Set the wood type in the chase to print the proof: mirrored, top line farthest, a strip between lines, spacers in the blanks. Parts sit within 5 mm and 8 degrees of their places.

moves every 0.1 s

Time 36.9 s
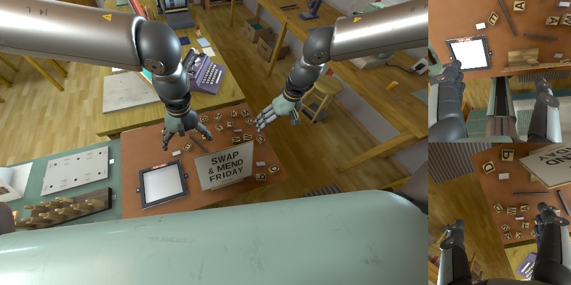C560 R564626345501600499401501488126t500425645i523574647m500574647r477574647e610511305 L479613320500600500599500512126t500576645i523426647m500426647r477426647e411519305

R499499499 L499499499
B500500503
B499499511
B498498522
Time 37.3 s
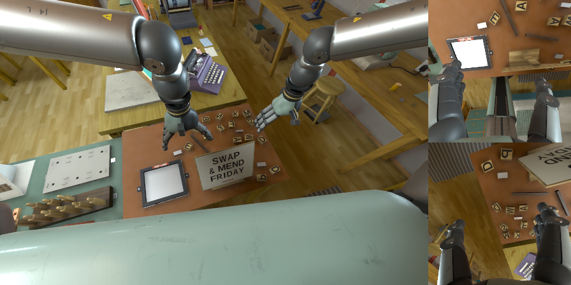C560 R564627345500600499401500488126t500425645i523574647m500574647r477574647e610511304 L479613320500600500599500512126t500576645i523426647m500426647r477426647e411519306

B498498533
B497498543
B496497553
L498500498 B496496561
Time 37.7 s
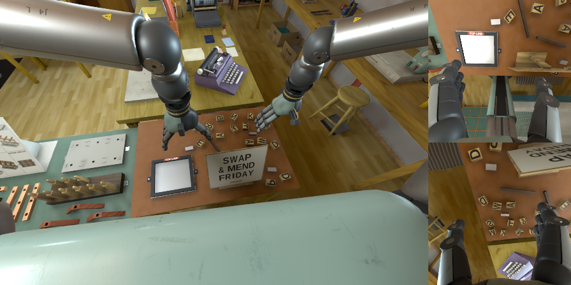C560 R564627345501600499401500488126t500425645i523574647m500574647r477574647e612511302 L479613320500600500599500512126t500576645i523426647m500426647r477426647e413519308

B496495567
B495495571
B495495575
B495495578
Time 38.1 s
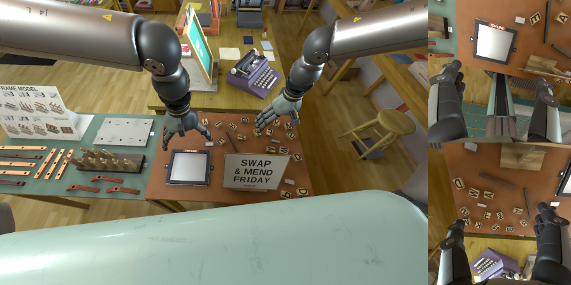C560 R564627345501600499401500488126t500425645i523574647m500574647r477574647e612511302 L479613320500600500599500512126t500576645i523426647m500426647r477426647e413519308

B495495578
B494495578
B495495575
B495495571
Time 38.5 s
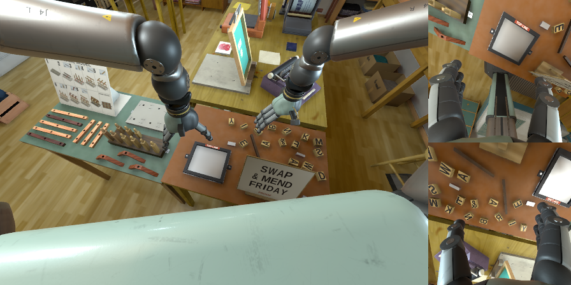C560 R564626345501600499401501488126t500425645i523574647m500574647r477574647e612511302 L479613320500600500599500512126t500576645i523426647m500426647r477426647e413519308

B496496566
B496496557
B497497549
B497497540
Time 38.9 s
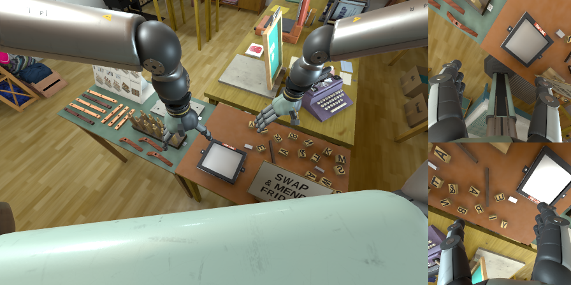C560 R564626345501600499401501488126t500425645i523574647m500574647r477574647e611511303 L479613320500600500599500512126t500576645i523426647m500426647r477426647e412519307

B498498531
B498499519
B499500508
hold
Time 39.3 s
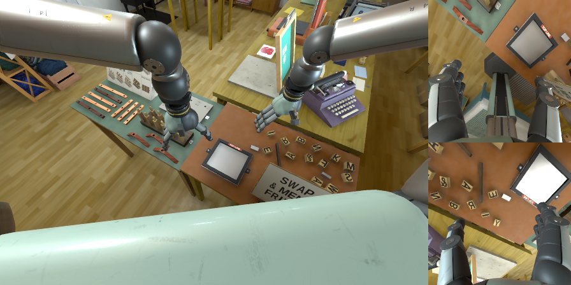C560 R564626345501600499401501488126t500425645i523574647m500574647r477574647e610511305 L479613320500600500599500512126t500576645i523426647m500426647r477426647e411519305

hold
hold
hold
hold
hold
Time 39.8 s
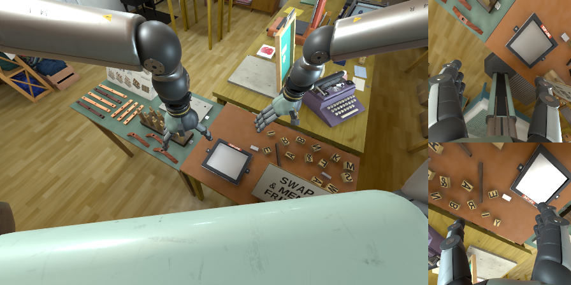C560 R564627345501600499401500488126t500425645i523574647m500574647r477574647e610511305 L479613320500600500599500512126t500576645i523426647m500426647r477426647e411519305

hold
R502498498500501500500
R505496498500502500500
R508495498500503500500
R511494498500504499500e503496495
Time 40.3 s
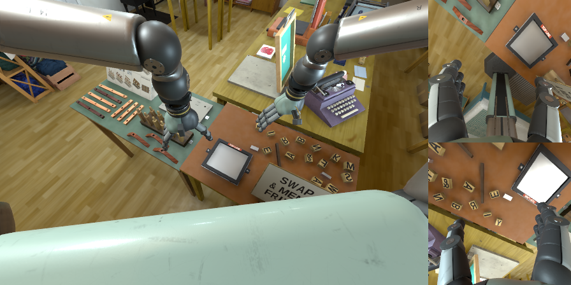C560 R566625345500600499400500491126t500425645i523574647m500574647r477574647e612511303 L479613320500600500599500512126t500576645i523426647m500426647r477426647e411519305

R514493497500505499500e503494493
R516491496500506500500e505494491
R518490495499508500500e509495489
R519489494499508500500e509495487
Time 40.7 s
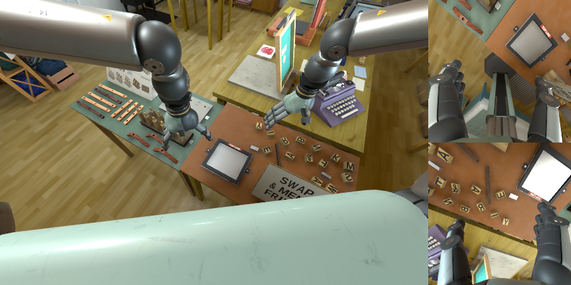C560 R574622344501600499400501500126t500425645i523574647m500574647r477574647e615508298 L479614320500600500599500512126t500576645i523426647m500426647r477426647e411519305

R521489493499509500500e510495485
R522489491499510501500e512496483
R522489489499511502500e513496481
R521489487499512502500e513498480
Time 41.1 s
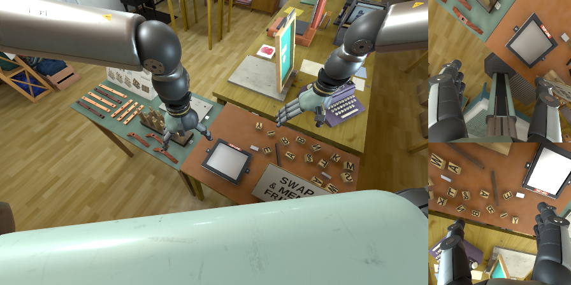C560 R583618341498600497401499515126t500425645i523574647m500574647r477574647e621506290 L479613320500600500599500512126t500576645i523426647m500426647r477426647e411519305

R520489486498512503500e514500479
R519491484497512504500e514501479
R517492483497513504500e515503477
R514494482497513505500e515506477
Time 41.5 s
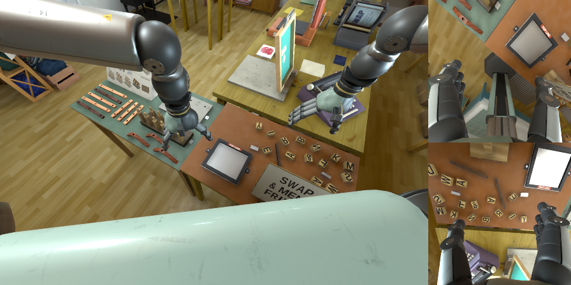C560 R591614335492600495406494534126t500425645i523574647m500574647r477574647e629507279 L479613320500600500599500512126t500576645i523426647m500426647r477426647e411519305

R512496482497513506500e516508476
R509498482498512507500e515511477
R507500482498511508500e515515477
R506503484498511508500
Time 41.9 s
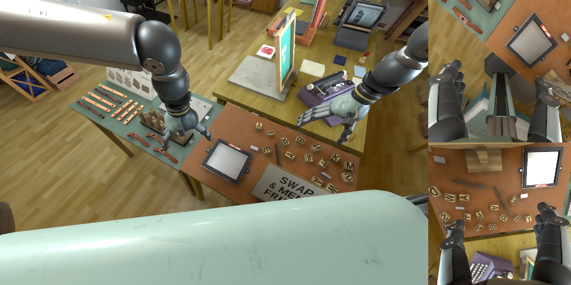C560 R596614328480598494415485551126t500425645i523574647m500574647r477574647e636513267 L479613320500600500599500512126t500576645i523426647m500426647r477426647e410519306

R504507488498510508500
R502511490499509508500
R500514493500507507500e512529487
R497517495501505507500e511534490
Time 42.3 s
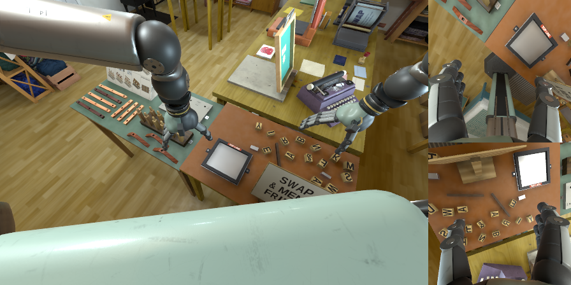C560 R596618324467594496425476562126t500425645i523574647m500574647r477574647e642524259 L479613320500600500599500512126t500576645i523426647m500426647r477426647e410519306

R493519497501504506500e509535494
R489520499501503506500e506536499
R483521500500501506500e505538504
R479521502500499505500e503538509
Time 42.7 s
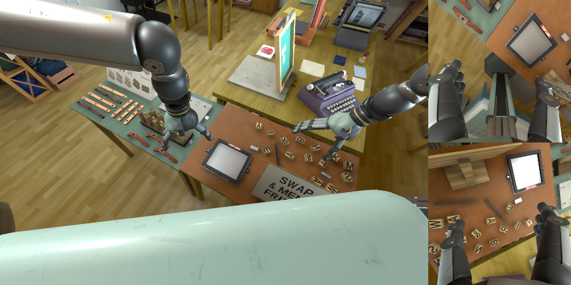C560 R592628324458591498430469565126t500425645i523574647m500574647r477574647e645539258 L479614320500600500599500512126t500576645i523426647m500426647r477426647e410519306

R475520503500498505500e500536512
R472518505501496504500e498535515
R469517505501495503500e496532518
R468514506501494503500e493528523
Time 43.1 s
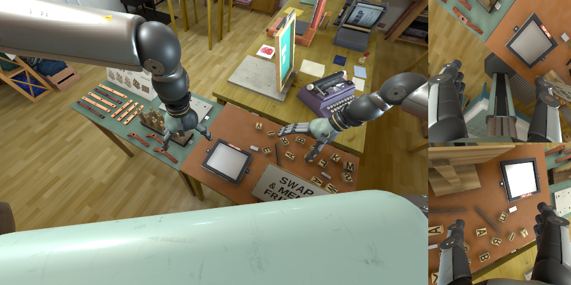C560 R580636326452588496429464561126t500425645i523574647m500574647r477574647e644553263 L479614320500600500599500512126t500576645i523426647m500426647r477426647e410519306

R466513507501492502500e490525528
R467511506501491500500e489517528
R468508507502491499500e488513529
R470506507502490498500e486511531
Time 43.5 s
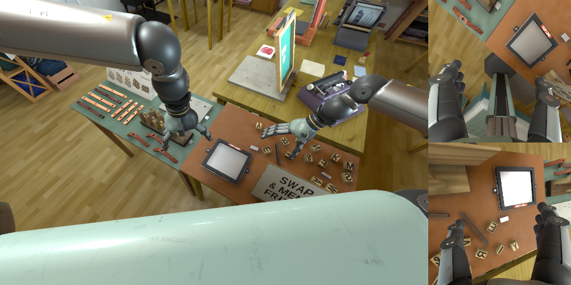C560 R566641329452587491422462550126t500425645i523574647m500574647r477574647e640561275 L479614320500600500599500512126t500576645i523426647m500426647r477426647e410519305

R472505506502490497500e484507533
R475504508503490496500e484502531
R478502508504490495500e483498531
R482501507504490494500e483495529
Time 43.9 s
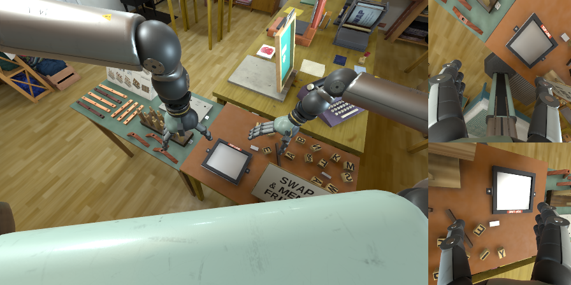C560 R556644333459590488413465536126t500425645i523574647m500574647r477574647e633562288 L479613320500600500599500512126t500576645i523426647m500426647r477426647e411519305

R485500507504490494500e483491528
R488499509504490493500e482491527
R492498510504491492500e482489525
R494497510504492492500e482485524
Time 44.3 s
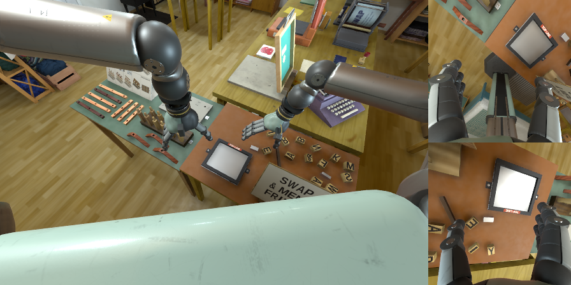C560 R551644337470595488406473521126t500425645i523574647m500574647r477574647e626558299 L479614320500600500599500512126t500576645i523426647m500426647r477426647e411519305

R497496509505492492500e484485520
R499495510505493492500e484486519
R501494510504494492500e484484518
R503494510504494492500e485484515 Le500502500
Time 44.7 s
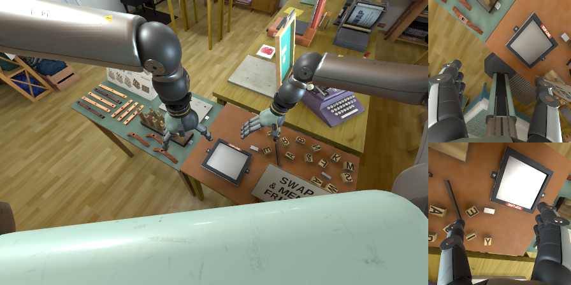C560 R551643342483598491402484509126t500425645i523574647m500574647r477574647e620551307 L479614320500600500599500512126t500576645i523426647m500426647r477426647e411519305

R503494510505495493500e488484512
R503494508504496493500e488485511
R504493507503496494500e489486509
R504494507503497494500e490489508
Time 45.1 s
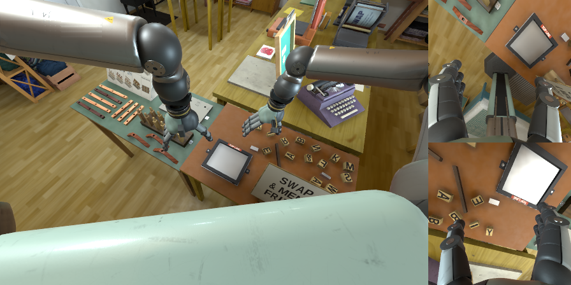C560 R554641347493600496400493501126t500425645i523574647m500574647r477574647e615544311 L479614320500600500599500512126t500576645i523426647m500426647r477426647e411519305

R504494506503498495500e492491506
R503495505502498496500e494493505
R502497502501498497500e495496504
R501497501501499498500
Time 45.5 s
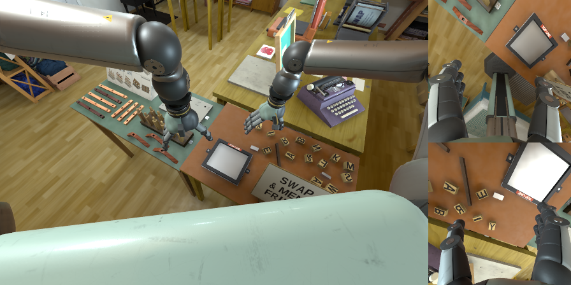C560 R556639350499600499400499498126t500425645i523574647m500574647r477574647e613541312 L479614320500600500599500512126t500576645i523426647m500426647r477426647e411519305

R500498500
hold
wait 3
R499499498
R498498497
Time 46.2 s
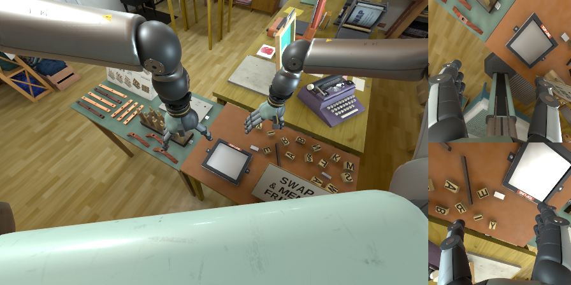C560 R556638350500600500400500498126t500425645i523574647m500574647r477574647e613540312 L479613320500600500599500512126t500576645i523426647m500426647r477426647e411519305

hold
hold
hold
R499501499500498500500t500503500i500497500m500497500r500497500 L497499499e499496498
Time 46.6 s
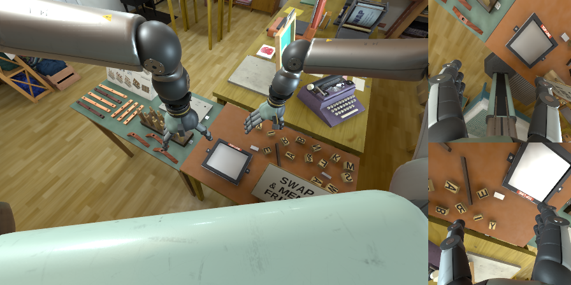C560 R555638350500600500400500497126t500425645i523574647m500574647r477574647e613540312 L479613320500600500599500512126t500576645i523426647m500426647r477426647e411519305

R499504499500495500500t500507500i500493500m500493500r500493500 L495499499500499500500e498494497
R500505499501494500500t500510500i500490500m500490500r500490500 L491500500500497500500e495495496
R500505499501494500500t500511500i500490500m500490500r500490500 L488500500500496500500e492493494
R499507498500491500500t500509499i500490499m500490499r500490499 L484499501500495500500e490489491
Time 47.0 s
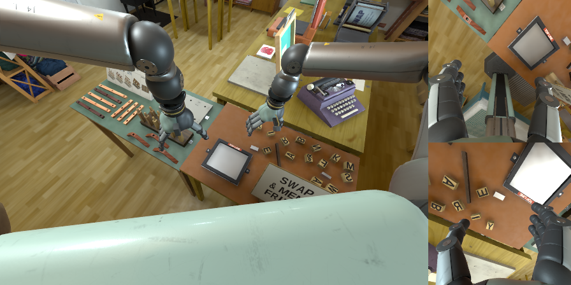C560 R556641350500600500401500488109t500436646i523562647m500562647r477562647e613541313 L475613320500600500599500516126t500576645i523426647m500426647r477426647e409516303

R499510499500488500500t500507500i500489500m500489500r500489500 L481499501500495500500e489488489
R499512499501485500500t500506500i500489500m500489500r500489500 L478499501500494500500e485493489
R499514499501484500500t500506500i500489500m500489500r500489500 L476500502500493500500
R499516499500483500500t500507500i500489500m500489500r500489500 L474500503500492500500
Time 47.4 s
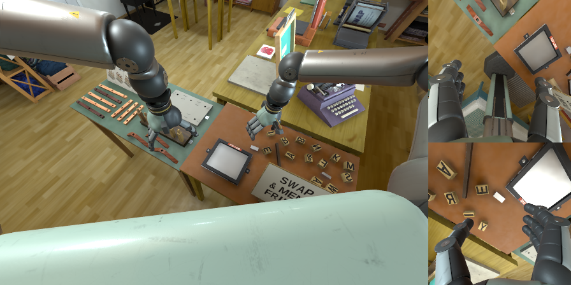C560 R555647350500600500406500466089t500443646i523549647m500549647r477549647e612543314 L466613322500600500597500526126t500576645i523426647m500426647r477426647e402513299

R499517499500482499500t500508499i500489500m500489500r500489500 L473500503500492500500
R499517499501480500500t500509499i500488500m500488500r500488500 L473499503500492500500
R500518498501479500500t500509500i500488500m500488500r500488500e494505504 L472499503500492500500
R500518499500480500500t500510500i500488500m500488500r500488500e494504506 L473499502500492500500
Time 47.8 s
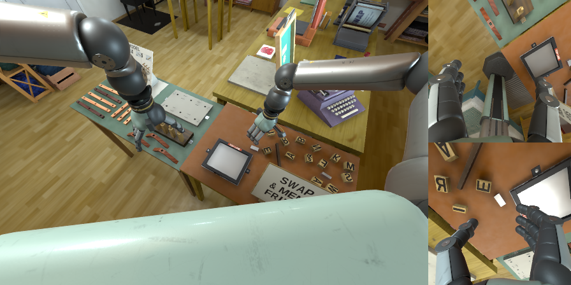C560 R556655349500600500420500439067t500451645i523536647m500536647r477536647e610546315 L454614323500600499593500537126t500576645i523426647m500426647r477426647e393515293

R500517499500481500500t500510500i500488500m500488500r500488500e492506505 L474499502501492500500
R500517499501481500500t500510500i500488500m500488500r500488500e494506505 L474499503501492500500
R499517499501481500500t500510500i500494500m500494500r500494500 L475499503500492501500
R500517499500482500500t500511500i500495500m500495500r500495500 L478499502500493501500
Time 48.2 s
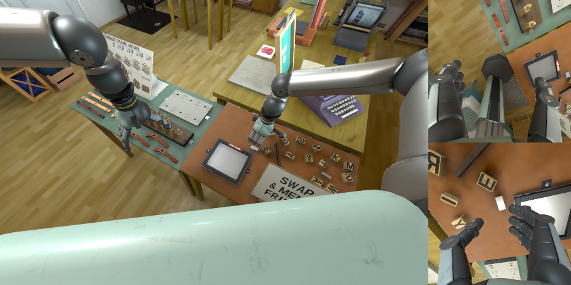C560 R556663350500600500441500419045t500462645i523524647m500524647r477524647e608548317 L443614325500600500588500548126t500576645i523426647m500426647r477426647e386516287

R501518499500484500500t500512500i500496500m500496500r500496500 L480500502500494500500
R500518499501489500500t500512500 L482500502500495500500
R499519499501493500500t500503499i500498499m500498499r500498499 L485499501500495500500
R500518499500495500500t500512497i500493498m500493498r500493498 L488499500500496500500
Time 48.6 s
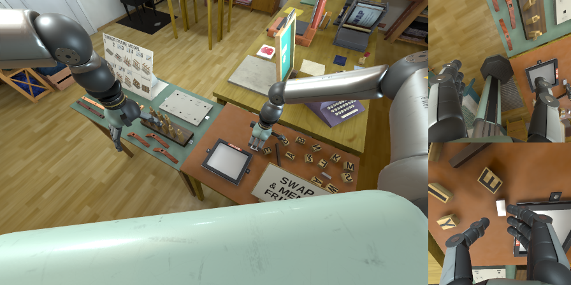C560 R556672350500600500454500411031t500472645i523521646m500521646r477521646e605552318 L435614326500600500583500555126t500576645i523426647m500426647r477426647e381518283

R500516499500495500500t500503500i500499500m500499500r500499500 L492499500
R500512499t500504500 L496499500500499500500
R500509499t500503499i500499500m500499500r500499500
R501508499t500501500i500502500m500502500r500502500e501511498
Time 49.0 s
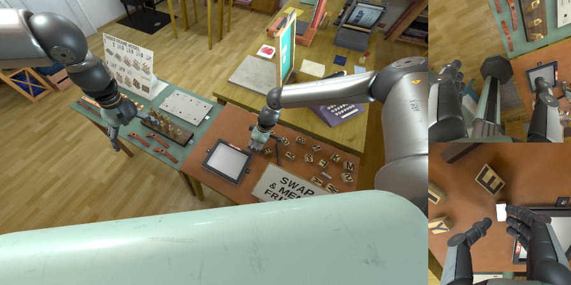C560 R556677350500600500458500409024t500477644i523519646m500519646r477519646e603556319 L434614326500600500583500556126t500576645i523426647m500426647r477426647e380518281

R501507499e501513498 Le504497502
Rt500500501
R500500499
hold
hold
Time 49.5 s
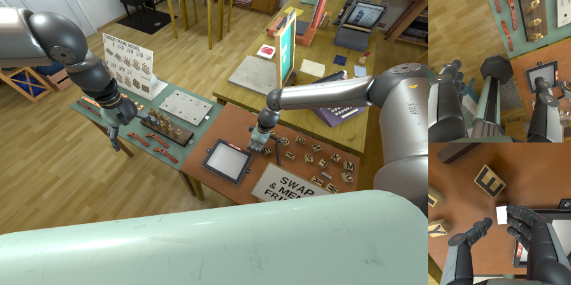C560 R556678350500600500458500409026t500477645i523521646m500521646r477521646e604559318 L434613326500600500583500556126t500576645i523426647m500426647r477426647e380517281

hold
hold
L500499498
hold
L500499498
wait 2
R500503498
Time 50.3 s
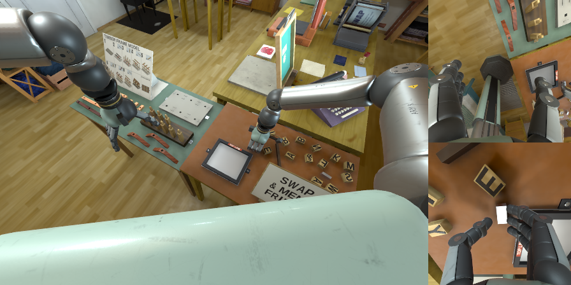C560 R556678350500600500458500409025t500477645i523521646m500521646r477521646e604559318 L434613326500600500583500556126t500576645i523426647m500426647r477426647e380517281

R500507496
R500509496
R500509497
R500508497
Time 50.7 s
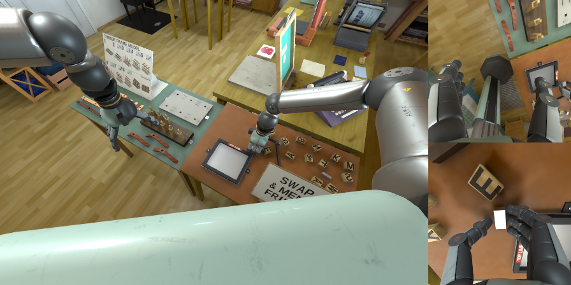C560 R556682349500600500458500409025t500477645i523521646m500521646r477521646e603561318 L434613326500600500583500556126t500576645i523426647m500426647r477426647e380517281

R500506498
R500503499
R500503499
hold
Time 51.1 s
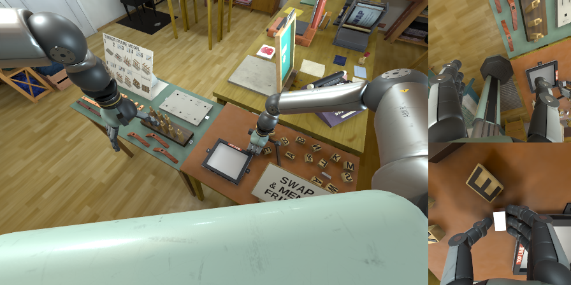C560 R556683349499600500458500409025t500477645i523521646m500521646r477520646e603562318 L434613326500600500583500556126t500576645i523426647m500426647r477426647e380517281

Rr500500501
hold
Rm500500501 L500499499
Rt500502500i500499500
Rt500505500i500496500m500496500r500496500
Rm500494500r500495500
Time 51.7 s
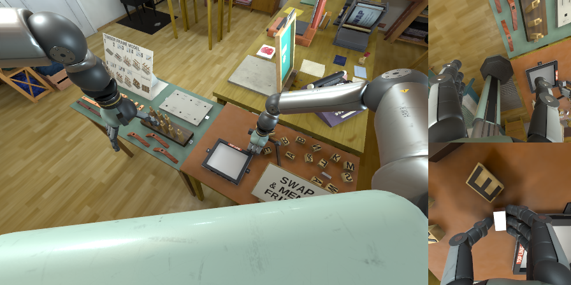C560 R556683349499600500458500409023t500479645i523519646m500520647r477519647e603562318 L434613326500600500583500556126t500576645i523426647m500426647r477426647e380517281

Rt500505500i500496500r500495500
Rt500501500i500500501m500499500r500499500
Rt500505498i500498499m500498499r500499499
Rt500508497i500497499m500496499r500497499
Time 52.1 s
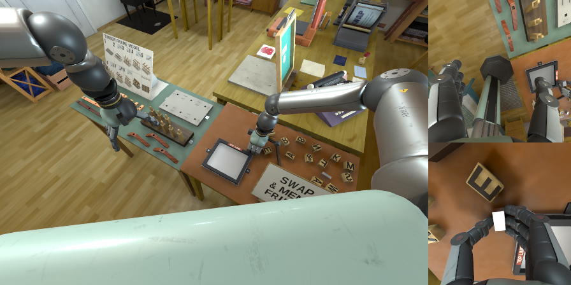C560 R556683349500600500458500409018t500481645i523517646m500517646r477516646e603562318 L434613326500600500583500556126t500576645i523426647m500426647r477426647e380517281

Rt500509497m500496499
Ri500497499m500496499
Rt500507498m500495499r500497499
Ri500496499r500496499
hold
R501501499
R501494499
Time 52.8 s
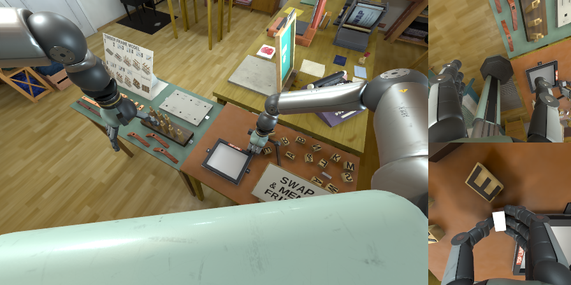C560 R556683349500600500458500409016t500483644i523516646m500517646r477515646e603562318 L434613326500600500583500556126t500576645i523426647m500426647r477426647e380517281

R501484499
R499474499
R497470498500497500500
R487477497500486500500
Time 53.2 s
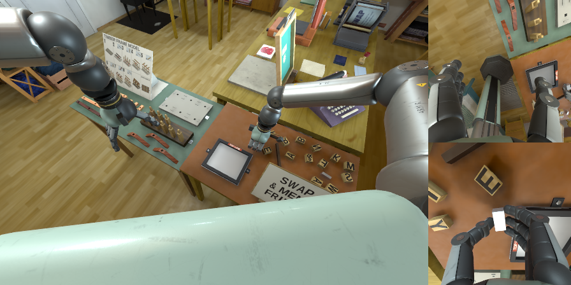C560 R554673349500600500461500408016t500483644i523516646m500517647r477515646e605557317 L434613326500600500583500556126t500576645i523426647m500426647r477426647e380517281

R475487498500475500500
R463494498500464499500e469492517
R456498498500457499500e459494520
R454500498500455500500e456495519
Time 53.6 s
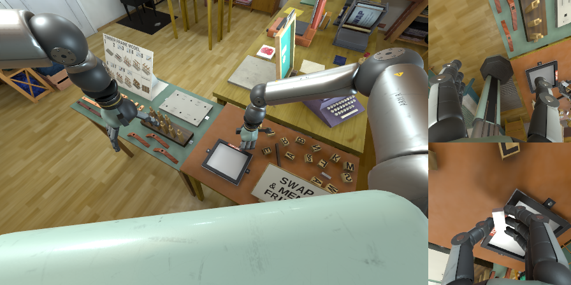C560 R538672348500600500517500401016t500483644i523516646m500517647r477515646e594554323 L434614326500600500583500556126t500576645i523426647m500426647r477426647e380517281

R454500497500454500500e455495516
R454498497501453500500e456499513
R456499496501455500500e460503509
R463502497501462501500e467505506
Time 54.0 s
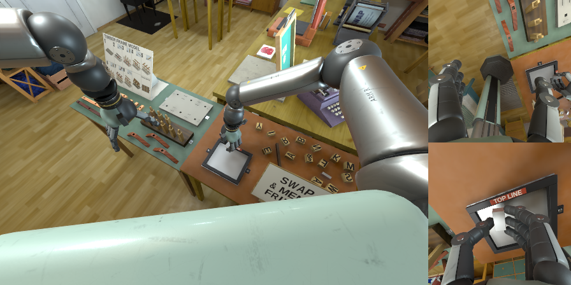C560 R519672347500600500575500434016t500483644i523516646m500517647r477515646e576553329 L434613326500600500583500556126t500576645i523426647m500426647r477426647e380517281

R473503498500472501500e473504504
R485507498500484500500
R495509499501494500500
R500506499
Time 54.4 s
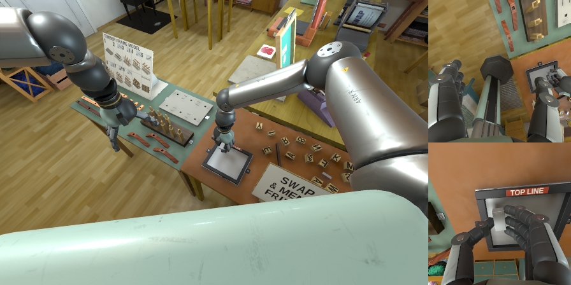C560 R513675347500600501587500451016t500483644i523516646m500517647r477515646e568554330 L434613326500600500583500556126t500576645i523426647m500426647r477426647e380517281

R501502499
hold
hold
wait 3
R502499499
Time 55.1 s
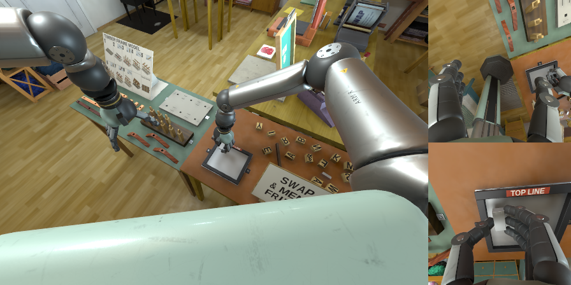C560 R513675347500600501587500450016t500483644i523516646m500517647r477515646e568555330 L434613326500600500583500556126t500576645i523426647m500426647r477426647e380517281

hold
hold
hold
R501504498500502500500
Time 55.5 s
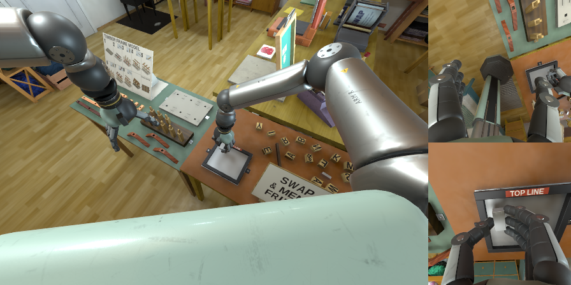C560 R513675347500600501587500450016t500483644i523516646m500517647r477515646e568555330 L434613326500600500583500556126t500576645i523426647m500426647r477426647e380517281

R502508498500504500500
R502510498
R502511499
R501510499
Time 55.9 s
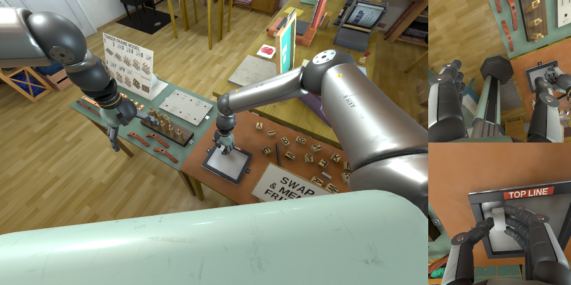C560 R514680347500600500585500447016t500483644i523516646m500517647r477515646e568558330 L434613326500600500583500556126t500576645i523426647m500426647r477426647e380517281

R501506500e498510499
R501503499e500508499
hold
R501499499
hold
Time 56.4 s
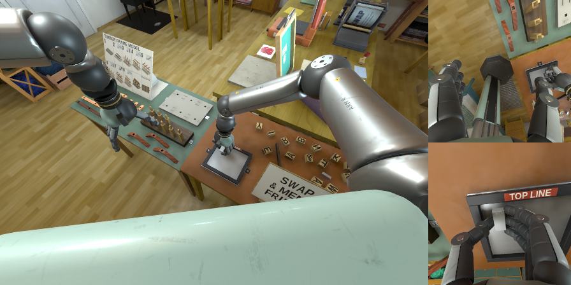C560 R514681347500600501585500447016t500483644i523516646m500517647r477515646e568561329 L434613326500600500583500556126t500576645i523426647m500426647r477426647e380517281

Rt500505499i500498500m500497499
Rt500502500i500499500m500499500r500499500
R501500499t500499500i500501500m500501500r500501500
hold
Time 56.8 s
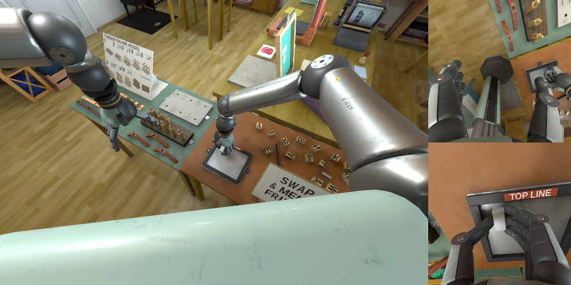C560 R514682347500600501585500447018t500481645i523517646m500518647r477516647e568561329 L434613326500600500583500556126t500576645i523426647m500426647r477426647e380517281

Ri500501500m500501500r500501500
Rt500499500i500501500m500501500r500501500
Rt500497500i500503500m500503500r500503500
Rt500496500i500503500m500503500r500503500
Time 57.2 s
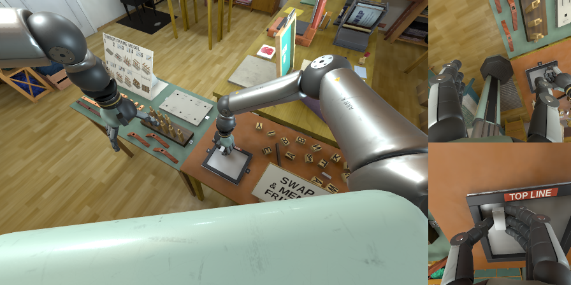C560 R514682347500600501585500447022t500480645i523519646m500519647r477517647e568561329 L434613326500600500583500556126t500576645i523426647m500426647r477426647e380517281

Rt500497500m500503500r500504500
Ri500502500r500503500
hold
R501498500500498501500t500499500
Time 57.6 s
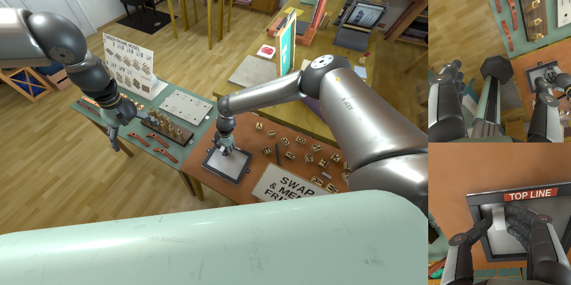C560 R514682347500600501585500448026t500478645i523521646m500522647r477521647e568561329 L434613326500600500583500556126t500576645i523426647m500426647r477426647e380517281

R501498500501496503500t500498500r500501500
R502497499503497507500
R503497498506499510500t500499500
R503496499507500510500
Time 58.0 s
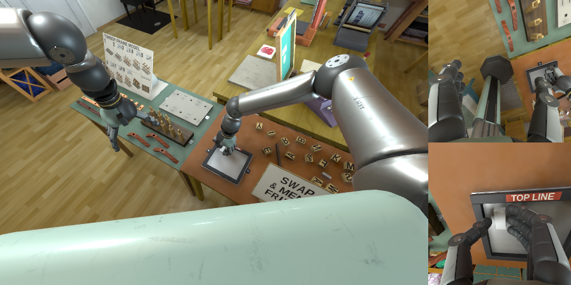C560 R514681347489599506586512451027t500477645i523521646m500522647r477521647e576560328 L434613326500600500583500556126t500576645i523426647m500426647r477426647e380517281

R502497498505500509500
R497498501503500506500
R493499503i500501500
R490499504
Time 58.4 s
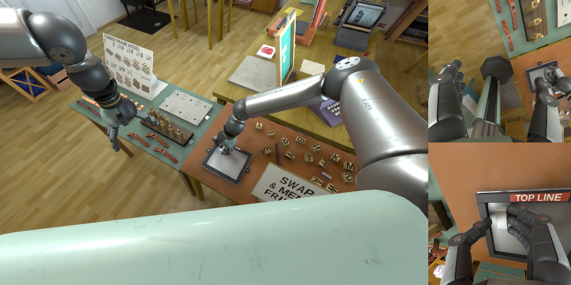C560 R512680348482598510585520452027t500477645i523521646m500522647r477521647e581561327 L434613326500600500583500556126t500576645i523426647m500426647r477426647e380517281

R491500504
R492499504
R494499503
R497499501
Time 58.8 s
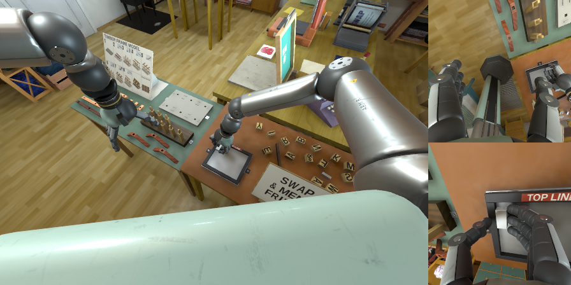C560 R509680350483598510585520452027t500477645i523522646m500522647r477521647e578561328 L434613326500600500583500556126t500576645i523426647m500426647r477426647e380517281

R498499500
R499499500
hold
Ri500499500
hold
Rt500498500i500501500m500501499r500502500
R502498498t500494500i500505500m500505499r500505500
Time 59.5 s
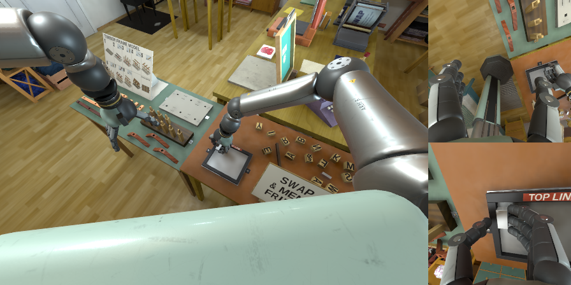C560 R508680350483598510585520452029t500476645i523523647m500523647r477522647e577562328 L434613326500600500583500556126t500576645i523426647m500426647r477426647e380517281

R504496498i500507500m500506499r500506500
R504490498i500505500m500505500
R503484498i500502500m500502500
R504479498
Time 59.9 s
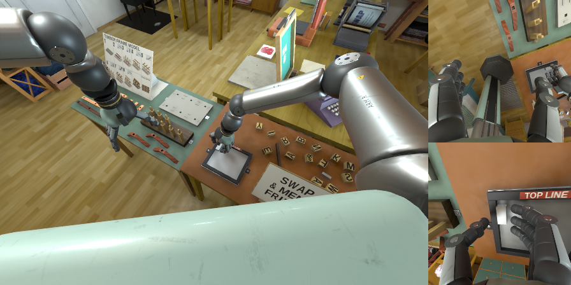C560 R510675350482598510585520452039t500471645i523528647m500528646r477528647e579559328 L434613326500600500583500556126t500576645i523426647m500426647r477426647e380517281

R509478496500501500500
R522482492499505499500
R536489487498510499500
R549494482498513499500e540493486
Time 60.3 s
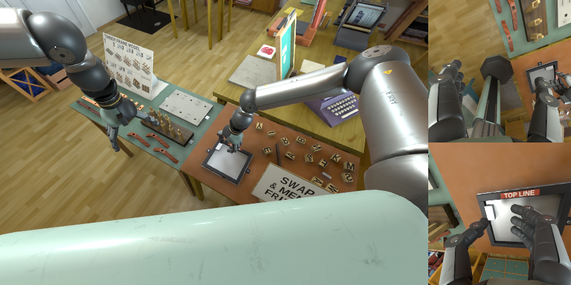C560 R521669346485598510580518443039t500471645i523528647m500528646r477528647e589554326 L434613326500600500583500556126t500576645i523426647m500426647r477426647e380517281

R558496478498516499500e548493480
R561498476498518500500e550495474
R562499475498519500500e556505464
R561500475498518499500e554509459
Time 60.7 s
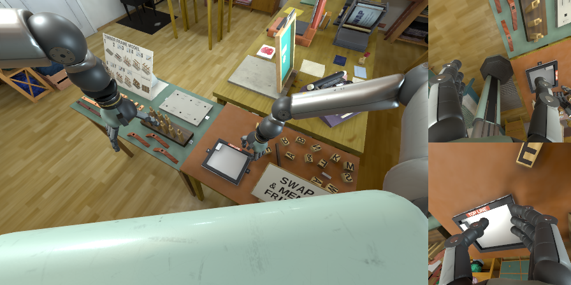C560 R547668336488599511562516423039t500471645i523528647m500528646r477528647e612553314 L434614326500600500583500556126t500576645i523426647m500426647r477426647e380517281

R562500476498519499500e547503457
R561500476498520499500e544502453
R560499476498520500500e540503447
R562500474497521500500
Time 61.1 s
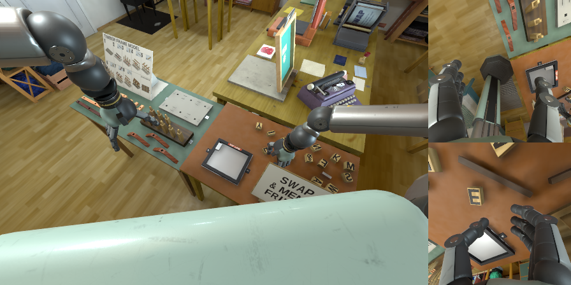C560 R574668325492599511536513408039t500471645i523528647m500528646r477528647e632554292 L434613326500600500583500556126t500576645i523426647m500426647r477426647e380517281

R562499475498522500500
R559500473498522500500
R558500470498523500500
R557499467497523500500
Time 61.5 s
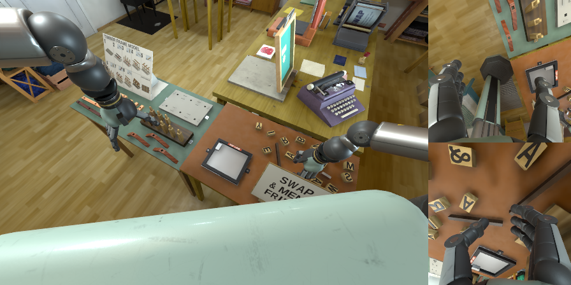C560 R600668313495599510503510401039t500471645i523528647m500528646r477528647e644553265 L433613326500600500583500556126t500576645i523426647m500426647r477426647e380517281

R554499466498523500500
R552499462498524501500
R550499458498524501500e501495441
R543499454498523501500e497496442
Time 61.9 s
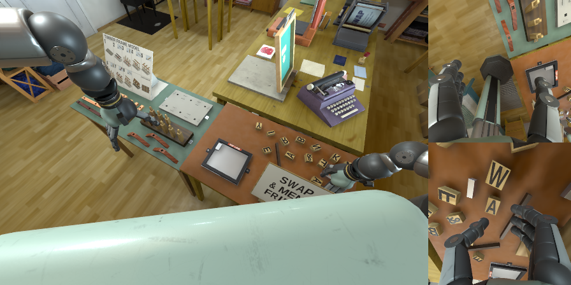C560 R622668297496600508467507406039t500471645i523528647m500528646r477528647e647550239 L433613326500600500583500556126t500576645i523426647m500426647r477426647e380517282

R535500448498523502500e492495445
R520500441498521502500e488492445
R505499438498517502500e485490447
R490501442498513503500e483492454
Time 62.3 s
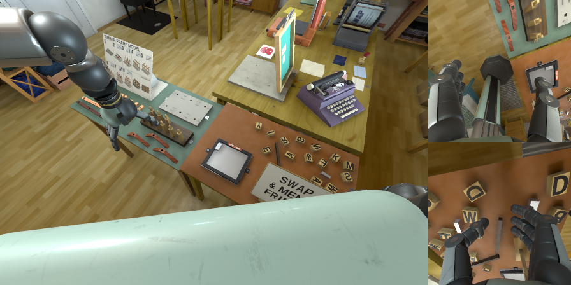C560 R629669272495600507442502419039t500471645i523528647m500528646r477528647e642547215 L433613326500600500583500556126t500576645i523426647m500426647r477426647e379517282

R482506447498511502500
R479513465499507501500
R480518482500503501500
R485517495500501501500e502511503
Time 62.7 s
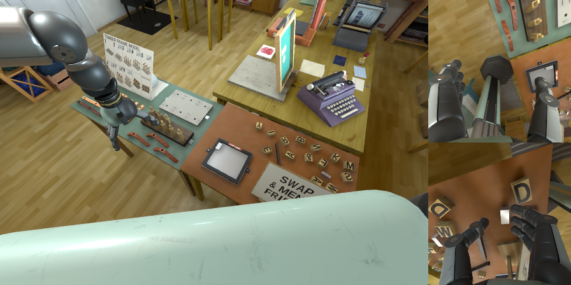C560 R621675259493600506434500425039t500471645i523528647m500528646r477528647e638546205 L434613327500600500583500556126t500576645i523426647m500426647r477426647e380517282

R490514499e503511504
R494508499
hold
hold
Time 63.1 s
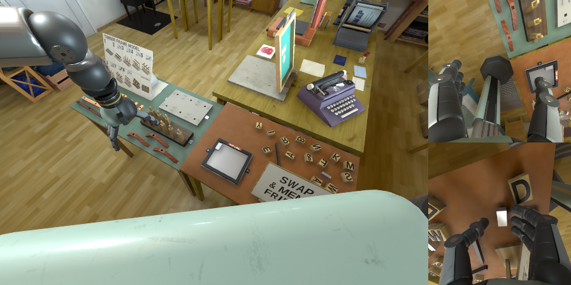C560 R618677259493600506434500425039t500471645i523528647m500528646r477528647e638549206 L433613326500600500583500556126t500576645i523426647m500426647r477426647e380517282

hold
hold
hold
R499500500
hold
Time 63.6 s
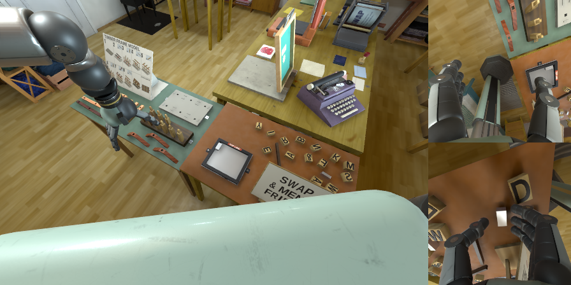C560 R618678259493600506434500425039t500471645i523528647m500528646r477528647e639549207 L433613326500600500583500556126t500576645i523426647m500426647r477426647e380517282

hold
R499499499
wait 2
R496504499t500503500i500496500m500498501r500496500
R493509499t500507500i500493500m500494501r500493500
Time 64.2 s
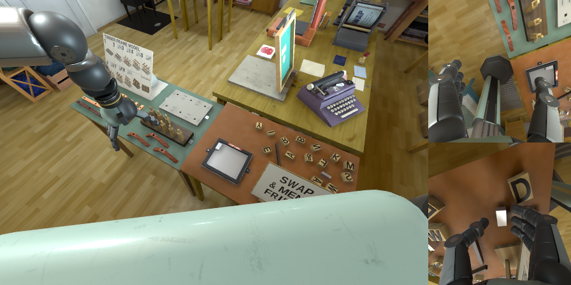C560 R618678259493600506434500425039t500471645i523528647m500528646r477527647e639550207 L433613326500600500583500556126t500576645i523426647m500426647r477426647e380517282

R494511500t500510500i500490500m500491500r500490500
R497509500t500511500i500489500m500489500r500490500
R500507499500500499500t500505500i500495500m500494500r500495500e510493522
R499505500t500505500i500495500m500495500r500495500e515484539
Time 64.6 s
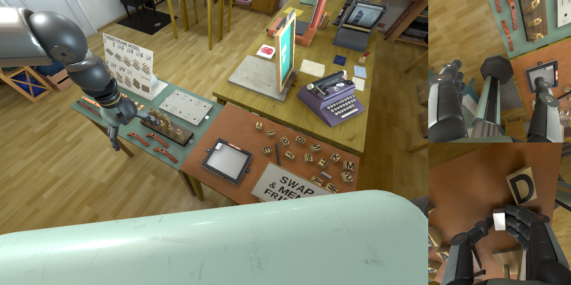C560 R616682260494600506434500425019t500481645i523517647m500518647r477517647e641551213 L433613326500600500583500556126t500576645i523426647m500426647r477426647e380517282

R497503500500499500500t500502499i500499499m500499499r500498499e511488531
Rt500505498i500498500m500498499r500497499e504497512
R499502500501500501500t500508497i500498500m500497499r500496499
R499500499m500497499
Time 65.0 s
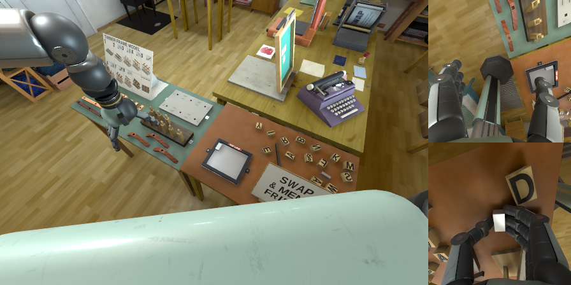C560 R616683259494600505435500424017t500482644i523515645m500517646r477516646e644548220 L434614326500600500583500556126t500576645i523426647m500426647r477426647e380517282

R500494499r500496499e500494501
R501486500m500497499e500485502
R504475500t500505499r500497499e497478494
R509469500m500498499
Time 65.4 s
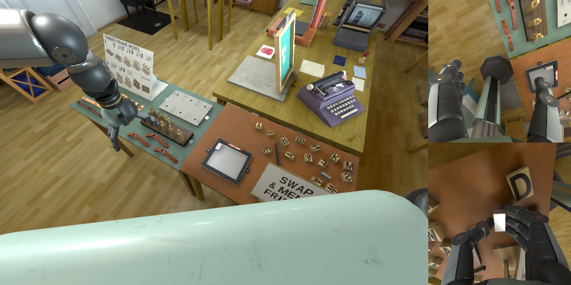C560 R617678259493600506435500424017t500482644i523516647m500517646r477516647e643542219 L433614326500600500583500556126t500576645i523426647m500426647r477426647e380518282

R514473510500502500500m500497499
R517480524500503500500t500506498i500497499
R519490542500504500500t500507497m500496499r500496498
R517496556500507500500t500508497i500496499e511515534
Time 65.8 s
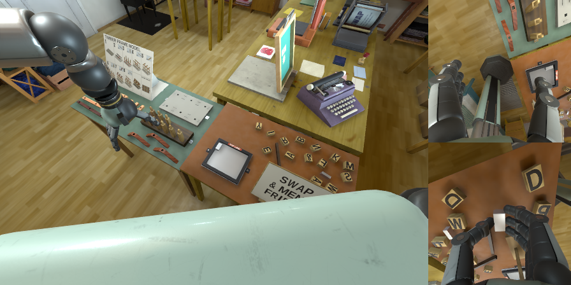C560 R624669270493600506432500427017t500482645i523516646m500517646r477516647e644539221 L434613327500600500583500556126t500576645i523426647m500426647r477426647e380517283

R505498564500511500500t500505498i500498499m500498499r500497499e511521542
R490499563500514500500e509521547
R475499558500516500500
R464497554501518499500i500497499m500497499
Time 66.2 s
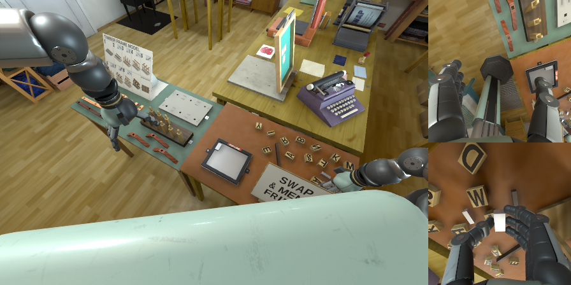C560 R621669297494600507419499442017t500483644i523516646m500517646r477516646e647547240 L433614326500600500583500556126t500576645i523426647m500426647r477426647e379517282

R458498550501521499500
R454499548500522500500t500506498r500496499
R452499545500524501500t500507498i500496499m500496499
R451499542500525501500
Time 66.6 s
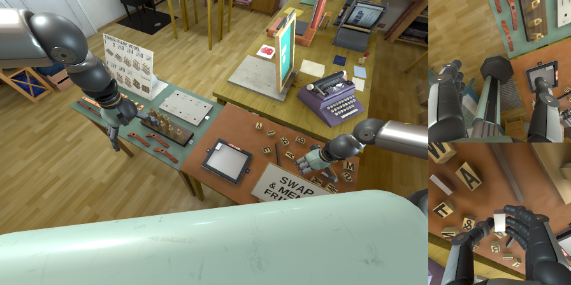C560 R602669319497600509404500471017t500483644i523516646m500517646r477516647e644554267 L433614326500600500583500556126t500576645i523426647m500426647r477426647e380517282

R449499538500526500500r500495498
R444499536500527500500i500496499e469513564
R441499529500527500500t500507497m500496499e463510562
R439498523500525500500
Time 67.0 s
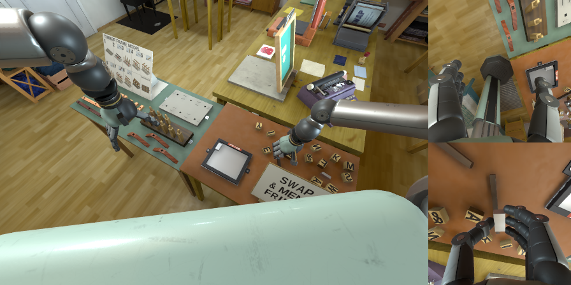C560 R579669334501600509400500510016t500483645i523516646m500517646r477516646e631559293 L434613326500600500583500556126t500576645i523426647m500426647r477426647e380517281

R436498513500522500500
R432499504500520501500e451510547
R435501496500517501500e450508541
R441501492500514500500
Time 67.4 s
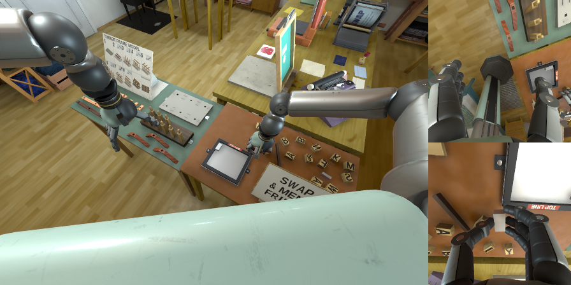C560 R551669338503600508408500538016t500483644i523516646m500517646r477516646e611563313 L434613326500600500583500556126t500576645i523426647m500426647r477426647e380517281

R453504490500511500500
R467508491500508501500
R484511492t500505498i500497499m500497499r500497499
R495511493
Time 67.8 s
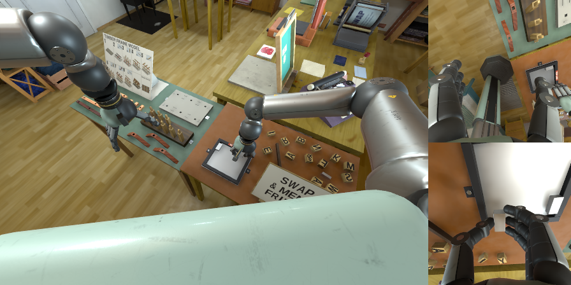C560 R536672334504600508413500549016t500483644i523516646m500517646r477516646e599569319 L434613326500600500583500556126t500576645i523426647m500426647r477426647e380517281

R500507495
hold
hold
hold
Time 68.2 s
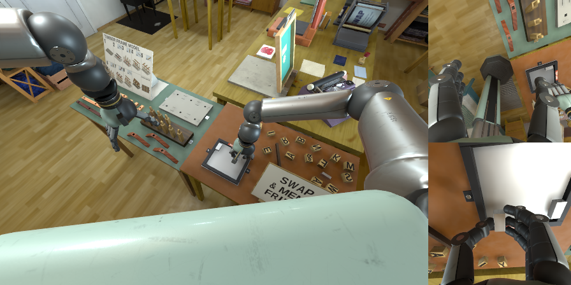C560 R536674333504600508413500549017t500482644i523516646m500517646r477516646e598570319 L434613326500600500583500556126t500576645i523426647m500426647r477426647e380517281

hold
hold
R501499499
R502499499
hold
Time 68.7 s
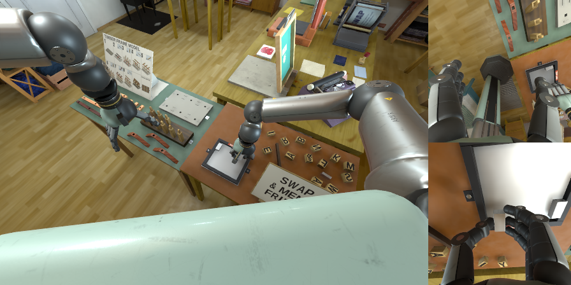C560 R536674333504600508413500549017t500482644i523516646m500517646r477516646e598570319 L434613326500600500583500556126t500576645i523426647m500426647r477426647e380517281

hold
hold
R500505499500498499500
R500510500500497499500
R500512499500498500500
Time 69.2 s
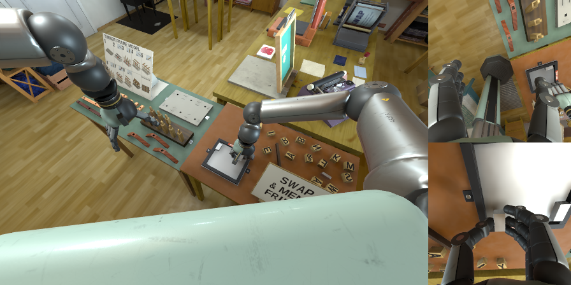C560 R536677333505600508412501547017t500482644i523516646m500517646r477516646e597571319 L434613326500600500583500556126t500576645i523426647m500426647r477426647e380517281

R500512499
R500510499
R500506499
R500503499
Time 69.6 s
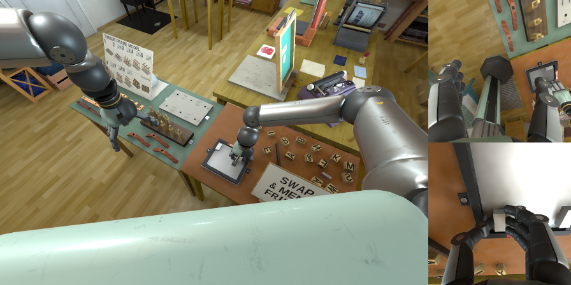C560 R536681333504600508411500546017t500482644i523516646m500517646r477516646e597573318 L434613326500600500583500556126t500576645i523426647m500426647r477426647e380517281

hold
hold
hold
Rt500502500i500498500m500499500r500499500
Rt500499500i500499500m500499500r500499500
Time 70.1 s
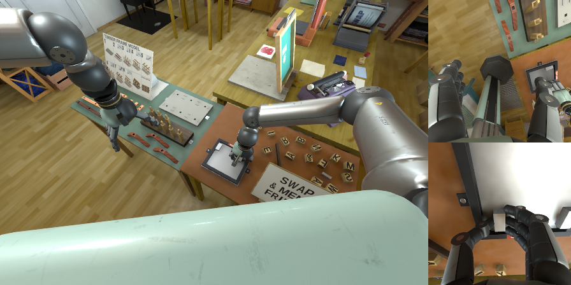C560 R536681333504600508411500546017t500482645i523516647m500517647r477516646e597574318 L434613326500600500583500556126t500576645i523426647m500426647r477426647e380517281

Ri500501500m500501500r500501500
hold
Rt500499500i500502500m500502500r500502500
Ri500502500m500502500
Rt500495500i500505500m500505500r500505500
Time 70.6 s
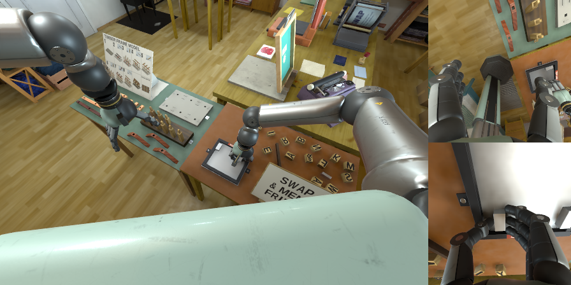C560 R536681333504600508411500546020t500480645i523518647m500519647r477518647e597574318 L434613326500600500583500556126t500576645i523426647m500426647r477426647e380517281

Rt500491500i500509500m500508500r500509500
Rt500488500i500512500m500511500r500512500
R501500499t500484500i500513500m500512500r500513500
Rt500479500i500512500m500512500r500512500
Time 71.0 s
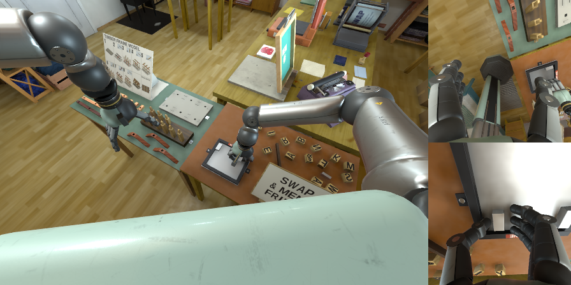C560 R536681334504600508411500546036t500475644i523529647m500529647r477529647e597574318 L434613326500600500583500556126t500576645i523426647m500426647r477426647e380517281

Rt500477500i500509500m500509500r500509500
Rt500476500r500506500
Rt500476500
Rt500475500
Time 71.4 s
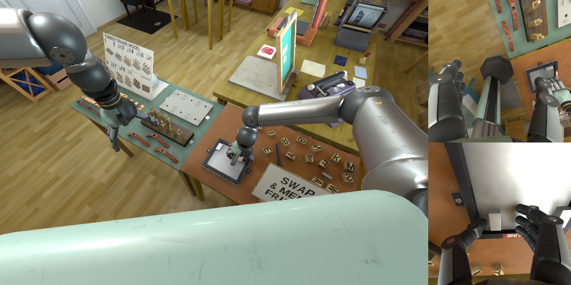C560 R535681334504600508411499546051t500468643i523537647m500537647r477537647e597574318 L434614325501600500583500556126t500576645i523426647m500426647r477426647e381517281

Rt500475501
Rt500474501
Rt500473500
Rt500472500
Rt500471500
Rt500470499
Rt500470499
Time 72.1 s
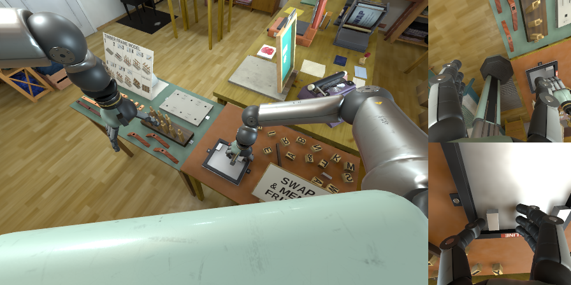C560 R534681334503600509411499546055t500464644i523538647m500538647r477538647e597573318 L434614325501600500583500556126t500576645i523426647m500426647r477426647e381517281

Rt500469498
Rt500468498
R511501493
R511498493t500468498
R511494493t500468498
R511491494e503492501
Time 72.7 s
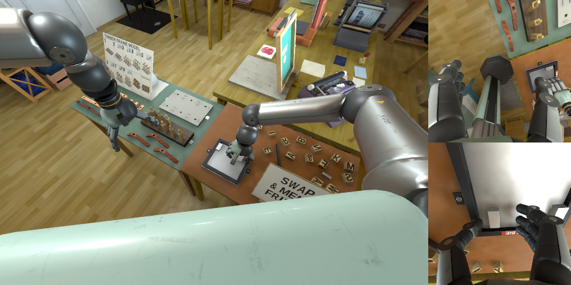C560 R536679334505600508411500546070t500450645i523538647m500538647r477538647e598573318 L434613325500600500583500556126t500576645i523426647m500426647r477426647e381517281

R507484499500499500500t500497500e504488502
R506479502500497500500t500518501
R516482504500493500500t500523502
R532487508499485500500
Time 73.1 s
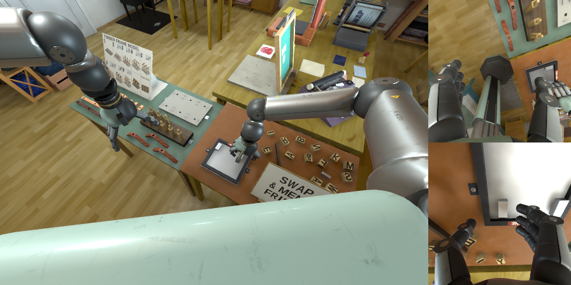C560 R540672335504600508409500541069t500450645i523538647m500538647r477538647e602567318 L434613326500600500583500556126t500576645i523426647m500426647r477426647e380517281

R547493508499478500500t500510500
R558496507499473500500e543483472
R564499502499470500500e543483467
R564499497499469500500
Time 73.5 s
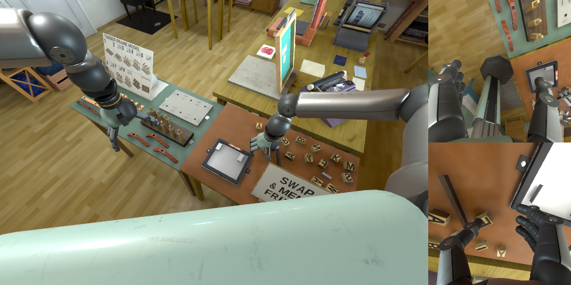C560 R563670338501600507400500504060t500460645i523538647m500538647r477538647e620560306 L434613326500600500583500556126t500576645i523426647m500426647r477426647e380517281

R563499490499469500500
R560499485499470499500
R562499481499469499500
R560499480499470499500
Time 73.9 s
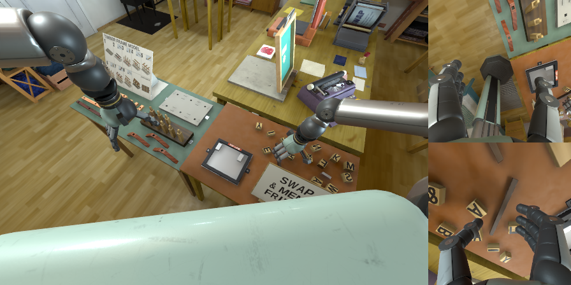C560 R590670332498600504409500460060t500460645i523538647m500538647r477538647e636556286 L434613326500600500583500556126t500576645i523426647m500426647r477426647e380517281

R560499480500470498500
R560499480500470498500
R561499479499470499500
R560499479499470498500
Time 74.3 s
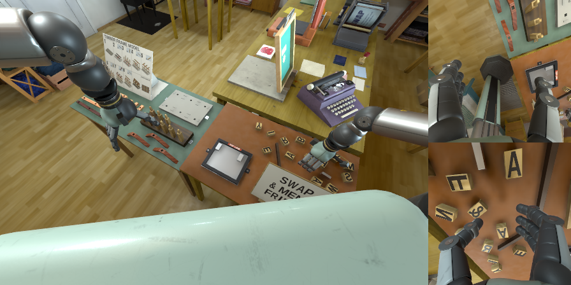C560 R616670324498600502435500424060t500460645i523538647m500538647r477538647e643553268 L433613326500600500583500556126t500576645i523426647m500426647r477426647e380517281

R560499478500470498500
R560499478500470498500
R559500479499471498500
R556501480499472498500
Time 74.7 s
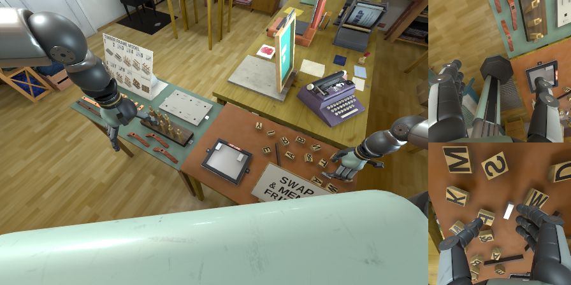C560 R643670315499600500473500404060t500460645i523538647m500538647r477538647e646551256 L433613326500600500583500556126t500576645i523426647m500426647r477426647e380517282

R546503483500476498500
R533507488501483499500
R519510493500490499500
R508512496500496499500
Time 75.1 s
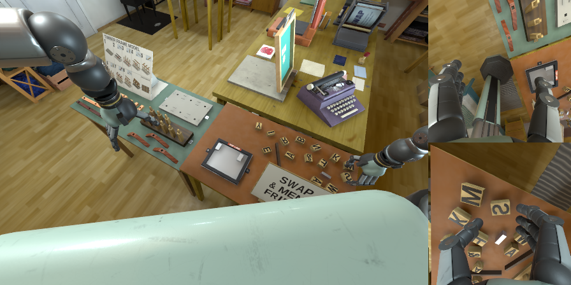C560 R658673310500600500500500400060t500460645i523538647m500538647r477538647e646551255 L433613326500600500583500556126t500576645i523426647m500426647r477426647e379517282

R501510499
hold
R499500499
hold
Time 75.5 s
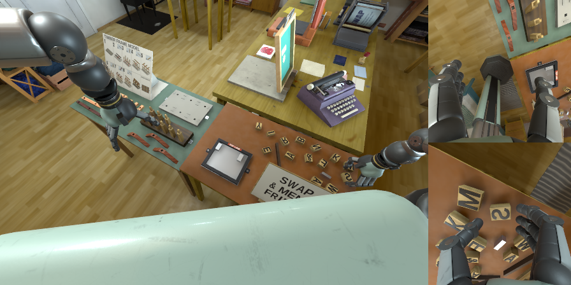C560 R659676309500600500500500400060t500460645i523538647m500538647r477538647e646552256 L433613326500600500583500556126t500576645i523426647m500426647r477426647e379517281

hold
hold
hold
R498498500
hold
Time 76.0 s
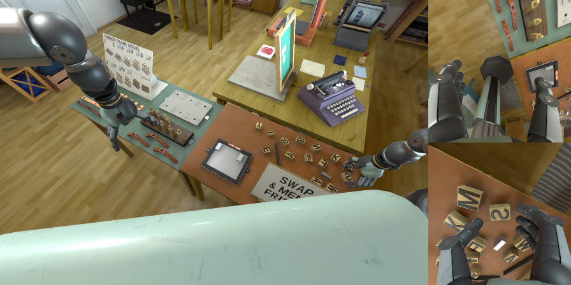C560 R659676309500600500500500400060t500460645i523538647m500538647r477538647e646552256 L433613326500600500583500556126t500576645i523426647m500426647r477426647e379517282

R498498499
hold
R499499499
R499500499t500502500i500498500m500498500r500498500
R498505498t500505500i500495500m500495500r500495500
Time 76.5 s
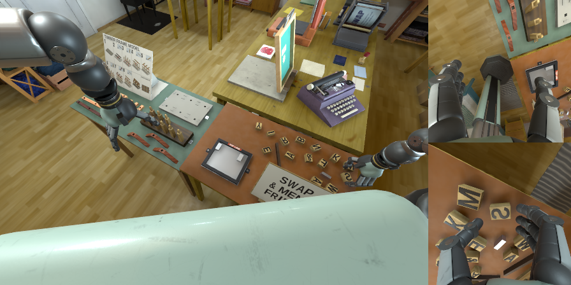C560 R658676310500600500500500400060t500460645i523537647m500537647r477538647e646552256 L433613326500600500583500556126t500576645i523426647m500426647r477426647e379517282

R497509497t500508500i500491500m500491500r500491500
R497510497t500511500i500489500m500489500r500489500
R498509497t500502500i500499500m500499500r500499500
R499507498t500505499i500498499m500498499r500498499
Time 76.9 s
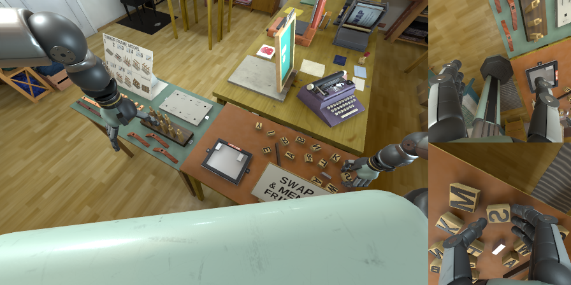C560 R658681309500600500500500400042t500468645i523528647m500528647r477529647e646553259 L433613326500600500583500556126t500576645i523426647m500426647r477426647e379517282

R499505498t500501500i500498500m500498500r500498500
Rt500505500i500495500m500495500r500495500
hold
Rt500505500i500497500m500497500r500496500
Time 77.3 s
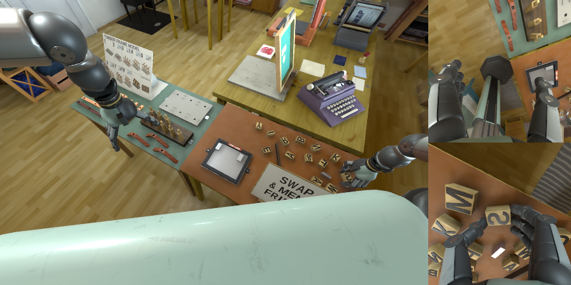C560 R658682309500600500500500400039t500470645i523526647m500527647r477526647e645554260 L433613326500600500583500556126t500576645i523426647m500426647r477426647e379517281

R499497499t500502500i500499500m500499500r500500499
R499491499t500505498i500497499m500497499r500499499
R499483500t500508498i500496499m500495499r500498500
R499474500r500498500
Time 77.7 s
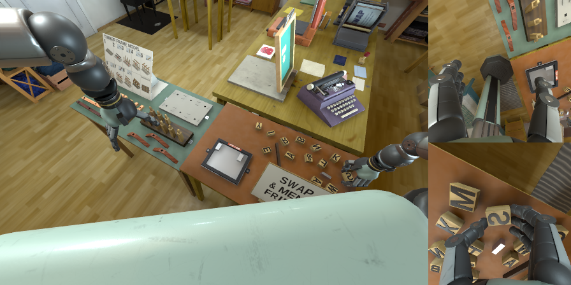C560 R657679309500600500500500400037t500472645i523526647m500527647r477525646e646552257 L433613326500600500583500556126t500576645i523426647m500426647r477426647e379517281

R497469499t500508498i500495499m500493499r500497500
R485472502500502500500t500508498i500494498
R469481506500504500500
R451490511500505500500i500494499m500493498r500498500
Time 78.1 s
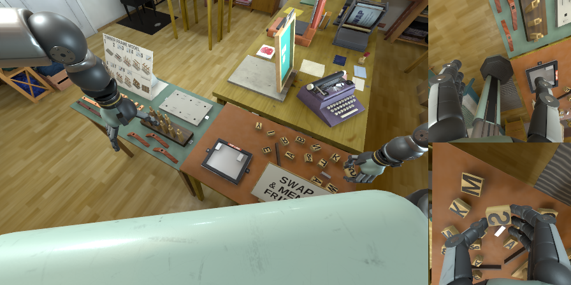C560 R651668310500600500497500400037t500472645i523526646m500527647r477522646e647550252 L433613326500600500583500556126t500576645i523426647m500426647r477426647e379517282

R440495514500506500500
R433498515500507501500
R431499515500508501500
R431499514499508500500
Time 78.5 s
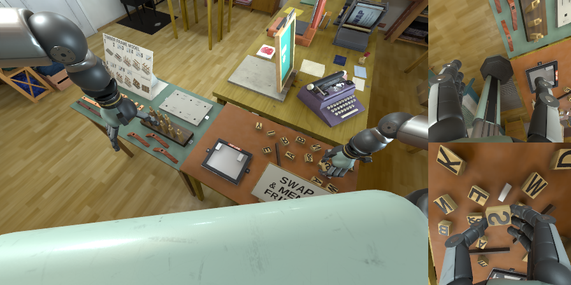C560 R623667317500600500487500401036t500472645i523526647m500527647r477521646e645552260 L433613326500600500583500556126t500576645i523426647m500426647r477426647e380517282

R433499515500508500500e489509543
R432499515500508501500e484508548
R433499515500508501500e480508550
R432499514500508501500
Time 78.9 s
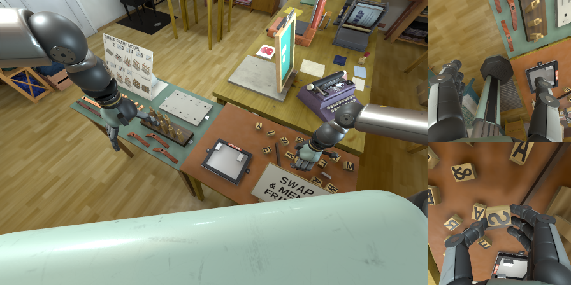C560 R594667324500600500476500403036t500472645i523526647m500527647r477521646e639556280 L434613326500600500583500556126t500576645i523426647m500426647r477426647e380517282

R432499514500508501500
R433499514500507500500
R431499515500507500500e455511554
R431499515499508500500e450511551
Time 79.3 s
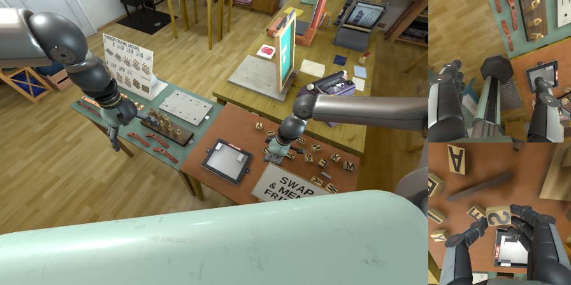C560 R565667330500600500465500406036t500472645i523526647m500527647r477521646e623561302 L434613326500600500583500556126t500576645i523426647m500426647r477426647e380517281

R433499514500508500500e448511544
R434500513500508501500e446510538
R437501513500507501500
R452503510500506500500
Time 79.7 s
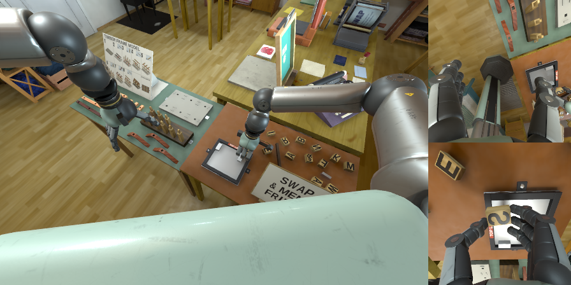C560 R537668337500600500455500411036t500472645i523526647m500527647r477521646e601565319 L434613326500600500583500556126t500576645i523426647m500426647r477426647e380517281

R467507506500504500500
R483511503
R495512501
R501507499
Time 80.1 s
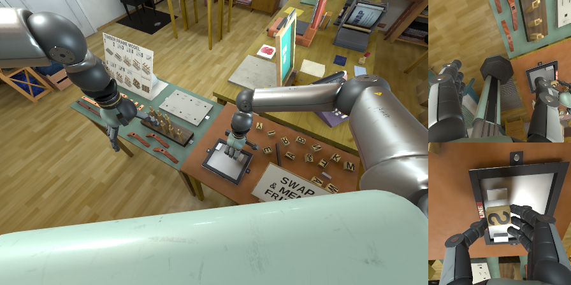C560 R528672339500600500451500413036t500472645i523526647m500527647r477521646e591569322 L434613326500600500583500556126t500576645i523426647m500426647r477426647e380517281

R502502499
hold
hold
hold
hold
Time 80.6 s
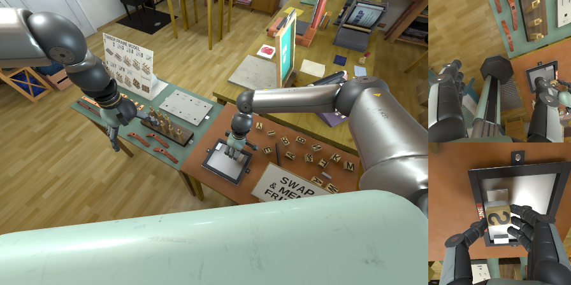C560 R528673339500600500451500413036t500472645i523526647m500527647r477521646e592569322 L434613326500600500583500556126t500576645i523426647m500426647r477426647e380517281

hold
R502499498
hold
hold
hold
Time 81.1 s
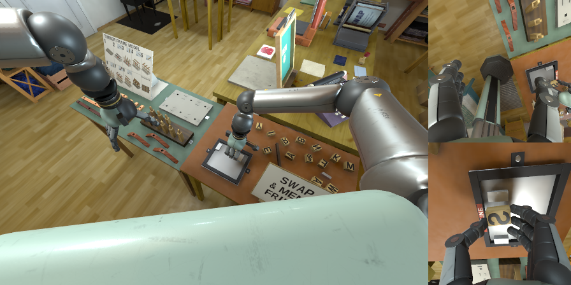C560 R528673339500600500451500413036t500472645i523526647m500527647r477521646e592569322 L434613326500600500583500556126t500576645i523426647m500426647r477426647e380517281

R500506499500503500500
R499512499501505500500
R499513498504504498500
R500512497507502496500
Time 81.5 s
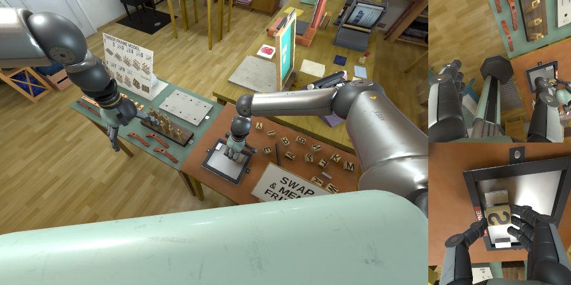C560 R528677338501600502447503415036t500472645i523526647m500527647r477521646e590572322 L434613326500600500583500556126t500576645i523426647m500426647r477426647e380517281

R501509495507500496500
R503505494506500497500
R507502494
R509500494501500499500
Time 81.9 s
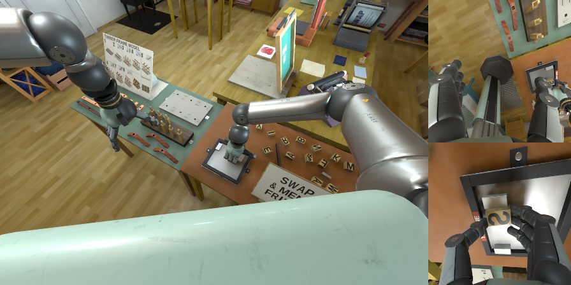C560 R529680337506599510447512416036t500472645i523526647m500527647r477521646e590574321 L434613326500600500583500556126t500576645i523426647m500426647r477426647e380517281

R510499495
R509499494
R507499496
R505500498
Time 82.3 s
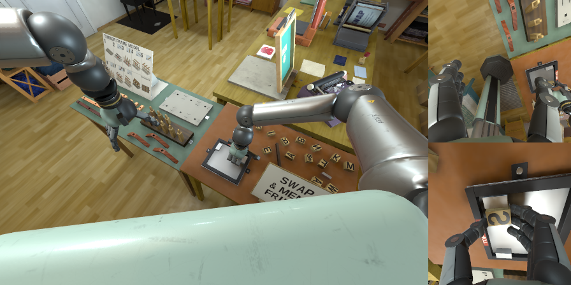C560 R533680335506599511447512416036t500472645i523526647m500527647r477521646e592574320 L434613326500600500583500556126t500576645i523426647m500426647r477426647e380517281

R504500502
R505499505
R505499505
R504499504
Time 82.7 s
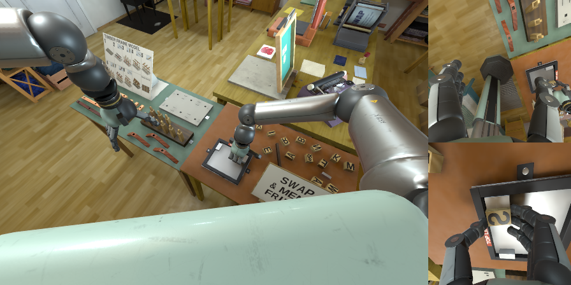C560 R534680337506599511447512416036t500472645i523526647m500527647r477521646e594573320 L434613326500600500583500556126t500576645i523426647m500426647r477426647e380517281

hold
hold
hold
Rt500504499i500497499m500496499
R501500499t500501500i500500501m500500501
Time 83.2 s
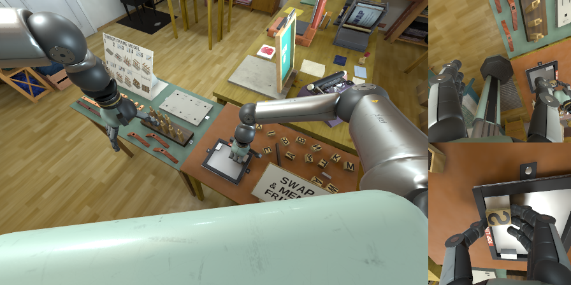C560 R534680338506599511447512416037t500472645i523526647m500527647r477521646e594573320 L434613326500600500583500556126t500576645i523426647m500426647r477426647e380517281

Rt500499500i500501500m500501500r500501500
Rt500499500i500501500
Rt500498500i500501499m500501499r500502500
Rr500502500
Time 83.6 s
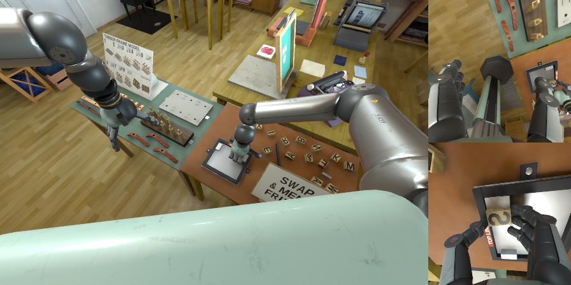C560 R535680338506599511447512416040t500471645i523528647m500529647r477522646e594573320 L434613326500600500583500556126t500576645i523426647m500426647r477426647e380517281

Rt500495500i500504500m500504500r500505500
Rr500504500
Rt500497500m500502500r500504500
Rt500499500r500505500
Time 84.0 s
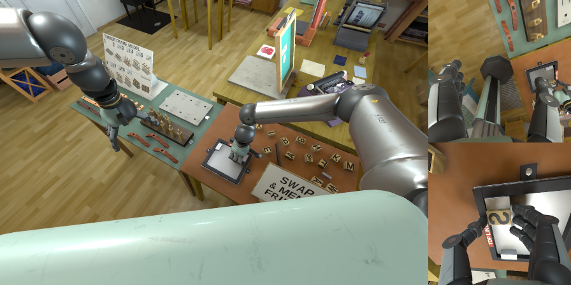C560 R535680338506599511447512416047t500467645i523531647m500532647r477526646e594573320 L434613326500600500583500556126t500576645i523426647m500426647r477426647e380517281

Rr500505501
R500500499
hold
Rr500501500
R500498499
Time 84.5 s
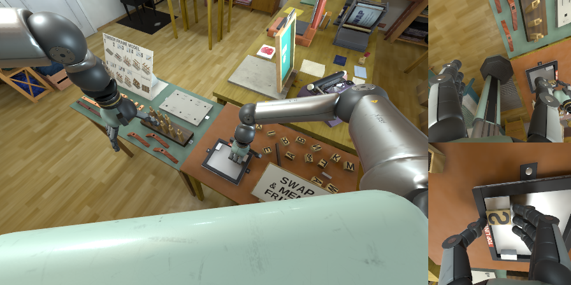C560 R535680338506599511447512416046t500467645i523531647m500531647r477531647e594573320 L434613326500600500583500556126t500576645i523426647m500426647r477426647e380517281

R500496499
R501492499
R501486499
R503482498e504488502
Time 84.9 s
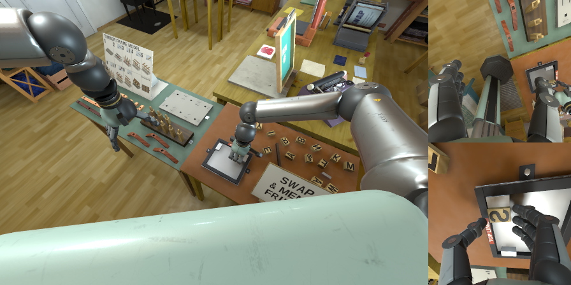C560 R535677338506599511447512416046t500467645i523531647m500531647r477531647e594572320 L434613326500600500583500556126t500576645i523426647m500426647r477426647e380517281

R507479497500502500500
R519481494499507501500
R533487490498513502500
R548493486498519502500
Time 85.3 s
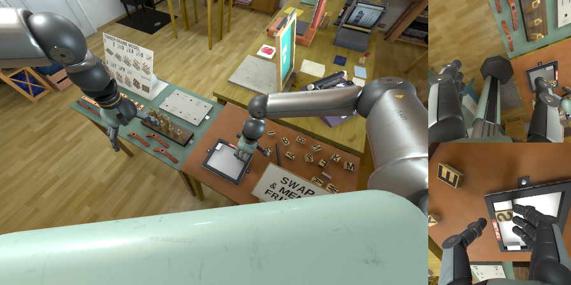C560 R543670335506599509439511422046t500467645i523531647m500531647r477531647e604567317 L434613326500600500583500556126t500576645i523426647m500426647r477426647e380517281

R557497483497524502500
R562499480497528503500
R561500479498529503500e547489457
R560500479498529503500
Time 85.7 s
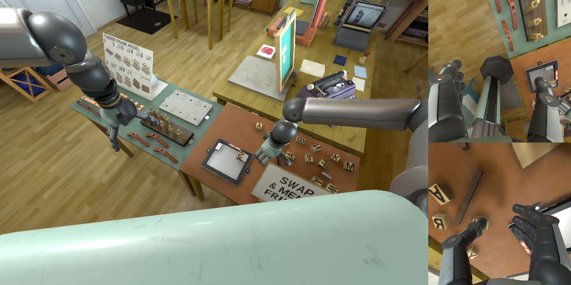C560 R567669327504600503413505451046t500467645i523531647m500531647r477531647e624563300 L434613326500600500583500556126t500576645i523426647m500426647r477426647e380517281

R559499478498530503500
R559499477499531503500
R558500476500530503500
R558500475500530503500
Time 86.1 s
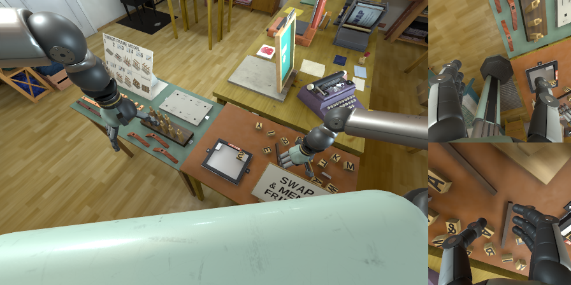C560 R593669318500600500400500495046t500467645i523531647m500531647r477531647e640558277 L434613326500600500583500556126t500576645i523426647m500426647r477426647e380517281

R557499474500530503500
R557499473501531503500
R556499472501531503500
R553500472501529503500
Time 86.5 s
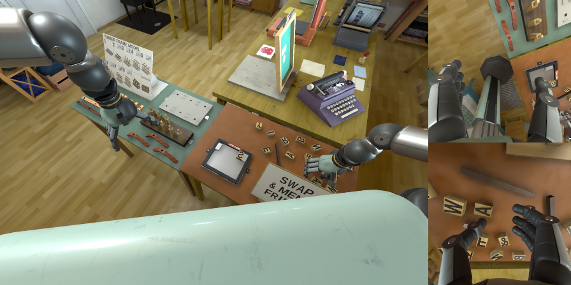C560 R617669307496600502409495540046t500467645i523531647m500531647r477531647e646550254 L433613326500600500583500556126t500576645i523426647m500426647r477426647e380517282

R552501472502528502500e503488461
R544505476502524501500e501493470
R530509483501516501500
R517513489500509501500
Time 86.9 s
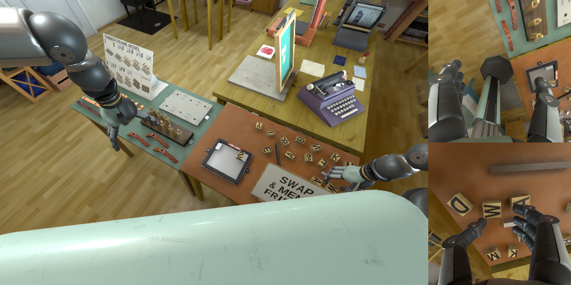C560 R636672298494600506428492569046t500467645i523531647m500531647r477531647e647546242 L433613326500600500583500556126t500576645i523426647m500426647r477426647e380517282

R507515495
R501511499
R499504499
hold
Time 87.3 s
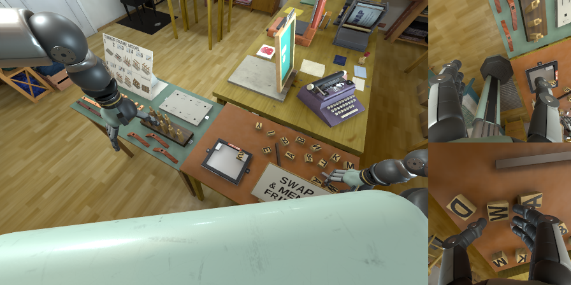C560 R638677296494600506430492571046t500467645i523531647m500531647r477531647e647547243 L433613326500600499583500556126t500576645i523426647m500426647r477426647e380517281

hold
hold
hold
R498499500
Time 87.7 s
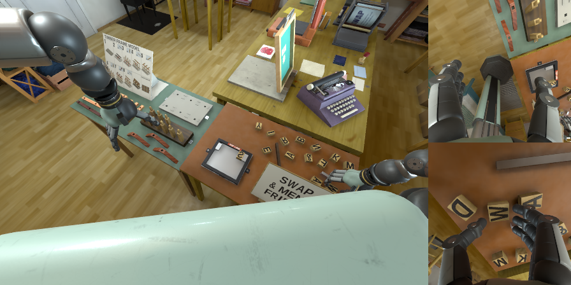C560 R638677296494600506430492571046t500467645i523531647m500531647r477531647e647547244 L433613326500600500583500556126t500576645i523426647m500426647r477426647e380517282

hold
hold
hold
R499503498
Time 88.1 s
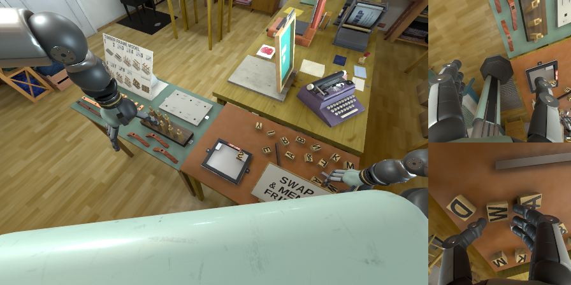C560 R638677296494600506430492571046t500467645i523531647m500531647r477531647e647547244 L433613326500600500583500556126t500576645i523426647m500426647r477426647e380517282

R499507498
R499509499500501500500
R499508499
R500507499
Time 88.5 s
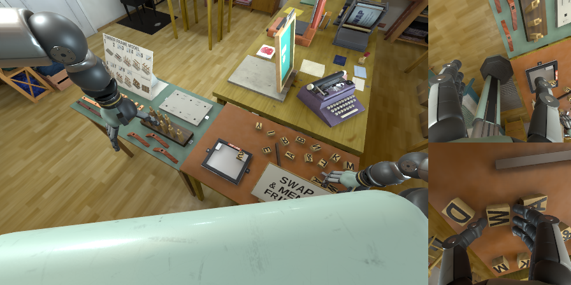C560 R638681296494600506431492572046t500467645i523531647m500531647r477531647e647548246 L433613326500600500583500556126t500576645i523426647m500426647r477426647e380517282

R499505499
R499503499
R500501499
R499500499
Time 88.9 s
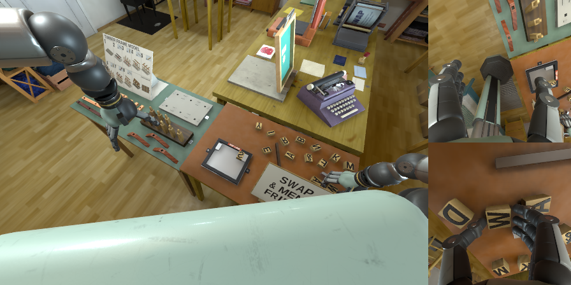C560 R638682296494600506431492572046t500467645i523531647m500531647r477531647e647549248 L433613326500600500583500556126t500576645i523426647m500426647r477426647e380517282

hold
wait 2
R500499499t500503500i500496500m500496500r500496500
Rt500505500i500494500m500495500r500495500
Rm500495500r500495500
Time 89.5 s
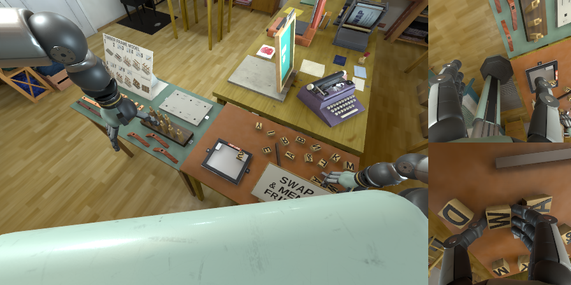C560 R638682296494600506431492572041t500470645i523528647m500528647r477528647e647549248 L433613326500600500583500556126t500576645i523426647m500426647r477426647e380517282

Rt500505500i500495500m500495500r500496500
Rt500501500i500499500m500499500r500499500
R499498499t500504499i500497499m500498499r500499499
R499492499t500507498i500496498m500497499r500498499
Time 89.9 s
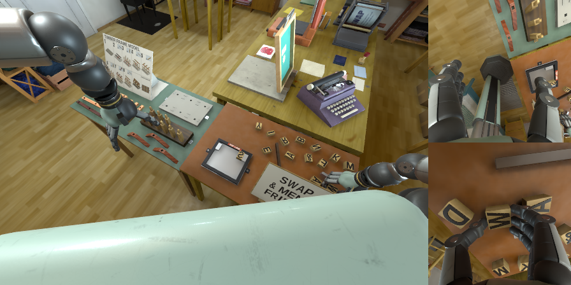C560 R638682296494600506431492572038t500471645i523526647m500527647r477525646e647549248 L433613326500600500583500556126t500576645i523426647m500426647r477426647e380517282

R499484499t500508498m500496499r500497499
R498475499500499499500t500509498i500495499m500495499r500497500
R495469501
R487473506500495500500i500494499m500494499r500498500
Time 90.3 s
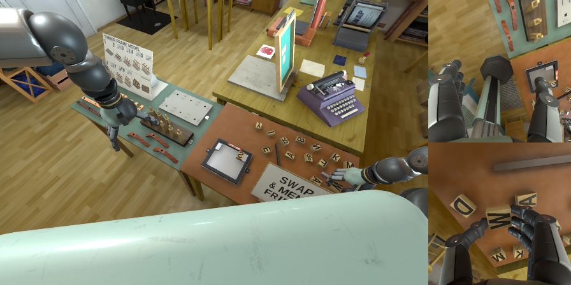C560 R637671297495600506430492571037t500472644i523526647m500527647r477522646e647545242 L433613326500600500583500556126t500576645i523426647m500426647r477426647e379517282

R476481511500489500500
R462489519500481500500
R451495525499475499500
R445498527499472499500
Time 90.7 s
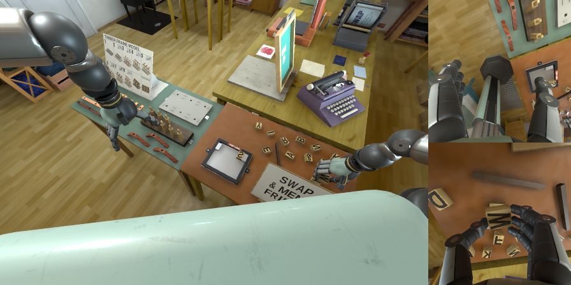C560 R619667306494600503411493546037t500472644i523526647m500527647r477521646e647547248 L433613326500600500583500556126t500576645i523426647m500426647r477426647e380517282

R443499527500471499500
R443499525500471500500
R441499523500471500500
R440499523500471499500e481517557
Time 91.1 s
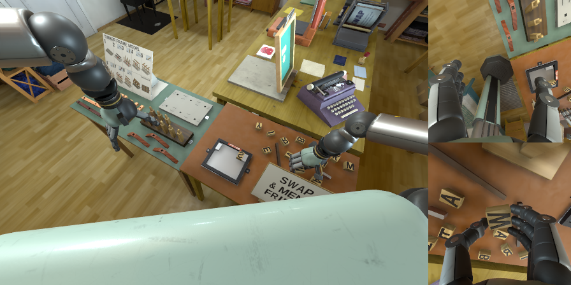C560 R594668317493600500400493503037t500472644i523526647m500527647r477521646e643555268 L433613326500600500583500556126t500576645i523426647m500426647r477426647e380517282

R441499523500471499500e475515559
R441498523500472499500e472511557
R439499521500473500500
R440499520501473499500
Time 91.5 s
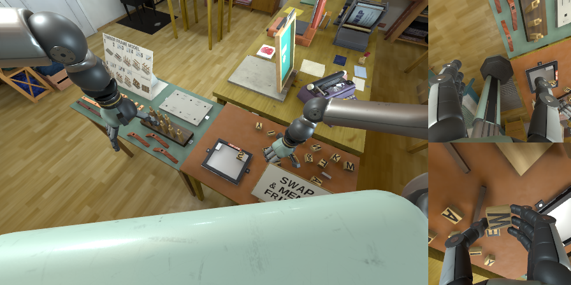C560 R569667327495600498408495461037t500472644i523526647m500527647r477521646e631561292 L434613326500600500583500556126t500576645i523426647m500426647r477426647e380517281

R440499519501474499500
R440498520500474500500
R440499521500473500500e447505544
R443500520501474499500e445502539
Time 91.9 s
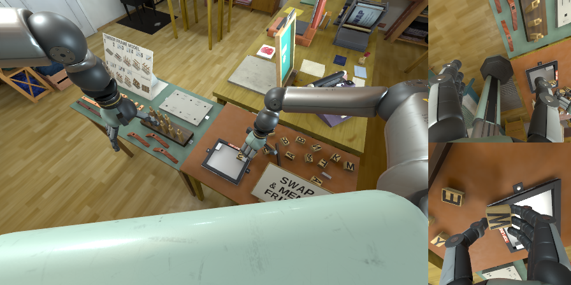C560 R543668336497600497431496428037t500472644i523526647m500527647r477521646e610565313 L434613326500600500583500556126t500576645i523426647m500426647r477426647e380517281

R447501518501476500500
R458504513501482500500
R471508509501487500500
R485511504
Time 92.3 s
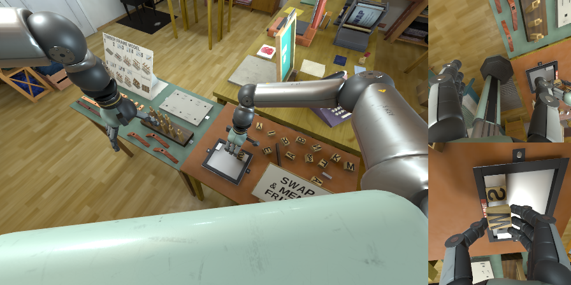C560 R527670342499600497451497413037t500472644i523526647m500527647r477521646e592566322 L434613326500600500583500556126t500576645i523426647m500426647r477426647e380517281

R496511501
R500507500500500500500
hold
R501500499
hold
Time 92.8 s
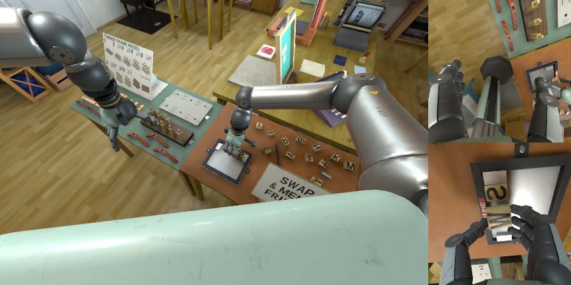C560 R527673342499600497451496413037t500472644i523526647m500527647r477521646e589568323 L434613326500600500583500556126t500576645i523426647m500426647r477426647e380517281

hold
hold
R501499499
hold
R501499499
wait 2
R502505499500503501500
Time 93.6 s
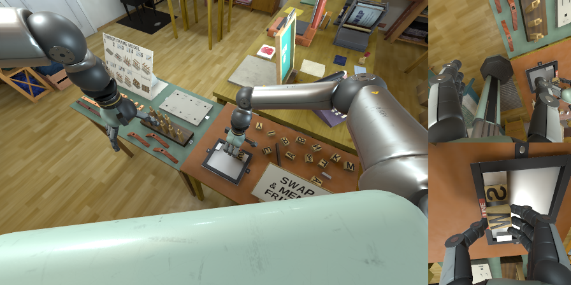C560 R527673342498600497451496413037t500472644i523526647m500527647r477521646e590568323 L434613326500600500583500556126t500576645i523426647m500426647r477426647e380517281

R503511499500505501500
R502513497503504499500
R499511497507501497500
R499508496507500497500
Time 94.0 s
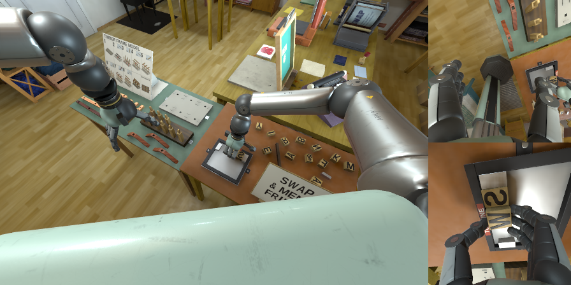C560 R527679342500600503447502415037t500472644i523526647m500527647r477521646e589571322 L434613326500600500583500556126t500576645i523426647m500426647r477426647e380517281

R501505497506500497500
R503502498
R503500498
R503500499
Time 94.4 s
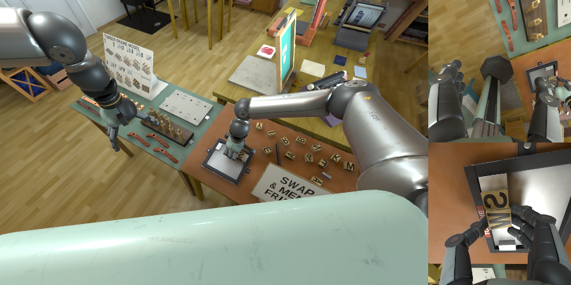C560 R528680341502600507447507416037t500472644i523526647m500527647r477521646e589572322 L434613326500600500583500556126t500576645i523426647m500426647r477426647e380517281

hold
hold
Rt500504499i500497500m500497499
R502501499t500499500i500499500m500499500
Ri500501500m500501500r500501500
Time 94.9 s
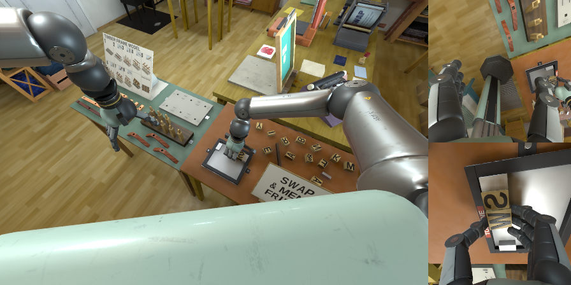C560 R528680341502600507447507416038t500472644i523527647m500528647r477521646e589572322 L434613326500600500583500556126t500576645i523426647m500426647r477426647e380517281

hold
Rt500499500i500501500m500501500r500502500
R501501499500500500500t500498500i500501500m500501500r500502500
Rt500493500i500505499m500505499r500506500
Rt500488501i500509500m500509500r500512501
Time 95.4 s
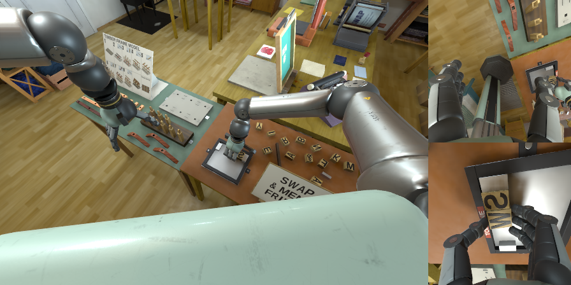C560 R528680341503600507447507416043t500470644i523530647m500531647r477525646e589572322 L434613326500600500583500556126t500576645i523426647m500426647r477426647e380517281

R501500499t500484501i500510500m500509500r500514501
Rt500484500i500507500m500506500
Ri500503500m500502500r500506500
Rt500499500
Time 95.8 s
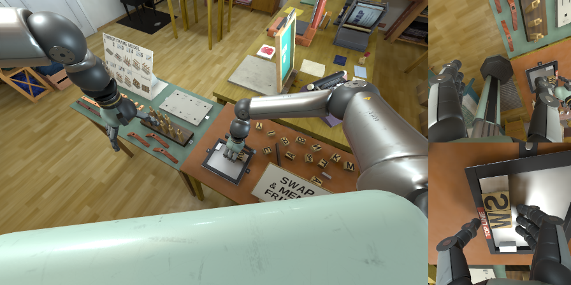C560 R528680341503600507447507416066t500455644i523538647m500538647r477537647e589572322 L434613326500600500583500556126t500576645i523426647m500426647r477426647e380517281

Rt500504501
Rt500505501
Rt500504500
hold
R500498499
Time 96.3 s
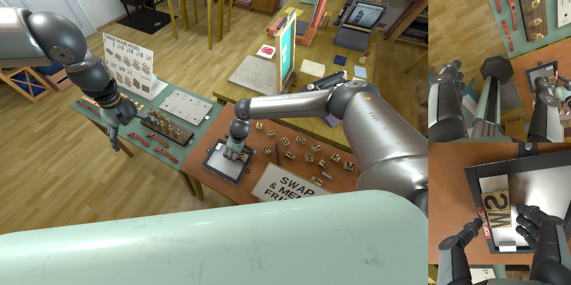C560 R528680341503600507447507416061t500459645i523538647m500538647r477538647e589572322 L434613326500600500583500556126t500576645i523426647m500426647r477426647e380517281

R500496499
R501492499
R501486499
R503482499500499500500
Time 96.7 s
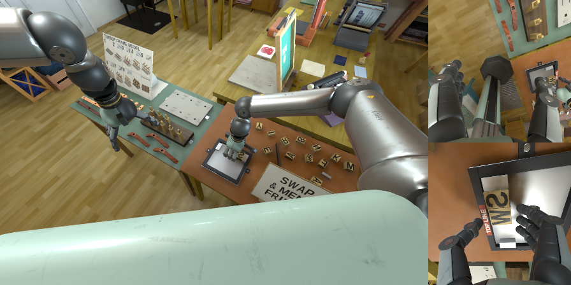C560 R528676341503600507447507416060t500460645i523538647m500538647r477538647e590571322 L434613326500600500583500556126t500576645i523426647m500426647r477426647e380517281

R506480498500496500500
R518483497500490500500e517484497
R533490496499480500500
R548495496499471500500
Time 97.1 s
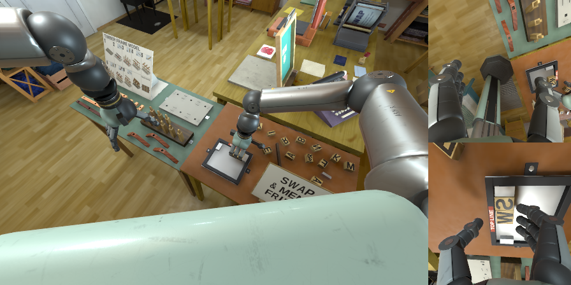C560 R536670340502600507461507408060t500460645i523538647m500538647r477538647e599564320 L434613326500600500583500556126t500576645i523426647m500426647r477426647e380517281

R557498495499466500500
R562499493498463500500
R563500493498461499500
R561499494499462499500e536486469
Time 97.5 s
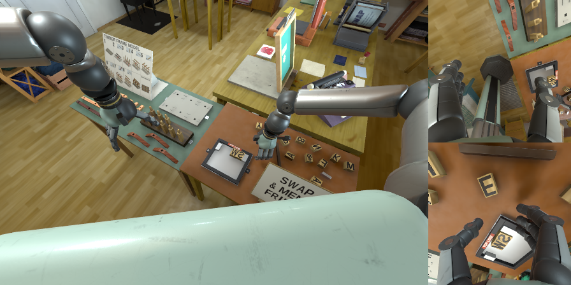C560 R561670338499600504514504401060t500460645i523538647m500538647r477538647e618559308 L434613326500600500583500556126t500576645i523426647m500426647r477426647e380517281

R561499494499461499500e531485470
R558499494499462498500
R557500494499464498500
R550503495499469498500
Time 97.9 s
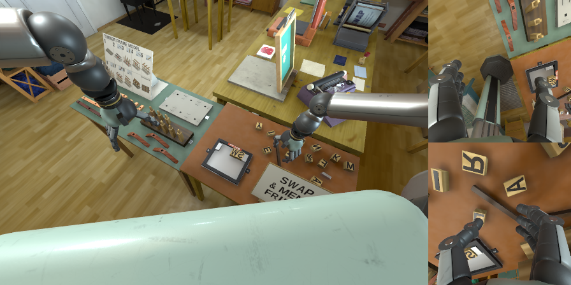C560 R587670336499600501564501424060t500460645i523538647m500538647r477538647e631554294 L434613326500600500583500556126t500576645i523426647m500426647r477426647e380517281

R536508496500477499500
R521512497500486499500
R508514499500494499500
R500511500
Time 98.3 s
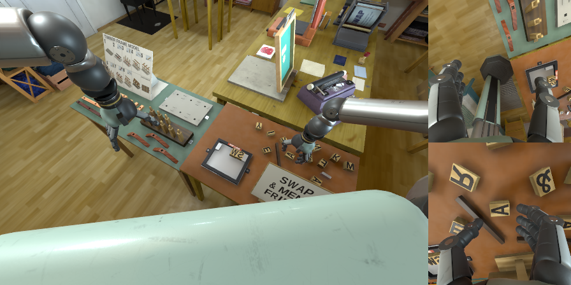C560 R598675335500600500580500440060t500460645i523538647m500538647r477538647e633555291 L433613326500600500583500556126t500576645i523426647m500426647r477426647e379517281

hold
R499500498
hold
hold
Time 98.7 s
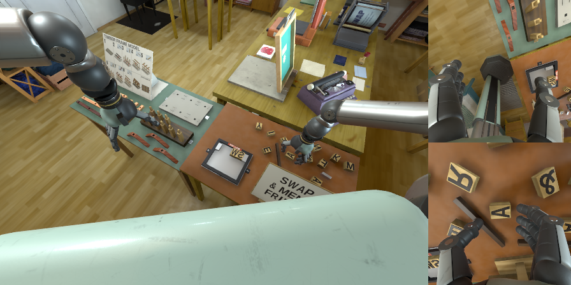C560 R598676335500600500580500441060t500460645i523538647m500538647r477538647e633555291 L434613326500600500583500556126t500576645i523426647m500426647r477426647e380517281

hold
hold
R498499500
hold
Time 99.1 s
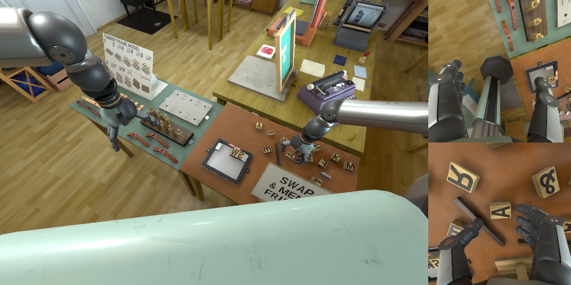C560 R597676335500600500580500441060t500460645i523538647m500538647r477538647e633555291 L434613326500600500583500556126t500576645i523426647m500426647r477426647e380517281

hold
R500499498
hold
R500500499t500502500i500498500m500498500r500498500
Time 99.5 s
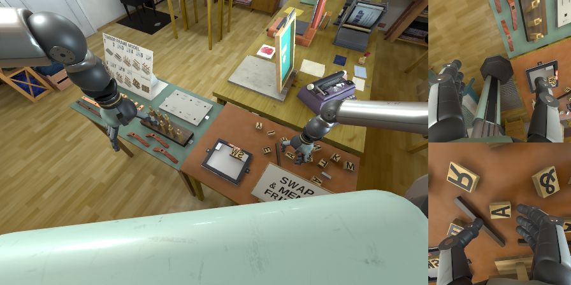C560 R597676335500600500580500440060t500460645i523538647m500538647r477538647e633555291 L434613326500600500583500556126t500576645i523426647m500426647r477426647e380517281

R501504498t500505500i500495500m500495500r500495500
R501509498500501500500t500509500i500491500m500491500r500491500
R501510498t500511500i500489500m500489500r500489500
R501509498t500501500i500499500m500499500r500499500
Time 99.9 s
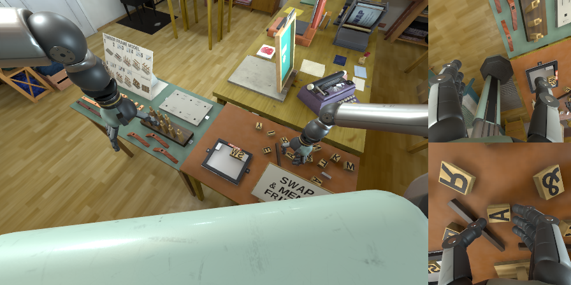C560 R598680335500600500580500440043t500468645i523529647m500529647r477529647e632557292 L434613326500600500583500556126t500576645i523426647m500426647r477426647e380517281

R500507498t500505499i500497499m500497499r500497499
R499505499t500502500i500497500m500498500r500497500
Rt500505500i500495500m500495500r500495500
Ri500495500m500496500r500495500
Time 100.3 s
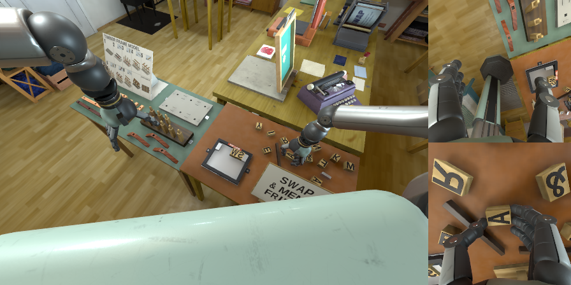C560 R598682335500600500580500440039t500470645i523527647m500527647r477526647e631558293 L434613326500600500583500556126t500576645i523426647m500426647r477426647e380517281

Rt500501500i500499500m500499500r500499500
R500498499t500503499i500499499m500499499r500499499
R500491499t500507498i500497499m500497499r500498499
R500483499t500508498i500496499m500496499
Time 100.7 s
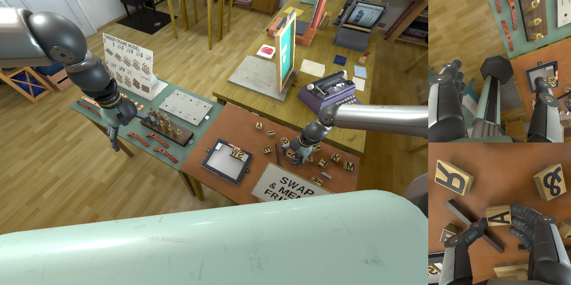C560 R598680335500600500580500440038t500472644i523526646m500527646r477524646e632557292 L434613326500600500583500556126t500576645i523426647m500426647r477426647e380517281

R499474499
R496468499500502500500t500507499i500495499m500494499r500498500
R486473501500507500500i500494499r500498500e500488502
R473482503500514500500r500498500
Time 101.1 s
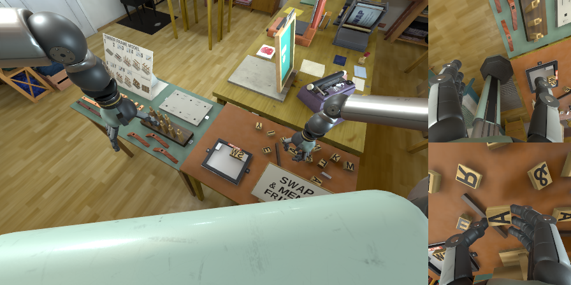C560 R594669335500600500575500434037t500473645i523526646m500527646r477522646e634553290 L433613326500600500583500556126t500576645i523426647m500426647r477426647e379517282

R456490506500522500500t500508498r500498500
R443496508500528500500
R438499508499531500500
R436499508499533501500
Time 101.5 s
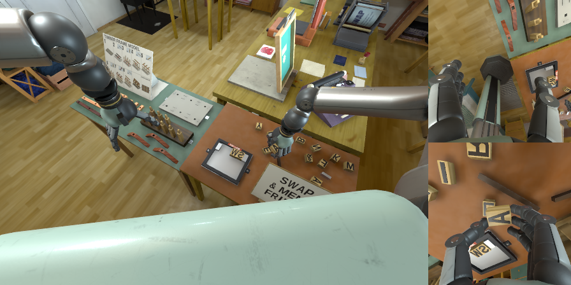C560 R571668339500600500542500409037t500473645i523526647m500527646r477521646e624555302 L434613326500600500583500556126t500576645i523426647m500426647r477426647e380517281

R436499508500534501500e458509538
R436499507500533500500
R437498508500533500500
R437499508500533501500
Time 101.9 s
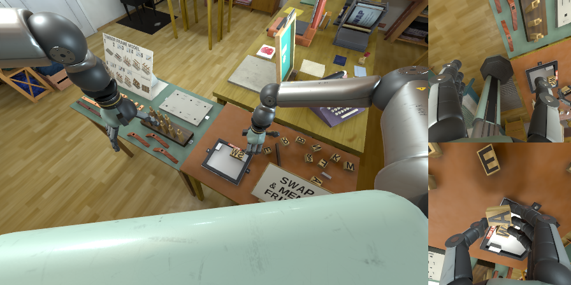C560 R543667343500600500494500400037t500473645i523526647m500527646r477521646e605560317 L434613326500600500583500556126t500576645i523426647m500426647r477426647e380517281

R439500508500532501500
R443501508500530501500
R455503506500524500500
R470508503500517500500
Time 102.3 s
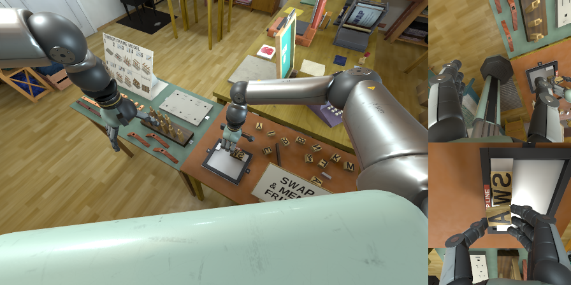C560 R521669346500600500455500410037t500473645i523526647m500527646r477521646e586566325 L434613326500600500583500556126t500576645i523426647m500426647r477426647e380517281

R485511501500509500500
R497512500e492505501
R502507500
R502502499
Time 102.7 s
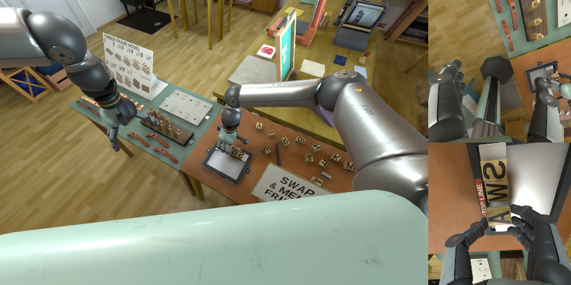C560 R519673346500600500451500413037t500473645i523526647m500527646r477521646e581568326 L434613326500600500583500556126t500576645i523426647m500426647r477426647e380517281

hold
hold
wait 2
R501499499
R502499499
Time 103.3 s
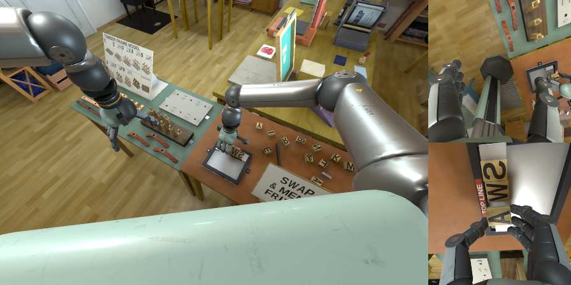C560 R519673346500600500451500413037t500473645i523526647m500527646r477521646e581568325 L434613326500600500583500556126t500576645i523426647m500426647r477426647e380517281

hold
hold
R500499499
R500500499500501500500
R501505499500503500500
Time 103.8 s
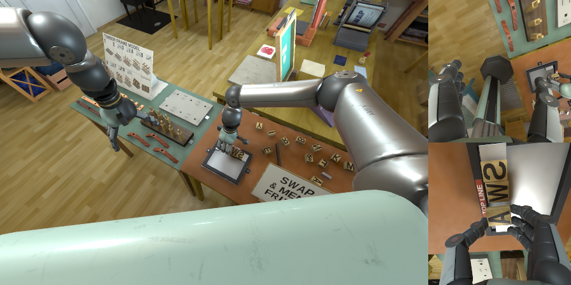C560 R519673346500600500450500413037t500473645i523526647m500527646r477521646e581569325 L434613326500600500583500556126t500576645i523426647m500426647r477426647e380517281

R501510499500505500500
R500512498503504499500
R500512497506501497500
R501509497507500496500
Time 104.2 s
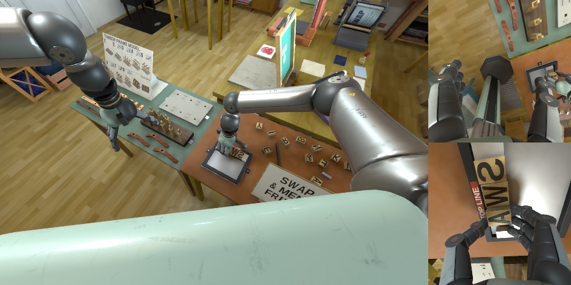C560 R519679346503600505447506415037t500473645i523526647m500527646r477521646e580572325 L434613326500600500583500556126t500576645i523426647m500426647r477426647e380517281

R501505497506500496500
R503502498
R504500498
R503499499501500500500
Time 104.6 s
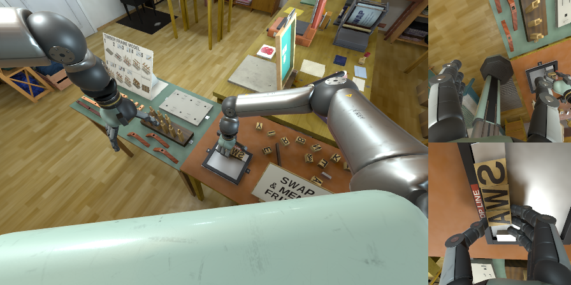C560 R520680346506599510447511416037t500473644i523526647m500527646r477521646e579573325 L434613326500600500583500556126t500576645i523426647m500426647r477426647e380517281

hold
hold
Rt500506499i500496499m500495499
R501500499t500502500i500498500m500498500
Rt500499500i500501500m500501500
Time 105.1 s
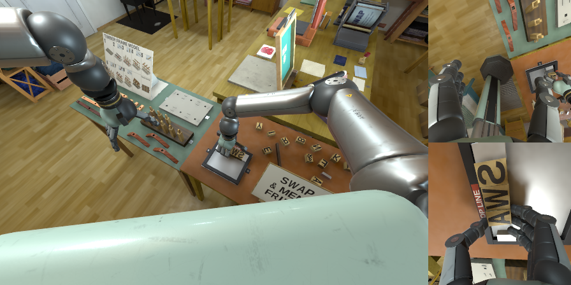C560 R520680346506599510447512416038t500472645i523527647m500528647r477521646e579573325 L434613326500600500583500556126t500576645i523426647m500426647r477426647e380517281

Rr500501500
Rt500499500i500501500m500501500r500502500
Rt500499500i500501500m500501500
Rt500497500i500503500m500503500r500504500
Rt500494500i500505500m500505500r500508501
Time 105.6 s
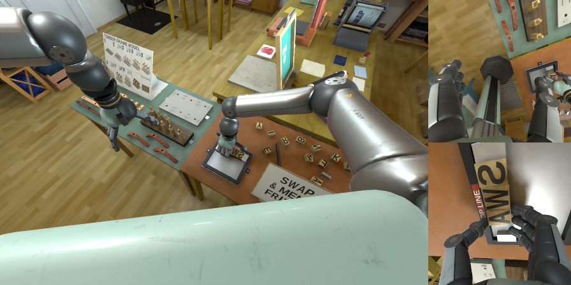C560 R520680346506599510447512416042t500470645i523529647m500530647r477524646e579573325 L434613326500600500583500556126t500576645i523426647m500426647r477426647e380517281

Rt500493500i500504500m500504500r500509501
Rt500495500m500502500
Rt500499500m500499500
Rm500499500
Rr500501500
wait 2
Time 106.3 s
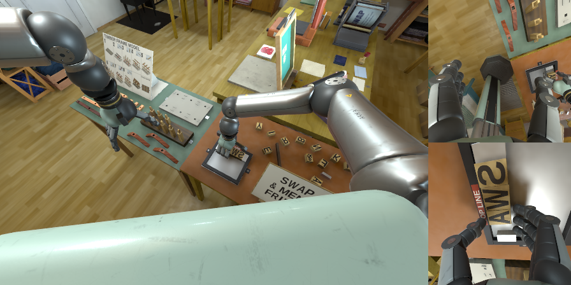C560 R520680346506599510447512416048t500466645i523532647m500532647r477532647e579573325 L434613326500600500583500556126t500576645i523426647m500426647r477426647e380517281

R501497499
R501494499
R501489499
R501484498
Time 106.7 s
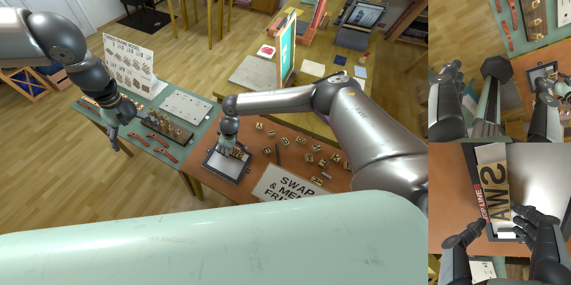C560 R520677346506599510447512416048t500466645i523532647m500532647r477532647e579571325 L434613326500600500583500556126t500576645i523426647m500426647r477426647e380517281

R504481498
R510482496500501500500
R525486492499503500500
R541490488499504501500e538491489
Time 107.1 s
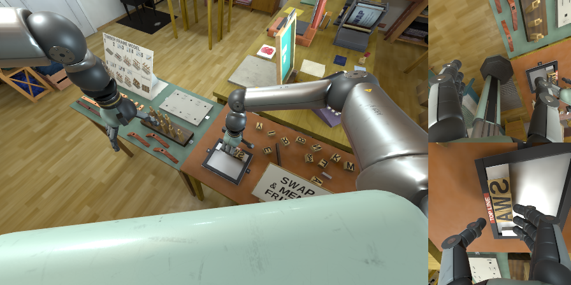C560 R528670343506599509445511417048t500466645i523532647m500532647r477532647e586568324 L434613326501600500583500556126t500576645i523426647m500426647r477426647e381517281

R555494484499505501500e550490482
R563497481499506501500e554491475
R566499479498507501500
R564499478498507501500
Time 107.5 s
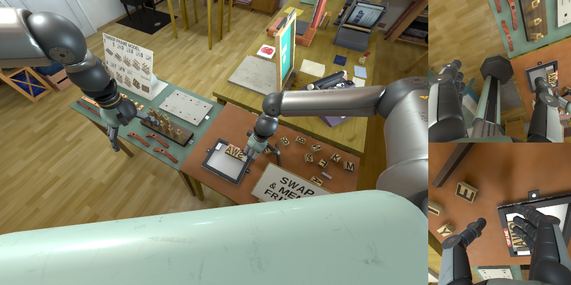C560 R554669336505600507437508423048t500466645i523532647m500532647r477532647e609563314 L434613326500600500583500556126t500576645i523426647m500426647r477426647e380517281

R564500476499507501500
R563500474499508501500
R562500472498509501500
R561499470498510501500
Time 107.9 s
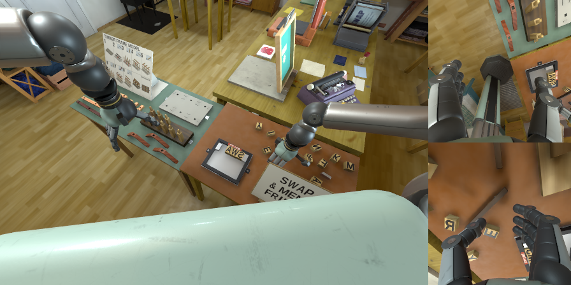C560 R581669324504600504428506431048t500466645i523532647m500532647r477532647e631560293 L434613326500600500583500556126t500576645i523426647m500426647r477426647e380517281

R561499466499511501500
R557499464499511501500
R556499460499511501500
R552499457499510501500
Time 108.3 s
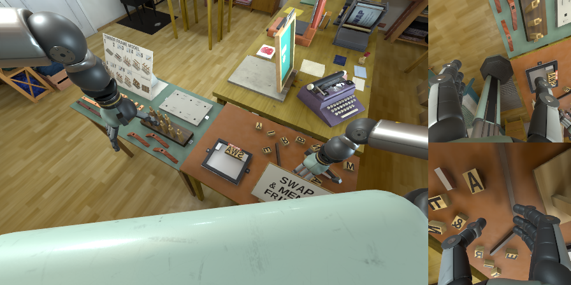C560 R606669308502600502417503444048t500466645i523532647m500532647r477532647e644554266 L433613326500600500583500556126t500576645i523426647m500426647r477426647e379517281

R549500452499508501500
R544500448499506502500e506483438
R537499444499503502500e501484438
R532499439499501502500
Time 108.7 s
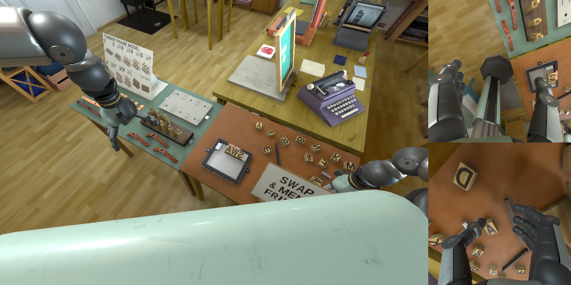C560 R624669286499600500413499450048t500466645i523532647m500532647r477532647e647547239 L433613326500600500583500556126t500576645i523426647m500426647r477426647e379517282

R521499437499498502500
R509500436499496501500e489482455
R491499440498493502500e489484462
R473499448498491502500e491487474
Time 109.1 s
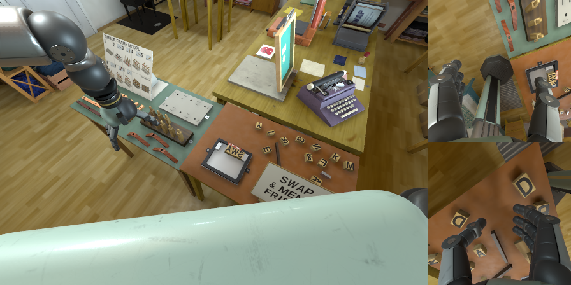C560 R625669260496600498417495444048t500466645i523532647m500532647r477532647e643538219 L433613326500600500583500556126t500576645i523426647m500426647r477426647e380518282

R459501457498490502500e495492487
R452504466498489502500e499501497
R457508480499492502500e505507514
R468513493499495501500e512508534
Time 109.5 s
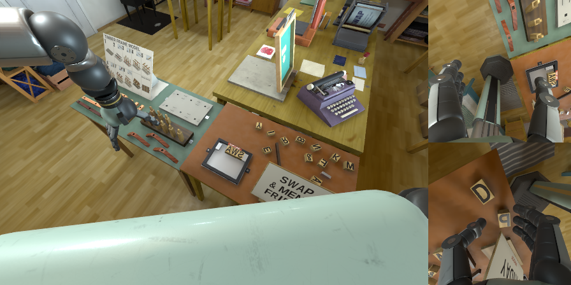C560 R607672248494600495426492433048t500466645i523532647m500532647r477532647e643537218 L434613327500600500583500556126t500576645i523426647m500426647r477426647e380517282

R480514502e512511540
R487513505e509511537
R494507503e504507521
R498502500e502500507
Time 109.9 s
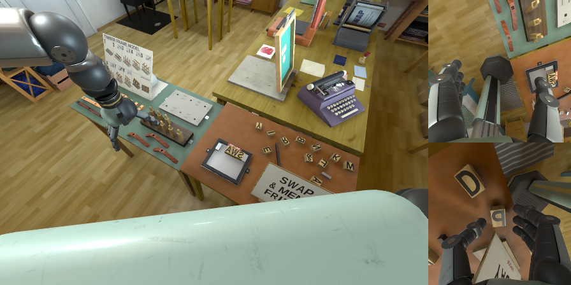C560 R602676249494600494427492433048t500466645i523532647m500532647r477532647e646542231 L433613326500600499583500556126t500576645i523426647m500426647r477426647e380517281

R499499499501500500500
hold
hold
hold
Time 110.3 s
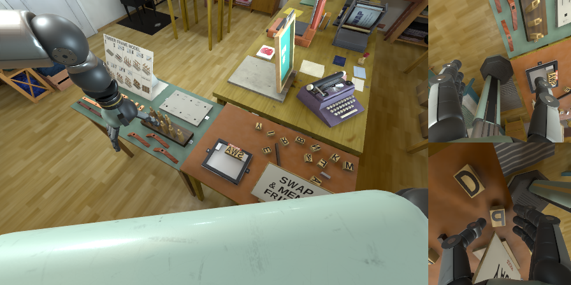C560 R602677249494600495427492433048t500466645i523532647m500532647r477532647e646542232 L433614326500600500583500556126t500576645i523426647m500426647r477426647e380518282

hold
R499500499
hold
hold
hold
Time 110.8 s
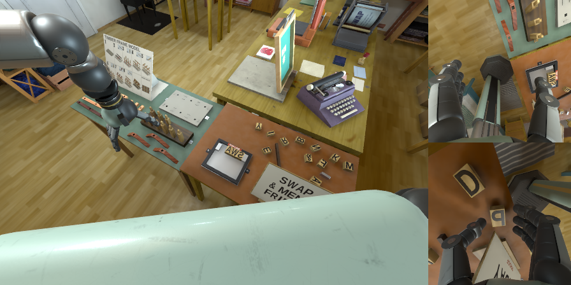C560 R602677249494600495427492432048t500466645i523532647m500532647r477532647e646542232 L433614326500600500583500556126t500576645i523426647m500426647r477426647e380518282

R498505501t500501500i500498500m500498500r500498500
R497510502t500505500i500494500m500495500r500495500
R498511502t500508500i500491500m500491500r500491500e502508520
R499509500t500511500i500489500m500489500r500489500e501507519
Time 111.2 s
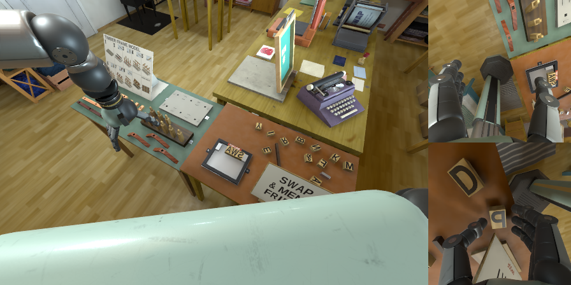C560 R602681250494600495427492432041t500469645i523528647m500528647r477528647e647545238 L433614326500600500583500556126t500576645i523426647m500426647r477426647e380518282

R499507499t500502500i500499500m500499500r500499500e501505514
R498505499t500505499i500497499m500497499r500497499e500504511
Rt500501500i500497500m500498500r500498500
Rt500504500i500495500m500495500r500495500
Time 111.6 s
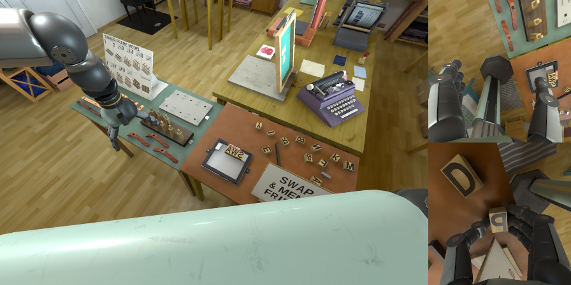C560 R602683250494600495427492432030t500475644i523523646m500523646r477523646e647546243 L433613326500600500583500556126t500576645i523426647m500426647r477426647e380517282

Rt500504500
R500498499t500501500i500499500m500499500r500499500
R500492499t500503499i500499499m500499499r500500499
R500484499t500506498i500497499m500497499r500498499e499486491
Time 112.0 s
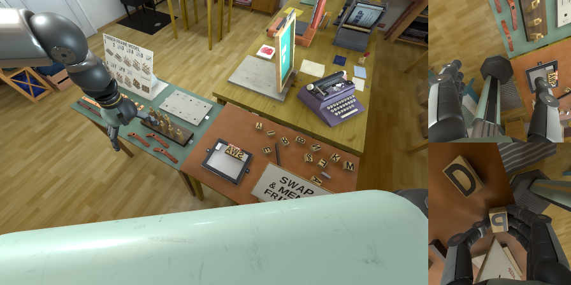C560 R602681250494600495427492432027t500476645i523520647m500521647r477520646e647545241 L433613326500600500583500556126t500576645i523426647m500426647r477426647e380517282

R504475496500499500500t500508498i500496499m500496499r500497499e498474485
R510469495500498500500t500507498m500496499
R518469502500492500500t500507498i500495499m500495499r500496499
R525470512500485500500
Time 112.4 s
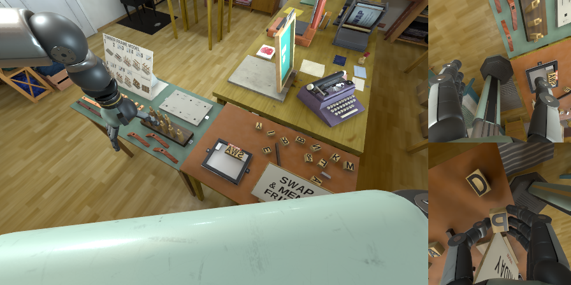C560 R606669250494600494430492429025t500478644i523520647m500521646r477519646e645533232 L434613326500600500583500556126t500576645i523426647m500426647r477426647e380517282

R533472524500477500500t500507498
R538473534500471500500m500495499
R534477543500468499500
R526482551500467499500e505510516
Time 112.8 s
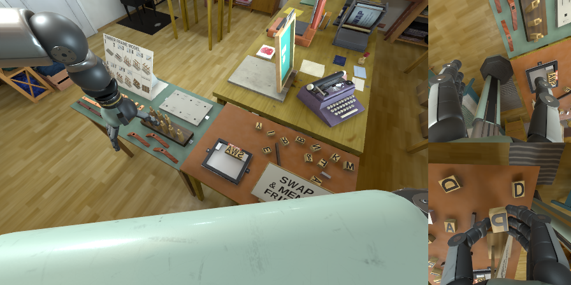C560 R621658265497600493465492407025t500478644i523519647m500520647r477519646e643526229 L433613327500600500583500556126t500576645i523426647m500426647r477426647e380517282

R510490557500469500500e509523528
R497497561500470499500e510531541
R483504561500474499500e508538550
R474508559500477500500e504544552
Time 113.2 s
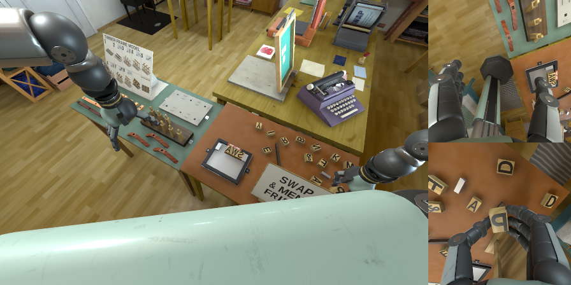C560 R621656290500600492508492401025t500478644i523519647m500520647r477519646e646538245 L433613326500600500583500556126t500576645i523426647m500426647r477426647e380517282

R467510556501479500500
R461510553501480499500
R456510548500481499500
R452510546500481500500
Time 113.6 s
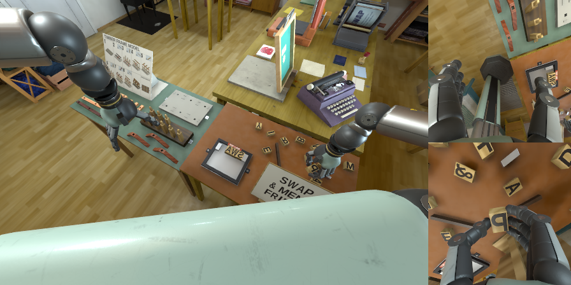C560 R605661314503600492538492408025t500478644i523519647m500520647r477519646e643556268 L433613326500600500583500556126t500576645i523426647m500426647r477426647e380517282

R450510543501482500500
R448509540501483500500e468522557
R445508539500485500500e463507561
R445505539501487500500e457497561
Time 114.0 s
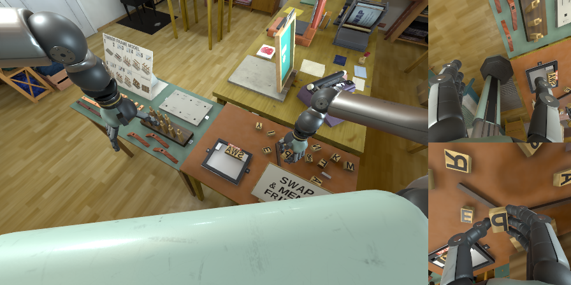C560 R583666332504600493561492421025t500478644i523519647m500520647r477519646e630566293 L434613326500600500583500556126t500576645i523426647m500426647r477426647e380517281

R445504537501489499500e453494556
R445503537501491500500e449497550
R443501536500493500500e445497545
R443500535500495500500e442499539
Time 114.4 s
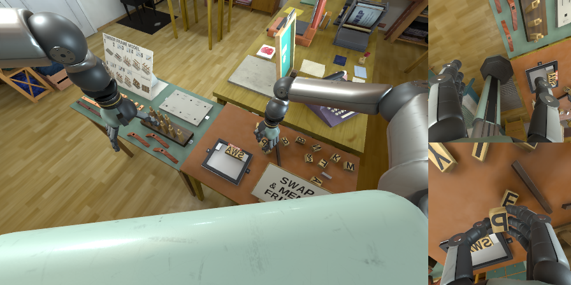C560 R559668349506600494571492430025t500478644i523519647m500520647r477519646e608564314 L434613326500600500583500556126t500576645i523426647m500426647r477426647e380517281

R446502533501496500500e443503531
R450506529501496500500
R464511520500497500500
R477515512
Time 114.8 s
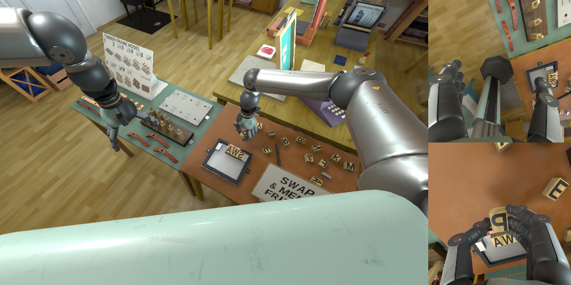C560 R539670362506600494575491434025t500478644i523519647m500520647r477519646e586566325 L434613326500600500583500556126t500576645i523426647m500426647r477426647e380517281

R490517504
R497515500
R500508499
R501502498
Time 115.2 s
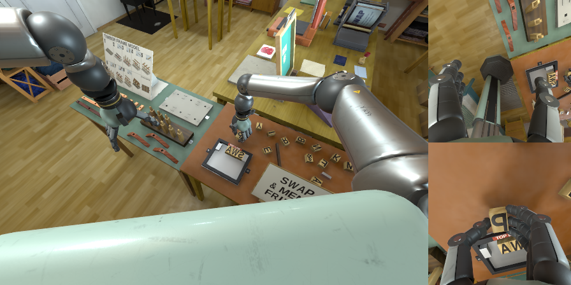C560 R536676363506600494575492435025t500478644i523519647m500520647r477519646e580570325 L434613325500600500583500556126t500576645i523426647m500426647r477426647e380517281

hold
hold
hold
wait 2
R501499498
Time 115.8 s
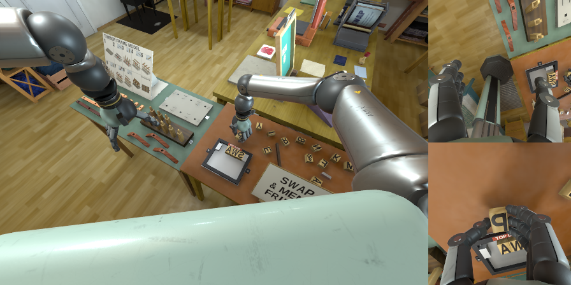C560 R536677363506600495575492435025t500478644i523519647m500520647r477519646e581570325 L434613326500600500583500556126t500576645i523426647m500426647r477426647e380517281

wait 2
R501499499
hold
R501502499
R500509499
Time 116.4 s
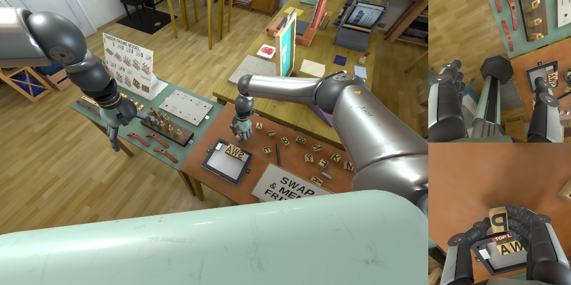C560 R536677363506600494575492434025t500478644i523519647m500520647r477519646e581570325 L434613326500600500583500556126t500576645i523426647m500426647r477426647e380517281

R500512499
R500509499
R501505499
R500503498
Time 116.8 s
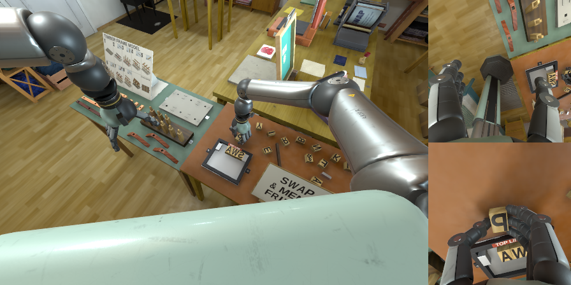C560 R536681363506600494575492435025t500478644i523519647m500520647r477519646e579572325 L434613326500600500583500556126t500576645i523426647m500426647r477426647e380517281

R500502498
hold
R501499499
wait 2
Rt500504499i500498499m500497499r500499500
Rt500499500i500499500m500499500r500499500
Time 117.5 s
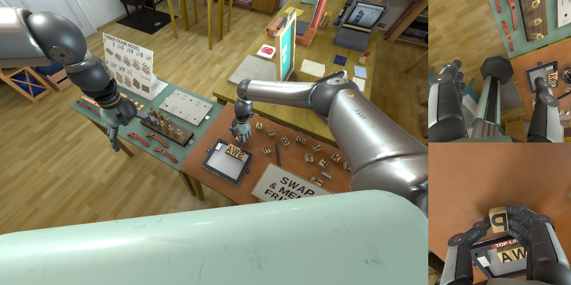C560 R536682363506600494575492435025t500477644i523519647m500520647r477519646e579573325 L434613326500600500583500556126t500576645i523426647m500426647r477426647e380517281

Ri500501500m500501500r500501500
Ri500501500
Rt500499500i500502500m500502500r500502500
Rm500502500r500502500
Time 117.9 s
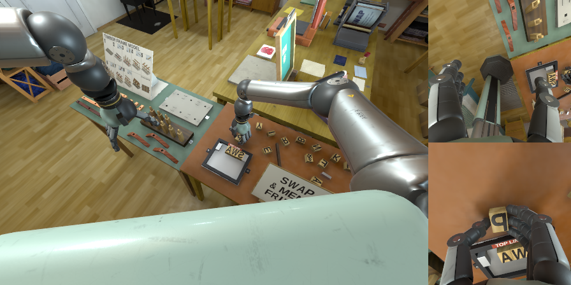C560 R536682363506600495575492435028t500476645i523521647m500522647r477520646e579573325 L434613326500600500583500556126t500576645i523426647m500426647r477426647e380517281

Rt500495500i500505500m500505500r500506500
Rt500491500i500510500m500508500r500510500
Rt500488500i500512500m500511500r500512500
Rt500487500i500513500m500512500r500513500
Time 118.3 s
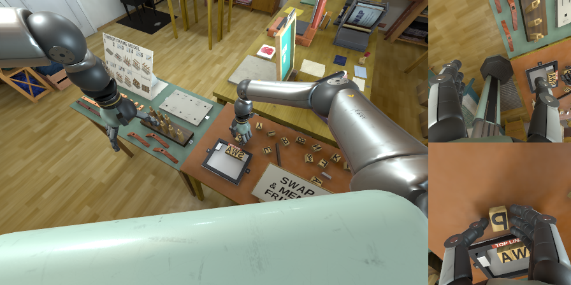C560 R536682363506600495575492435042t500469645i523529647m500529647r477528646e579573325 L434613326500600500583500556126t500576645i523426647m500426647r477426647e380517281

Rt500491500r500510500
Ri500506500
hold
hold
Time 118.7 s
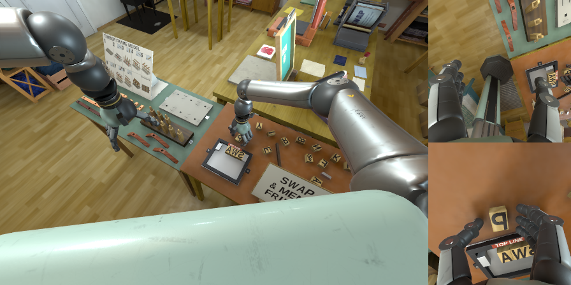C560 R536682363506600495575492435059t500461645i523538647m500537647r477538646e579573325 L434613326500600500583500556126t500576645i523426647m500426647r477426647e380517281

R500500499m500501500
hold
hold
hold
R501497499
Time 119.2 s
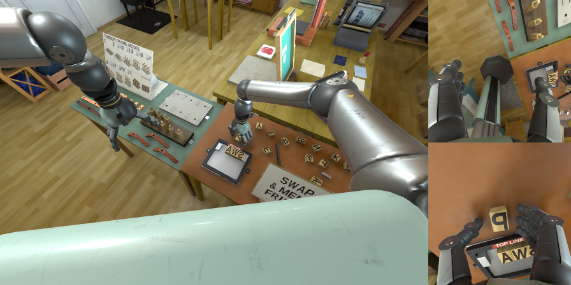C560 R536682363506600494575492435060t500460645i523538647m500538647r477538646e579573325 L434613326500600500583500556126t500576645i523426647m500426647r477426647e380517281

R501495499
R501491499
R501486498
R501483498500501500500
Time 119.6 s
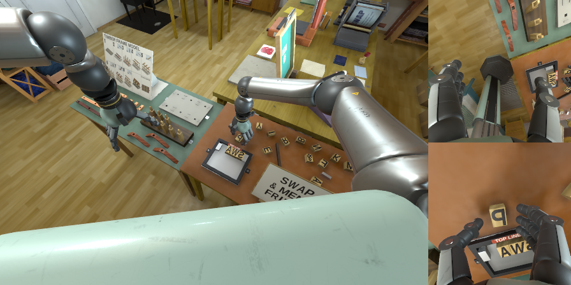C560 R536678363506600495575492434060t500460645i523538647m500538647r477538646e581571325 L434613326500600500583500556126t500576645i523426647m500426647r477426647e380517281

R500482499501505501500
R499484500501513501500
R500491500500523501500
R499497500501533501500
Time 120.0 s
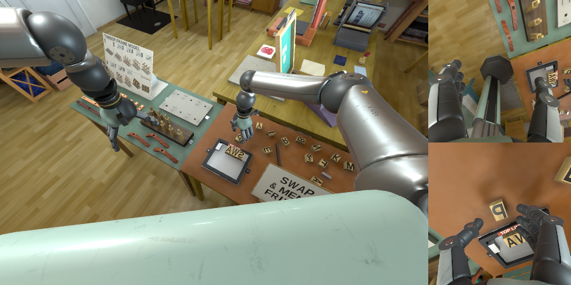C560 R536673363503600495556494417060t500460645i523538647m500538647r477538646e584569325 L434613326500600500583500556126t500576645i523426647m500426647r477426647e380517281

R500499500502541501500
R499499501502545501500
R499499500502545501500
R498499500502545500500
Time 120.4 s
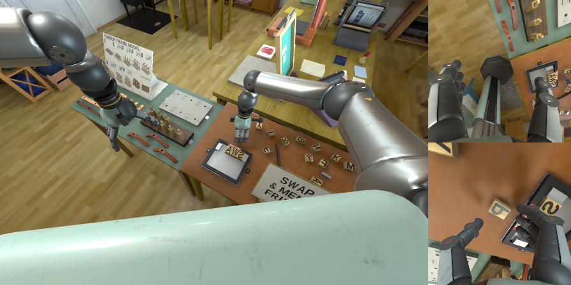C560 R535673364500600497493497400060t500460645i523538647m500538647r477538646e587573322 L434613326500600500583500556126t500576645i523426647m500426647r477426647e380517281

R499499500502544500500e500500500
R499500500501540500500
R499501501501531500500
R500505499501521499500
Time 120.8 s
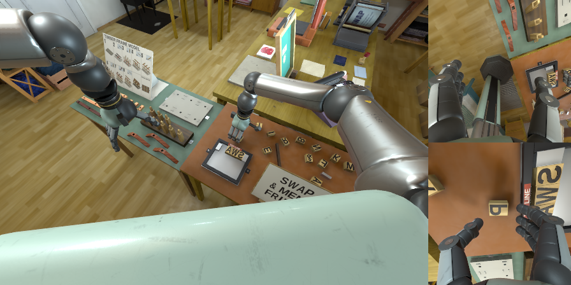C560 R534674364499600500443500418060t500460645i523538647m500538647r477538646e588575321 L434614326500600500583500556126t500576645i523426647m500426647r477426647e380517281

R500507499501510500500
R500506499500503500500
hold
R500500499500500500500
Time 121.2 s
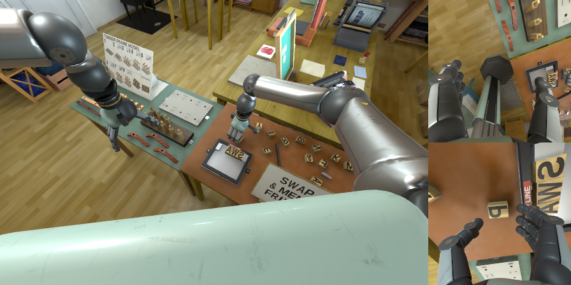C560 R534676364500600500438500421060t500460645i523538647m500538647r477538646e587577321 L434613326500600500583500556126t500576645i523426647m500426647r477426647e380517281

hold
hold
R501505499500499500500t500503500i500496500m500496500r500497500
R501510499500498500500t500507500i500493500m500493500r500493500
R500511499t500510500i500490500m500490500r500490500
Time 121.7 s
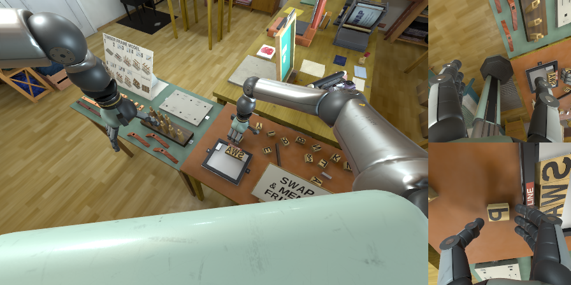C560 R534679364500600500440500420052t500464645i523534647m500534647r477534646e586578321 L434613326500600500583500556126t500576645i523426647m500426647r477426647e380517281

R500509500t500512500i500489500m500489500r500488500
R501508500t500503499i500498499m500498499r500499500
R501506499t500501500i500499500m500499500r500500501
Ri500497500m500499500r500499500
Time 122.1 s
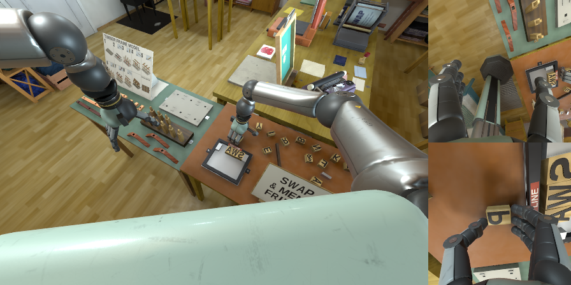C560 R534682365500600500440500420041t500469645i523529647m500528647r477529647e585580321 L434613326500600500583500556126t500576645i523426647m500426647r477426647e380517281

Rt500501500i500499500m500499500r500499500
R500499499t500504499i500498499m500498499r500498499
R500498499t500503500i500498500m500497500r500497500
R500491499t500499500i500500501m500500501r500500501
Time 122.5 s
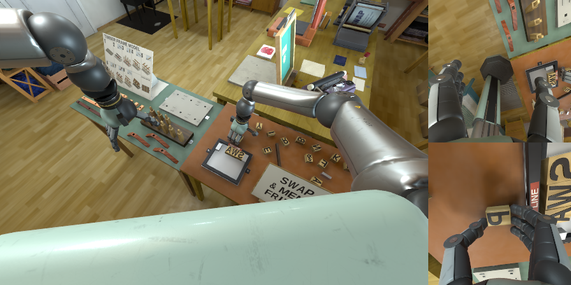C560 R534682365500600500440500420039t500470644i523527646m500527647r477527646e585580321 L434613326500600500583500556126t500576645i523426647m500426647r477426647e380517281

R500483499t500502500i500498500m500498500r500499500
R500473498t500506499i500497499m500496499r500498499
R497468496500499500500t500508498i500495498r500496498e504479506
R488476490500497500500t500508498i500496499m500496499r500497499e498478508
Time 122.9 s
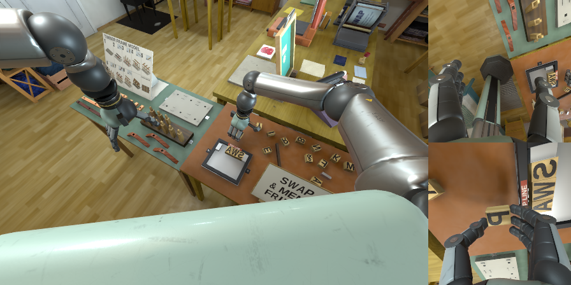C560 R533671364500600501441500419037t500472644i523526646m500527647r477524645e587574322 L434613326500600500583500556126t500576645i523426647m500426647r477426647e380517281

R477488482500496500500t500508498i500495499m500494499r500497500e491487507
R464496471500495500500e481494508
R456498466500493500500e473497509
R459501468500493500500e471495509
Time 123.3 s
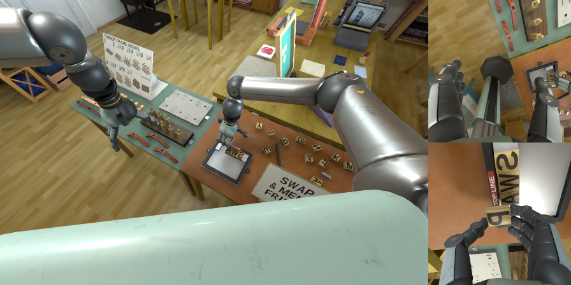C560 R517669352500600501448500415037t500472644i523526646m500527647r477522646e581570325 L434613326500600500583500556126t500576645i523426647m500426647r477426647e380517281

R469502475500495500500e474496507
R484507486
R495510494
R501507498
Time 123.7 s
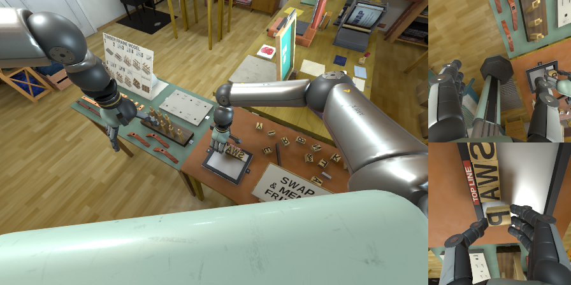C560 R511673347500600500451500413037t500472644i523526646m500527647r477522646e575570327 L434613326500600500583500556126t500576645i523426647m500426647r477426647e380517281

R501502499
hold
hold
R502502499499502502500
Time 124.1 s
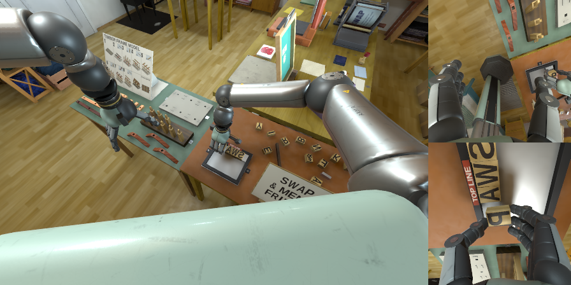C560 R511673347499600500450500413037t500472644i523526646m500527647r477522646e575570326 L434613326500600500583500556126t500576645i523426647m500426647r477426647e380517281

R503505500499505503500
R503506500
R502505499
R503503497
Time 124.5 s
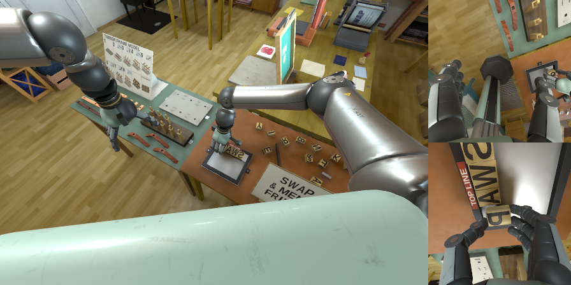C560 R511676347497600499447498415037t500472644i523526646m500527647r477522646e576572325 L434613326500600500583500556126t500576645i523426647m500426647r477426647e380517281

R504502496
R503504497501500500500
R502507498502500499500
R501507498503500498500
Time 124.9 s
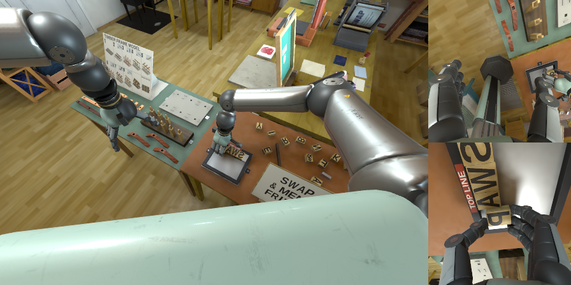C560 R512678346498600501447500415037t500472644i523526646m500527647r477522646e577573325 L434613326500600500583500556126t500576645i523426647m500426647r477426647e380517281

R500506499504500498500
R502503503
R504500507501500499500
R505499507
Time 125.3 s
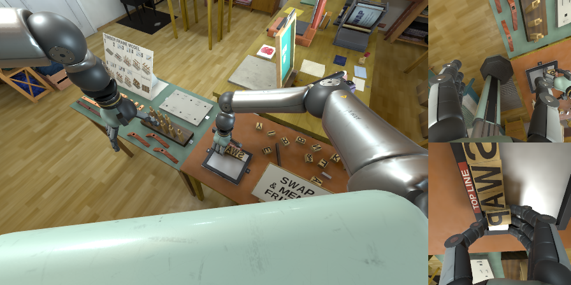C560 R513679348500600504447504415037t500472644i523526646m500527647r477522646e576574325 L434613326500600500583500556126t500576645i523426647m500426647r477426647e380517281

R504499504
hold
R501500501
hold
hold
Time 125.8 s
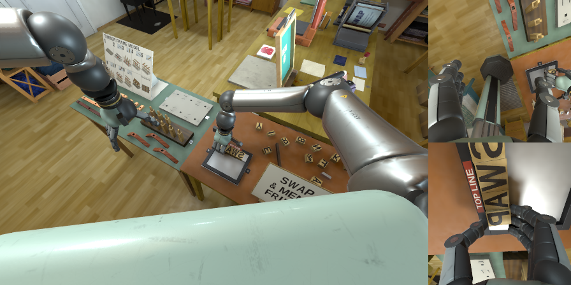C560 R514679350500600504447504415037t500472644i523526646m500527647r477522646e576574325 L434613326500600500583500556126t500576645i523426647m500426647r477426647e380517281

Rt500506499i500496500m500495499
Rt500502500i500499500m500498500
Rt500499500i500501500m500501500
Rr500501500
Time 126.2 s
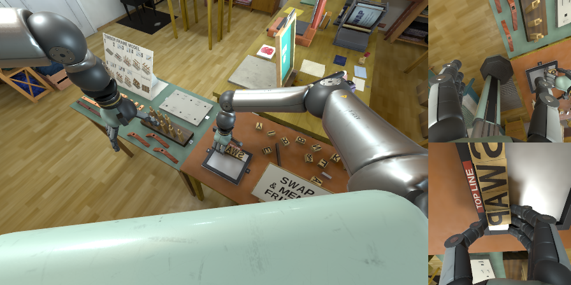C560 R514679350500600504447504415039t500471645i523527647m500528647r477522646e576574325 L434613326500600500583500556126t500576645i523426647m500426647r477426647e380517281

Rt500499500i500501500m500501500r500502500
Rt500499500i500501500m500501500
Rt500497500i500503500m500503500r500505501
Rt500496500r500506501
hold
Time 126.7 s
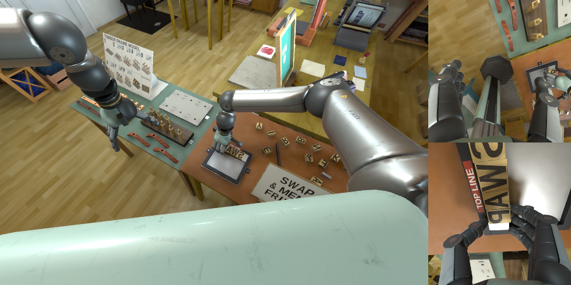C560 R514679350500600504447504415043t500469645i523529647m500530647r477524645e576574325 L434613326500600500583500556126t500576645i523426647m500426647r477426647e380517281

Rt500499500r500506501
hold
Rt500501500
R500500499r500504501
R500501499
hold
Rr500504501
R500500499
R500498499
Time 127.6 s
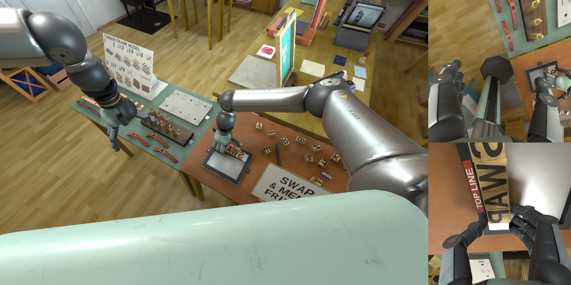C560 R513679350500600504447504415045t500468644i523530647m500531647r477527645e575574325 L434613326500600500583500556126t500576645i523426647m500426647r477426647e380517281

R500495499
R500489499
R501483499i500501500m500501500
R505479498500502500500t500499500r500501500
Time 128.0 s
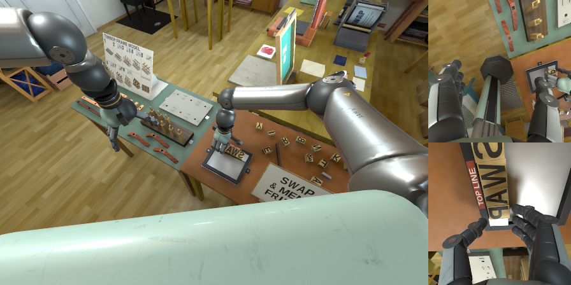C560 R513675349500600505447504415045t500468644i523530647m500531647r477530646e576572326 L434613326500600500583500556126t500576645i523426647m500426647r477426647e380517281

R511480497500505500500
R527485493499511500500
R542492489499518500500
R556497486499524500500e549497483
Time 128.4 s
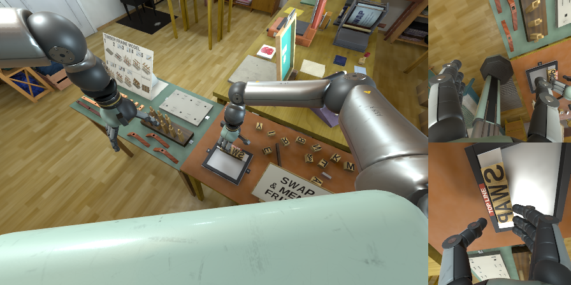C560 R524669347501600504434504425046t500468644i523531647m500532647r477531646e588569323 L434613326501600500583500556126t500576645i523426647m500426647r477426647e380517281

R562499484499527501500e552496478
R565500483499528501500e554496472
R565500483499528501500e552497467
R564500484499528501500e549494464
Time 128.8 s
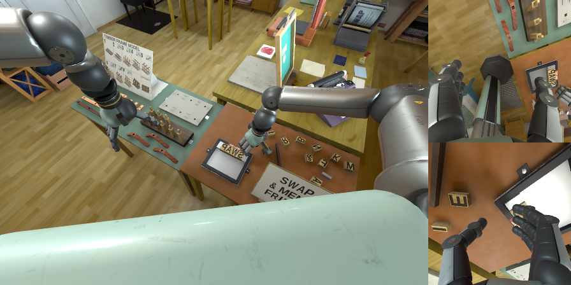C560 R551669340501600502409502458046t500467644i523531647m500532647r477531646e611567311 L434613326500600500583500556126t500576645i523426647m500426647r477426647e380517281

R564500484498528501500
R561500484499527501500
R555502486499525500500
R540509488499518500500
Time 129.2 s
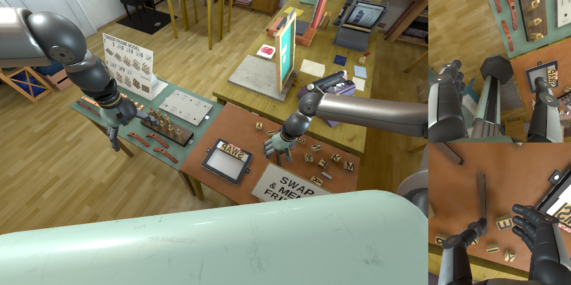C560 R577669334500600500400500498046t500467644i523531647m500532647r477531646e629564294 L434613326500600500583500556126t500576645i523426647m500426647r477426647e380517281

R524515493500511500500
R511518497
R502516499500501500500
R498509499
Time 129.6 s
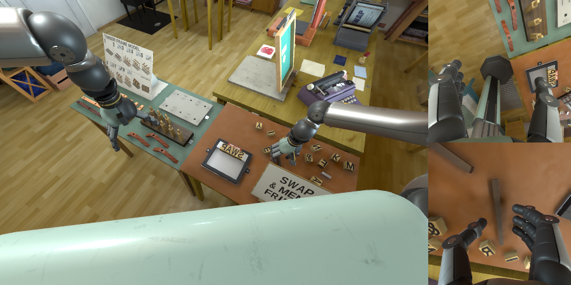C560 R584677333500600500400500508046t500467644i523531647m500532647r477531646e631565291 L434613326500600500583500556126t500576645i523426647m500426647r477426647e380517281

hold
hold
R500499499
R500500499t500501500i500498499m500497499r500499500
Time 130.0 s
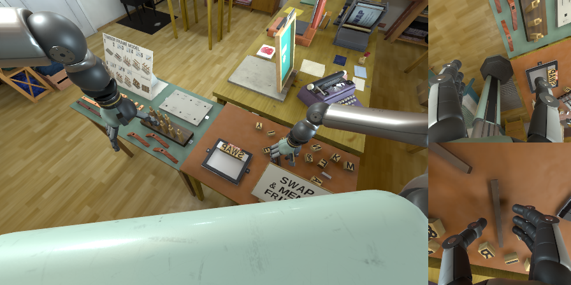C560 R584677332500600500400500508046t500467644i523531647m500532647r477531646e631566291 L434613326500600500583500556126t500576645i523426647m500426647r477426647e380517281

R500503499t500504500i500494499m500494499r500495500
R501506499t500508501i500491500m500491500r500492501
R501507499t500511500i500489500m500489500r500489500
R501507498t500511500i500489500m500488500r500488500
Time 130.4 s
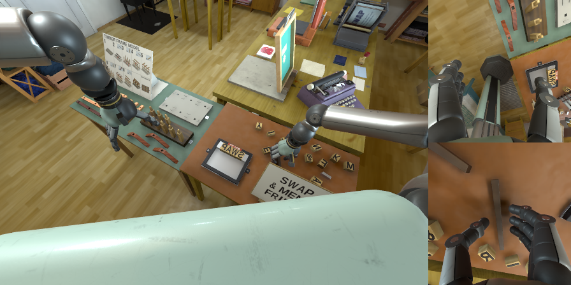C560 R584680332500600500400500508033t500473645i523523646m500524647r477524647e631567291 L434613326500600500583500556126t500576645i523426647m500426647r477426647e380517281

R501506498500499500500t500512500i500489500m500488500r500488500
R500505499t500504500i500499500m500499500r500499500
R499505499t500504499i500498500m500498499r500498499
R500504499t500501500i500499500m500498500r500498500
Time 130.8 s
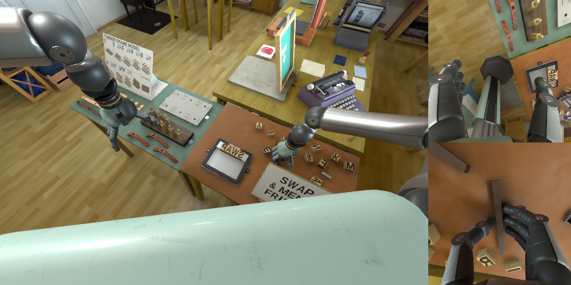C560 R585683332500600500400500507017t500482645i523516646m500516646r477517647e630568291 L434613326500600500583500556126t500576645i523426647m500426647r477426647e380517281

R500503499t500504500i500495500m500495500r500495500
hold
R499502499t500504500i500496500m500497500r500496500
Rt500501500i500499500m500499500r500499500
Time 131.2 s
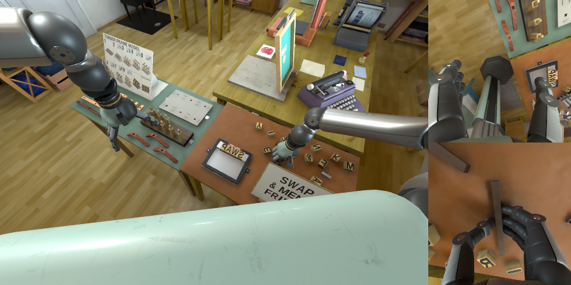C560 R585683332500600500400500507010t500484645i523512647m500512647r477512647e630568292 L434613326500600500583500556126t500576645i523426647m500426647r477426647e380517282

Rt500504498i500498499m500498499r500498499
Rt500508497i500497498m500496498r500496498
Rt500509497i500497499
R499500499
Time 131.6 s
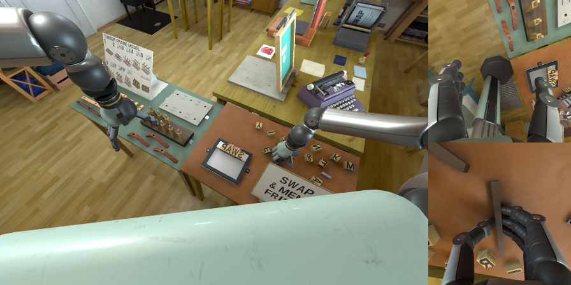C560 R585683332500600500400500507008t500485644i523511646m500511646r477511646e630569292 L434613326500600500583500556126t500576645i523426647m500426647r477426647e380517281

R499495499t500507498
R499487499i500497499e502492500
R499476499
R495470499500499500500
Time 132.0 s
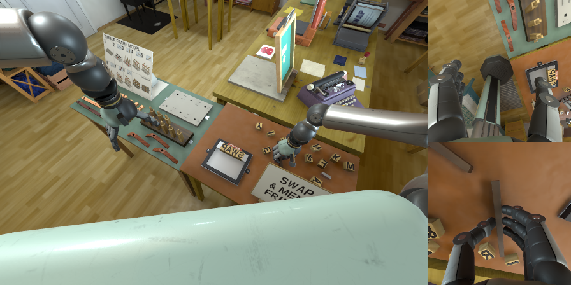C560 R584677332500600500400500507008t500486644i523511646m500511646r477511646e631566291 L434613326500600500583500556126t500576645i523426647m500426647r477426647e380517281

R486474500500494500500
R475482502500488500500
R461491503500479500500
R450496505500472500500
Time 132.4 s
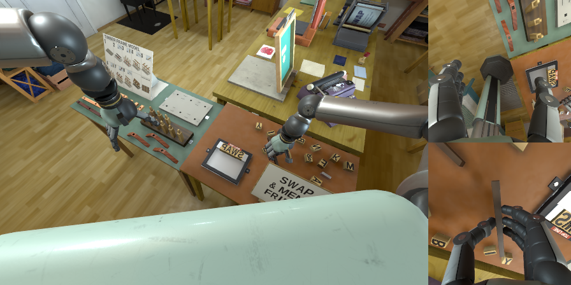C560 R571671334499600500401499483008t500486644i523511646m500511646r477511646e628565296 L433613326500600500583500556126t500576645i523426647m500426647r477426647e380517282

R444499504500468499500e465507538
R442499502500467499500e460507538
R440499499500468500500e457507535
R440499496500469500500e455507532
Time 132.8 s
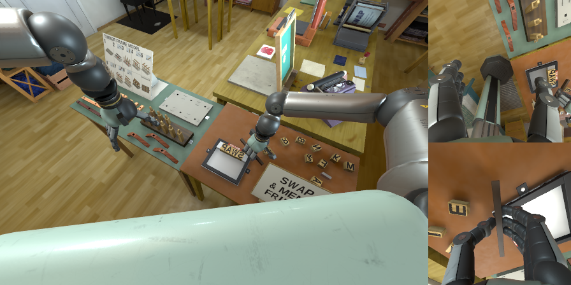C560 R547671334500600500420500439008t500486644i523511646m500511646r477511646e612568311 L434613326500600500583500556126t500576645i523426647m500426647r477426647e380517281

R442499492501471500500e453506529
R445499489501473500500
R455502489500479500500
R469506491500486500500
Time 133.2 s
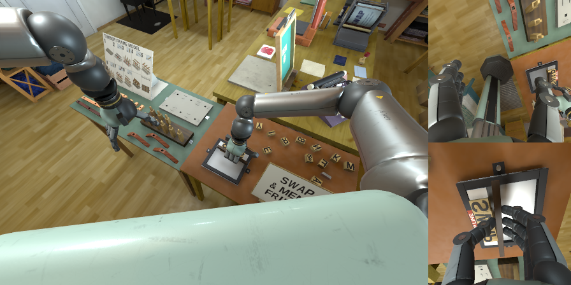C560 R525671330501600500447500415007t500486644i523511646m500511646r477511646e593570321 L434613326500600500583500556126t500576645i523426647m500426647r477426647e380517281

R482510493500492501500
R493510496
R499506498
hold
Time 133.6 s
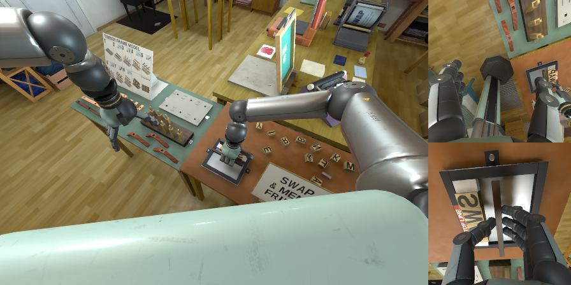C560 R522675329500600500451500413007t500486644i523511646m500511646r477511646e588573322 L434613326500600500583500556126t500576645i523426647m500426647r477426647e380517281

hold
hold
R500505499501500501500
R501510499502499503500
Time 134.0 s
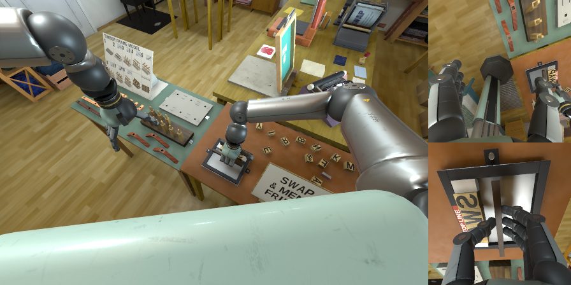C560 R522676329499600501451500413007t500486644i523511646m500511646r477511646e589574322 L434613326500600500583500556126t500576645i523426647m500426647r477426647e380517281

R502510498502499503500
R502507498502500503500
R503505498
R504503497
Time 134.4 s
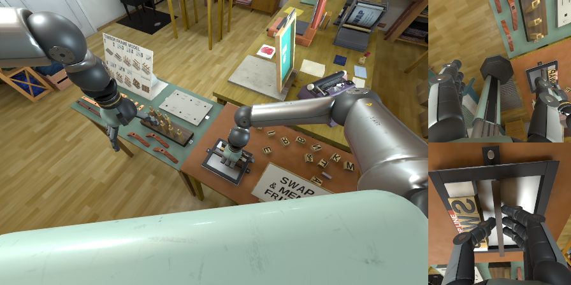C560 R522679329495600503451500413007t500486644i523511646m500511646r477511646e592576320 L434613326500600500583500556126t500576645i523426647m500426647r477426647e380517281

R502502498499500499500
R500503499499500498500
R499504499498500497500
R499504500498500497500
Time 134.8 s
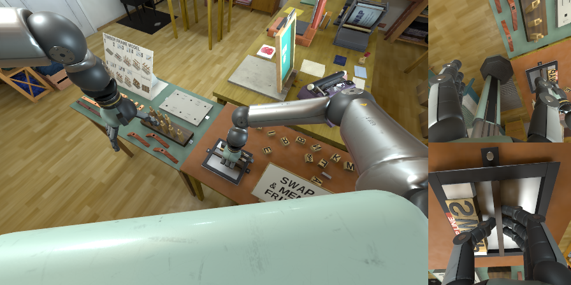C560 R523681329499600500451500413008t500486644i523511646m500511646r477511646e590577320 L434613326500600500583500556126t500576645i523426647m500426647r477426647e380517281

R500502500499500498500
R500500499
hold
hold
Rt500503499i500498499m500498500r500498500
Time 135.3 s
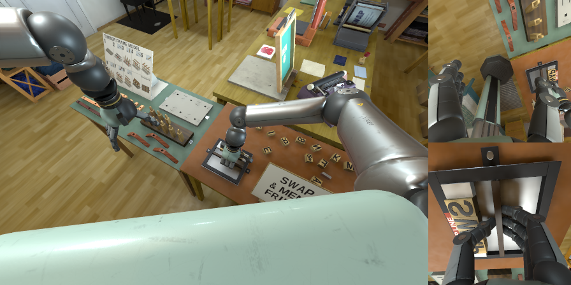C560 R522682329500600500452500413008t500486644i523511646m500511646r477511646e588577321 L434613326500600500583500556126t500576645i523426647m500426647r477426647e380517281

R500500500t500499500i500499500m500499500r500499500
R494499503502500499500i500501500m500501500r500501500
R488498505504501498500t500499500
R489496504508501496500t500499500i500502500m500502500r500501500
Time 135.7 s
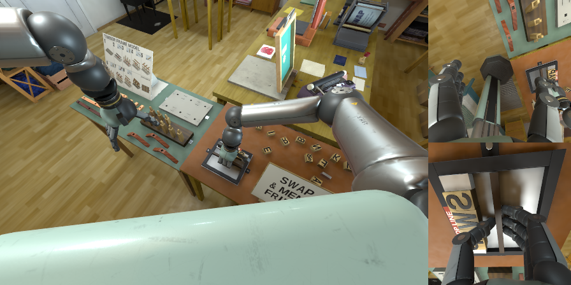C560 R519681331502600504451505413010t500484644i523512646m500512646r477512646e584577322 L434613326500600500583500556126t500576645i523426647m500426647r477426647e380517281

R495495500511500493500i500502500r500502500e478497507
R498494496513500492500t500498500i500503500m500502500r500502500e472493509
R498495495515500492500m500502500r500503500e466490510
R499496495514500492500i500503500m500503500r500503500e461490509
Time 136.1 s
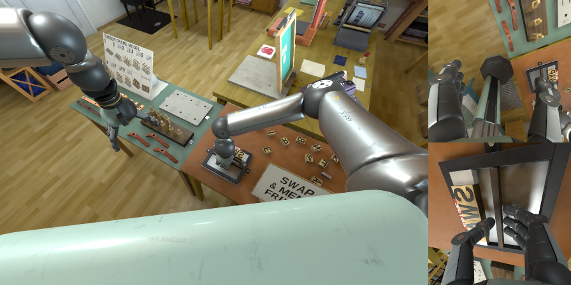C560 R519680330513596524453528416014t500483645i523515646m500514646r477515646e573575325 L434613326500600500583500556126t500576645i523426647m500426647r477426647e380517281

R500496497513500492500t500499500m500503500r500503500e460491507
R503497503508500495500e474487506
R506498509t500499500e491484505
R509499512e503488503
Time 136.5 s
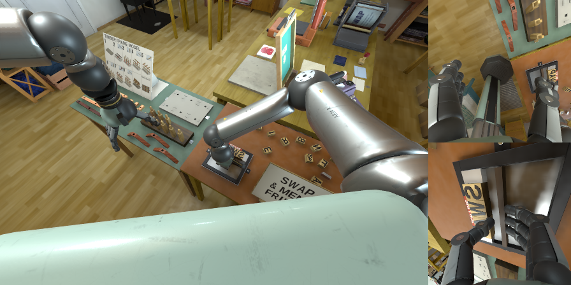C560 R520678333519592533455538419017t500482645i523517646m500517646r477517646e563570328 L434613326500600500583500556126t500576645i523426647m500426647r477426647e381517281

R510499512i500501500
R508499511
R506500510
R505500508t500493503
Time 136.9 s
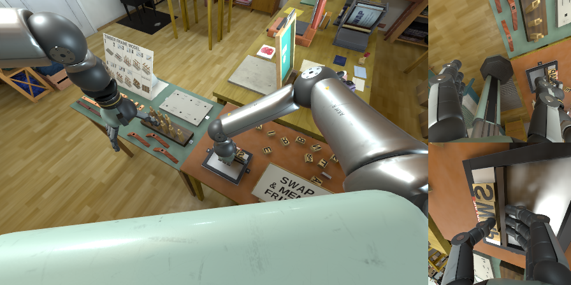C560 R523678338519592533455538419016t500483644i523517646m500517646r477517646e565567329 L434613326500600500583500556126t500576645i523426647m500426647r477426647e380517281

R504500503
Rt500498501
R501499499
hold
hold
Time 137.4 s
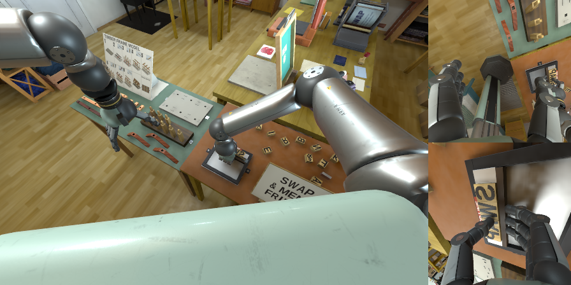C560 R523678338519592533455538419018t500481645i523517646m500517646r477517646e566567328 L434613326500600500583500556126t500576645i523426647m500426647r477426647e380517281

R500498497t500496500i500504500m500504500r500504500
R499496496t500493500i500507500m500508500r500507500
R499490497t500490500i500510500m500511500r500510500
R501485498t500489500i500511500m500511500r500511500
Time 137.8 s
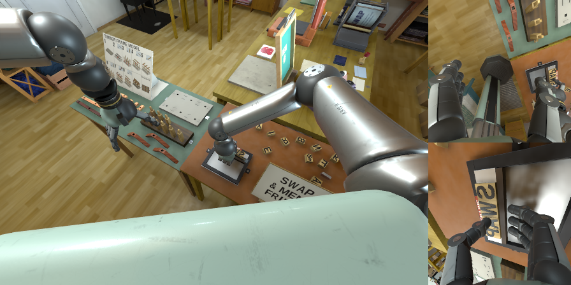C560 R523676337519592533455538419033t500474645i523525646m500525646r477524646e566566328 L434613326500600500583500556126t500576645i523426647m500426647r477426647e380517281

R504481499500502501500
R510481499500506501500e503480503
R522485500498515501500e509477503
R534490501497525502500e522487499
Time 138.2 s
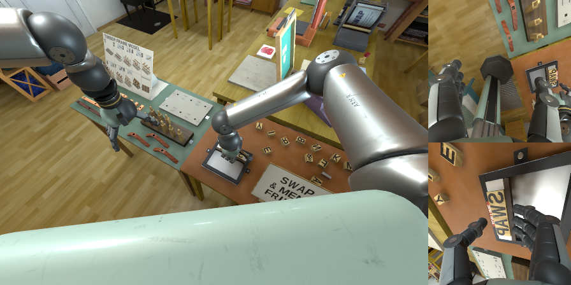C560 R529669338522593528442536427045t500468645i523531646m500531646r477531647e569558330 L434613326500600500583500556126t500576645i523426647m500426647r477426647e380517281

R544495501496533504500e538496494
R551498501496538505500e546499490
R555499501497540505500e551499486
R554500501498540505500e552499482
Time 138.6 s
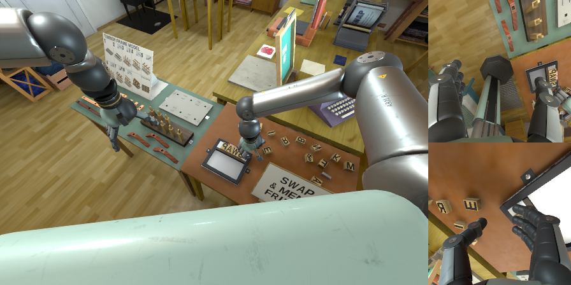C560 R551668338526596509409528470045t500468645i523531646m500531646r477531647e588557325 L434613326500600500583500556126t500576645i523426647m500426647r477426647e380517281

R552499500499540506500e550499478
R552499499499541506500e550498474
R552499498500541506500e547498471
R554499498501541506500
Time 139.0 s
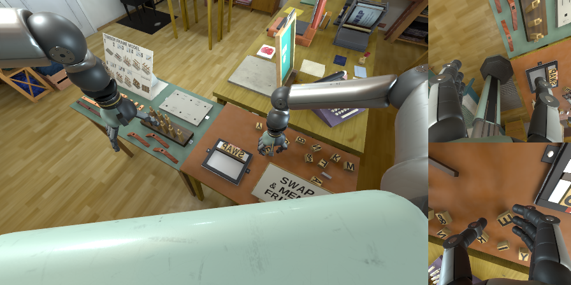C560 R573668337518598494406519529045t500467645i523531646m500531646r477531647e611556314 L434613326500600500583500556126t500576645i523426647m500426647r477426647e380517281

R553499497502540505500
R553499496503540505500
R553499496504541504500
R552499496504540503500
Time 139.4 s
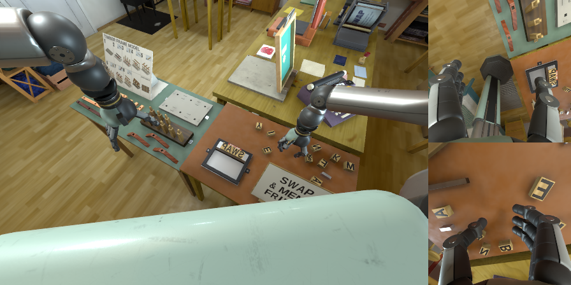C560 R596668336507599492440511579045t500467645i523531646m500531646r477531647e628556297 L434613326500600500583500556126t500576645i523426647m500426647r477426647e380517281

R551499496505540503500
R550499495505541502500
R549501494505540501500
R542503495505535501500
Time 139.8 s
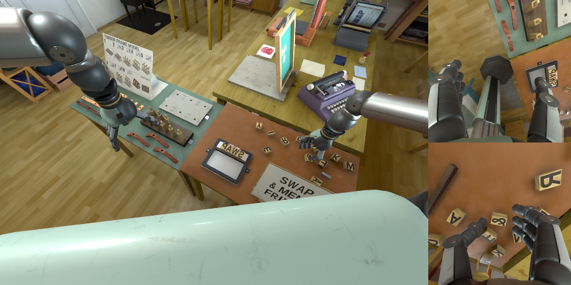C560 R617669334500600497496503600045t500467645i523531646m500531646r477531647e638555281 L433613326500600500583500556126t500576645i523426647m500426647r477426647e380517281

R533509496504526500500
R519513498503515500500
R509515499501507500500
R502514500
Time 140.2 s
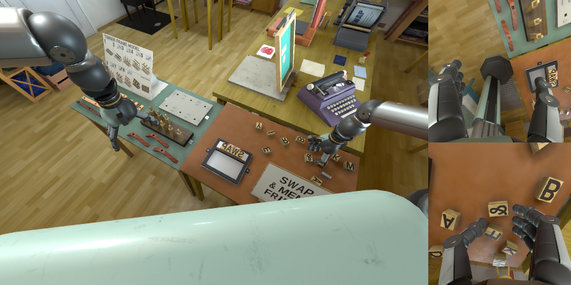C560 R625675334499600500516500599045t500467645i523531646m500531646r477531647e640556277 L433613326500600500583500556126t500576645i523426647m500426647r477426647e380517281

R499509499500500499500
hold
hold
hold
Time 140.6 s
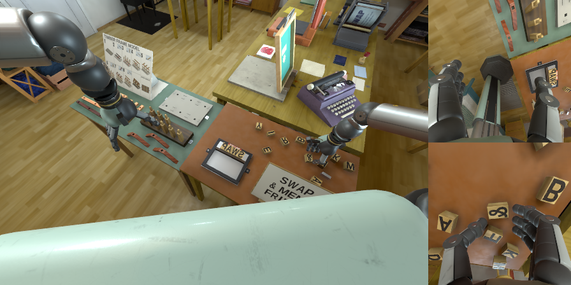C560 R625676334500600500516500599045t500467645i523531646m500531646r477531647e640557278 L434613326500600500583500556126t500576645i523426647m500426647r477426647e380517281

hold
hold
R498499500
R498498500
hold
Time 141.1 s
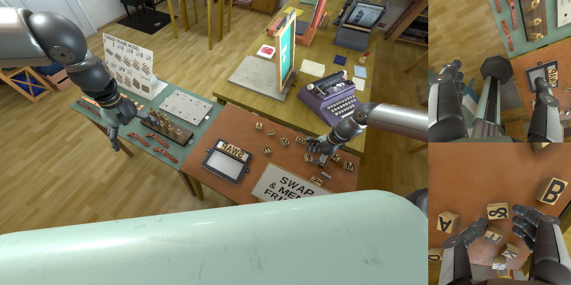C560 R625676334500600500516500599045t500467645i523531646m500531646r477531647e640557278 L433613326500600500583500556126t500576645i523426647m500426647r477426647e380517281

hold
R499499499
hold
R499501499
R500505498
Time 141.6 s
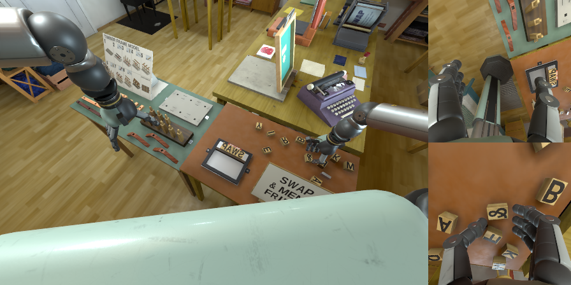C560 R625677334500600500516500599045t500467645i523531646m500531646r477531647e639557278 L434613326500600500583500556126t500576645i523426647m500426647r477426647e380517281

R500508497501499500500
R500509497
R500508498
R499506499500500500500
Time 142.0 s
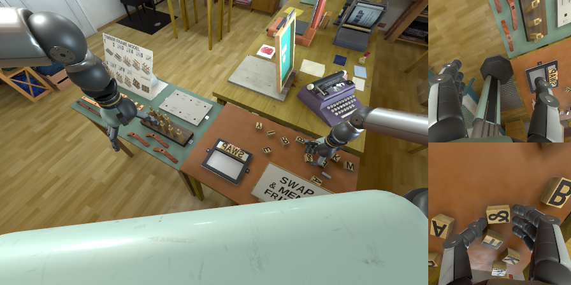C560 R625681334500600501515499599045t500467645i523531646m500531646r477531647e639559279 L434613326500600500583500556126t500576645i523426647m500426647r477426647e380517281

R499504499
R499503499
hold
hold
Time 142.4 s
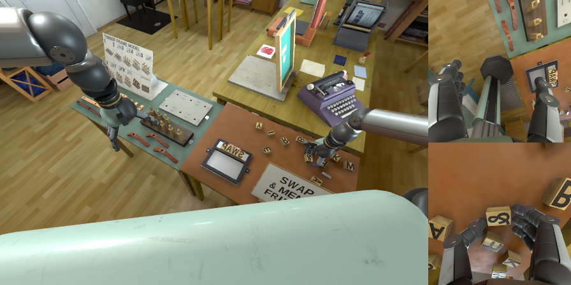C560 R625682334500600500515500599045t500468645i523531646m500531646r477531646e639560280 L434613326500600500583500556126t500576645i523426647m500426647r477426647e380517281

Rt500502500i500499500m500499500r500499500
Rt500505500i500495500m500495500r500495500
hold
Rt500505500i500495500m500495500r500495500
Rt500501499i500501500m500501500r500501500
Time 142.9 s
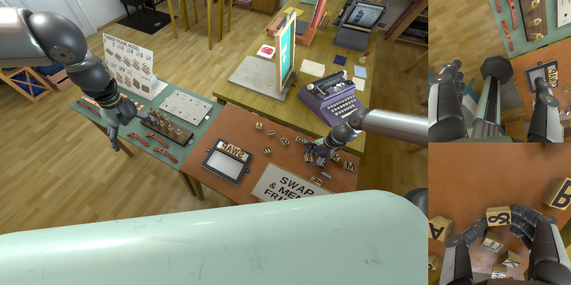C560 R625682334500600500515500599038t500471645i523527646m500527647r477526646e638560280 L434613326500600500583500556126t500576645i523426647m500426647r477426647e380517281

Rt500504499i500499500m500499500r500499500
Rt500508498i500498499m500497499r500498499
Rt500509498i500496499m500495499
hold
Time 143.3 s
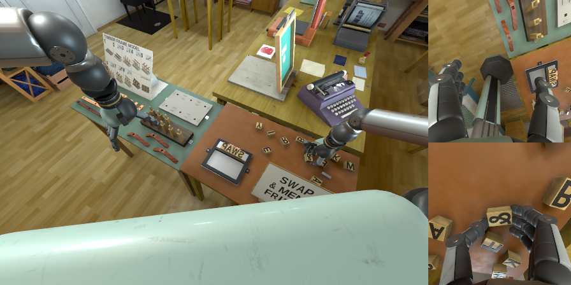C560 R625682334500600500515500599037t500473645i523528646m500528647r477524646e638560280 L434613326500600500583500556126t500576645i523426647m500426647r477426647e380517281

Ri500494499m500493499r500497500
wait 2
R499498499t500508498
R499491499
R499483499
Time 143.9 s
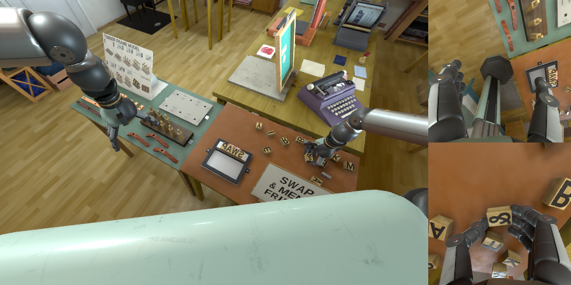C560 R625681334500600500515500599037t500473645i523527646m500528647r477522646e639559279 L434613326500600500583500556126t500576645i523426647m500426647r477426647e380517281

R498475499
R496470499500498500500
R486473500499491500500e501490500
R476480501499483500500
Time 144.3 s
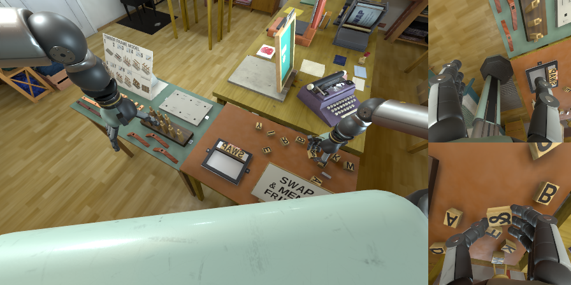C560 R622670334500600500510500600037t500473645i523527646m500528647r477522646e641555276 L433613326500600500583500556126t500576645i523426647m500426647r477426647e379517282

R463489504499473499500
R453495505499464499500
R447497506498460499500
R446498505498460499500e481501535
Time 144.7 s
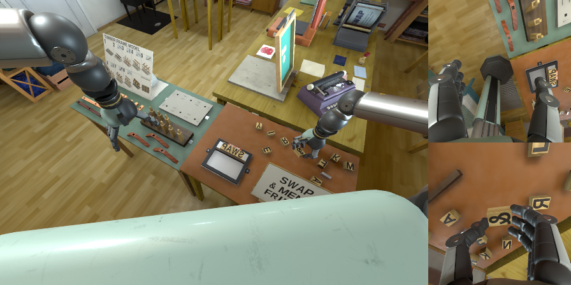C560 R604668336501600498461502592037t500473645i523527646m500528647r477522646e636556285 L433613326500600500583500556126t500576645i523426647m500426647r477426647e380517281

R445499504499459499500
R445499503499459499500
R445499500499460499500
R444499500499460498500e467502538
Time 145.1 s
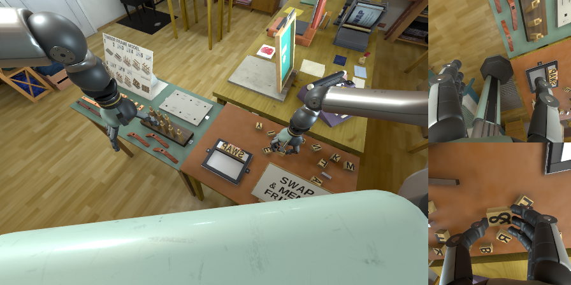C560 R580667338504600498415504552037t500473645i523527646m500528647r477522646e626557299 L434613326500600500583500556126t500576645i523426647m500426647r477426647e380517281

R444499499499460498500e463501538
R444499499500460498500e459502536
R444499496500460498500e458501533
R446499493500460498500
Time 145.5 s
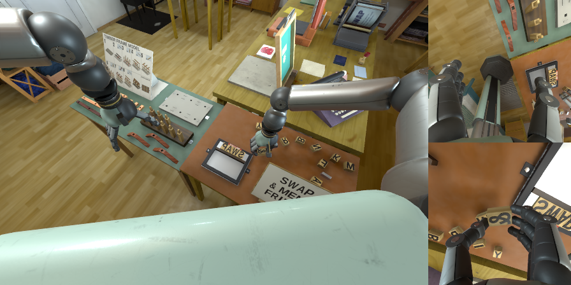C560 R556667337508600501401508493037t500473645i523527646m500528647r477522646e609557315 L434613326500600500583500556126t500576645i523426647m500426647r477426647e380517281

R450499489501459498500
R453500484501458499500
R459500480501458499500e464500516
R465501478502460499500e468499513
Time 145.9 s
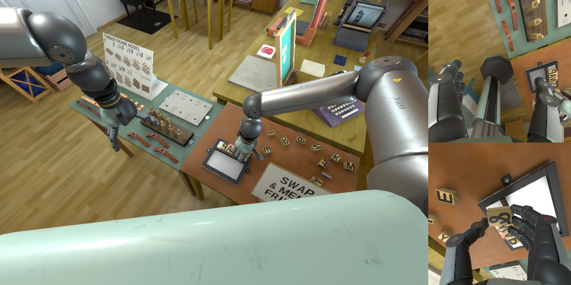C560 R536667332508599507424510436037t500473645i523527646m500528647r477522646e593558324 L434613326500600500583500556126t500576645i523426647m500426647r477426647e380517281

R475504480502468499500
R484508484501478500500
R494510491500489500500
R501511495
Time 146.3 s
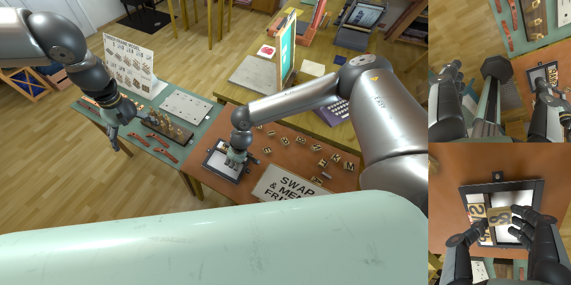C560 R528670326506599511451512414037t500473645i523527646m500528647r477522646e586560326 L434613326500600500583500556126t500576645i523426647m500426647r477426647e380517281

R503507497
hold
Rt500507498m500492498
hold
hold
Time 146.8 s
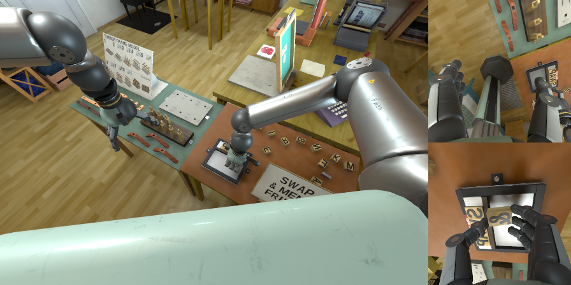C560 R529672325506599510451512414036t500473645i523527646m500527647r477522646e586561326 L434613326500600500583500556126t500576645i523426647m500426647r477426647e380517281

hold
R501500499
R502500499
hold
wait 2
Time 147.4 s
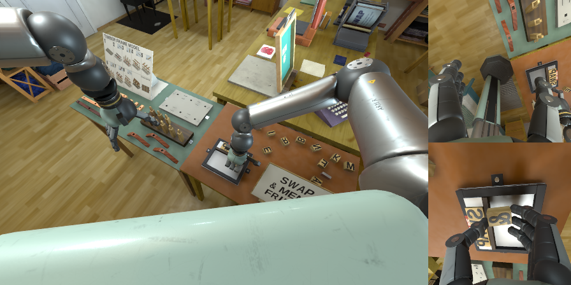C560 R529673325506599510451512414036t500473645i523527646m500527647r477522646e586561326 L434613326500600500583500556126t500576645i523426647m500426647r477426647e380517281

R501504499501502500500
R502509499502504499500
R501512498504503497500
R500512498507501496500
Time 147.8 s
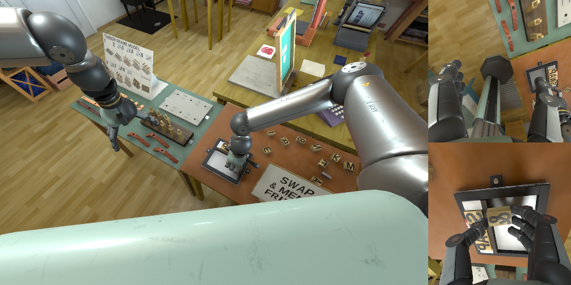C560 R530676325508599513448516416036t500473645i523527646m500527647r477522646e584564326 L434613326500600500583500556126t500576645i523426647m500426647r477426647e380517281

R500510496507500496500
R501506496506500497500
R503502498504500498500
hold
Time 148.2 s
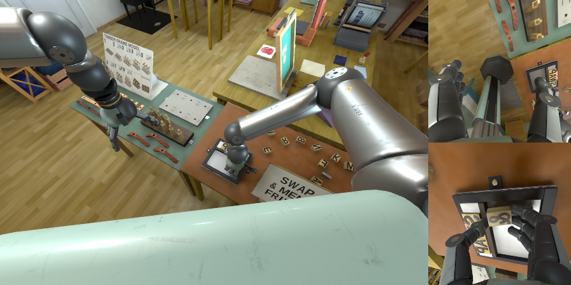C560 R530679324513597522449525418036t500473645i523527646m500527647r477522646e579567327 L434613326500600500583500556126t500576645i523426647m500426647r477426647e380517281

R503499499
hold
hold
hold
Rt500504499i500498500m500496499
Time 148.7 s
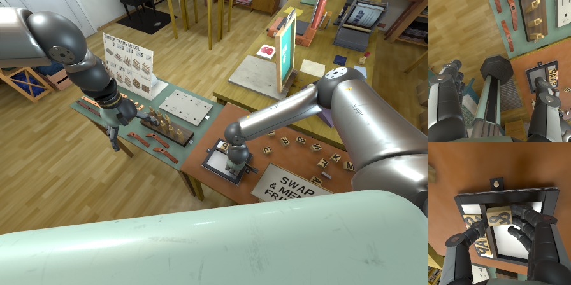C560 R531679324513597522449525418036t500473645i523527646m500527647r477522646e579567326 L434613326500600500583500556126t500576645i523426647m500426647r477426647e380517281

R500500499t500499500i500499500m500499500
Ri500501500m500501500r500501500
R501500499t500499500
Ri500501500m500501500r500502500
Rt500499500i500502500m500502500r500502500
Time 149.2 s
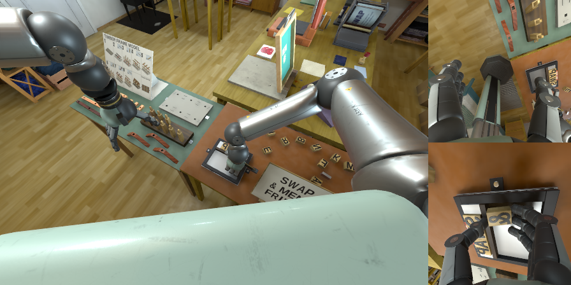C560 R531679324513597522449525418040t500471645i523528647m500529647r477523646e579567326 L434613326500600500583500556126t500576645i523426647m500426647r477426647e380517281

Rt500497500i500503500m500504500r500504500
Rm500503500
Rt500497500m500501500r500504500
Ri500500499r500504501
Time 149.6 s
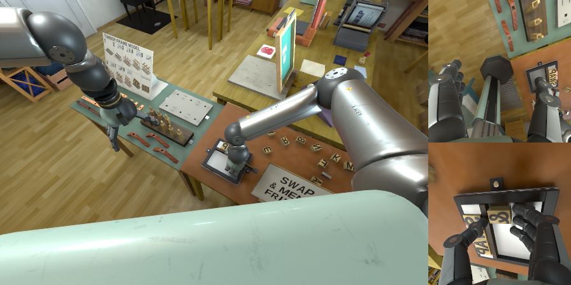C560 R531679324513597522449525418045t500469645i523531647m500532647r477527646e579567326 L434613326500600500583500556126t500576645i523426647m500426647r477426647e380517281

Ri500499500m500499500
hold
Rt500498500r500501500
hold
R501498499
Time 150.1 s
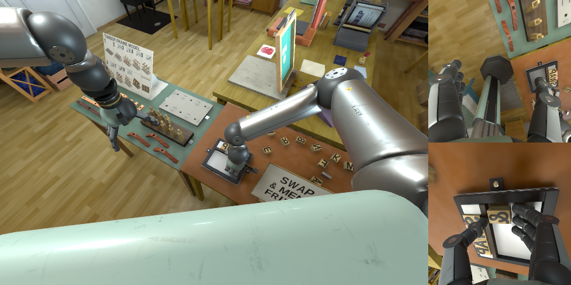C560 R531679324513597522449525418045t500469645i523530647m500531647r477530647e579567327 L434613326500600500583500556126t500576645i523426647m500426647r477426647e380517281

R501496499
R500492499i500501500
R500487500
R500481503r500501500
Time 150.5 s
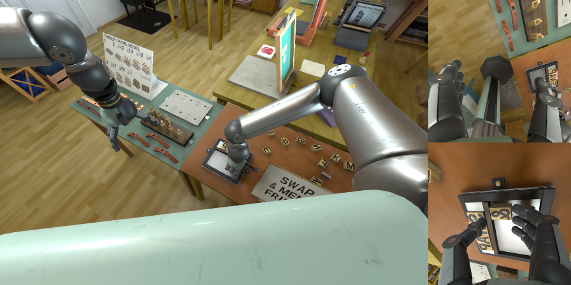C560 R531675325513597522449525418046t500467645i523531647m500531647r477530647e579565327 L434613326500600500583500556126t500576645i523426647m500426647r477426647e380517281

R500477508500501501500e505482502
R506480515498501501500e514481500
R518488524497502502500e529486494
R535495524496503503500e543488487
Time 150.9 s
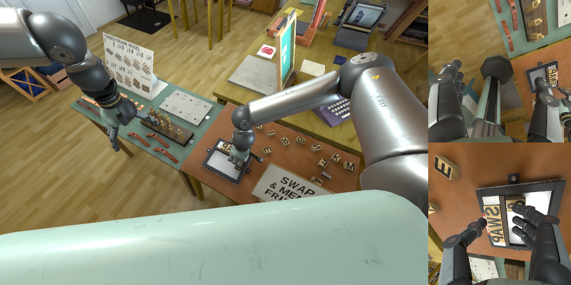C560 R536668333511598518447522418046t500467645i523531647m500531647r477530647e586558326 L434613326500600500583500556126t500576645i523426647m500426647r477426647e381517281

R551498515496502503500e554489479
R561499504496502503500e561490471
R566500493496501503500e562491463
R568499488497501502500
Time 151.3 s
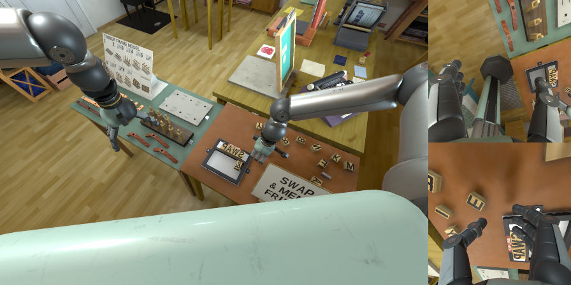C560 R561668333507599512444514418046t500467645i523531647m500531647r477530647e611553314 L434613326500600500583500556126t500576645i523426647m500426647r477426647e380517281

R565499484498502502500e558501447
R565499483498502502500e551503442
R566500481497502501500
R565500481497502501500
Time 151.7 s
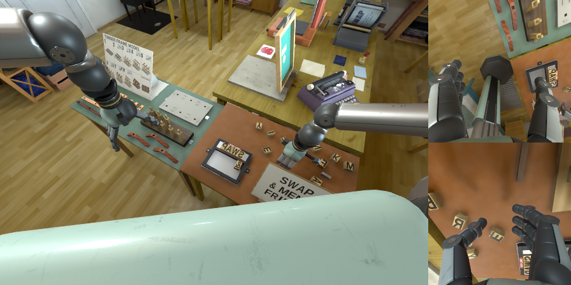C560 R589669326505600507441509420046t500467645i523531647m500531647r477530647e634553290 L434613326500600500583500556126t500576645i523426647m500426647r477426647e380517281

R564499480497502502500
R565499479498503502500
R563499479498503501500
R563501478497503501500
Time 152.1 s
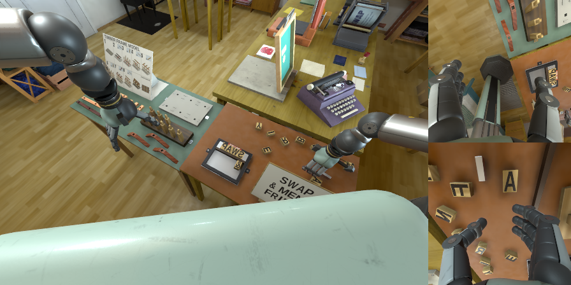C560 R617669317502600503438504422046t500467645i523531647m500531647r477530647e644552265 L433613326500600500583500556126t500576645i523426647m500426647r477426647e379517282

R558503479497503502500
R548507483498503501500
R533512489499502500500
R518516493
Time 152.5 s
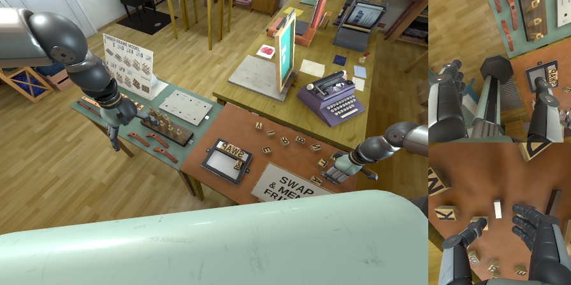C560 R636673311500600500435500424046t500467645i523531647m500531647r477530647e646552256 L433613326500600500583500556126t500576645i523426647m500426647r477426647e379517282

R507516498500500500500
R502512499
R499505499
hold
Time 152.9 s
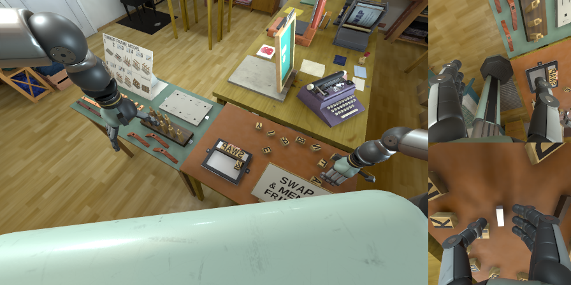C560 R637678311500600500435500424046t500467645i523531647m500531647r477530647e646553258 L433613326500600500583500556126t500576645i523426647m500426647r477426647e380517281

hold
hold
hold
hold
R498499500
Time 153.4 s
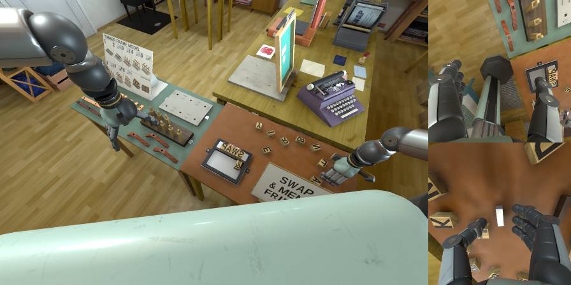C560 R637678311500600500435500424046t500467645i523531647m500531647r477530647e646553258 L433613326500600500583500556126t500576645i523426647m500426647r477426647e380517282

hold
hold
hold
R499502499t500503500i500497500m500496500r500497500
R498505499t500507500i500493500m500493500r500493500
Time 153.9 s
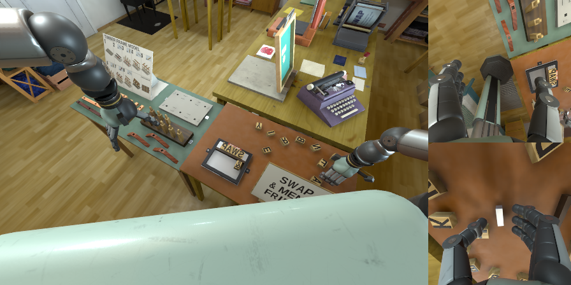C560 R637679311500600500435500424043t500468645i523530647m500529647r477529647e646553259 L433613326500600500583500556126t500576645i523426647m500426647r477426647e380517282

R497507499t500510500i500490500m500490500r500490500
R497506499500499500500t500512500i500488500m500489500r500488500
R498506499t500512500i500488500m500488500r500488500
R499505498i500493500m500493500r500493500
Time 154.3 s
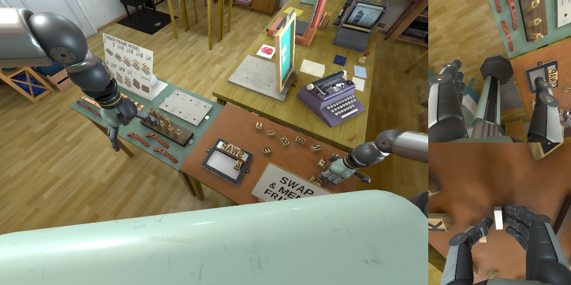C560 R636682311500600500436500424019t500480645i523517647m500517647r477517647e645553261 L433613326500600500583500556126t500576645i523426647m500426647r477426647e380517282

R499504499t500503499i500498499m500497499r500498499
R499503500t500501500i500499500m500499500r500499500
R499503499t500503500i500497500m500497500r500497500
R499502499t500501500i500500501m500499500r500499500
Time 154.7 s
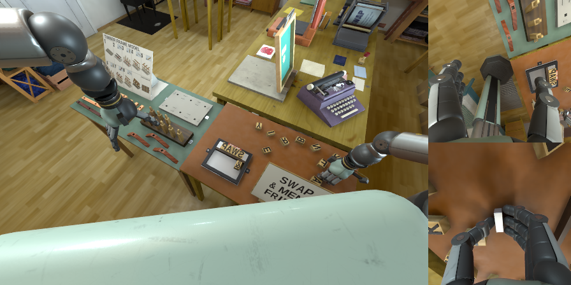C560 R636684311500600500436500424013t500483645i523515646m500514647r477514647e645554263 L433613326500600500583500556126t500576645i523426647m500426647r477426647e380517282

Rt500504498i500498499m500498499r500498499
Rt500508498i500496499m500496499r500496499
Rt500508498
R500499499m500495499r500497499
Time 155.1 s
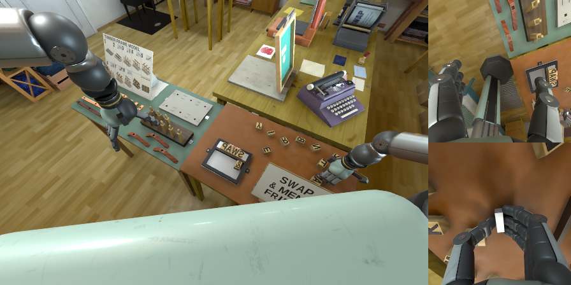C560 R636684311500600500436500424010t500486644i523513646m500514646r477513646e645554263 L434613326500600500583500556126t500576645i523426647m500426647r477426647e380517282

R500492499t500506498i500496499r500497499
R500483499m500494499r500496499
R498473500
R494469501500501500500m500494498
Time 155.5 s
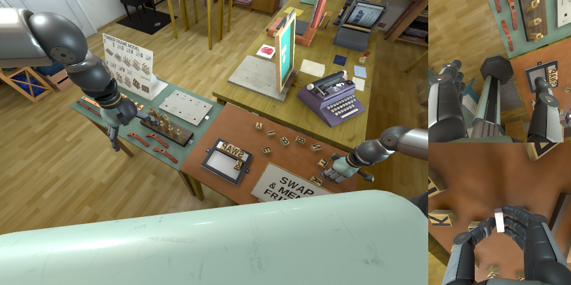C560 R635676311500600500435500424009t500486644i523513646m500513647r477512646e646553258 L433613326500600500583500556126t500576645i523426647m500426647r477426647e379517281

R481473506500505500500
R467481512500510500500
R453490519500515500500
R441495524500519500500
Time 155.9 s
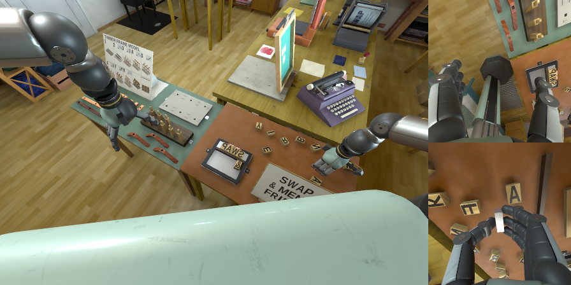C560 R619669318500600501423500436009t500486644i523513646m500513647r477512646e645552262 L433613326500600500583500556126t500576645i523426647m500426647r477426647e380517282

R436498525499521500500
R436499524499523500500
R435499523500524501500
R434498522500525501500
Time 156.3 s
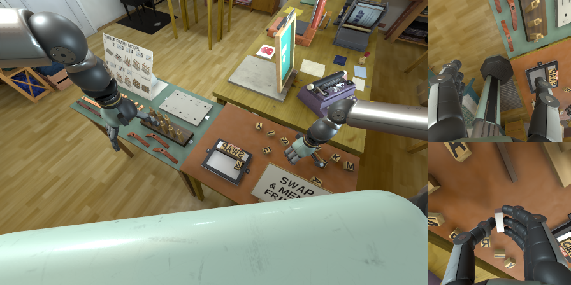C560 R592669329500600500406500466009t500486644i523513646m500513647r477512646e638555283 L434613326500600500583500556126t500576645i523426647m500426647r477426647e380517281

R434499518500525501500e467508552
R433499517500525500500e461509552
R432499514500524500500e458510548
R432499508500523501500e457512541
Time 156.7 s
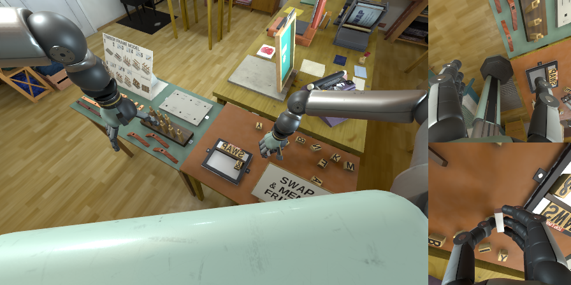C560 R563669336500600500400500501009t500486644i523513646m500513647r477512646e622559304 L434613326500600500583500556126t500576645i523426647m500426647r477426647e380517281

R431498501500523501500e452509539
R432499493500524501500e450509535
R435500486500523500500
R438501482500522500500
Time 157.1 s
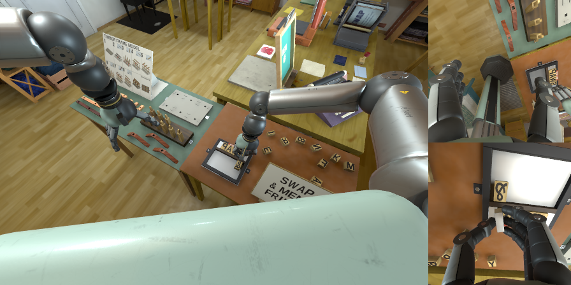C560 R534669332500600500406500535009t500486644i523513646m500513647r477512646e601564319 L434613326500600500583500556126t500576645i523426647m500426647r477426647e380517281

R451504483500518501500
R466507487500513501500
R481510492
R493511496500502500500
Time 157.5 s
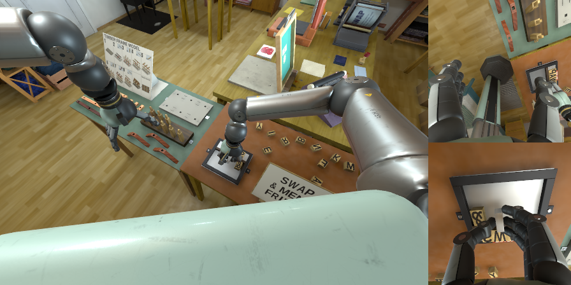C560 R521673328500600500413500549009t500486644i523513646m500513647r477512646e588570323 L434613326500600500583500556126t500576645i523426647m500426647r477426647e380517281

R500508498
hold
hold
R500499499
hold
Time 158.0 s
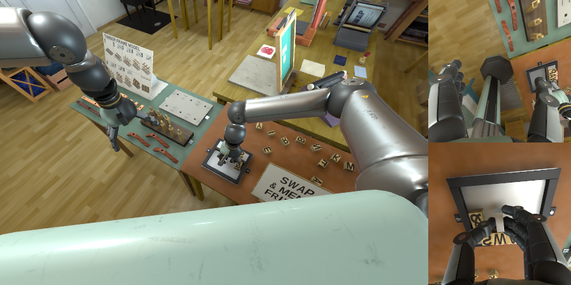C560 R521674328500600500413500549009t500486644i523513646m500513647r477512646e587572323 L434613326500600500583500556126t500576645i523426647m500426647r477426647e380517281

hold
R501499499
R502499499
hold
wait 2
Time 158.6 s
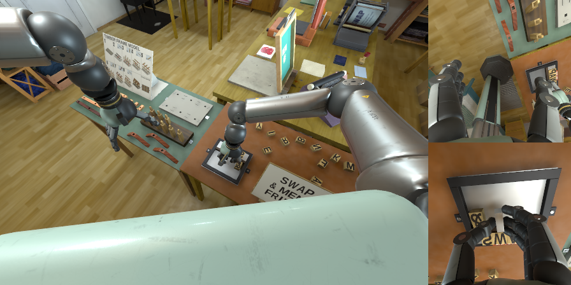C560 R521674328500600500413500549009t500486644i523513646m500513647r477512646e587572323 L434613326500600500583500556126t500576645i523426647m500426647r477426647e380517281

R502506499500501500500
R503513499500503500500e499505499
R502514499
R501509500
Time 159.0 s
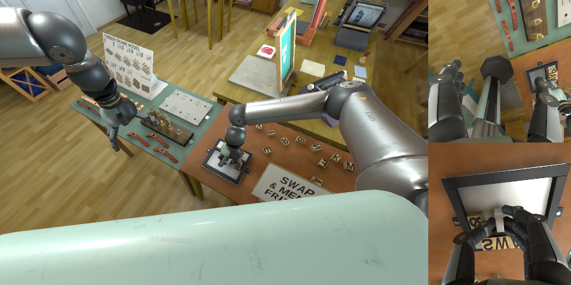C560 R522678328500600500414500551009t500486644i523513646m500513647r477512646e587573322 L434613326500600500583500556126t500576645i523426647m500426647r477426647e380517281

R500507499500500501500
R500506499
Ri500498500r500496498
hold
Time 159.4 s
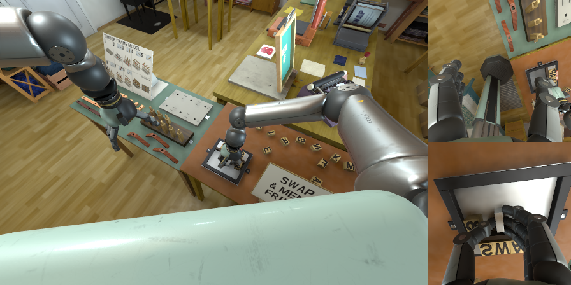C560 R522681328499600500414499551009t500486644i523513646m500513647r477512646e587575322 L434613326500600500583500556126t500576645i523426647m500426647r477426647e380517281

hold
R501500499t500503499i500498499m500497499r500498499
Rt500501500i500500499m500499500r500500501
Rt500499500m500501500r500501500
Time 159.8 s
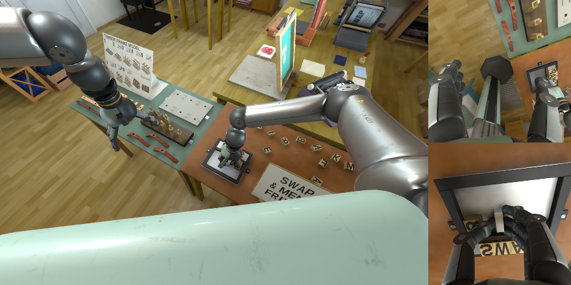C560 R522681328499600500414499551010t500485645i523513647m500513647r477512646e587575322 L434613326500600500583500556126t500576645i523426647m500426647r477426647e380517281

R500499499i500501500r500501500
Rt500499500i500501500m500501500r500501500
Rt500499500i500502500m500502500r500502500
Rt500495500i500505500m500505500r500505500
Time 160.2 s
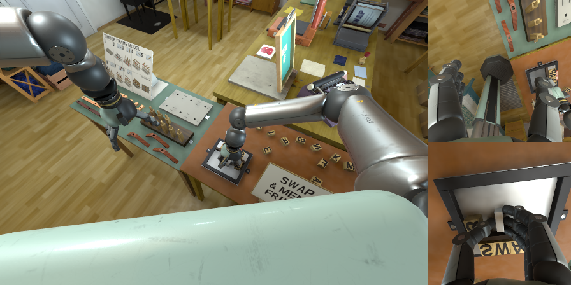C560 R522681328499600500414499551013t500484645i523514646m500515647r477513646e587575322 L434613326500600500583500556126t500576645i523426647m500426647r477426647e380517281

Rt500491500i500509500m500509500r500509500
Rt500488500i500511500m500511499r500512500
Rt500487500i500512500m500512499r500513500
Rt500487500i500512500m500512500r500513500
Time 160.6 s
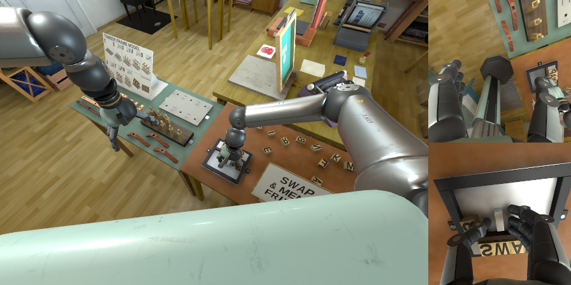C560 R522681328499600500414499551033t500474645i523525646m500525646r477525646e587575322 L434613326500600500583500556126t500576645i523426647m500426647r477426647e380517281

Rt500487500i500512500m500512500r500513500
Rt500488500i500510500m500510500r500510500
Rt500488500
Rt500488500
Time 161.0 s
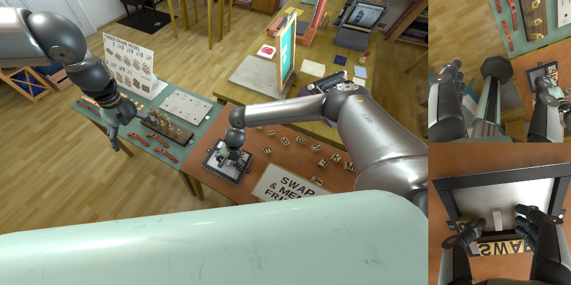C560 R521681328499600500414499551054t500465645i523537646m500537646r477537646e587575322 L434613326500600500583500556126t500576645i523426647m500426647r477426647e380517281

Rt500488500
Rt500489500
Rt500489500
Rt500489500
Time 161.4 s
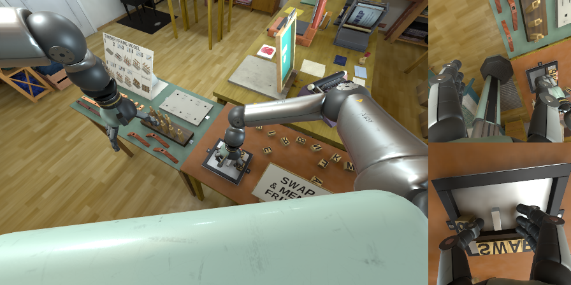C560 R521680328499600500414499551058t500462644i523538646m500538646r477538646e587575322 L434613326500600500583500556126t500576645i523426647m500426647r477426647e381517281

Rt500489500
Rt500489500
hold
R505501496
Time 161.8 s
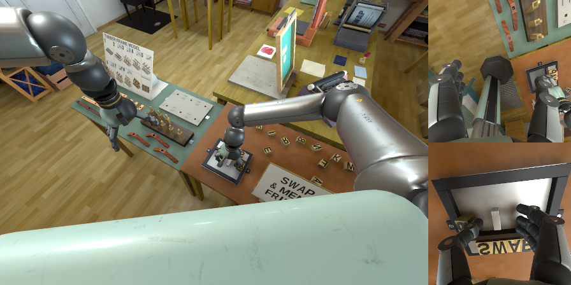C560 R521680328500600500414500551060t500460644i523538646m500538646r477538646e587575322 L434613326500600500583500556126t500576645i523426647m500426647r477426647e381517281

R506499496t500489501
R506494496
R506488497
R508484498500499500500
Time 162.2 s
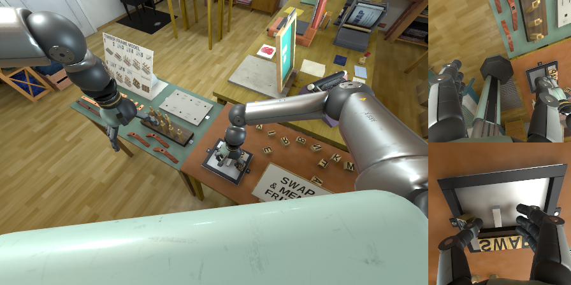C560 R521677328499600500414499551061t500459645i523538646m500538646r477538646e588573322 L434613326500600500583500556126t500576645i523426647m500426647r477426647e380517281

R511481500500498500500
R521483504500495500500
R535487509500490500500t500502500e528484492
R549493513500485500500t500508500e536482487
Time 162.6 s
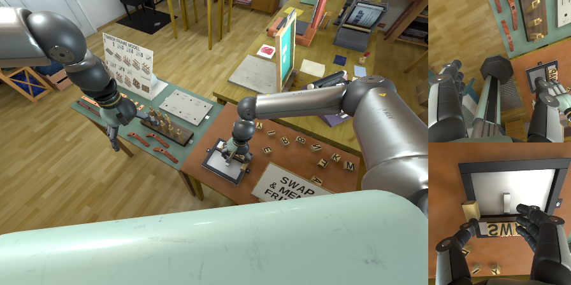C560 R530671330500600500410499544069t500451645i523538646m500538646r477538646e596567321 L434613326500600500583500556126t500576645i523426647m500426647r477426647e380517281

R559497514500481500500
R565498512500479500500t500507499
R565499507500478500500
R566499503501478499500e538487470
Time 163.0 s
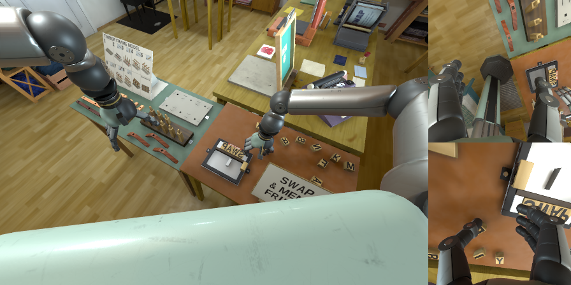C560 R556670336499600500401499515061t500459645i523538646m500538646r477538646e615561310 L434613326500600500583500556126t500576645i523426647m500426647r477426647e380517281

R567499498501477499500t500501500e536487467
R567499495501477499500e534489464
R567500493500477499500e531490463
R566499492500477500500
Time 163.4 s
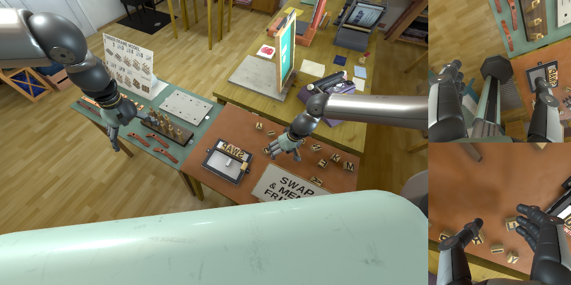C560 R586670334500600500402500481060t500460645i523538646m500538646r477538646e631556294 L434613326500600500583500556126t500576645i523426647m500426647r477426647e380517281

R565499491500477500500
R565499491501477499500
R564499491501477499500
R564499490500477499500
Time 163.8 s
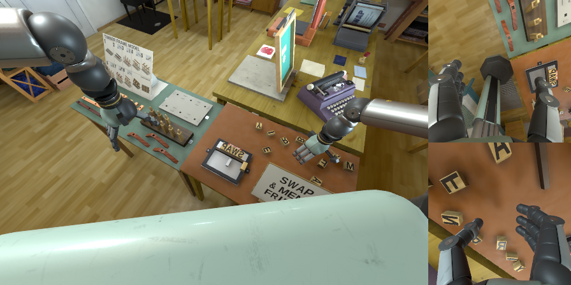C560 R614670331500600500414500449060t500460645i523538646m500538646r477538646e640554277 L433613326500600500583500556126t500576645i523426647m500426647r477426647e380517281

R565499490500477499500
R566499489500477499500
R564499489500478499500
R563500489501478499500
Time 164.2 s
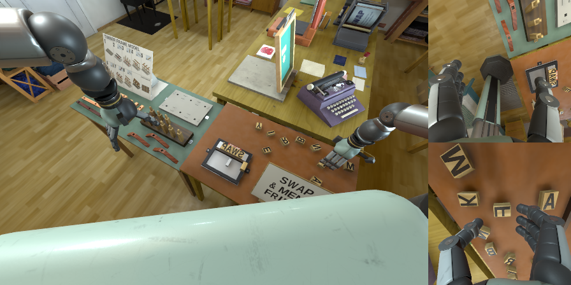C560 R642670327500600499435499424060t500460645i523538646m500538646r477538646e643553268 L433613326500600500583500556126t500576645i523426647m500426647r477426647e380517281

R561501489501478500500
R551503490500482499500
R537506493500487499500
R523510496500492499500
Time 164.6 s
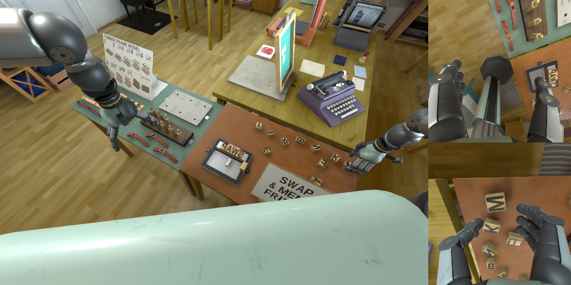C560 R665672324500600500458500409060t500460645i523538646m500538646r477538646e643554268 L433613326500600500583500556126t500576645i523426647m500426647r477426647e379517282

R510512498
R502510499
hold
hold
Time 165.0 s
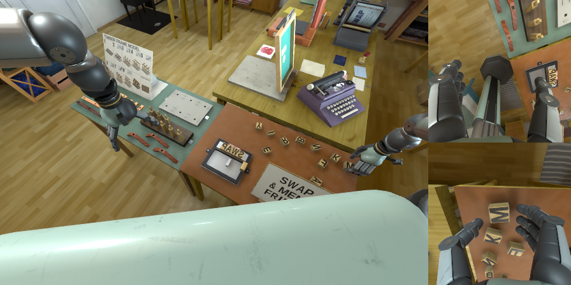C560 R668676323500600500460500408060t500460645i523538646m500538646r477538646e642556271 L433613326500600500583500556126t500576645i523426647m500426647r477426647e379517281

hold
hold
hold
R498498500
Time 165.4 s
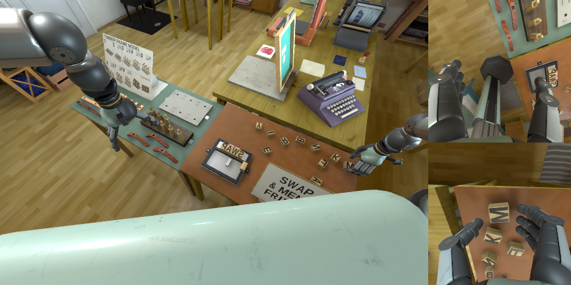C560 R668676323500600500460500408060t500460645i523538646m500538646r477538646e642556271 L433613326500600500583500556126t500576645i523426647m500426647r477426647e379517281

hold
hold
hold
R498504499t500503500i500497500m500497500r500497500
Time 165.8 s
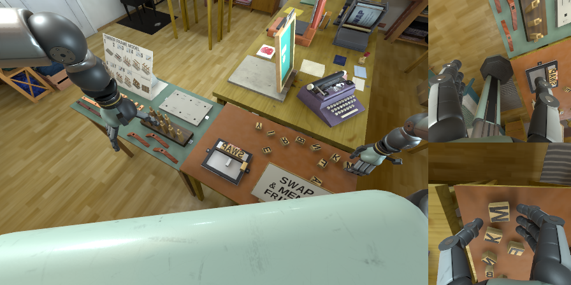C560 R668676323500600500460500408060t500460645i523538646m500538646r477538646e642556271 L433613326500600500583500556126t500576645i523426647m500426647r477426647e379517281

R497510499500499500500t500507500i500493500m500493500r500493500
R497511499t500510500i500490500m500490500r500490500
R497509498t500512500i500488500m500488500r500488500
R498507499501500500500t500503500i500499500m500499500r500499500
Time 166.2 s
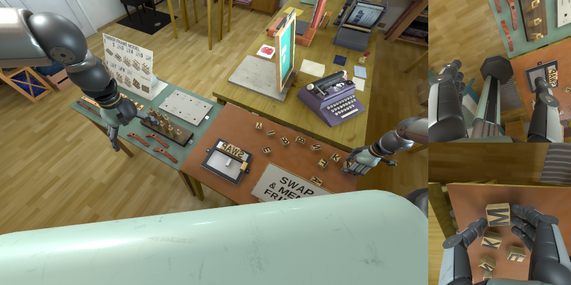C560 R667681323500600500461500408041t500469645i523528646m500528646r477528647e641557273 L433613326500600500583500556126t500576645i523426647m500426647r477426647e379517281

R499504498t500506499i500497500m500497500r500497500
R499501499t500509498i500496499m500496499r500496499
R499500499
Ri500495499m500495499
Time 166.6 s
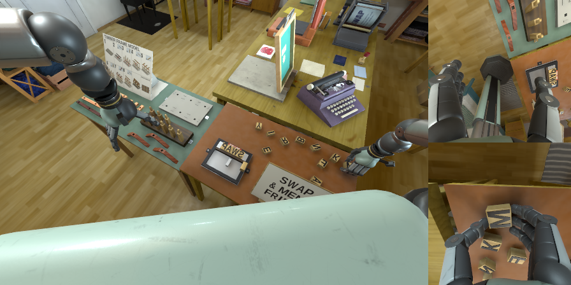C560 R667682323500600500461500408037t500473644i523527646m500528646r477524646e641558274 L433613326500600500583500556126t500576645i523426647m500426647r477426647e379517281

R499498499t500507498i500495499m500494499r500497499
R499491499r500498500
R499482499
R498473499
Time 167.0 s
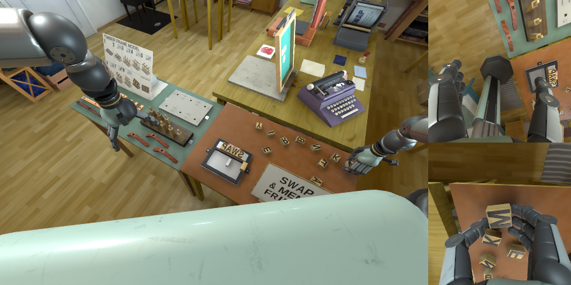C560 R666678323500600500461500408037t500473644i523527646m500528646r477522646e642556271 L433613326500600500583500556126t500576645i523426647m500426647r477426647e379517281

R493468499
R480473500
R465482502500499500500
R448490504501498500500
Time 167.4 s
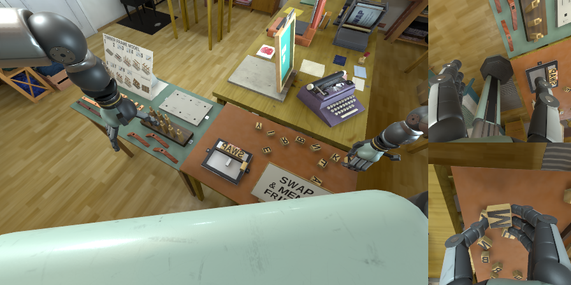C560 R656668324500600501462501408037t500473644i523527646m500528646r477522646e644553264 L433613326500600500583500556126t500576645i523426647m500426647r477426647e379517282

R436495505501498499500
R430497505501498499500
R428498505502498500500
R430499504e495501521
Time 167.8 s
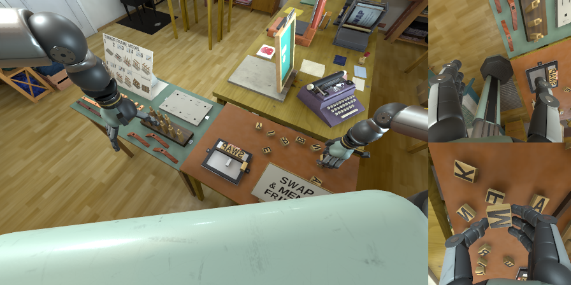C560 R626667327502600503464504407037t500473644i523527646m500528646r477522646e644553265 L433613326500600500583500556126t500576645i523426647m500426647r477426647e380517281

R428499503501500500500e492501529
R429499504502500500500e488502535
R430500503
R429499503501501500500
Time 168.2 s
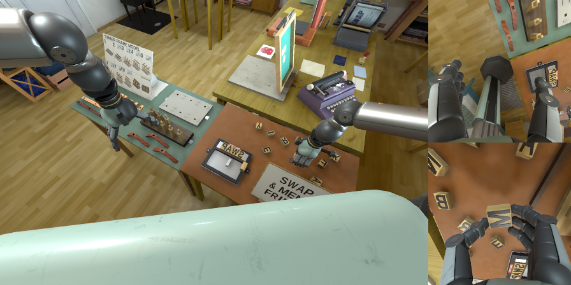C560 R596667328502600505464506407037t500473644i523527646m500528646r477522646e639554279 L434613326500600500583500556126t500576645i523426647m500426647r477426647e380517282

R429499503501501500500
R428499504501501500500e465509553
R428499503501502500500e459507554
R430498503502502500500e454508550
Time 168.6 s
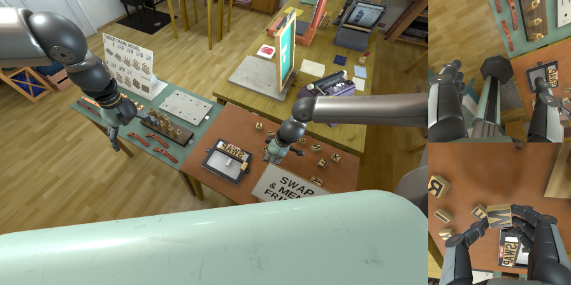C560 R565667330503600507462508408037t500473644i523527646m500528646r477522646e625557301 L434613326500600500583500556126t500576645i523426647m500426647r477426647e380517281

R429499502502503500500e446511548
R429499501501504500500e438511545
R431499501501505499500
R431499500501505500500
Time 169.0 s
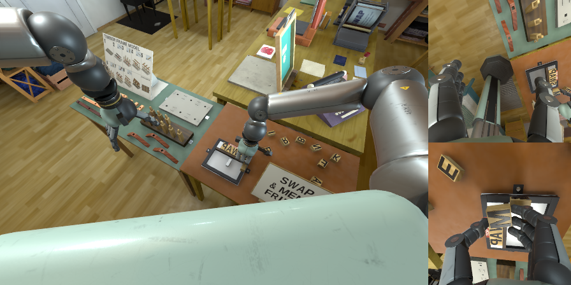C560 R535667331505599509457510410037t500473644i523527646m500528646r477522646e600561320 L434613326500600500583500556126t500576645i523426647m500426647r477426647e380517281

R433501499501505500500
R447504499501505500500e443505517
R461507498501503500500e452497512
R478509499501502500500
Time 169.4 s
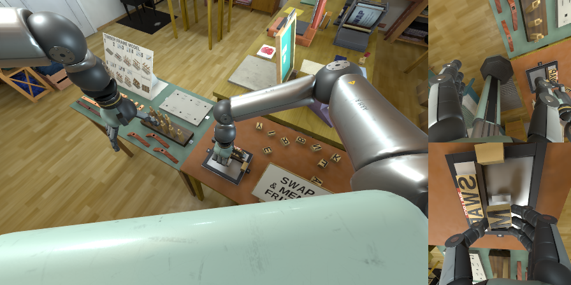C560 R514670331506599510452512413037t500473644i523527646m500528646r477522646e576564328 L434613326500600500583500556126t500576645i523426647m500426647r477426647e381517281

R493510499
R499508499
hold
hold
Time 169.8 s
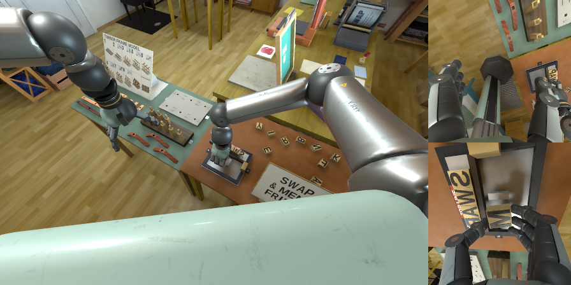C560 R512672331506599511451512413037t500473644i523527646m500528646r477522646e572566328 L434613326500600500583500556126t500576645i523426647m500426647r477426647e380517281

hold
hold
hold
R502499499
R503500498
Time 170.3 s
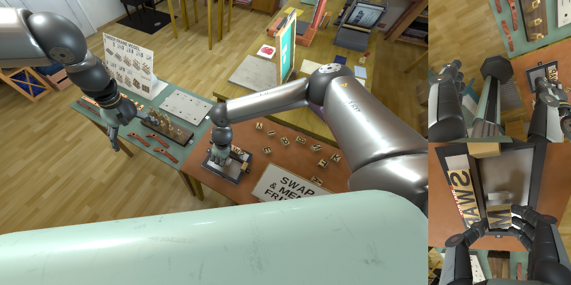C560 R513672331506599511451512413037t500473644i523527646m500528646r477522646e572565328 L434613326500600500583500556126t500576645i523426647m500426647r477426647e380517281

hold
hold
hold
R500504499502502499500
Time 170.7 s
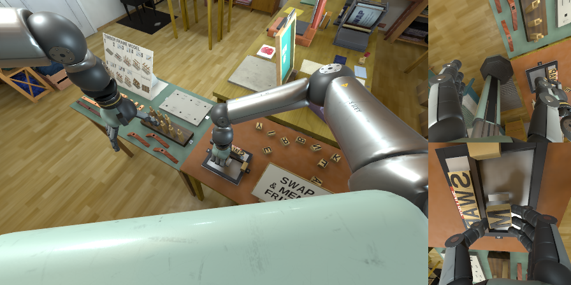C560 R513673331506599511451512413037t500473644i523527646m500528646r477522646e573566328 L434613326500600500583500556126t500576645i523426647m500426647r477426647e380517281

R500509499504504499500
R500513498506504498500
R501512497508502496500
R503509495508500496500
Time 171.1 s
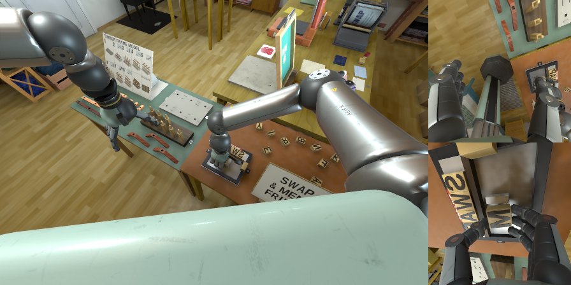C560 R513677331510598519448521417037t500473644i523527646m500528646r477522646e568569327 L434613326500600500583500556126t500576645i523426647m500426647r477426647e380517281

R506505493506500497500
R509502493503500498500
R510500493
R511499494
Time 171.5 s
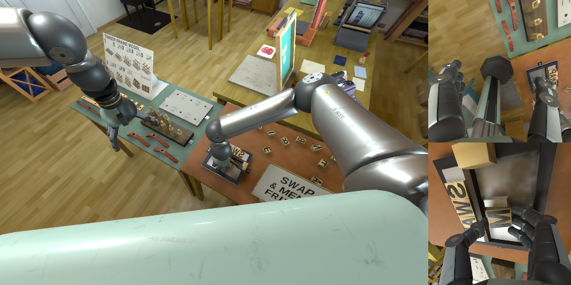C560 R516679329513596524449527418037t500473644i523527646m500528646r477522646e567571327 L434613326500600500583500556126t500576645i523426647m500426647r477426647e380517281

R511499494
R510500494
R510500494
R509499496
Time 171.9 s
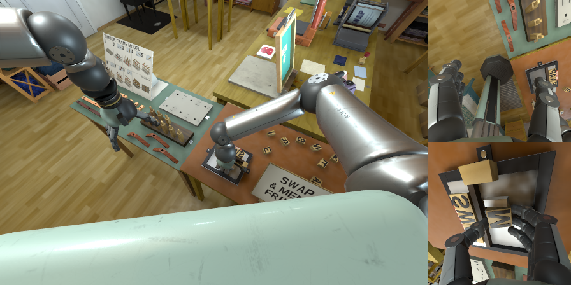C560 R520679327513596524449527418037t500473644i523527646m500528646r477522646e571571327 L434613326500600500583500556126t500576645i523426647m500426647r477426647e380517281

R507499498
R505500502
R504500505
R504499506
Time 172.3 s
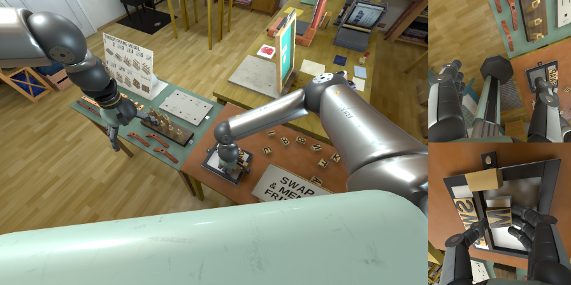C560 R522679327513596524449527418037t500473644i523527646m500528646r477522646e573571327 L434613326500600500583500556126t500576645i523426647m500426647r477426647e380517281

R503499504
hold
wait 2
Rt500503500i500497500m500496500
Rt500499500i500499500m500499500
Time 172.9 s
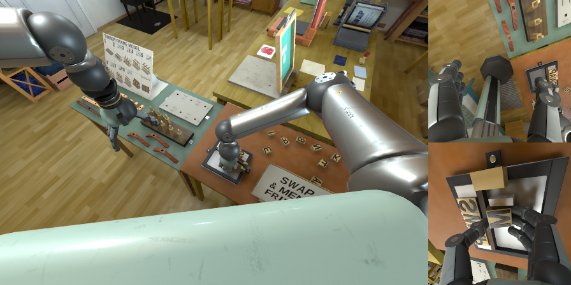C560 R523679329513596524449527418037t500473644i523527647m500528647r477522646e574570327 L434613326500600500583500556126t500576645i523426647m500426647r477426647e380517281

Ri500501500m500501500r500501500
hold
Rt500499500i500502500m500502500r500502500
Rr500502500
Rt500495500i500505500m500505500r500506500
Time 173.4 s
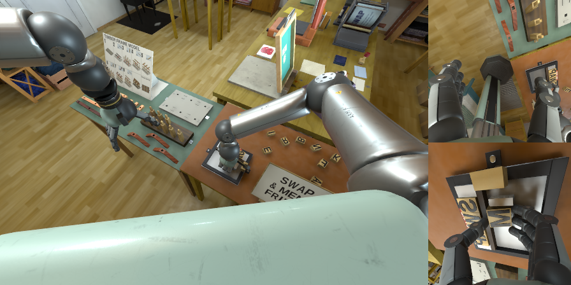C560 R523679329513596524449527418041t500471644i523529647m500530647r477524646e574570327 L434613326500600500583500556126t500576645i523426647m500426647r477426647e380517281

Rt500491500i500508500m500508500r500512501
Rt500490500i500509500m500508500r500513501
Ri500506500m500505500
Rt500492501
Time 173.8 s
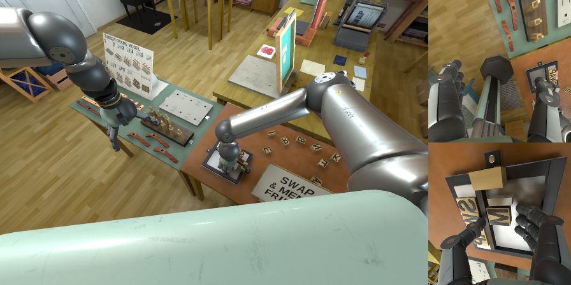C560 R523679328513596524449527418054t500466644i523537647m500538647r477536647e574570327 L434613326500600500583500556126t500576645i523426647m500426647r477426647e380517281

Rt500492501
R502500501t500491501
Rt500490501r500501500
Rt500489501
hold
Rt500488501
Rt500487501
hold
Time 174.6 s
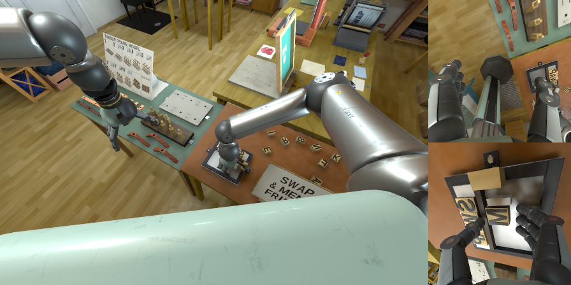C560 R523679328513596524449527418056t500463645i523538647m500538647r477538647e574570327 L434613326500600500583500556126t500576645i523426647m500426647r477426647e380517282

Rt500486501
hold
Rt500485500
R503499503
R503497503t500485500e499495501
R504493504t500485500
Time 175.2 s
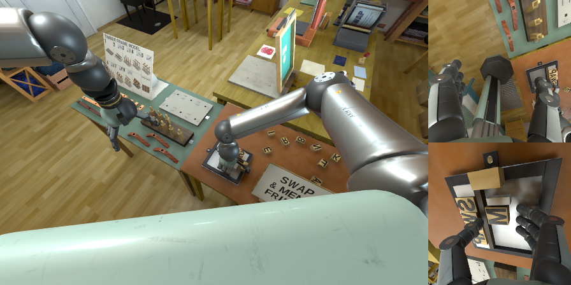C560 R523678328513596524449527418059t500461645i523538647m500538647r477538647e573570327 L434613326500600500583500556126t500576645i523426647m500426647r477426647e381517282

R504489503
R505486503500499500500t500487500
R506484502500496500500
R510486502499488501500t500500501
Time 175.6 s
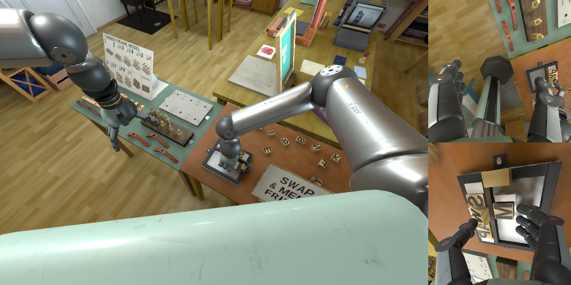C560 R524673329512596525452527417071t500449645i523538647m500538647r477538647e575566327 L434614326500600500583500556126t500576645i523426647m500426647r477426647e380517281

R518491503498478501500t500509500
R524495505497469501500t500511500
R528497507496462500500t500509500e551484485
R530499508496459500500t500506500e548482482
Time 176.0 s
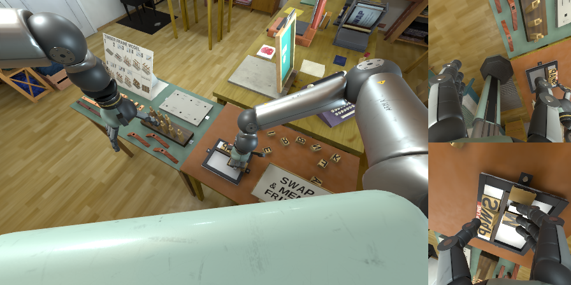C560 R532670331501597522491522403063t500457645i523538647m500538647r477538647e593559324 L434613326500600500583500556126t500576645i523426647m500426647r477426647e380517281

R531499509496456499500e544483480
R531499509496455498500e538487480
R531499508496455497500e532495480
R532499509496454497500e526501481
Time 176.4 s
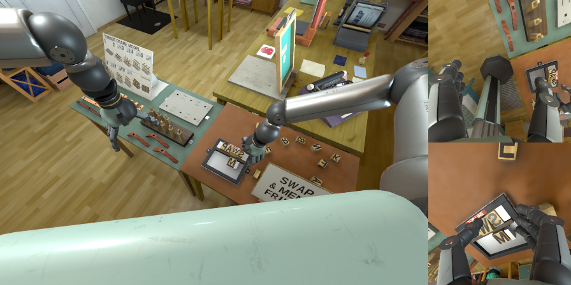C560 R545670335492599513553515417060t500460645i523538647m500538647r477538647e610554315 L434613326500600500583500556126t500576645i523426647m500426647r477426647e380517281

R531499508497454496500e519499486
R531499508498454495500e511500491
R530500508498455495500e506499495
R530500508499455495500e503500497
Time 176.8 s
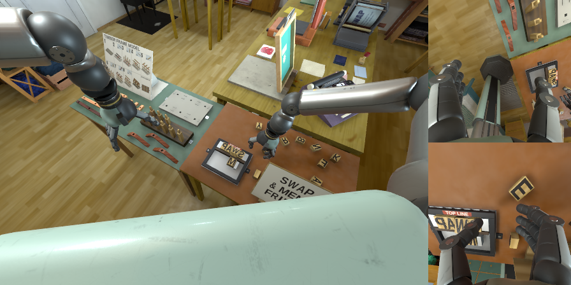C560 R559670339493600502595507468060t500460645i523538647m500538647r477538647e617553310 L434613326500600500583500556126t500576645i523426647m500426647r477426647e380517281

R529500507500457494500e504498497
R525502506501462495500e500499500
R519506505501470496500
R512508503501481498500
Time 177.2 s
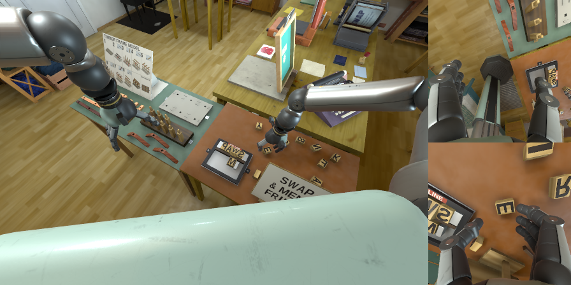C560 R570672342499600500597501523060t500460645i523538647m500538647r477538647e618553309 L434613326500600500583500556126t500576645i523426647m500426647r477426647e380517281

R506512500500491499500
R500511499
hold
hold
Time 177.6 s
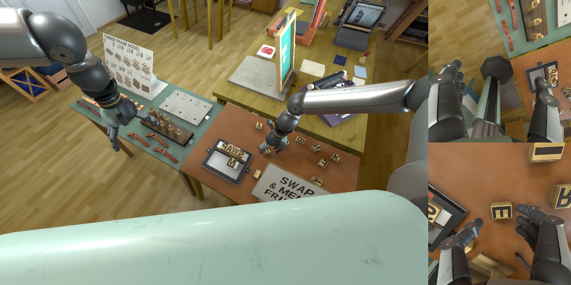C560 R571676342500600500595500531060t500460645i523538647m500538647r477538647e617555309 L434613326500600500583500556126t500576645i523426647m500426647r477426647e380517281

R500499499
hold
R501501499t500503500i500497500m500497500r500497500
R503506499t500506500i500494500m500494500r500494500
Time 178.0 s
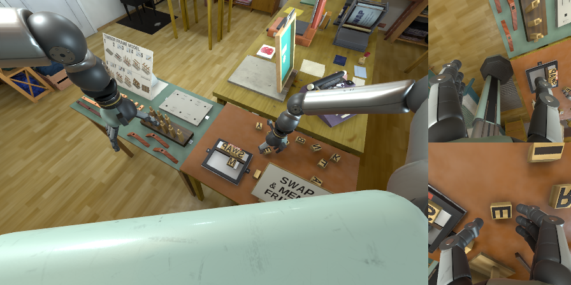C560 R571677342500600500595500531058t500461645i523537647m500537647r477537647e617555309 L434613326500600500583500556126t500576645i523426647m500426647r477426647e380517281

R504510499501500499500t500509500i500490500m500490500r500490500
R504511499t500511500i500489500m500489500r500489500
R502509499500500500500t500503499i500499500m500499500r500499500
R500506499t500501500i500499500m500499500r500499500
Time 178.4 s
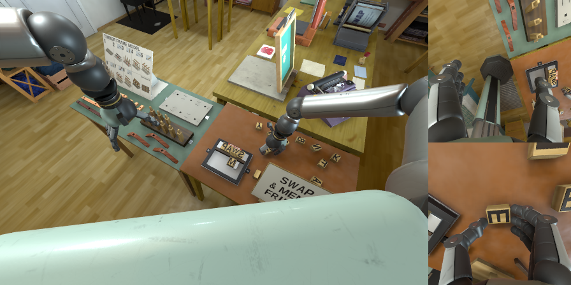C560 R573681342500600500595500531042t500469645i523529647m500529647r477529647e616557310 L434613326500600500583500556126t500576645i523426647m500426647r477426647e380517281

R500504499t500503500i500498500m500498500r500498500
Rt500501500i500499500m500499500r500499500
R500500499t500505499i500498499m500498499r500498499
Rt500502500i500498500m500498500r500498500
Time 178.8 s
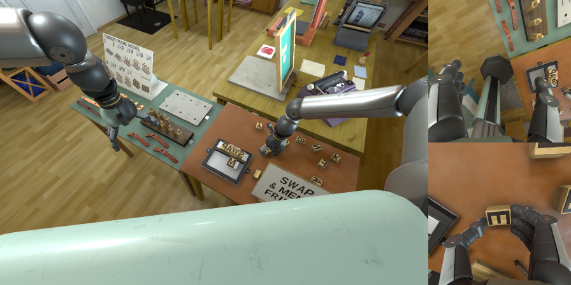C560 R573682342500600500595500531039t500471645i523527646m500528646r477527646e616558310 L434613326500600500583500556126t500576645i523426647m500426647r477426647e380517281

R500496499i500499500m500499500r500499500
R500489499t500504499i500498500m500497500r500498500
R500481499t500508498i500496499m500495499r500497499
R499474499t500509498r500496499
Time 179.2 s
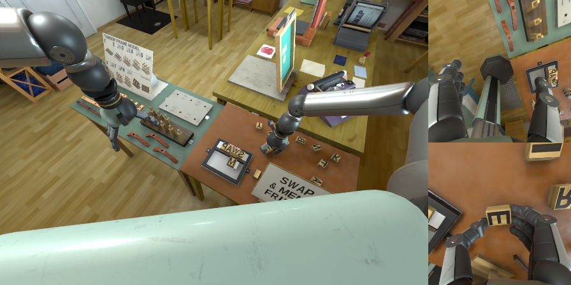C560 R573677342500600500595500531037t500472645i523527646m500527647r477525646e617556309 L434613326500600500583500556126t500576645i523426647m500426647r477426647e380517281

R496472498500504500500i500495499m500494499r500496499
R488477497500513501500t500508498m500493499
R480487496500524501500i500494499
R471494495500534502500
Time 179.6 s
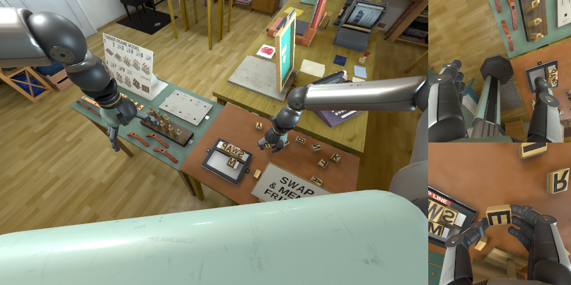C560 R566669342499600501600501505037t500473645i523526646m500527647r477522645e618553308 L434613326500600500583500556126t500576645i523426647m500426647r477426647e380517281

R464498494499541503500m500493498e485509512
R462499493500544503500e481510514
R461499493501546502500e480511514
R461499492501546502500e480514513
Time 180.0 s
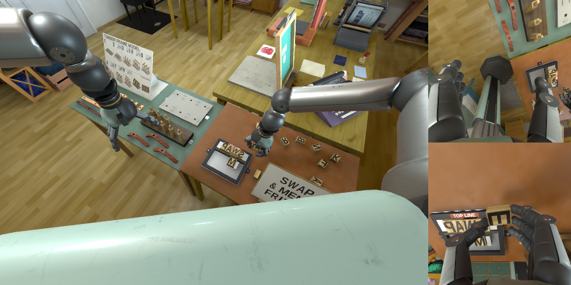C560 R550669339497600503582504443036t500473645i523526646m500527647r477522645e612557313 L434613326500600500583500556126t500576645i523426647m500426647r477426647e380517281

R461499493501546503500e476514514
R461499493501546502500
R461499493502546502500
R462500493502546501500
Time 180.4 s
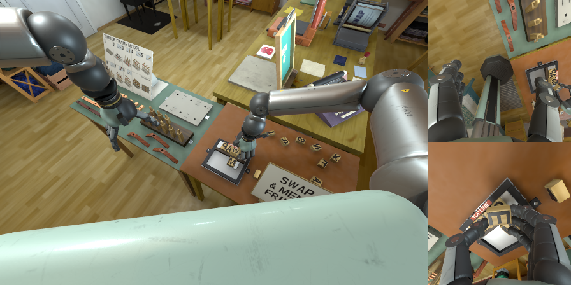C560 R533669336498600508527508404036t500473645i523526646m500527647r477522645e601563319 L434613326500600500583500556126t500576645i523426647m500426647r477426647e380517281

R462500493502546501500
R462500493502545500500e456513515
R465501493502541500500e453504515
R473502495501532500500e458493513
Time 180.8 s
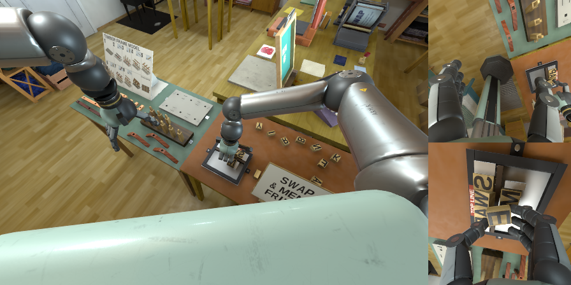C560 R518669334504599511466512407036t500473645i523526646m500527647r477522645e583568325 L434613326500600500583500556126t500576645i523426647m500426647r477426647e380517281

R481504496501523500500e467490510
R491508498501512500500
R499508499
R502504499
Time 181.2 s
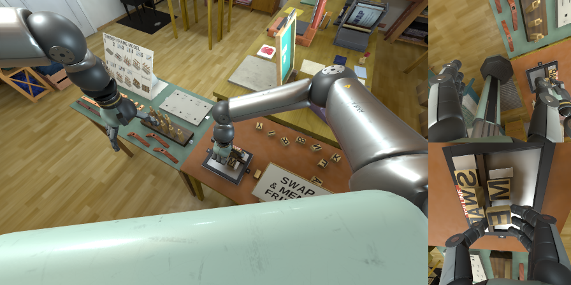C560 R514672334506599511452513413036t500473645i523526646m500527647r477522645e575566327 L434613326500600500583500556126t500576645i523426647m500426647r477426647e380517281

R502501499
hold
hold
R500504498499504501500
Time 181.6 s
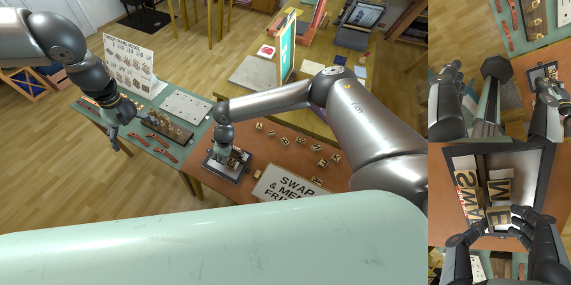C560 R514673334506599511452512413036t500473645i523526646m500527647r477522645e575567327 L434613326500600500583500556126t500576645i523426647m500426647r477426647e380517281

R501510498499506501500
R501512498502504499500
R500512497506501497500
R500509497507500496500
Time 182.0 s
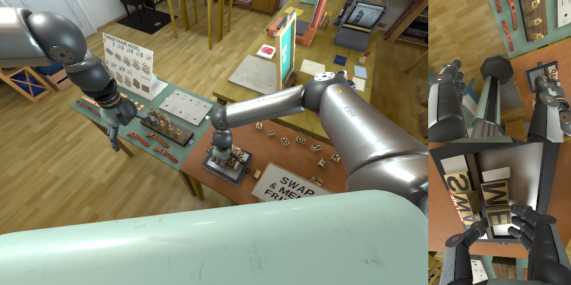C560 R514678333509598515448517417036t500473645i523526646m500527647r477522645e572570327 L434613326500600500583500556126t500576645i523426647m500426647r477426647e380517281

R502505497506500497500
R503501498504500498500
R504500499
R504500500
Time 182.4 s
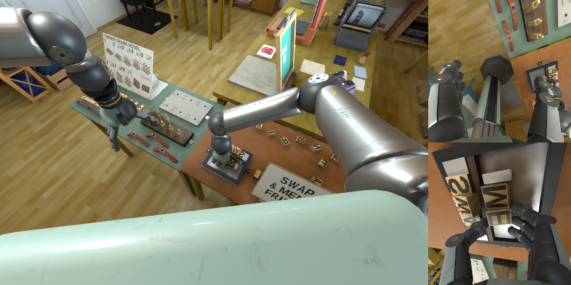C560 R515679333511597520448523418036t500473645i523526646m500527647r477522645e570572327 L434613326500600500583500556126t500576645i523426647m500426647r477426647e380517281

hold
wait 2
Rt500506499i500496499m500495499
Rt500502500i500499500m500498500
Rt500499500i500501500m500501500
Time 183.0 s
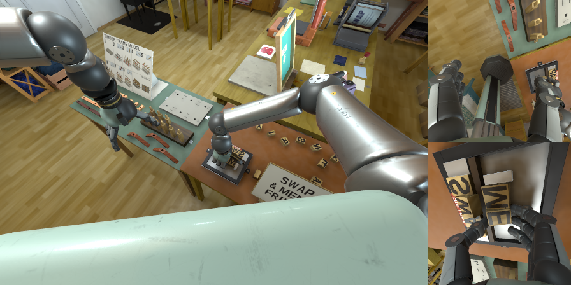C560 R516679333511597520448523418037t500472645i523526647m500527647r477522645e570572327 L434613326500600500583500556126t500576645i523426647m500426647r477426647e380517281

Rr500501500
Rt500499500i500501500m500501500r500502500
Rt500499500i500501500m500501500
Rt500498500i500502500m500502500r500503500
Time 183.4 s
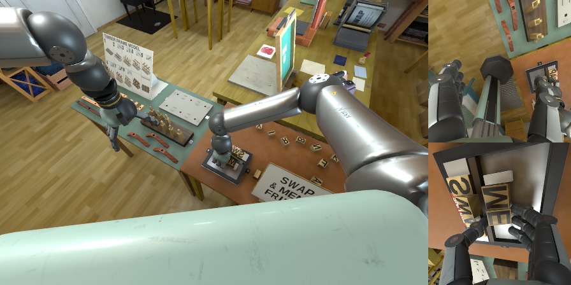C560 R516679333511597520448523418040t500471645i523528647m500529647r477523645e570572327 L434613326500600500583500556126t500576645i523426647m500426647r477426647e380517281

hold
Ri500501500
Rm500499500r500503501
Rr500503501
Rr500503501
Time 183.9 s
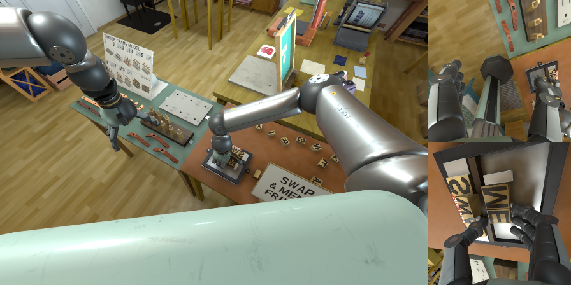C560 R516679333511597520448523418042t500470645i523529647m500530647r477527646e570572327 L434613326500600500583500556126t500576645i523426647m500426647r477426647e380517281

R500500499
Rr500502500
R501499499
R501498499
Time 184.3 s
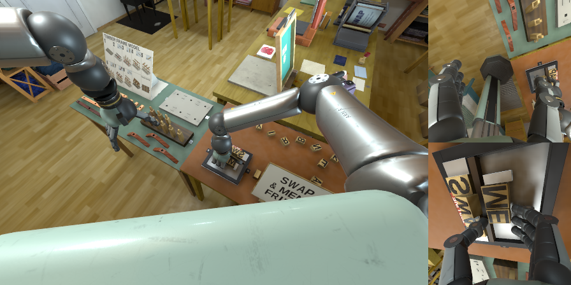C560 R515679333511597520448523418042t500469645i523529647m500529647r477529646e570572327 L434613326500600500583500556126t500576645i523426647m500426647r477426647e380517281

R501496499
R501489499
R501483500
R502480503497502502500
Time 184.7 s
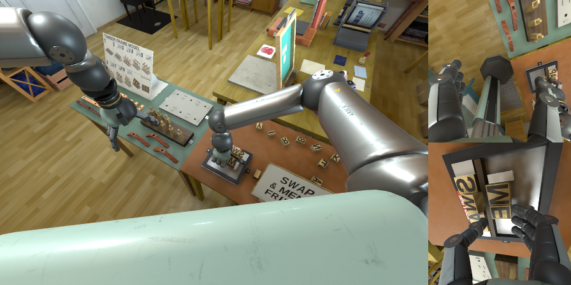C560 R515674333511598519448522418042t500469645i523529647m500529647r477529646e571569327 L434613326500600500583500556126t500576645i523426647m500426647r477426647e380517281

R505482509493504505500
R511490520486509510500
R514496530480513515500
R516500533479514517500
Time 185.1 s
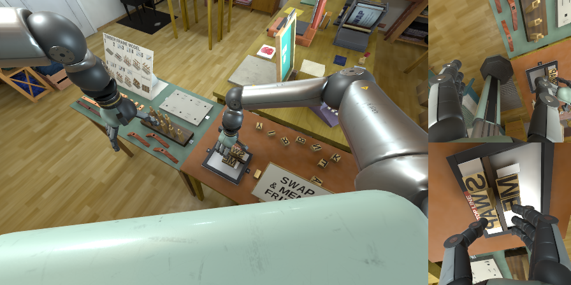C560 R519670343496600495434494425042t500469645i523529647m500529647r477530646e583566326 L434613326500600500583500556126t500576645i523426647m500426647r477426647e380517281

R513502528483512516500
R507506515490507510500
R503509506496503505500
R500511500
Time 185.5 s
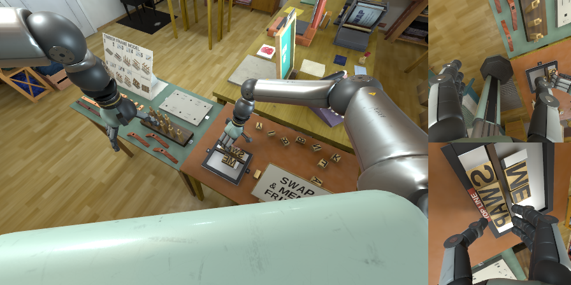C560 R521674348482597483430475433042t500469645i523529647m500529647r477530646e588569323 L434613326500600500583500556126t500576645i523426647m500426647r477426647e380517281

R500509498e495502501
R500507499
R501504500
R500503497
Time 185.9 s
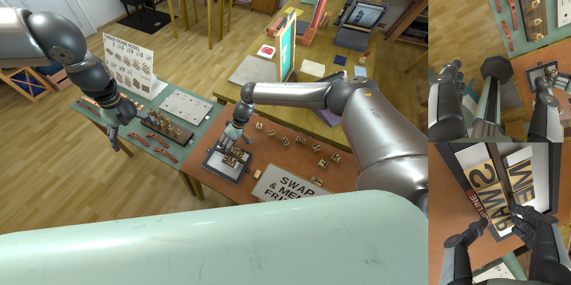C560 R522677348482597483430475433042t500469645i523529647m500529647r477530646e587570323 L434613326500600500583500556126t500576645i523426647m500426647r477426647e380517281

R499501496
R498500494
R498500494t500499500
R498500494
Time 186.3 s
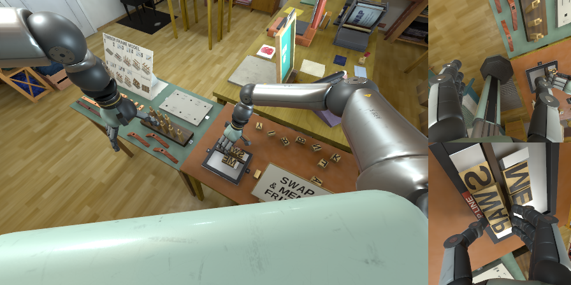C560 R521677347482597483430476433042t500469645i523529647m500529647r477530646e588571323 L434613326500600500583500556126t500576645i523426647m500426647r477426647e380517281

R498500494
R498500494
R498500495
R499501496
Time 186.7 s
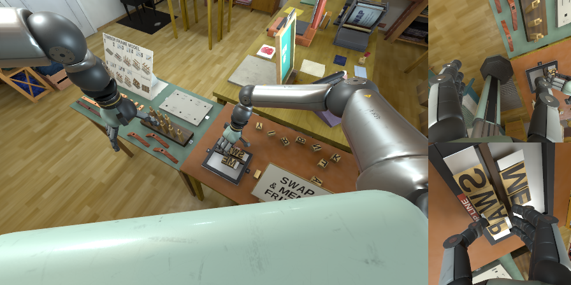C560 R520677345482597484430476433043t500469645i523529647m500529647r477530646e588571323 L434613326500600500583500556126t500576645i523426647m500426647r477426647e380517281

R499501496
hold
hold
hold
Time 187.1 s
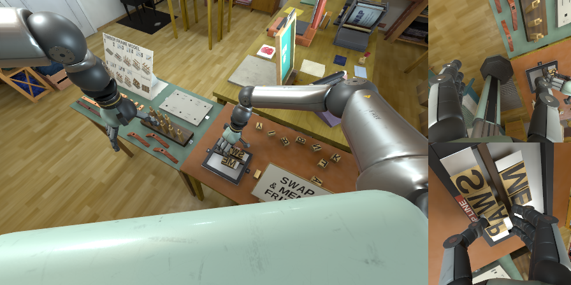C560 R519677344482597483430476433043t500469645i523529647m500529647r477530646e588571323 L434613326500600500583500556126t500576645i523426647m500426647r477426647e380517281

hold
R501498500
R501495501
R501488501
R501483498
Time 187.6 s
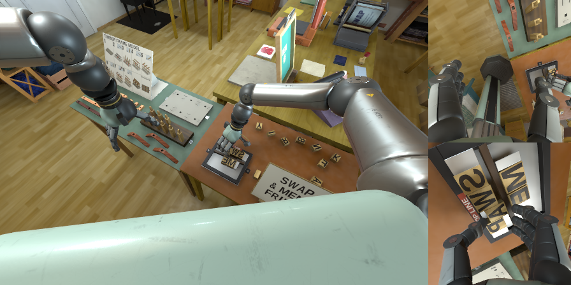C560 R520674345482597483430475433043t500469645i523529647m500529647r477530646e588570323 L434613326500600500583500556126t500576645i523426647m500426647r477426647e380517281

R500484492504497496500
R499487484509494491500
R499493470517488484500
R499498460524484479500e464494512
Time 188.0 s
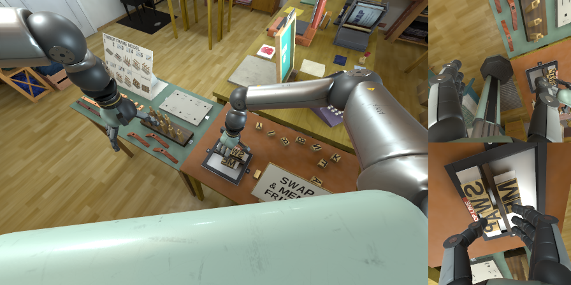C560 R520670336500600501437500422043t500469645i523529647m500529647r477530646e586566324 L434613326500600500583500556126t500576645i523426647m500426647r477426647e380517281

R498501460524485481500e448492514
R498502466521487485500e440489513
R500506480513492491500e454494507
R501511492506496497500e476499502
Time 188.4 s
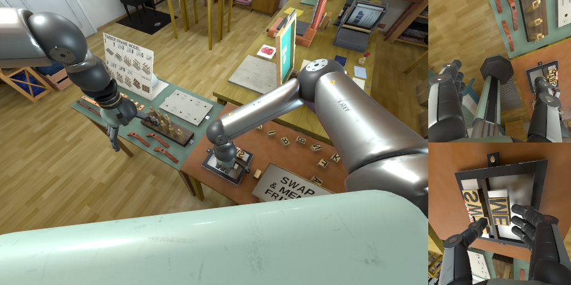C560 R520672326516595528453532418043t500469645i523529647m500529647r477530646e566563329 L434613326501600500583500556126t500576645i523426647m500426647r477426647e381517281

R502513498502499499500
R503512499
R502510498
R500508499
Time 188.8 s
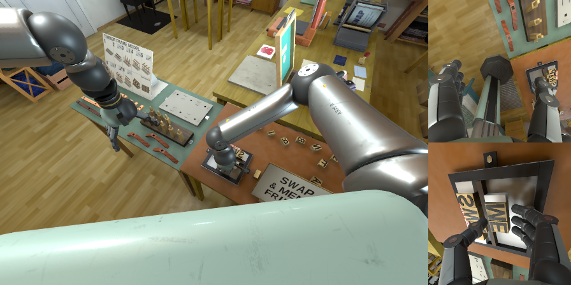C560 R520677326516594529454533418043t500469645i523529647m500529647r477530646e562566329 L434613326500600500583500556126t500576645i523426647m500426647r477426647e380517281

R500505501
R503502503
R505500504
R504500505
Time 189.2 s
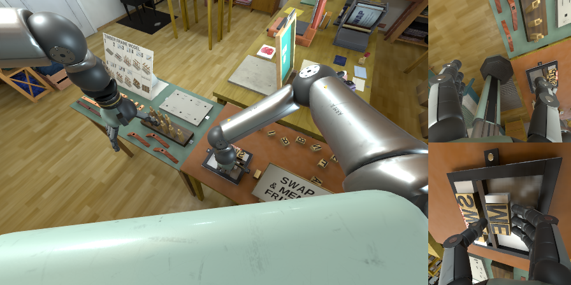C560 R521679327516595528454533418043t500469645i523529647m500529647r477530646e564566329 L434613326500600500583500556126t500576645i523426647m500426647r477426647e380517281

R504499505
R504499505e509503499
R503499504e509504499
R503500503
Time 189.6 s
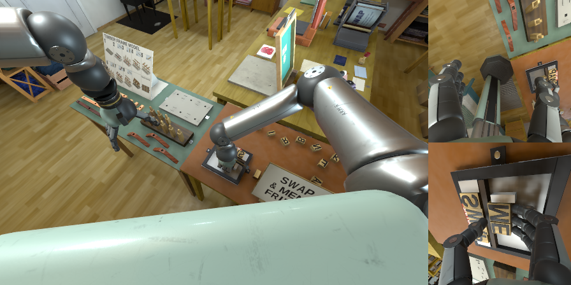C560 R522678330516595528454533417043t500469645i523529647m500529647r477530646e567567328 L434613326500600500583500556126t500576645i523426647m500426647r477426647e380517281

R503499502
hold
hold
R501500500
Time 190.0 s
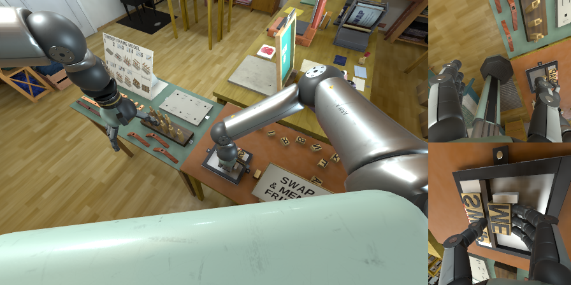C560 R523678330516595528454533418043t500469645i523530647m500529647r477530646e567567328 L434613326500600500583500556126t500576645i523426647m500426647r477426647e380517281

hold
hold
R500498497t500498500i500502500m500502499r500502500
R500496496t500495500i500506500m500506499r500505500
R500490497t500492500i500508500m500509500r500508500
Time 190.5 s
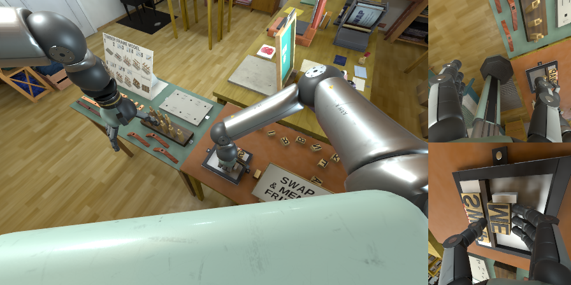C560 R522678330516595528454533418046t500468645i523531647m500531646r477531646e567566328 L434613326500600500583500556126t500576645i523426647m500426647r477426647e380517281

R501485498m500507500
R505482498498500499500
R509482496494501498500m500501500e504479503
R519488492486503495500e504476503
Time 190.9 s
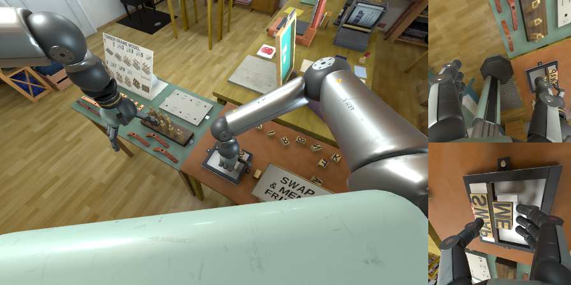C560 R524671329517595524454530417058t500461645i523537647m500538646r477537646e569561329 L434613326500600500583500556126t500576645i523426647m500426647r477426647e380517281

R528495487478504491500e508486501
R537500485472505489500e510497499
R541501483469506488500e499495501
R534503483473504490500e492498501
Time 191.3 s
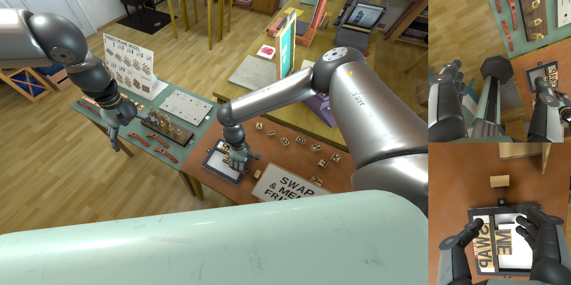C560 R539670322533593486450504414059t500461645i523538647m500538646r477538646e571556330 L434613326500600500583500556126t500576645i523426647m500426647r477426647e380517281

R525504486481502493500e490503501
R515508490490501496500e489504501
R507511494496500498500e488505501
hold
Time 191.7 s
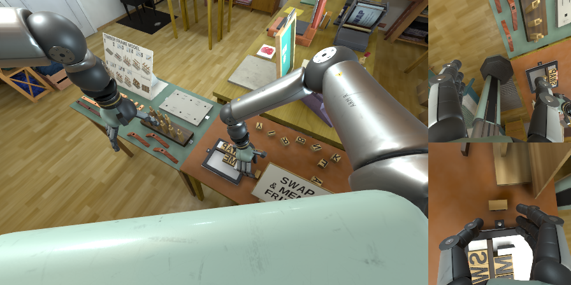C560 R547673317539586468448492415059t500461645i523538647m500538646r477538646e567557330 L434613326500600500583500556126t500576645i523426647m500426647r477426647e380517281

R501502499
hold
hold
R506504496t500502500i500498500m500498500r500498500
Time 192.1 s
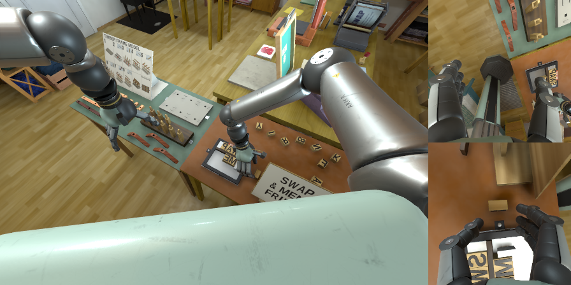C560 R547674317539586468448492415059t500461645i523538647m500538646r477538646e567557330 L434613326500600500583500556126t500576645i523426647m500426647r477426647e380517281

R511508493t500505500i500495500m500495500r500495500
R513511491t500509500i500491500m500492500r500492500
R513512491t500511500i500489500m500489500r500489500
R511511492t500512500i500488500m500488500r500488500
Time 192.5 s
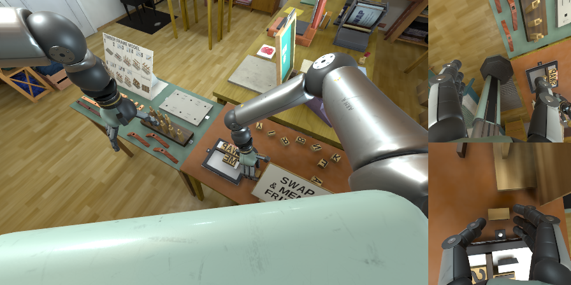C560 R551678314539586468448492415046t500467645i523530647m500531647r477531647e570560329 L434613326500600500583500556126t500576645i523426647m500426647r477426647e380517281

R508508494t500502500i500499500m500499500r500499500
R504505497t500505499i500498500m500498500r500499500
R502504498t500507498i500498499m500496499r500499499
R501502499m500494499
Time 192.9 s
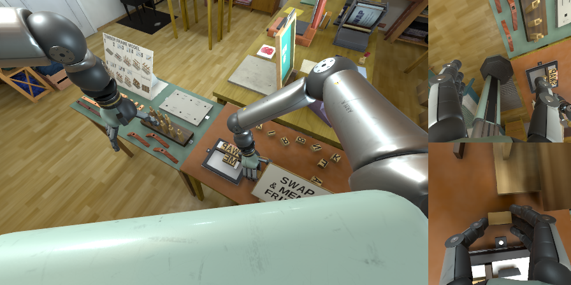C560 R553681313539586468448491415038t500472645i523526647m500528647r477526646e572562329 L434613326500600500583500556126t500576645i523426647m500426647r477426647e380517281

R501502500501500500500t500508498i500496499m500493499r500495500
R501501500i500496499m500492498
hold
R501499500
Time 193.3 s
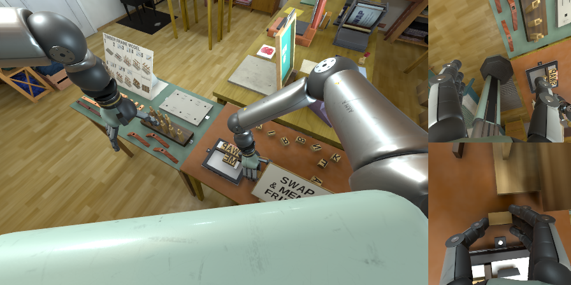C560 R553681313538587468449491415037t500474644i523524646m500528647r477525646e572562329 L434613326500600500583500556126t500576645i523426647m500426647r477426647e380517281

R502497502m500492498
R504493505
R506489509501500500500t500506499i500499500
R509489514503500505500
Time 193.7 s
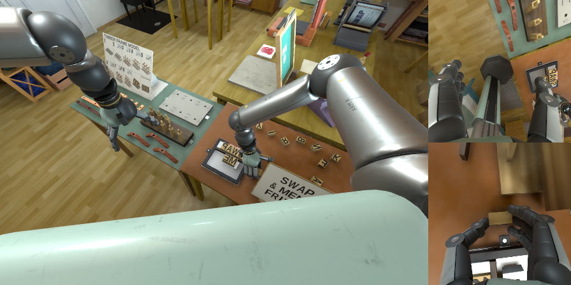C560 R555678315539587469448492415037t500474644i523523646m500528647r477521646e573559329 L434613326500600500583500556126t500576645i523426647m500426647r477426647e380517281

R512489519506500510500r500501500e539485493
R516491523511500517500t500507498m500491498r500500499e561485484
R517494523514500523500e576487472
R517496521517500528500t500508498i500499500m500490498r500499500e585490457
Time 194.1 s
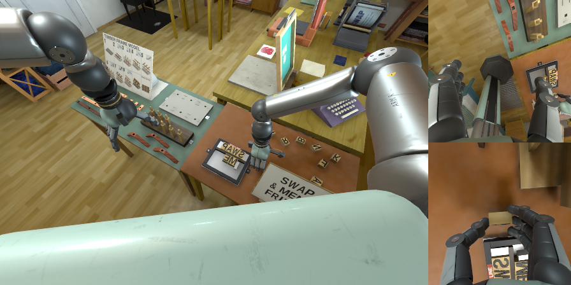C560 R560676325517597481450492414036t500474645i523523646m500528647r477521645e598553322 L434613326500600500583500556126t500576645i523426647m500426647r477426647e380517281

R515498519519500531500
R512502514519500531500e576512432
R511505511519501530500e563523427
R509506509516501524500e540519444
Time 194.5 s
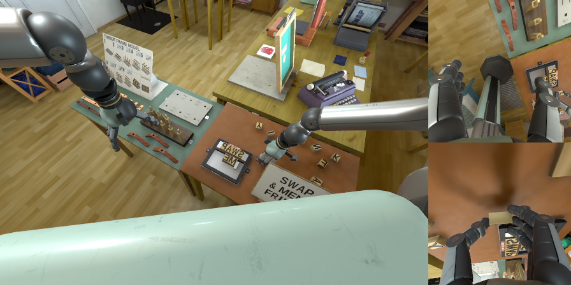C560 R563677332472596508453493412036t500474645i523523646m500528647r477521646e630557295 L433613326500600500583500556126t500576645i523426647m500426647r477426647e379517281

R507505506512500517500e521513464
R502504503507500509500
R500502500503500503500
hold
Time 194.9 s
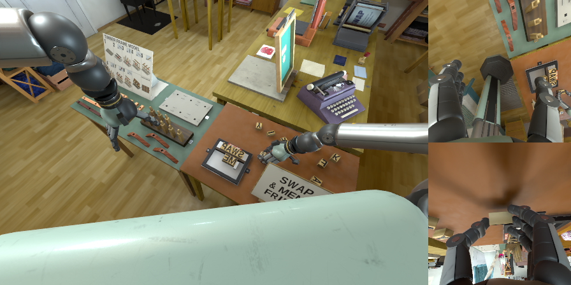C560 R565678335457589518454496411036t500474645i523523646m500528647r477521646e635560285 L433613326500600500583500556126t500576645i523426647m500426647r477426647e380517282

hold
hold
hold
hold
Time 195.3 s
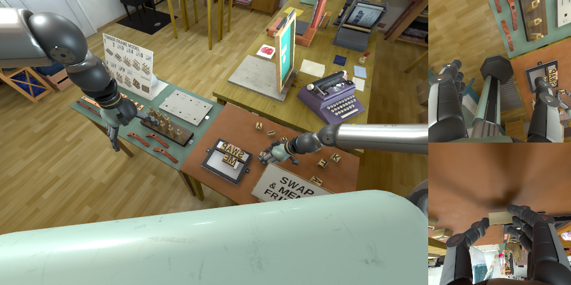C560 R565678334457589518454496411036t500474645i523523646m500528647r477521646e636560285 L434613326500600500583500556126t500576645i523426647m500426647r477426647e380517281

R499499498
hold
hold
hold
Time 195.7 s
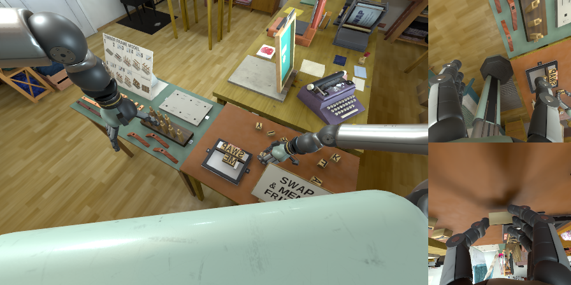C560 R565678334457589518454496411036t500474645i523523646m500528647r477521646e636560285 L434613326500600500583500556126t500576645i523426647m500426647r477426647e380517281

R499502499502500505500t500504499m500494499
R500505499505500508500t500501500i500499500m500499500
R501505499505500507500t500499500i500501500m500501500r500501500
R501503499503500505500
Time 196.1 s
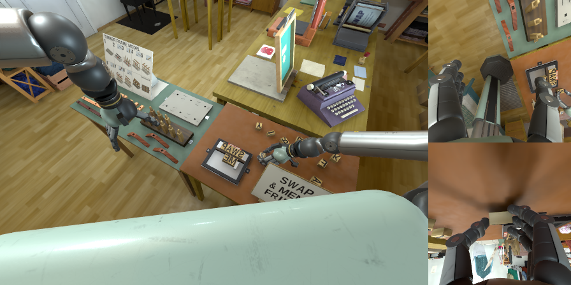C560 R564680334449583523454496411039t500473645i523523646m500530647r477521646e636562283 L434613326500600500583500556126t500576645i523426647m500426647r477426647e380517281

Rt500499500i500502500m500501500r500502500
R500500499t500499500i500502500r500502500
Rt500495500i500505500m500504500r500505500
Rt500492500i500510500m500508499r500511500
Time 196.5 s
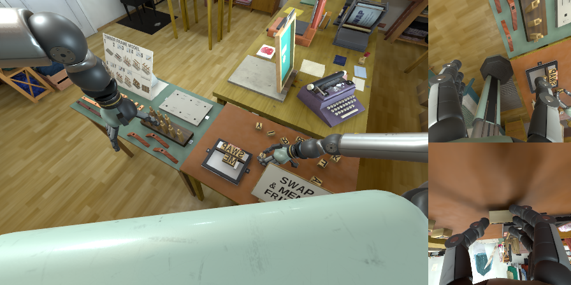C560 R565681334448582523454496411043t500471645i523526646m500532647r477524646e637563282 L434613326500600500583500556126t500576645i523426647m500426647r477426647e380517281

Rt500489500i500512500m500510499r500514500
R500496498t500491500i500510500m500507499r500512500
R500489499m500503500r500507501
R500483499500500499500m500499500
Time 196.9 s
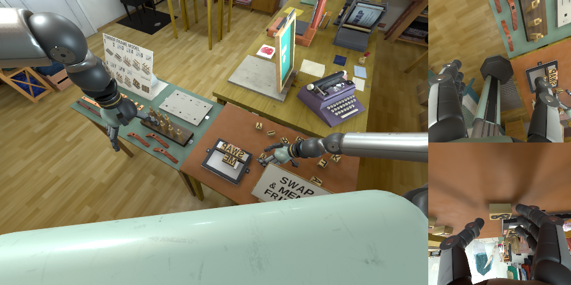C560 R565678334448583523454496411060t500462645i523537646m500540646r477537646e637562281 L434613326500600500583500556126t500576645i523426647m500426647r477426647e380517281

R498481499498500496500
R496484500495501490500
R492490502490502479500t500499500
R489496502485503471500
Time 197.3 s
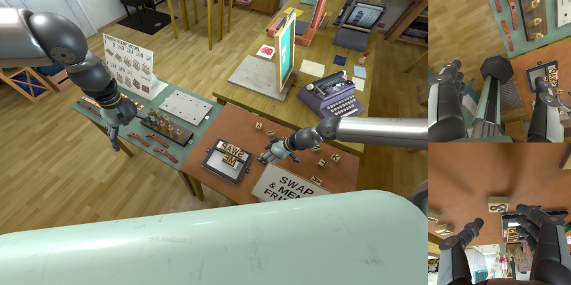C560 R563673335468594515452497412060t500461645i523538646m500538646r477538647e635559286 L433613326500600500583500556126t500576645i523426647m500426647r477426647e379517282

R489499504485503470500e451495570
R491501504487503474500e444496565
R494505501492502483500
R498509499497501492500
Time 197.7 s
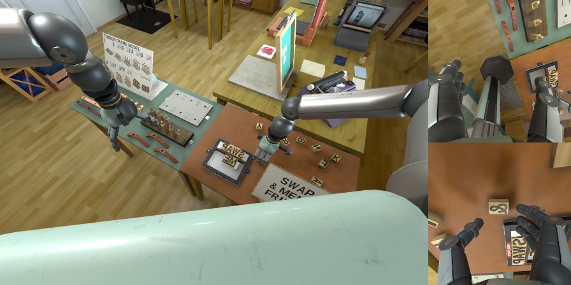C560 R562675335499600500448500414060t500460645i523538646m500538646r477538647e618557308 L434614326500600499583500556126t500576645i523426647m500426647r477426647e381517281

R501508497
hold
hold
hold
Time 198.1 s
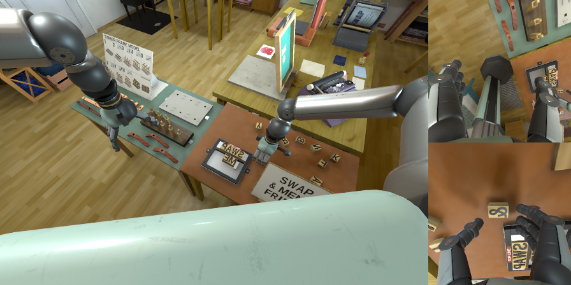C560 R561676335500600500448500414060t500460645i523538646m500538646r477538647e615559311 L434613326500600500583500556126t500576645i523426647m500426647r477426647e380517281

hold
hold
hold
R500499499
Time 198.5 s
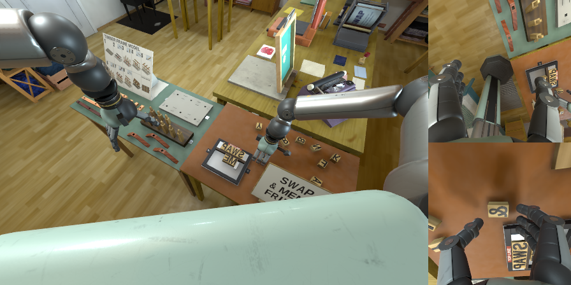C560 R562676335500600500448500414060t500460645i523538646m500538646r477538647e615559310 L434614326500600500583500556126t500576645i523426647m500426647r477426647e380517281

hold
hold
hold
R500505500500503500500t500503500i500497500m500497500r500496500
R501510500500506500500t500507500i500493500m500493500r500493500
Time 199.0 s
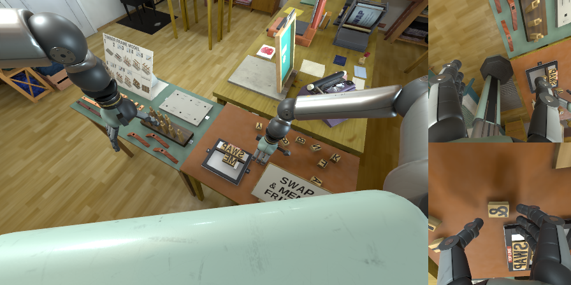C560 R561677336500600500447500415059t500461645i523537646m500538646r477537647e615559311 L434613326500600500583500556126t500576645i523426647m500426647r477426647e380517281

R501512499500505500500t500510500i500490500m500490500r500490500
R501510499500503500500t500512500i500489500m500488500r500489500
R501508499500502500500t500503500i500499500m500499500r500498500
R500505500t500506499i500497500m500497500r500496499
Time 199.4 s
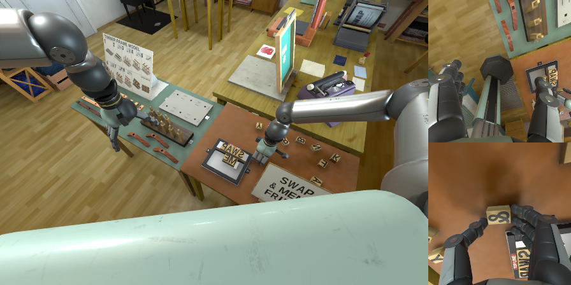C560 R562682336500600500442500419040t500470645i523528646m500528646r477527647e614562311 L434613326500600500583500556126t500576645i523426647m500426647r477426647e380517281

Rt500499500m500498500r500498500
Rt500501500i500499500m500499500r500499500
Rt500504500i500499500m500498500r500498500
R500498499t500508498i500498499m500498499r500497499
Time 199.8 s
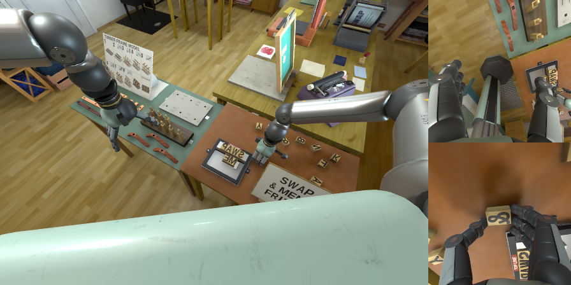C560 R562683336500600500442500419039t500471645i523527646m500528647r477526647e613563311 L434613326500600500583500556126t500576645i523426647m500426647r477426647e380517281

R500492499t500509498i500497499m500497499r500496499
R499483499t500509498i500495499m500495499r500496499
R497474498t500507498m500494499
R493469496500499500500m500493499
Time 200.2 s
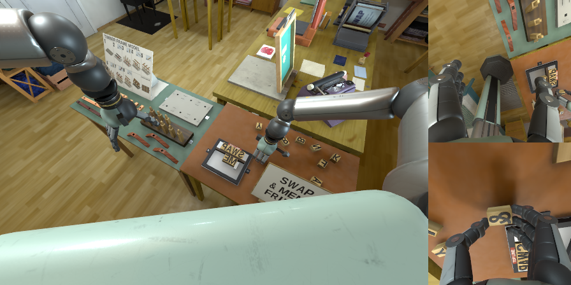C560 R561676336500600500442500419037t500474644i523528646m500529646r477522646e615560310 L434613326500600500583500556126t500576645i523426647m500426647r477426647e380517281

R480476491500496500500i500494499
R467488486500493500500r500499500e480497516
R454495481500491500500e468501523
R448498477499492500500
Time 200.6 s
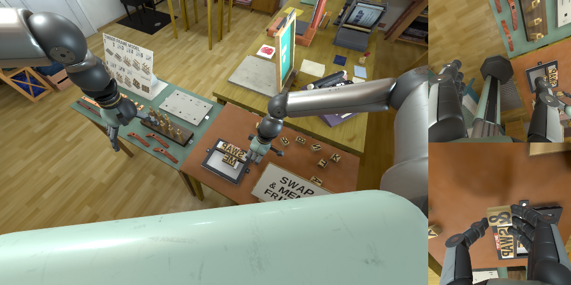C560 R548669331500600500449500414037t500474644i523527646m500528647r477521646e608557316 L434613326500600500583500556126t500576645i523426647m500426647r477426647e380517281

R454501476
R466504479500501500500
R482507485
R493510491
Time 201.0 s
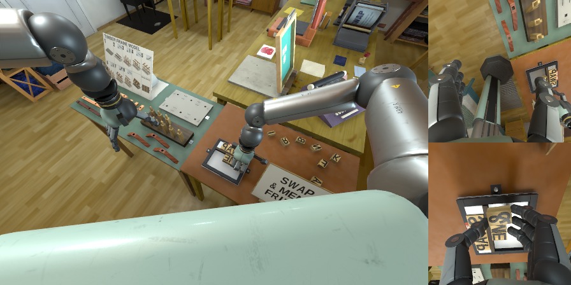C560 R534671322500600500451500413037t500473644i523527646m500528647r477521646e597562321 L434614326500600500583500556126t500576645i523426647m500426647r477426647e380517281

R499507496
R501502499
hold
hold
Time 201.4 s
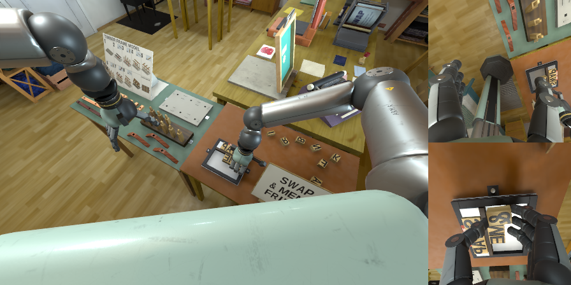C560 R533674321500600500451500413037t500473644i523527646m500528647r477521646e596563321 L434613326500600500583500556126t500576645i523426647m500426647r477426647e380517281

hold
hold
R501499499
R502499499
hold
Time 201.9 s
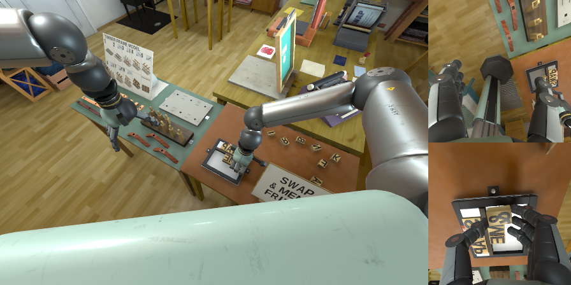C560 R533673321500600500451500413037t500473644i523527646m500528647r477521646e597563321 L434613326500600500583500556126t500576645i523426647m500426647r477426647e380517281

hold
hold
R500505499500503500500
R499510499499506500500
R499509499
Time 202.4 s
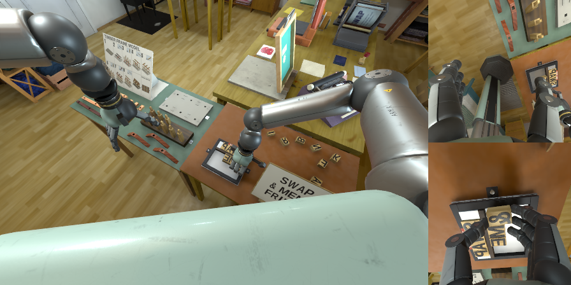C560 R533676321500600499447499415037t500473644i523527646m500528647r477521646e596565321 L434613326500600500583500556126t500576645i523426647m500426647r477426647e380517281

R499506500500502501500
R499503500
R498501501
R496500501
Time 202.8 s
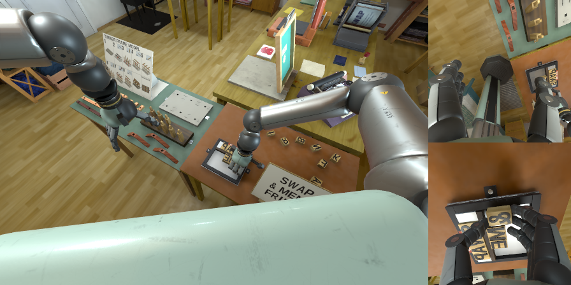C560 R532678322499600499446499416037t500473644i523527646m500528647r477521646e596566321 L434613326500600500583500556126t500576645i523426647m500426647r477426647e380517281

R496499501
R496499501501500499500
R497500500503500498500
R499502498508500496500
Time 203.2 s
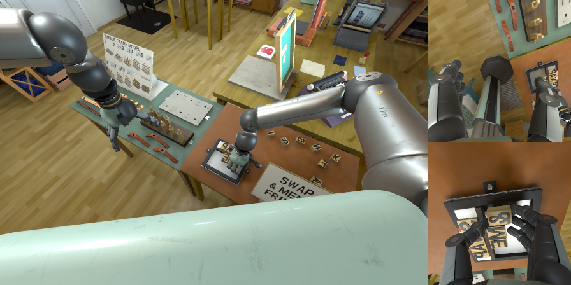C560 R531678323500600501446501416037t500473644i523527646m500528647r477521646e593567322 L434613326500600500583500556126t500576645i523426647m500426647r477426647e380517281

R500503497510500494500e481502507
R501502499507500496500
R502501502
hold
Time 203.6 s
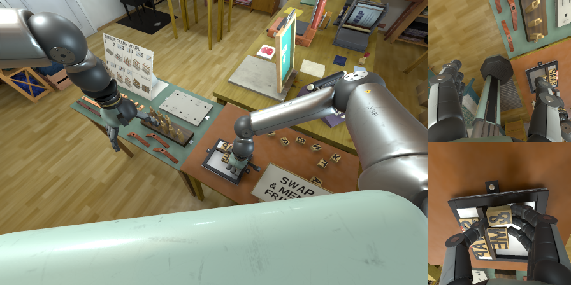C560 R531679323506599511446512416037t500473644i523527646m500528647r477521646e589567324 L434614326500600500583500556126t500576645i523426647m500426647r477426647e380517281

hold
hold
hold
Rt500505499i500496500m500495499
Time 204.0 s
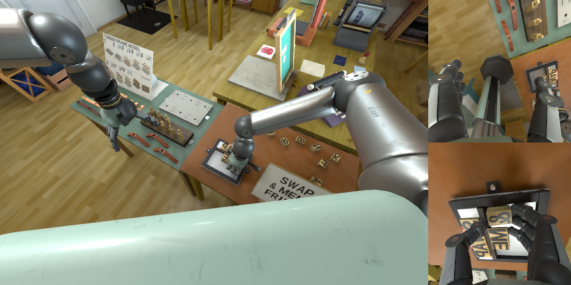C560 R531679323506599511446512416037t500473644i523527646m500528647r477521646e589567324 L434613326500600500583500556126t500576645i523426647m500426647r477426647e380517281

Rt500502500i500499500m500498500
Rt500499500i500501500m500501500r500501500
R501500499
Rt500499500i500501500m500501500r500502500
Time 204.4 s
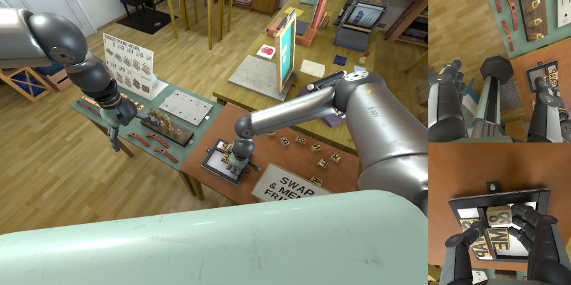C560 R531679323506599511446512416039t500472645i523528647m500529647r477522646e589567324 L434613326500600500583500556126t500576645i523426647m500426647r477426647e380517281

Rt500499500i500501500m500501500
Rt500497500i500503500m500503500r500503500
Rt500492500i500506500m500506500r500509501
Rt500489500i500510500m500509500r500514501
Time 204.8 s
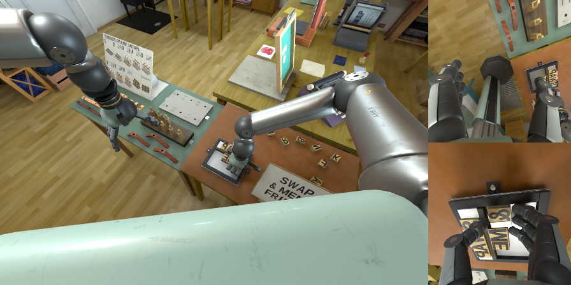C560 R531679323506599511446512417044t500470645i523531647m500532647r477525646e589567324 L434613326500600500583500556126t500576645i523426647m500426647r477426647e380517281

Ri500508500
Rt500492500i500504500m500504500r500508500
Rt500492501r500504500
Rt500491501
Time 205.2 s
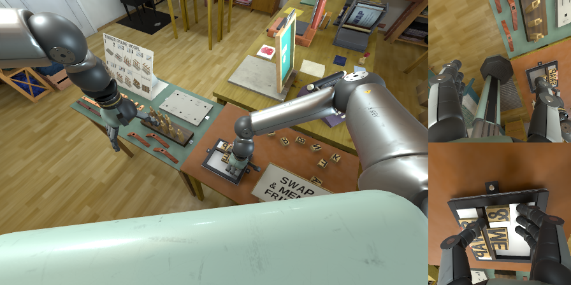C560 R531679323506599511446512416055t500465644i523538647m500538647r477537647e589567324 L434613326500600500583500556126t500576645i523426647m500426647r477426647e380517281

Rt500491501
Rt500490501
Rt500489501
hold
Rt500488500
R502500502t500488500
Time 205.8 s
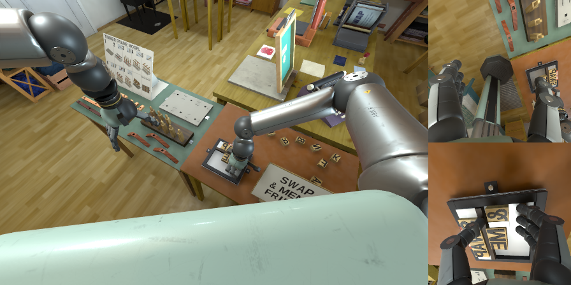C560 R531679323506599511446512416057t500463645i523538647m500538647r477538647e589568324 L434613326500600500583500556126t500576645i523426647m500426647r477426647e380517282

R501500501t500487500
R501499500t500487500
R501497500t500487500
R501495500
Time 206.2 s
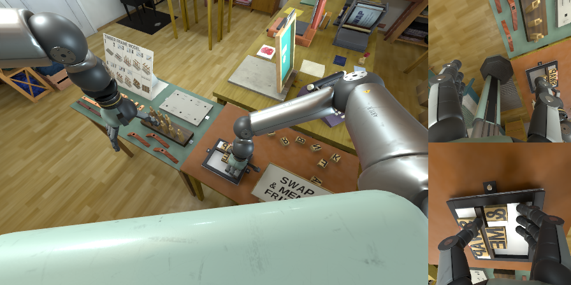C560 R531678322506599511446512416061t500459645i523538647m500538647r477538647e588567324 L434614326500600500583500556126t500576645i523426647m500426647r477426647e380517282

R501490500
R501485502
R502479506t500495500
R504477511500502500500t500498501
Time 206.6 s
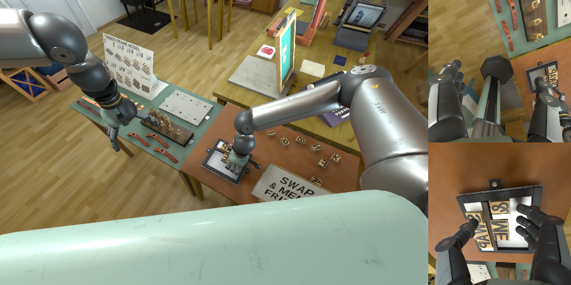C560 R531671324506599511446512417069t500451645i523538647m500538647r477538647e589564324 L434614326500600500583500556126t500576645i523426647m500426647r477426647e380517281

R512483521499505500500t500506501
R522491529498508501500t500509500
R539496530498510502500
R554499525498509502500e542491479
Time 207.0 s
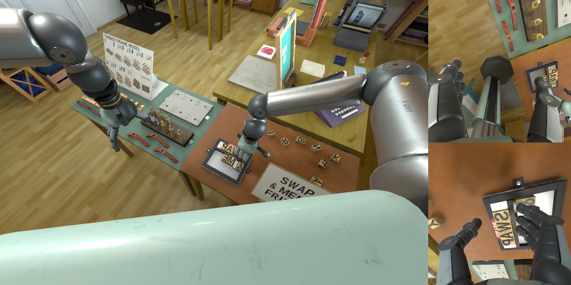C560 R543668335505600508436509424062t500458645i523538647m500538647r477538647e600559321 L434614326500600500583500556126t500576645i523426647m500426647r477426647e380517281

R562499518498508502500e545490474
R565499512499507501500e543491471
R566499509499507501500t500501500e539493469
R565499509499508501500
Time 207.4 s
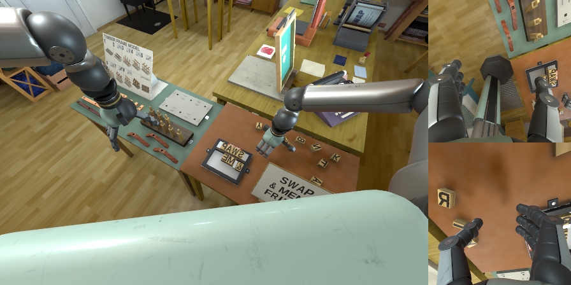C560 R571667341504600504428506431061t500459645i523538647m500538647r477538647e618554308 L434613326500600500583500556126t500576645i523426647m500426647r477426647e380517281

R565499509499510501500
R566499508499510501500
R566499508499511501500
R565499509499512501500e515496479
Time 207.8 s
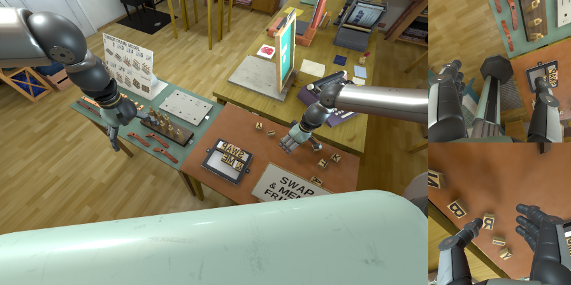C560 R599668346502600502417503444061t500460645i523538647m500538647r477538647e631553294 L434613326500600500583500556126t500576645i523426647m500426647r477426647e380517281

R564499509499513501500e510497485
R563499509499514501500e506499491
R561502508499515500500e502503496
R555504509500514500500e498503502
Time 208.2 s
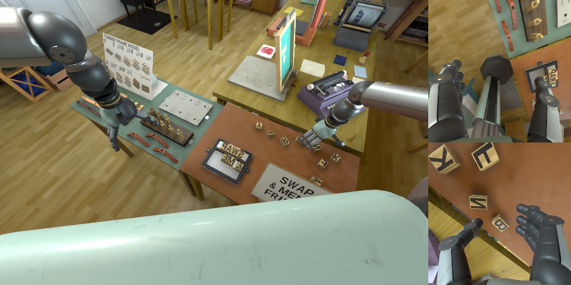C560 R626668350501600500407501462061t500460645i523538647m500538647r477538647e634553289 L434613326500600500583500556126t500576645i523426647m500426647r477426647e380517281

R540510506500510500500
R525513504500506500500
R511516501
R503514500
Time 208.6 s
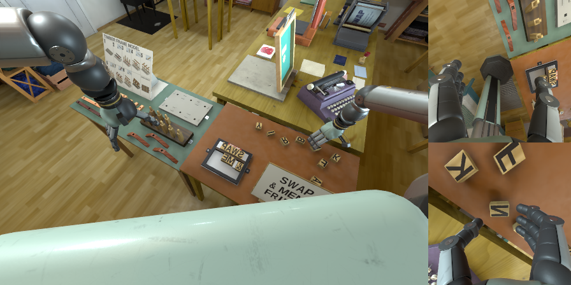C560 R636675352500600499405500470061t500460645i523538647m500538647r477538647e632556292 L433613326500600500583500556126t500576645i523426647m500426647r477426647e379517281

R500508499
hold
R499499498501500500500
hold
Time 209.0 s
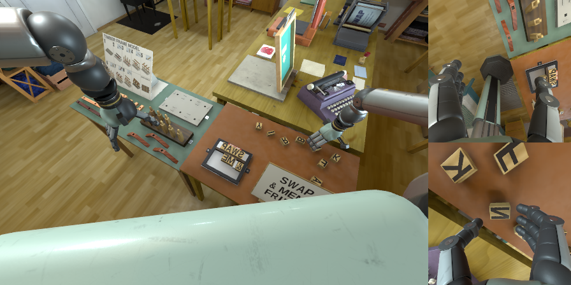C560 R636676351500600500405500470061t500460645i523538647m500538647r477538647e632557292 L434613326500600500583500556126t500576645i523426647m500426647r477426647e380517281

R499498499
hold
hold
R498498499
R498498499
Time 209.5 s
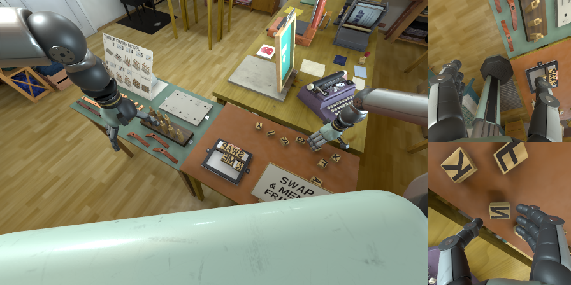C560 R636676352500600500405500470061t500460645i523538647m500538647r477538647e632557292 L434613326500600500583500556126t500576645i523426647m500426647r477426647e380517281

hold
hold
R498504500500502500500t500503500i500496500m500496500r500496500
R498509500500504500500t500507500i500493500m500493500r500493500
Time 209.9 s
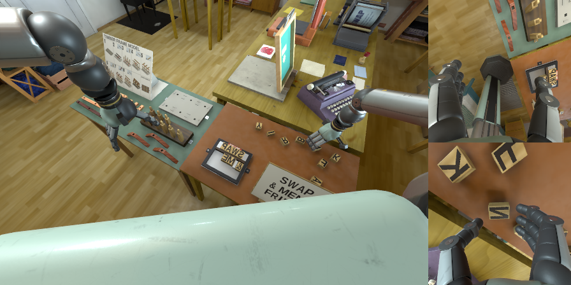C560 R636677352500600500404500471058t500461645i523536647m500537647r477536647e631557293 L434613326500600500583500556126t500576645i523426647m500426647r477426647e380517281

R498511499500504500500t500510500i500490500m500490500r500490500
R499509499t500512500i500489500m500489500r500489500
R499506500500501500500t500503500i500499500m500498500r500499500
R499504499t500506499i500497499m500496499r500497499
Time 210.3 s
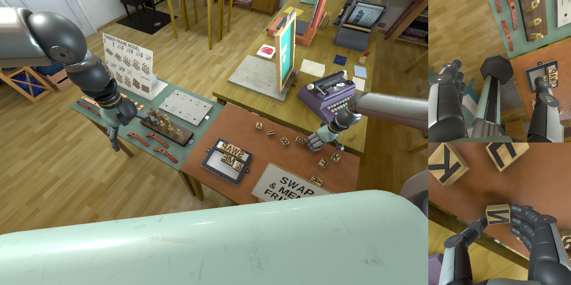C560 R635681352500600500403500474041t500469645i523528647m500528647r477528647e630560294 L434613326500600500583500556126t500576645i523426647m500426647r477426647e380517281

R499502498t500501500i500498500m500497500r500498500
Rt500502500i500498500m500498500r500498500
Rt500505499i500497500m500497500r500497500
R500497499t500509498i500496499m500496499r500497499
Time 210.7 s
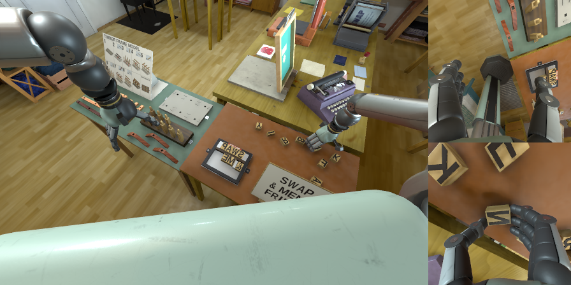C560 R636682352500600500403500475038t500471645i523526647m500527647r477525646e629561295 L434613326500600500583500556126t500576645i523426647m500426647r477426647e380517281

R500491499r500497499
R499483499t500509498i500495499m500494498r500496499
R499474499t500508498
R496469498m500493498
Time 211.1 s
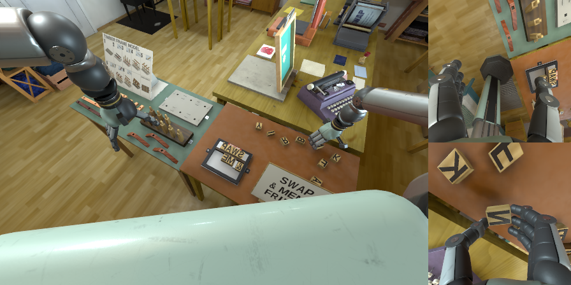C560 R635674352500600500403500475037t500473645i523526646m500527646r477522645e631557292 L434613326500600500583500556126t500576645i523426647m500426647r477426647e380517281

R485472497500497499500i500494499m500493499
R471481496500495499500
R453489495500492499500
R440495493500490499500e494495510
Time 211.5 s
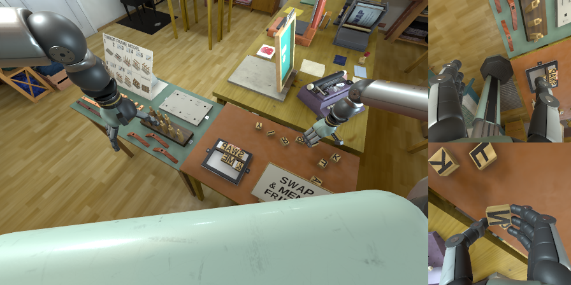C560 R620667351501600500406501466037t500473645i523526647m500527647r477521645e634554290 L433613326500600500583500556126t500576645i523426647m500426647r477426647e379517281

R434498492501488498500
R432498492501488498500
R430499491500488499500
R431499492501488499500e477502529
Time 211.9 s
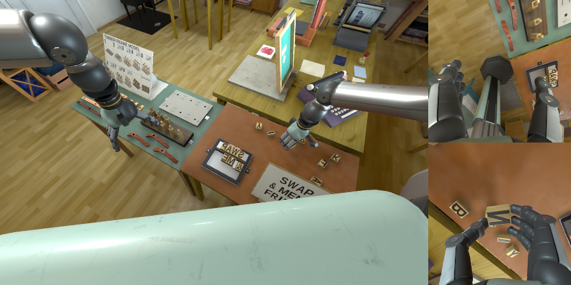C560 R591667347504600502414504449037t500473645i523526647m500527647r477521645e629554297 L434614326500600500583500556126t500576645i523426647m500426647r477426647e380517281

R431499491501488499500e472503532
R433499492501488499500e468503533
R432499491501488499500
R431499491501488499500
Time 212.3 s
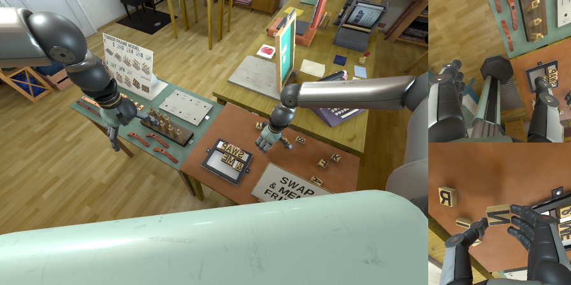C560 R562667344505600505425507435037t500473645i523526647m500527647r477521645e616555310 L434613326500600500583500556126t500576645i523426647m500426647r477426647e380517281

R431499491501488499500
R432499492501488499500e447506531
R433500491501488499500e443505528
R433500491501488499500e439505524
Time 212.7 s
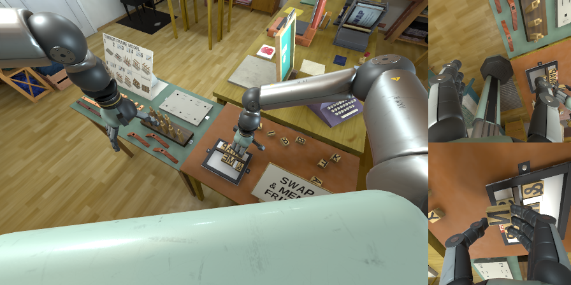C560 R533667341506600507438510422037t500473645i523526647m500527647r477521645e594557323 L434613326500600500583500556126t500576645i523426647m500426647r477426647e380517281

R434500491501488499500e440509518
R438500492502489500500e444509512
R453504493501492500500e454507507
R468507495501494500500
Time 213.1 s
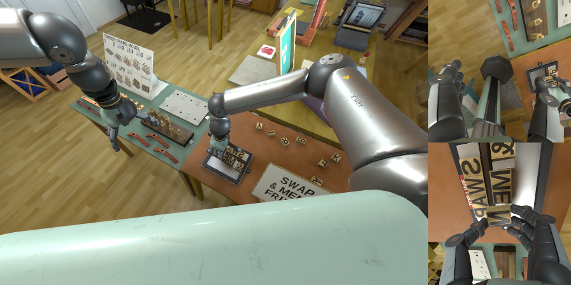C560 R509668338506599510450512414037t500473645i523526647m500527647r477521645e570560329 L434613326500600500583500556126t500576645i523426647m500426647r477426647e381517281

R485510497
R496511499
R502507500
R502502499
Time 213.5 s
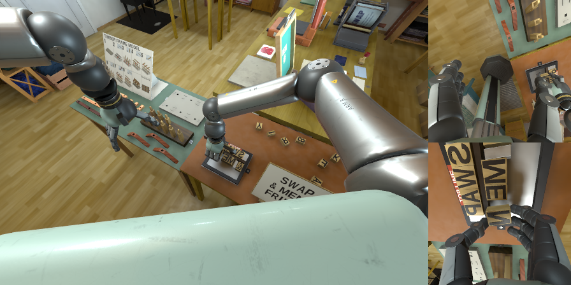C560 R506672338506599510451512413037t500473645i523526647m500527647r477521645e565563329 L434613326500600500583500556126t500576645i523426647m500426647r477426647e380517281

hold
hold
hold
hold
R502499499
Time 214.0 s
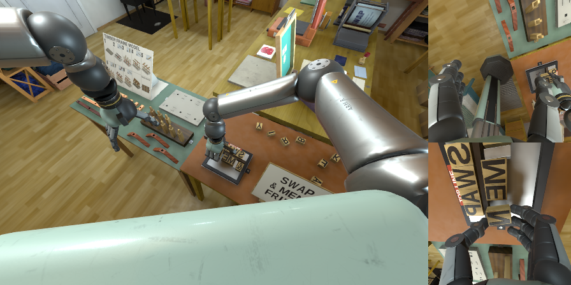C560 R507672338506599511451512413037t500473645i523526647m500527647r477521645e565563329 L434613326500600500583500556126t500576645i523426647m500426647r477426647e380517281

R503500499
hold
hold
hold
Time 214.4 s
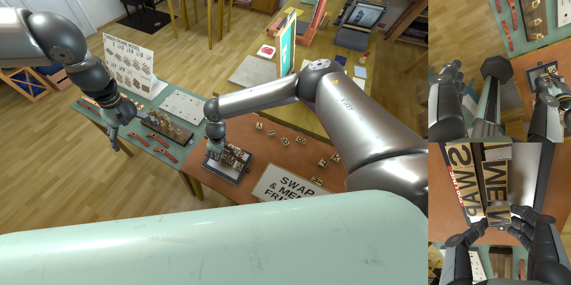C560 R507673338506599510451512413037t500473645i523526647m500527647r477521645e566564329 L434613326500600500583500556126t500576645i523426647m500426647r477426647e380517281

R501504499499502501500
R502509500499504502500
R502512499503504500500
R501512498506502497500
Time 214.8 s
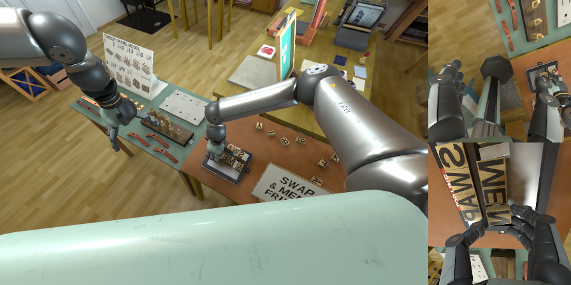C560 R507677338506599512448514416037t500473645i523526647m500527647r477521645e566566328 L434613326500600500583500556126t500576645i523426647m500426647r477426647e380517281

R501509496507500496500
R503504495506500497500
R505501496504500498500
R505500498
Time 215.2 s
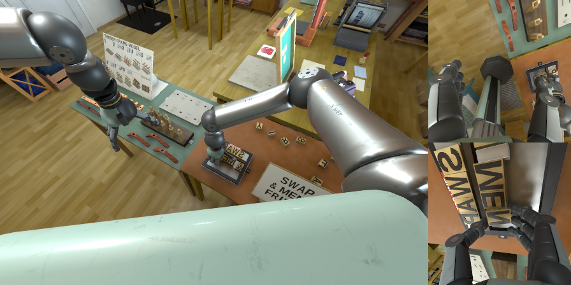C560 R509679337510598519448522417037t500473645i523526647m500527647r477521645e563568328 L434613326500600500583500556126t500576645i523426647m500426647r477426647e381517281

R504500499
hold
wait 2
Rt500504499i500497499m500496499
Rt500501500i500500501m500499500
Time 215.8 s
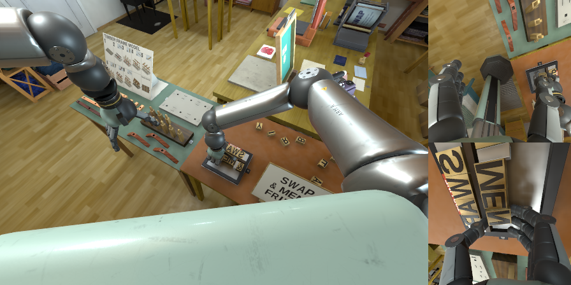C560 R509679337510598519448522417037t500473645i523526647m500527647r477521645e563568328 L434613326500600500583500556126t500576645i523426647m500426647r477426647e380517281

Rt500499500i500501500m500501500r500501500
Rt500499500i500501500m500501500
R501500499t500499500i500501499m500501500r500502500
Rt500499500i500501500m500501500r500502500
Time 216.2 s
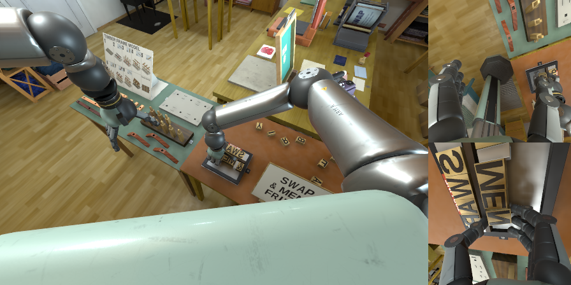C560 R509679337510598519448522417040t500471645i523528647m500529647r477522645e563568328 L434613326500600500583500556126t500576645i523426647m500426647r477426647e380517281

Rt500495500i500505500m500505500r500506500
Rt500491500i500508500m500508500r500512501
R501499499t500490500i500509500m500509500r500514501
Rt500490500i500507500
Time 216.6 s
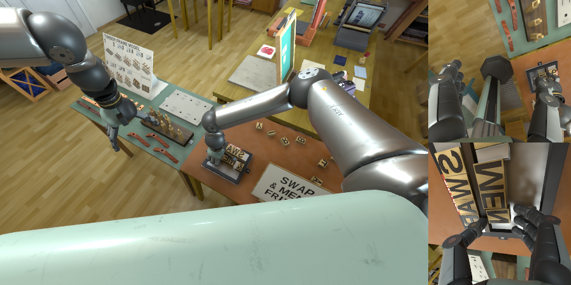C560 R509679337510598519449522417050t500467644i523534647m500535647r477532646e563568328 L434613326500600500583500556126t500576645i523426647m500426647r477426647e380517281

Rt500489501
Rt500489500
Rt500489501
Rt500488501
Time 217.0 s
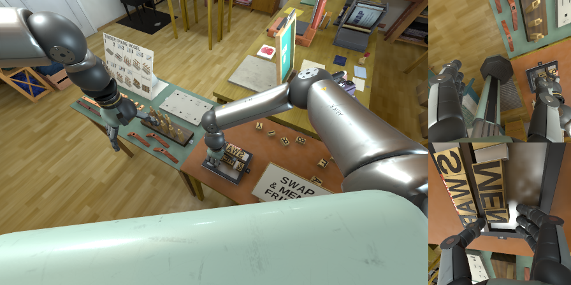C560 R509679336510598519449522417056t500465644i523538647m500538647r477537646e563568328 L434613326500600500583500556126t500576645i523426647m500426647r477426647e381517281

Rt500488501
Rt500487501
Rt500486501
hold
R503500502t500485500
R503500501t500485500
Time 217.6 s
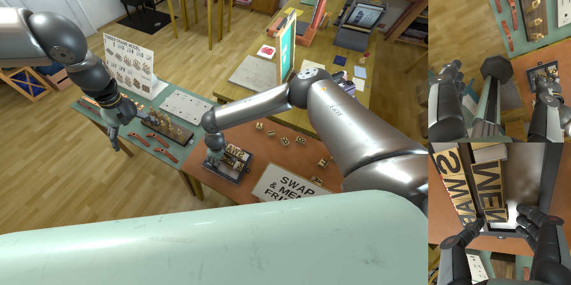C560 R508679336510598519449522417058t500462645i523538647m500538647r477537646e563568329 L434613326500600500583500556126t500576645i523426647m500426647r477426647e381517282

R502498500t500485500
R502496500t500485500
R503492500
R504487501t500489500
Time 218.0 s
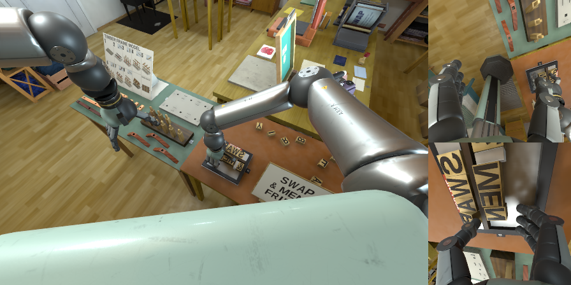C560 R508676335510598520449522417066t500455645i523538647m500538647r477537646e562567329 L434613326500600500583500556126t500576645i523426647m500426647r477426647e381517281

R506483502t500492500
R510481500499499501500t500496500
R521482498499495501500t500507500
R537487496499490500500t500510500e540484498
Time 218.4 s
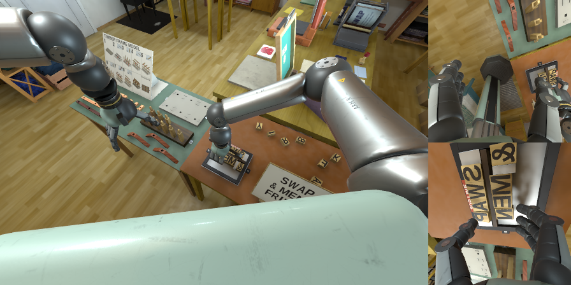C560 R515669335508598519453521414069t500451645i523538647m500538647r477537646e569562329 L434613326500600500583500556126t500576645i523426647m500426647r477426647e381517281

R553492494499486500500t500510500e556484492
R564496493499482501500t500507500e570485483
R570499492498481501500e576487473
R571499491498480500500e576489464
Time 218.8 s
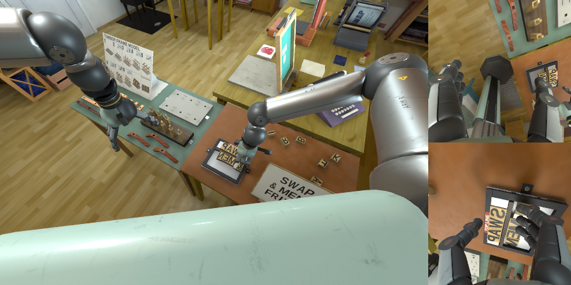C560 R542668332503598518477518404061t500459645i523538647m500538647r477537646e597556322 L434613326500600500583500556126t500576645i523426647m500426647r477426647e380517281

R570499489498480500500e572488456
R569500487498480500500e568494446
R568500485498480500500e566503434
R569500483498480499500e556504430
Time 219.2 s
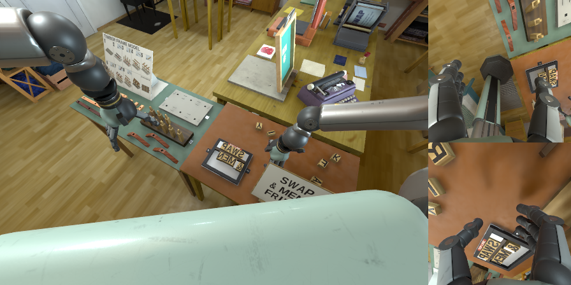C560 R571668327497599514506515401061t500460645i523538647m500538647r477537646e628553298 L434613326500600500583500556126t500576645i523426647m500426647r477426647e380517281

R568499482498481499500e542499433
R565499479498480499500e533496435
R563499475498479498500e525498435
R561499471498479498500
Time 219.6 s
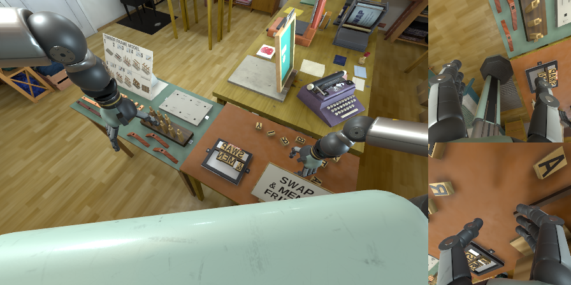C560 R599668317495599510535511407061t500460645i523538647m500538647r477537646e643553269 L433613326500600500583500556126t500576645i523426647m500426647r477426647e380517281

R559499465498479498500
R554499460498478498500
R549500452498477497500e503494445
R539499446498477497500e499495446
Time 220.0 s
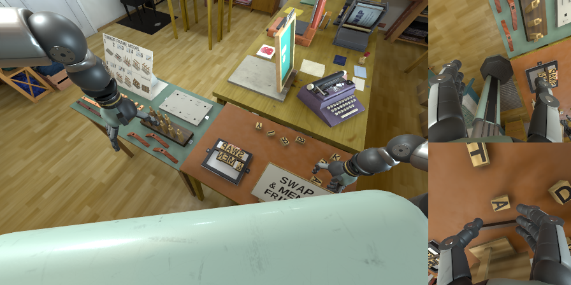C560 R622668299495600505563507423061t500460645i523538647m500538647r477537646e647550244 L433613326500600500583500556126t500576645i523426647m500426647r477426647e379517281

R527499439498478497500
R515499433498480497500
R504499432499483497500e488482449
R496500432499485498500e485483451
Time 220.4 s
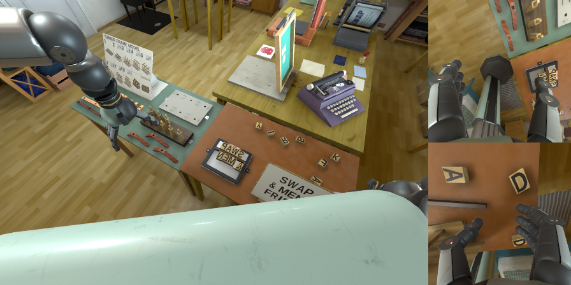C560 R627668271497600502583503444061t500460645i523538647m500538647r477537646e644544220 L433613326500600500583500556126t500576645i523426647m500426647r477426647e379517282

R491501432499486498500e482483455
R489503435499487498500e483478466
R489507445499490498500e491475487
R491510461500493499500e501480509
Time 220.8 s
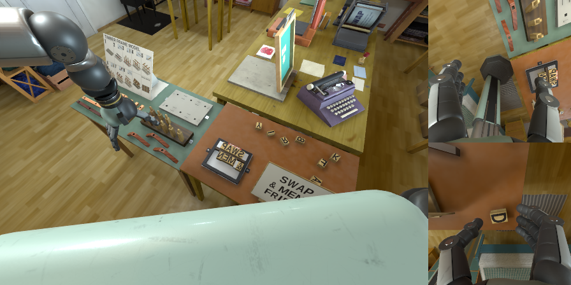C560 R623670246500600500591500458061t500460645i523538647m500538647r477537646e638535207 L434613327500600500583500556126t500576645i523426647m500426647r477426647e380517283

R493514477500496500500e508491521
R496516489e511501525
R497512495e509505522
Re504503511
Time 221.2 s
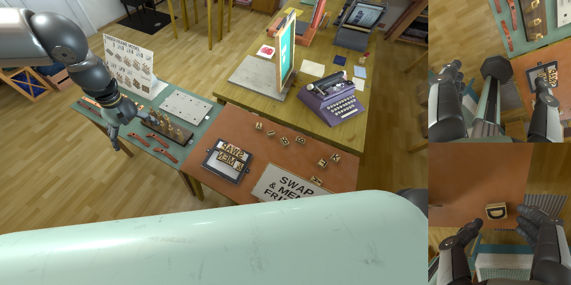C560 R622676241500600500592500461061t500460645i523538647m500538647r477537646e641534215 L433613326500600500583500556126t500576645i523426647m500426647r477426647e380517282

R499501498
hold
hold
hold
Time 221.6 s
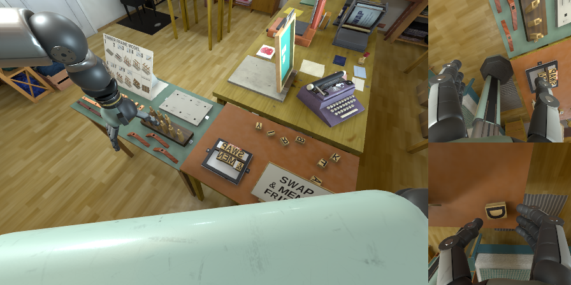C560 R622676241500600500592500460061t500460645i523538647m500538647r477537646e641534216 L433613327500600500583500556126t500576645i523426647m500426647r477426647e380517282

R499499500
R498499500
hold
hold
R499500499
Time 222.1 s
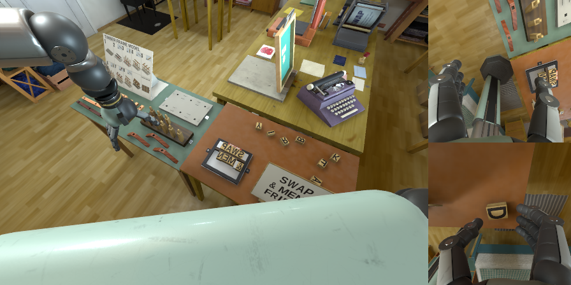C560 R621676241500600500592500460061t500460645i523538647m500538647r477537646e641534216 L433613326500600500583500556126t500576645i523426647m500426647r477426647e380517282

hold
R499500500500499500500t500502500i500498500m500498500r500498500
R498504499500497499500t500505500i500495500m500495500r500495500
R497509498500496499500t500509500i500491500m500491500r500492500e506507516
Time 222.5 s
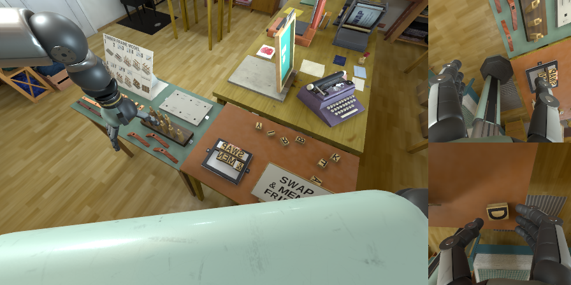C560 R621678241500600500593500463056t500462645i523535647m500536647r477535646e642535218 L433613326500600500583500556126t500576645i523426647m500426647r477426647e380517282

R497510498500496500500t500511500i500489500m500489499r500489500e507506519
R498509499500497500500t500502500i500499500m500499499r500499500e506506518
R499508499t500505499i500498499m500497499r500498500e505505515
R499506499t500502500i500498500m500499500r500499500e504504513
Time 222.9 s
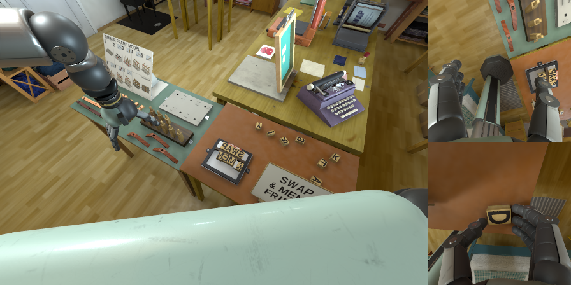C560 R620682241500600500594500466044t500469645i523530646m500530646r477530646e644538225 L433613326500600500583500556126t500576645i523426647m500426647r477426647e380517282

Rt500505500i500495500m500496500r500495500
Rt500505500m500496500
Rt500501500i500499500m500499500r500499500
R499498499t500503499i500499499m500499500
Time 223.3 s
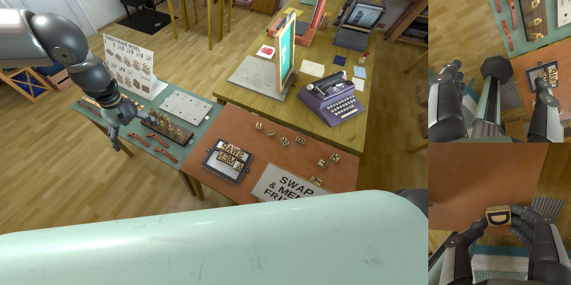C560 R620682241500600500594500466039t500471645i523527647m500528646r477526646e645539227 L433614326500600500583500556126t500576645i523426647m500426647r477426647e380517282

R499492499t500506498i500497499m500497499r500499499e499493501
R500484499t500508498i500496499m500496499r500497499e498484502
R502475500e495476498
R505471504t500507498i500495499m500495499r500497500e494470498
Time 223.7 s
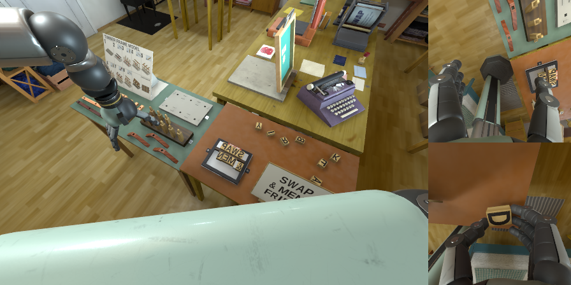C560 R621674241500600500594500466037t500473644i523527646m500528646r477524646e644532227 L433613326500600500583500556126t500576645i523426647m500426647r477426647e380517282

R507475515500502500500i500494499m500494499e495477500
R508482528500504500500e497490500
R509489546500506500500t500507499
R511493559500508500500
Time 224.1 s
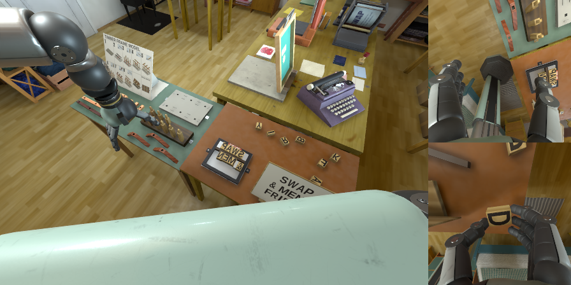C560 R625667257500600500592500460037t500473644i523526646m500528646r477522646e643526228 L434613327500600500583500556126t500576645i523426647m500426647r477426647e380517282

R510497565500510501500
R506499565500511500500
R497499565500512500500e508531530
R487499565501514500500
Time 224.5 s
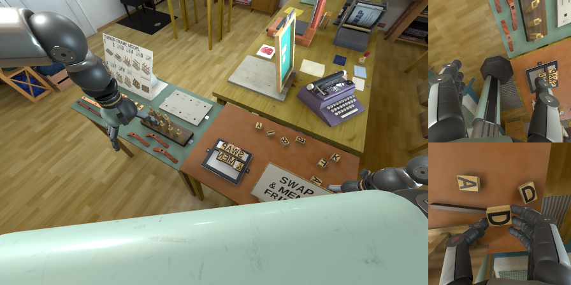C560 R626667286500600500583500444037t500473645i523526646m500528646r477522646e646536239 L433613326500600500583500556126t500576645i523426647m500426647r477426647e380517282

R474498559501516500500
R462499551500517500500
R452499545500518500500
R446499539500520500500
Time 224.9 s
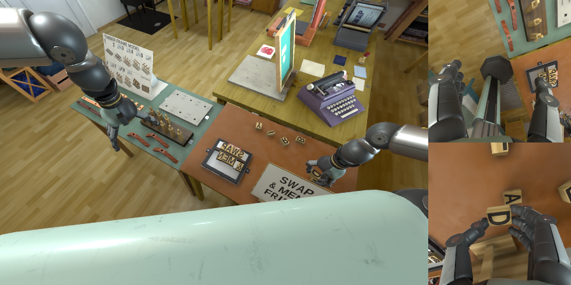C560 R609667308499600500566500425037t500473645i523526646m500528646r477522646e646550257 L433613326500600500583500556126t500576645i523426647m500426647r477426647e380517282

R441499533500521500500
R439499529500522500500
R437499526500522500500e474528556
R436499523500522500500e469523557
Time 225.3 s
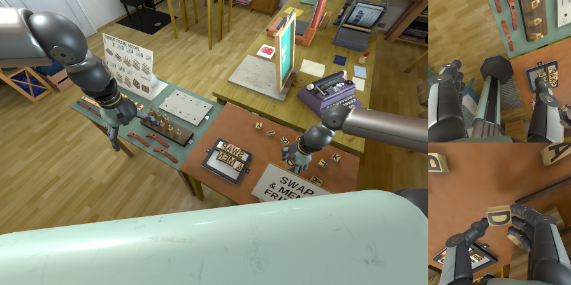C560 R583667320500600500539500408037t500473645i523526646m500528646r477522646e638563279 L434613326500600500583500556126t500576645i523426647m500426647r477426647e380517281

R436499521500522500500
R435500518500523500500
R434499517500522500500e453511554
R434499516500521500500e448495556
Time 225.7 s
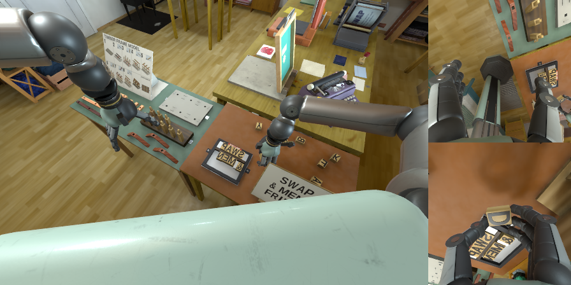C560 R555667329500600500508500400037t500473645i523526646m500528646r477522646e621571301 L434613326500600500583500556126t500576645i523426647m500426647r477426647e380517281

R434498517500522500500e442489553
R434499515499522501500e440489545
R435499514500521501500e439494536
R436500513500520500500e437497529
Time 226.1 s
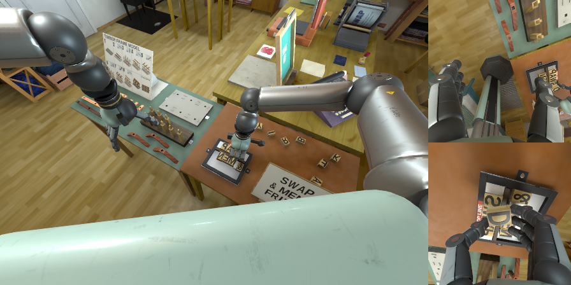C560 R527667336500600500476500403037t500473645i523526646m500528646r477522646e596566321 L434613326500600500583500556126t500576645i523426647m500426647r477426647e380517281

R438501513500519500500e437500522
R441502512500518500500e442505514
R456505509500514500500e454508507
R469508505500509501500
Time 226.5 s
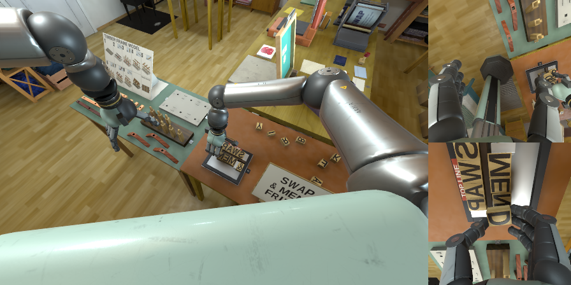C560 R505669341501600500454500411037t500473645i523526646m500528646r477522646e572568327 L434613326500600500583500556126t500576645i523426647m500426647r477426647e381517281

R484511502501505501500
R495511500
R501507500
hold
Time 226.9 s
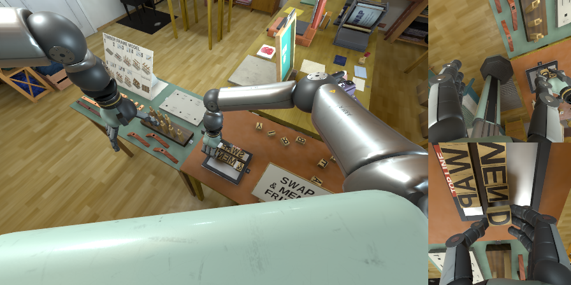C560 R502673342500600500451500413037t500473645i523526646m500528646r477522646e566571327 L434613326500600500583500556126t500576645i523426647m500426647r477426647e380517281

hold
hold
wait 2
R502499498
hold
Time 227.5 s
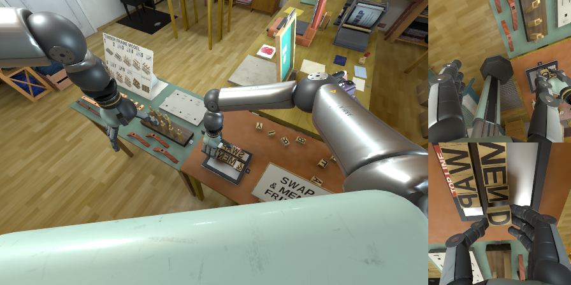C560 R502673341500600500451500413037t500473645i523526646m500528646r477522646e567571327 L434613326500600500583500556126t500576645i523426647m500426647r477426647e380517281

R502499498
hold
hold
R501504499499503501500
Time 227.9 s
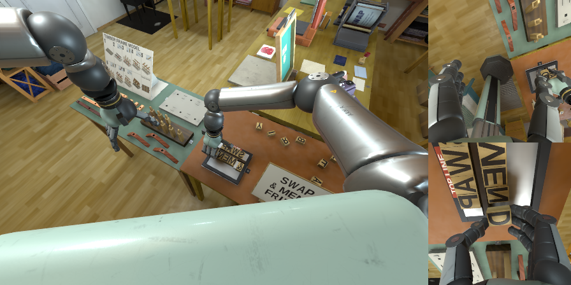C560 R502673341500600500451500413037t500473645i523526646m500528646r477522646e567571327 L434613326500600500583500556126t500576645i523426647m500426647r477426647e380517281

R502508499498505502500
R502509499
R502506499
R503504498500500500500
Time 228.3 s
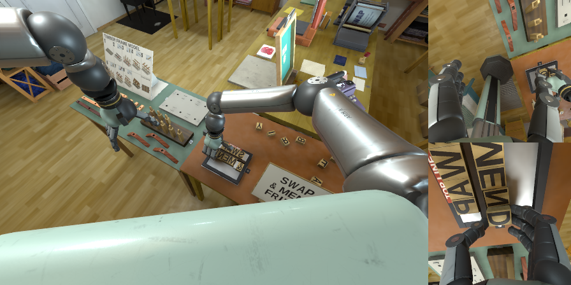C560 R502677341499600499447498415037t500473645i523526646m500528646r477522646e568573326 L434613326500600500583500556126t500576645i523426647m500426647r477426647e380517281

R504502497
R503501496503500498500
R501502497506500497500
R500503498507500496500
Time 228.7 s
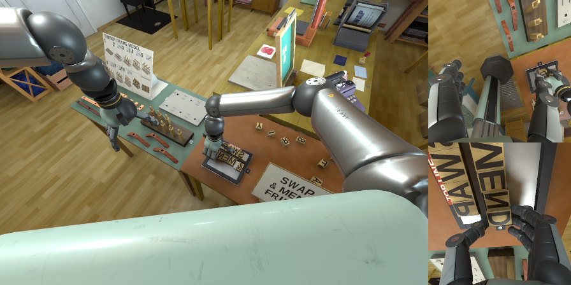C560 R503678340502600504447504415037t500473645i523526646m500528646r477522646e567574326 L434613326500600500583500556126t500576645i523426647m500426647r477426647e380517281

R500503499506500496500
R501501500504500498500
hold
hold
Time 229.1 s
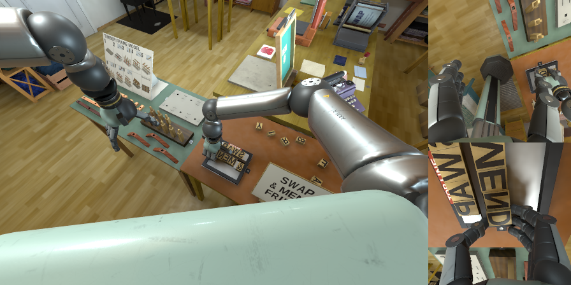C560 R503679341504600509448510415037t500473645i523526646m500528646r477522646e565574326 L434613326500600500583500556126t500576645i523426647m500426647r477426647e380517281

R501499499
hold
Rt500505499i500496500m500495499
Rt500501500i500499500m500499500
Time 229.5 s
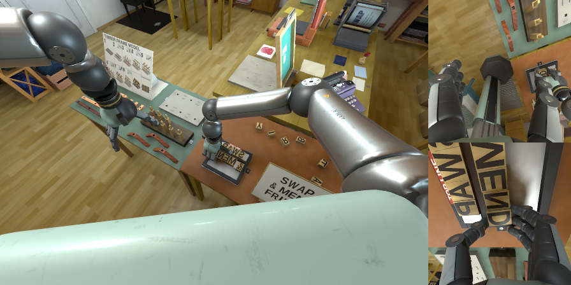C560 R503679341504600509448510415037t500473645i523527647m500528646r477522646e565574326 L434613326500600500583500556126t500576645i523426647m500426647r477426647e380517281

R500500499t500499500i500501500m500501500
Rr500501500
R501500499t500499500i500501500m500501500r500502500
Rt500499500i500501500m500501500
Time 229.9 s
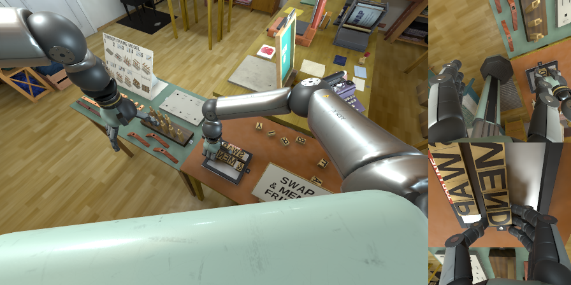C560 R503679341504600509448510415040t500472645i523528647m500529647r477523646e565574326 L434613326500600500583500556126t500576645i523426647m500426647r477426647e380517281

Rt500496500i500503500m500503500r500504500
hold
Rt500496500
Rt500498500m500500499
Rt500499500m500499500r500503501
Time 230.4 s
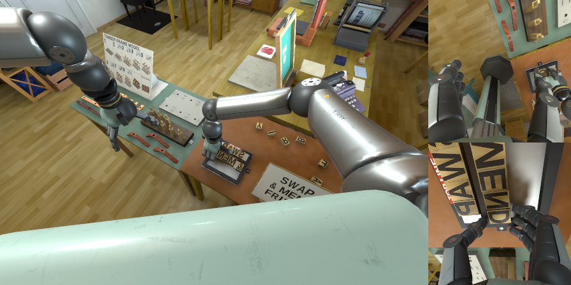C560 R503679341504600509447509415045t500468645i523531647m500531646r477526646e565574326 L434613326500600500583500556126t500576645i523426647m500426647r477426647e380517281

Rt500501500
R500500499i500499500r500503501
R499500498m500499500r500504501
R499500497
R499500496
R498498496
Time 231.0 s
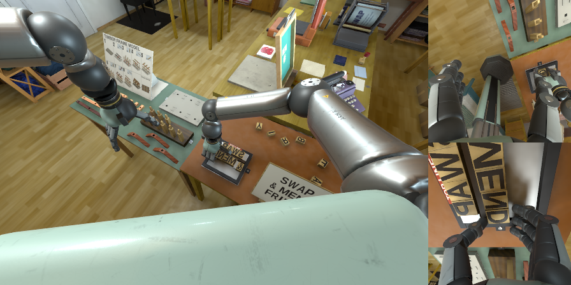C560 R502679340504600509447509415044t500469645i523530647m500530646r477526646e565574326 L434613326500600500583500556126t500576645i523426647m500426647r477426647e380517281

R498496496r500504501
R499493497
R500487498t500499500r500501500
R502482499r500501500
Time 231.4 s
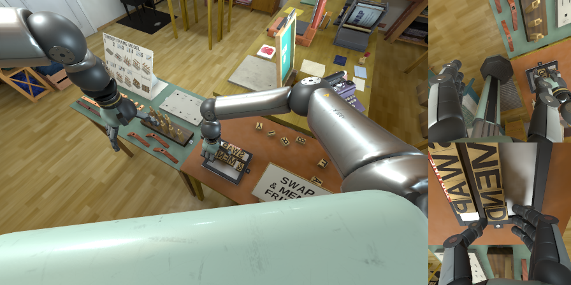C560 R502676339504600509448510415044t500469645i523530647m500530646r477529646e565573327 L434613326500600500583500556126t500576645i523426647m500426647r477426647e380517281

R506480498500501500500e503481505
R514480497e509477505
R531485496500503500500m500501500e527483501
R548492494499505500500e543490496
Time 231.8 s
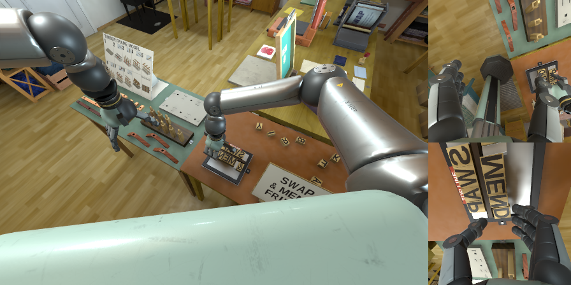C560 R509668338505600509446510417044t500468645i523530647m500530646r477530646e572566328 L434614326501600500583500556126t500576645i523426647m500426647r477426647e381517281

R561496493499506501500r500501500
R567498492499507501500
R570499492498508501500
R569499491498508501500
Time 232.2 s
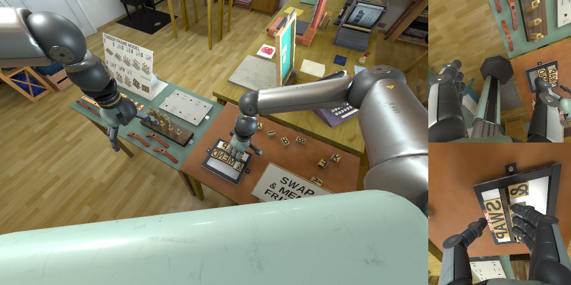C560 R536667335504600506437507423045t500468645i523530647m500531646r477531646e597563321 L434613326500600500583500556126t500576645i523426647m500426647r477426647e380517281

R569499489499509500500e558491466
R569500487499509500500e555490461
R568499484499508501500e553494453
R566499480499506501500
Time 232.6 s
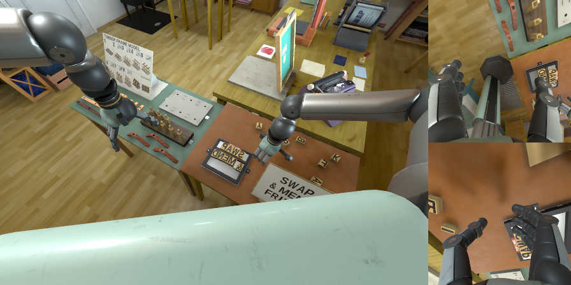C560 R565667330503600504427505431045t500468645i523530647m500531646r477531646e623559303 L434613326500600500583500556126t500576645i523426647m500426647r477426647e380517281

R566499476499503500500
R565500470499501501500
R558500464499499501500
R553500458498497500500
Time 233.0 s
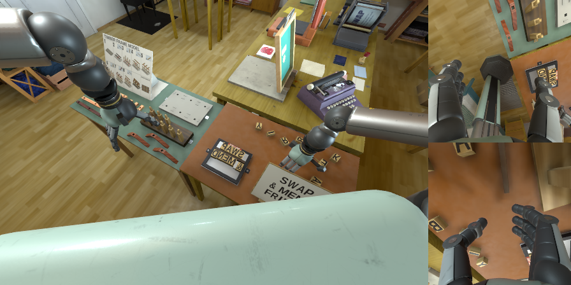C560 R592667318501600502426502433045t500468645i523530647m500531646r477531646e640556277 L433613326500600500583500556126t500576645i523426647m500426647r477426647e379517281

R545501452498496500500
R535505452499495501500
R520514462500496501500
R506521475500498500500
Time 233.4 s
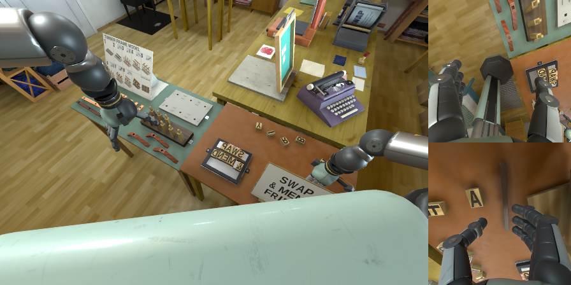C560 R607670300500600500430500428045t500468645i523530647m500531646r477531646e646551256 L433613326500600500583500556126t500576645i523426647m500426647r477426647e380517282

R498521486
R495516493
R496508496
hold
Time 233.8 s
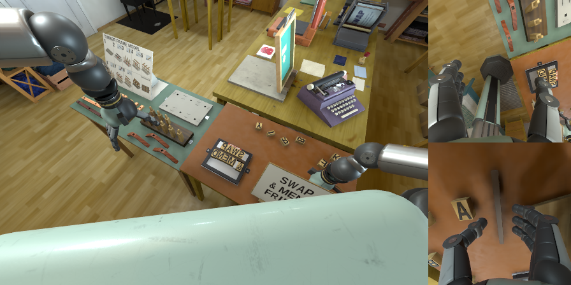C560 R607678295500600500431500428045t500468645i523530647m500531646r477531646e646553258 L434613326500600499583500556126t500576645i523426647m500426647r477426647e380517281

hold
hold
hold
hold
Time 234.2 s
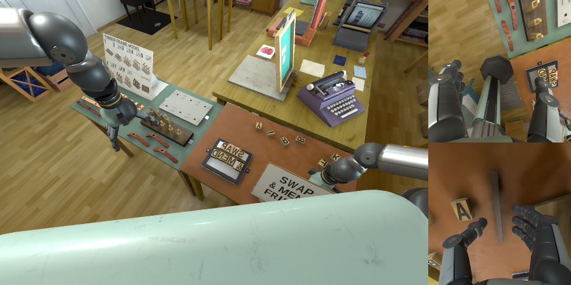C560 R607678295500600500431500428045t500468645i523530647m500531646r477531646e646553258 L433613326500600500583500556126t500576645i523426647m500426647r477426647e380517282

R498500501
hold
hold
R499498498i500499500
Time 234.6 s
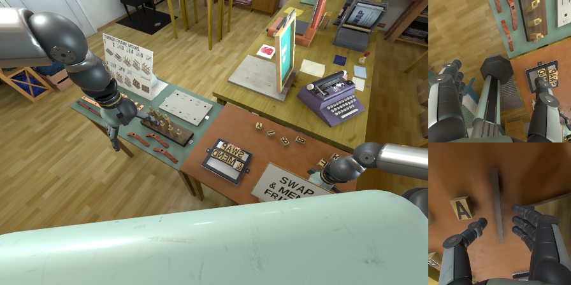C560 R606678295500600500431500428045t500468645i523530647m500531646r477531646e646553258 L434613326500600500583500556126t500576645i523426647m500426647r477426647e380517282

R500493499t500504500i500496500m500497500r500496500
R501487500500499500500t500505500i500495500m500495500r500495500
R502483501t500505500
R503483502t500501500i500499500m500500501r500499500
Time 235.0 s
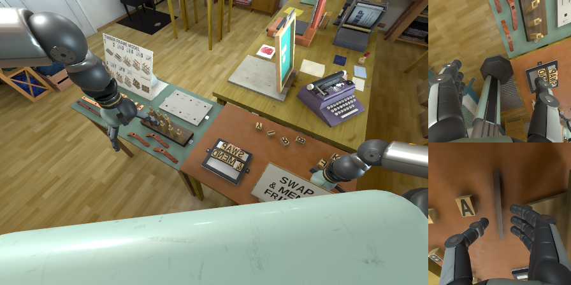C560 R607673296500600500431500427038t500471645i523526647m500527646r477527646e646552255 L433613326500600500583500556126t500576645i523426647m500426647r477426647e380517282

R502489501t500504499i500497499m500499500r500498500
R500497499t500501500i500499500m500499500r500499500
R499507499t500502500i500499500
R497515498t500504499i500498499m500497499r500498499
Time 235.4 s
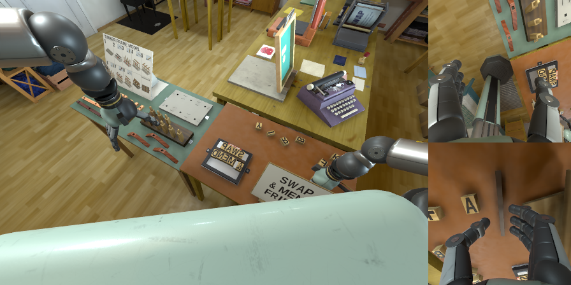C560 R607672296500600500431500428035t500473645i523525647m500526647r477526646e646551255 L434613326500600500583500556126t500576645i523426647m500426647r477426647e380517282

R497516497t500500501i500501500m500498500r500499500
R498513497i500501500m500499500
R498507497t500499501
hold
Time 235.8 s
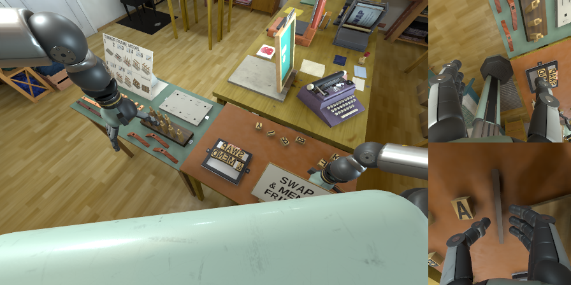C560 R607678295500600500431500427033t500474645i523525646m500525646r477525646e646553258 L434613326500600500583500556126t500576645i523426647m500426647r477426647e380517282

hold
R500499499
R500500500t500503499i500499500m500499500r500499500
R499505500500501500500t500506499i500495500m500495500r500495500
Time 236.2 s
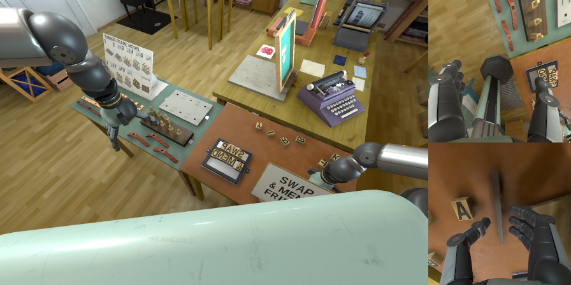C560 R607678296500600500431500427033t500474645i523525646m500525646r477525646e646553258 L433613326500600500583500556126t500576645i523426647m500426647r477426647e380517282

R499510500t500509499i500492500m500492500r500492500
R499511500t500511500i500489500m500489500r500489500
R499509499t500503500i500498500m500499500r500499500
R500507499t500504499i500498499m500498499r500498499
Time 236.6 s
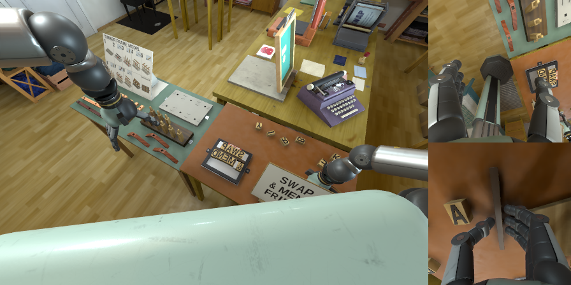C560 R607682296500600500431500428015t500483645i523516647m500516646r477516646e645555261 L433613326500600500583500556126t500576645i523426647m500426647r477426647e380517282

R499505499t500501500i500499500m500499500r500499500
R499502499t500504500i500496500m500496500r500496500
hold
Ri500496500m500496500r500496500
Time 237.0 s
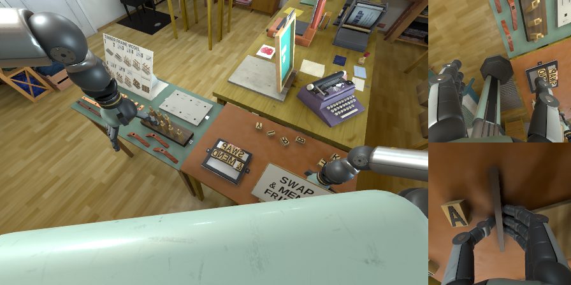C560 R607684296500600500431500428012t500485645i523515646m500515646r477514646e645555263 L434613326500600500583500556126t500576645i523426647m500426647r477426647e380517282

R500500499t500501500i500501500m500501500r500501500
R500494499t500503499i500499500m500499500r500498500
R500485499t500506498i500498499m500497499r500497499
R501474503t500508497i500496499m500496499r500496499
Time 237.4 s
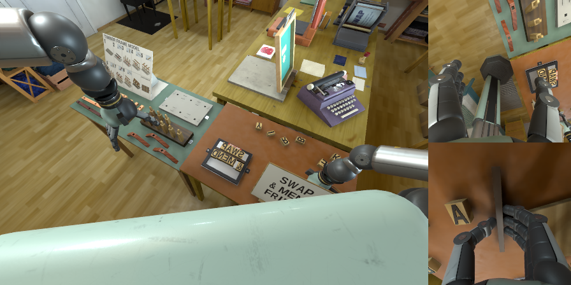C560 R607681296500600500431500428009t500486644i523514646m500514646r477513646e645554260 L433613326500600500583500556126t500576645i523426647m500426647r477426647e380517281

R500468508500499500500
R491472517500496500500i500496499m500496499r500496499
R479481527500493500500
R465490536500490500500e489509547
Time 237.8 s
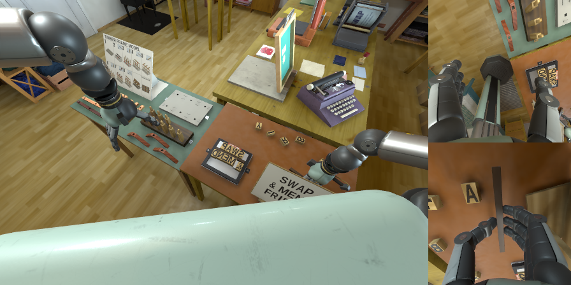C560 R603670304500600500435500424008t500488644i523513646m500513646r477513646e645553262 L433613326500600500583500556126t500576645i523426647m500426647r477426647e380517282

R453496542500487500500i500496499
R445498539500485499500
R439500528499485499500
R436499521500486500500
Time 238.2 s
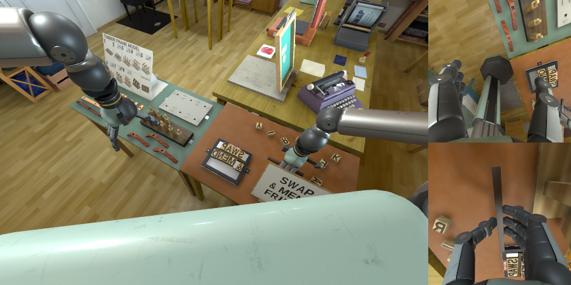C560 R580669319501600499452500412007t500487644i523513646m500513646r477513646e634558288 L434613326500600499583500556126t500576645i523426647m500426647r477426647e380517281

R433498516501488501500
R433499514501490500500e451510553
R432499513500492500500e446508550
R432499509e445509542
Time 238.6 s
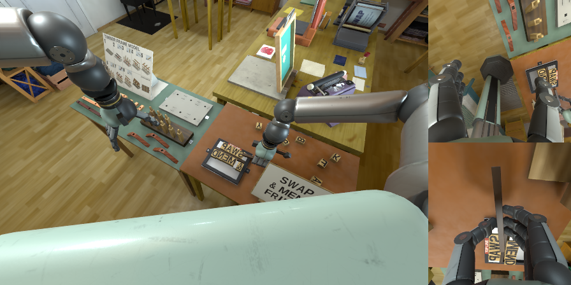C560 R552669327500600500467500406007t500487644i523513646m500513646r477513646e614562311 L434613326500600500583500556126t500576645i523426647m500426647r477426647e380517281

R432499502500501501500e443511535
R433500494500507501500e442512529
R438500489500512500500
R450504488500511500500
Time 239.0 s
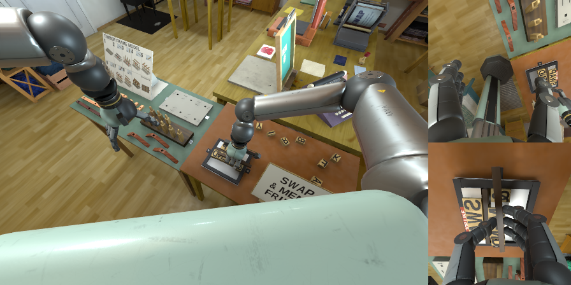C560 R523669325500600500458500409007t500487644i523513646m500513646r477513646e589567323 L434613326500600500583500556126t500576645i523426647m500426647r477426647e380517281

R465508489500508501500
R481511492500505501500
R494512495
R500508498
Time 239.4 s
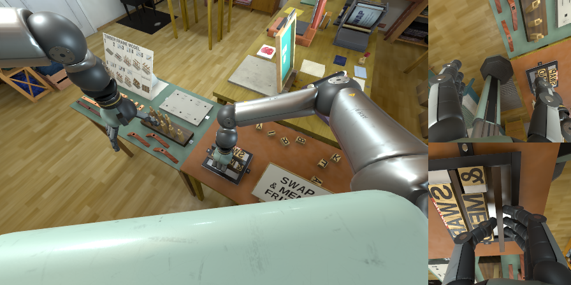C560 R513674322500600500451500413007t500487644i523513646m500513646r477513646e580572325 L434613326500600500583500556126t500576645i523426647m500426647r477426647e380517281

hold
hold
hold
hold
hold
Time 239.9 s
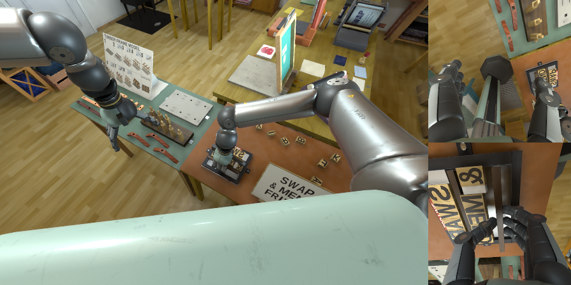C560 R513675322500600500451500413007t500487644i523513646m500513646r477513646e580573325 L434613326500600500583500556126t500576645i523426647m500426647r477426647e380517281

R502499498
hold
hold
hold
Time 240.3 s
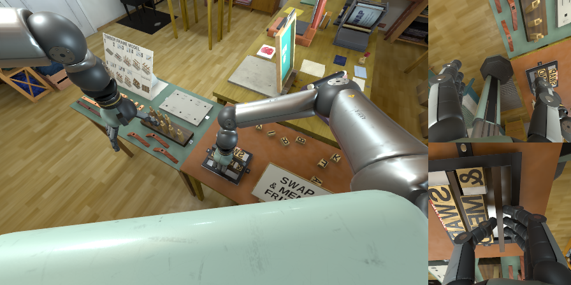C560 R513675322500600500451500413007t500487644i523513646m500513646r477513646e580573325 L434613326500600500583500556126t500576645i523426647m500426647r477426647e380517281

R501505499501500501500
R502510499502499503500
R502510499502499504500
R502506498503500503500
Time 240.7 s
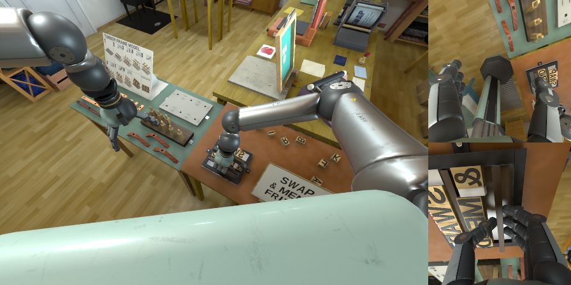C560 R513678322496600502452500412007t500487644i523513646m500513646r477513646e583575323 L434613326500600500583500556126t500576645i523426647m500426647r477426647e380517281

R503504497
R504502497502500500500
R502502497502500497500
R500504497502500495500
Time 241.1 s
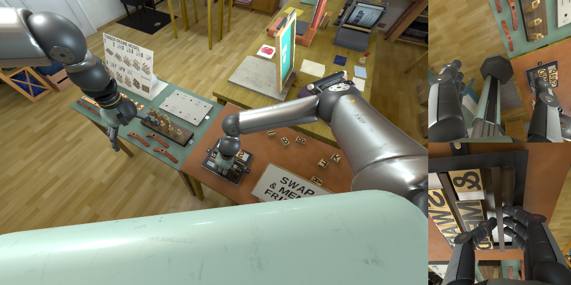C560 R514680321498600505452504412007t500487644i523513646m500513646r477513647e583576323 L434613326500600500583500556126t500576645i523426647m500426647r477426647e380517281

R499505498502500494500
R499504498502500494500
R500502499502500496500
R500500499
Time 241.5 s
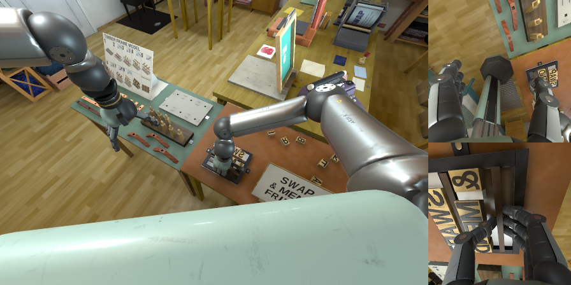C560 R514681321505600508452509413007t500487644i523512646m500512646r477512646e576577324 L434613326500600500583500556126t500576645i523426647m500426647r477426647e380517281

hold
hold
R501501499t500505499i500498499m500498499
Rt500502500i500499500m500499500r500499500
R501500499501501499500t500499500i500501500m500501500r500501500
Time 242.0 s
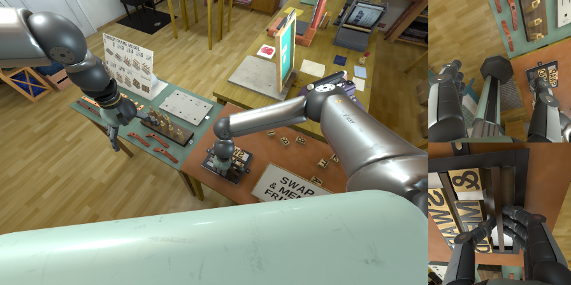C560 R514681321505600508452509413008t500486645i523512646m500512646r477512646e576577324 L434613326500600500583500556126t500576645i523426647m500426647r477426647e380517281

R501499499503501498500
R501498498506501497500i500502500m500502500r500502500
R500496497509500495500t500499499i500502500m500502500r500502500e476493506
R499496496510500494500t500498499i500504500m500504500r500504500e466487508
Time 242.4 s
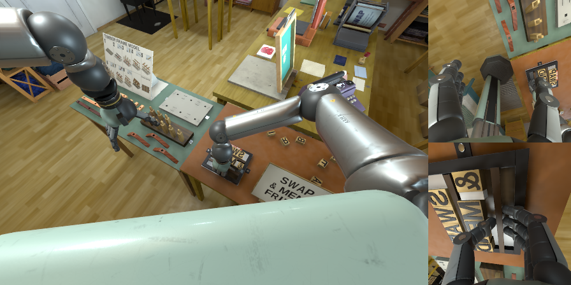C560 R514680321509598516452519414010t500485645i523513646m500514646r477513646e570576325 L434613326500600500583500556126t500576645i523426647m500426647r477426647e380517281

R499495496511500494500t500497499i500504500e461487506
R499495496511500494500t500498500i500504500e458489503
R500496498510500494500m500503500e461489502
R502498502506500496500m500501500e476491501
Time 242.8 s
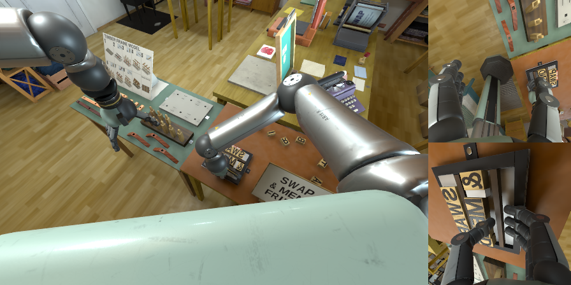C560 R514679321518593531455536419016t500483644i523517646m500517646r477516646e553571327 L434613326500600500583500556126t500576645i523426647m500426647r477426647e380517281

R505499507e494490502
R507499509t500499500i500500501
R508499510
R507500508t500497501
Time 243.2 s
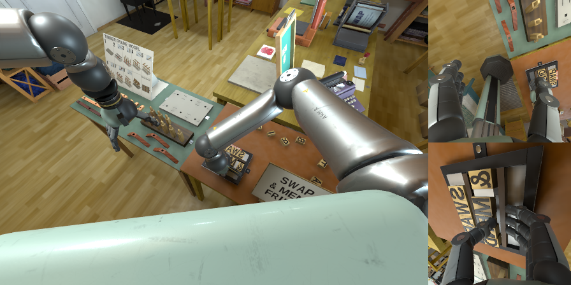C560 R516678324519593533455538419013t500487642i523518647m500517646r477517646e553568328 L434614326500600500583500556126t500576645i523426647m500426647r477426647e381517281

R506500507t500493503i500499500
R505500507t500490504
R505500506t500487505
Rt500485506
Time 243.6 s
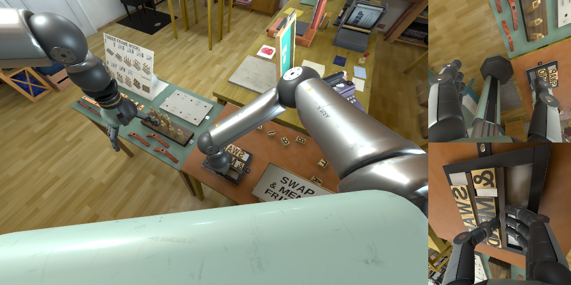C560 R517678326519593533455538419008t500491640i523518647m500517646r477517646e555567329 L434614326500600500583500556126t500576645i523426647m500426647r477426647e381517282

R505501505t500482507
Rt500495502
Rt500501499
Rt500502499i500502500m500502501r500502501
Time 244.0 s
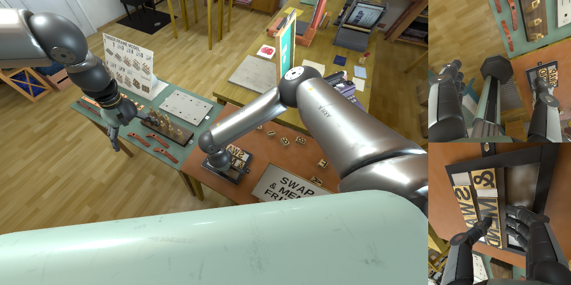C560 R517678327519593533455538419022t500478646i523518647m500517646r477517646e555567328 L434614326500600500583500556126t500576645i523426647m500426647r477426647e380517281

R500498497t500498499i500506500m500506501r500507501
R499496496t500493499i500511499m500511500r500512500
R499490497t500490500i500512500m500512500r500513500
R502484499t500488500i500511500m500511500r500511500e496483503
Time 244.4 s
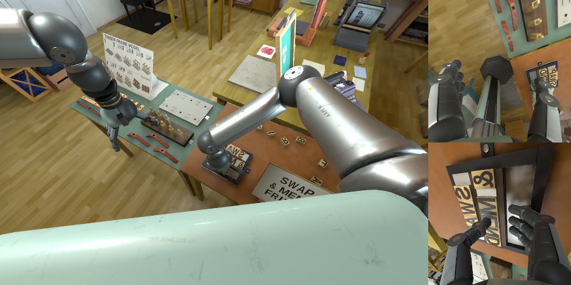C560 R517677326519593533455538419034t500474645i523526646m500526647r477527647e555566328 L434614326500600500583500556126t500576645i523426647m500426647r477426647e380517281

R506480502t500488500i500511500m500511500r500510500e500472506
R513480506499500501500t500489500i500509500m500509500r500508500e514473505
R528484514497499502500e542479503
R544491520496499503500e565486498
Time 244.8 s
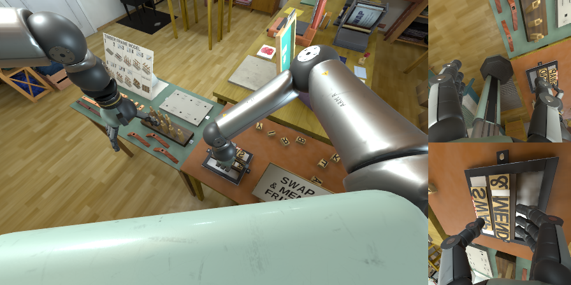C560 R523669330518593531455536418057t500462645i523537646m500537647r477537647e563555331 L434613326501600500583500556126t500576645i523426647m500426647r477426647e381517281

R558496521495500503500e579489491
R565499517494501504500e582489481
R567499510494502504500
R566498502494504504500e577499462
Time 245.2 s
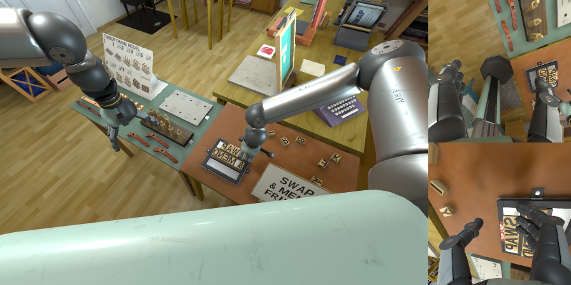C560 R548668337513597523452526416060t500460645i523538646m500538647r477537647e595550323 L434613326500600500583500556126t500576645i523426647m500426647r477426647e380517281

R567498498494506503500e579512451
R569499495495506503500e569511445
R570499493495506503500e555500447
R568499493496506503500e543495450
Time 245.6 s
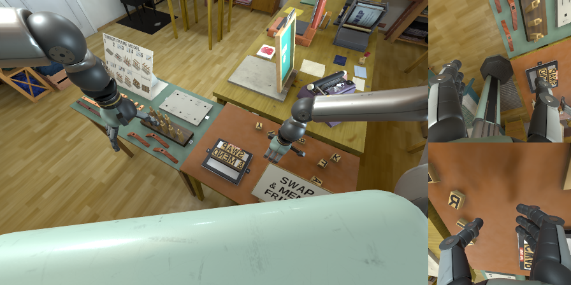C560 R578668335509599513444516419060t500460645i523538646m500538647r477538647e626553301 L434613326500600500583500556126t500576645i523426647m500426647r477426647e380517281

R567499492496506503500e535497451
R568499492496506503500e530502450
R567499491496505503500e522501457
R567499491496505503500
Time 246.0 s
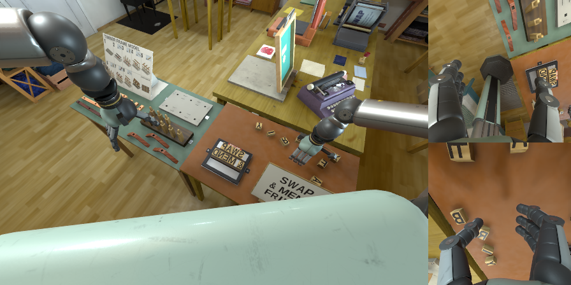C560 R607668332505600506436508423060t500460645i523538646m500538647r477538647e640552279 L434613326500600500583500556126t500576645i523426647m500426647r477426647e380517281

R564501492496506503500
R560504491496505502500
R546508493498503502500
R529512496499502501500
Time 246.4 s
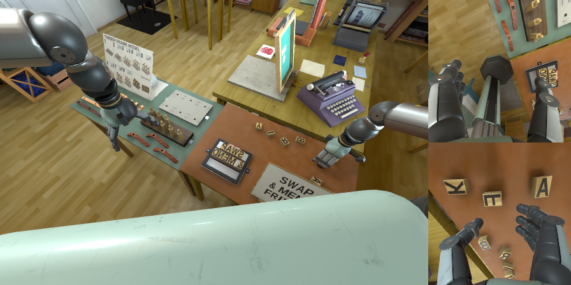C560 R632670329500600501431500428060t500460645i523538646m500538647r477538647e643553270 L433613326500600500583500556126t500576645i523426647m500426647r477426647e379517282

R515515497
R505514498
R500508498
hold
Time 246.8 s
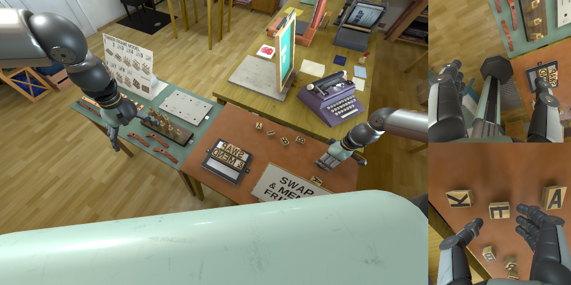C560 R636676328500600500430500428060t500460645i523538646m500538647r477538647e642554272 L433613326500600500583500556126t500576645i523426647m500426647r477426647e380517281

hold
hold
hold
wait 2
R498498499
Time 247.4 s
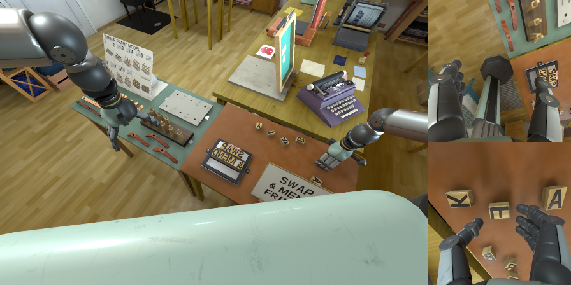C560 R636676328500600500430500428060t500460645i523538646m500538647r477538647e642554272 L433613326500600500583500556126t500576645i523426647m500426647r477426647e380517281

hold
hold
R499499499
hold
R499503499t500504500i500497500m500496500r500496500
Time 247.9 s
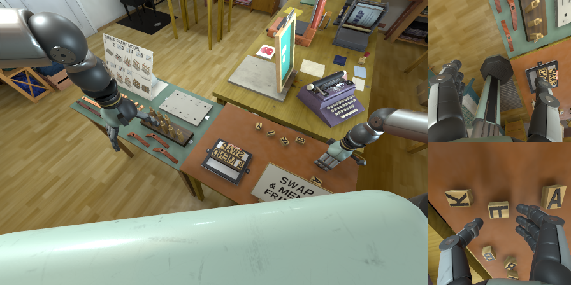C560 R636676328500600500430500428060t500460645i523538646m500538647r477537647e642554272 L433613326500600500583500556126t500576645i523426647m500426647r477426647e380517281

R499511499t500507500i500493500m500493500r500493500
R498514499t500510500i500490500m500490500r500490500
R498512500t500512500i500488500m500489500r500489500
R499507499t500504499i500499500m500498500r500498499
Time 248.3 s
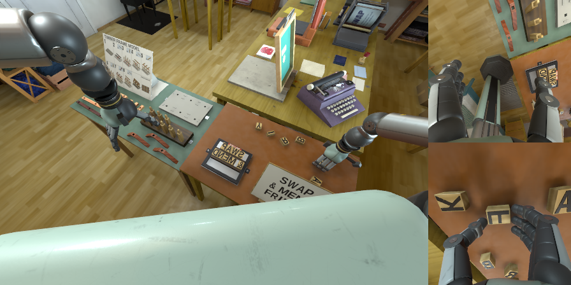C560 R636682328500600500430500428040t500470645i523528647m500528647r477527647e641556275 L433613326500600500583500556126t500576645i523426647m500426647r477426647e380517281

R499502499t500501500i500499500m500499500r500499500
Rt500501500i500498500m500499500r500497500
Rt500502500i500499500r500499500
Rt500506499i500497500m500497500r500497500
Rt500509498i500496499m500496499r500497499
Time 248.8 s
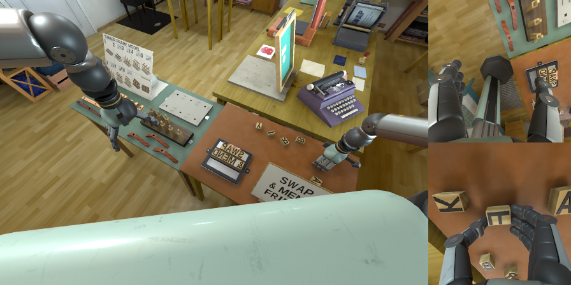C560 R636682328500600500430500428039t500471645i523527647m500528647r477526647e641556276 L433613326500600500583500556126t500576645i523426647m500426647r477426647e380517281

R499495499t500509498m500495499r500496499
R499487499t500509498i500495499m500493499r500496499
R498477499i500494499
R496469500m500492498
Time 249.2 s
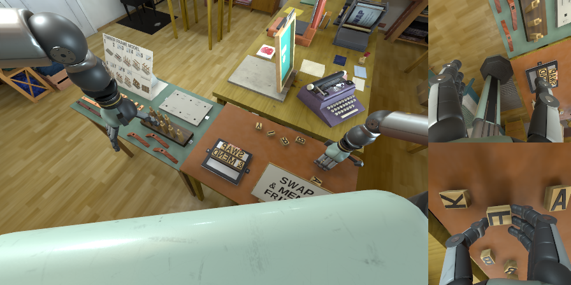C560 R635677328500600500430500428037t500473645i523527647m500528647r477522646e642554273 L433613326500600500583500556126t500576645i523426647m500426647r477426647e380517281

R486471500500499500500
R471478502500496500500r500499500
R454486505500493500500
R440493506500491500500
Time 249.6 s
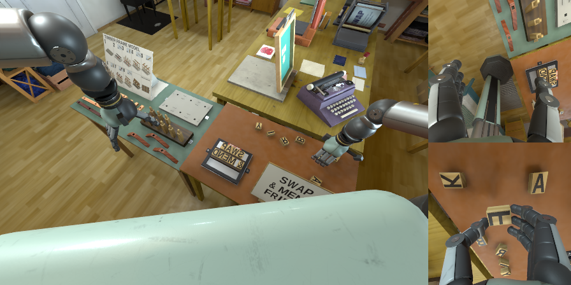C560 R624668330500600501434501425036t500473645i523527647m500527647r477521646e642553272 L433613326500600500583500556126t500576645i523426647m500426647r477426647e379517282

R431497506500490500500
R429498504500491500500
R429499503500492500500e479503542
R429499502500492500500
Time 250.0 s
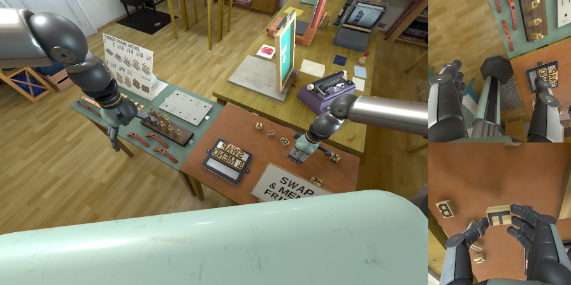C560 R594667332501600501445501416036t500473645i523527647m500527647r477521646e636554286 L434613326500600500583500556126t500576645i523426647m500426647r477426647e380517281

R428498501501493500500
R427499499500495500500
R428500499500496500500e457508547
R430500499501497500500e453507544
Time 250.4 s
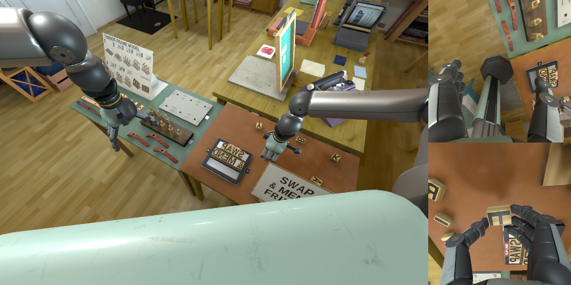C560 R563667332501600501453502412036t500473645i523527647m500527647r477521646e620558306 L434613326500600500583500556126t500576645i523426647m500426647r477426647e380517281

R430499497e447509541
R431499494e442505538
R439498486500501500500
R453499474501502500500
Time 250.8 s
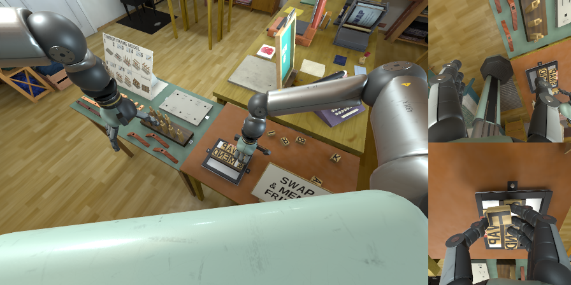C560 R534667330502600502454503412036t500473645i523527647m500527647r477521646e597560321 L434613326500600500583500556126t500576645i523426647m500426647r477426647e380517281

R469502465501502500500
R482505462501502500500
R492509468
R498513481
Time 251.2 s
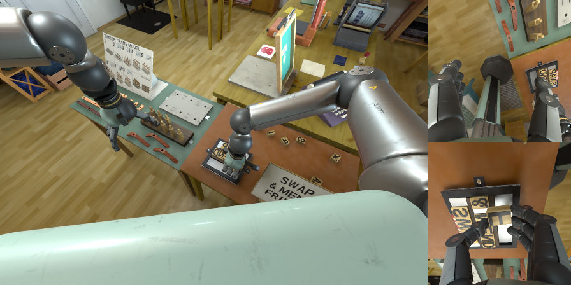C560 R525669315502600504451504413036t500473645i523527647m500527647r477521646e588566324 L434613326500600500583500556126t500576645i523426647m500426647r477426647e380517281

R501512492
hold
hold
hold
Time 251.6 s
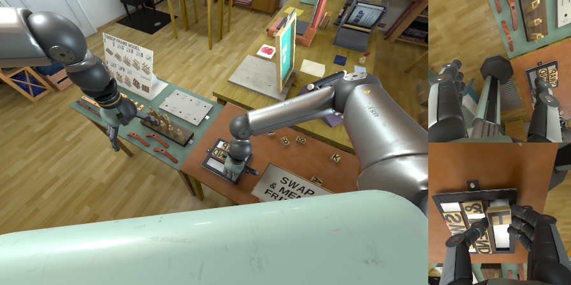C560 R525672313502600504451504413036t500473645i523527647m500527647r477521646e587568324 L434613326500600500583500556126t500576645i523426647m500426647r477426647e380517281

hold
hold
hold
R502500499
hold
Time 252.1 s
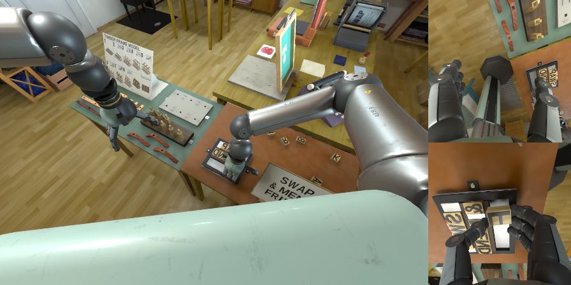C560 R525672313502600504451504413036t500473645i523527647m500527647r477521646e588568324 L434613326500600500583500556126t500576645i523426647m500426647r477426647e380517281

hold
hold
R501504499501503499500
R501509498502505499500
R501509499
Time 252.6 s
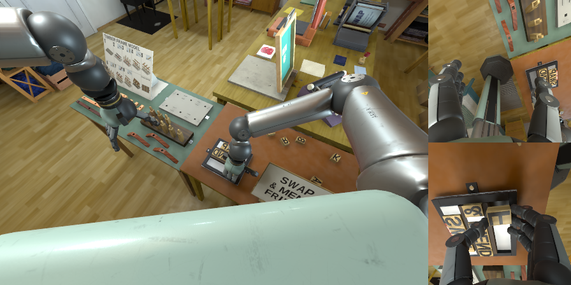C560 R525675313503600505448506415036t500473645i523527647m500527647r477521646e587570324 L434613326500600500583500556126t500576645i523426647m500426647r477426647e380517281

R502506501501501500500
R502504501
R502502500501500499500
R500502498506500496500e484501505
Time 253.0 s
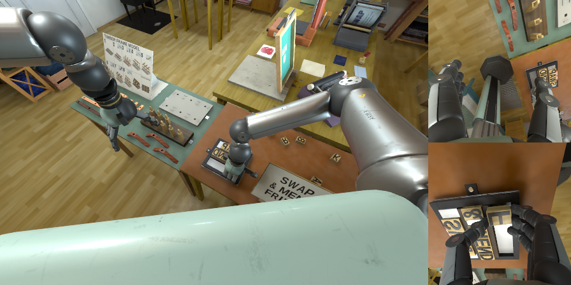C560 R526677314504600506447507415036t500473645i523527647m500527647r477521646e587571323 L434613326500600500583500556126t500576645i523426647m500426647r477426647e380517281

R499503496510500494500
R500502495508500496500
R502501496
hold
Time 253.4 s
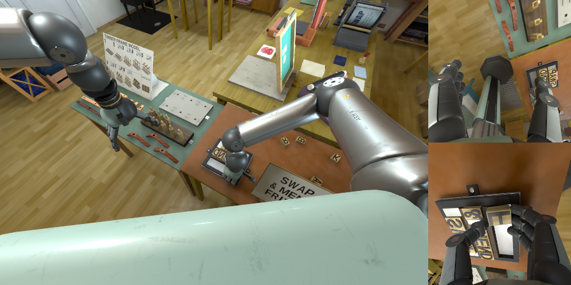C560 R526678313509598516448518417036t500473645i523526647m500527647r477521646e580572325 L434613326500600500583500556126t500576645i523426647m500426647r477426647e381517281

hold
R503500499
R502500499
Rt500506499i500496499m500494499
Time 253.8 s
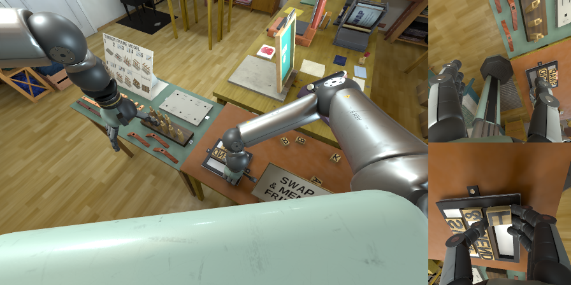C560 R526678313509598516448518417036t500473645i523526647m500527647r477521646e580572325 L434613326500600500583500556126t500576645i523426647m500426647r477426647e380517281

R501501499t500502500i500499500m500498500
Rt500499500i500501500m500501500
Rr500501500
Ri500502500m500502500r500502500
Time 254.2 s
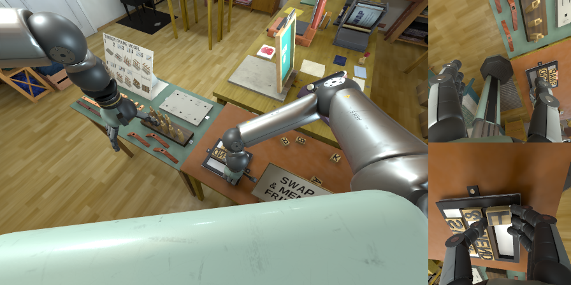C560 R526678313509598516448518416038t500471645i523527646m500527646r477521646e580573325 L434613326500600500583500556126t500576645i523426647m500426647r477426647e380517281

Rt500499500m500502500
Rt500497500i500505500m500504500r500504500
Rt500492499i500509500m500509500r500509500
Rt500487499i500514500m500514500r500513500
Rt500484500i500516501m500516501r500513501
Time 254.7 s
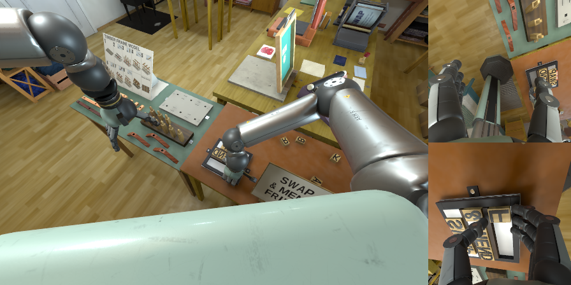C560 R527678313509598516448518416047t500467644i523531646m500532646r477529646e580572325 L434613326500600500583500556126t500576645i523426647m500426647r477426647e380517281

Rt500490500i500515500m500515500
Rt500497501i500513501m500513501
Rt500501500i500511500m500511500
Rt500502500i500507501m500509501r500503500
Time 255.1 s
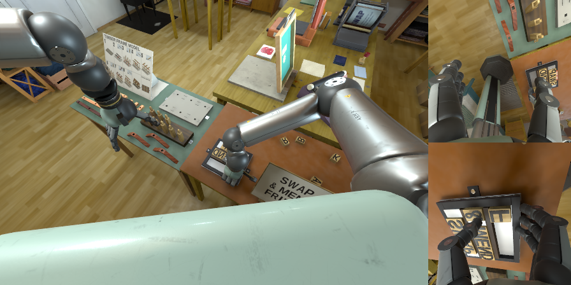C560 R526678313509598515448518416069t500458645i523545646m500546646r477535646e580572325 L434613326500600500583500556126t500576645i523426647m500426647r477426647e380517281

R501501499i500495500m500496500
R501499499i500492500m500491500r500505501
R501497499i500492500
R500490500r500505501
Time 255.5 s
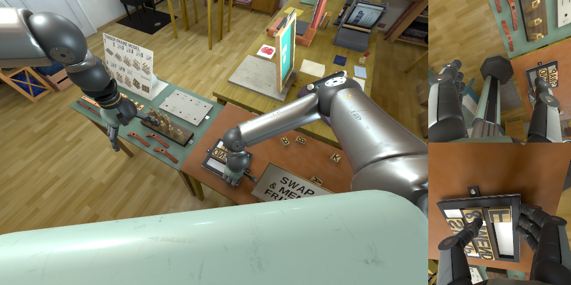C560 R527677313509598516448518416063t500459645i523540646m500541646r477538647e580572325 L434613326500600500583500556126t500576645i523426647m500426647r477426647e380517281

R500483500500501500500r500502500e495482506
R501479502500503500500r500499500e494473508
R503479508500508500500e499477505
R508485517499520501500e506479502
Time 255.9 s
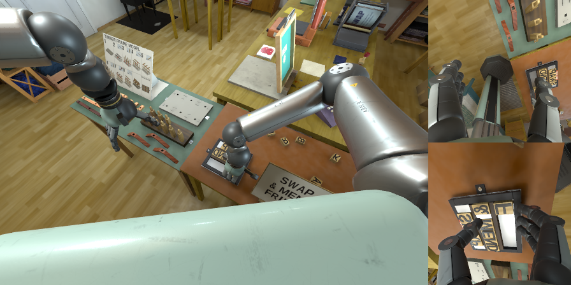C560 R527669315510598515443518420062t500460645i523539646m500539646r477539647e579564327 L434613326500600500583500556126t500576645i523426647m500426647r477426647e380517281

R514492525498531501500e513480501
R522495533498540502500e522486496
R530498535498544503500e532493491
R540499533498544504500
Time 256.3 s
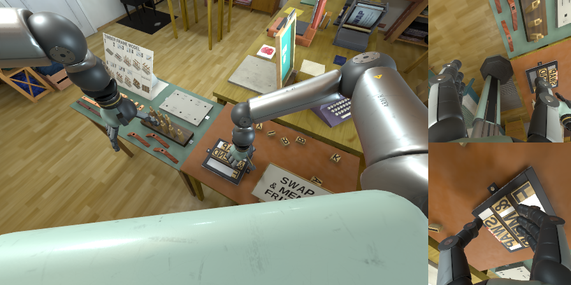C560 R536667328513599506409514462062t500460645i523539646m500539646r477539647e589557325 L434613326500600500583500556126t500576645i523426647m500426647r477426647e380517281

R547499531499542504500
R554500528500540504500
R556500526500539504500
R557499524501538503500
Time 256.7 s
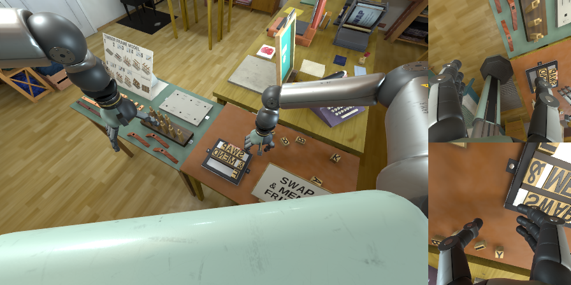C560 R557667340508600498403508522061t500460645i523539646m500539646r477539647e608557316 L434613326500600500583500556126t500576645i523426647m500426647r477426647e380517281

R558499525502538503500
R557499524502538503500
R556499524502539502500
R553501523502537502500
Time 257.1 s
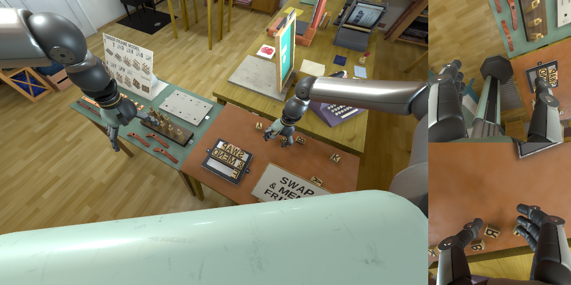C560 R582667351502600497431503572061t500460645i523539646m500539646r477539647e621558305 L434613326500600500583500556126t500576645i523426647m500426647r477426647e380517281

R550503522502535502500
R538508517502526501500
R523514510502516500500
R511517504501508500500
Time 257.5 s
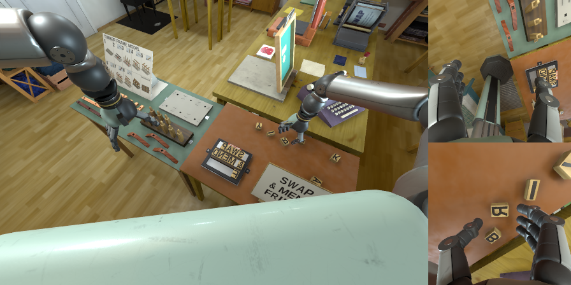C560 R598671359500600499465501594061t500460645i523539646m500539646r477539647e624560302 L433613326500600500583500556126t500576645i523426647m500426647r477426647e379517281

R503515501e493506507
R499509499
hold
hold
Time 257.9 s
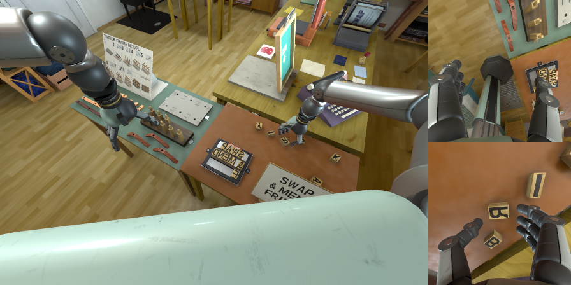C560 R599676360500600500467500594061t500460645i523539646m500539646r477539647e623562303 L434613326500600500583500556126t500576645i523426647m500426647r477426647e380517281

hold
R500499499
hold
R500502499t500503500i500497500m500497500r500496499
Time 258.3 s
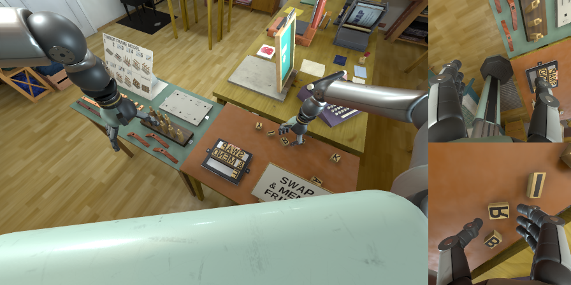C560 R599676360500600500467500594061t500460645i523539646m500539646r477539647e623562303 L434613326500600500583500556126t500576645i523426647m500426647r477426647e380517281

R501507499t500507500i500493500m500493500r500493499
R502511499t500510500i500490500m500490500r500490500
R501510499t500512500i500488500m500488500r500489500
R501508499501500499500t500502500i500499500m500499500r500499500
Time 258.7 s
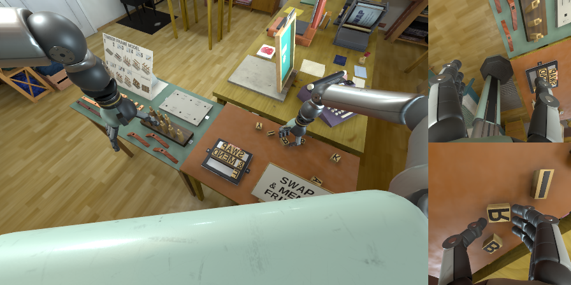C560 R600680360500600500467500594042t500469645i523528647m500528646r477528646e621564303 L434613326500600500583500556126t500576645i523426647m500426647r477426647e380517281

R500506499t500505500i500498500m500498500r500498500
R499503499500500500500t500501500i500498500m500498500r500498500
Rt500505500i500495500m500495500r500495500
Rt500501500i500499500m500499500r500499500
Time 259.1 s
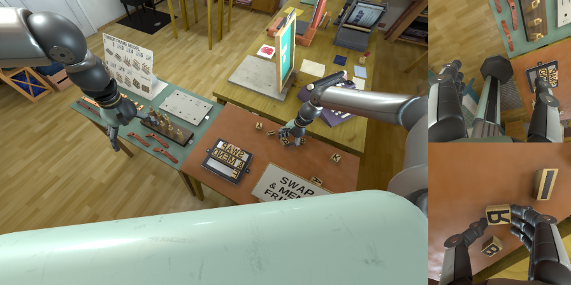C560 R600682360500600500467500594039t500471645i523527647m500527647r477526646e621565304 L434613326500600500583500556126t500576645i523426647m500426647r477426647e380517281

Rt500504499i500499500m500499500
R500499498t500507498i500498499m500498499r500499499
Rt500509498i500496499m500496499r500497499
R500495499
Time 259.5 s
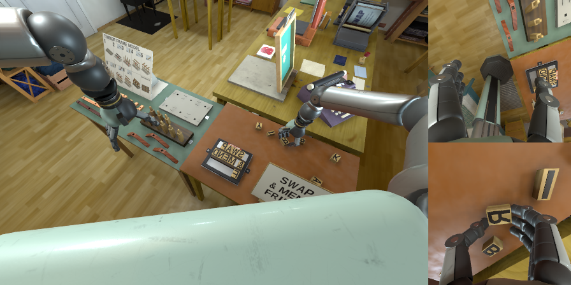C560 R600682360500600500467500594037t500473644i523527647m500528646r477525646e621565303 L434613326500600500583500556126t500576645i523426647m500426647r477426647e380517281

R499488499i500495499m500494499r500497500
R499479499i500494499
R498471499t500507498m500493499
R493471496500496500500r500499500
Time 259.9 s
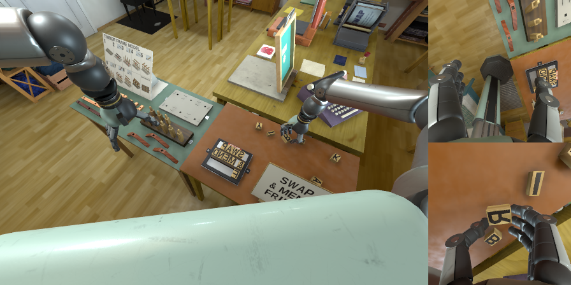C560 R600672360500600500466500594037t500473644i523527647m500528647r477523646e623561302 L434613326500600500583500556126t500576645i523426647m500426647r477426647e380517281

R483476493500489500500
R472485489500479499500e497491505
R460492485500469499500e492493510
R452496482499464499500e488497513
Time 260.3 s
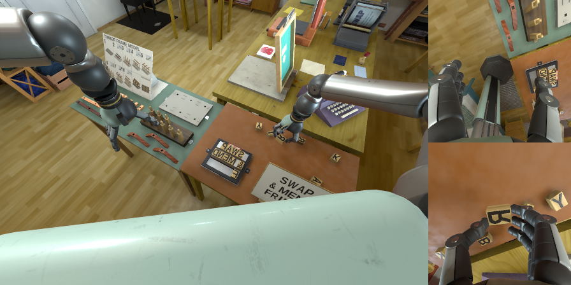C560 R586667355501600500435500576037t500473644i523527647m500528647r477523646e624557302 L434613326500600500583500556126t500576645i523426647m500426647r477426647e380517281

R449498480499461499500e484500516
R449500479499461499500e481501518
R448500477499461500500e478500520
R449499477500462500500e475501521
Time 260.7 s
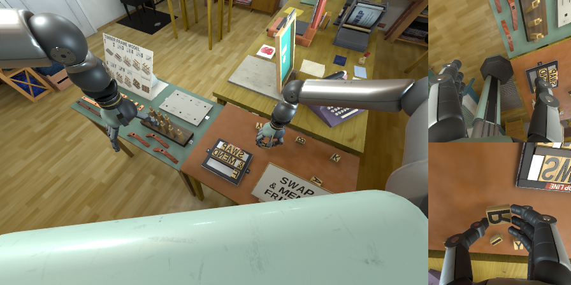C560 R564667346502600500404502527037t500473644i523527647m500528647r477523646e616557309 L434614326500600500583500556126t500576645i523426647m500426647r477426647e380517281

R449499476500462499500e472500522
R449499476500462499500e467502523
R449499475500461500500e465501522
R452500474500462500500
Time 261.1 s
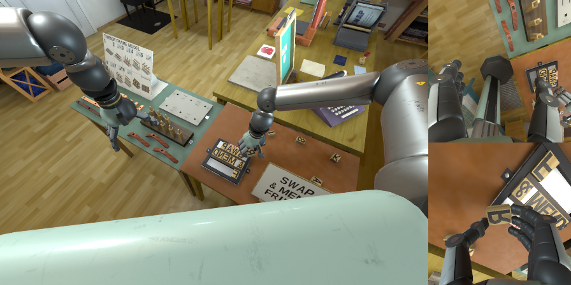C560 R543667335503600501405503469037t500473644i523527647m500528647r477523646e604557318 L434613326500600500583500556126t500576645i523426647m500426647r477426647e380517281

R453499471500461500500
R456500468500461499500
R461500466501463499500
R468503469501469500500
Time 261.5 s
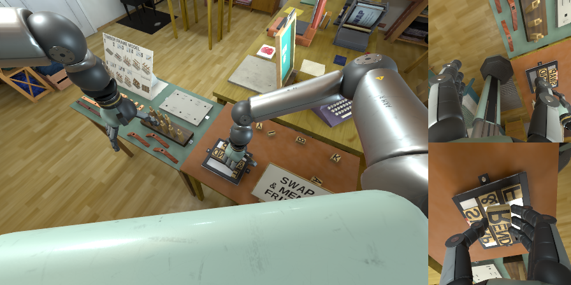C560 R524667322503600503437504423037t500473644i523527647m500528647r477523646e587558326 L434613326500600500583500556126t500576645i523426647m500426647r477426647e380517281

R476506476500477500500e473506507
R485510485500487500500e480507504
R494512494500495500500e488508501
R499510498e496506500
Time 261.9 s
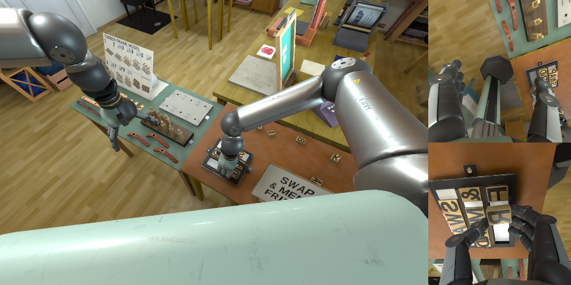C560 R519672317503600503451504413037t500473644i523527647m500528647r477523646e578562328 L434613326500600500583500556126t500576645i523426647m500426647r477426647e380517281

R501504498500500501500
R501500499
hold
hold
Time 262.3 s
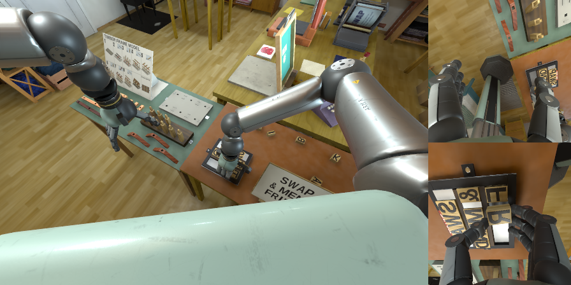C560 R519673317502600503451504413037t500473644i523527647m500528647r477523646e578562328 L434613326500600500583500556126t500576645i523426647m500426647r477426647e380517281

R500504500502503499500
R500509501503505499500
R500509501502504499500
R501506500
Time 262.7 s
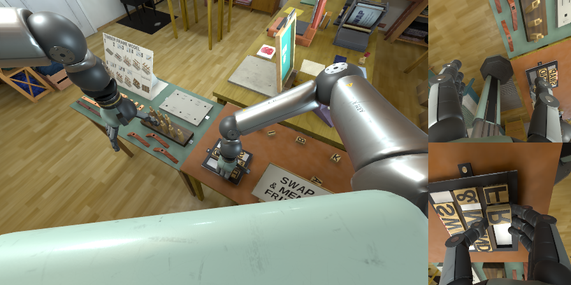C560 R518676318504600506447507416037t500473644i523527647m500528647r477523646e577565327 L434613326500600500583500556126t500576645i523426647m500426647r477426647e380517281

R502504500
R502502501501500500500
R501502498506500497500
R500503495510500494500
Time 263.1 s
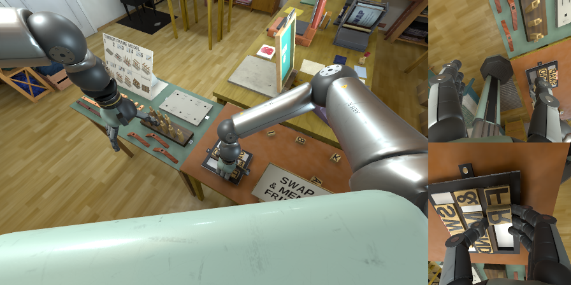C560 R519678317507599511447513416036t500473644i523527647m500528647r477523646e574566327 L434613326500600500583500556126t500576645i523426647m500426647r477426647e380517281

R501502495508500496500
R503500496
hold
hold
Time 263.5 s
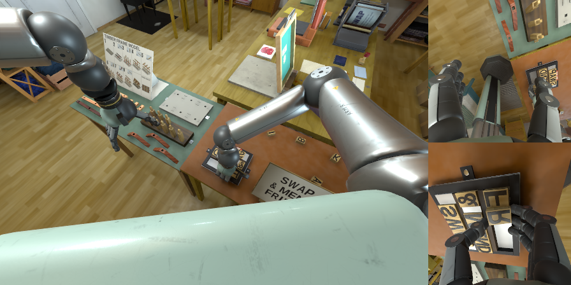C560 R520678317509598516448519417036t500473644i523526646m500527647r477523646e571567328 L434613326500600500583500556126t500576645i523426647m500426647r477426647e380517281

hold
hold
R501501499t500505499i500496499m500495499
Rt500502500i500499500m500498500
Rt500499500i500501500m500501500
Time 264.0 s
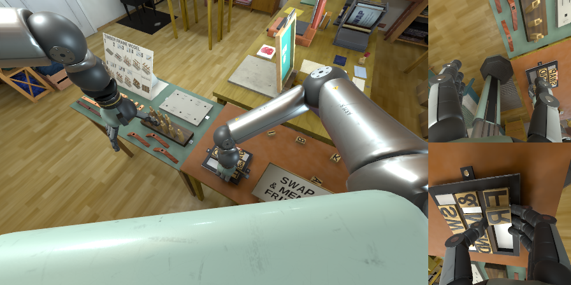C560 R520678317509598516448518417037t500472645i523526646m500527647r477523646e571567328 L434613326500600500583500556126t500576645i523426647m500426647r477426647e380517281

Rr500501500
Ri500502500m500502500r500502500
Rt500500499i500502500m500502500
R501501499t500498499i500505500m500505500r500504500
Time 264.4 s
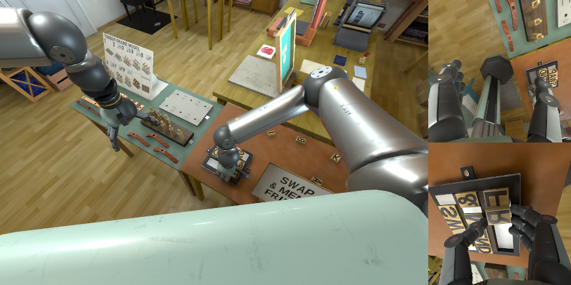C560 R520678317509598516448518417039t500471645i523527646m500528646r477524646e570567328 L434613326500600500583500556126t500576645i523426647m500426647r477426647e380517281

Rt500497500i500505501m500506501
Rt500497500i500506501m500506501
Ri500506501m500506501
Rt500499500i500507501m500507501
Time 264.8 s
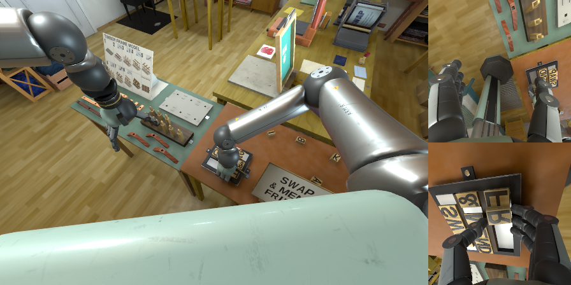C560 R520678317509598516448519417043t500468644i523528646m500529646r477527646e570567328 L434613326500600500583500556126t500576645i523426647m500426647r477426647e380517281

hold
R501500498i500507501m500507501
R501499498t500501500
R500497498i500505501
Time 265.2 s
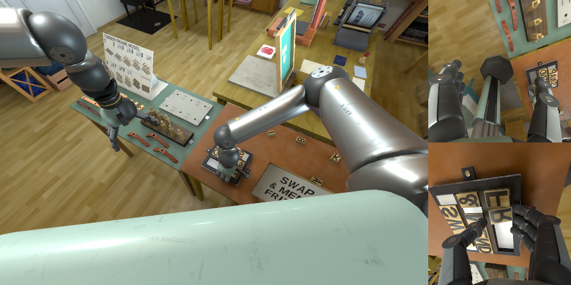C560 R520677317509598516448518417047t500468644i523532646m500533646r477527646e571567328 L434613326500600500583500556126t500576645i523426647m500426647r477426647e380517281

R500491499
R501483501i500499500m500499500r500502500
R505479505500498500500t500499501i500496500m500496500r500503501
R511478511499496500500m500495500
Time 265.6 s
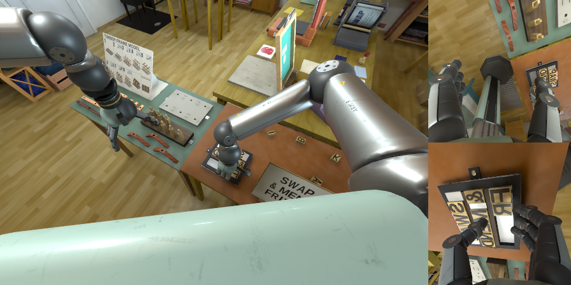C560 R520671318509598516449518416049t500469644i523534647m500535647r477528646e572563329 L434613326500600500583500556126t500576645i523426647m500426647r477426647e380517281

R523485524498490501500r500502501
R535492537497484501500e549478491
R545497545496480501500r500501500e553478486
R550498547496479502500
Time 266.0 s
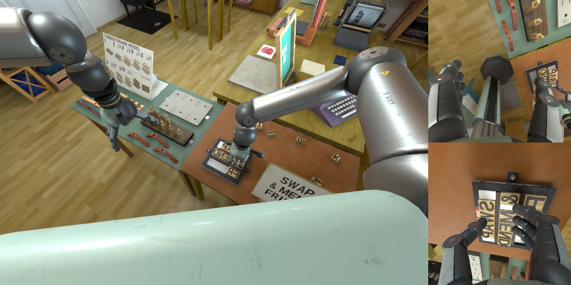C560 R534667332505599513467514407046t500468645i523531647m500532647r477530647e591554325 L434613326500600500583500556126t500576645i523426647m500426647r477426647e380517281

R553499545496479501500
R555499545496479501500e536494481 Le502500502
R555498544496479500500e528500483
R556498544497480500500
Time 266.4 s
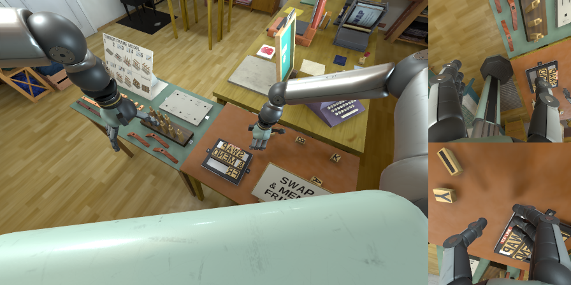C560 R556667352500600506497506400046t500468645i523531647m500532647r477531647e608551317 L434613326500600500583500556126t500576645i523426647m500426647r477426647e380517281

R554500543497480499500e507504495
R550502540496481499500
R538508529497485499500
R525514519499490499500
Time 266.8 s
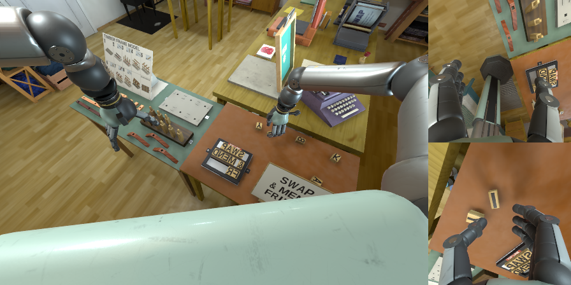C560 R577668369499600500523501403046t500468645i523531647m500532647r477531647e608552316 L434613326500600500583500556126t500576645i523426647m500426647r477426647e380517281

R513518509
R505516503
R500510499
hold
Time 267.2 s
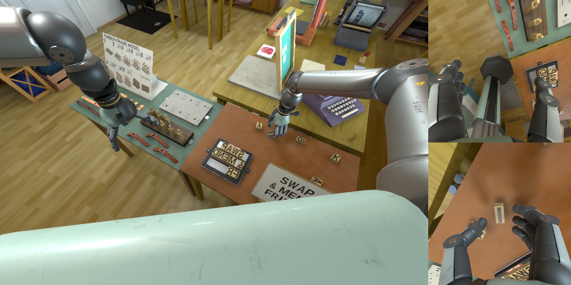C560 R581675372500600500527500404046t500468645i523531647m500532647r477531647e605556317 L434613326500600500583500556126t500576645i523426647m500426647r477426647e380517281

hold
hold
hold
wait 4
R500503499t500504500i500496500m500496500r500496500
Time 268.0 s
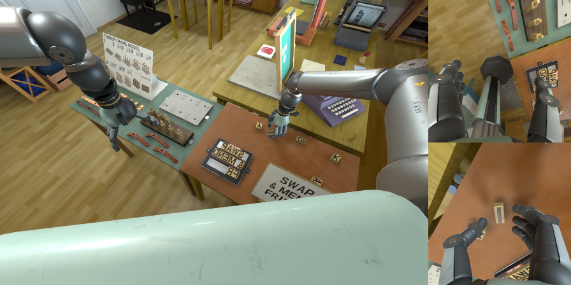C560 R581675372500600500527500404046t500468645i523531647m500532647r477531647e605556317 L434613326500600500583500556126t500576645i523426647m500426647r477426647e380517281

R501507499t500507500i500492500m500492500r500493500
R501509498t500511500i500490500m500489500r500490500
R500508499t500512500i500488500m500488500r500489500
R500507499i500492500m500492500
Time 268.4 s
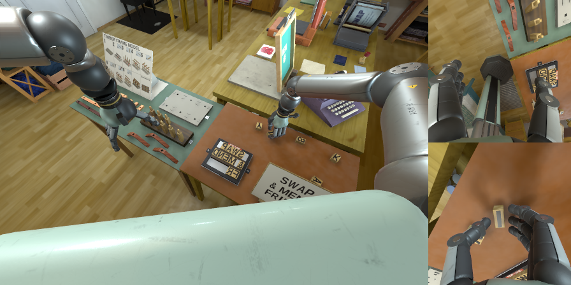C560 R581679372500600500527500404028t500476645i523522647m500522647r477522647e604559318 L434613326500600500583500556126t500576645i523426647m500426647r477426647e380517281

R500505498t500504499i500497499m500497499r500497499
R500504498t500502500i500498500m500498500r500499500
R500503499t500504500i500496500m500496500r500496500
Rt500503499i500498500m500498500r500499500
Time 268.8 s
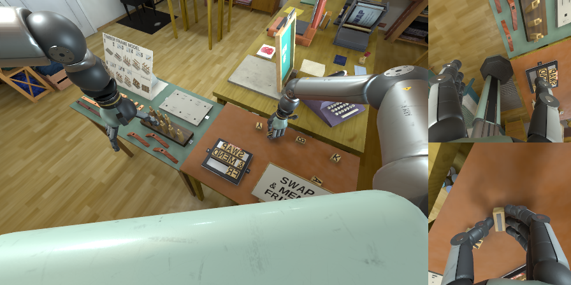C560 R581682371500600500527500404018t500481645i523517647m500517647r477518647e603560318 L434613326500600500583500556126t500576645i523426647m500426647r477426647e380517281

Rt500501500
Rt500501500i500499500m500499500r500499500
R500498499t500504499i500497499m500497499r500498499
R500492499t500508498i500496499m500495499r500496499
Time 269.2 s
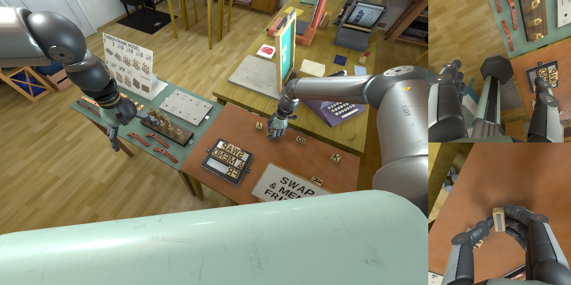C560 R581681371500600500527500404017t500482645i523516647m500516647r477516646e603560318 L434613326500600500583500556126t500576645i523426647m500426647r477426647e380517281

R500483499t500510496i500495498m500494498r500495498
R499473499
R497468496500499500500m500494498r500495499
R488472490500496500500t500508497
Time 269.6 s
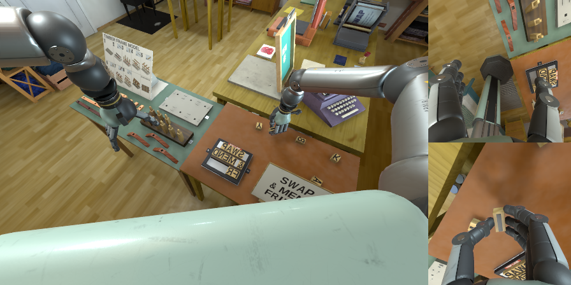C560 R580670371500600501528501404015t500483645i523515646m500516647r477516646e607554316 L434613326500600500583500556126t500576645i523426647m500426647r477426647e380517281

R476481482500492500500i500495499
R462490472500488499500
R451496464499485500500e490495507
R445499460499483500500e484496510
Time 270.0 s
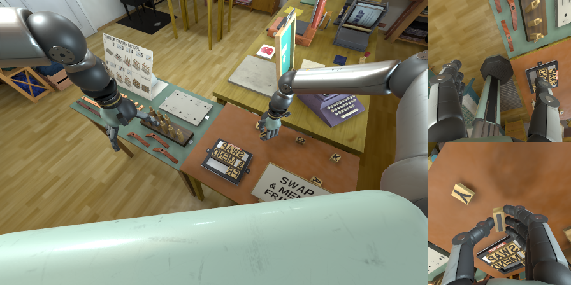C560 R563667358500600500546500411015t500483645i523515647m500516647r477516647e607550317 L434613326500600500583500556126t500576645i523426647m500426647r477426647e380517281

R445499460500482500500
R445499459500482500500
R445499459500482500500
R446500460500483500500
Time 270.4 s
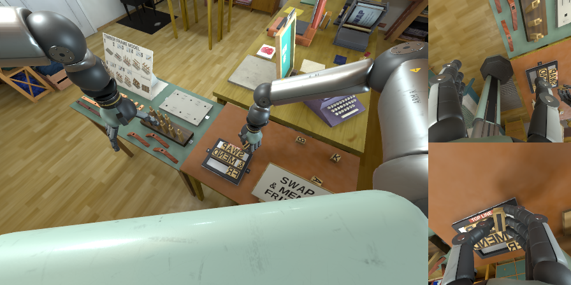C560 R539667341501600501568500427015t500483645i523515647m500516647r477516647e598550322 L434613326500600500583500556126t500576645i523426647m500426647r477426647e380517281

R445500460499482500500
R446500460499483500500e456506515
R450501463500484501500e455506512
R462504471500487501500e462507508
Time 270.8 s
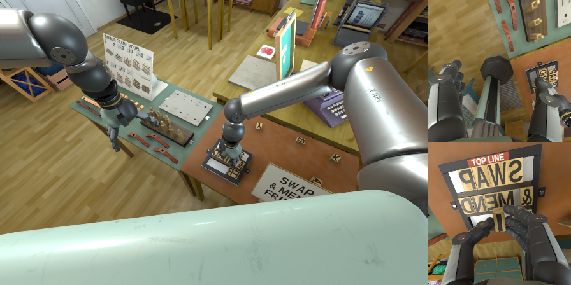C560 R517668325500600500584500446015t500483645i523515647m500516647r477516647e579554328 L434614326500600500583500556126t500576645i523426647m500426647r477426647e380517281

R475509479500491500500e472508505
R487511489e482509502
R497512496e493509500
R501508499e500508499
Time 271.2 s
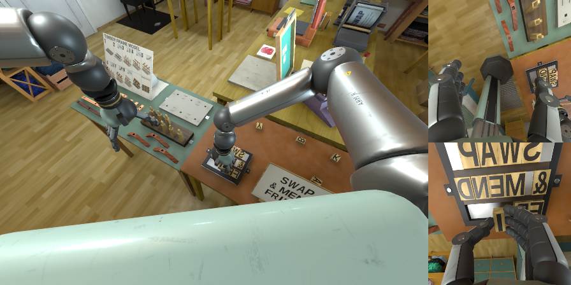C560 R512673321501600500587500451015t500483645i523515647m500516647r477516647e571557330 L434613326500600500583500556126t500576645i523426647m500426647r477426647e380517281

Re500505499
hold
R501499500
R501500500
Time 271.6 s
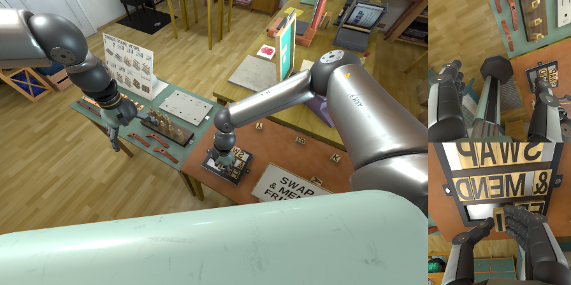C560 R512673321500600500587500451015t500483645i523515647m500516647r477516647e571558329 L434614326500600500583500556126t500576645i523426647m500426647r477426647e380517281

R501505499500501500500
R502510499500503499500
R503510501
R503507501501501499500
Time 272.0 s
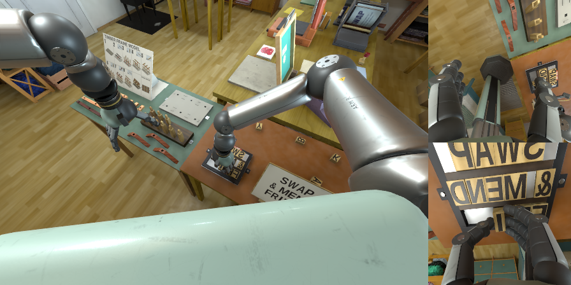C560 R512677321502600500586499448015t500483645i523515647m500516647r477516647e570561329 L434614326500600500583500556126t500576645i523426647m500426647r477426647e380517281

R501505499506500497500
R499505496510500494500
R499504496508500495500
hold
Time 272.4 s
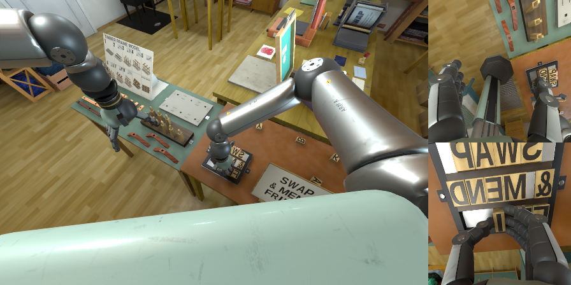C560 R512679321508599511586499448015t500483645i523515647m500516647r477515646e564563330 L434614326500600500583500556126t500576645i523426647m500426647r477426647e381517281

hold
hold
R501499499
hold
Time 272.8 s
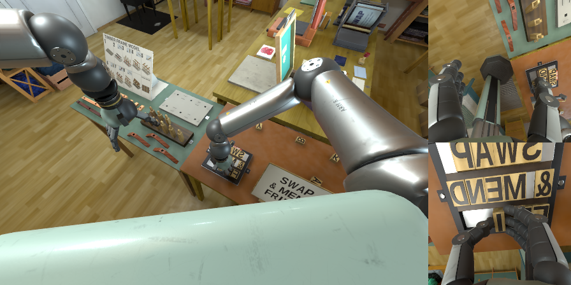C560 R512678321508599510586499448015t500483645i523515647m500516647r477516646e563563329 L434614326500600500583500556126t500576645i523426647m500426647r477426647e380517281

R501500500
hold
R501499499
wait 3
Rt500507497
R501500499t500503499i500498499m500497499r500498499
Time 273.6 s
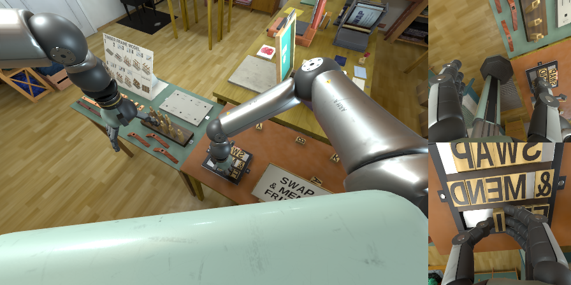C560 R512678321508599510586499448015t500483645i523515647m500516647r477516647e563563329 L434614326500600500583500556126t500576645i523426647m500426647r477426647e380517281

R500501499t500499500i500501500m500501500r500501500
hold
Ri500501500m500501500
R501501499t500499500i500501500m500501500r500502501
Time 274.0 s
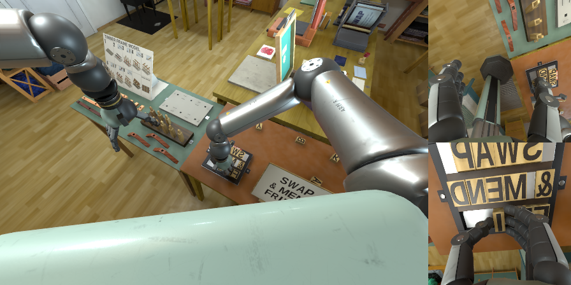C560 R512679321508599510586499448018t500481645i523516647m500517647r477516646e563563329 L434614326500600500583500556126t500576645i523426647m500426647r477426647e380517281

Ri500502500m500502500r500503501
Rt500495500i500506500m500505500r500507501
Rt500491500i500509500m500508500r500512501
Rt500488500i500511500m500510500r500518500
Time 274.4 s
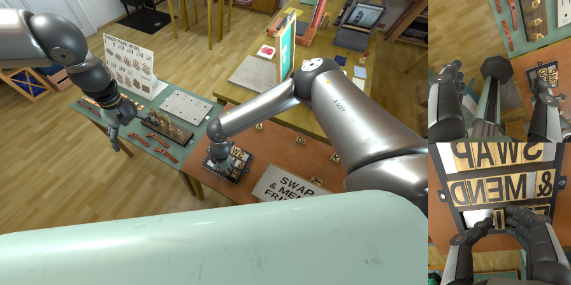C560 R512679321507599510586499448026t500478645i523521647m500521647r477518646e563563329 L434614326500600500583500556126t500576645i523426647m500426647r477426647e380517281

Rt500487500i500511500m500512500r500522500
Rt500487500i500512500m500515500r500524499
Rt500489500i500514500m500518500r500524499
Rt500493500i500513499m500518499r500521499
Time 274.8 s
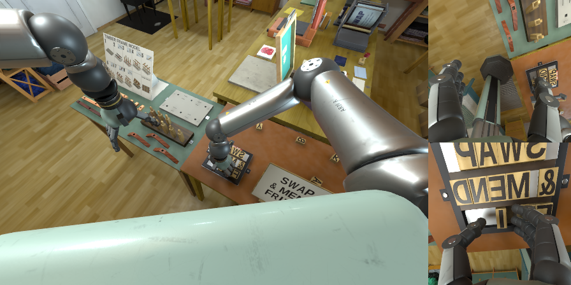C560 R511679321507599511586499448047t500464645i523531647m500529646r477538645e563563329 L434614326501600500583500556126t500576645i523426647m500426647r477426647e381517281

Ri500513499m500518499r500515499
Ri500513500m500518500r500507500
Ri500513501m500518501r500502501
Ri500512501m500518501r500498501
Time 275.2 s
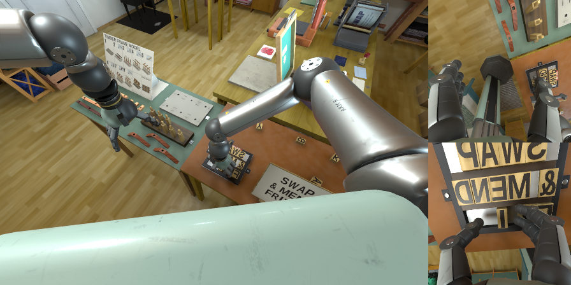C560 R511678322507599511586499448055t500461645i523536645m500533645r477551645e563562329 L434614326500600500583500556126t500576645i523426647m500426647r477426647e381517281

Ri500512501m500519501r500495501
R506503497i500512501m500519501r500493501
R505502498m500520501r500491501
R504500498i500513501m500520501r500490501
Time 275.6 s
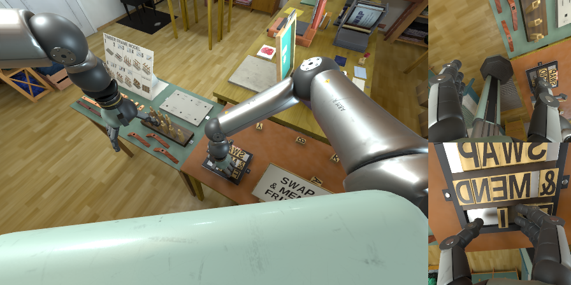C560 R511678322507599511586499448057t500461645i523538646m500536645r477547646e563562329 L434614326500600500583500556126t500576645i523426647m500426647r477426647e381517281

R504497498m500520501r500490501
R504493498r500491500
R504487498i500497500m500517501r500496500
R505482500500502501500i500491500m500499500r500499500
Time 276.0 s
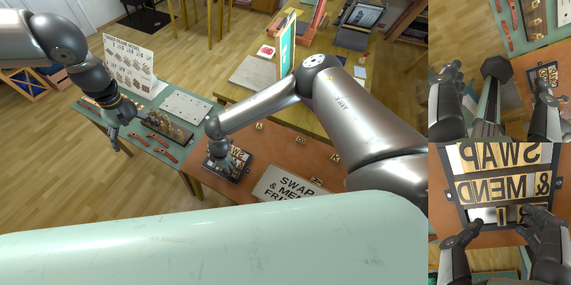C560 R511674322508599510586499448075t500461645i523548647m500553647r477537647e563560330 L434614326500600500583500556126t500576645i523426647m500426647r477426647e380517281

R508481501500505500500i500490500m500487500r500501500
R517485502500513500500m500485500
R530489503500524501500
R543494504499534501500m500495500r500501500
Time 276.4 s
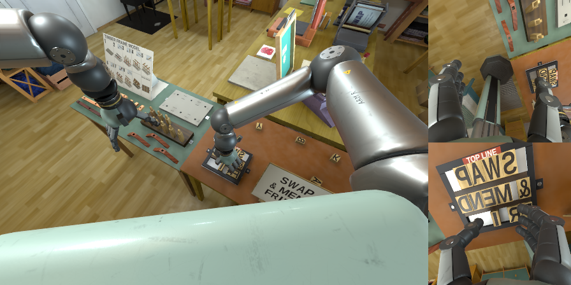C560 R519668323509599509573499432062t500461645i523539647m500541647r477537647e572556330 L434614326501600500583500556126t500576645i523426647m500426647r477426647e381517281

R549497505499540501500
R552499504499543501500e550500486
R553500503499544501500e551499482
R553500502500545501500e552498478
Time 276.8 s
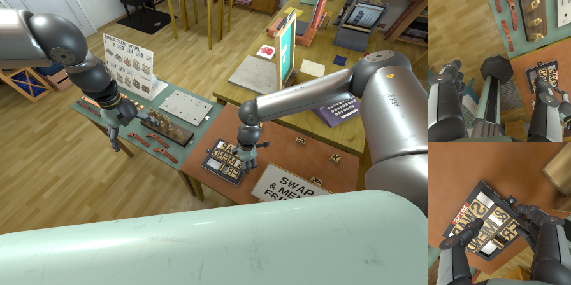C560 R540667325510599501518499402060t500461645i523538647m500539647r477538647e594556323 L434614326500600500583500556126t500576645i523426647m500426647r477426647e380517281

R551499500500544501500e550499474
R552499498500545501500e550499469
R551499496500544501500e547498466
R552500494501544501500e544499462
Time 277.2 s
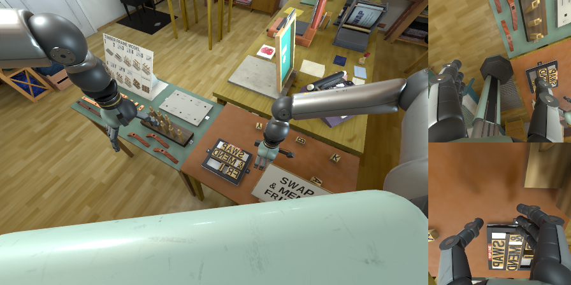C560 R562667324507600495453499412060t500461645i523538647m500539647r477538647e616555310 L434614326500600500583500556126t500576645i523426647m500426647r477426647e380517281

R552500493501544501500e541498459
R551499490501544501500
R551499487501544501500
R551499484501544500500
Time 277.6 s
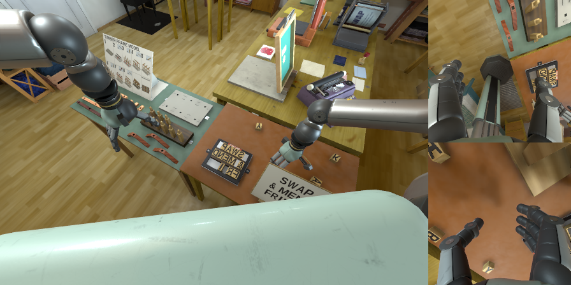C560 R584668320502600494408499460060t500461645i523538647m500539647r477538647e634555290 L434614326500600500583500556126t500576645i523426647m500426647r477426647e380517281

R549499483501544500500
R549499480501544500500
R548499477501543499500
R548499474502543499500
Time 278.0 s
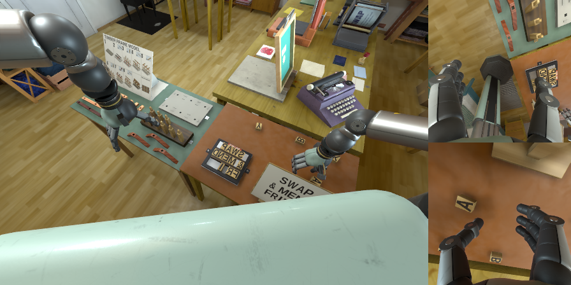C560 R606668312498600495403500525060t500461645i523538647m500539647r477538647e644553267 L433614326500600500583500556126t500576645i523426647m500426647r477426647e380517281

R546499473502542499500
R545500470501543499500e506495450
R543499468501543499500e503498452
R543499466501543499500e500498452
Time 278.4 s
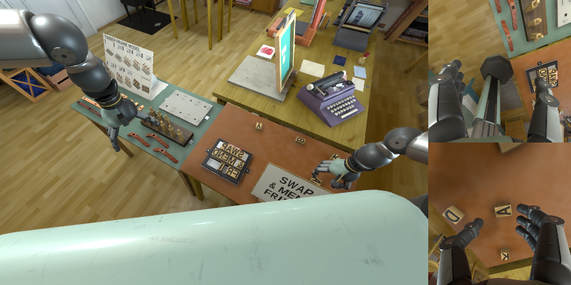C560 R625667300498600499438500579060t500461645i523538647m500539647r477538647e647551245 L433614326500600500583500556126t500576645i523426647m500426647r477426647e380517282

R542499464500542499500e498497456
R539501465500540499500e496497462
R537503466500539499500e495498467
R531507472500532499500e496499478
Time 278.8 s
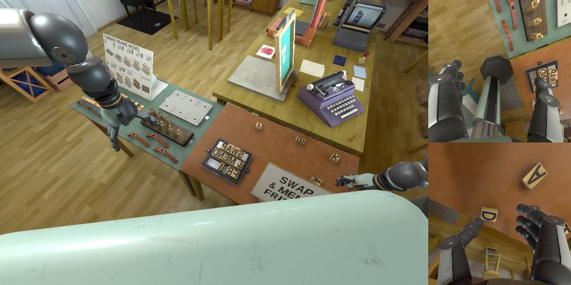C560 R643668285499600500496500600060t500461645i523538647m500539647r477538647e645549227 L433614326500600500583500556126t500576645i523426647m500426647r477426647e380517282

R521512479500521499500e497503489
R510515488500511499500
R503516495
R500512498
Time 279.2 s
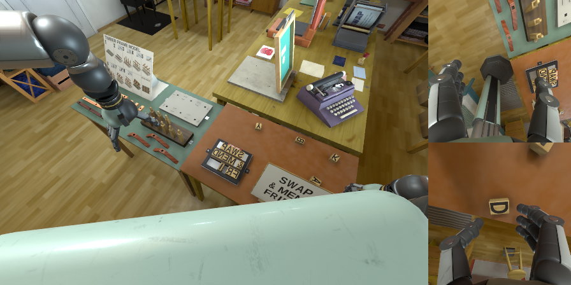C560 R649676279500600500517500599060t500461645i523538647m500539647r477538647e645551226 L433614326500600500583500556126t500576645i523426647m500426647r477426647e380518282

R499504499
R499500499
hold
Rr500499500
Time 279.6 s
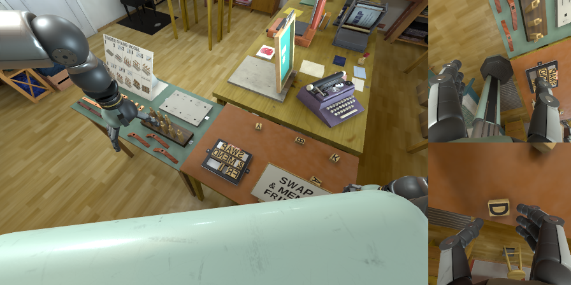C560 R649677279500600500517500599060t500461645i523538647m500539647r477538647e645552227 L433614326500600500583500556126t500576645i523426647m500426647r477426647e380518282

R498502499t500504500i500496500m500496500r500496500
R496508500t500507500i500493500m500493500r500493500
R496510500t500511500i500490500m500490500r500490500e503499515
R497510500t500511500i500489500m500488500r500489500e503496516
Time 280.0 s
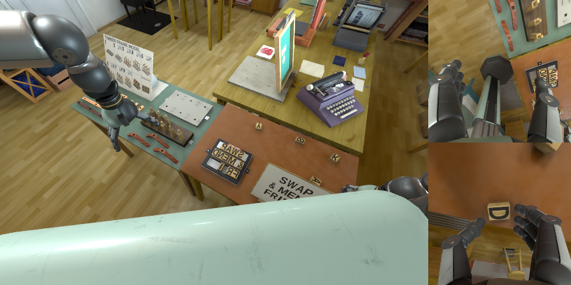C560 R649680280500600500517500599050t500466645i523533647m500533647r477532647e646551230 L433614326500600500583500556126t500576645i523426647m500426647r477426647e380517282

R498508499t500504499i500498499m500498499r500498499e502498512
R499506500t500507498i500496499m500496499r500496499e501499509
R499503499t500501500i500498500m500499500r500498500e501499506
R499501499t500502500i500499500m500499500r500499500e501498506
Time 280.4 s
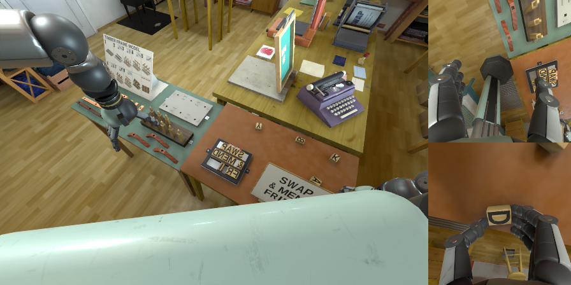C560 R648683280500600500517500599038t500472644i523528646m500528646r477526646e646550234 L433614326500600500583500556126t500576645i523426647m500426647r477426647e380517282

Rt500504500i500498500m500497500r500499500
Rt500508498i500497499m500496499r500497499
R499495499t500508498i500496499m500495499
R499487499t500508498i500495499m500494499r500497499
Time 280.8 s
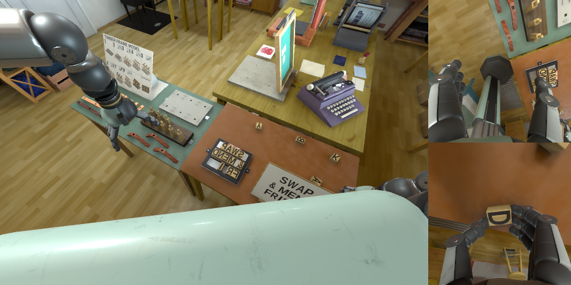C560 R648682279500600500517500599037t500473644i523527646m500528646r477524646e646549234 L433613326500600500583500556126t500576645i523426647m500426647r477426647e380517282

R499478499r500498500
R498471499
R492472505500497500500m500493499
R483479513500492500500r500499500
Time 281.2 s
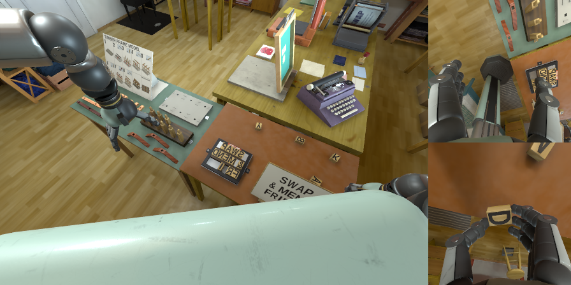C560 R647671281500600500515500599037t500473644i523527646m500528647r477522646e645547227 L433613326500600500583500556126t500576645i523426647m500426647r477426647e380517282

R470486525500485500500
R459492535500478500500
R452496540499474499500
R449498541499473499500
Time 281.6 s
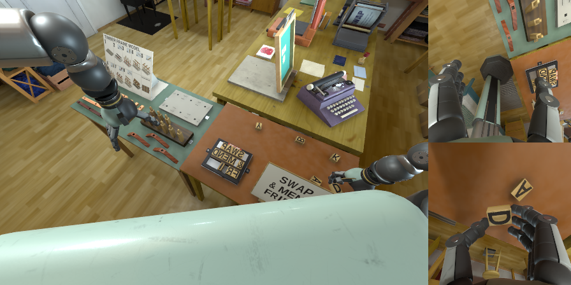C560 R631668294500600500485500599037t500473644i523527646m500528647r477522646e647548239 L433614326500600500583500556126t500576645i523426647m500426647r477426647e380517282

R447499541499472500500
R449499539500472500500
R447499539500470500500
R447499538500470500500
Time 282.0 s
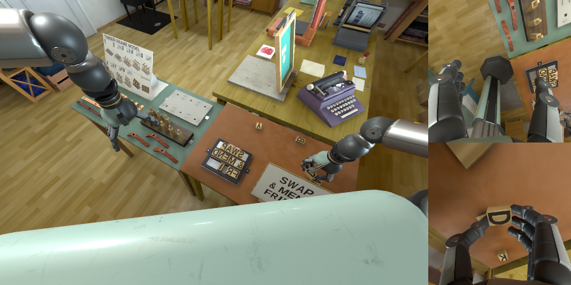C560 R609668312501600499445501584037t500473644i523527646m500528647r477522646e645553264 L433613326500600500583500556126t500576645i523426647m500426647r477426647e380517282

R446499538500469500500e478509563
R446498536500469500500e473507561
R446498533500469500500e469504558
R443499528500469499500
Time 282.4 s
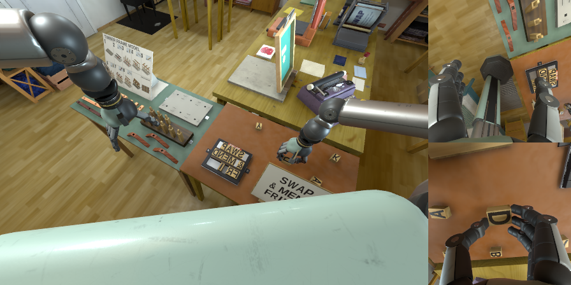C560 R586668328501600499413502549037t500473644i523527646m500528647r477522646e634556290 L434614326500600500583500556126t500576645i523426647m500426647r477426647e380517281

R441499522501468499500
R440499517500468500500
R438498512500468500500
R437498506501467500500e450502540
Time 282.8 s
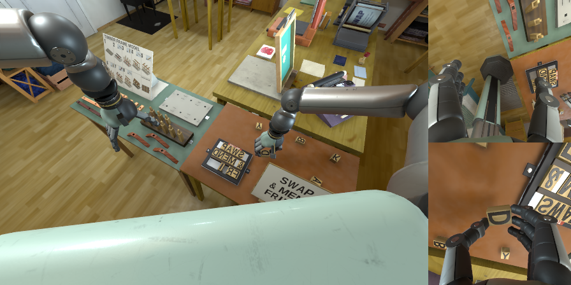C560 R560667336502600500400502502037t500473644i523527646m500528647r477522646e616559310 L434614326500600500583500556126t500576645i523426647m500426647r477426647e380517281

R437499500501467499500
R438499495501467499500
R439500488500466500500
R439499484500466500500
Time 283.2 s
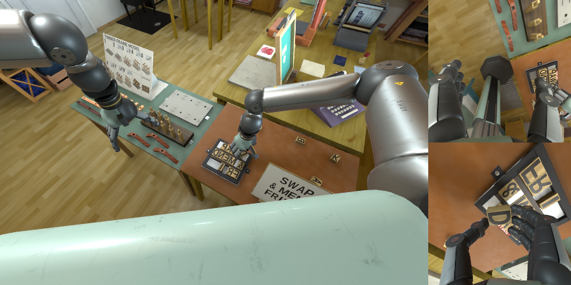C560 R533668335503600502412503453037t500473644i523527646m500528647r477522646e594560323 L434614326500600500583500556126t500576645i523426647m500426647r477426647e380517281

R442500481501468500500e445501518
R443501480501468500500
R453503482500473500500
R466506486500480500500
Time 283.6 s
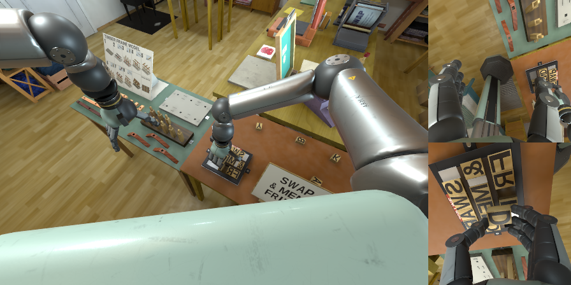C560 R509668328502600503442504419037t500473644i523527646m500528647r477522646e572561329 L434614326500600500583500556126t500576645i523426647m500426647r477426647e381517281

R480509491500488500500
R492511496
R499509499
hold
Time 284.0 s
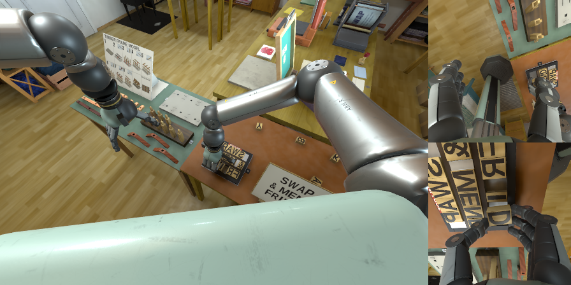C560 R503673325502600503451504413037t500473644i523527646m500528647r477522646e565564329 L434614326500600500583500556126t500576645i523426647m500426647r477426647e380517281

hold
hold
hold
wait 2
R502499499
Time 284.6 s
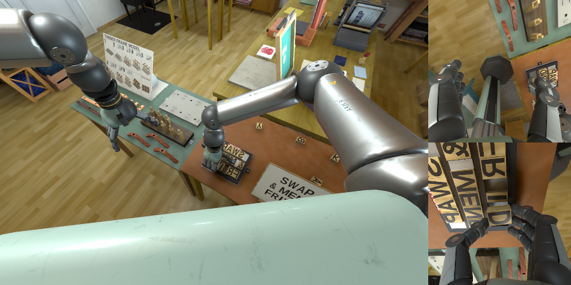C560 R503673325502600504451504413037t500473644i523527646m500528647r477522646e565564329 L434614326500600500583500556126t500576645i523426647m500426647r477426647e380517281

hold
hold
R501501499
R501505500501502500500
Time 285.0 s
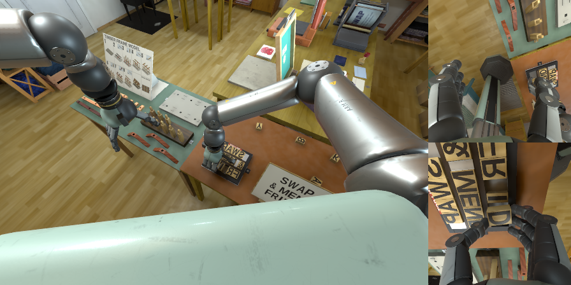C560 R504673326502600504451504413037t500473644i523527646m500528647r477522646e565564329 L434614326500600500583500556126t500576645i523426647m500426647r477426647e380517281

R501508500502504501500
R501508500
R501506501501501500500
R502504501
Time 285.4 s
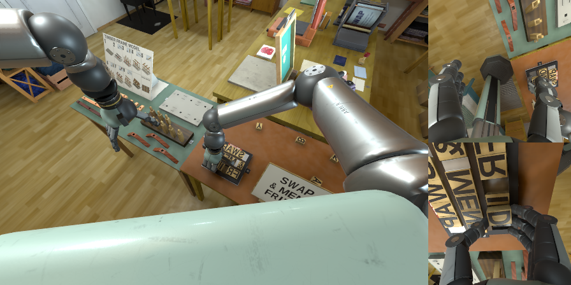C560 R504677326502600506448506415037t500473644i523527646m500528647r477522646e565567328 L434614326500600500583500556126t500576645i523426647m500426647r477426647e380517281

R502502500501500500500
R501503498506500497500
R500503495510500494500
R501502494508500495500
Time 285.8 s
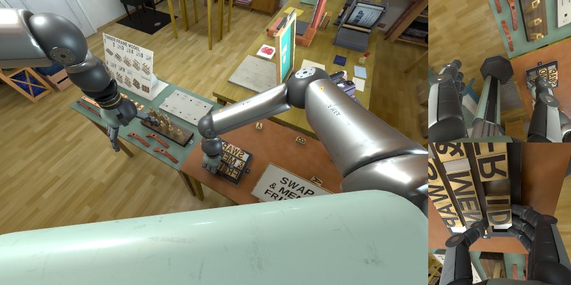C560 R504678326507599515448516416037t500473644i523527646m500528647r477522646e560568328 L434614326500600500583500556126t500576645i523426647m500426647r477426647e380517281

R504500496
R508499496
R511499495
R512500494
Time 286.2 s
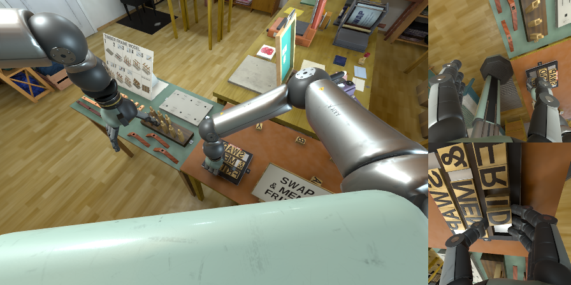C560 R507678324508598516448518416037t500473644i523527646m500528647r477522646e561568328 L434614326500600500583500556126t500576645i523426647m500426647r477426647e380517281

R510500494
R508500495
R505500497
R503500498
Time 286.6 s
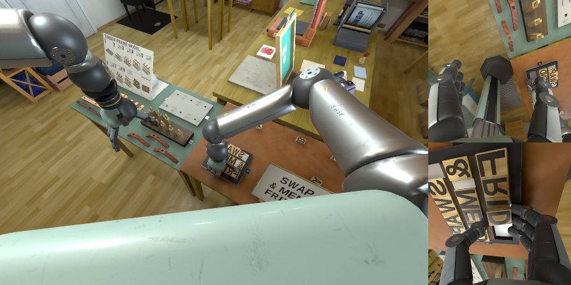C560 R510678323508598516448518416037t500473644i523527646m500528647r477522646e564568328 L434614326500600500583500556126t500576645i523426647m500426647r477426647e380517281

R502500498
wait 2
Rt500504499i500497500m500496499
Rt500499500i500499500m500499500
R502501498i500501500m500501500r500501500
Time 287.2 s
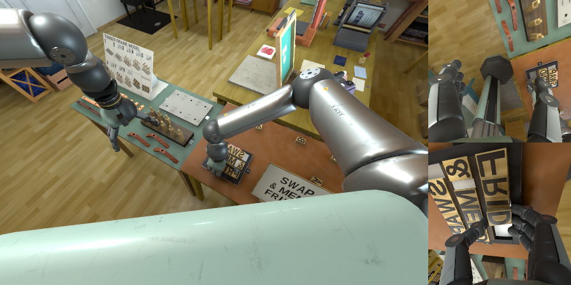C560 R510678323508598516448518416038t500472645i523527646m500528647r477522646e564568328 L434614326500600500583500556126t500576645i523426647m500426647r477426647e380517281

hold
Rt500499500i500502500m500502500r500502500
Ri500503500m500503500r500502500
Rt500495500i500507500m500507500r500506500
Rt500490500i500512500m500512500r500511500
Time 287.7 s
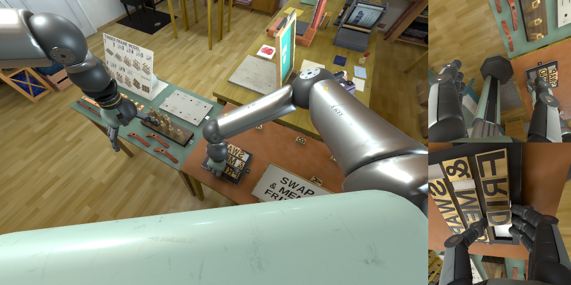C560 R510678323508598516448518416040t500471645i523528646m500529646r477525646e564568328 L434614326500600500583500556126t500576645i523426647m500426647r477426647e380517281

Rt500486500i500516501m500515500r500513501
Rt500486500i500516501m500515500
Rt500494500i500514500m500513500
Rt500499500i500513500r500503500
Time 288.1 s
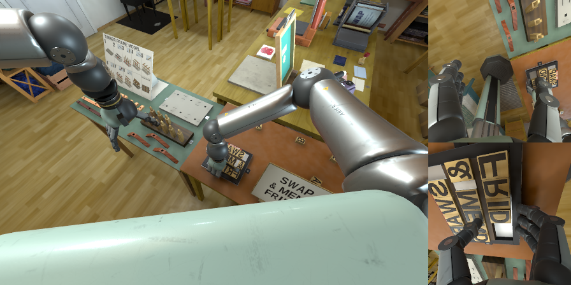C560 R510678323508598515449517416066t500458645i523538646m500542646r477536647e564568328 L434614326500600500583500556126t500576645i523426647m500426647r477426647e380517281

Rt500502500i500512501m500501501
R500501499i500505501m500494500
R500499499i500494501m500492501r500504501
R500498499i500491500m500494500
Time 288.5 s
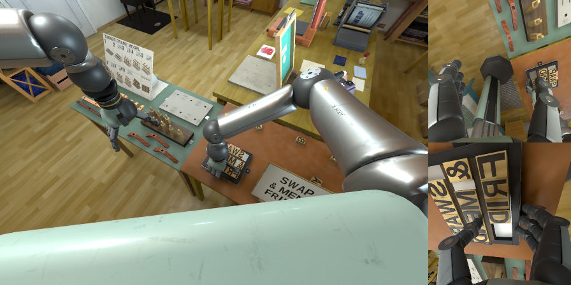C560 R510678322508598516448517416064t500460645i523547647m500541646r477536646e564568328 L434614326500600500583500556126t500576645i523426647m500426647r477426647e380517281

R501494500i500492500r500504501
R501487500
R503482501r500501500e503486503
R506480502500501500500r500499500e506484503
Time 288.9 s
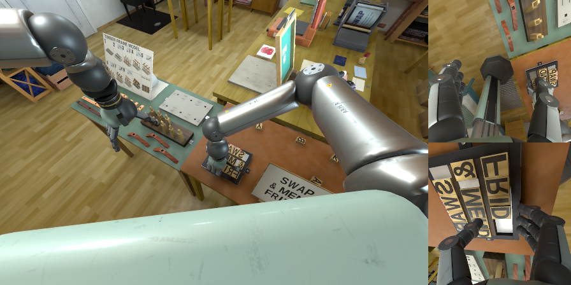C560 R510673323508598516448518416061t500460645i523539647m500539646r477539647e565565329 L434614326500600500583500556126t500576645i523426647m500426647r477426647e380517281

R515482507500505500500i500499500e518485502
R528487515499511501500e531487499
R543492522498517501500
R553497526498521502500
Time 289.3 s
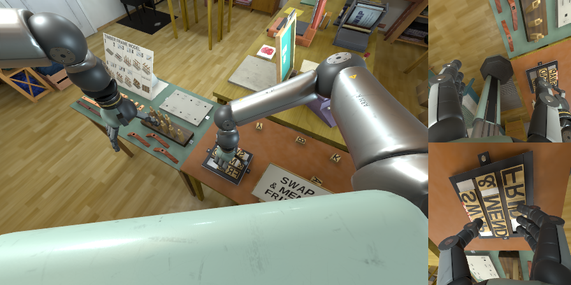C560 R521667329509599513436516425061t500460645i523539647m500539646r477539647e577559328 L434614326500600500583500556126t500576645i523426647m500426647r477426647e381517281

R559499525498524502500
R562499519498525502500
R562499511498526502500e553493477
R564499504499527502500
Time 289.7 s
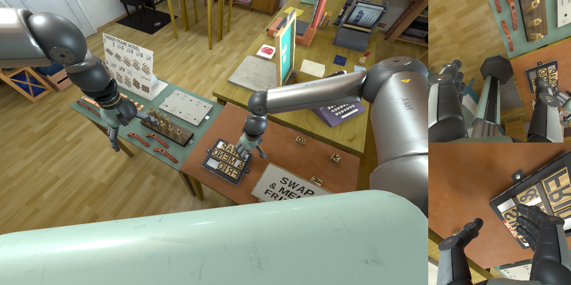C560 R547667337509599506412511453061t500460645i523539647m500539646r477539647e601557320 L434613326500600500583500556126t500576645i523426647m500426647r477426647e380517281

R564499496499528502500
R563500488499527503500
R561500481499526503500
R560499476500525502500e544494453
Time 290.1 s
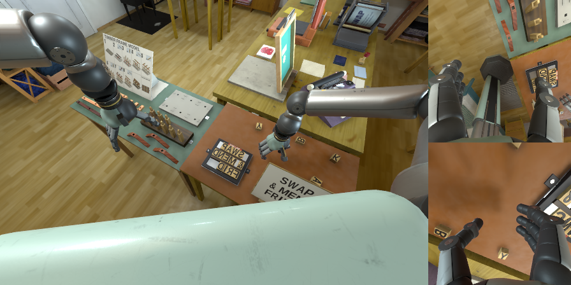C560 R574668333507600501401507492061t500460645i523539647m500539646r477539647e624556303 L434614326500600500583500556126t500576645i523426647m500426647r477426647e380517281

R559499472500525502500e540493449
R557499470500525502500
R556499469500525502500
R556499468501525502500
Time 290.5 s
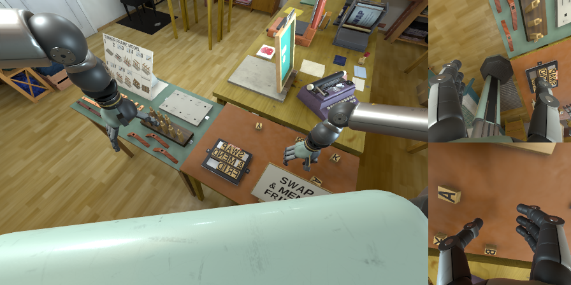C560 R599667321503600499405504530061t500460645i523539647m500539646r477539647e640553278 L434614326500600500583500556126t500576645i523426647m500426647r477426647e380517281

R554501468501524502500
R552503468501523502500
R542507474501518501500
R528513482500512501500
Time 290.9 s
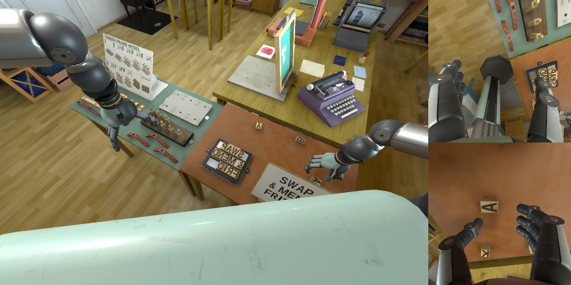C560 R621669309500600500420500559061t500460645i523538647m500539646r477539647e646552256 L433613326500600500583500556126t500576645i523426647m500426647r477426647e380517282

R514516491500506500500
R505516496
R500511498
hold
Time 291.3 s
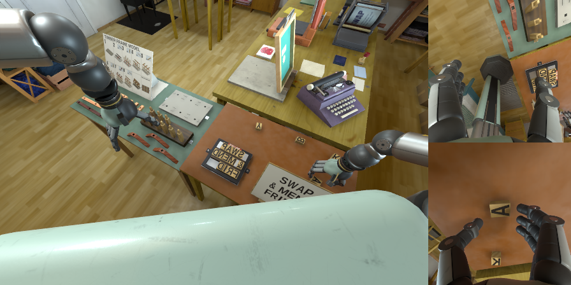C560 R625676306500600500423500564061t500460645i523538647m500539646r477539647e646552256 L433614326500600499583500556126t500576645i523426647m500426647r477426647e380517282

hold
R499499499
hold
R499502500t500503500i500496500m500497500r500496499
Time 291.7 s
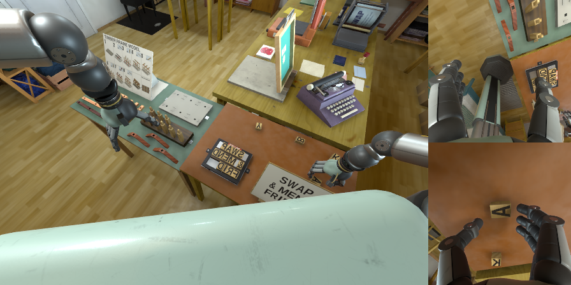C560 R625676306500600500423500564061t500460645i523538647m500539646r477539647e646552257 L433614326500600500583500556126t500576645i523426647m500426647r477426647e380517282

R498507500500501500500t500507500i500493500m500493500r500493499
R498510500500502500500t500510500i500490500m500490500r500490500
R498510499t500512500i500489500m500488500r500489500
R498508499t500502500i500499500m500499500r500499500
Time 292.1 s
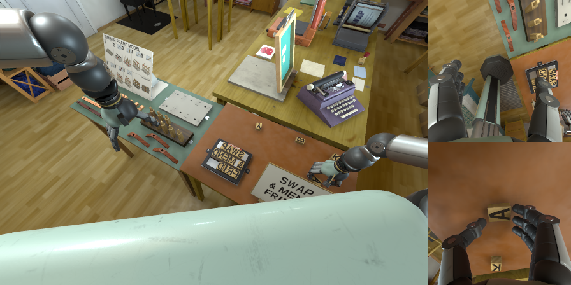C560 R624680306500600500424500565044t500468645i523530647m500530647r477530647e645553260 L433614326500600500583500556126t500576645i523426647m500426647r477426647e380517282

R499505499t500506499i500497499m500497499r500497499
R499503499t500502500i500498500m500498500r500498500
R499501499t500505500i500495500m500495500r500496500
Rt500500501i500501500m500501500r500501500
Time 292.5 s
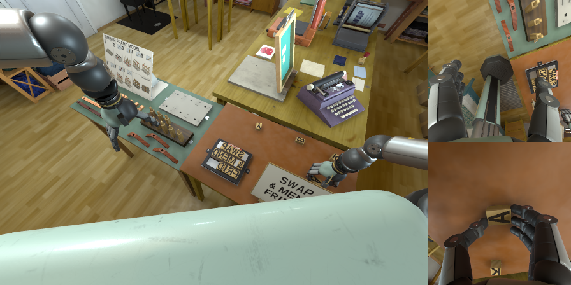C560 R624682306500600500424500565038t500471645i523527647m500527647r477526646e645554261 L434614326500600500583500556126t500576645i523426647m500426647r477426647e380517282

Rt500503500i500499500m500499500r500501500
Rt500506498i500498499m500498499r500499499
Rt500508497i500496499m500496499r500497499
R500495499t500507498
R500488499t500507498i500495499m500494499r500497500
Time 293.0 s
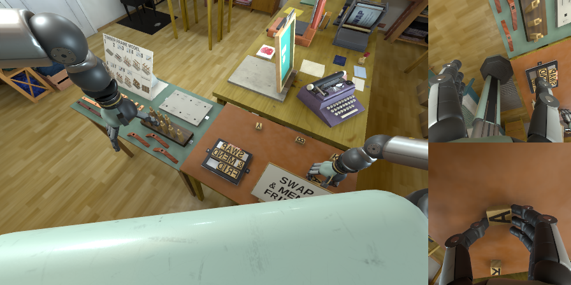C560 R624682306500600500424500565037t500473644i523527646m500528646r477525645e645554261 L433614326500600500583500556126t500576645i523426647m500426647r477426647e380517282

R499479499
R497471500
R490470504500497500500
R478477509500491500500
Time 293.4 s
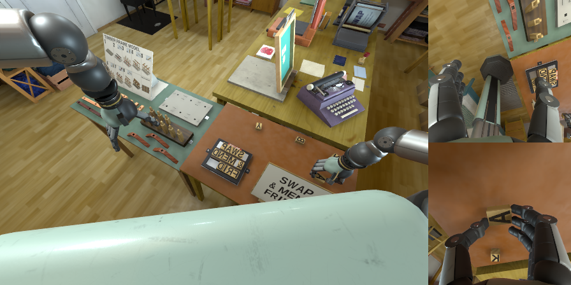C560 R623671307500600500423500564037t500473644i523527646m500528646r477523646e646551255 L433614326500600500583500556126t500576645i523426647m500426647r477426647e380517282

R464485518500484500500
R452493525499478500500
R443496530499473499500
R441498530500471499500
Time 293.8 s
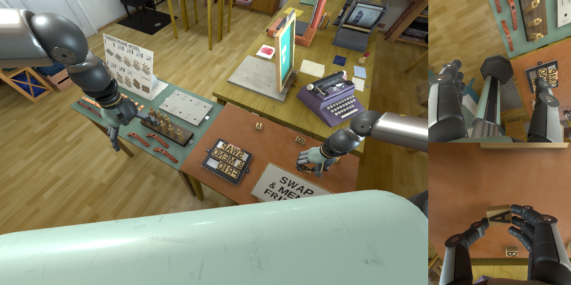C560 R604667317501600500407501537037t500473644i523527646m500528646r477523646e643554271 L433614326500600500583500556126t500576645i523426647m500426647r477426647e380517282

R440499528500471500500e474505560
R440499526500471500500
R440498526501472499500
R438499524501472499500
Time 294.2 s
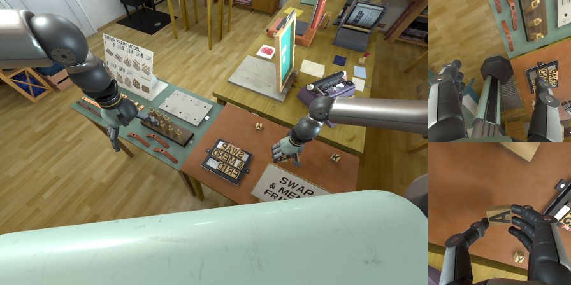C560 R578668330501600500400501494037t500473644i523527646m500528646r477523646e630557295 L434614326500600500583500556126t500576645i523426647m500426647r477426647e380517281

R436499520500471500500
R436498515500472500500e451502546
R435499508501474499500
R433498501501474499500
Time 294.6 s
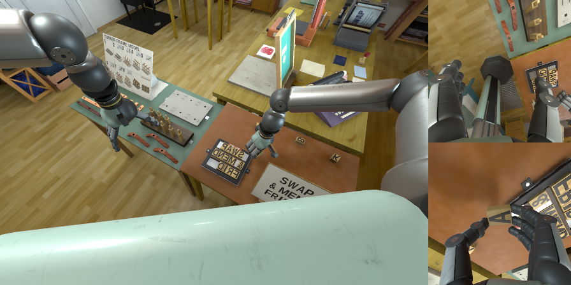C560 R551667337502600501412503453037t500473644i523527646m500528646r477523646e609558315 L434614326500600500583500556126t500576645i523426647m500426647r477426647e380517281

R432499493501475500500
R433499488501477500500e440501527
R435500484501478500500e438499523
R438500482501480500500e439500517
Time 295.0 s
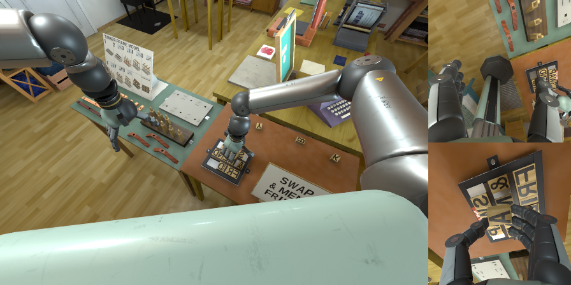C560 R522667333502600503434504425037t500473644i523527646m500528646r477523646e584559326 L434614326500600500583500556126t500576645i523426647m500426647r477426647e380517281

R446502482500482500500e446506510
R459505486500487500500e458507505
R474509490500492500500e472510501
R488512494e485511499
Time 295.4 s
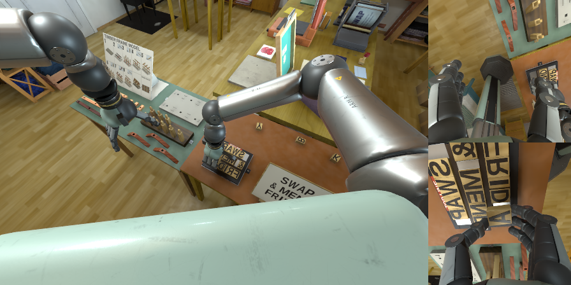C560 R503670327503600503450504413037t500473644i523527646m500528646r477523646e566562329 L434614326500600500583500556126t500576645i523426647m500426647r477426647e381517281

R497510498
hold
R501500499500500501500
hold
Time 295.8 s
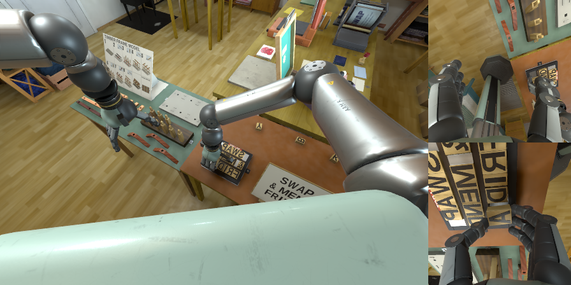C560 R502673327502600503451504413037t500473644i523527646m500528646r477523646e564564329 L434614326500600500583500556126t500576645i523426647m500426647r477426647e380517281

R501499499
R501502499501501500500
R500508500502503500500
R500510501502503500500
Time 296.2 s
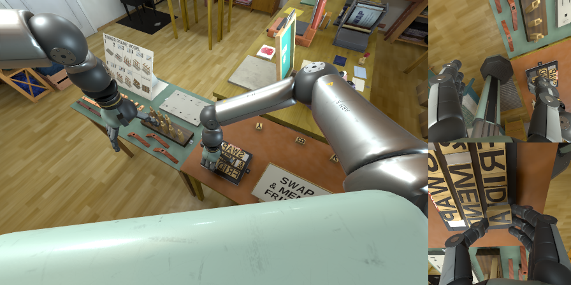C560 R502674327502600505449505414037t500473644i523527646m500528646r477523646e564566329 L434614326500600500583500556126t500576645i523426647m500426647r477426647e380517281

R501507501
R501504501
R502503501
R502502499503500498500
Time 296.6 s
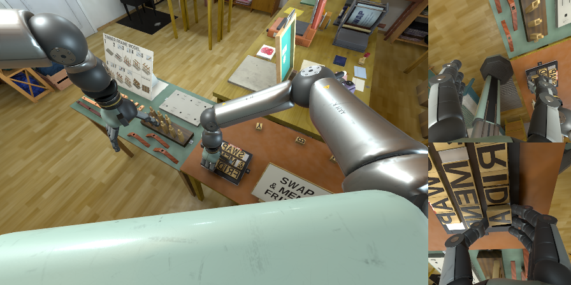C560 R502677328502600505448506415037t500473644i523527646m500528646r477523646e563567328 L434614326500600500583500556126t500576645i523426647m500426647r477426647e380517281

R501503496509501495500
R500502494509500495500
R503501494505500497500
R506500497
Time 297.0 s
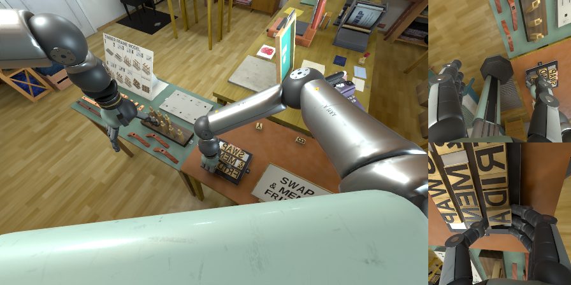C560 R503678326508598516449517416037t500473644i523527646m500528646r477523646e558568328 L434614326500600500583500556126t500576645i523426647m500426647r477426647e381517281

hold
hold
hold
hold
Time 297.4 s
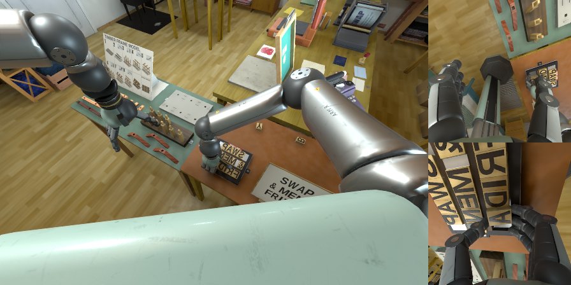C560 R503678326508598515448517416037t500473644i523527646m500528646r477523646e558568328 L434614326500600500583500556126t500576645i523426647m500426647r477426647e381517281

Rt500503499i500497499m500496499
Rt500501500i500500501m500499500
R502500499t500499500i500501500m500501500r500501500
hold
Rt500499500i500502500m500501500r500502500
Rt500499500i500502500m500502500r500502500
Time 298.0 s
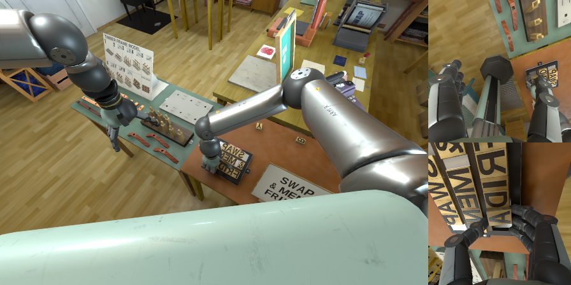C560 R503678326508598515448517416040t500472644i523528646m500529646r477524646e558568328 L434614326500600500583500556126t500576645i523426647m500426647r477426647e381517281

Rt500495500i500506500m500506500r500506500
Rt500489500i500511500m500511500r500511501
Rt500489500i500514500m500514500r500512501
Ri500514500m500513500
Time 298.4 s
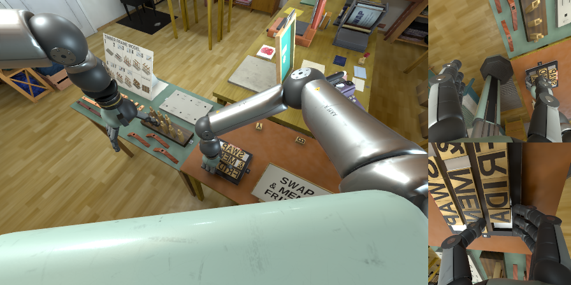C560 R503678326508598515449517416053t500464644i523534646m500535646r477533646e558568328 L434614326500600500583500556126t500576645i523426647m500426647r477426647e380517281

Ri500512500m500511500
Ri500510500m500509500
Rt500499501i500503501m500501501r500502500
Ri500495501m500495501
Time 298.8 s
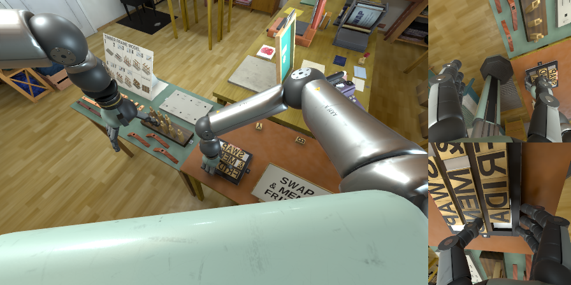C560 R503678326508599515449517416067t500460644i523545646m500546646r477536646e558568328 L434614326500600500583500556126t500576645i523426647m500426647r477426647e380517281

R500499499i500493501m500493501r500503501
R500497499r500504501
R500493499i500497500m500497500
R501487500
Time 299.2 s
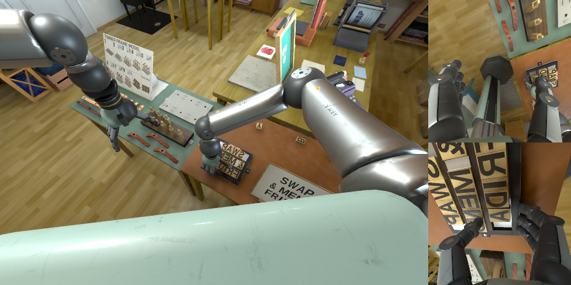C560 R503677326508598515449517416061t500460645i523539647m500539647r477539647e558568328 L434614326500600500583500556126t500576645i523426647m500426647r477426647e380517281

R502482500500501500500r500499500
R503480501500502500500
R508482506500509500500
R516487513499519500500e510484503
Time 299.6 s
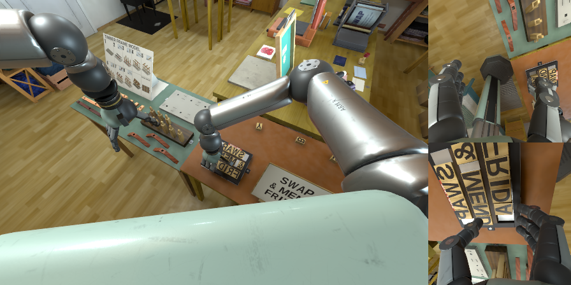C560 R505669328509598515443517419061t500460645i523539647m500539647r477538647e561563329 L434614326500600500583500556126t500576645i523426647m500426647r477426647e380517281

R523492520498529501500e515481503
R530496526498537502500e524491500
R534498529499542502500e530502497
R536499530499543503500e530503496
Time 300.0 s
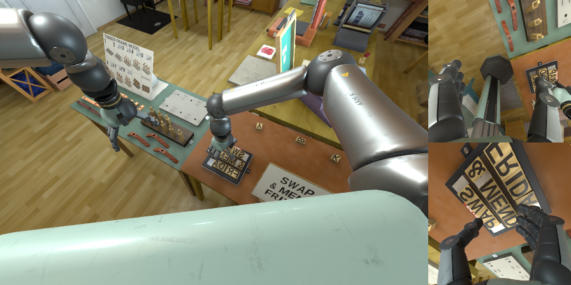C560 R516667338512599507410514458061t500460645i523539647m500539647r477538647e570559329 L434614326500600500583500556126t500576645i523426647m500426647r477426647e381517281

R535500529499543503500
R535499530499543503500
R534499529500542503500
R535499529501542503500
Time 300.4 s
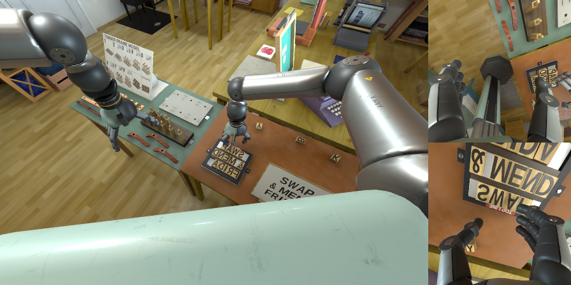C560 R531667351510600499403510521061t500460645i523539647m500539647r477538647e583561327 L434614326500600500583500556126t500576645i523426647m500426647r477426647e380517281

R535500528501543502500
R534499528501542502500
R534499528501542502500e515503493
R534499529502542502500e512502494
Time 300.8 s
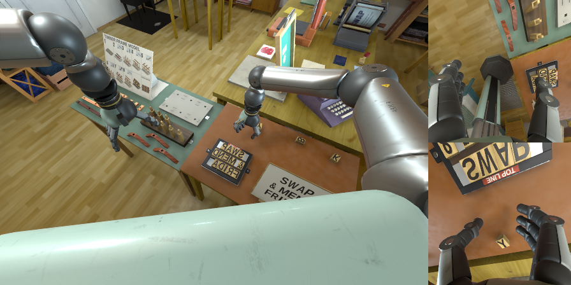C560 R546667364504600495435506576061t500460645i523539647m500539647r477538647e592563323 L434613326500600500583500556126t500576645i523426647m500426647r477426647e380517281

R533499528503542502500e509503496
R534499528503542501500e506506496
R533501526502540501500e501508498
R531502525502538500500
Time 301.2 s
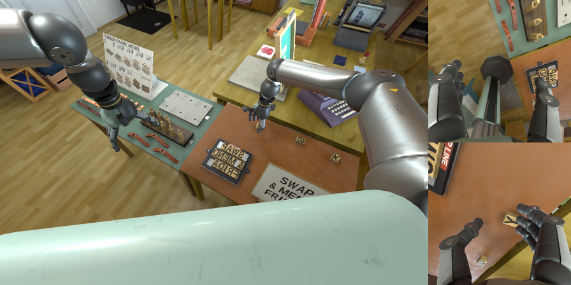C560 R560668377500600498492502600061t500460645i523539647m500539647r477538647e595565321 L434614326500600500583500556126t500576645i523426647m500426647r477426647e380517281

R524507520502531500500
R516513513502521500500
R508516506502511500500
R502516501501504499500
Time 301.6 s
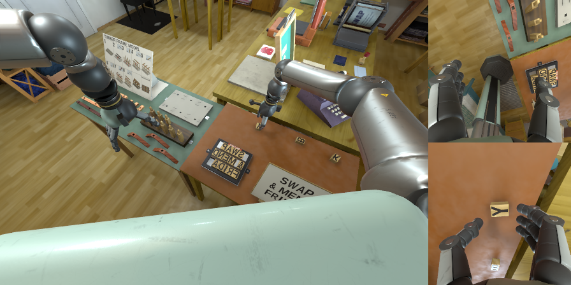C560 R567673383499600500526500596061t500460645i523539647m500539647r477538647e593569321 L434614326500600500583500556126t500576645i523426647m500426647r477426647e380517281

R500511499
R500505498
hold
hold
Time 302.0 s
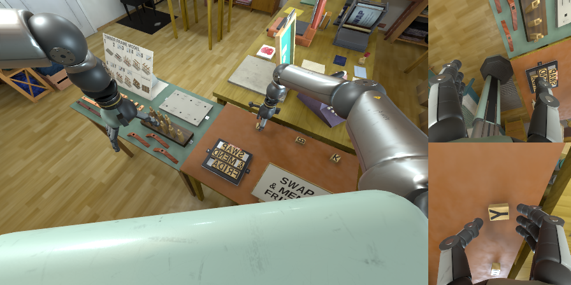C560 R568676383500600500527500596061t500460645i523539647m500539647r477538647e591571321 L434614326500600500583500556126t500576645i523426647m500426647r477426647e380517281

hold
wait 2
R499498499
hold
hold
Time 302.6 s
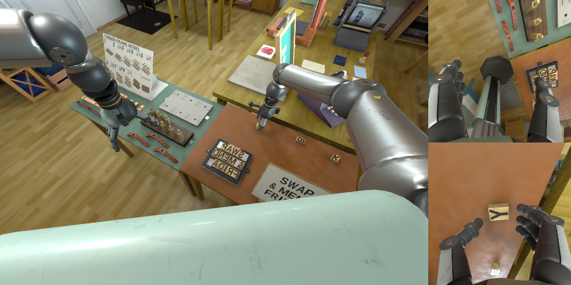C560 R567676383500600500527500596061t500460645i523539647m500539647r477538647e591571321 L434614326500600500583500556126t500576645i523426647m500426647r477426647e380517281

R500499498
hold
R500500498t500502500i500498500m500498500r500498500
R502505498t500505500i500495500m500495500r500495500
R504509497t500509500i500491500m500491500r500491500
R504511497t500511500i500489500m500489500r500489500
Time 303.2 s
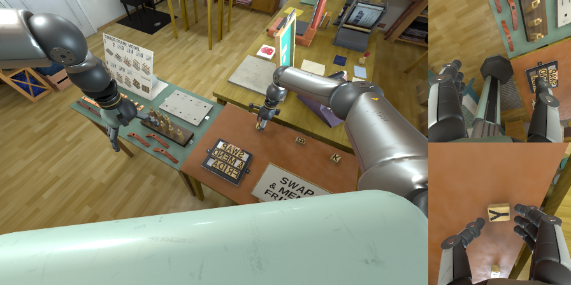C560 R569679383500600500527500596050t500465645i523533647m500533647r477533647e591572321 L434614326500600500583500556126t500576645i523426647m500426647r477426647e380517281

R503510498t500502500i500499500m500499500r500499500
R501508498t500505499i500497499m500497499r500497499
R501505499t500502500i500498500m500498500r500497500
Rt500506500i500495500m500494500r500494500
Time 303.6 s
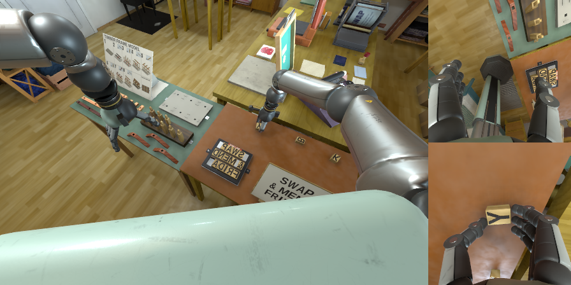C560 R569682383500600500527500596041t500470645i523529647m500529647r477528647e589574321 L434614326500600500583500556126t500576645i523426647m500426647r477426647e380517281

Rt500505500i500495500m500495500r500495500
R499499498t500503500i500499500m500498500r500499500
R500498498t500505498i500498499m500497499r500498499
R500491498t500508498i500497499m500496499r500497499
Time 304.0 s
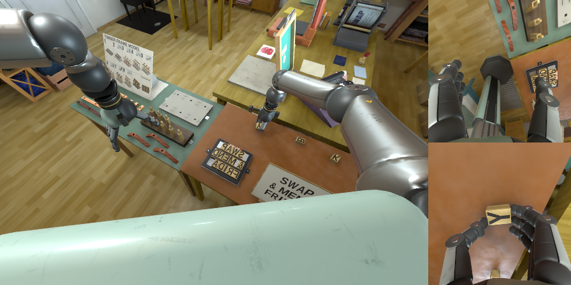C560 R569682383500600500527500596038t500472645i523527647m500528647r477525647e589575321 L434614326500600500583500556126t500576645i523426647m500426647r477426647e380517281

R500483499t500509498i500496499m500495499
R500474499t500509498i500495499m500493498r500497499
R499469497500498501500i500494499r500497499
R492473492500491501500m500492498
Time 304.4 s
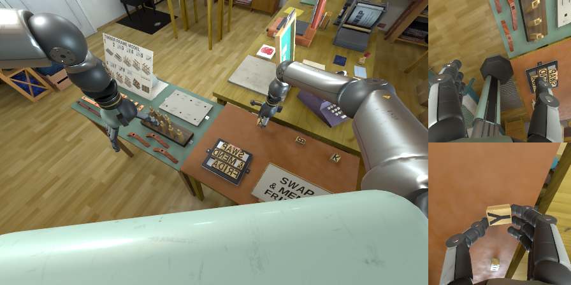C560 R568671383500600500524500597036t500473645i523527646m500528647r477521645e594570320 L434614325500600500583500556126t500576645i523426647m500426647r477426647e380517281

R484481487500482500500
R474489481500471499500
R466494475499462499500
R462498471499458500500
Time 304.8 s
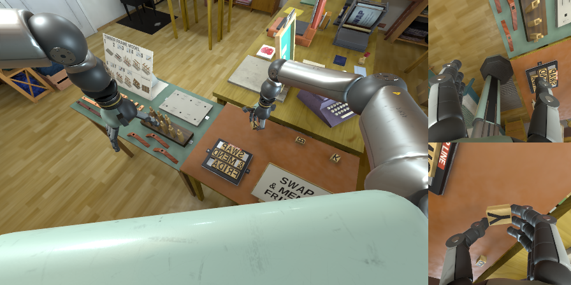C560 R556667374500600500477501597036t500473645i523527647m500528647r477520645e597566320 L434614326500600500583500556126t500576645i523426647m500426647r477426647e380517281

R461499471500457500500e491494506
R461499471500457500500
R460498471499456500500
R461499471499456499500
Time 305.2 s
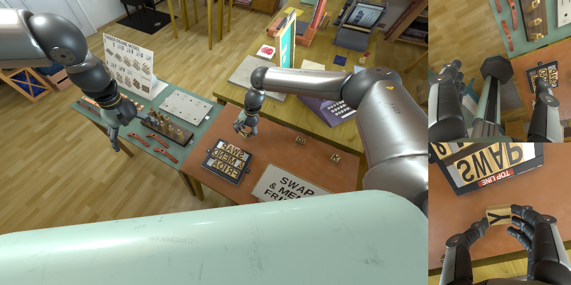C560 R539667362501600499422501563036t500473645i523527647m500528647r477520645e593564322 L434614326500600500583500556126t500576645i523426647m500426647r477426647e380517281

R461499472500457499500
R461500472500457500500e477494509
R461499471500457500500
R462499471500456499500
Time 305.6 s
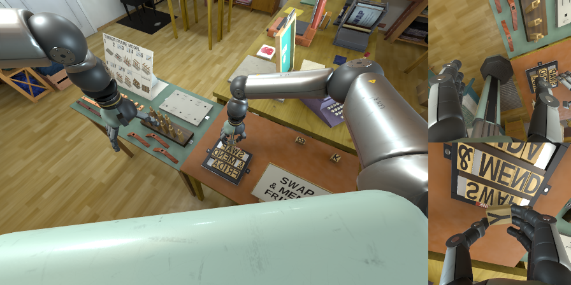C560 R523667350502600500400502503036t500473645i523527647m500528647r477520645e584562326 L434614326500600500583500556126t500576645i523426647m500426647r477426647e380517281

R461499470500456499500
R462499471501457500500
R462499472501458500500
R463500472500458500500e463494505
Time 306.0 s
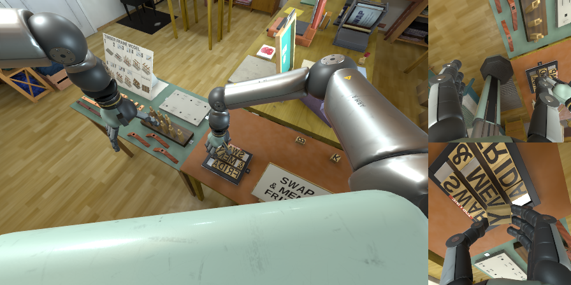C560 R506667338502600502419503441036t500473645i523527647m500528647r477520645e570561329 L434614326500600500583500556126t500576645i523426647m500426647r477426647e380517281

R465501474500460500500
R474504479501469500500
R482508485501479500500
R492511492500489500500
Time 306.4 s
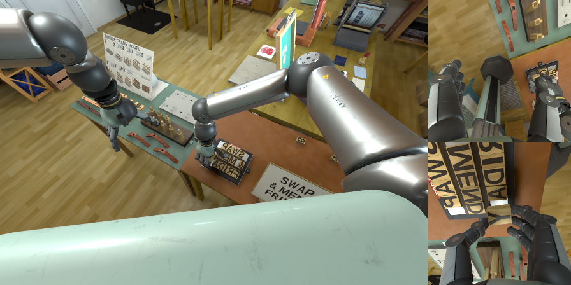C560 R495670330502600504450504413036t500473645i523527647m500528647r477520645e558560330 L434613326500600500583500556126t500576645i523426647m500426647r477426647e381517281

R499511497
R502507499
hold
hold
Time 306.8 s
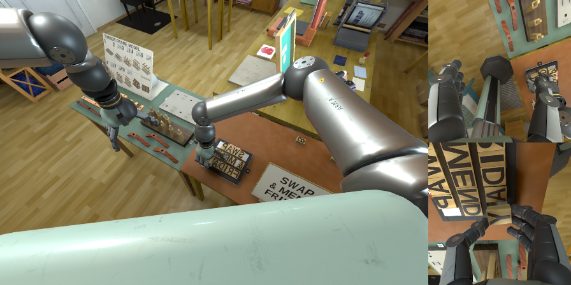C560 R495673330502600503451504413036t500473645i523527647m500528647r477520645e557562329 L434613326500600500583500556126t500576645i523426647m500426647r477426647e380517281

hold
hold
hold
hold
R502500500
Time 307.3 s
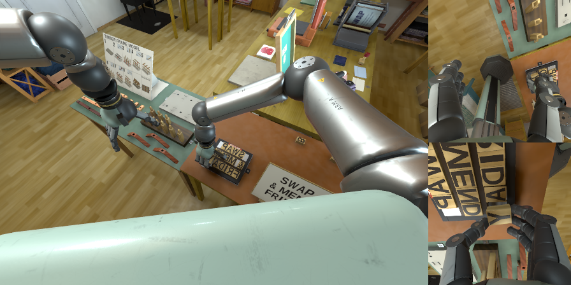C560 R495673330502600503451504413036t500473645i523527647m500528647r477520645e557562329 L434613326500600500583500556126t500576645i523426647m500426647r477426647e380517281

hold
hold
hold
R500504500502503499500
R500508500503506498500
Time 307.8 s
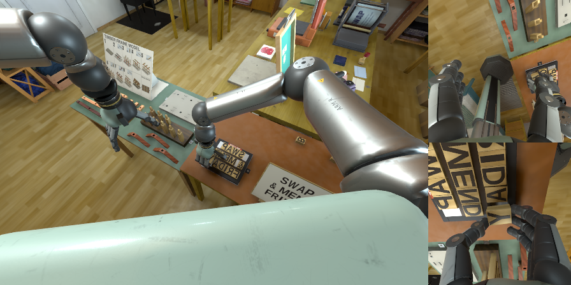C560 R495673330502600504449505414036t500473645i523527647m500528647r477520645e556563329 L434613326500600500583500556126t500576645i523426647m500426647r477426647e380517281

R500508500
R501506500
R505504499
R508502498501500500500
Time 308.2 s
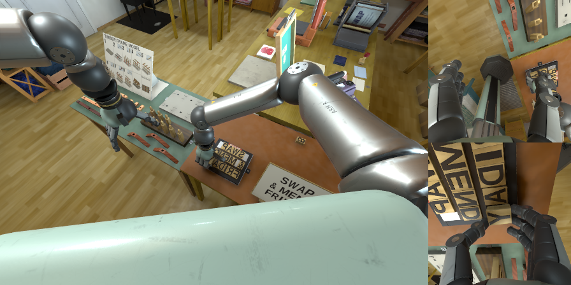C560 R496677330504600506447507416036t500473645i523527647m500528647r477520645e555565329 L434614326500600500583500556126t500576645i523426647m500426647r477426647e381517281

R506501498504500498500
R502502498506500497500
R500503497507500496500
R499503496506500496500
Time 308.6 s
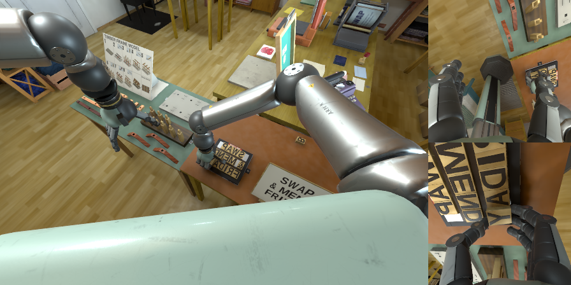C560 R497678330507599513447515417036t500473645i523527647m500528647r477520645e552566328 L434614326500600500583500556126t500576645i523426647m500426647r477426647e380517281

R500501497504500498500
hold
hold
hold
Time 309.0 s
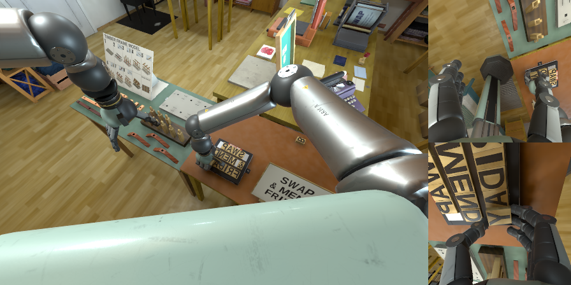C560 R496678330509598517447519417036t500473645i523526646m500527647r477520645e550566328 L434613326500600500583500556126t500576645i523426647m500426647r477426647e381517281

Rt500506498i500496499m500495499
Rt500502500i500499500m500498500
R501501500t500499500i500501500m500501500
Rr500501500
Rt500499500i500501500m500501500r500502500
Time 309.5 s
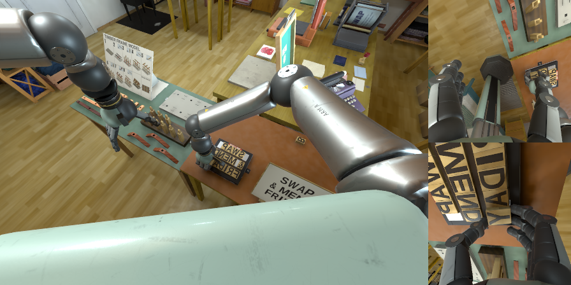C560 R497678330509598516447519417039t500471645i523527646m500528646r477520645e550566328 L434613326500600500583500556126t500576645i523426647m500426647r477426647e381517281

Ri500502500m500502500
Rt500497499i500504500m500504500r500504500
Ri500505500m500505500
Rt500496500i500505501m500505501
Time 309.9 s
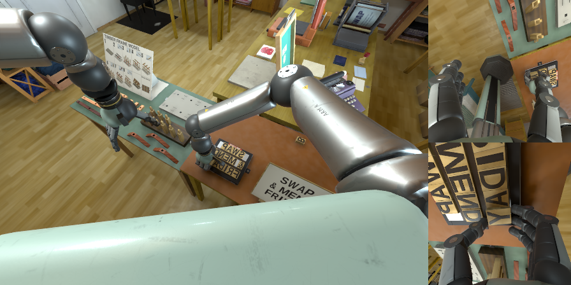C560 R497678330509598516447519417042t500470644i523528646m500529646r477524645e550566328 L434614326500600500583500556126t500576645i523426647m500426647r477426647e380517281

Ri500505501m500506501
Rt500499500i500506501
Rm500506501
Ri500506501m500506501
Rm500506501
R500502498
hold
R499501498
R499500498i500506502m500506502
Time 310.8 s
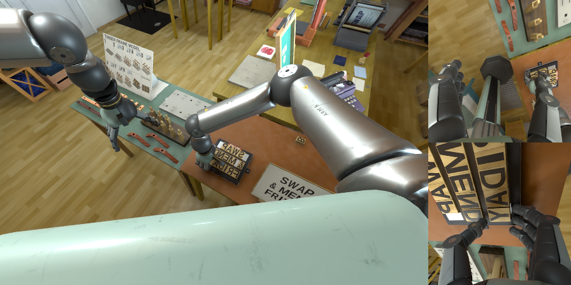C560 R496678330509598516447519417046t500468645i523531646m500532646r477525645e549566328 L434613326500600500583500556126t500576645i523426647m500426647r477426647e380517281

R500498498
R500493498
R500488498i500503501
R500483498i500497499m500497499r500503500
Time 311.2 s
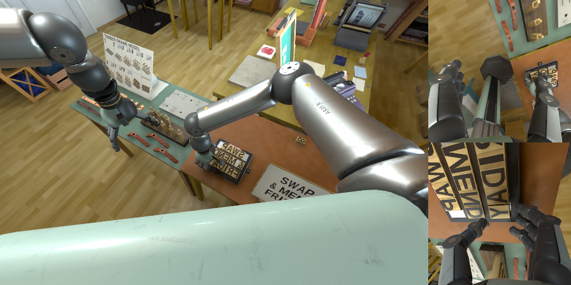C560 R496674330509598517447519417050t500468645i523536648m500537648r477525645e550564328 L434613326500600500583500556126t500576645i523426647m500426647r477426647e381517281

R501480496i500495499m500494499r500504501
R502481495i500495499r500504501e500486502
R502484496r500503501
R502491497
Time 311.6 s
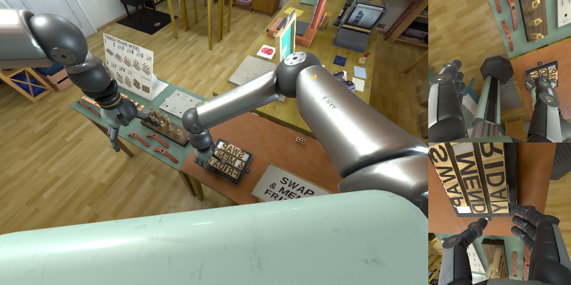C560 R496668329509598517447519417045t500468645i523531647m500531647r477529646e551559329 L434614326500600500583500556126t500576645i523426647m500426647r477426647e380517281

R502497498
hold
R501499499
R501498499t500498501i500502500m500501500r500503501
R501491499t500494501i500505500m500505500r500506501
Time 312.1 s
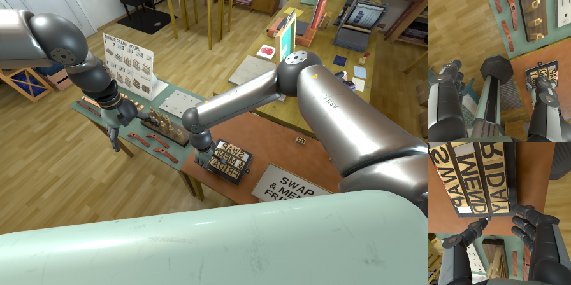C560 R497667328509598517447519417045t500468645i523531647m500531647r477530647e551559329 L434614326500600500583500556126t500576645i523426647m500426647r477426647e380517281

R501481499t500494500r500506500e499481502
R501466499i500504500e496463502
R503454497e497451500
R509457493499502500500t500499500e509457500
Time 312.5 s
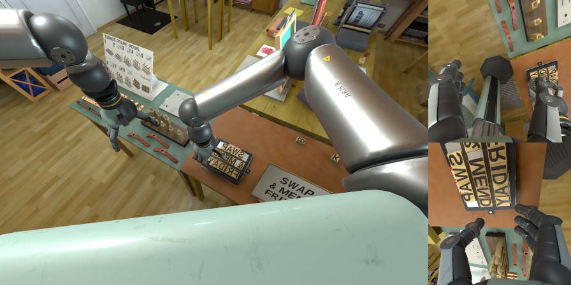C560 R497653328509598517447519417055t500463645i523535647m500535647r477535647e550544330 L434613326500600500583500556126t500576645i523426647m500426647r477426647e380517281

R518470488497505501500
R530484482496508502500
R543496475494510503500
R552499469493512505500
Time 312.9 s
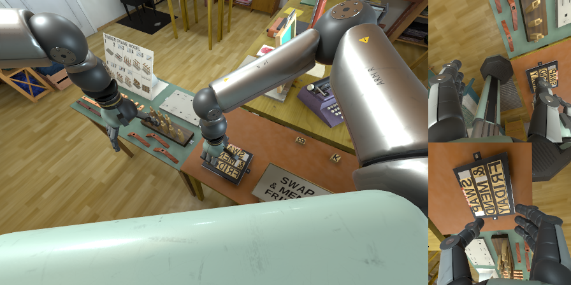C560 R509645321508599510438513423056t500462645i523536647m500535647r477536647e565538330 L434614326500600500583500556126t500576645i523426647m500426647r477426647e381517281

R556500466494513506500e565503490
R550501468494512505500
R537502475495509504500
R522506485497505502500
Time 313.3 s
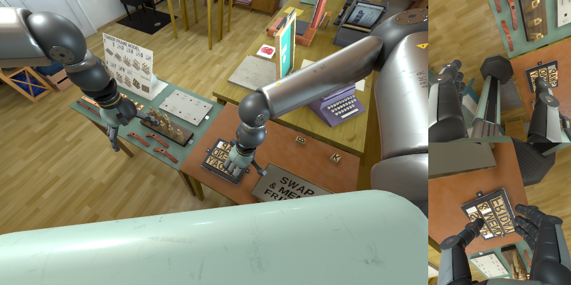C560 R529646308500600501425501434056t500462645i523536647m500535647r477536647e590540325 L434613326500600500583500556126t500576645i523426647m500426647r477426647e380517281

R509508494499502500500e513515496
R502506499e505512499
Re501504500
R500500499
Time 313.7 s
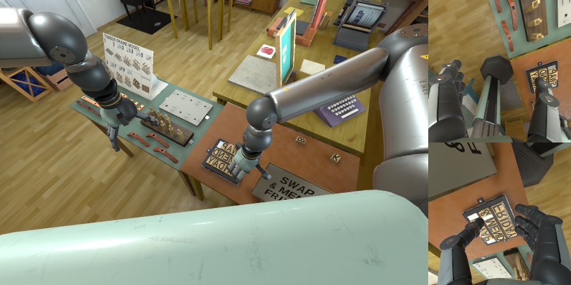C560 R531648306500600500424500435056t500462645i523536647m500535647r477536647e594544324 L434614326500600500583500556126t500576645i523426647m500426647r477426647e380517281

R500499498
hold
hold
hold
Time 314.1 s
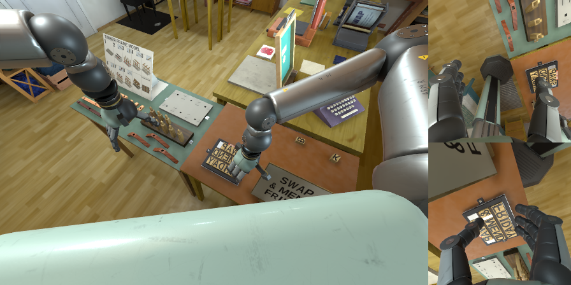C560 R531649306500600500424500435056t500462645i523536647m500535647r477536647e594544324 L434614326500600500583500556126t500576645i523426647m500426647r477426647e380517281

R499499499
hold
R500500499
hold
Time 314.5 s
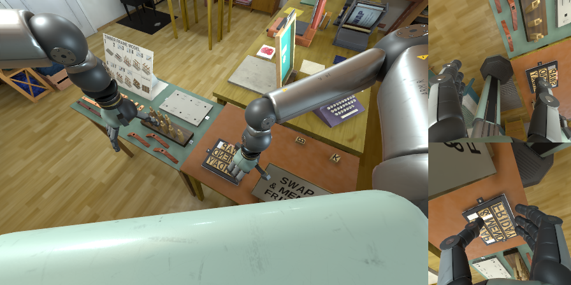C560 R531649306501600500424500435056t500462645i523536647m500535647r477536647e593544324 L434614326500600500583500556126t500576645i523426647m500426647r477426647e380517281

hold
hold
hold
hold
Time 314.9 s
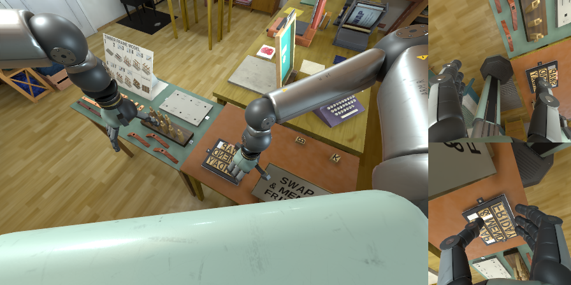C560 R531649306500600500424500435056t500462645i523536647m500535647r477536647e593544324 L434614326500600500583500556126t500576645i523426647m500426647r477426647e380517281

hold
hold
hold
hold
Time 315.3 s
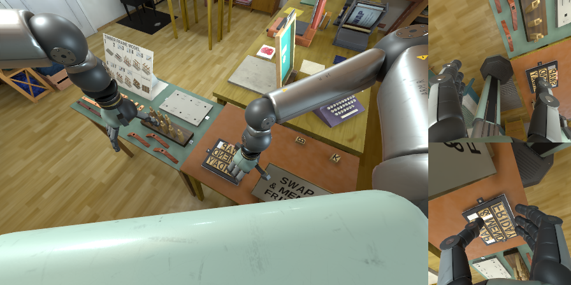C560 R531649306500600500424500435056t500462645i523536647m500535647r477536647e593544324 L434614326500600500583500556126t500576645i523426647m500426647r477426647e380517281

done
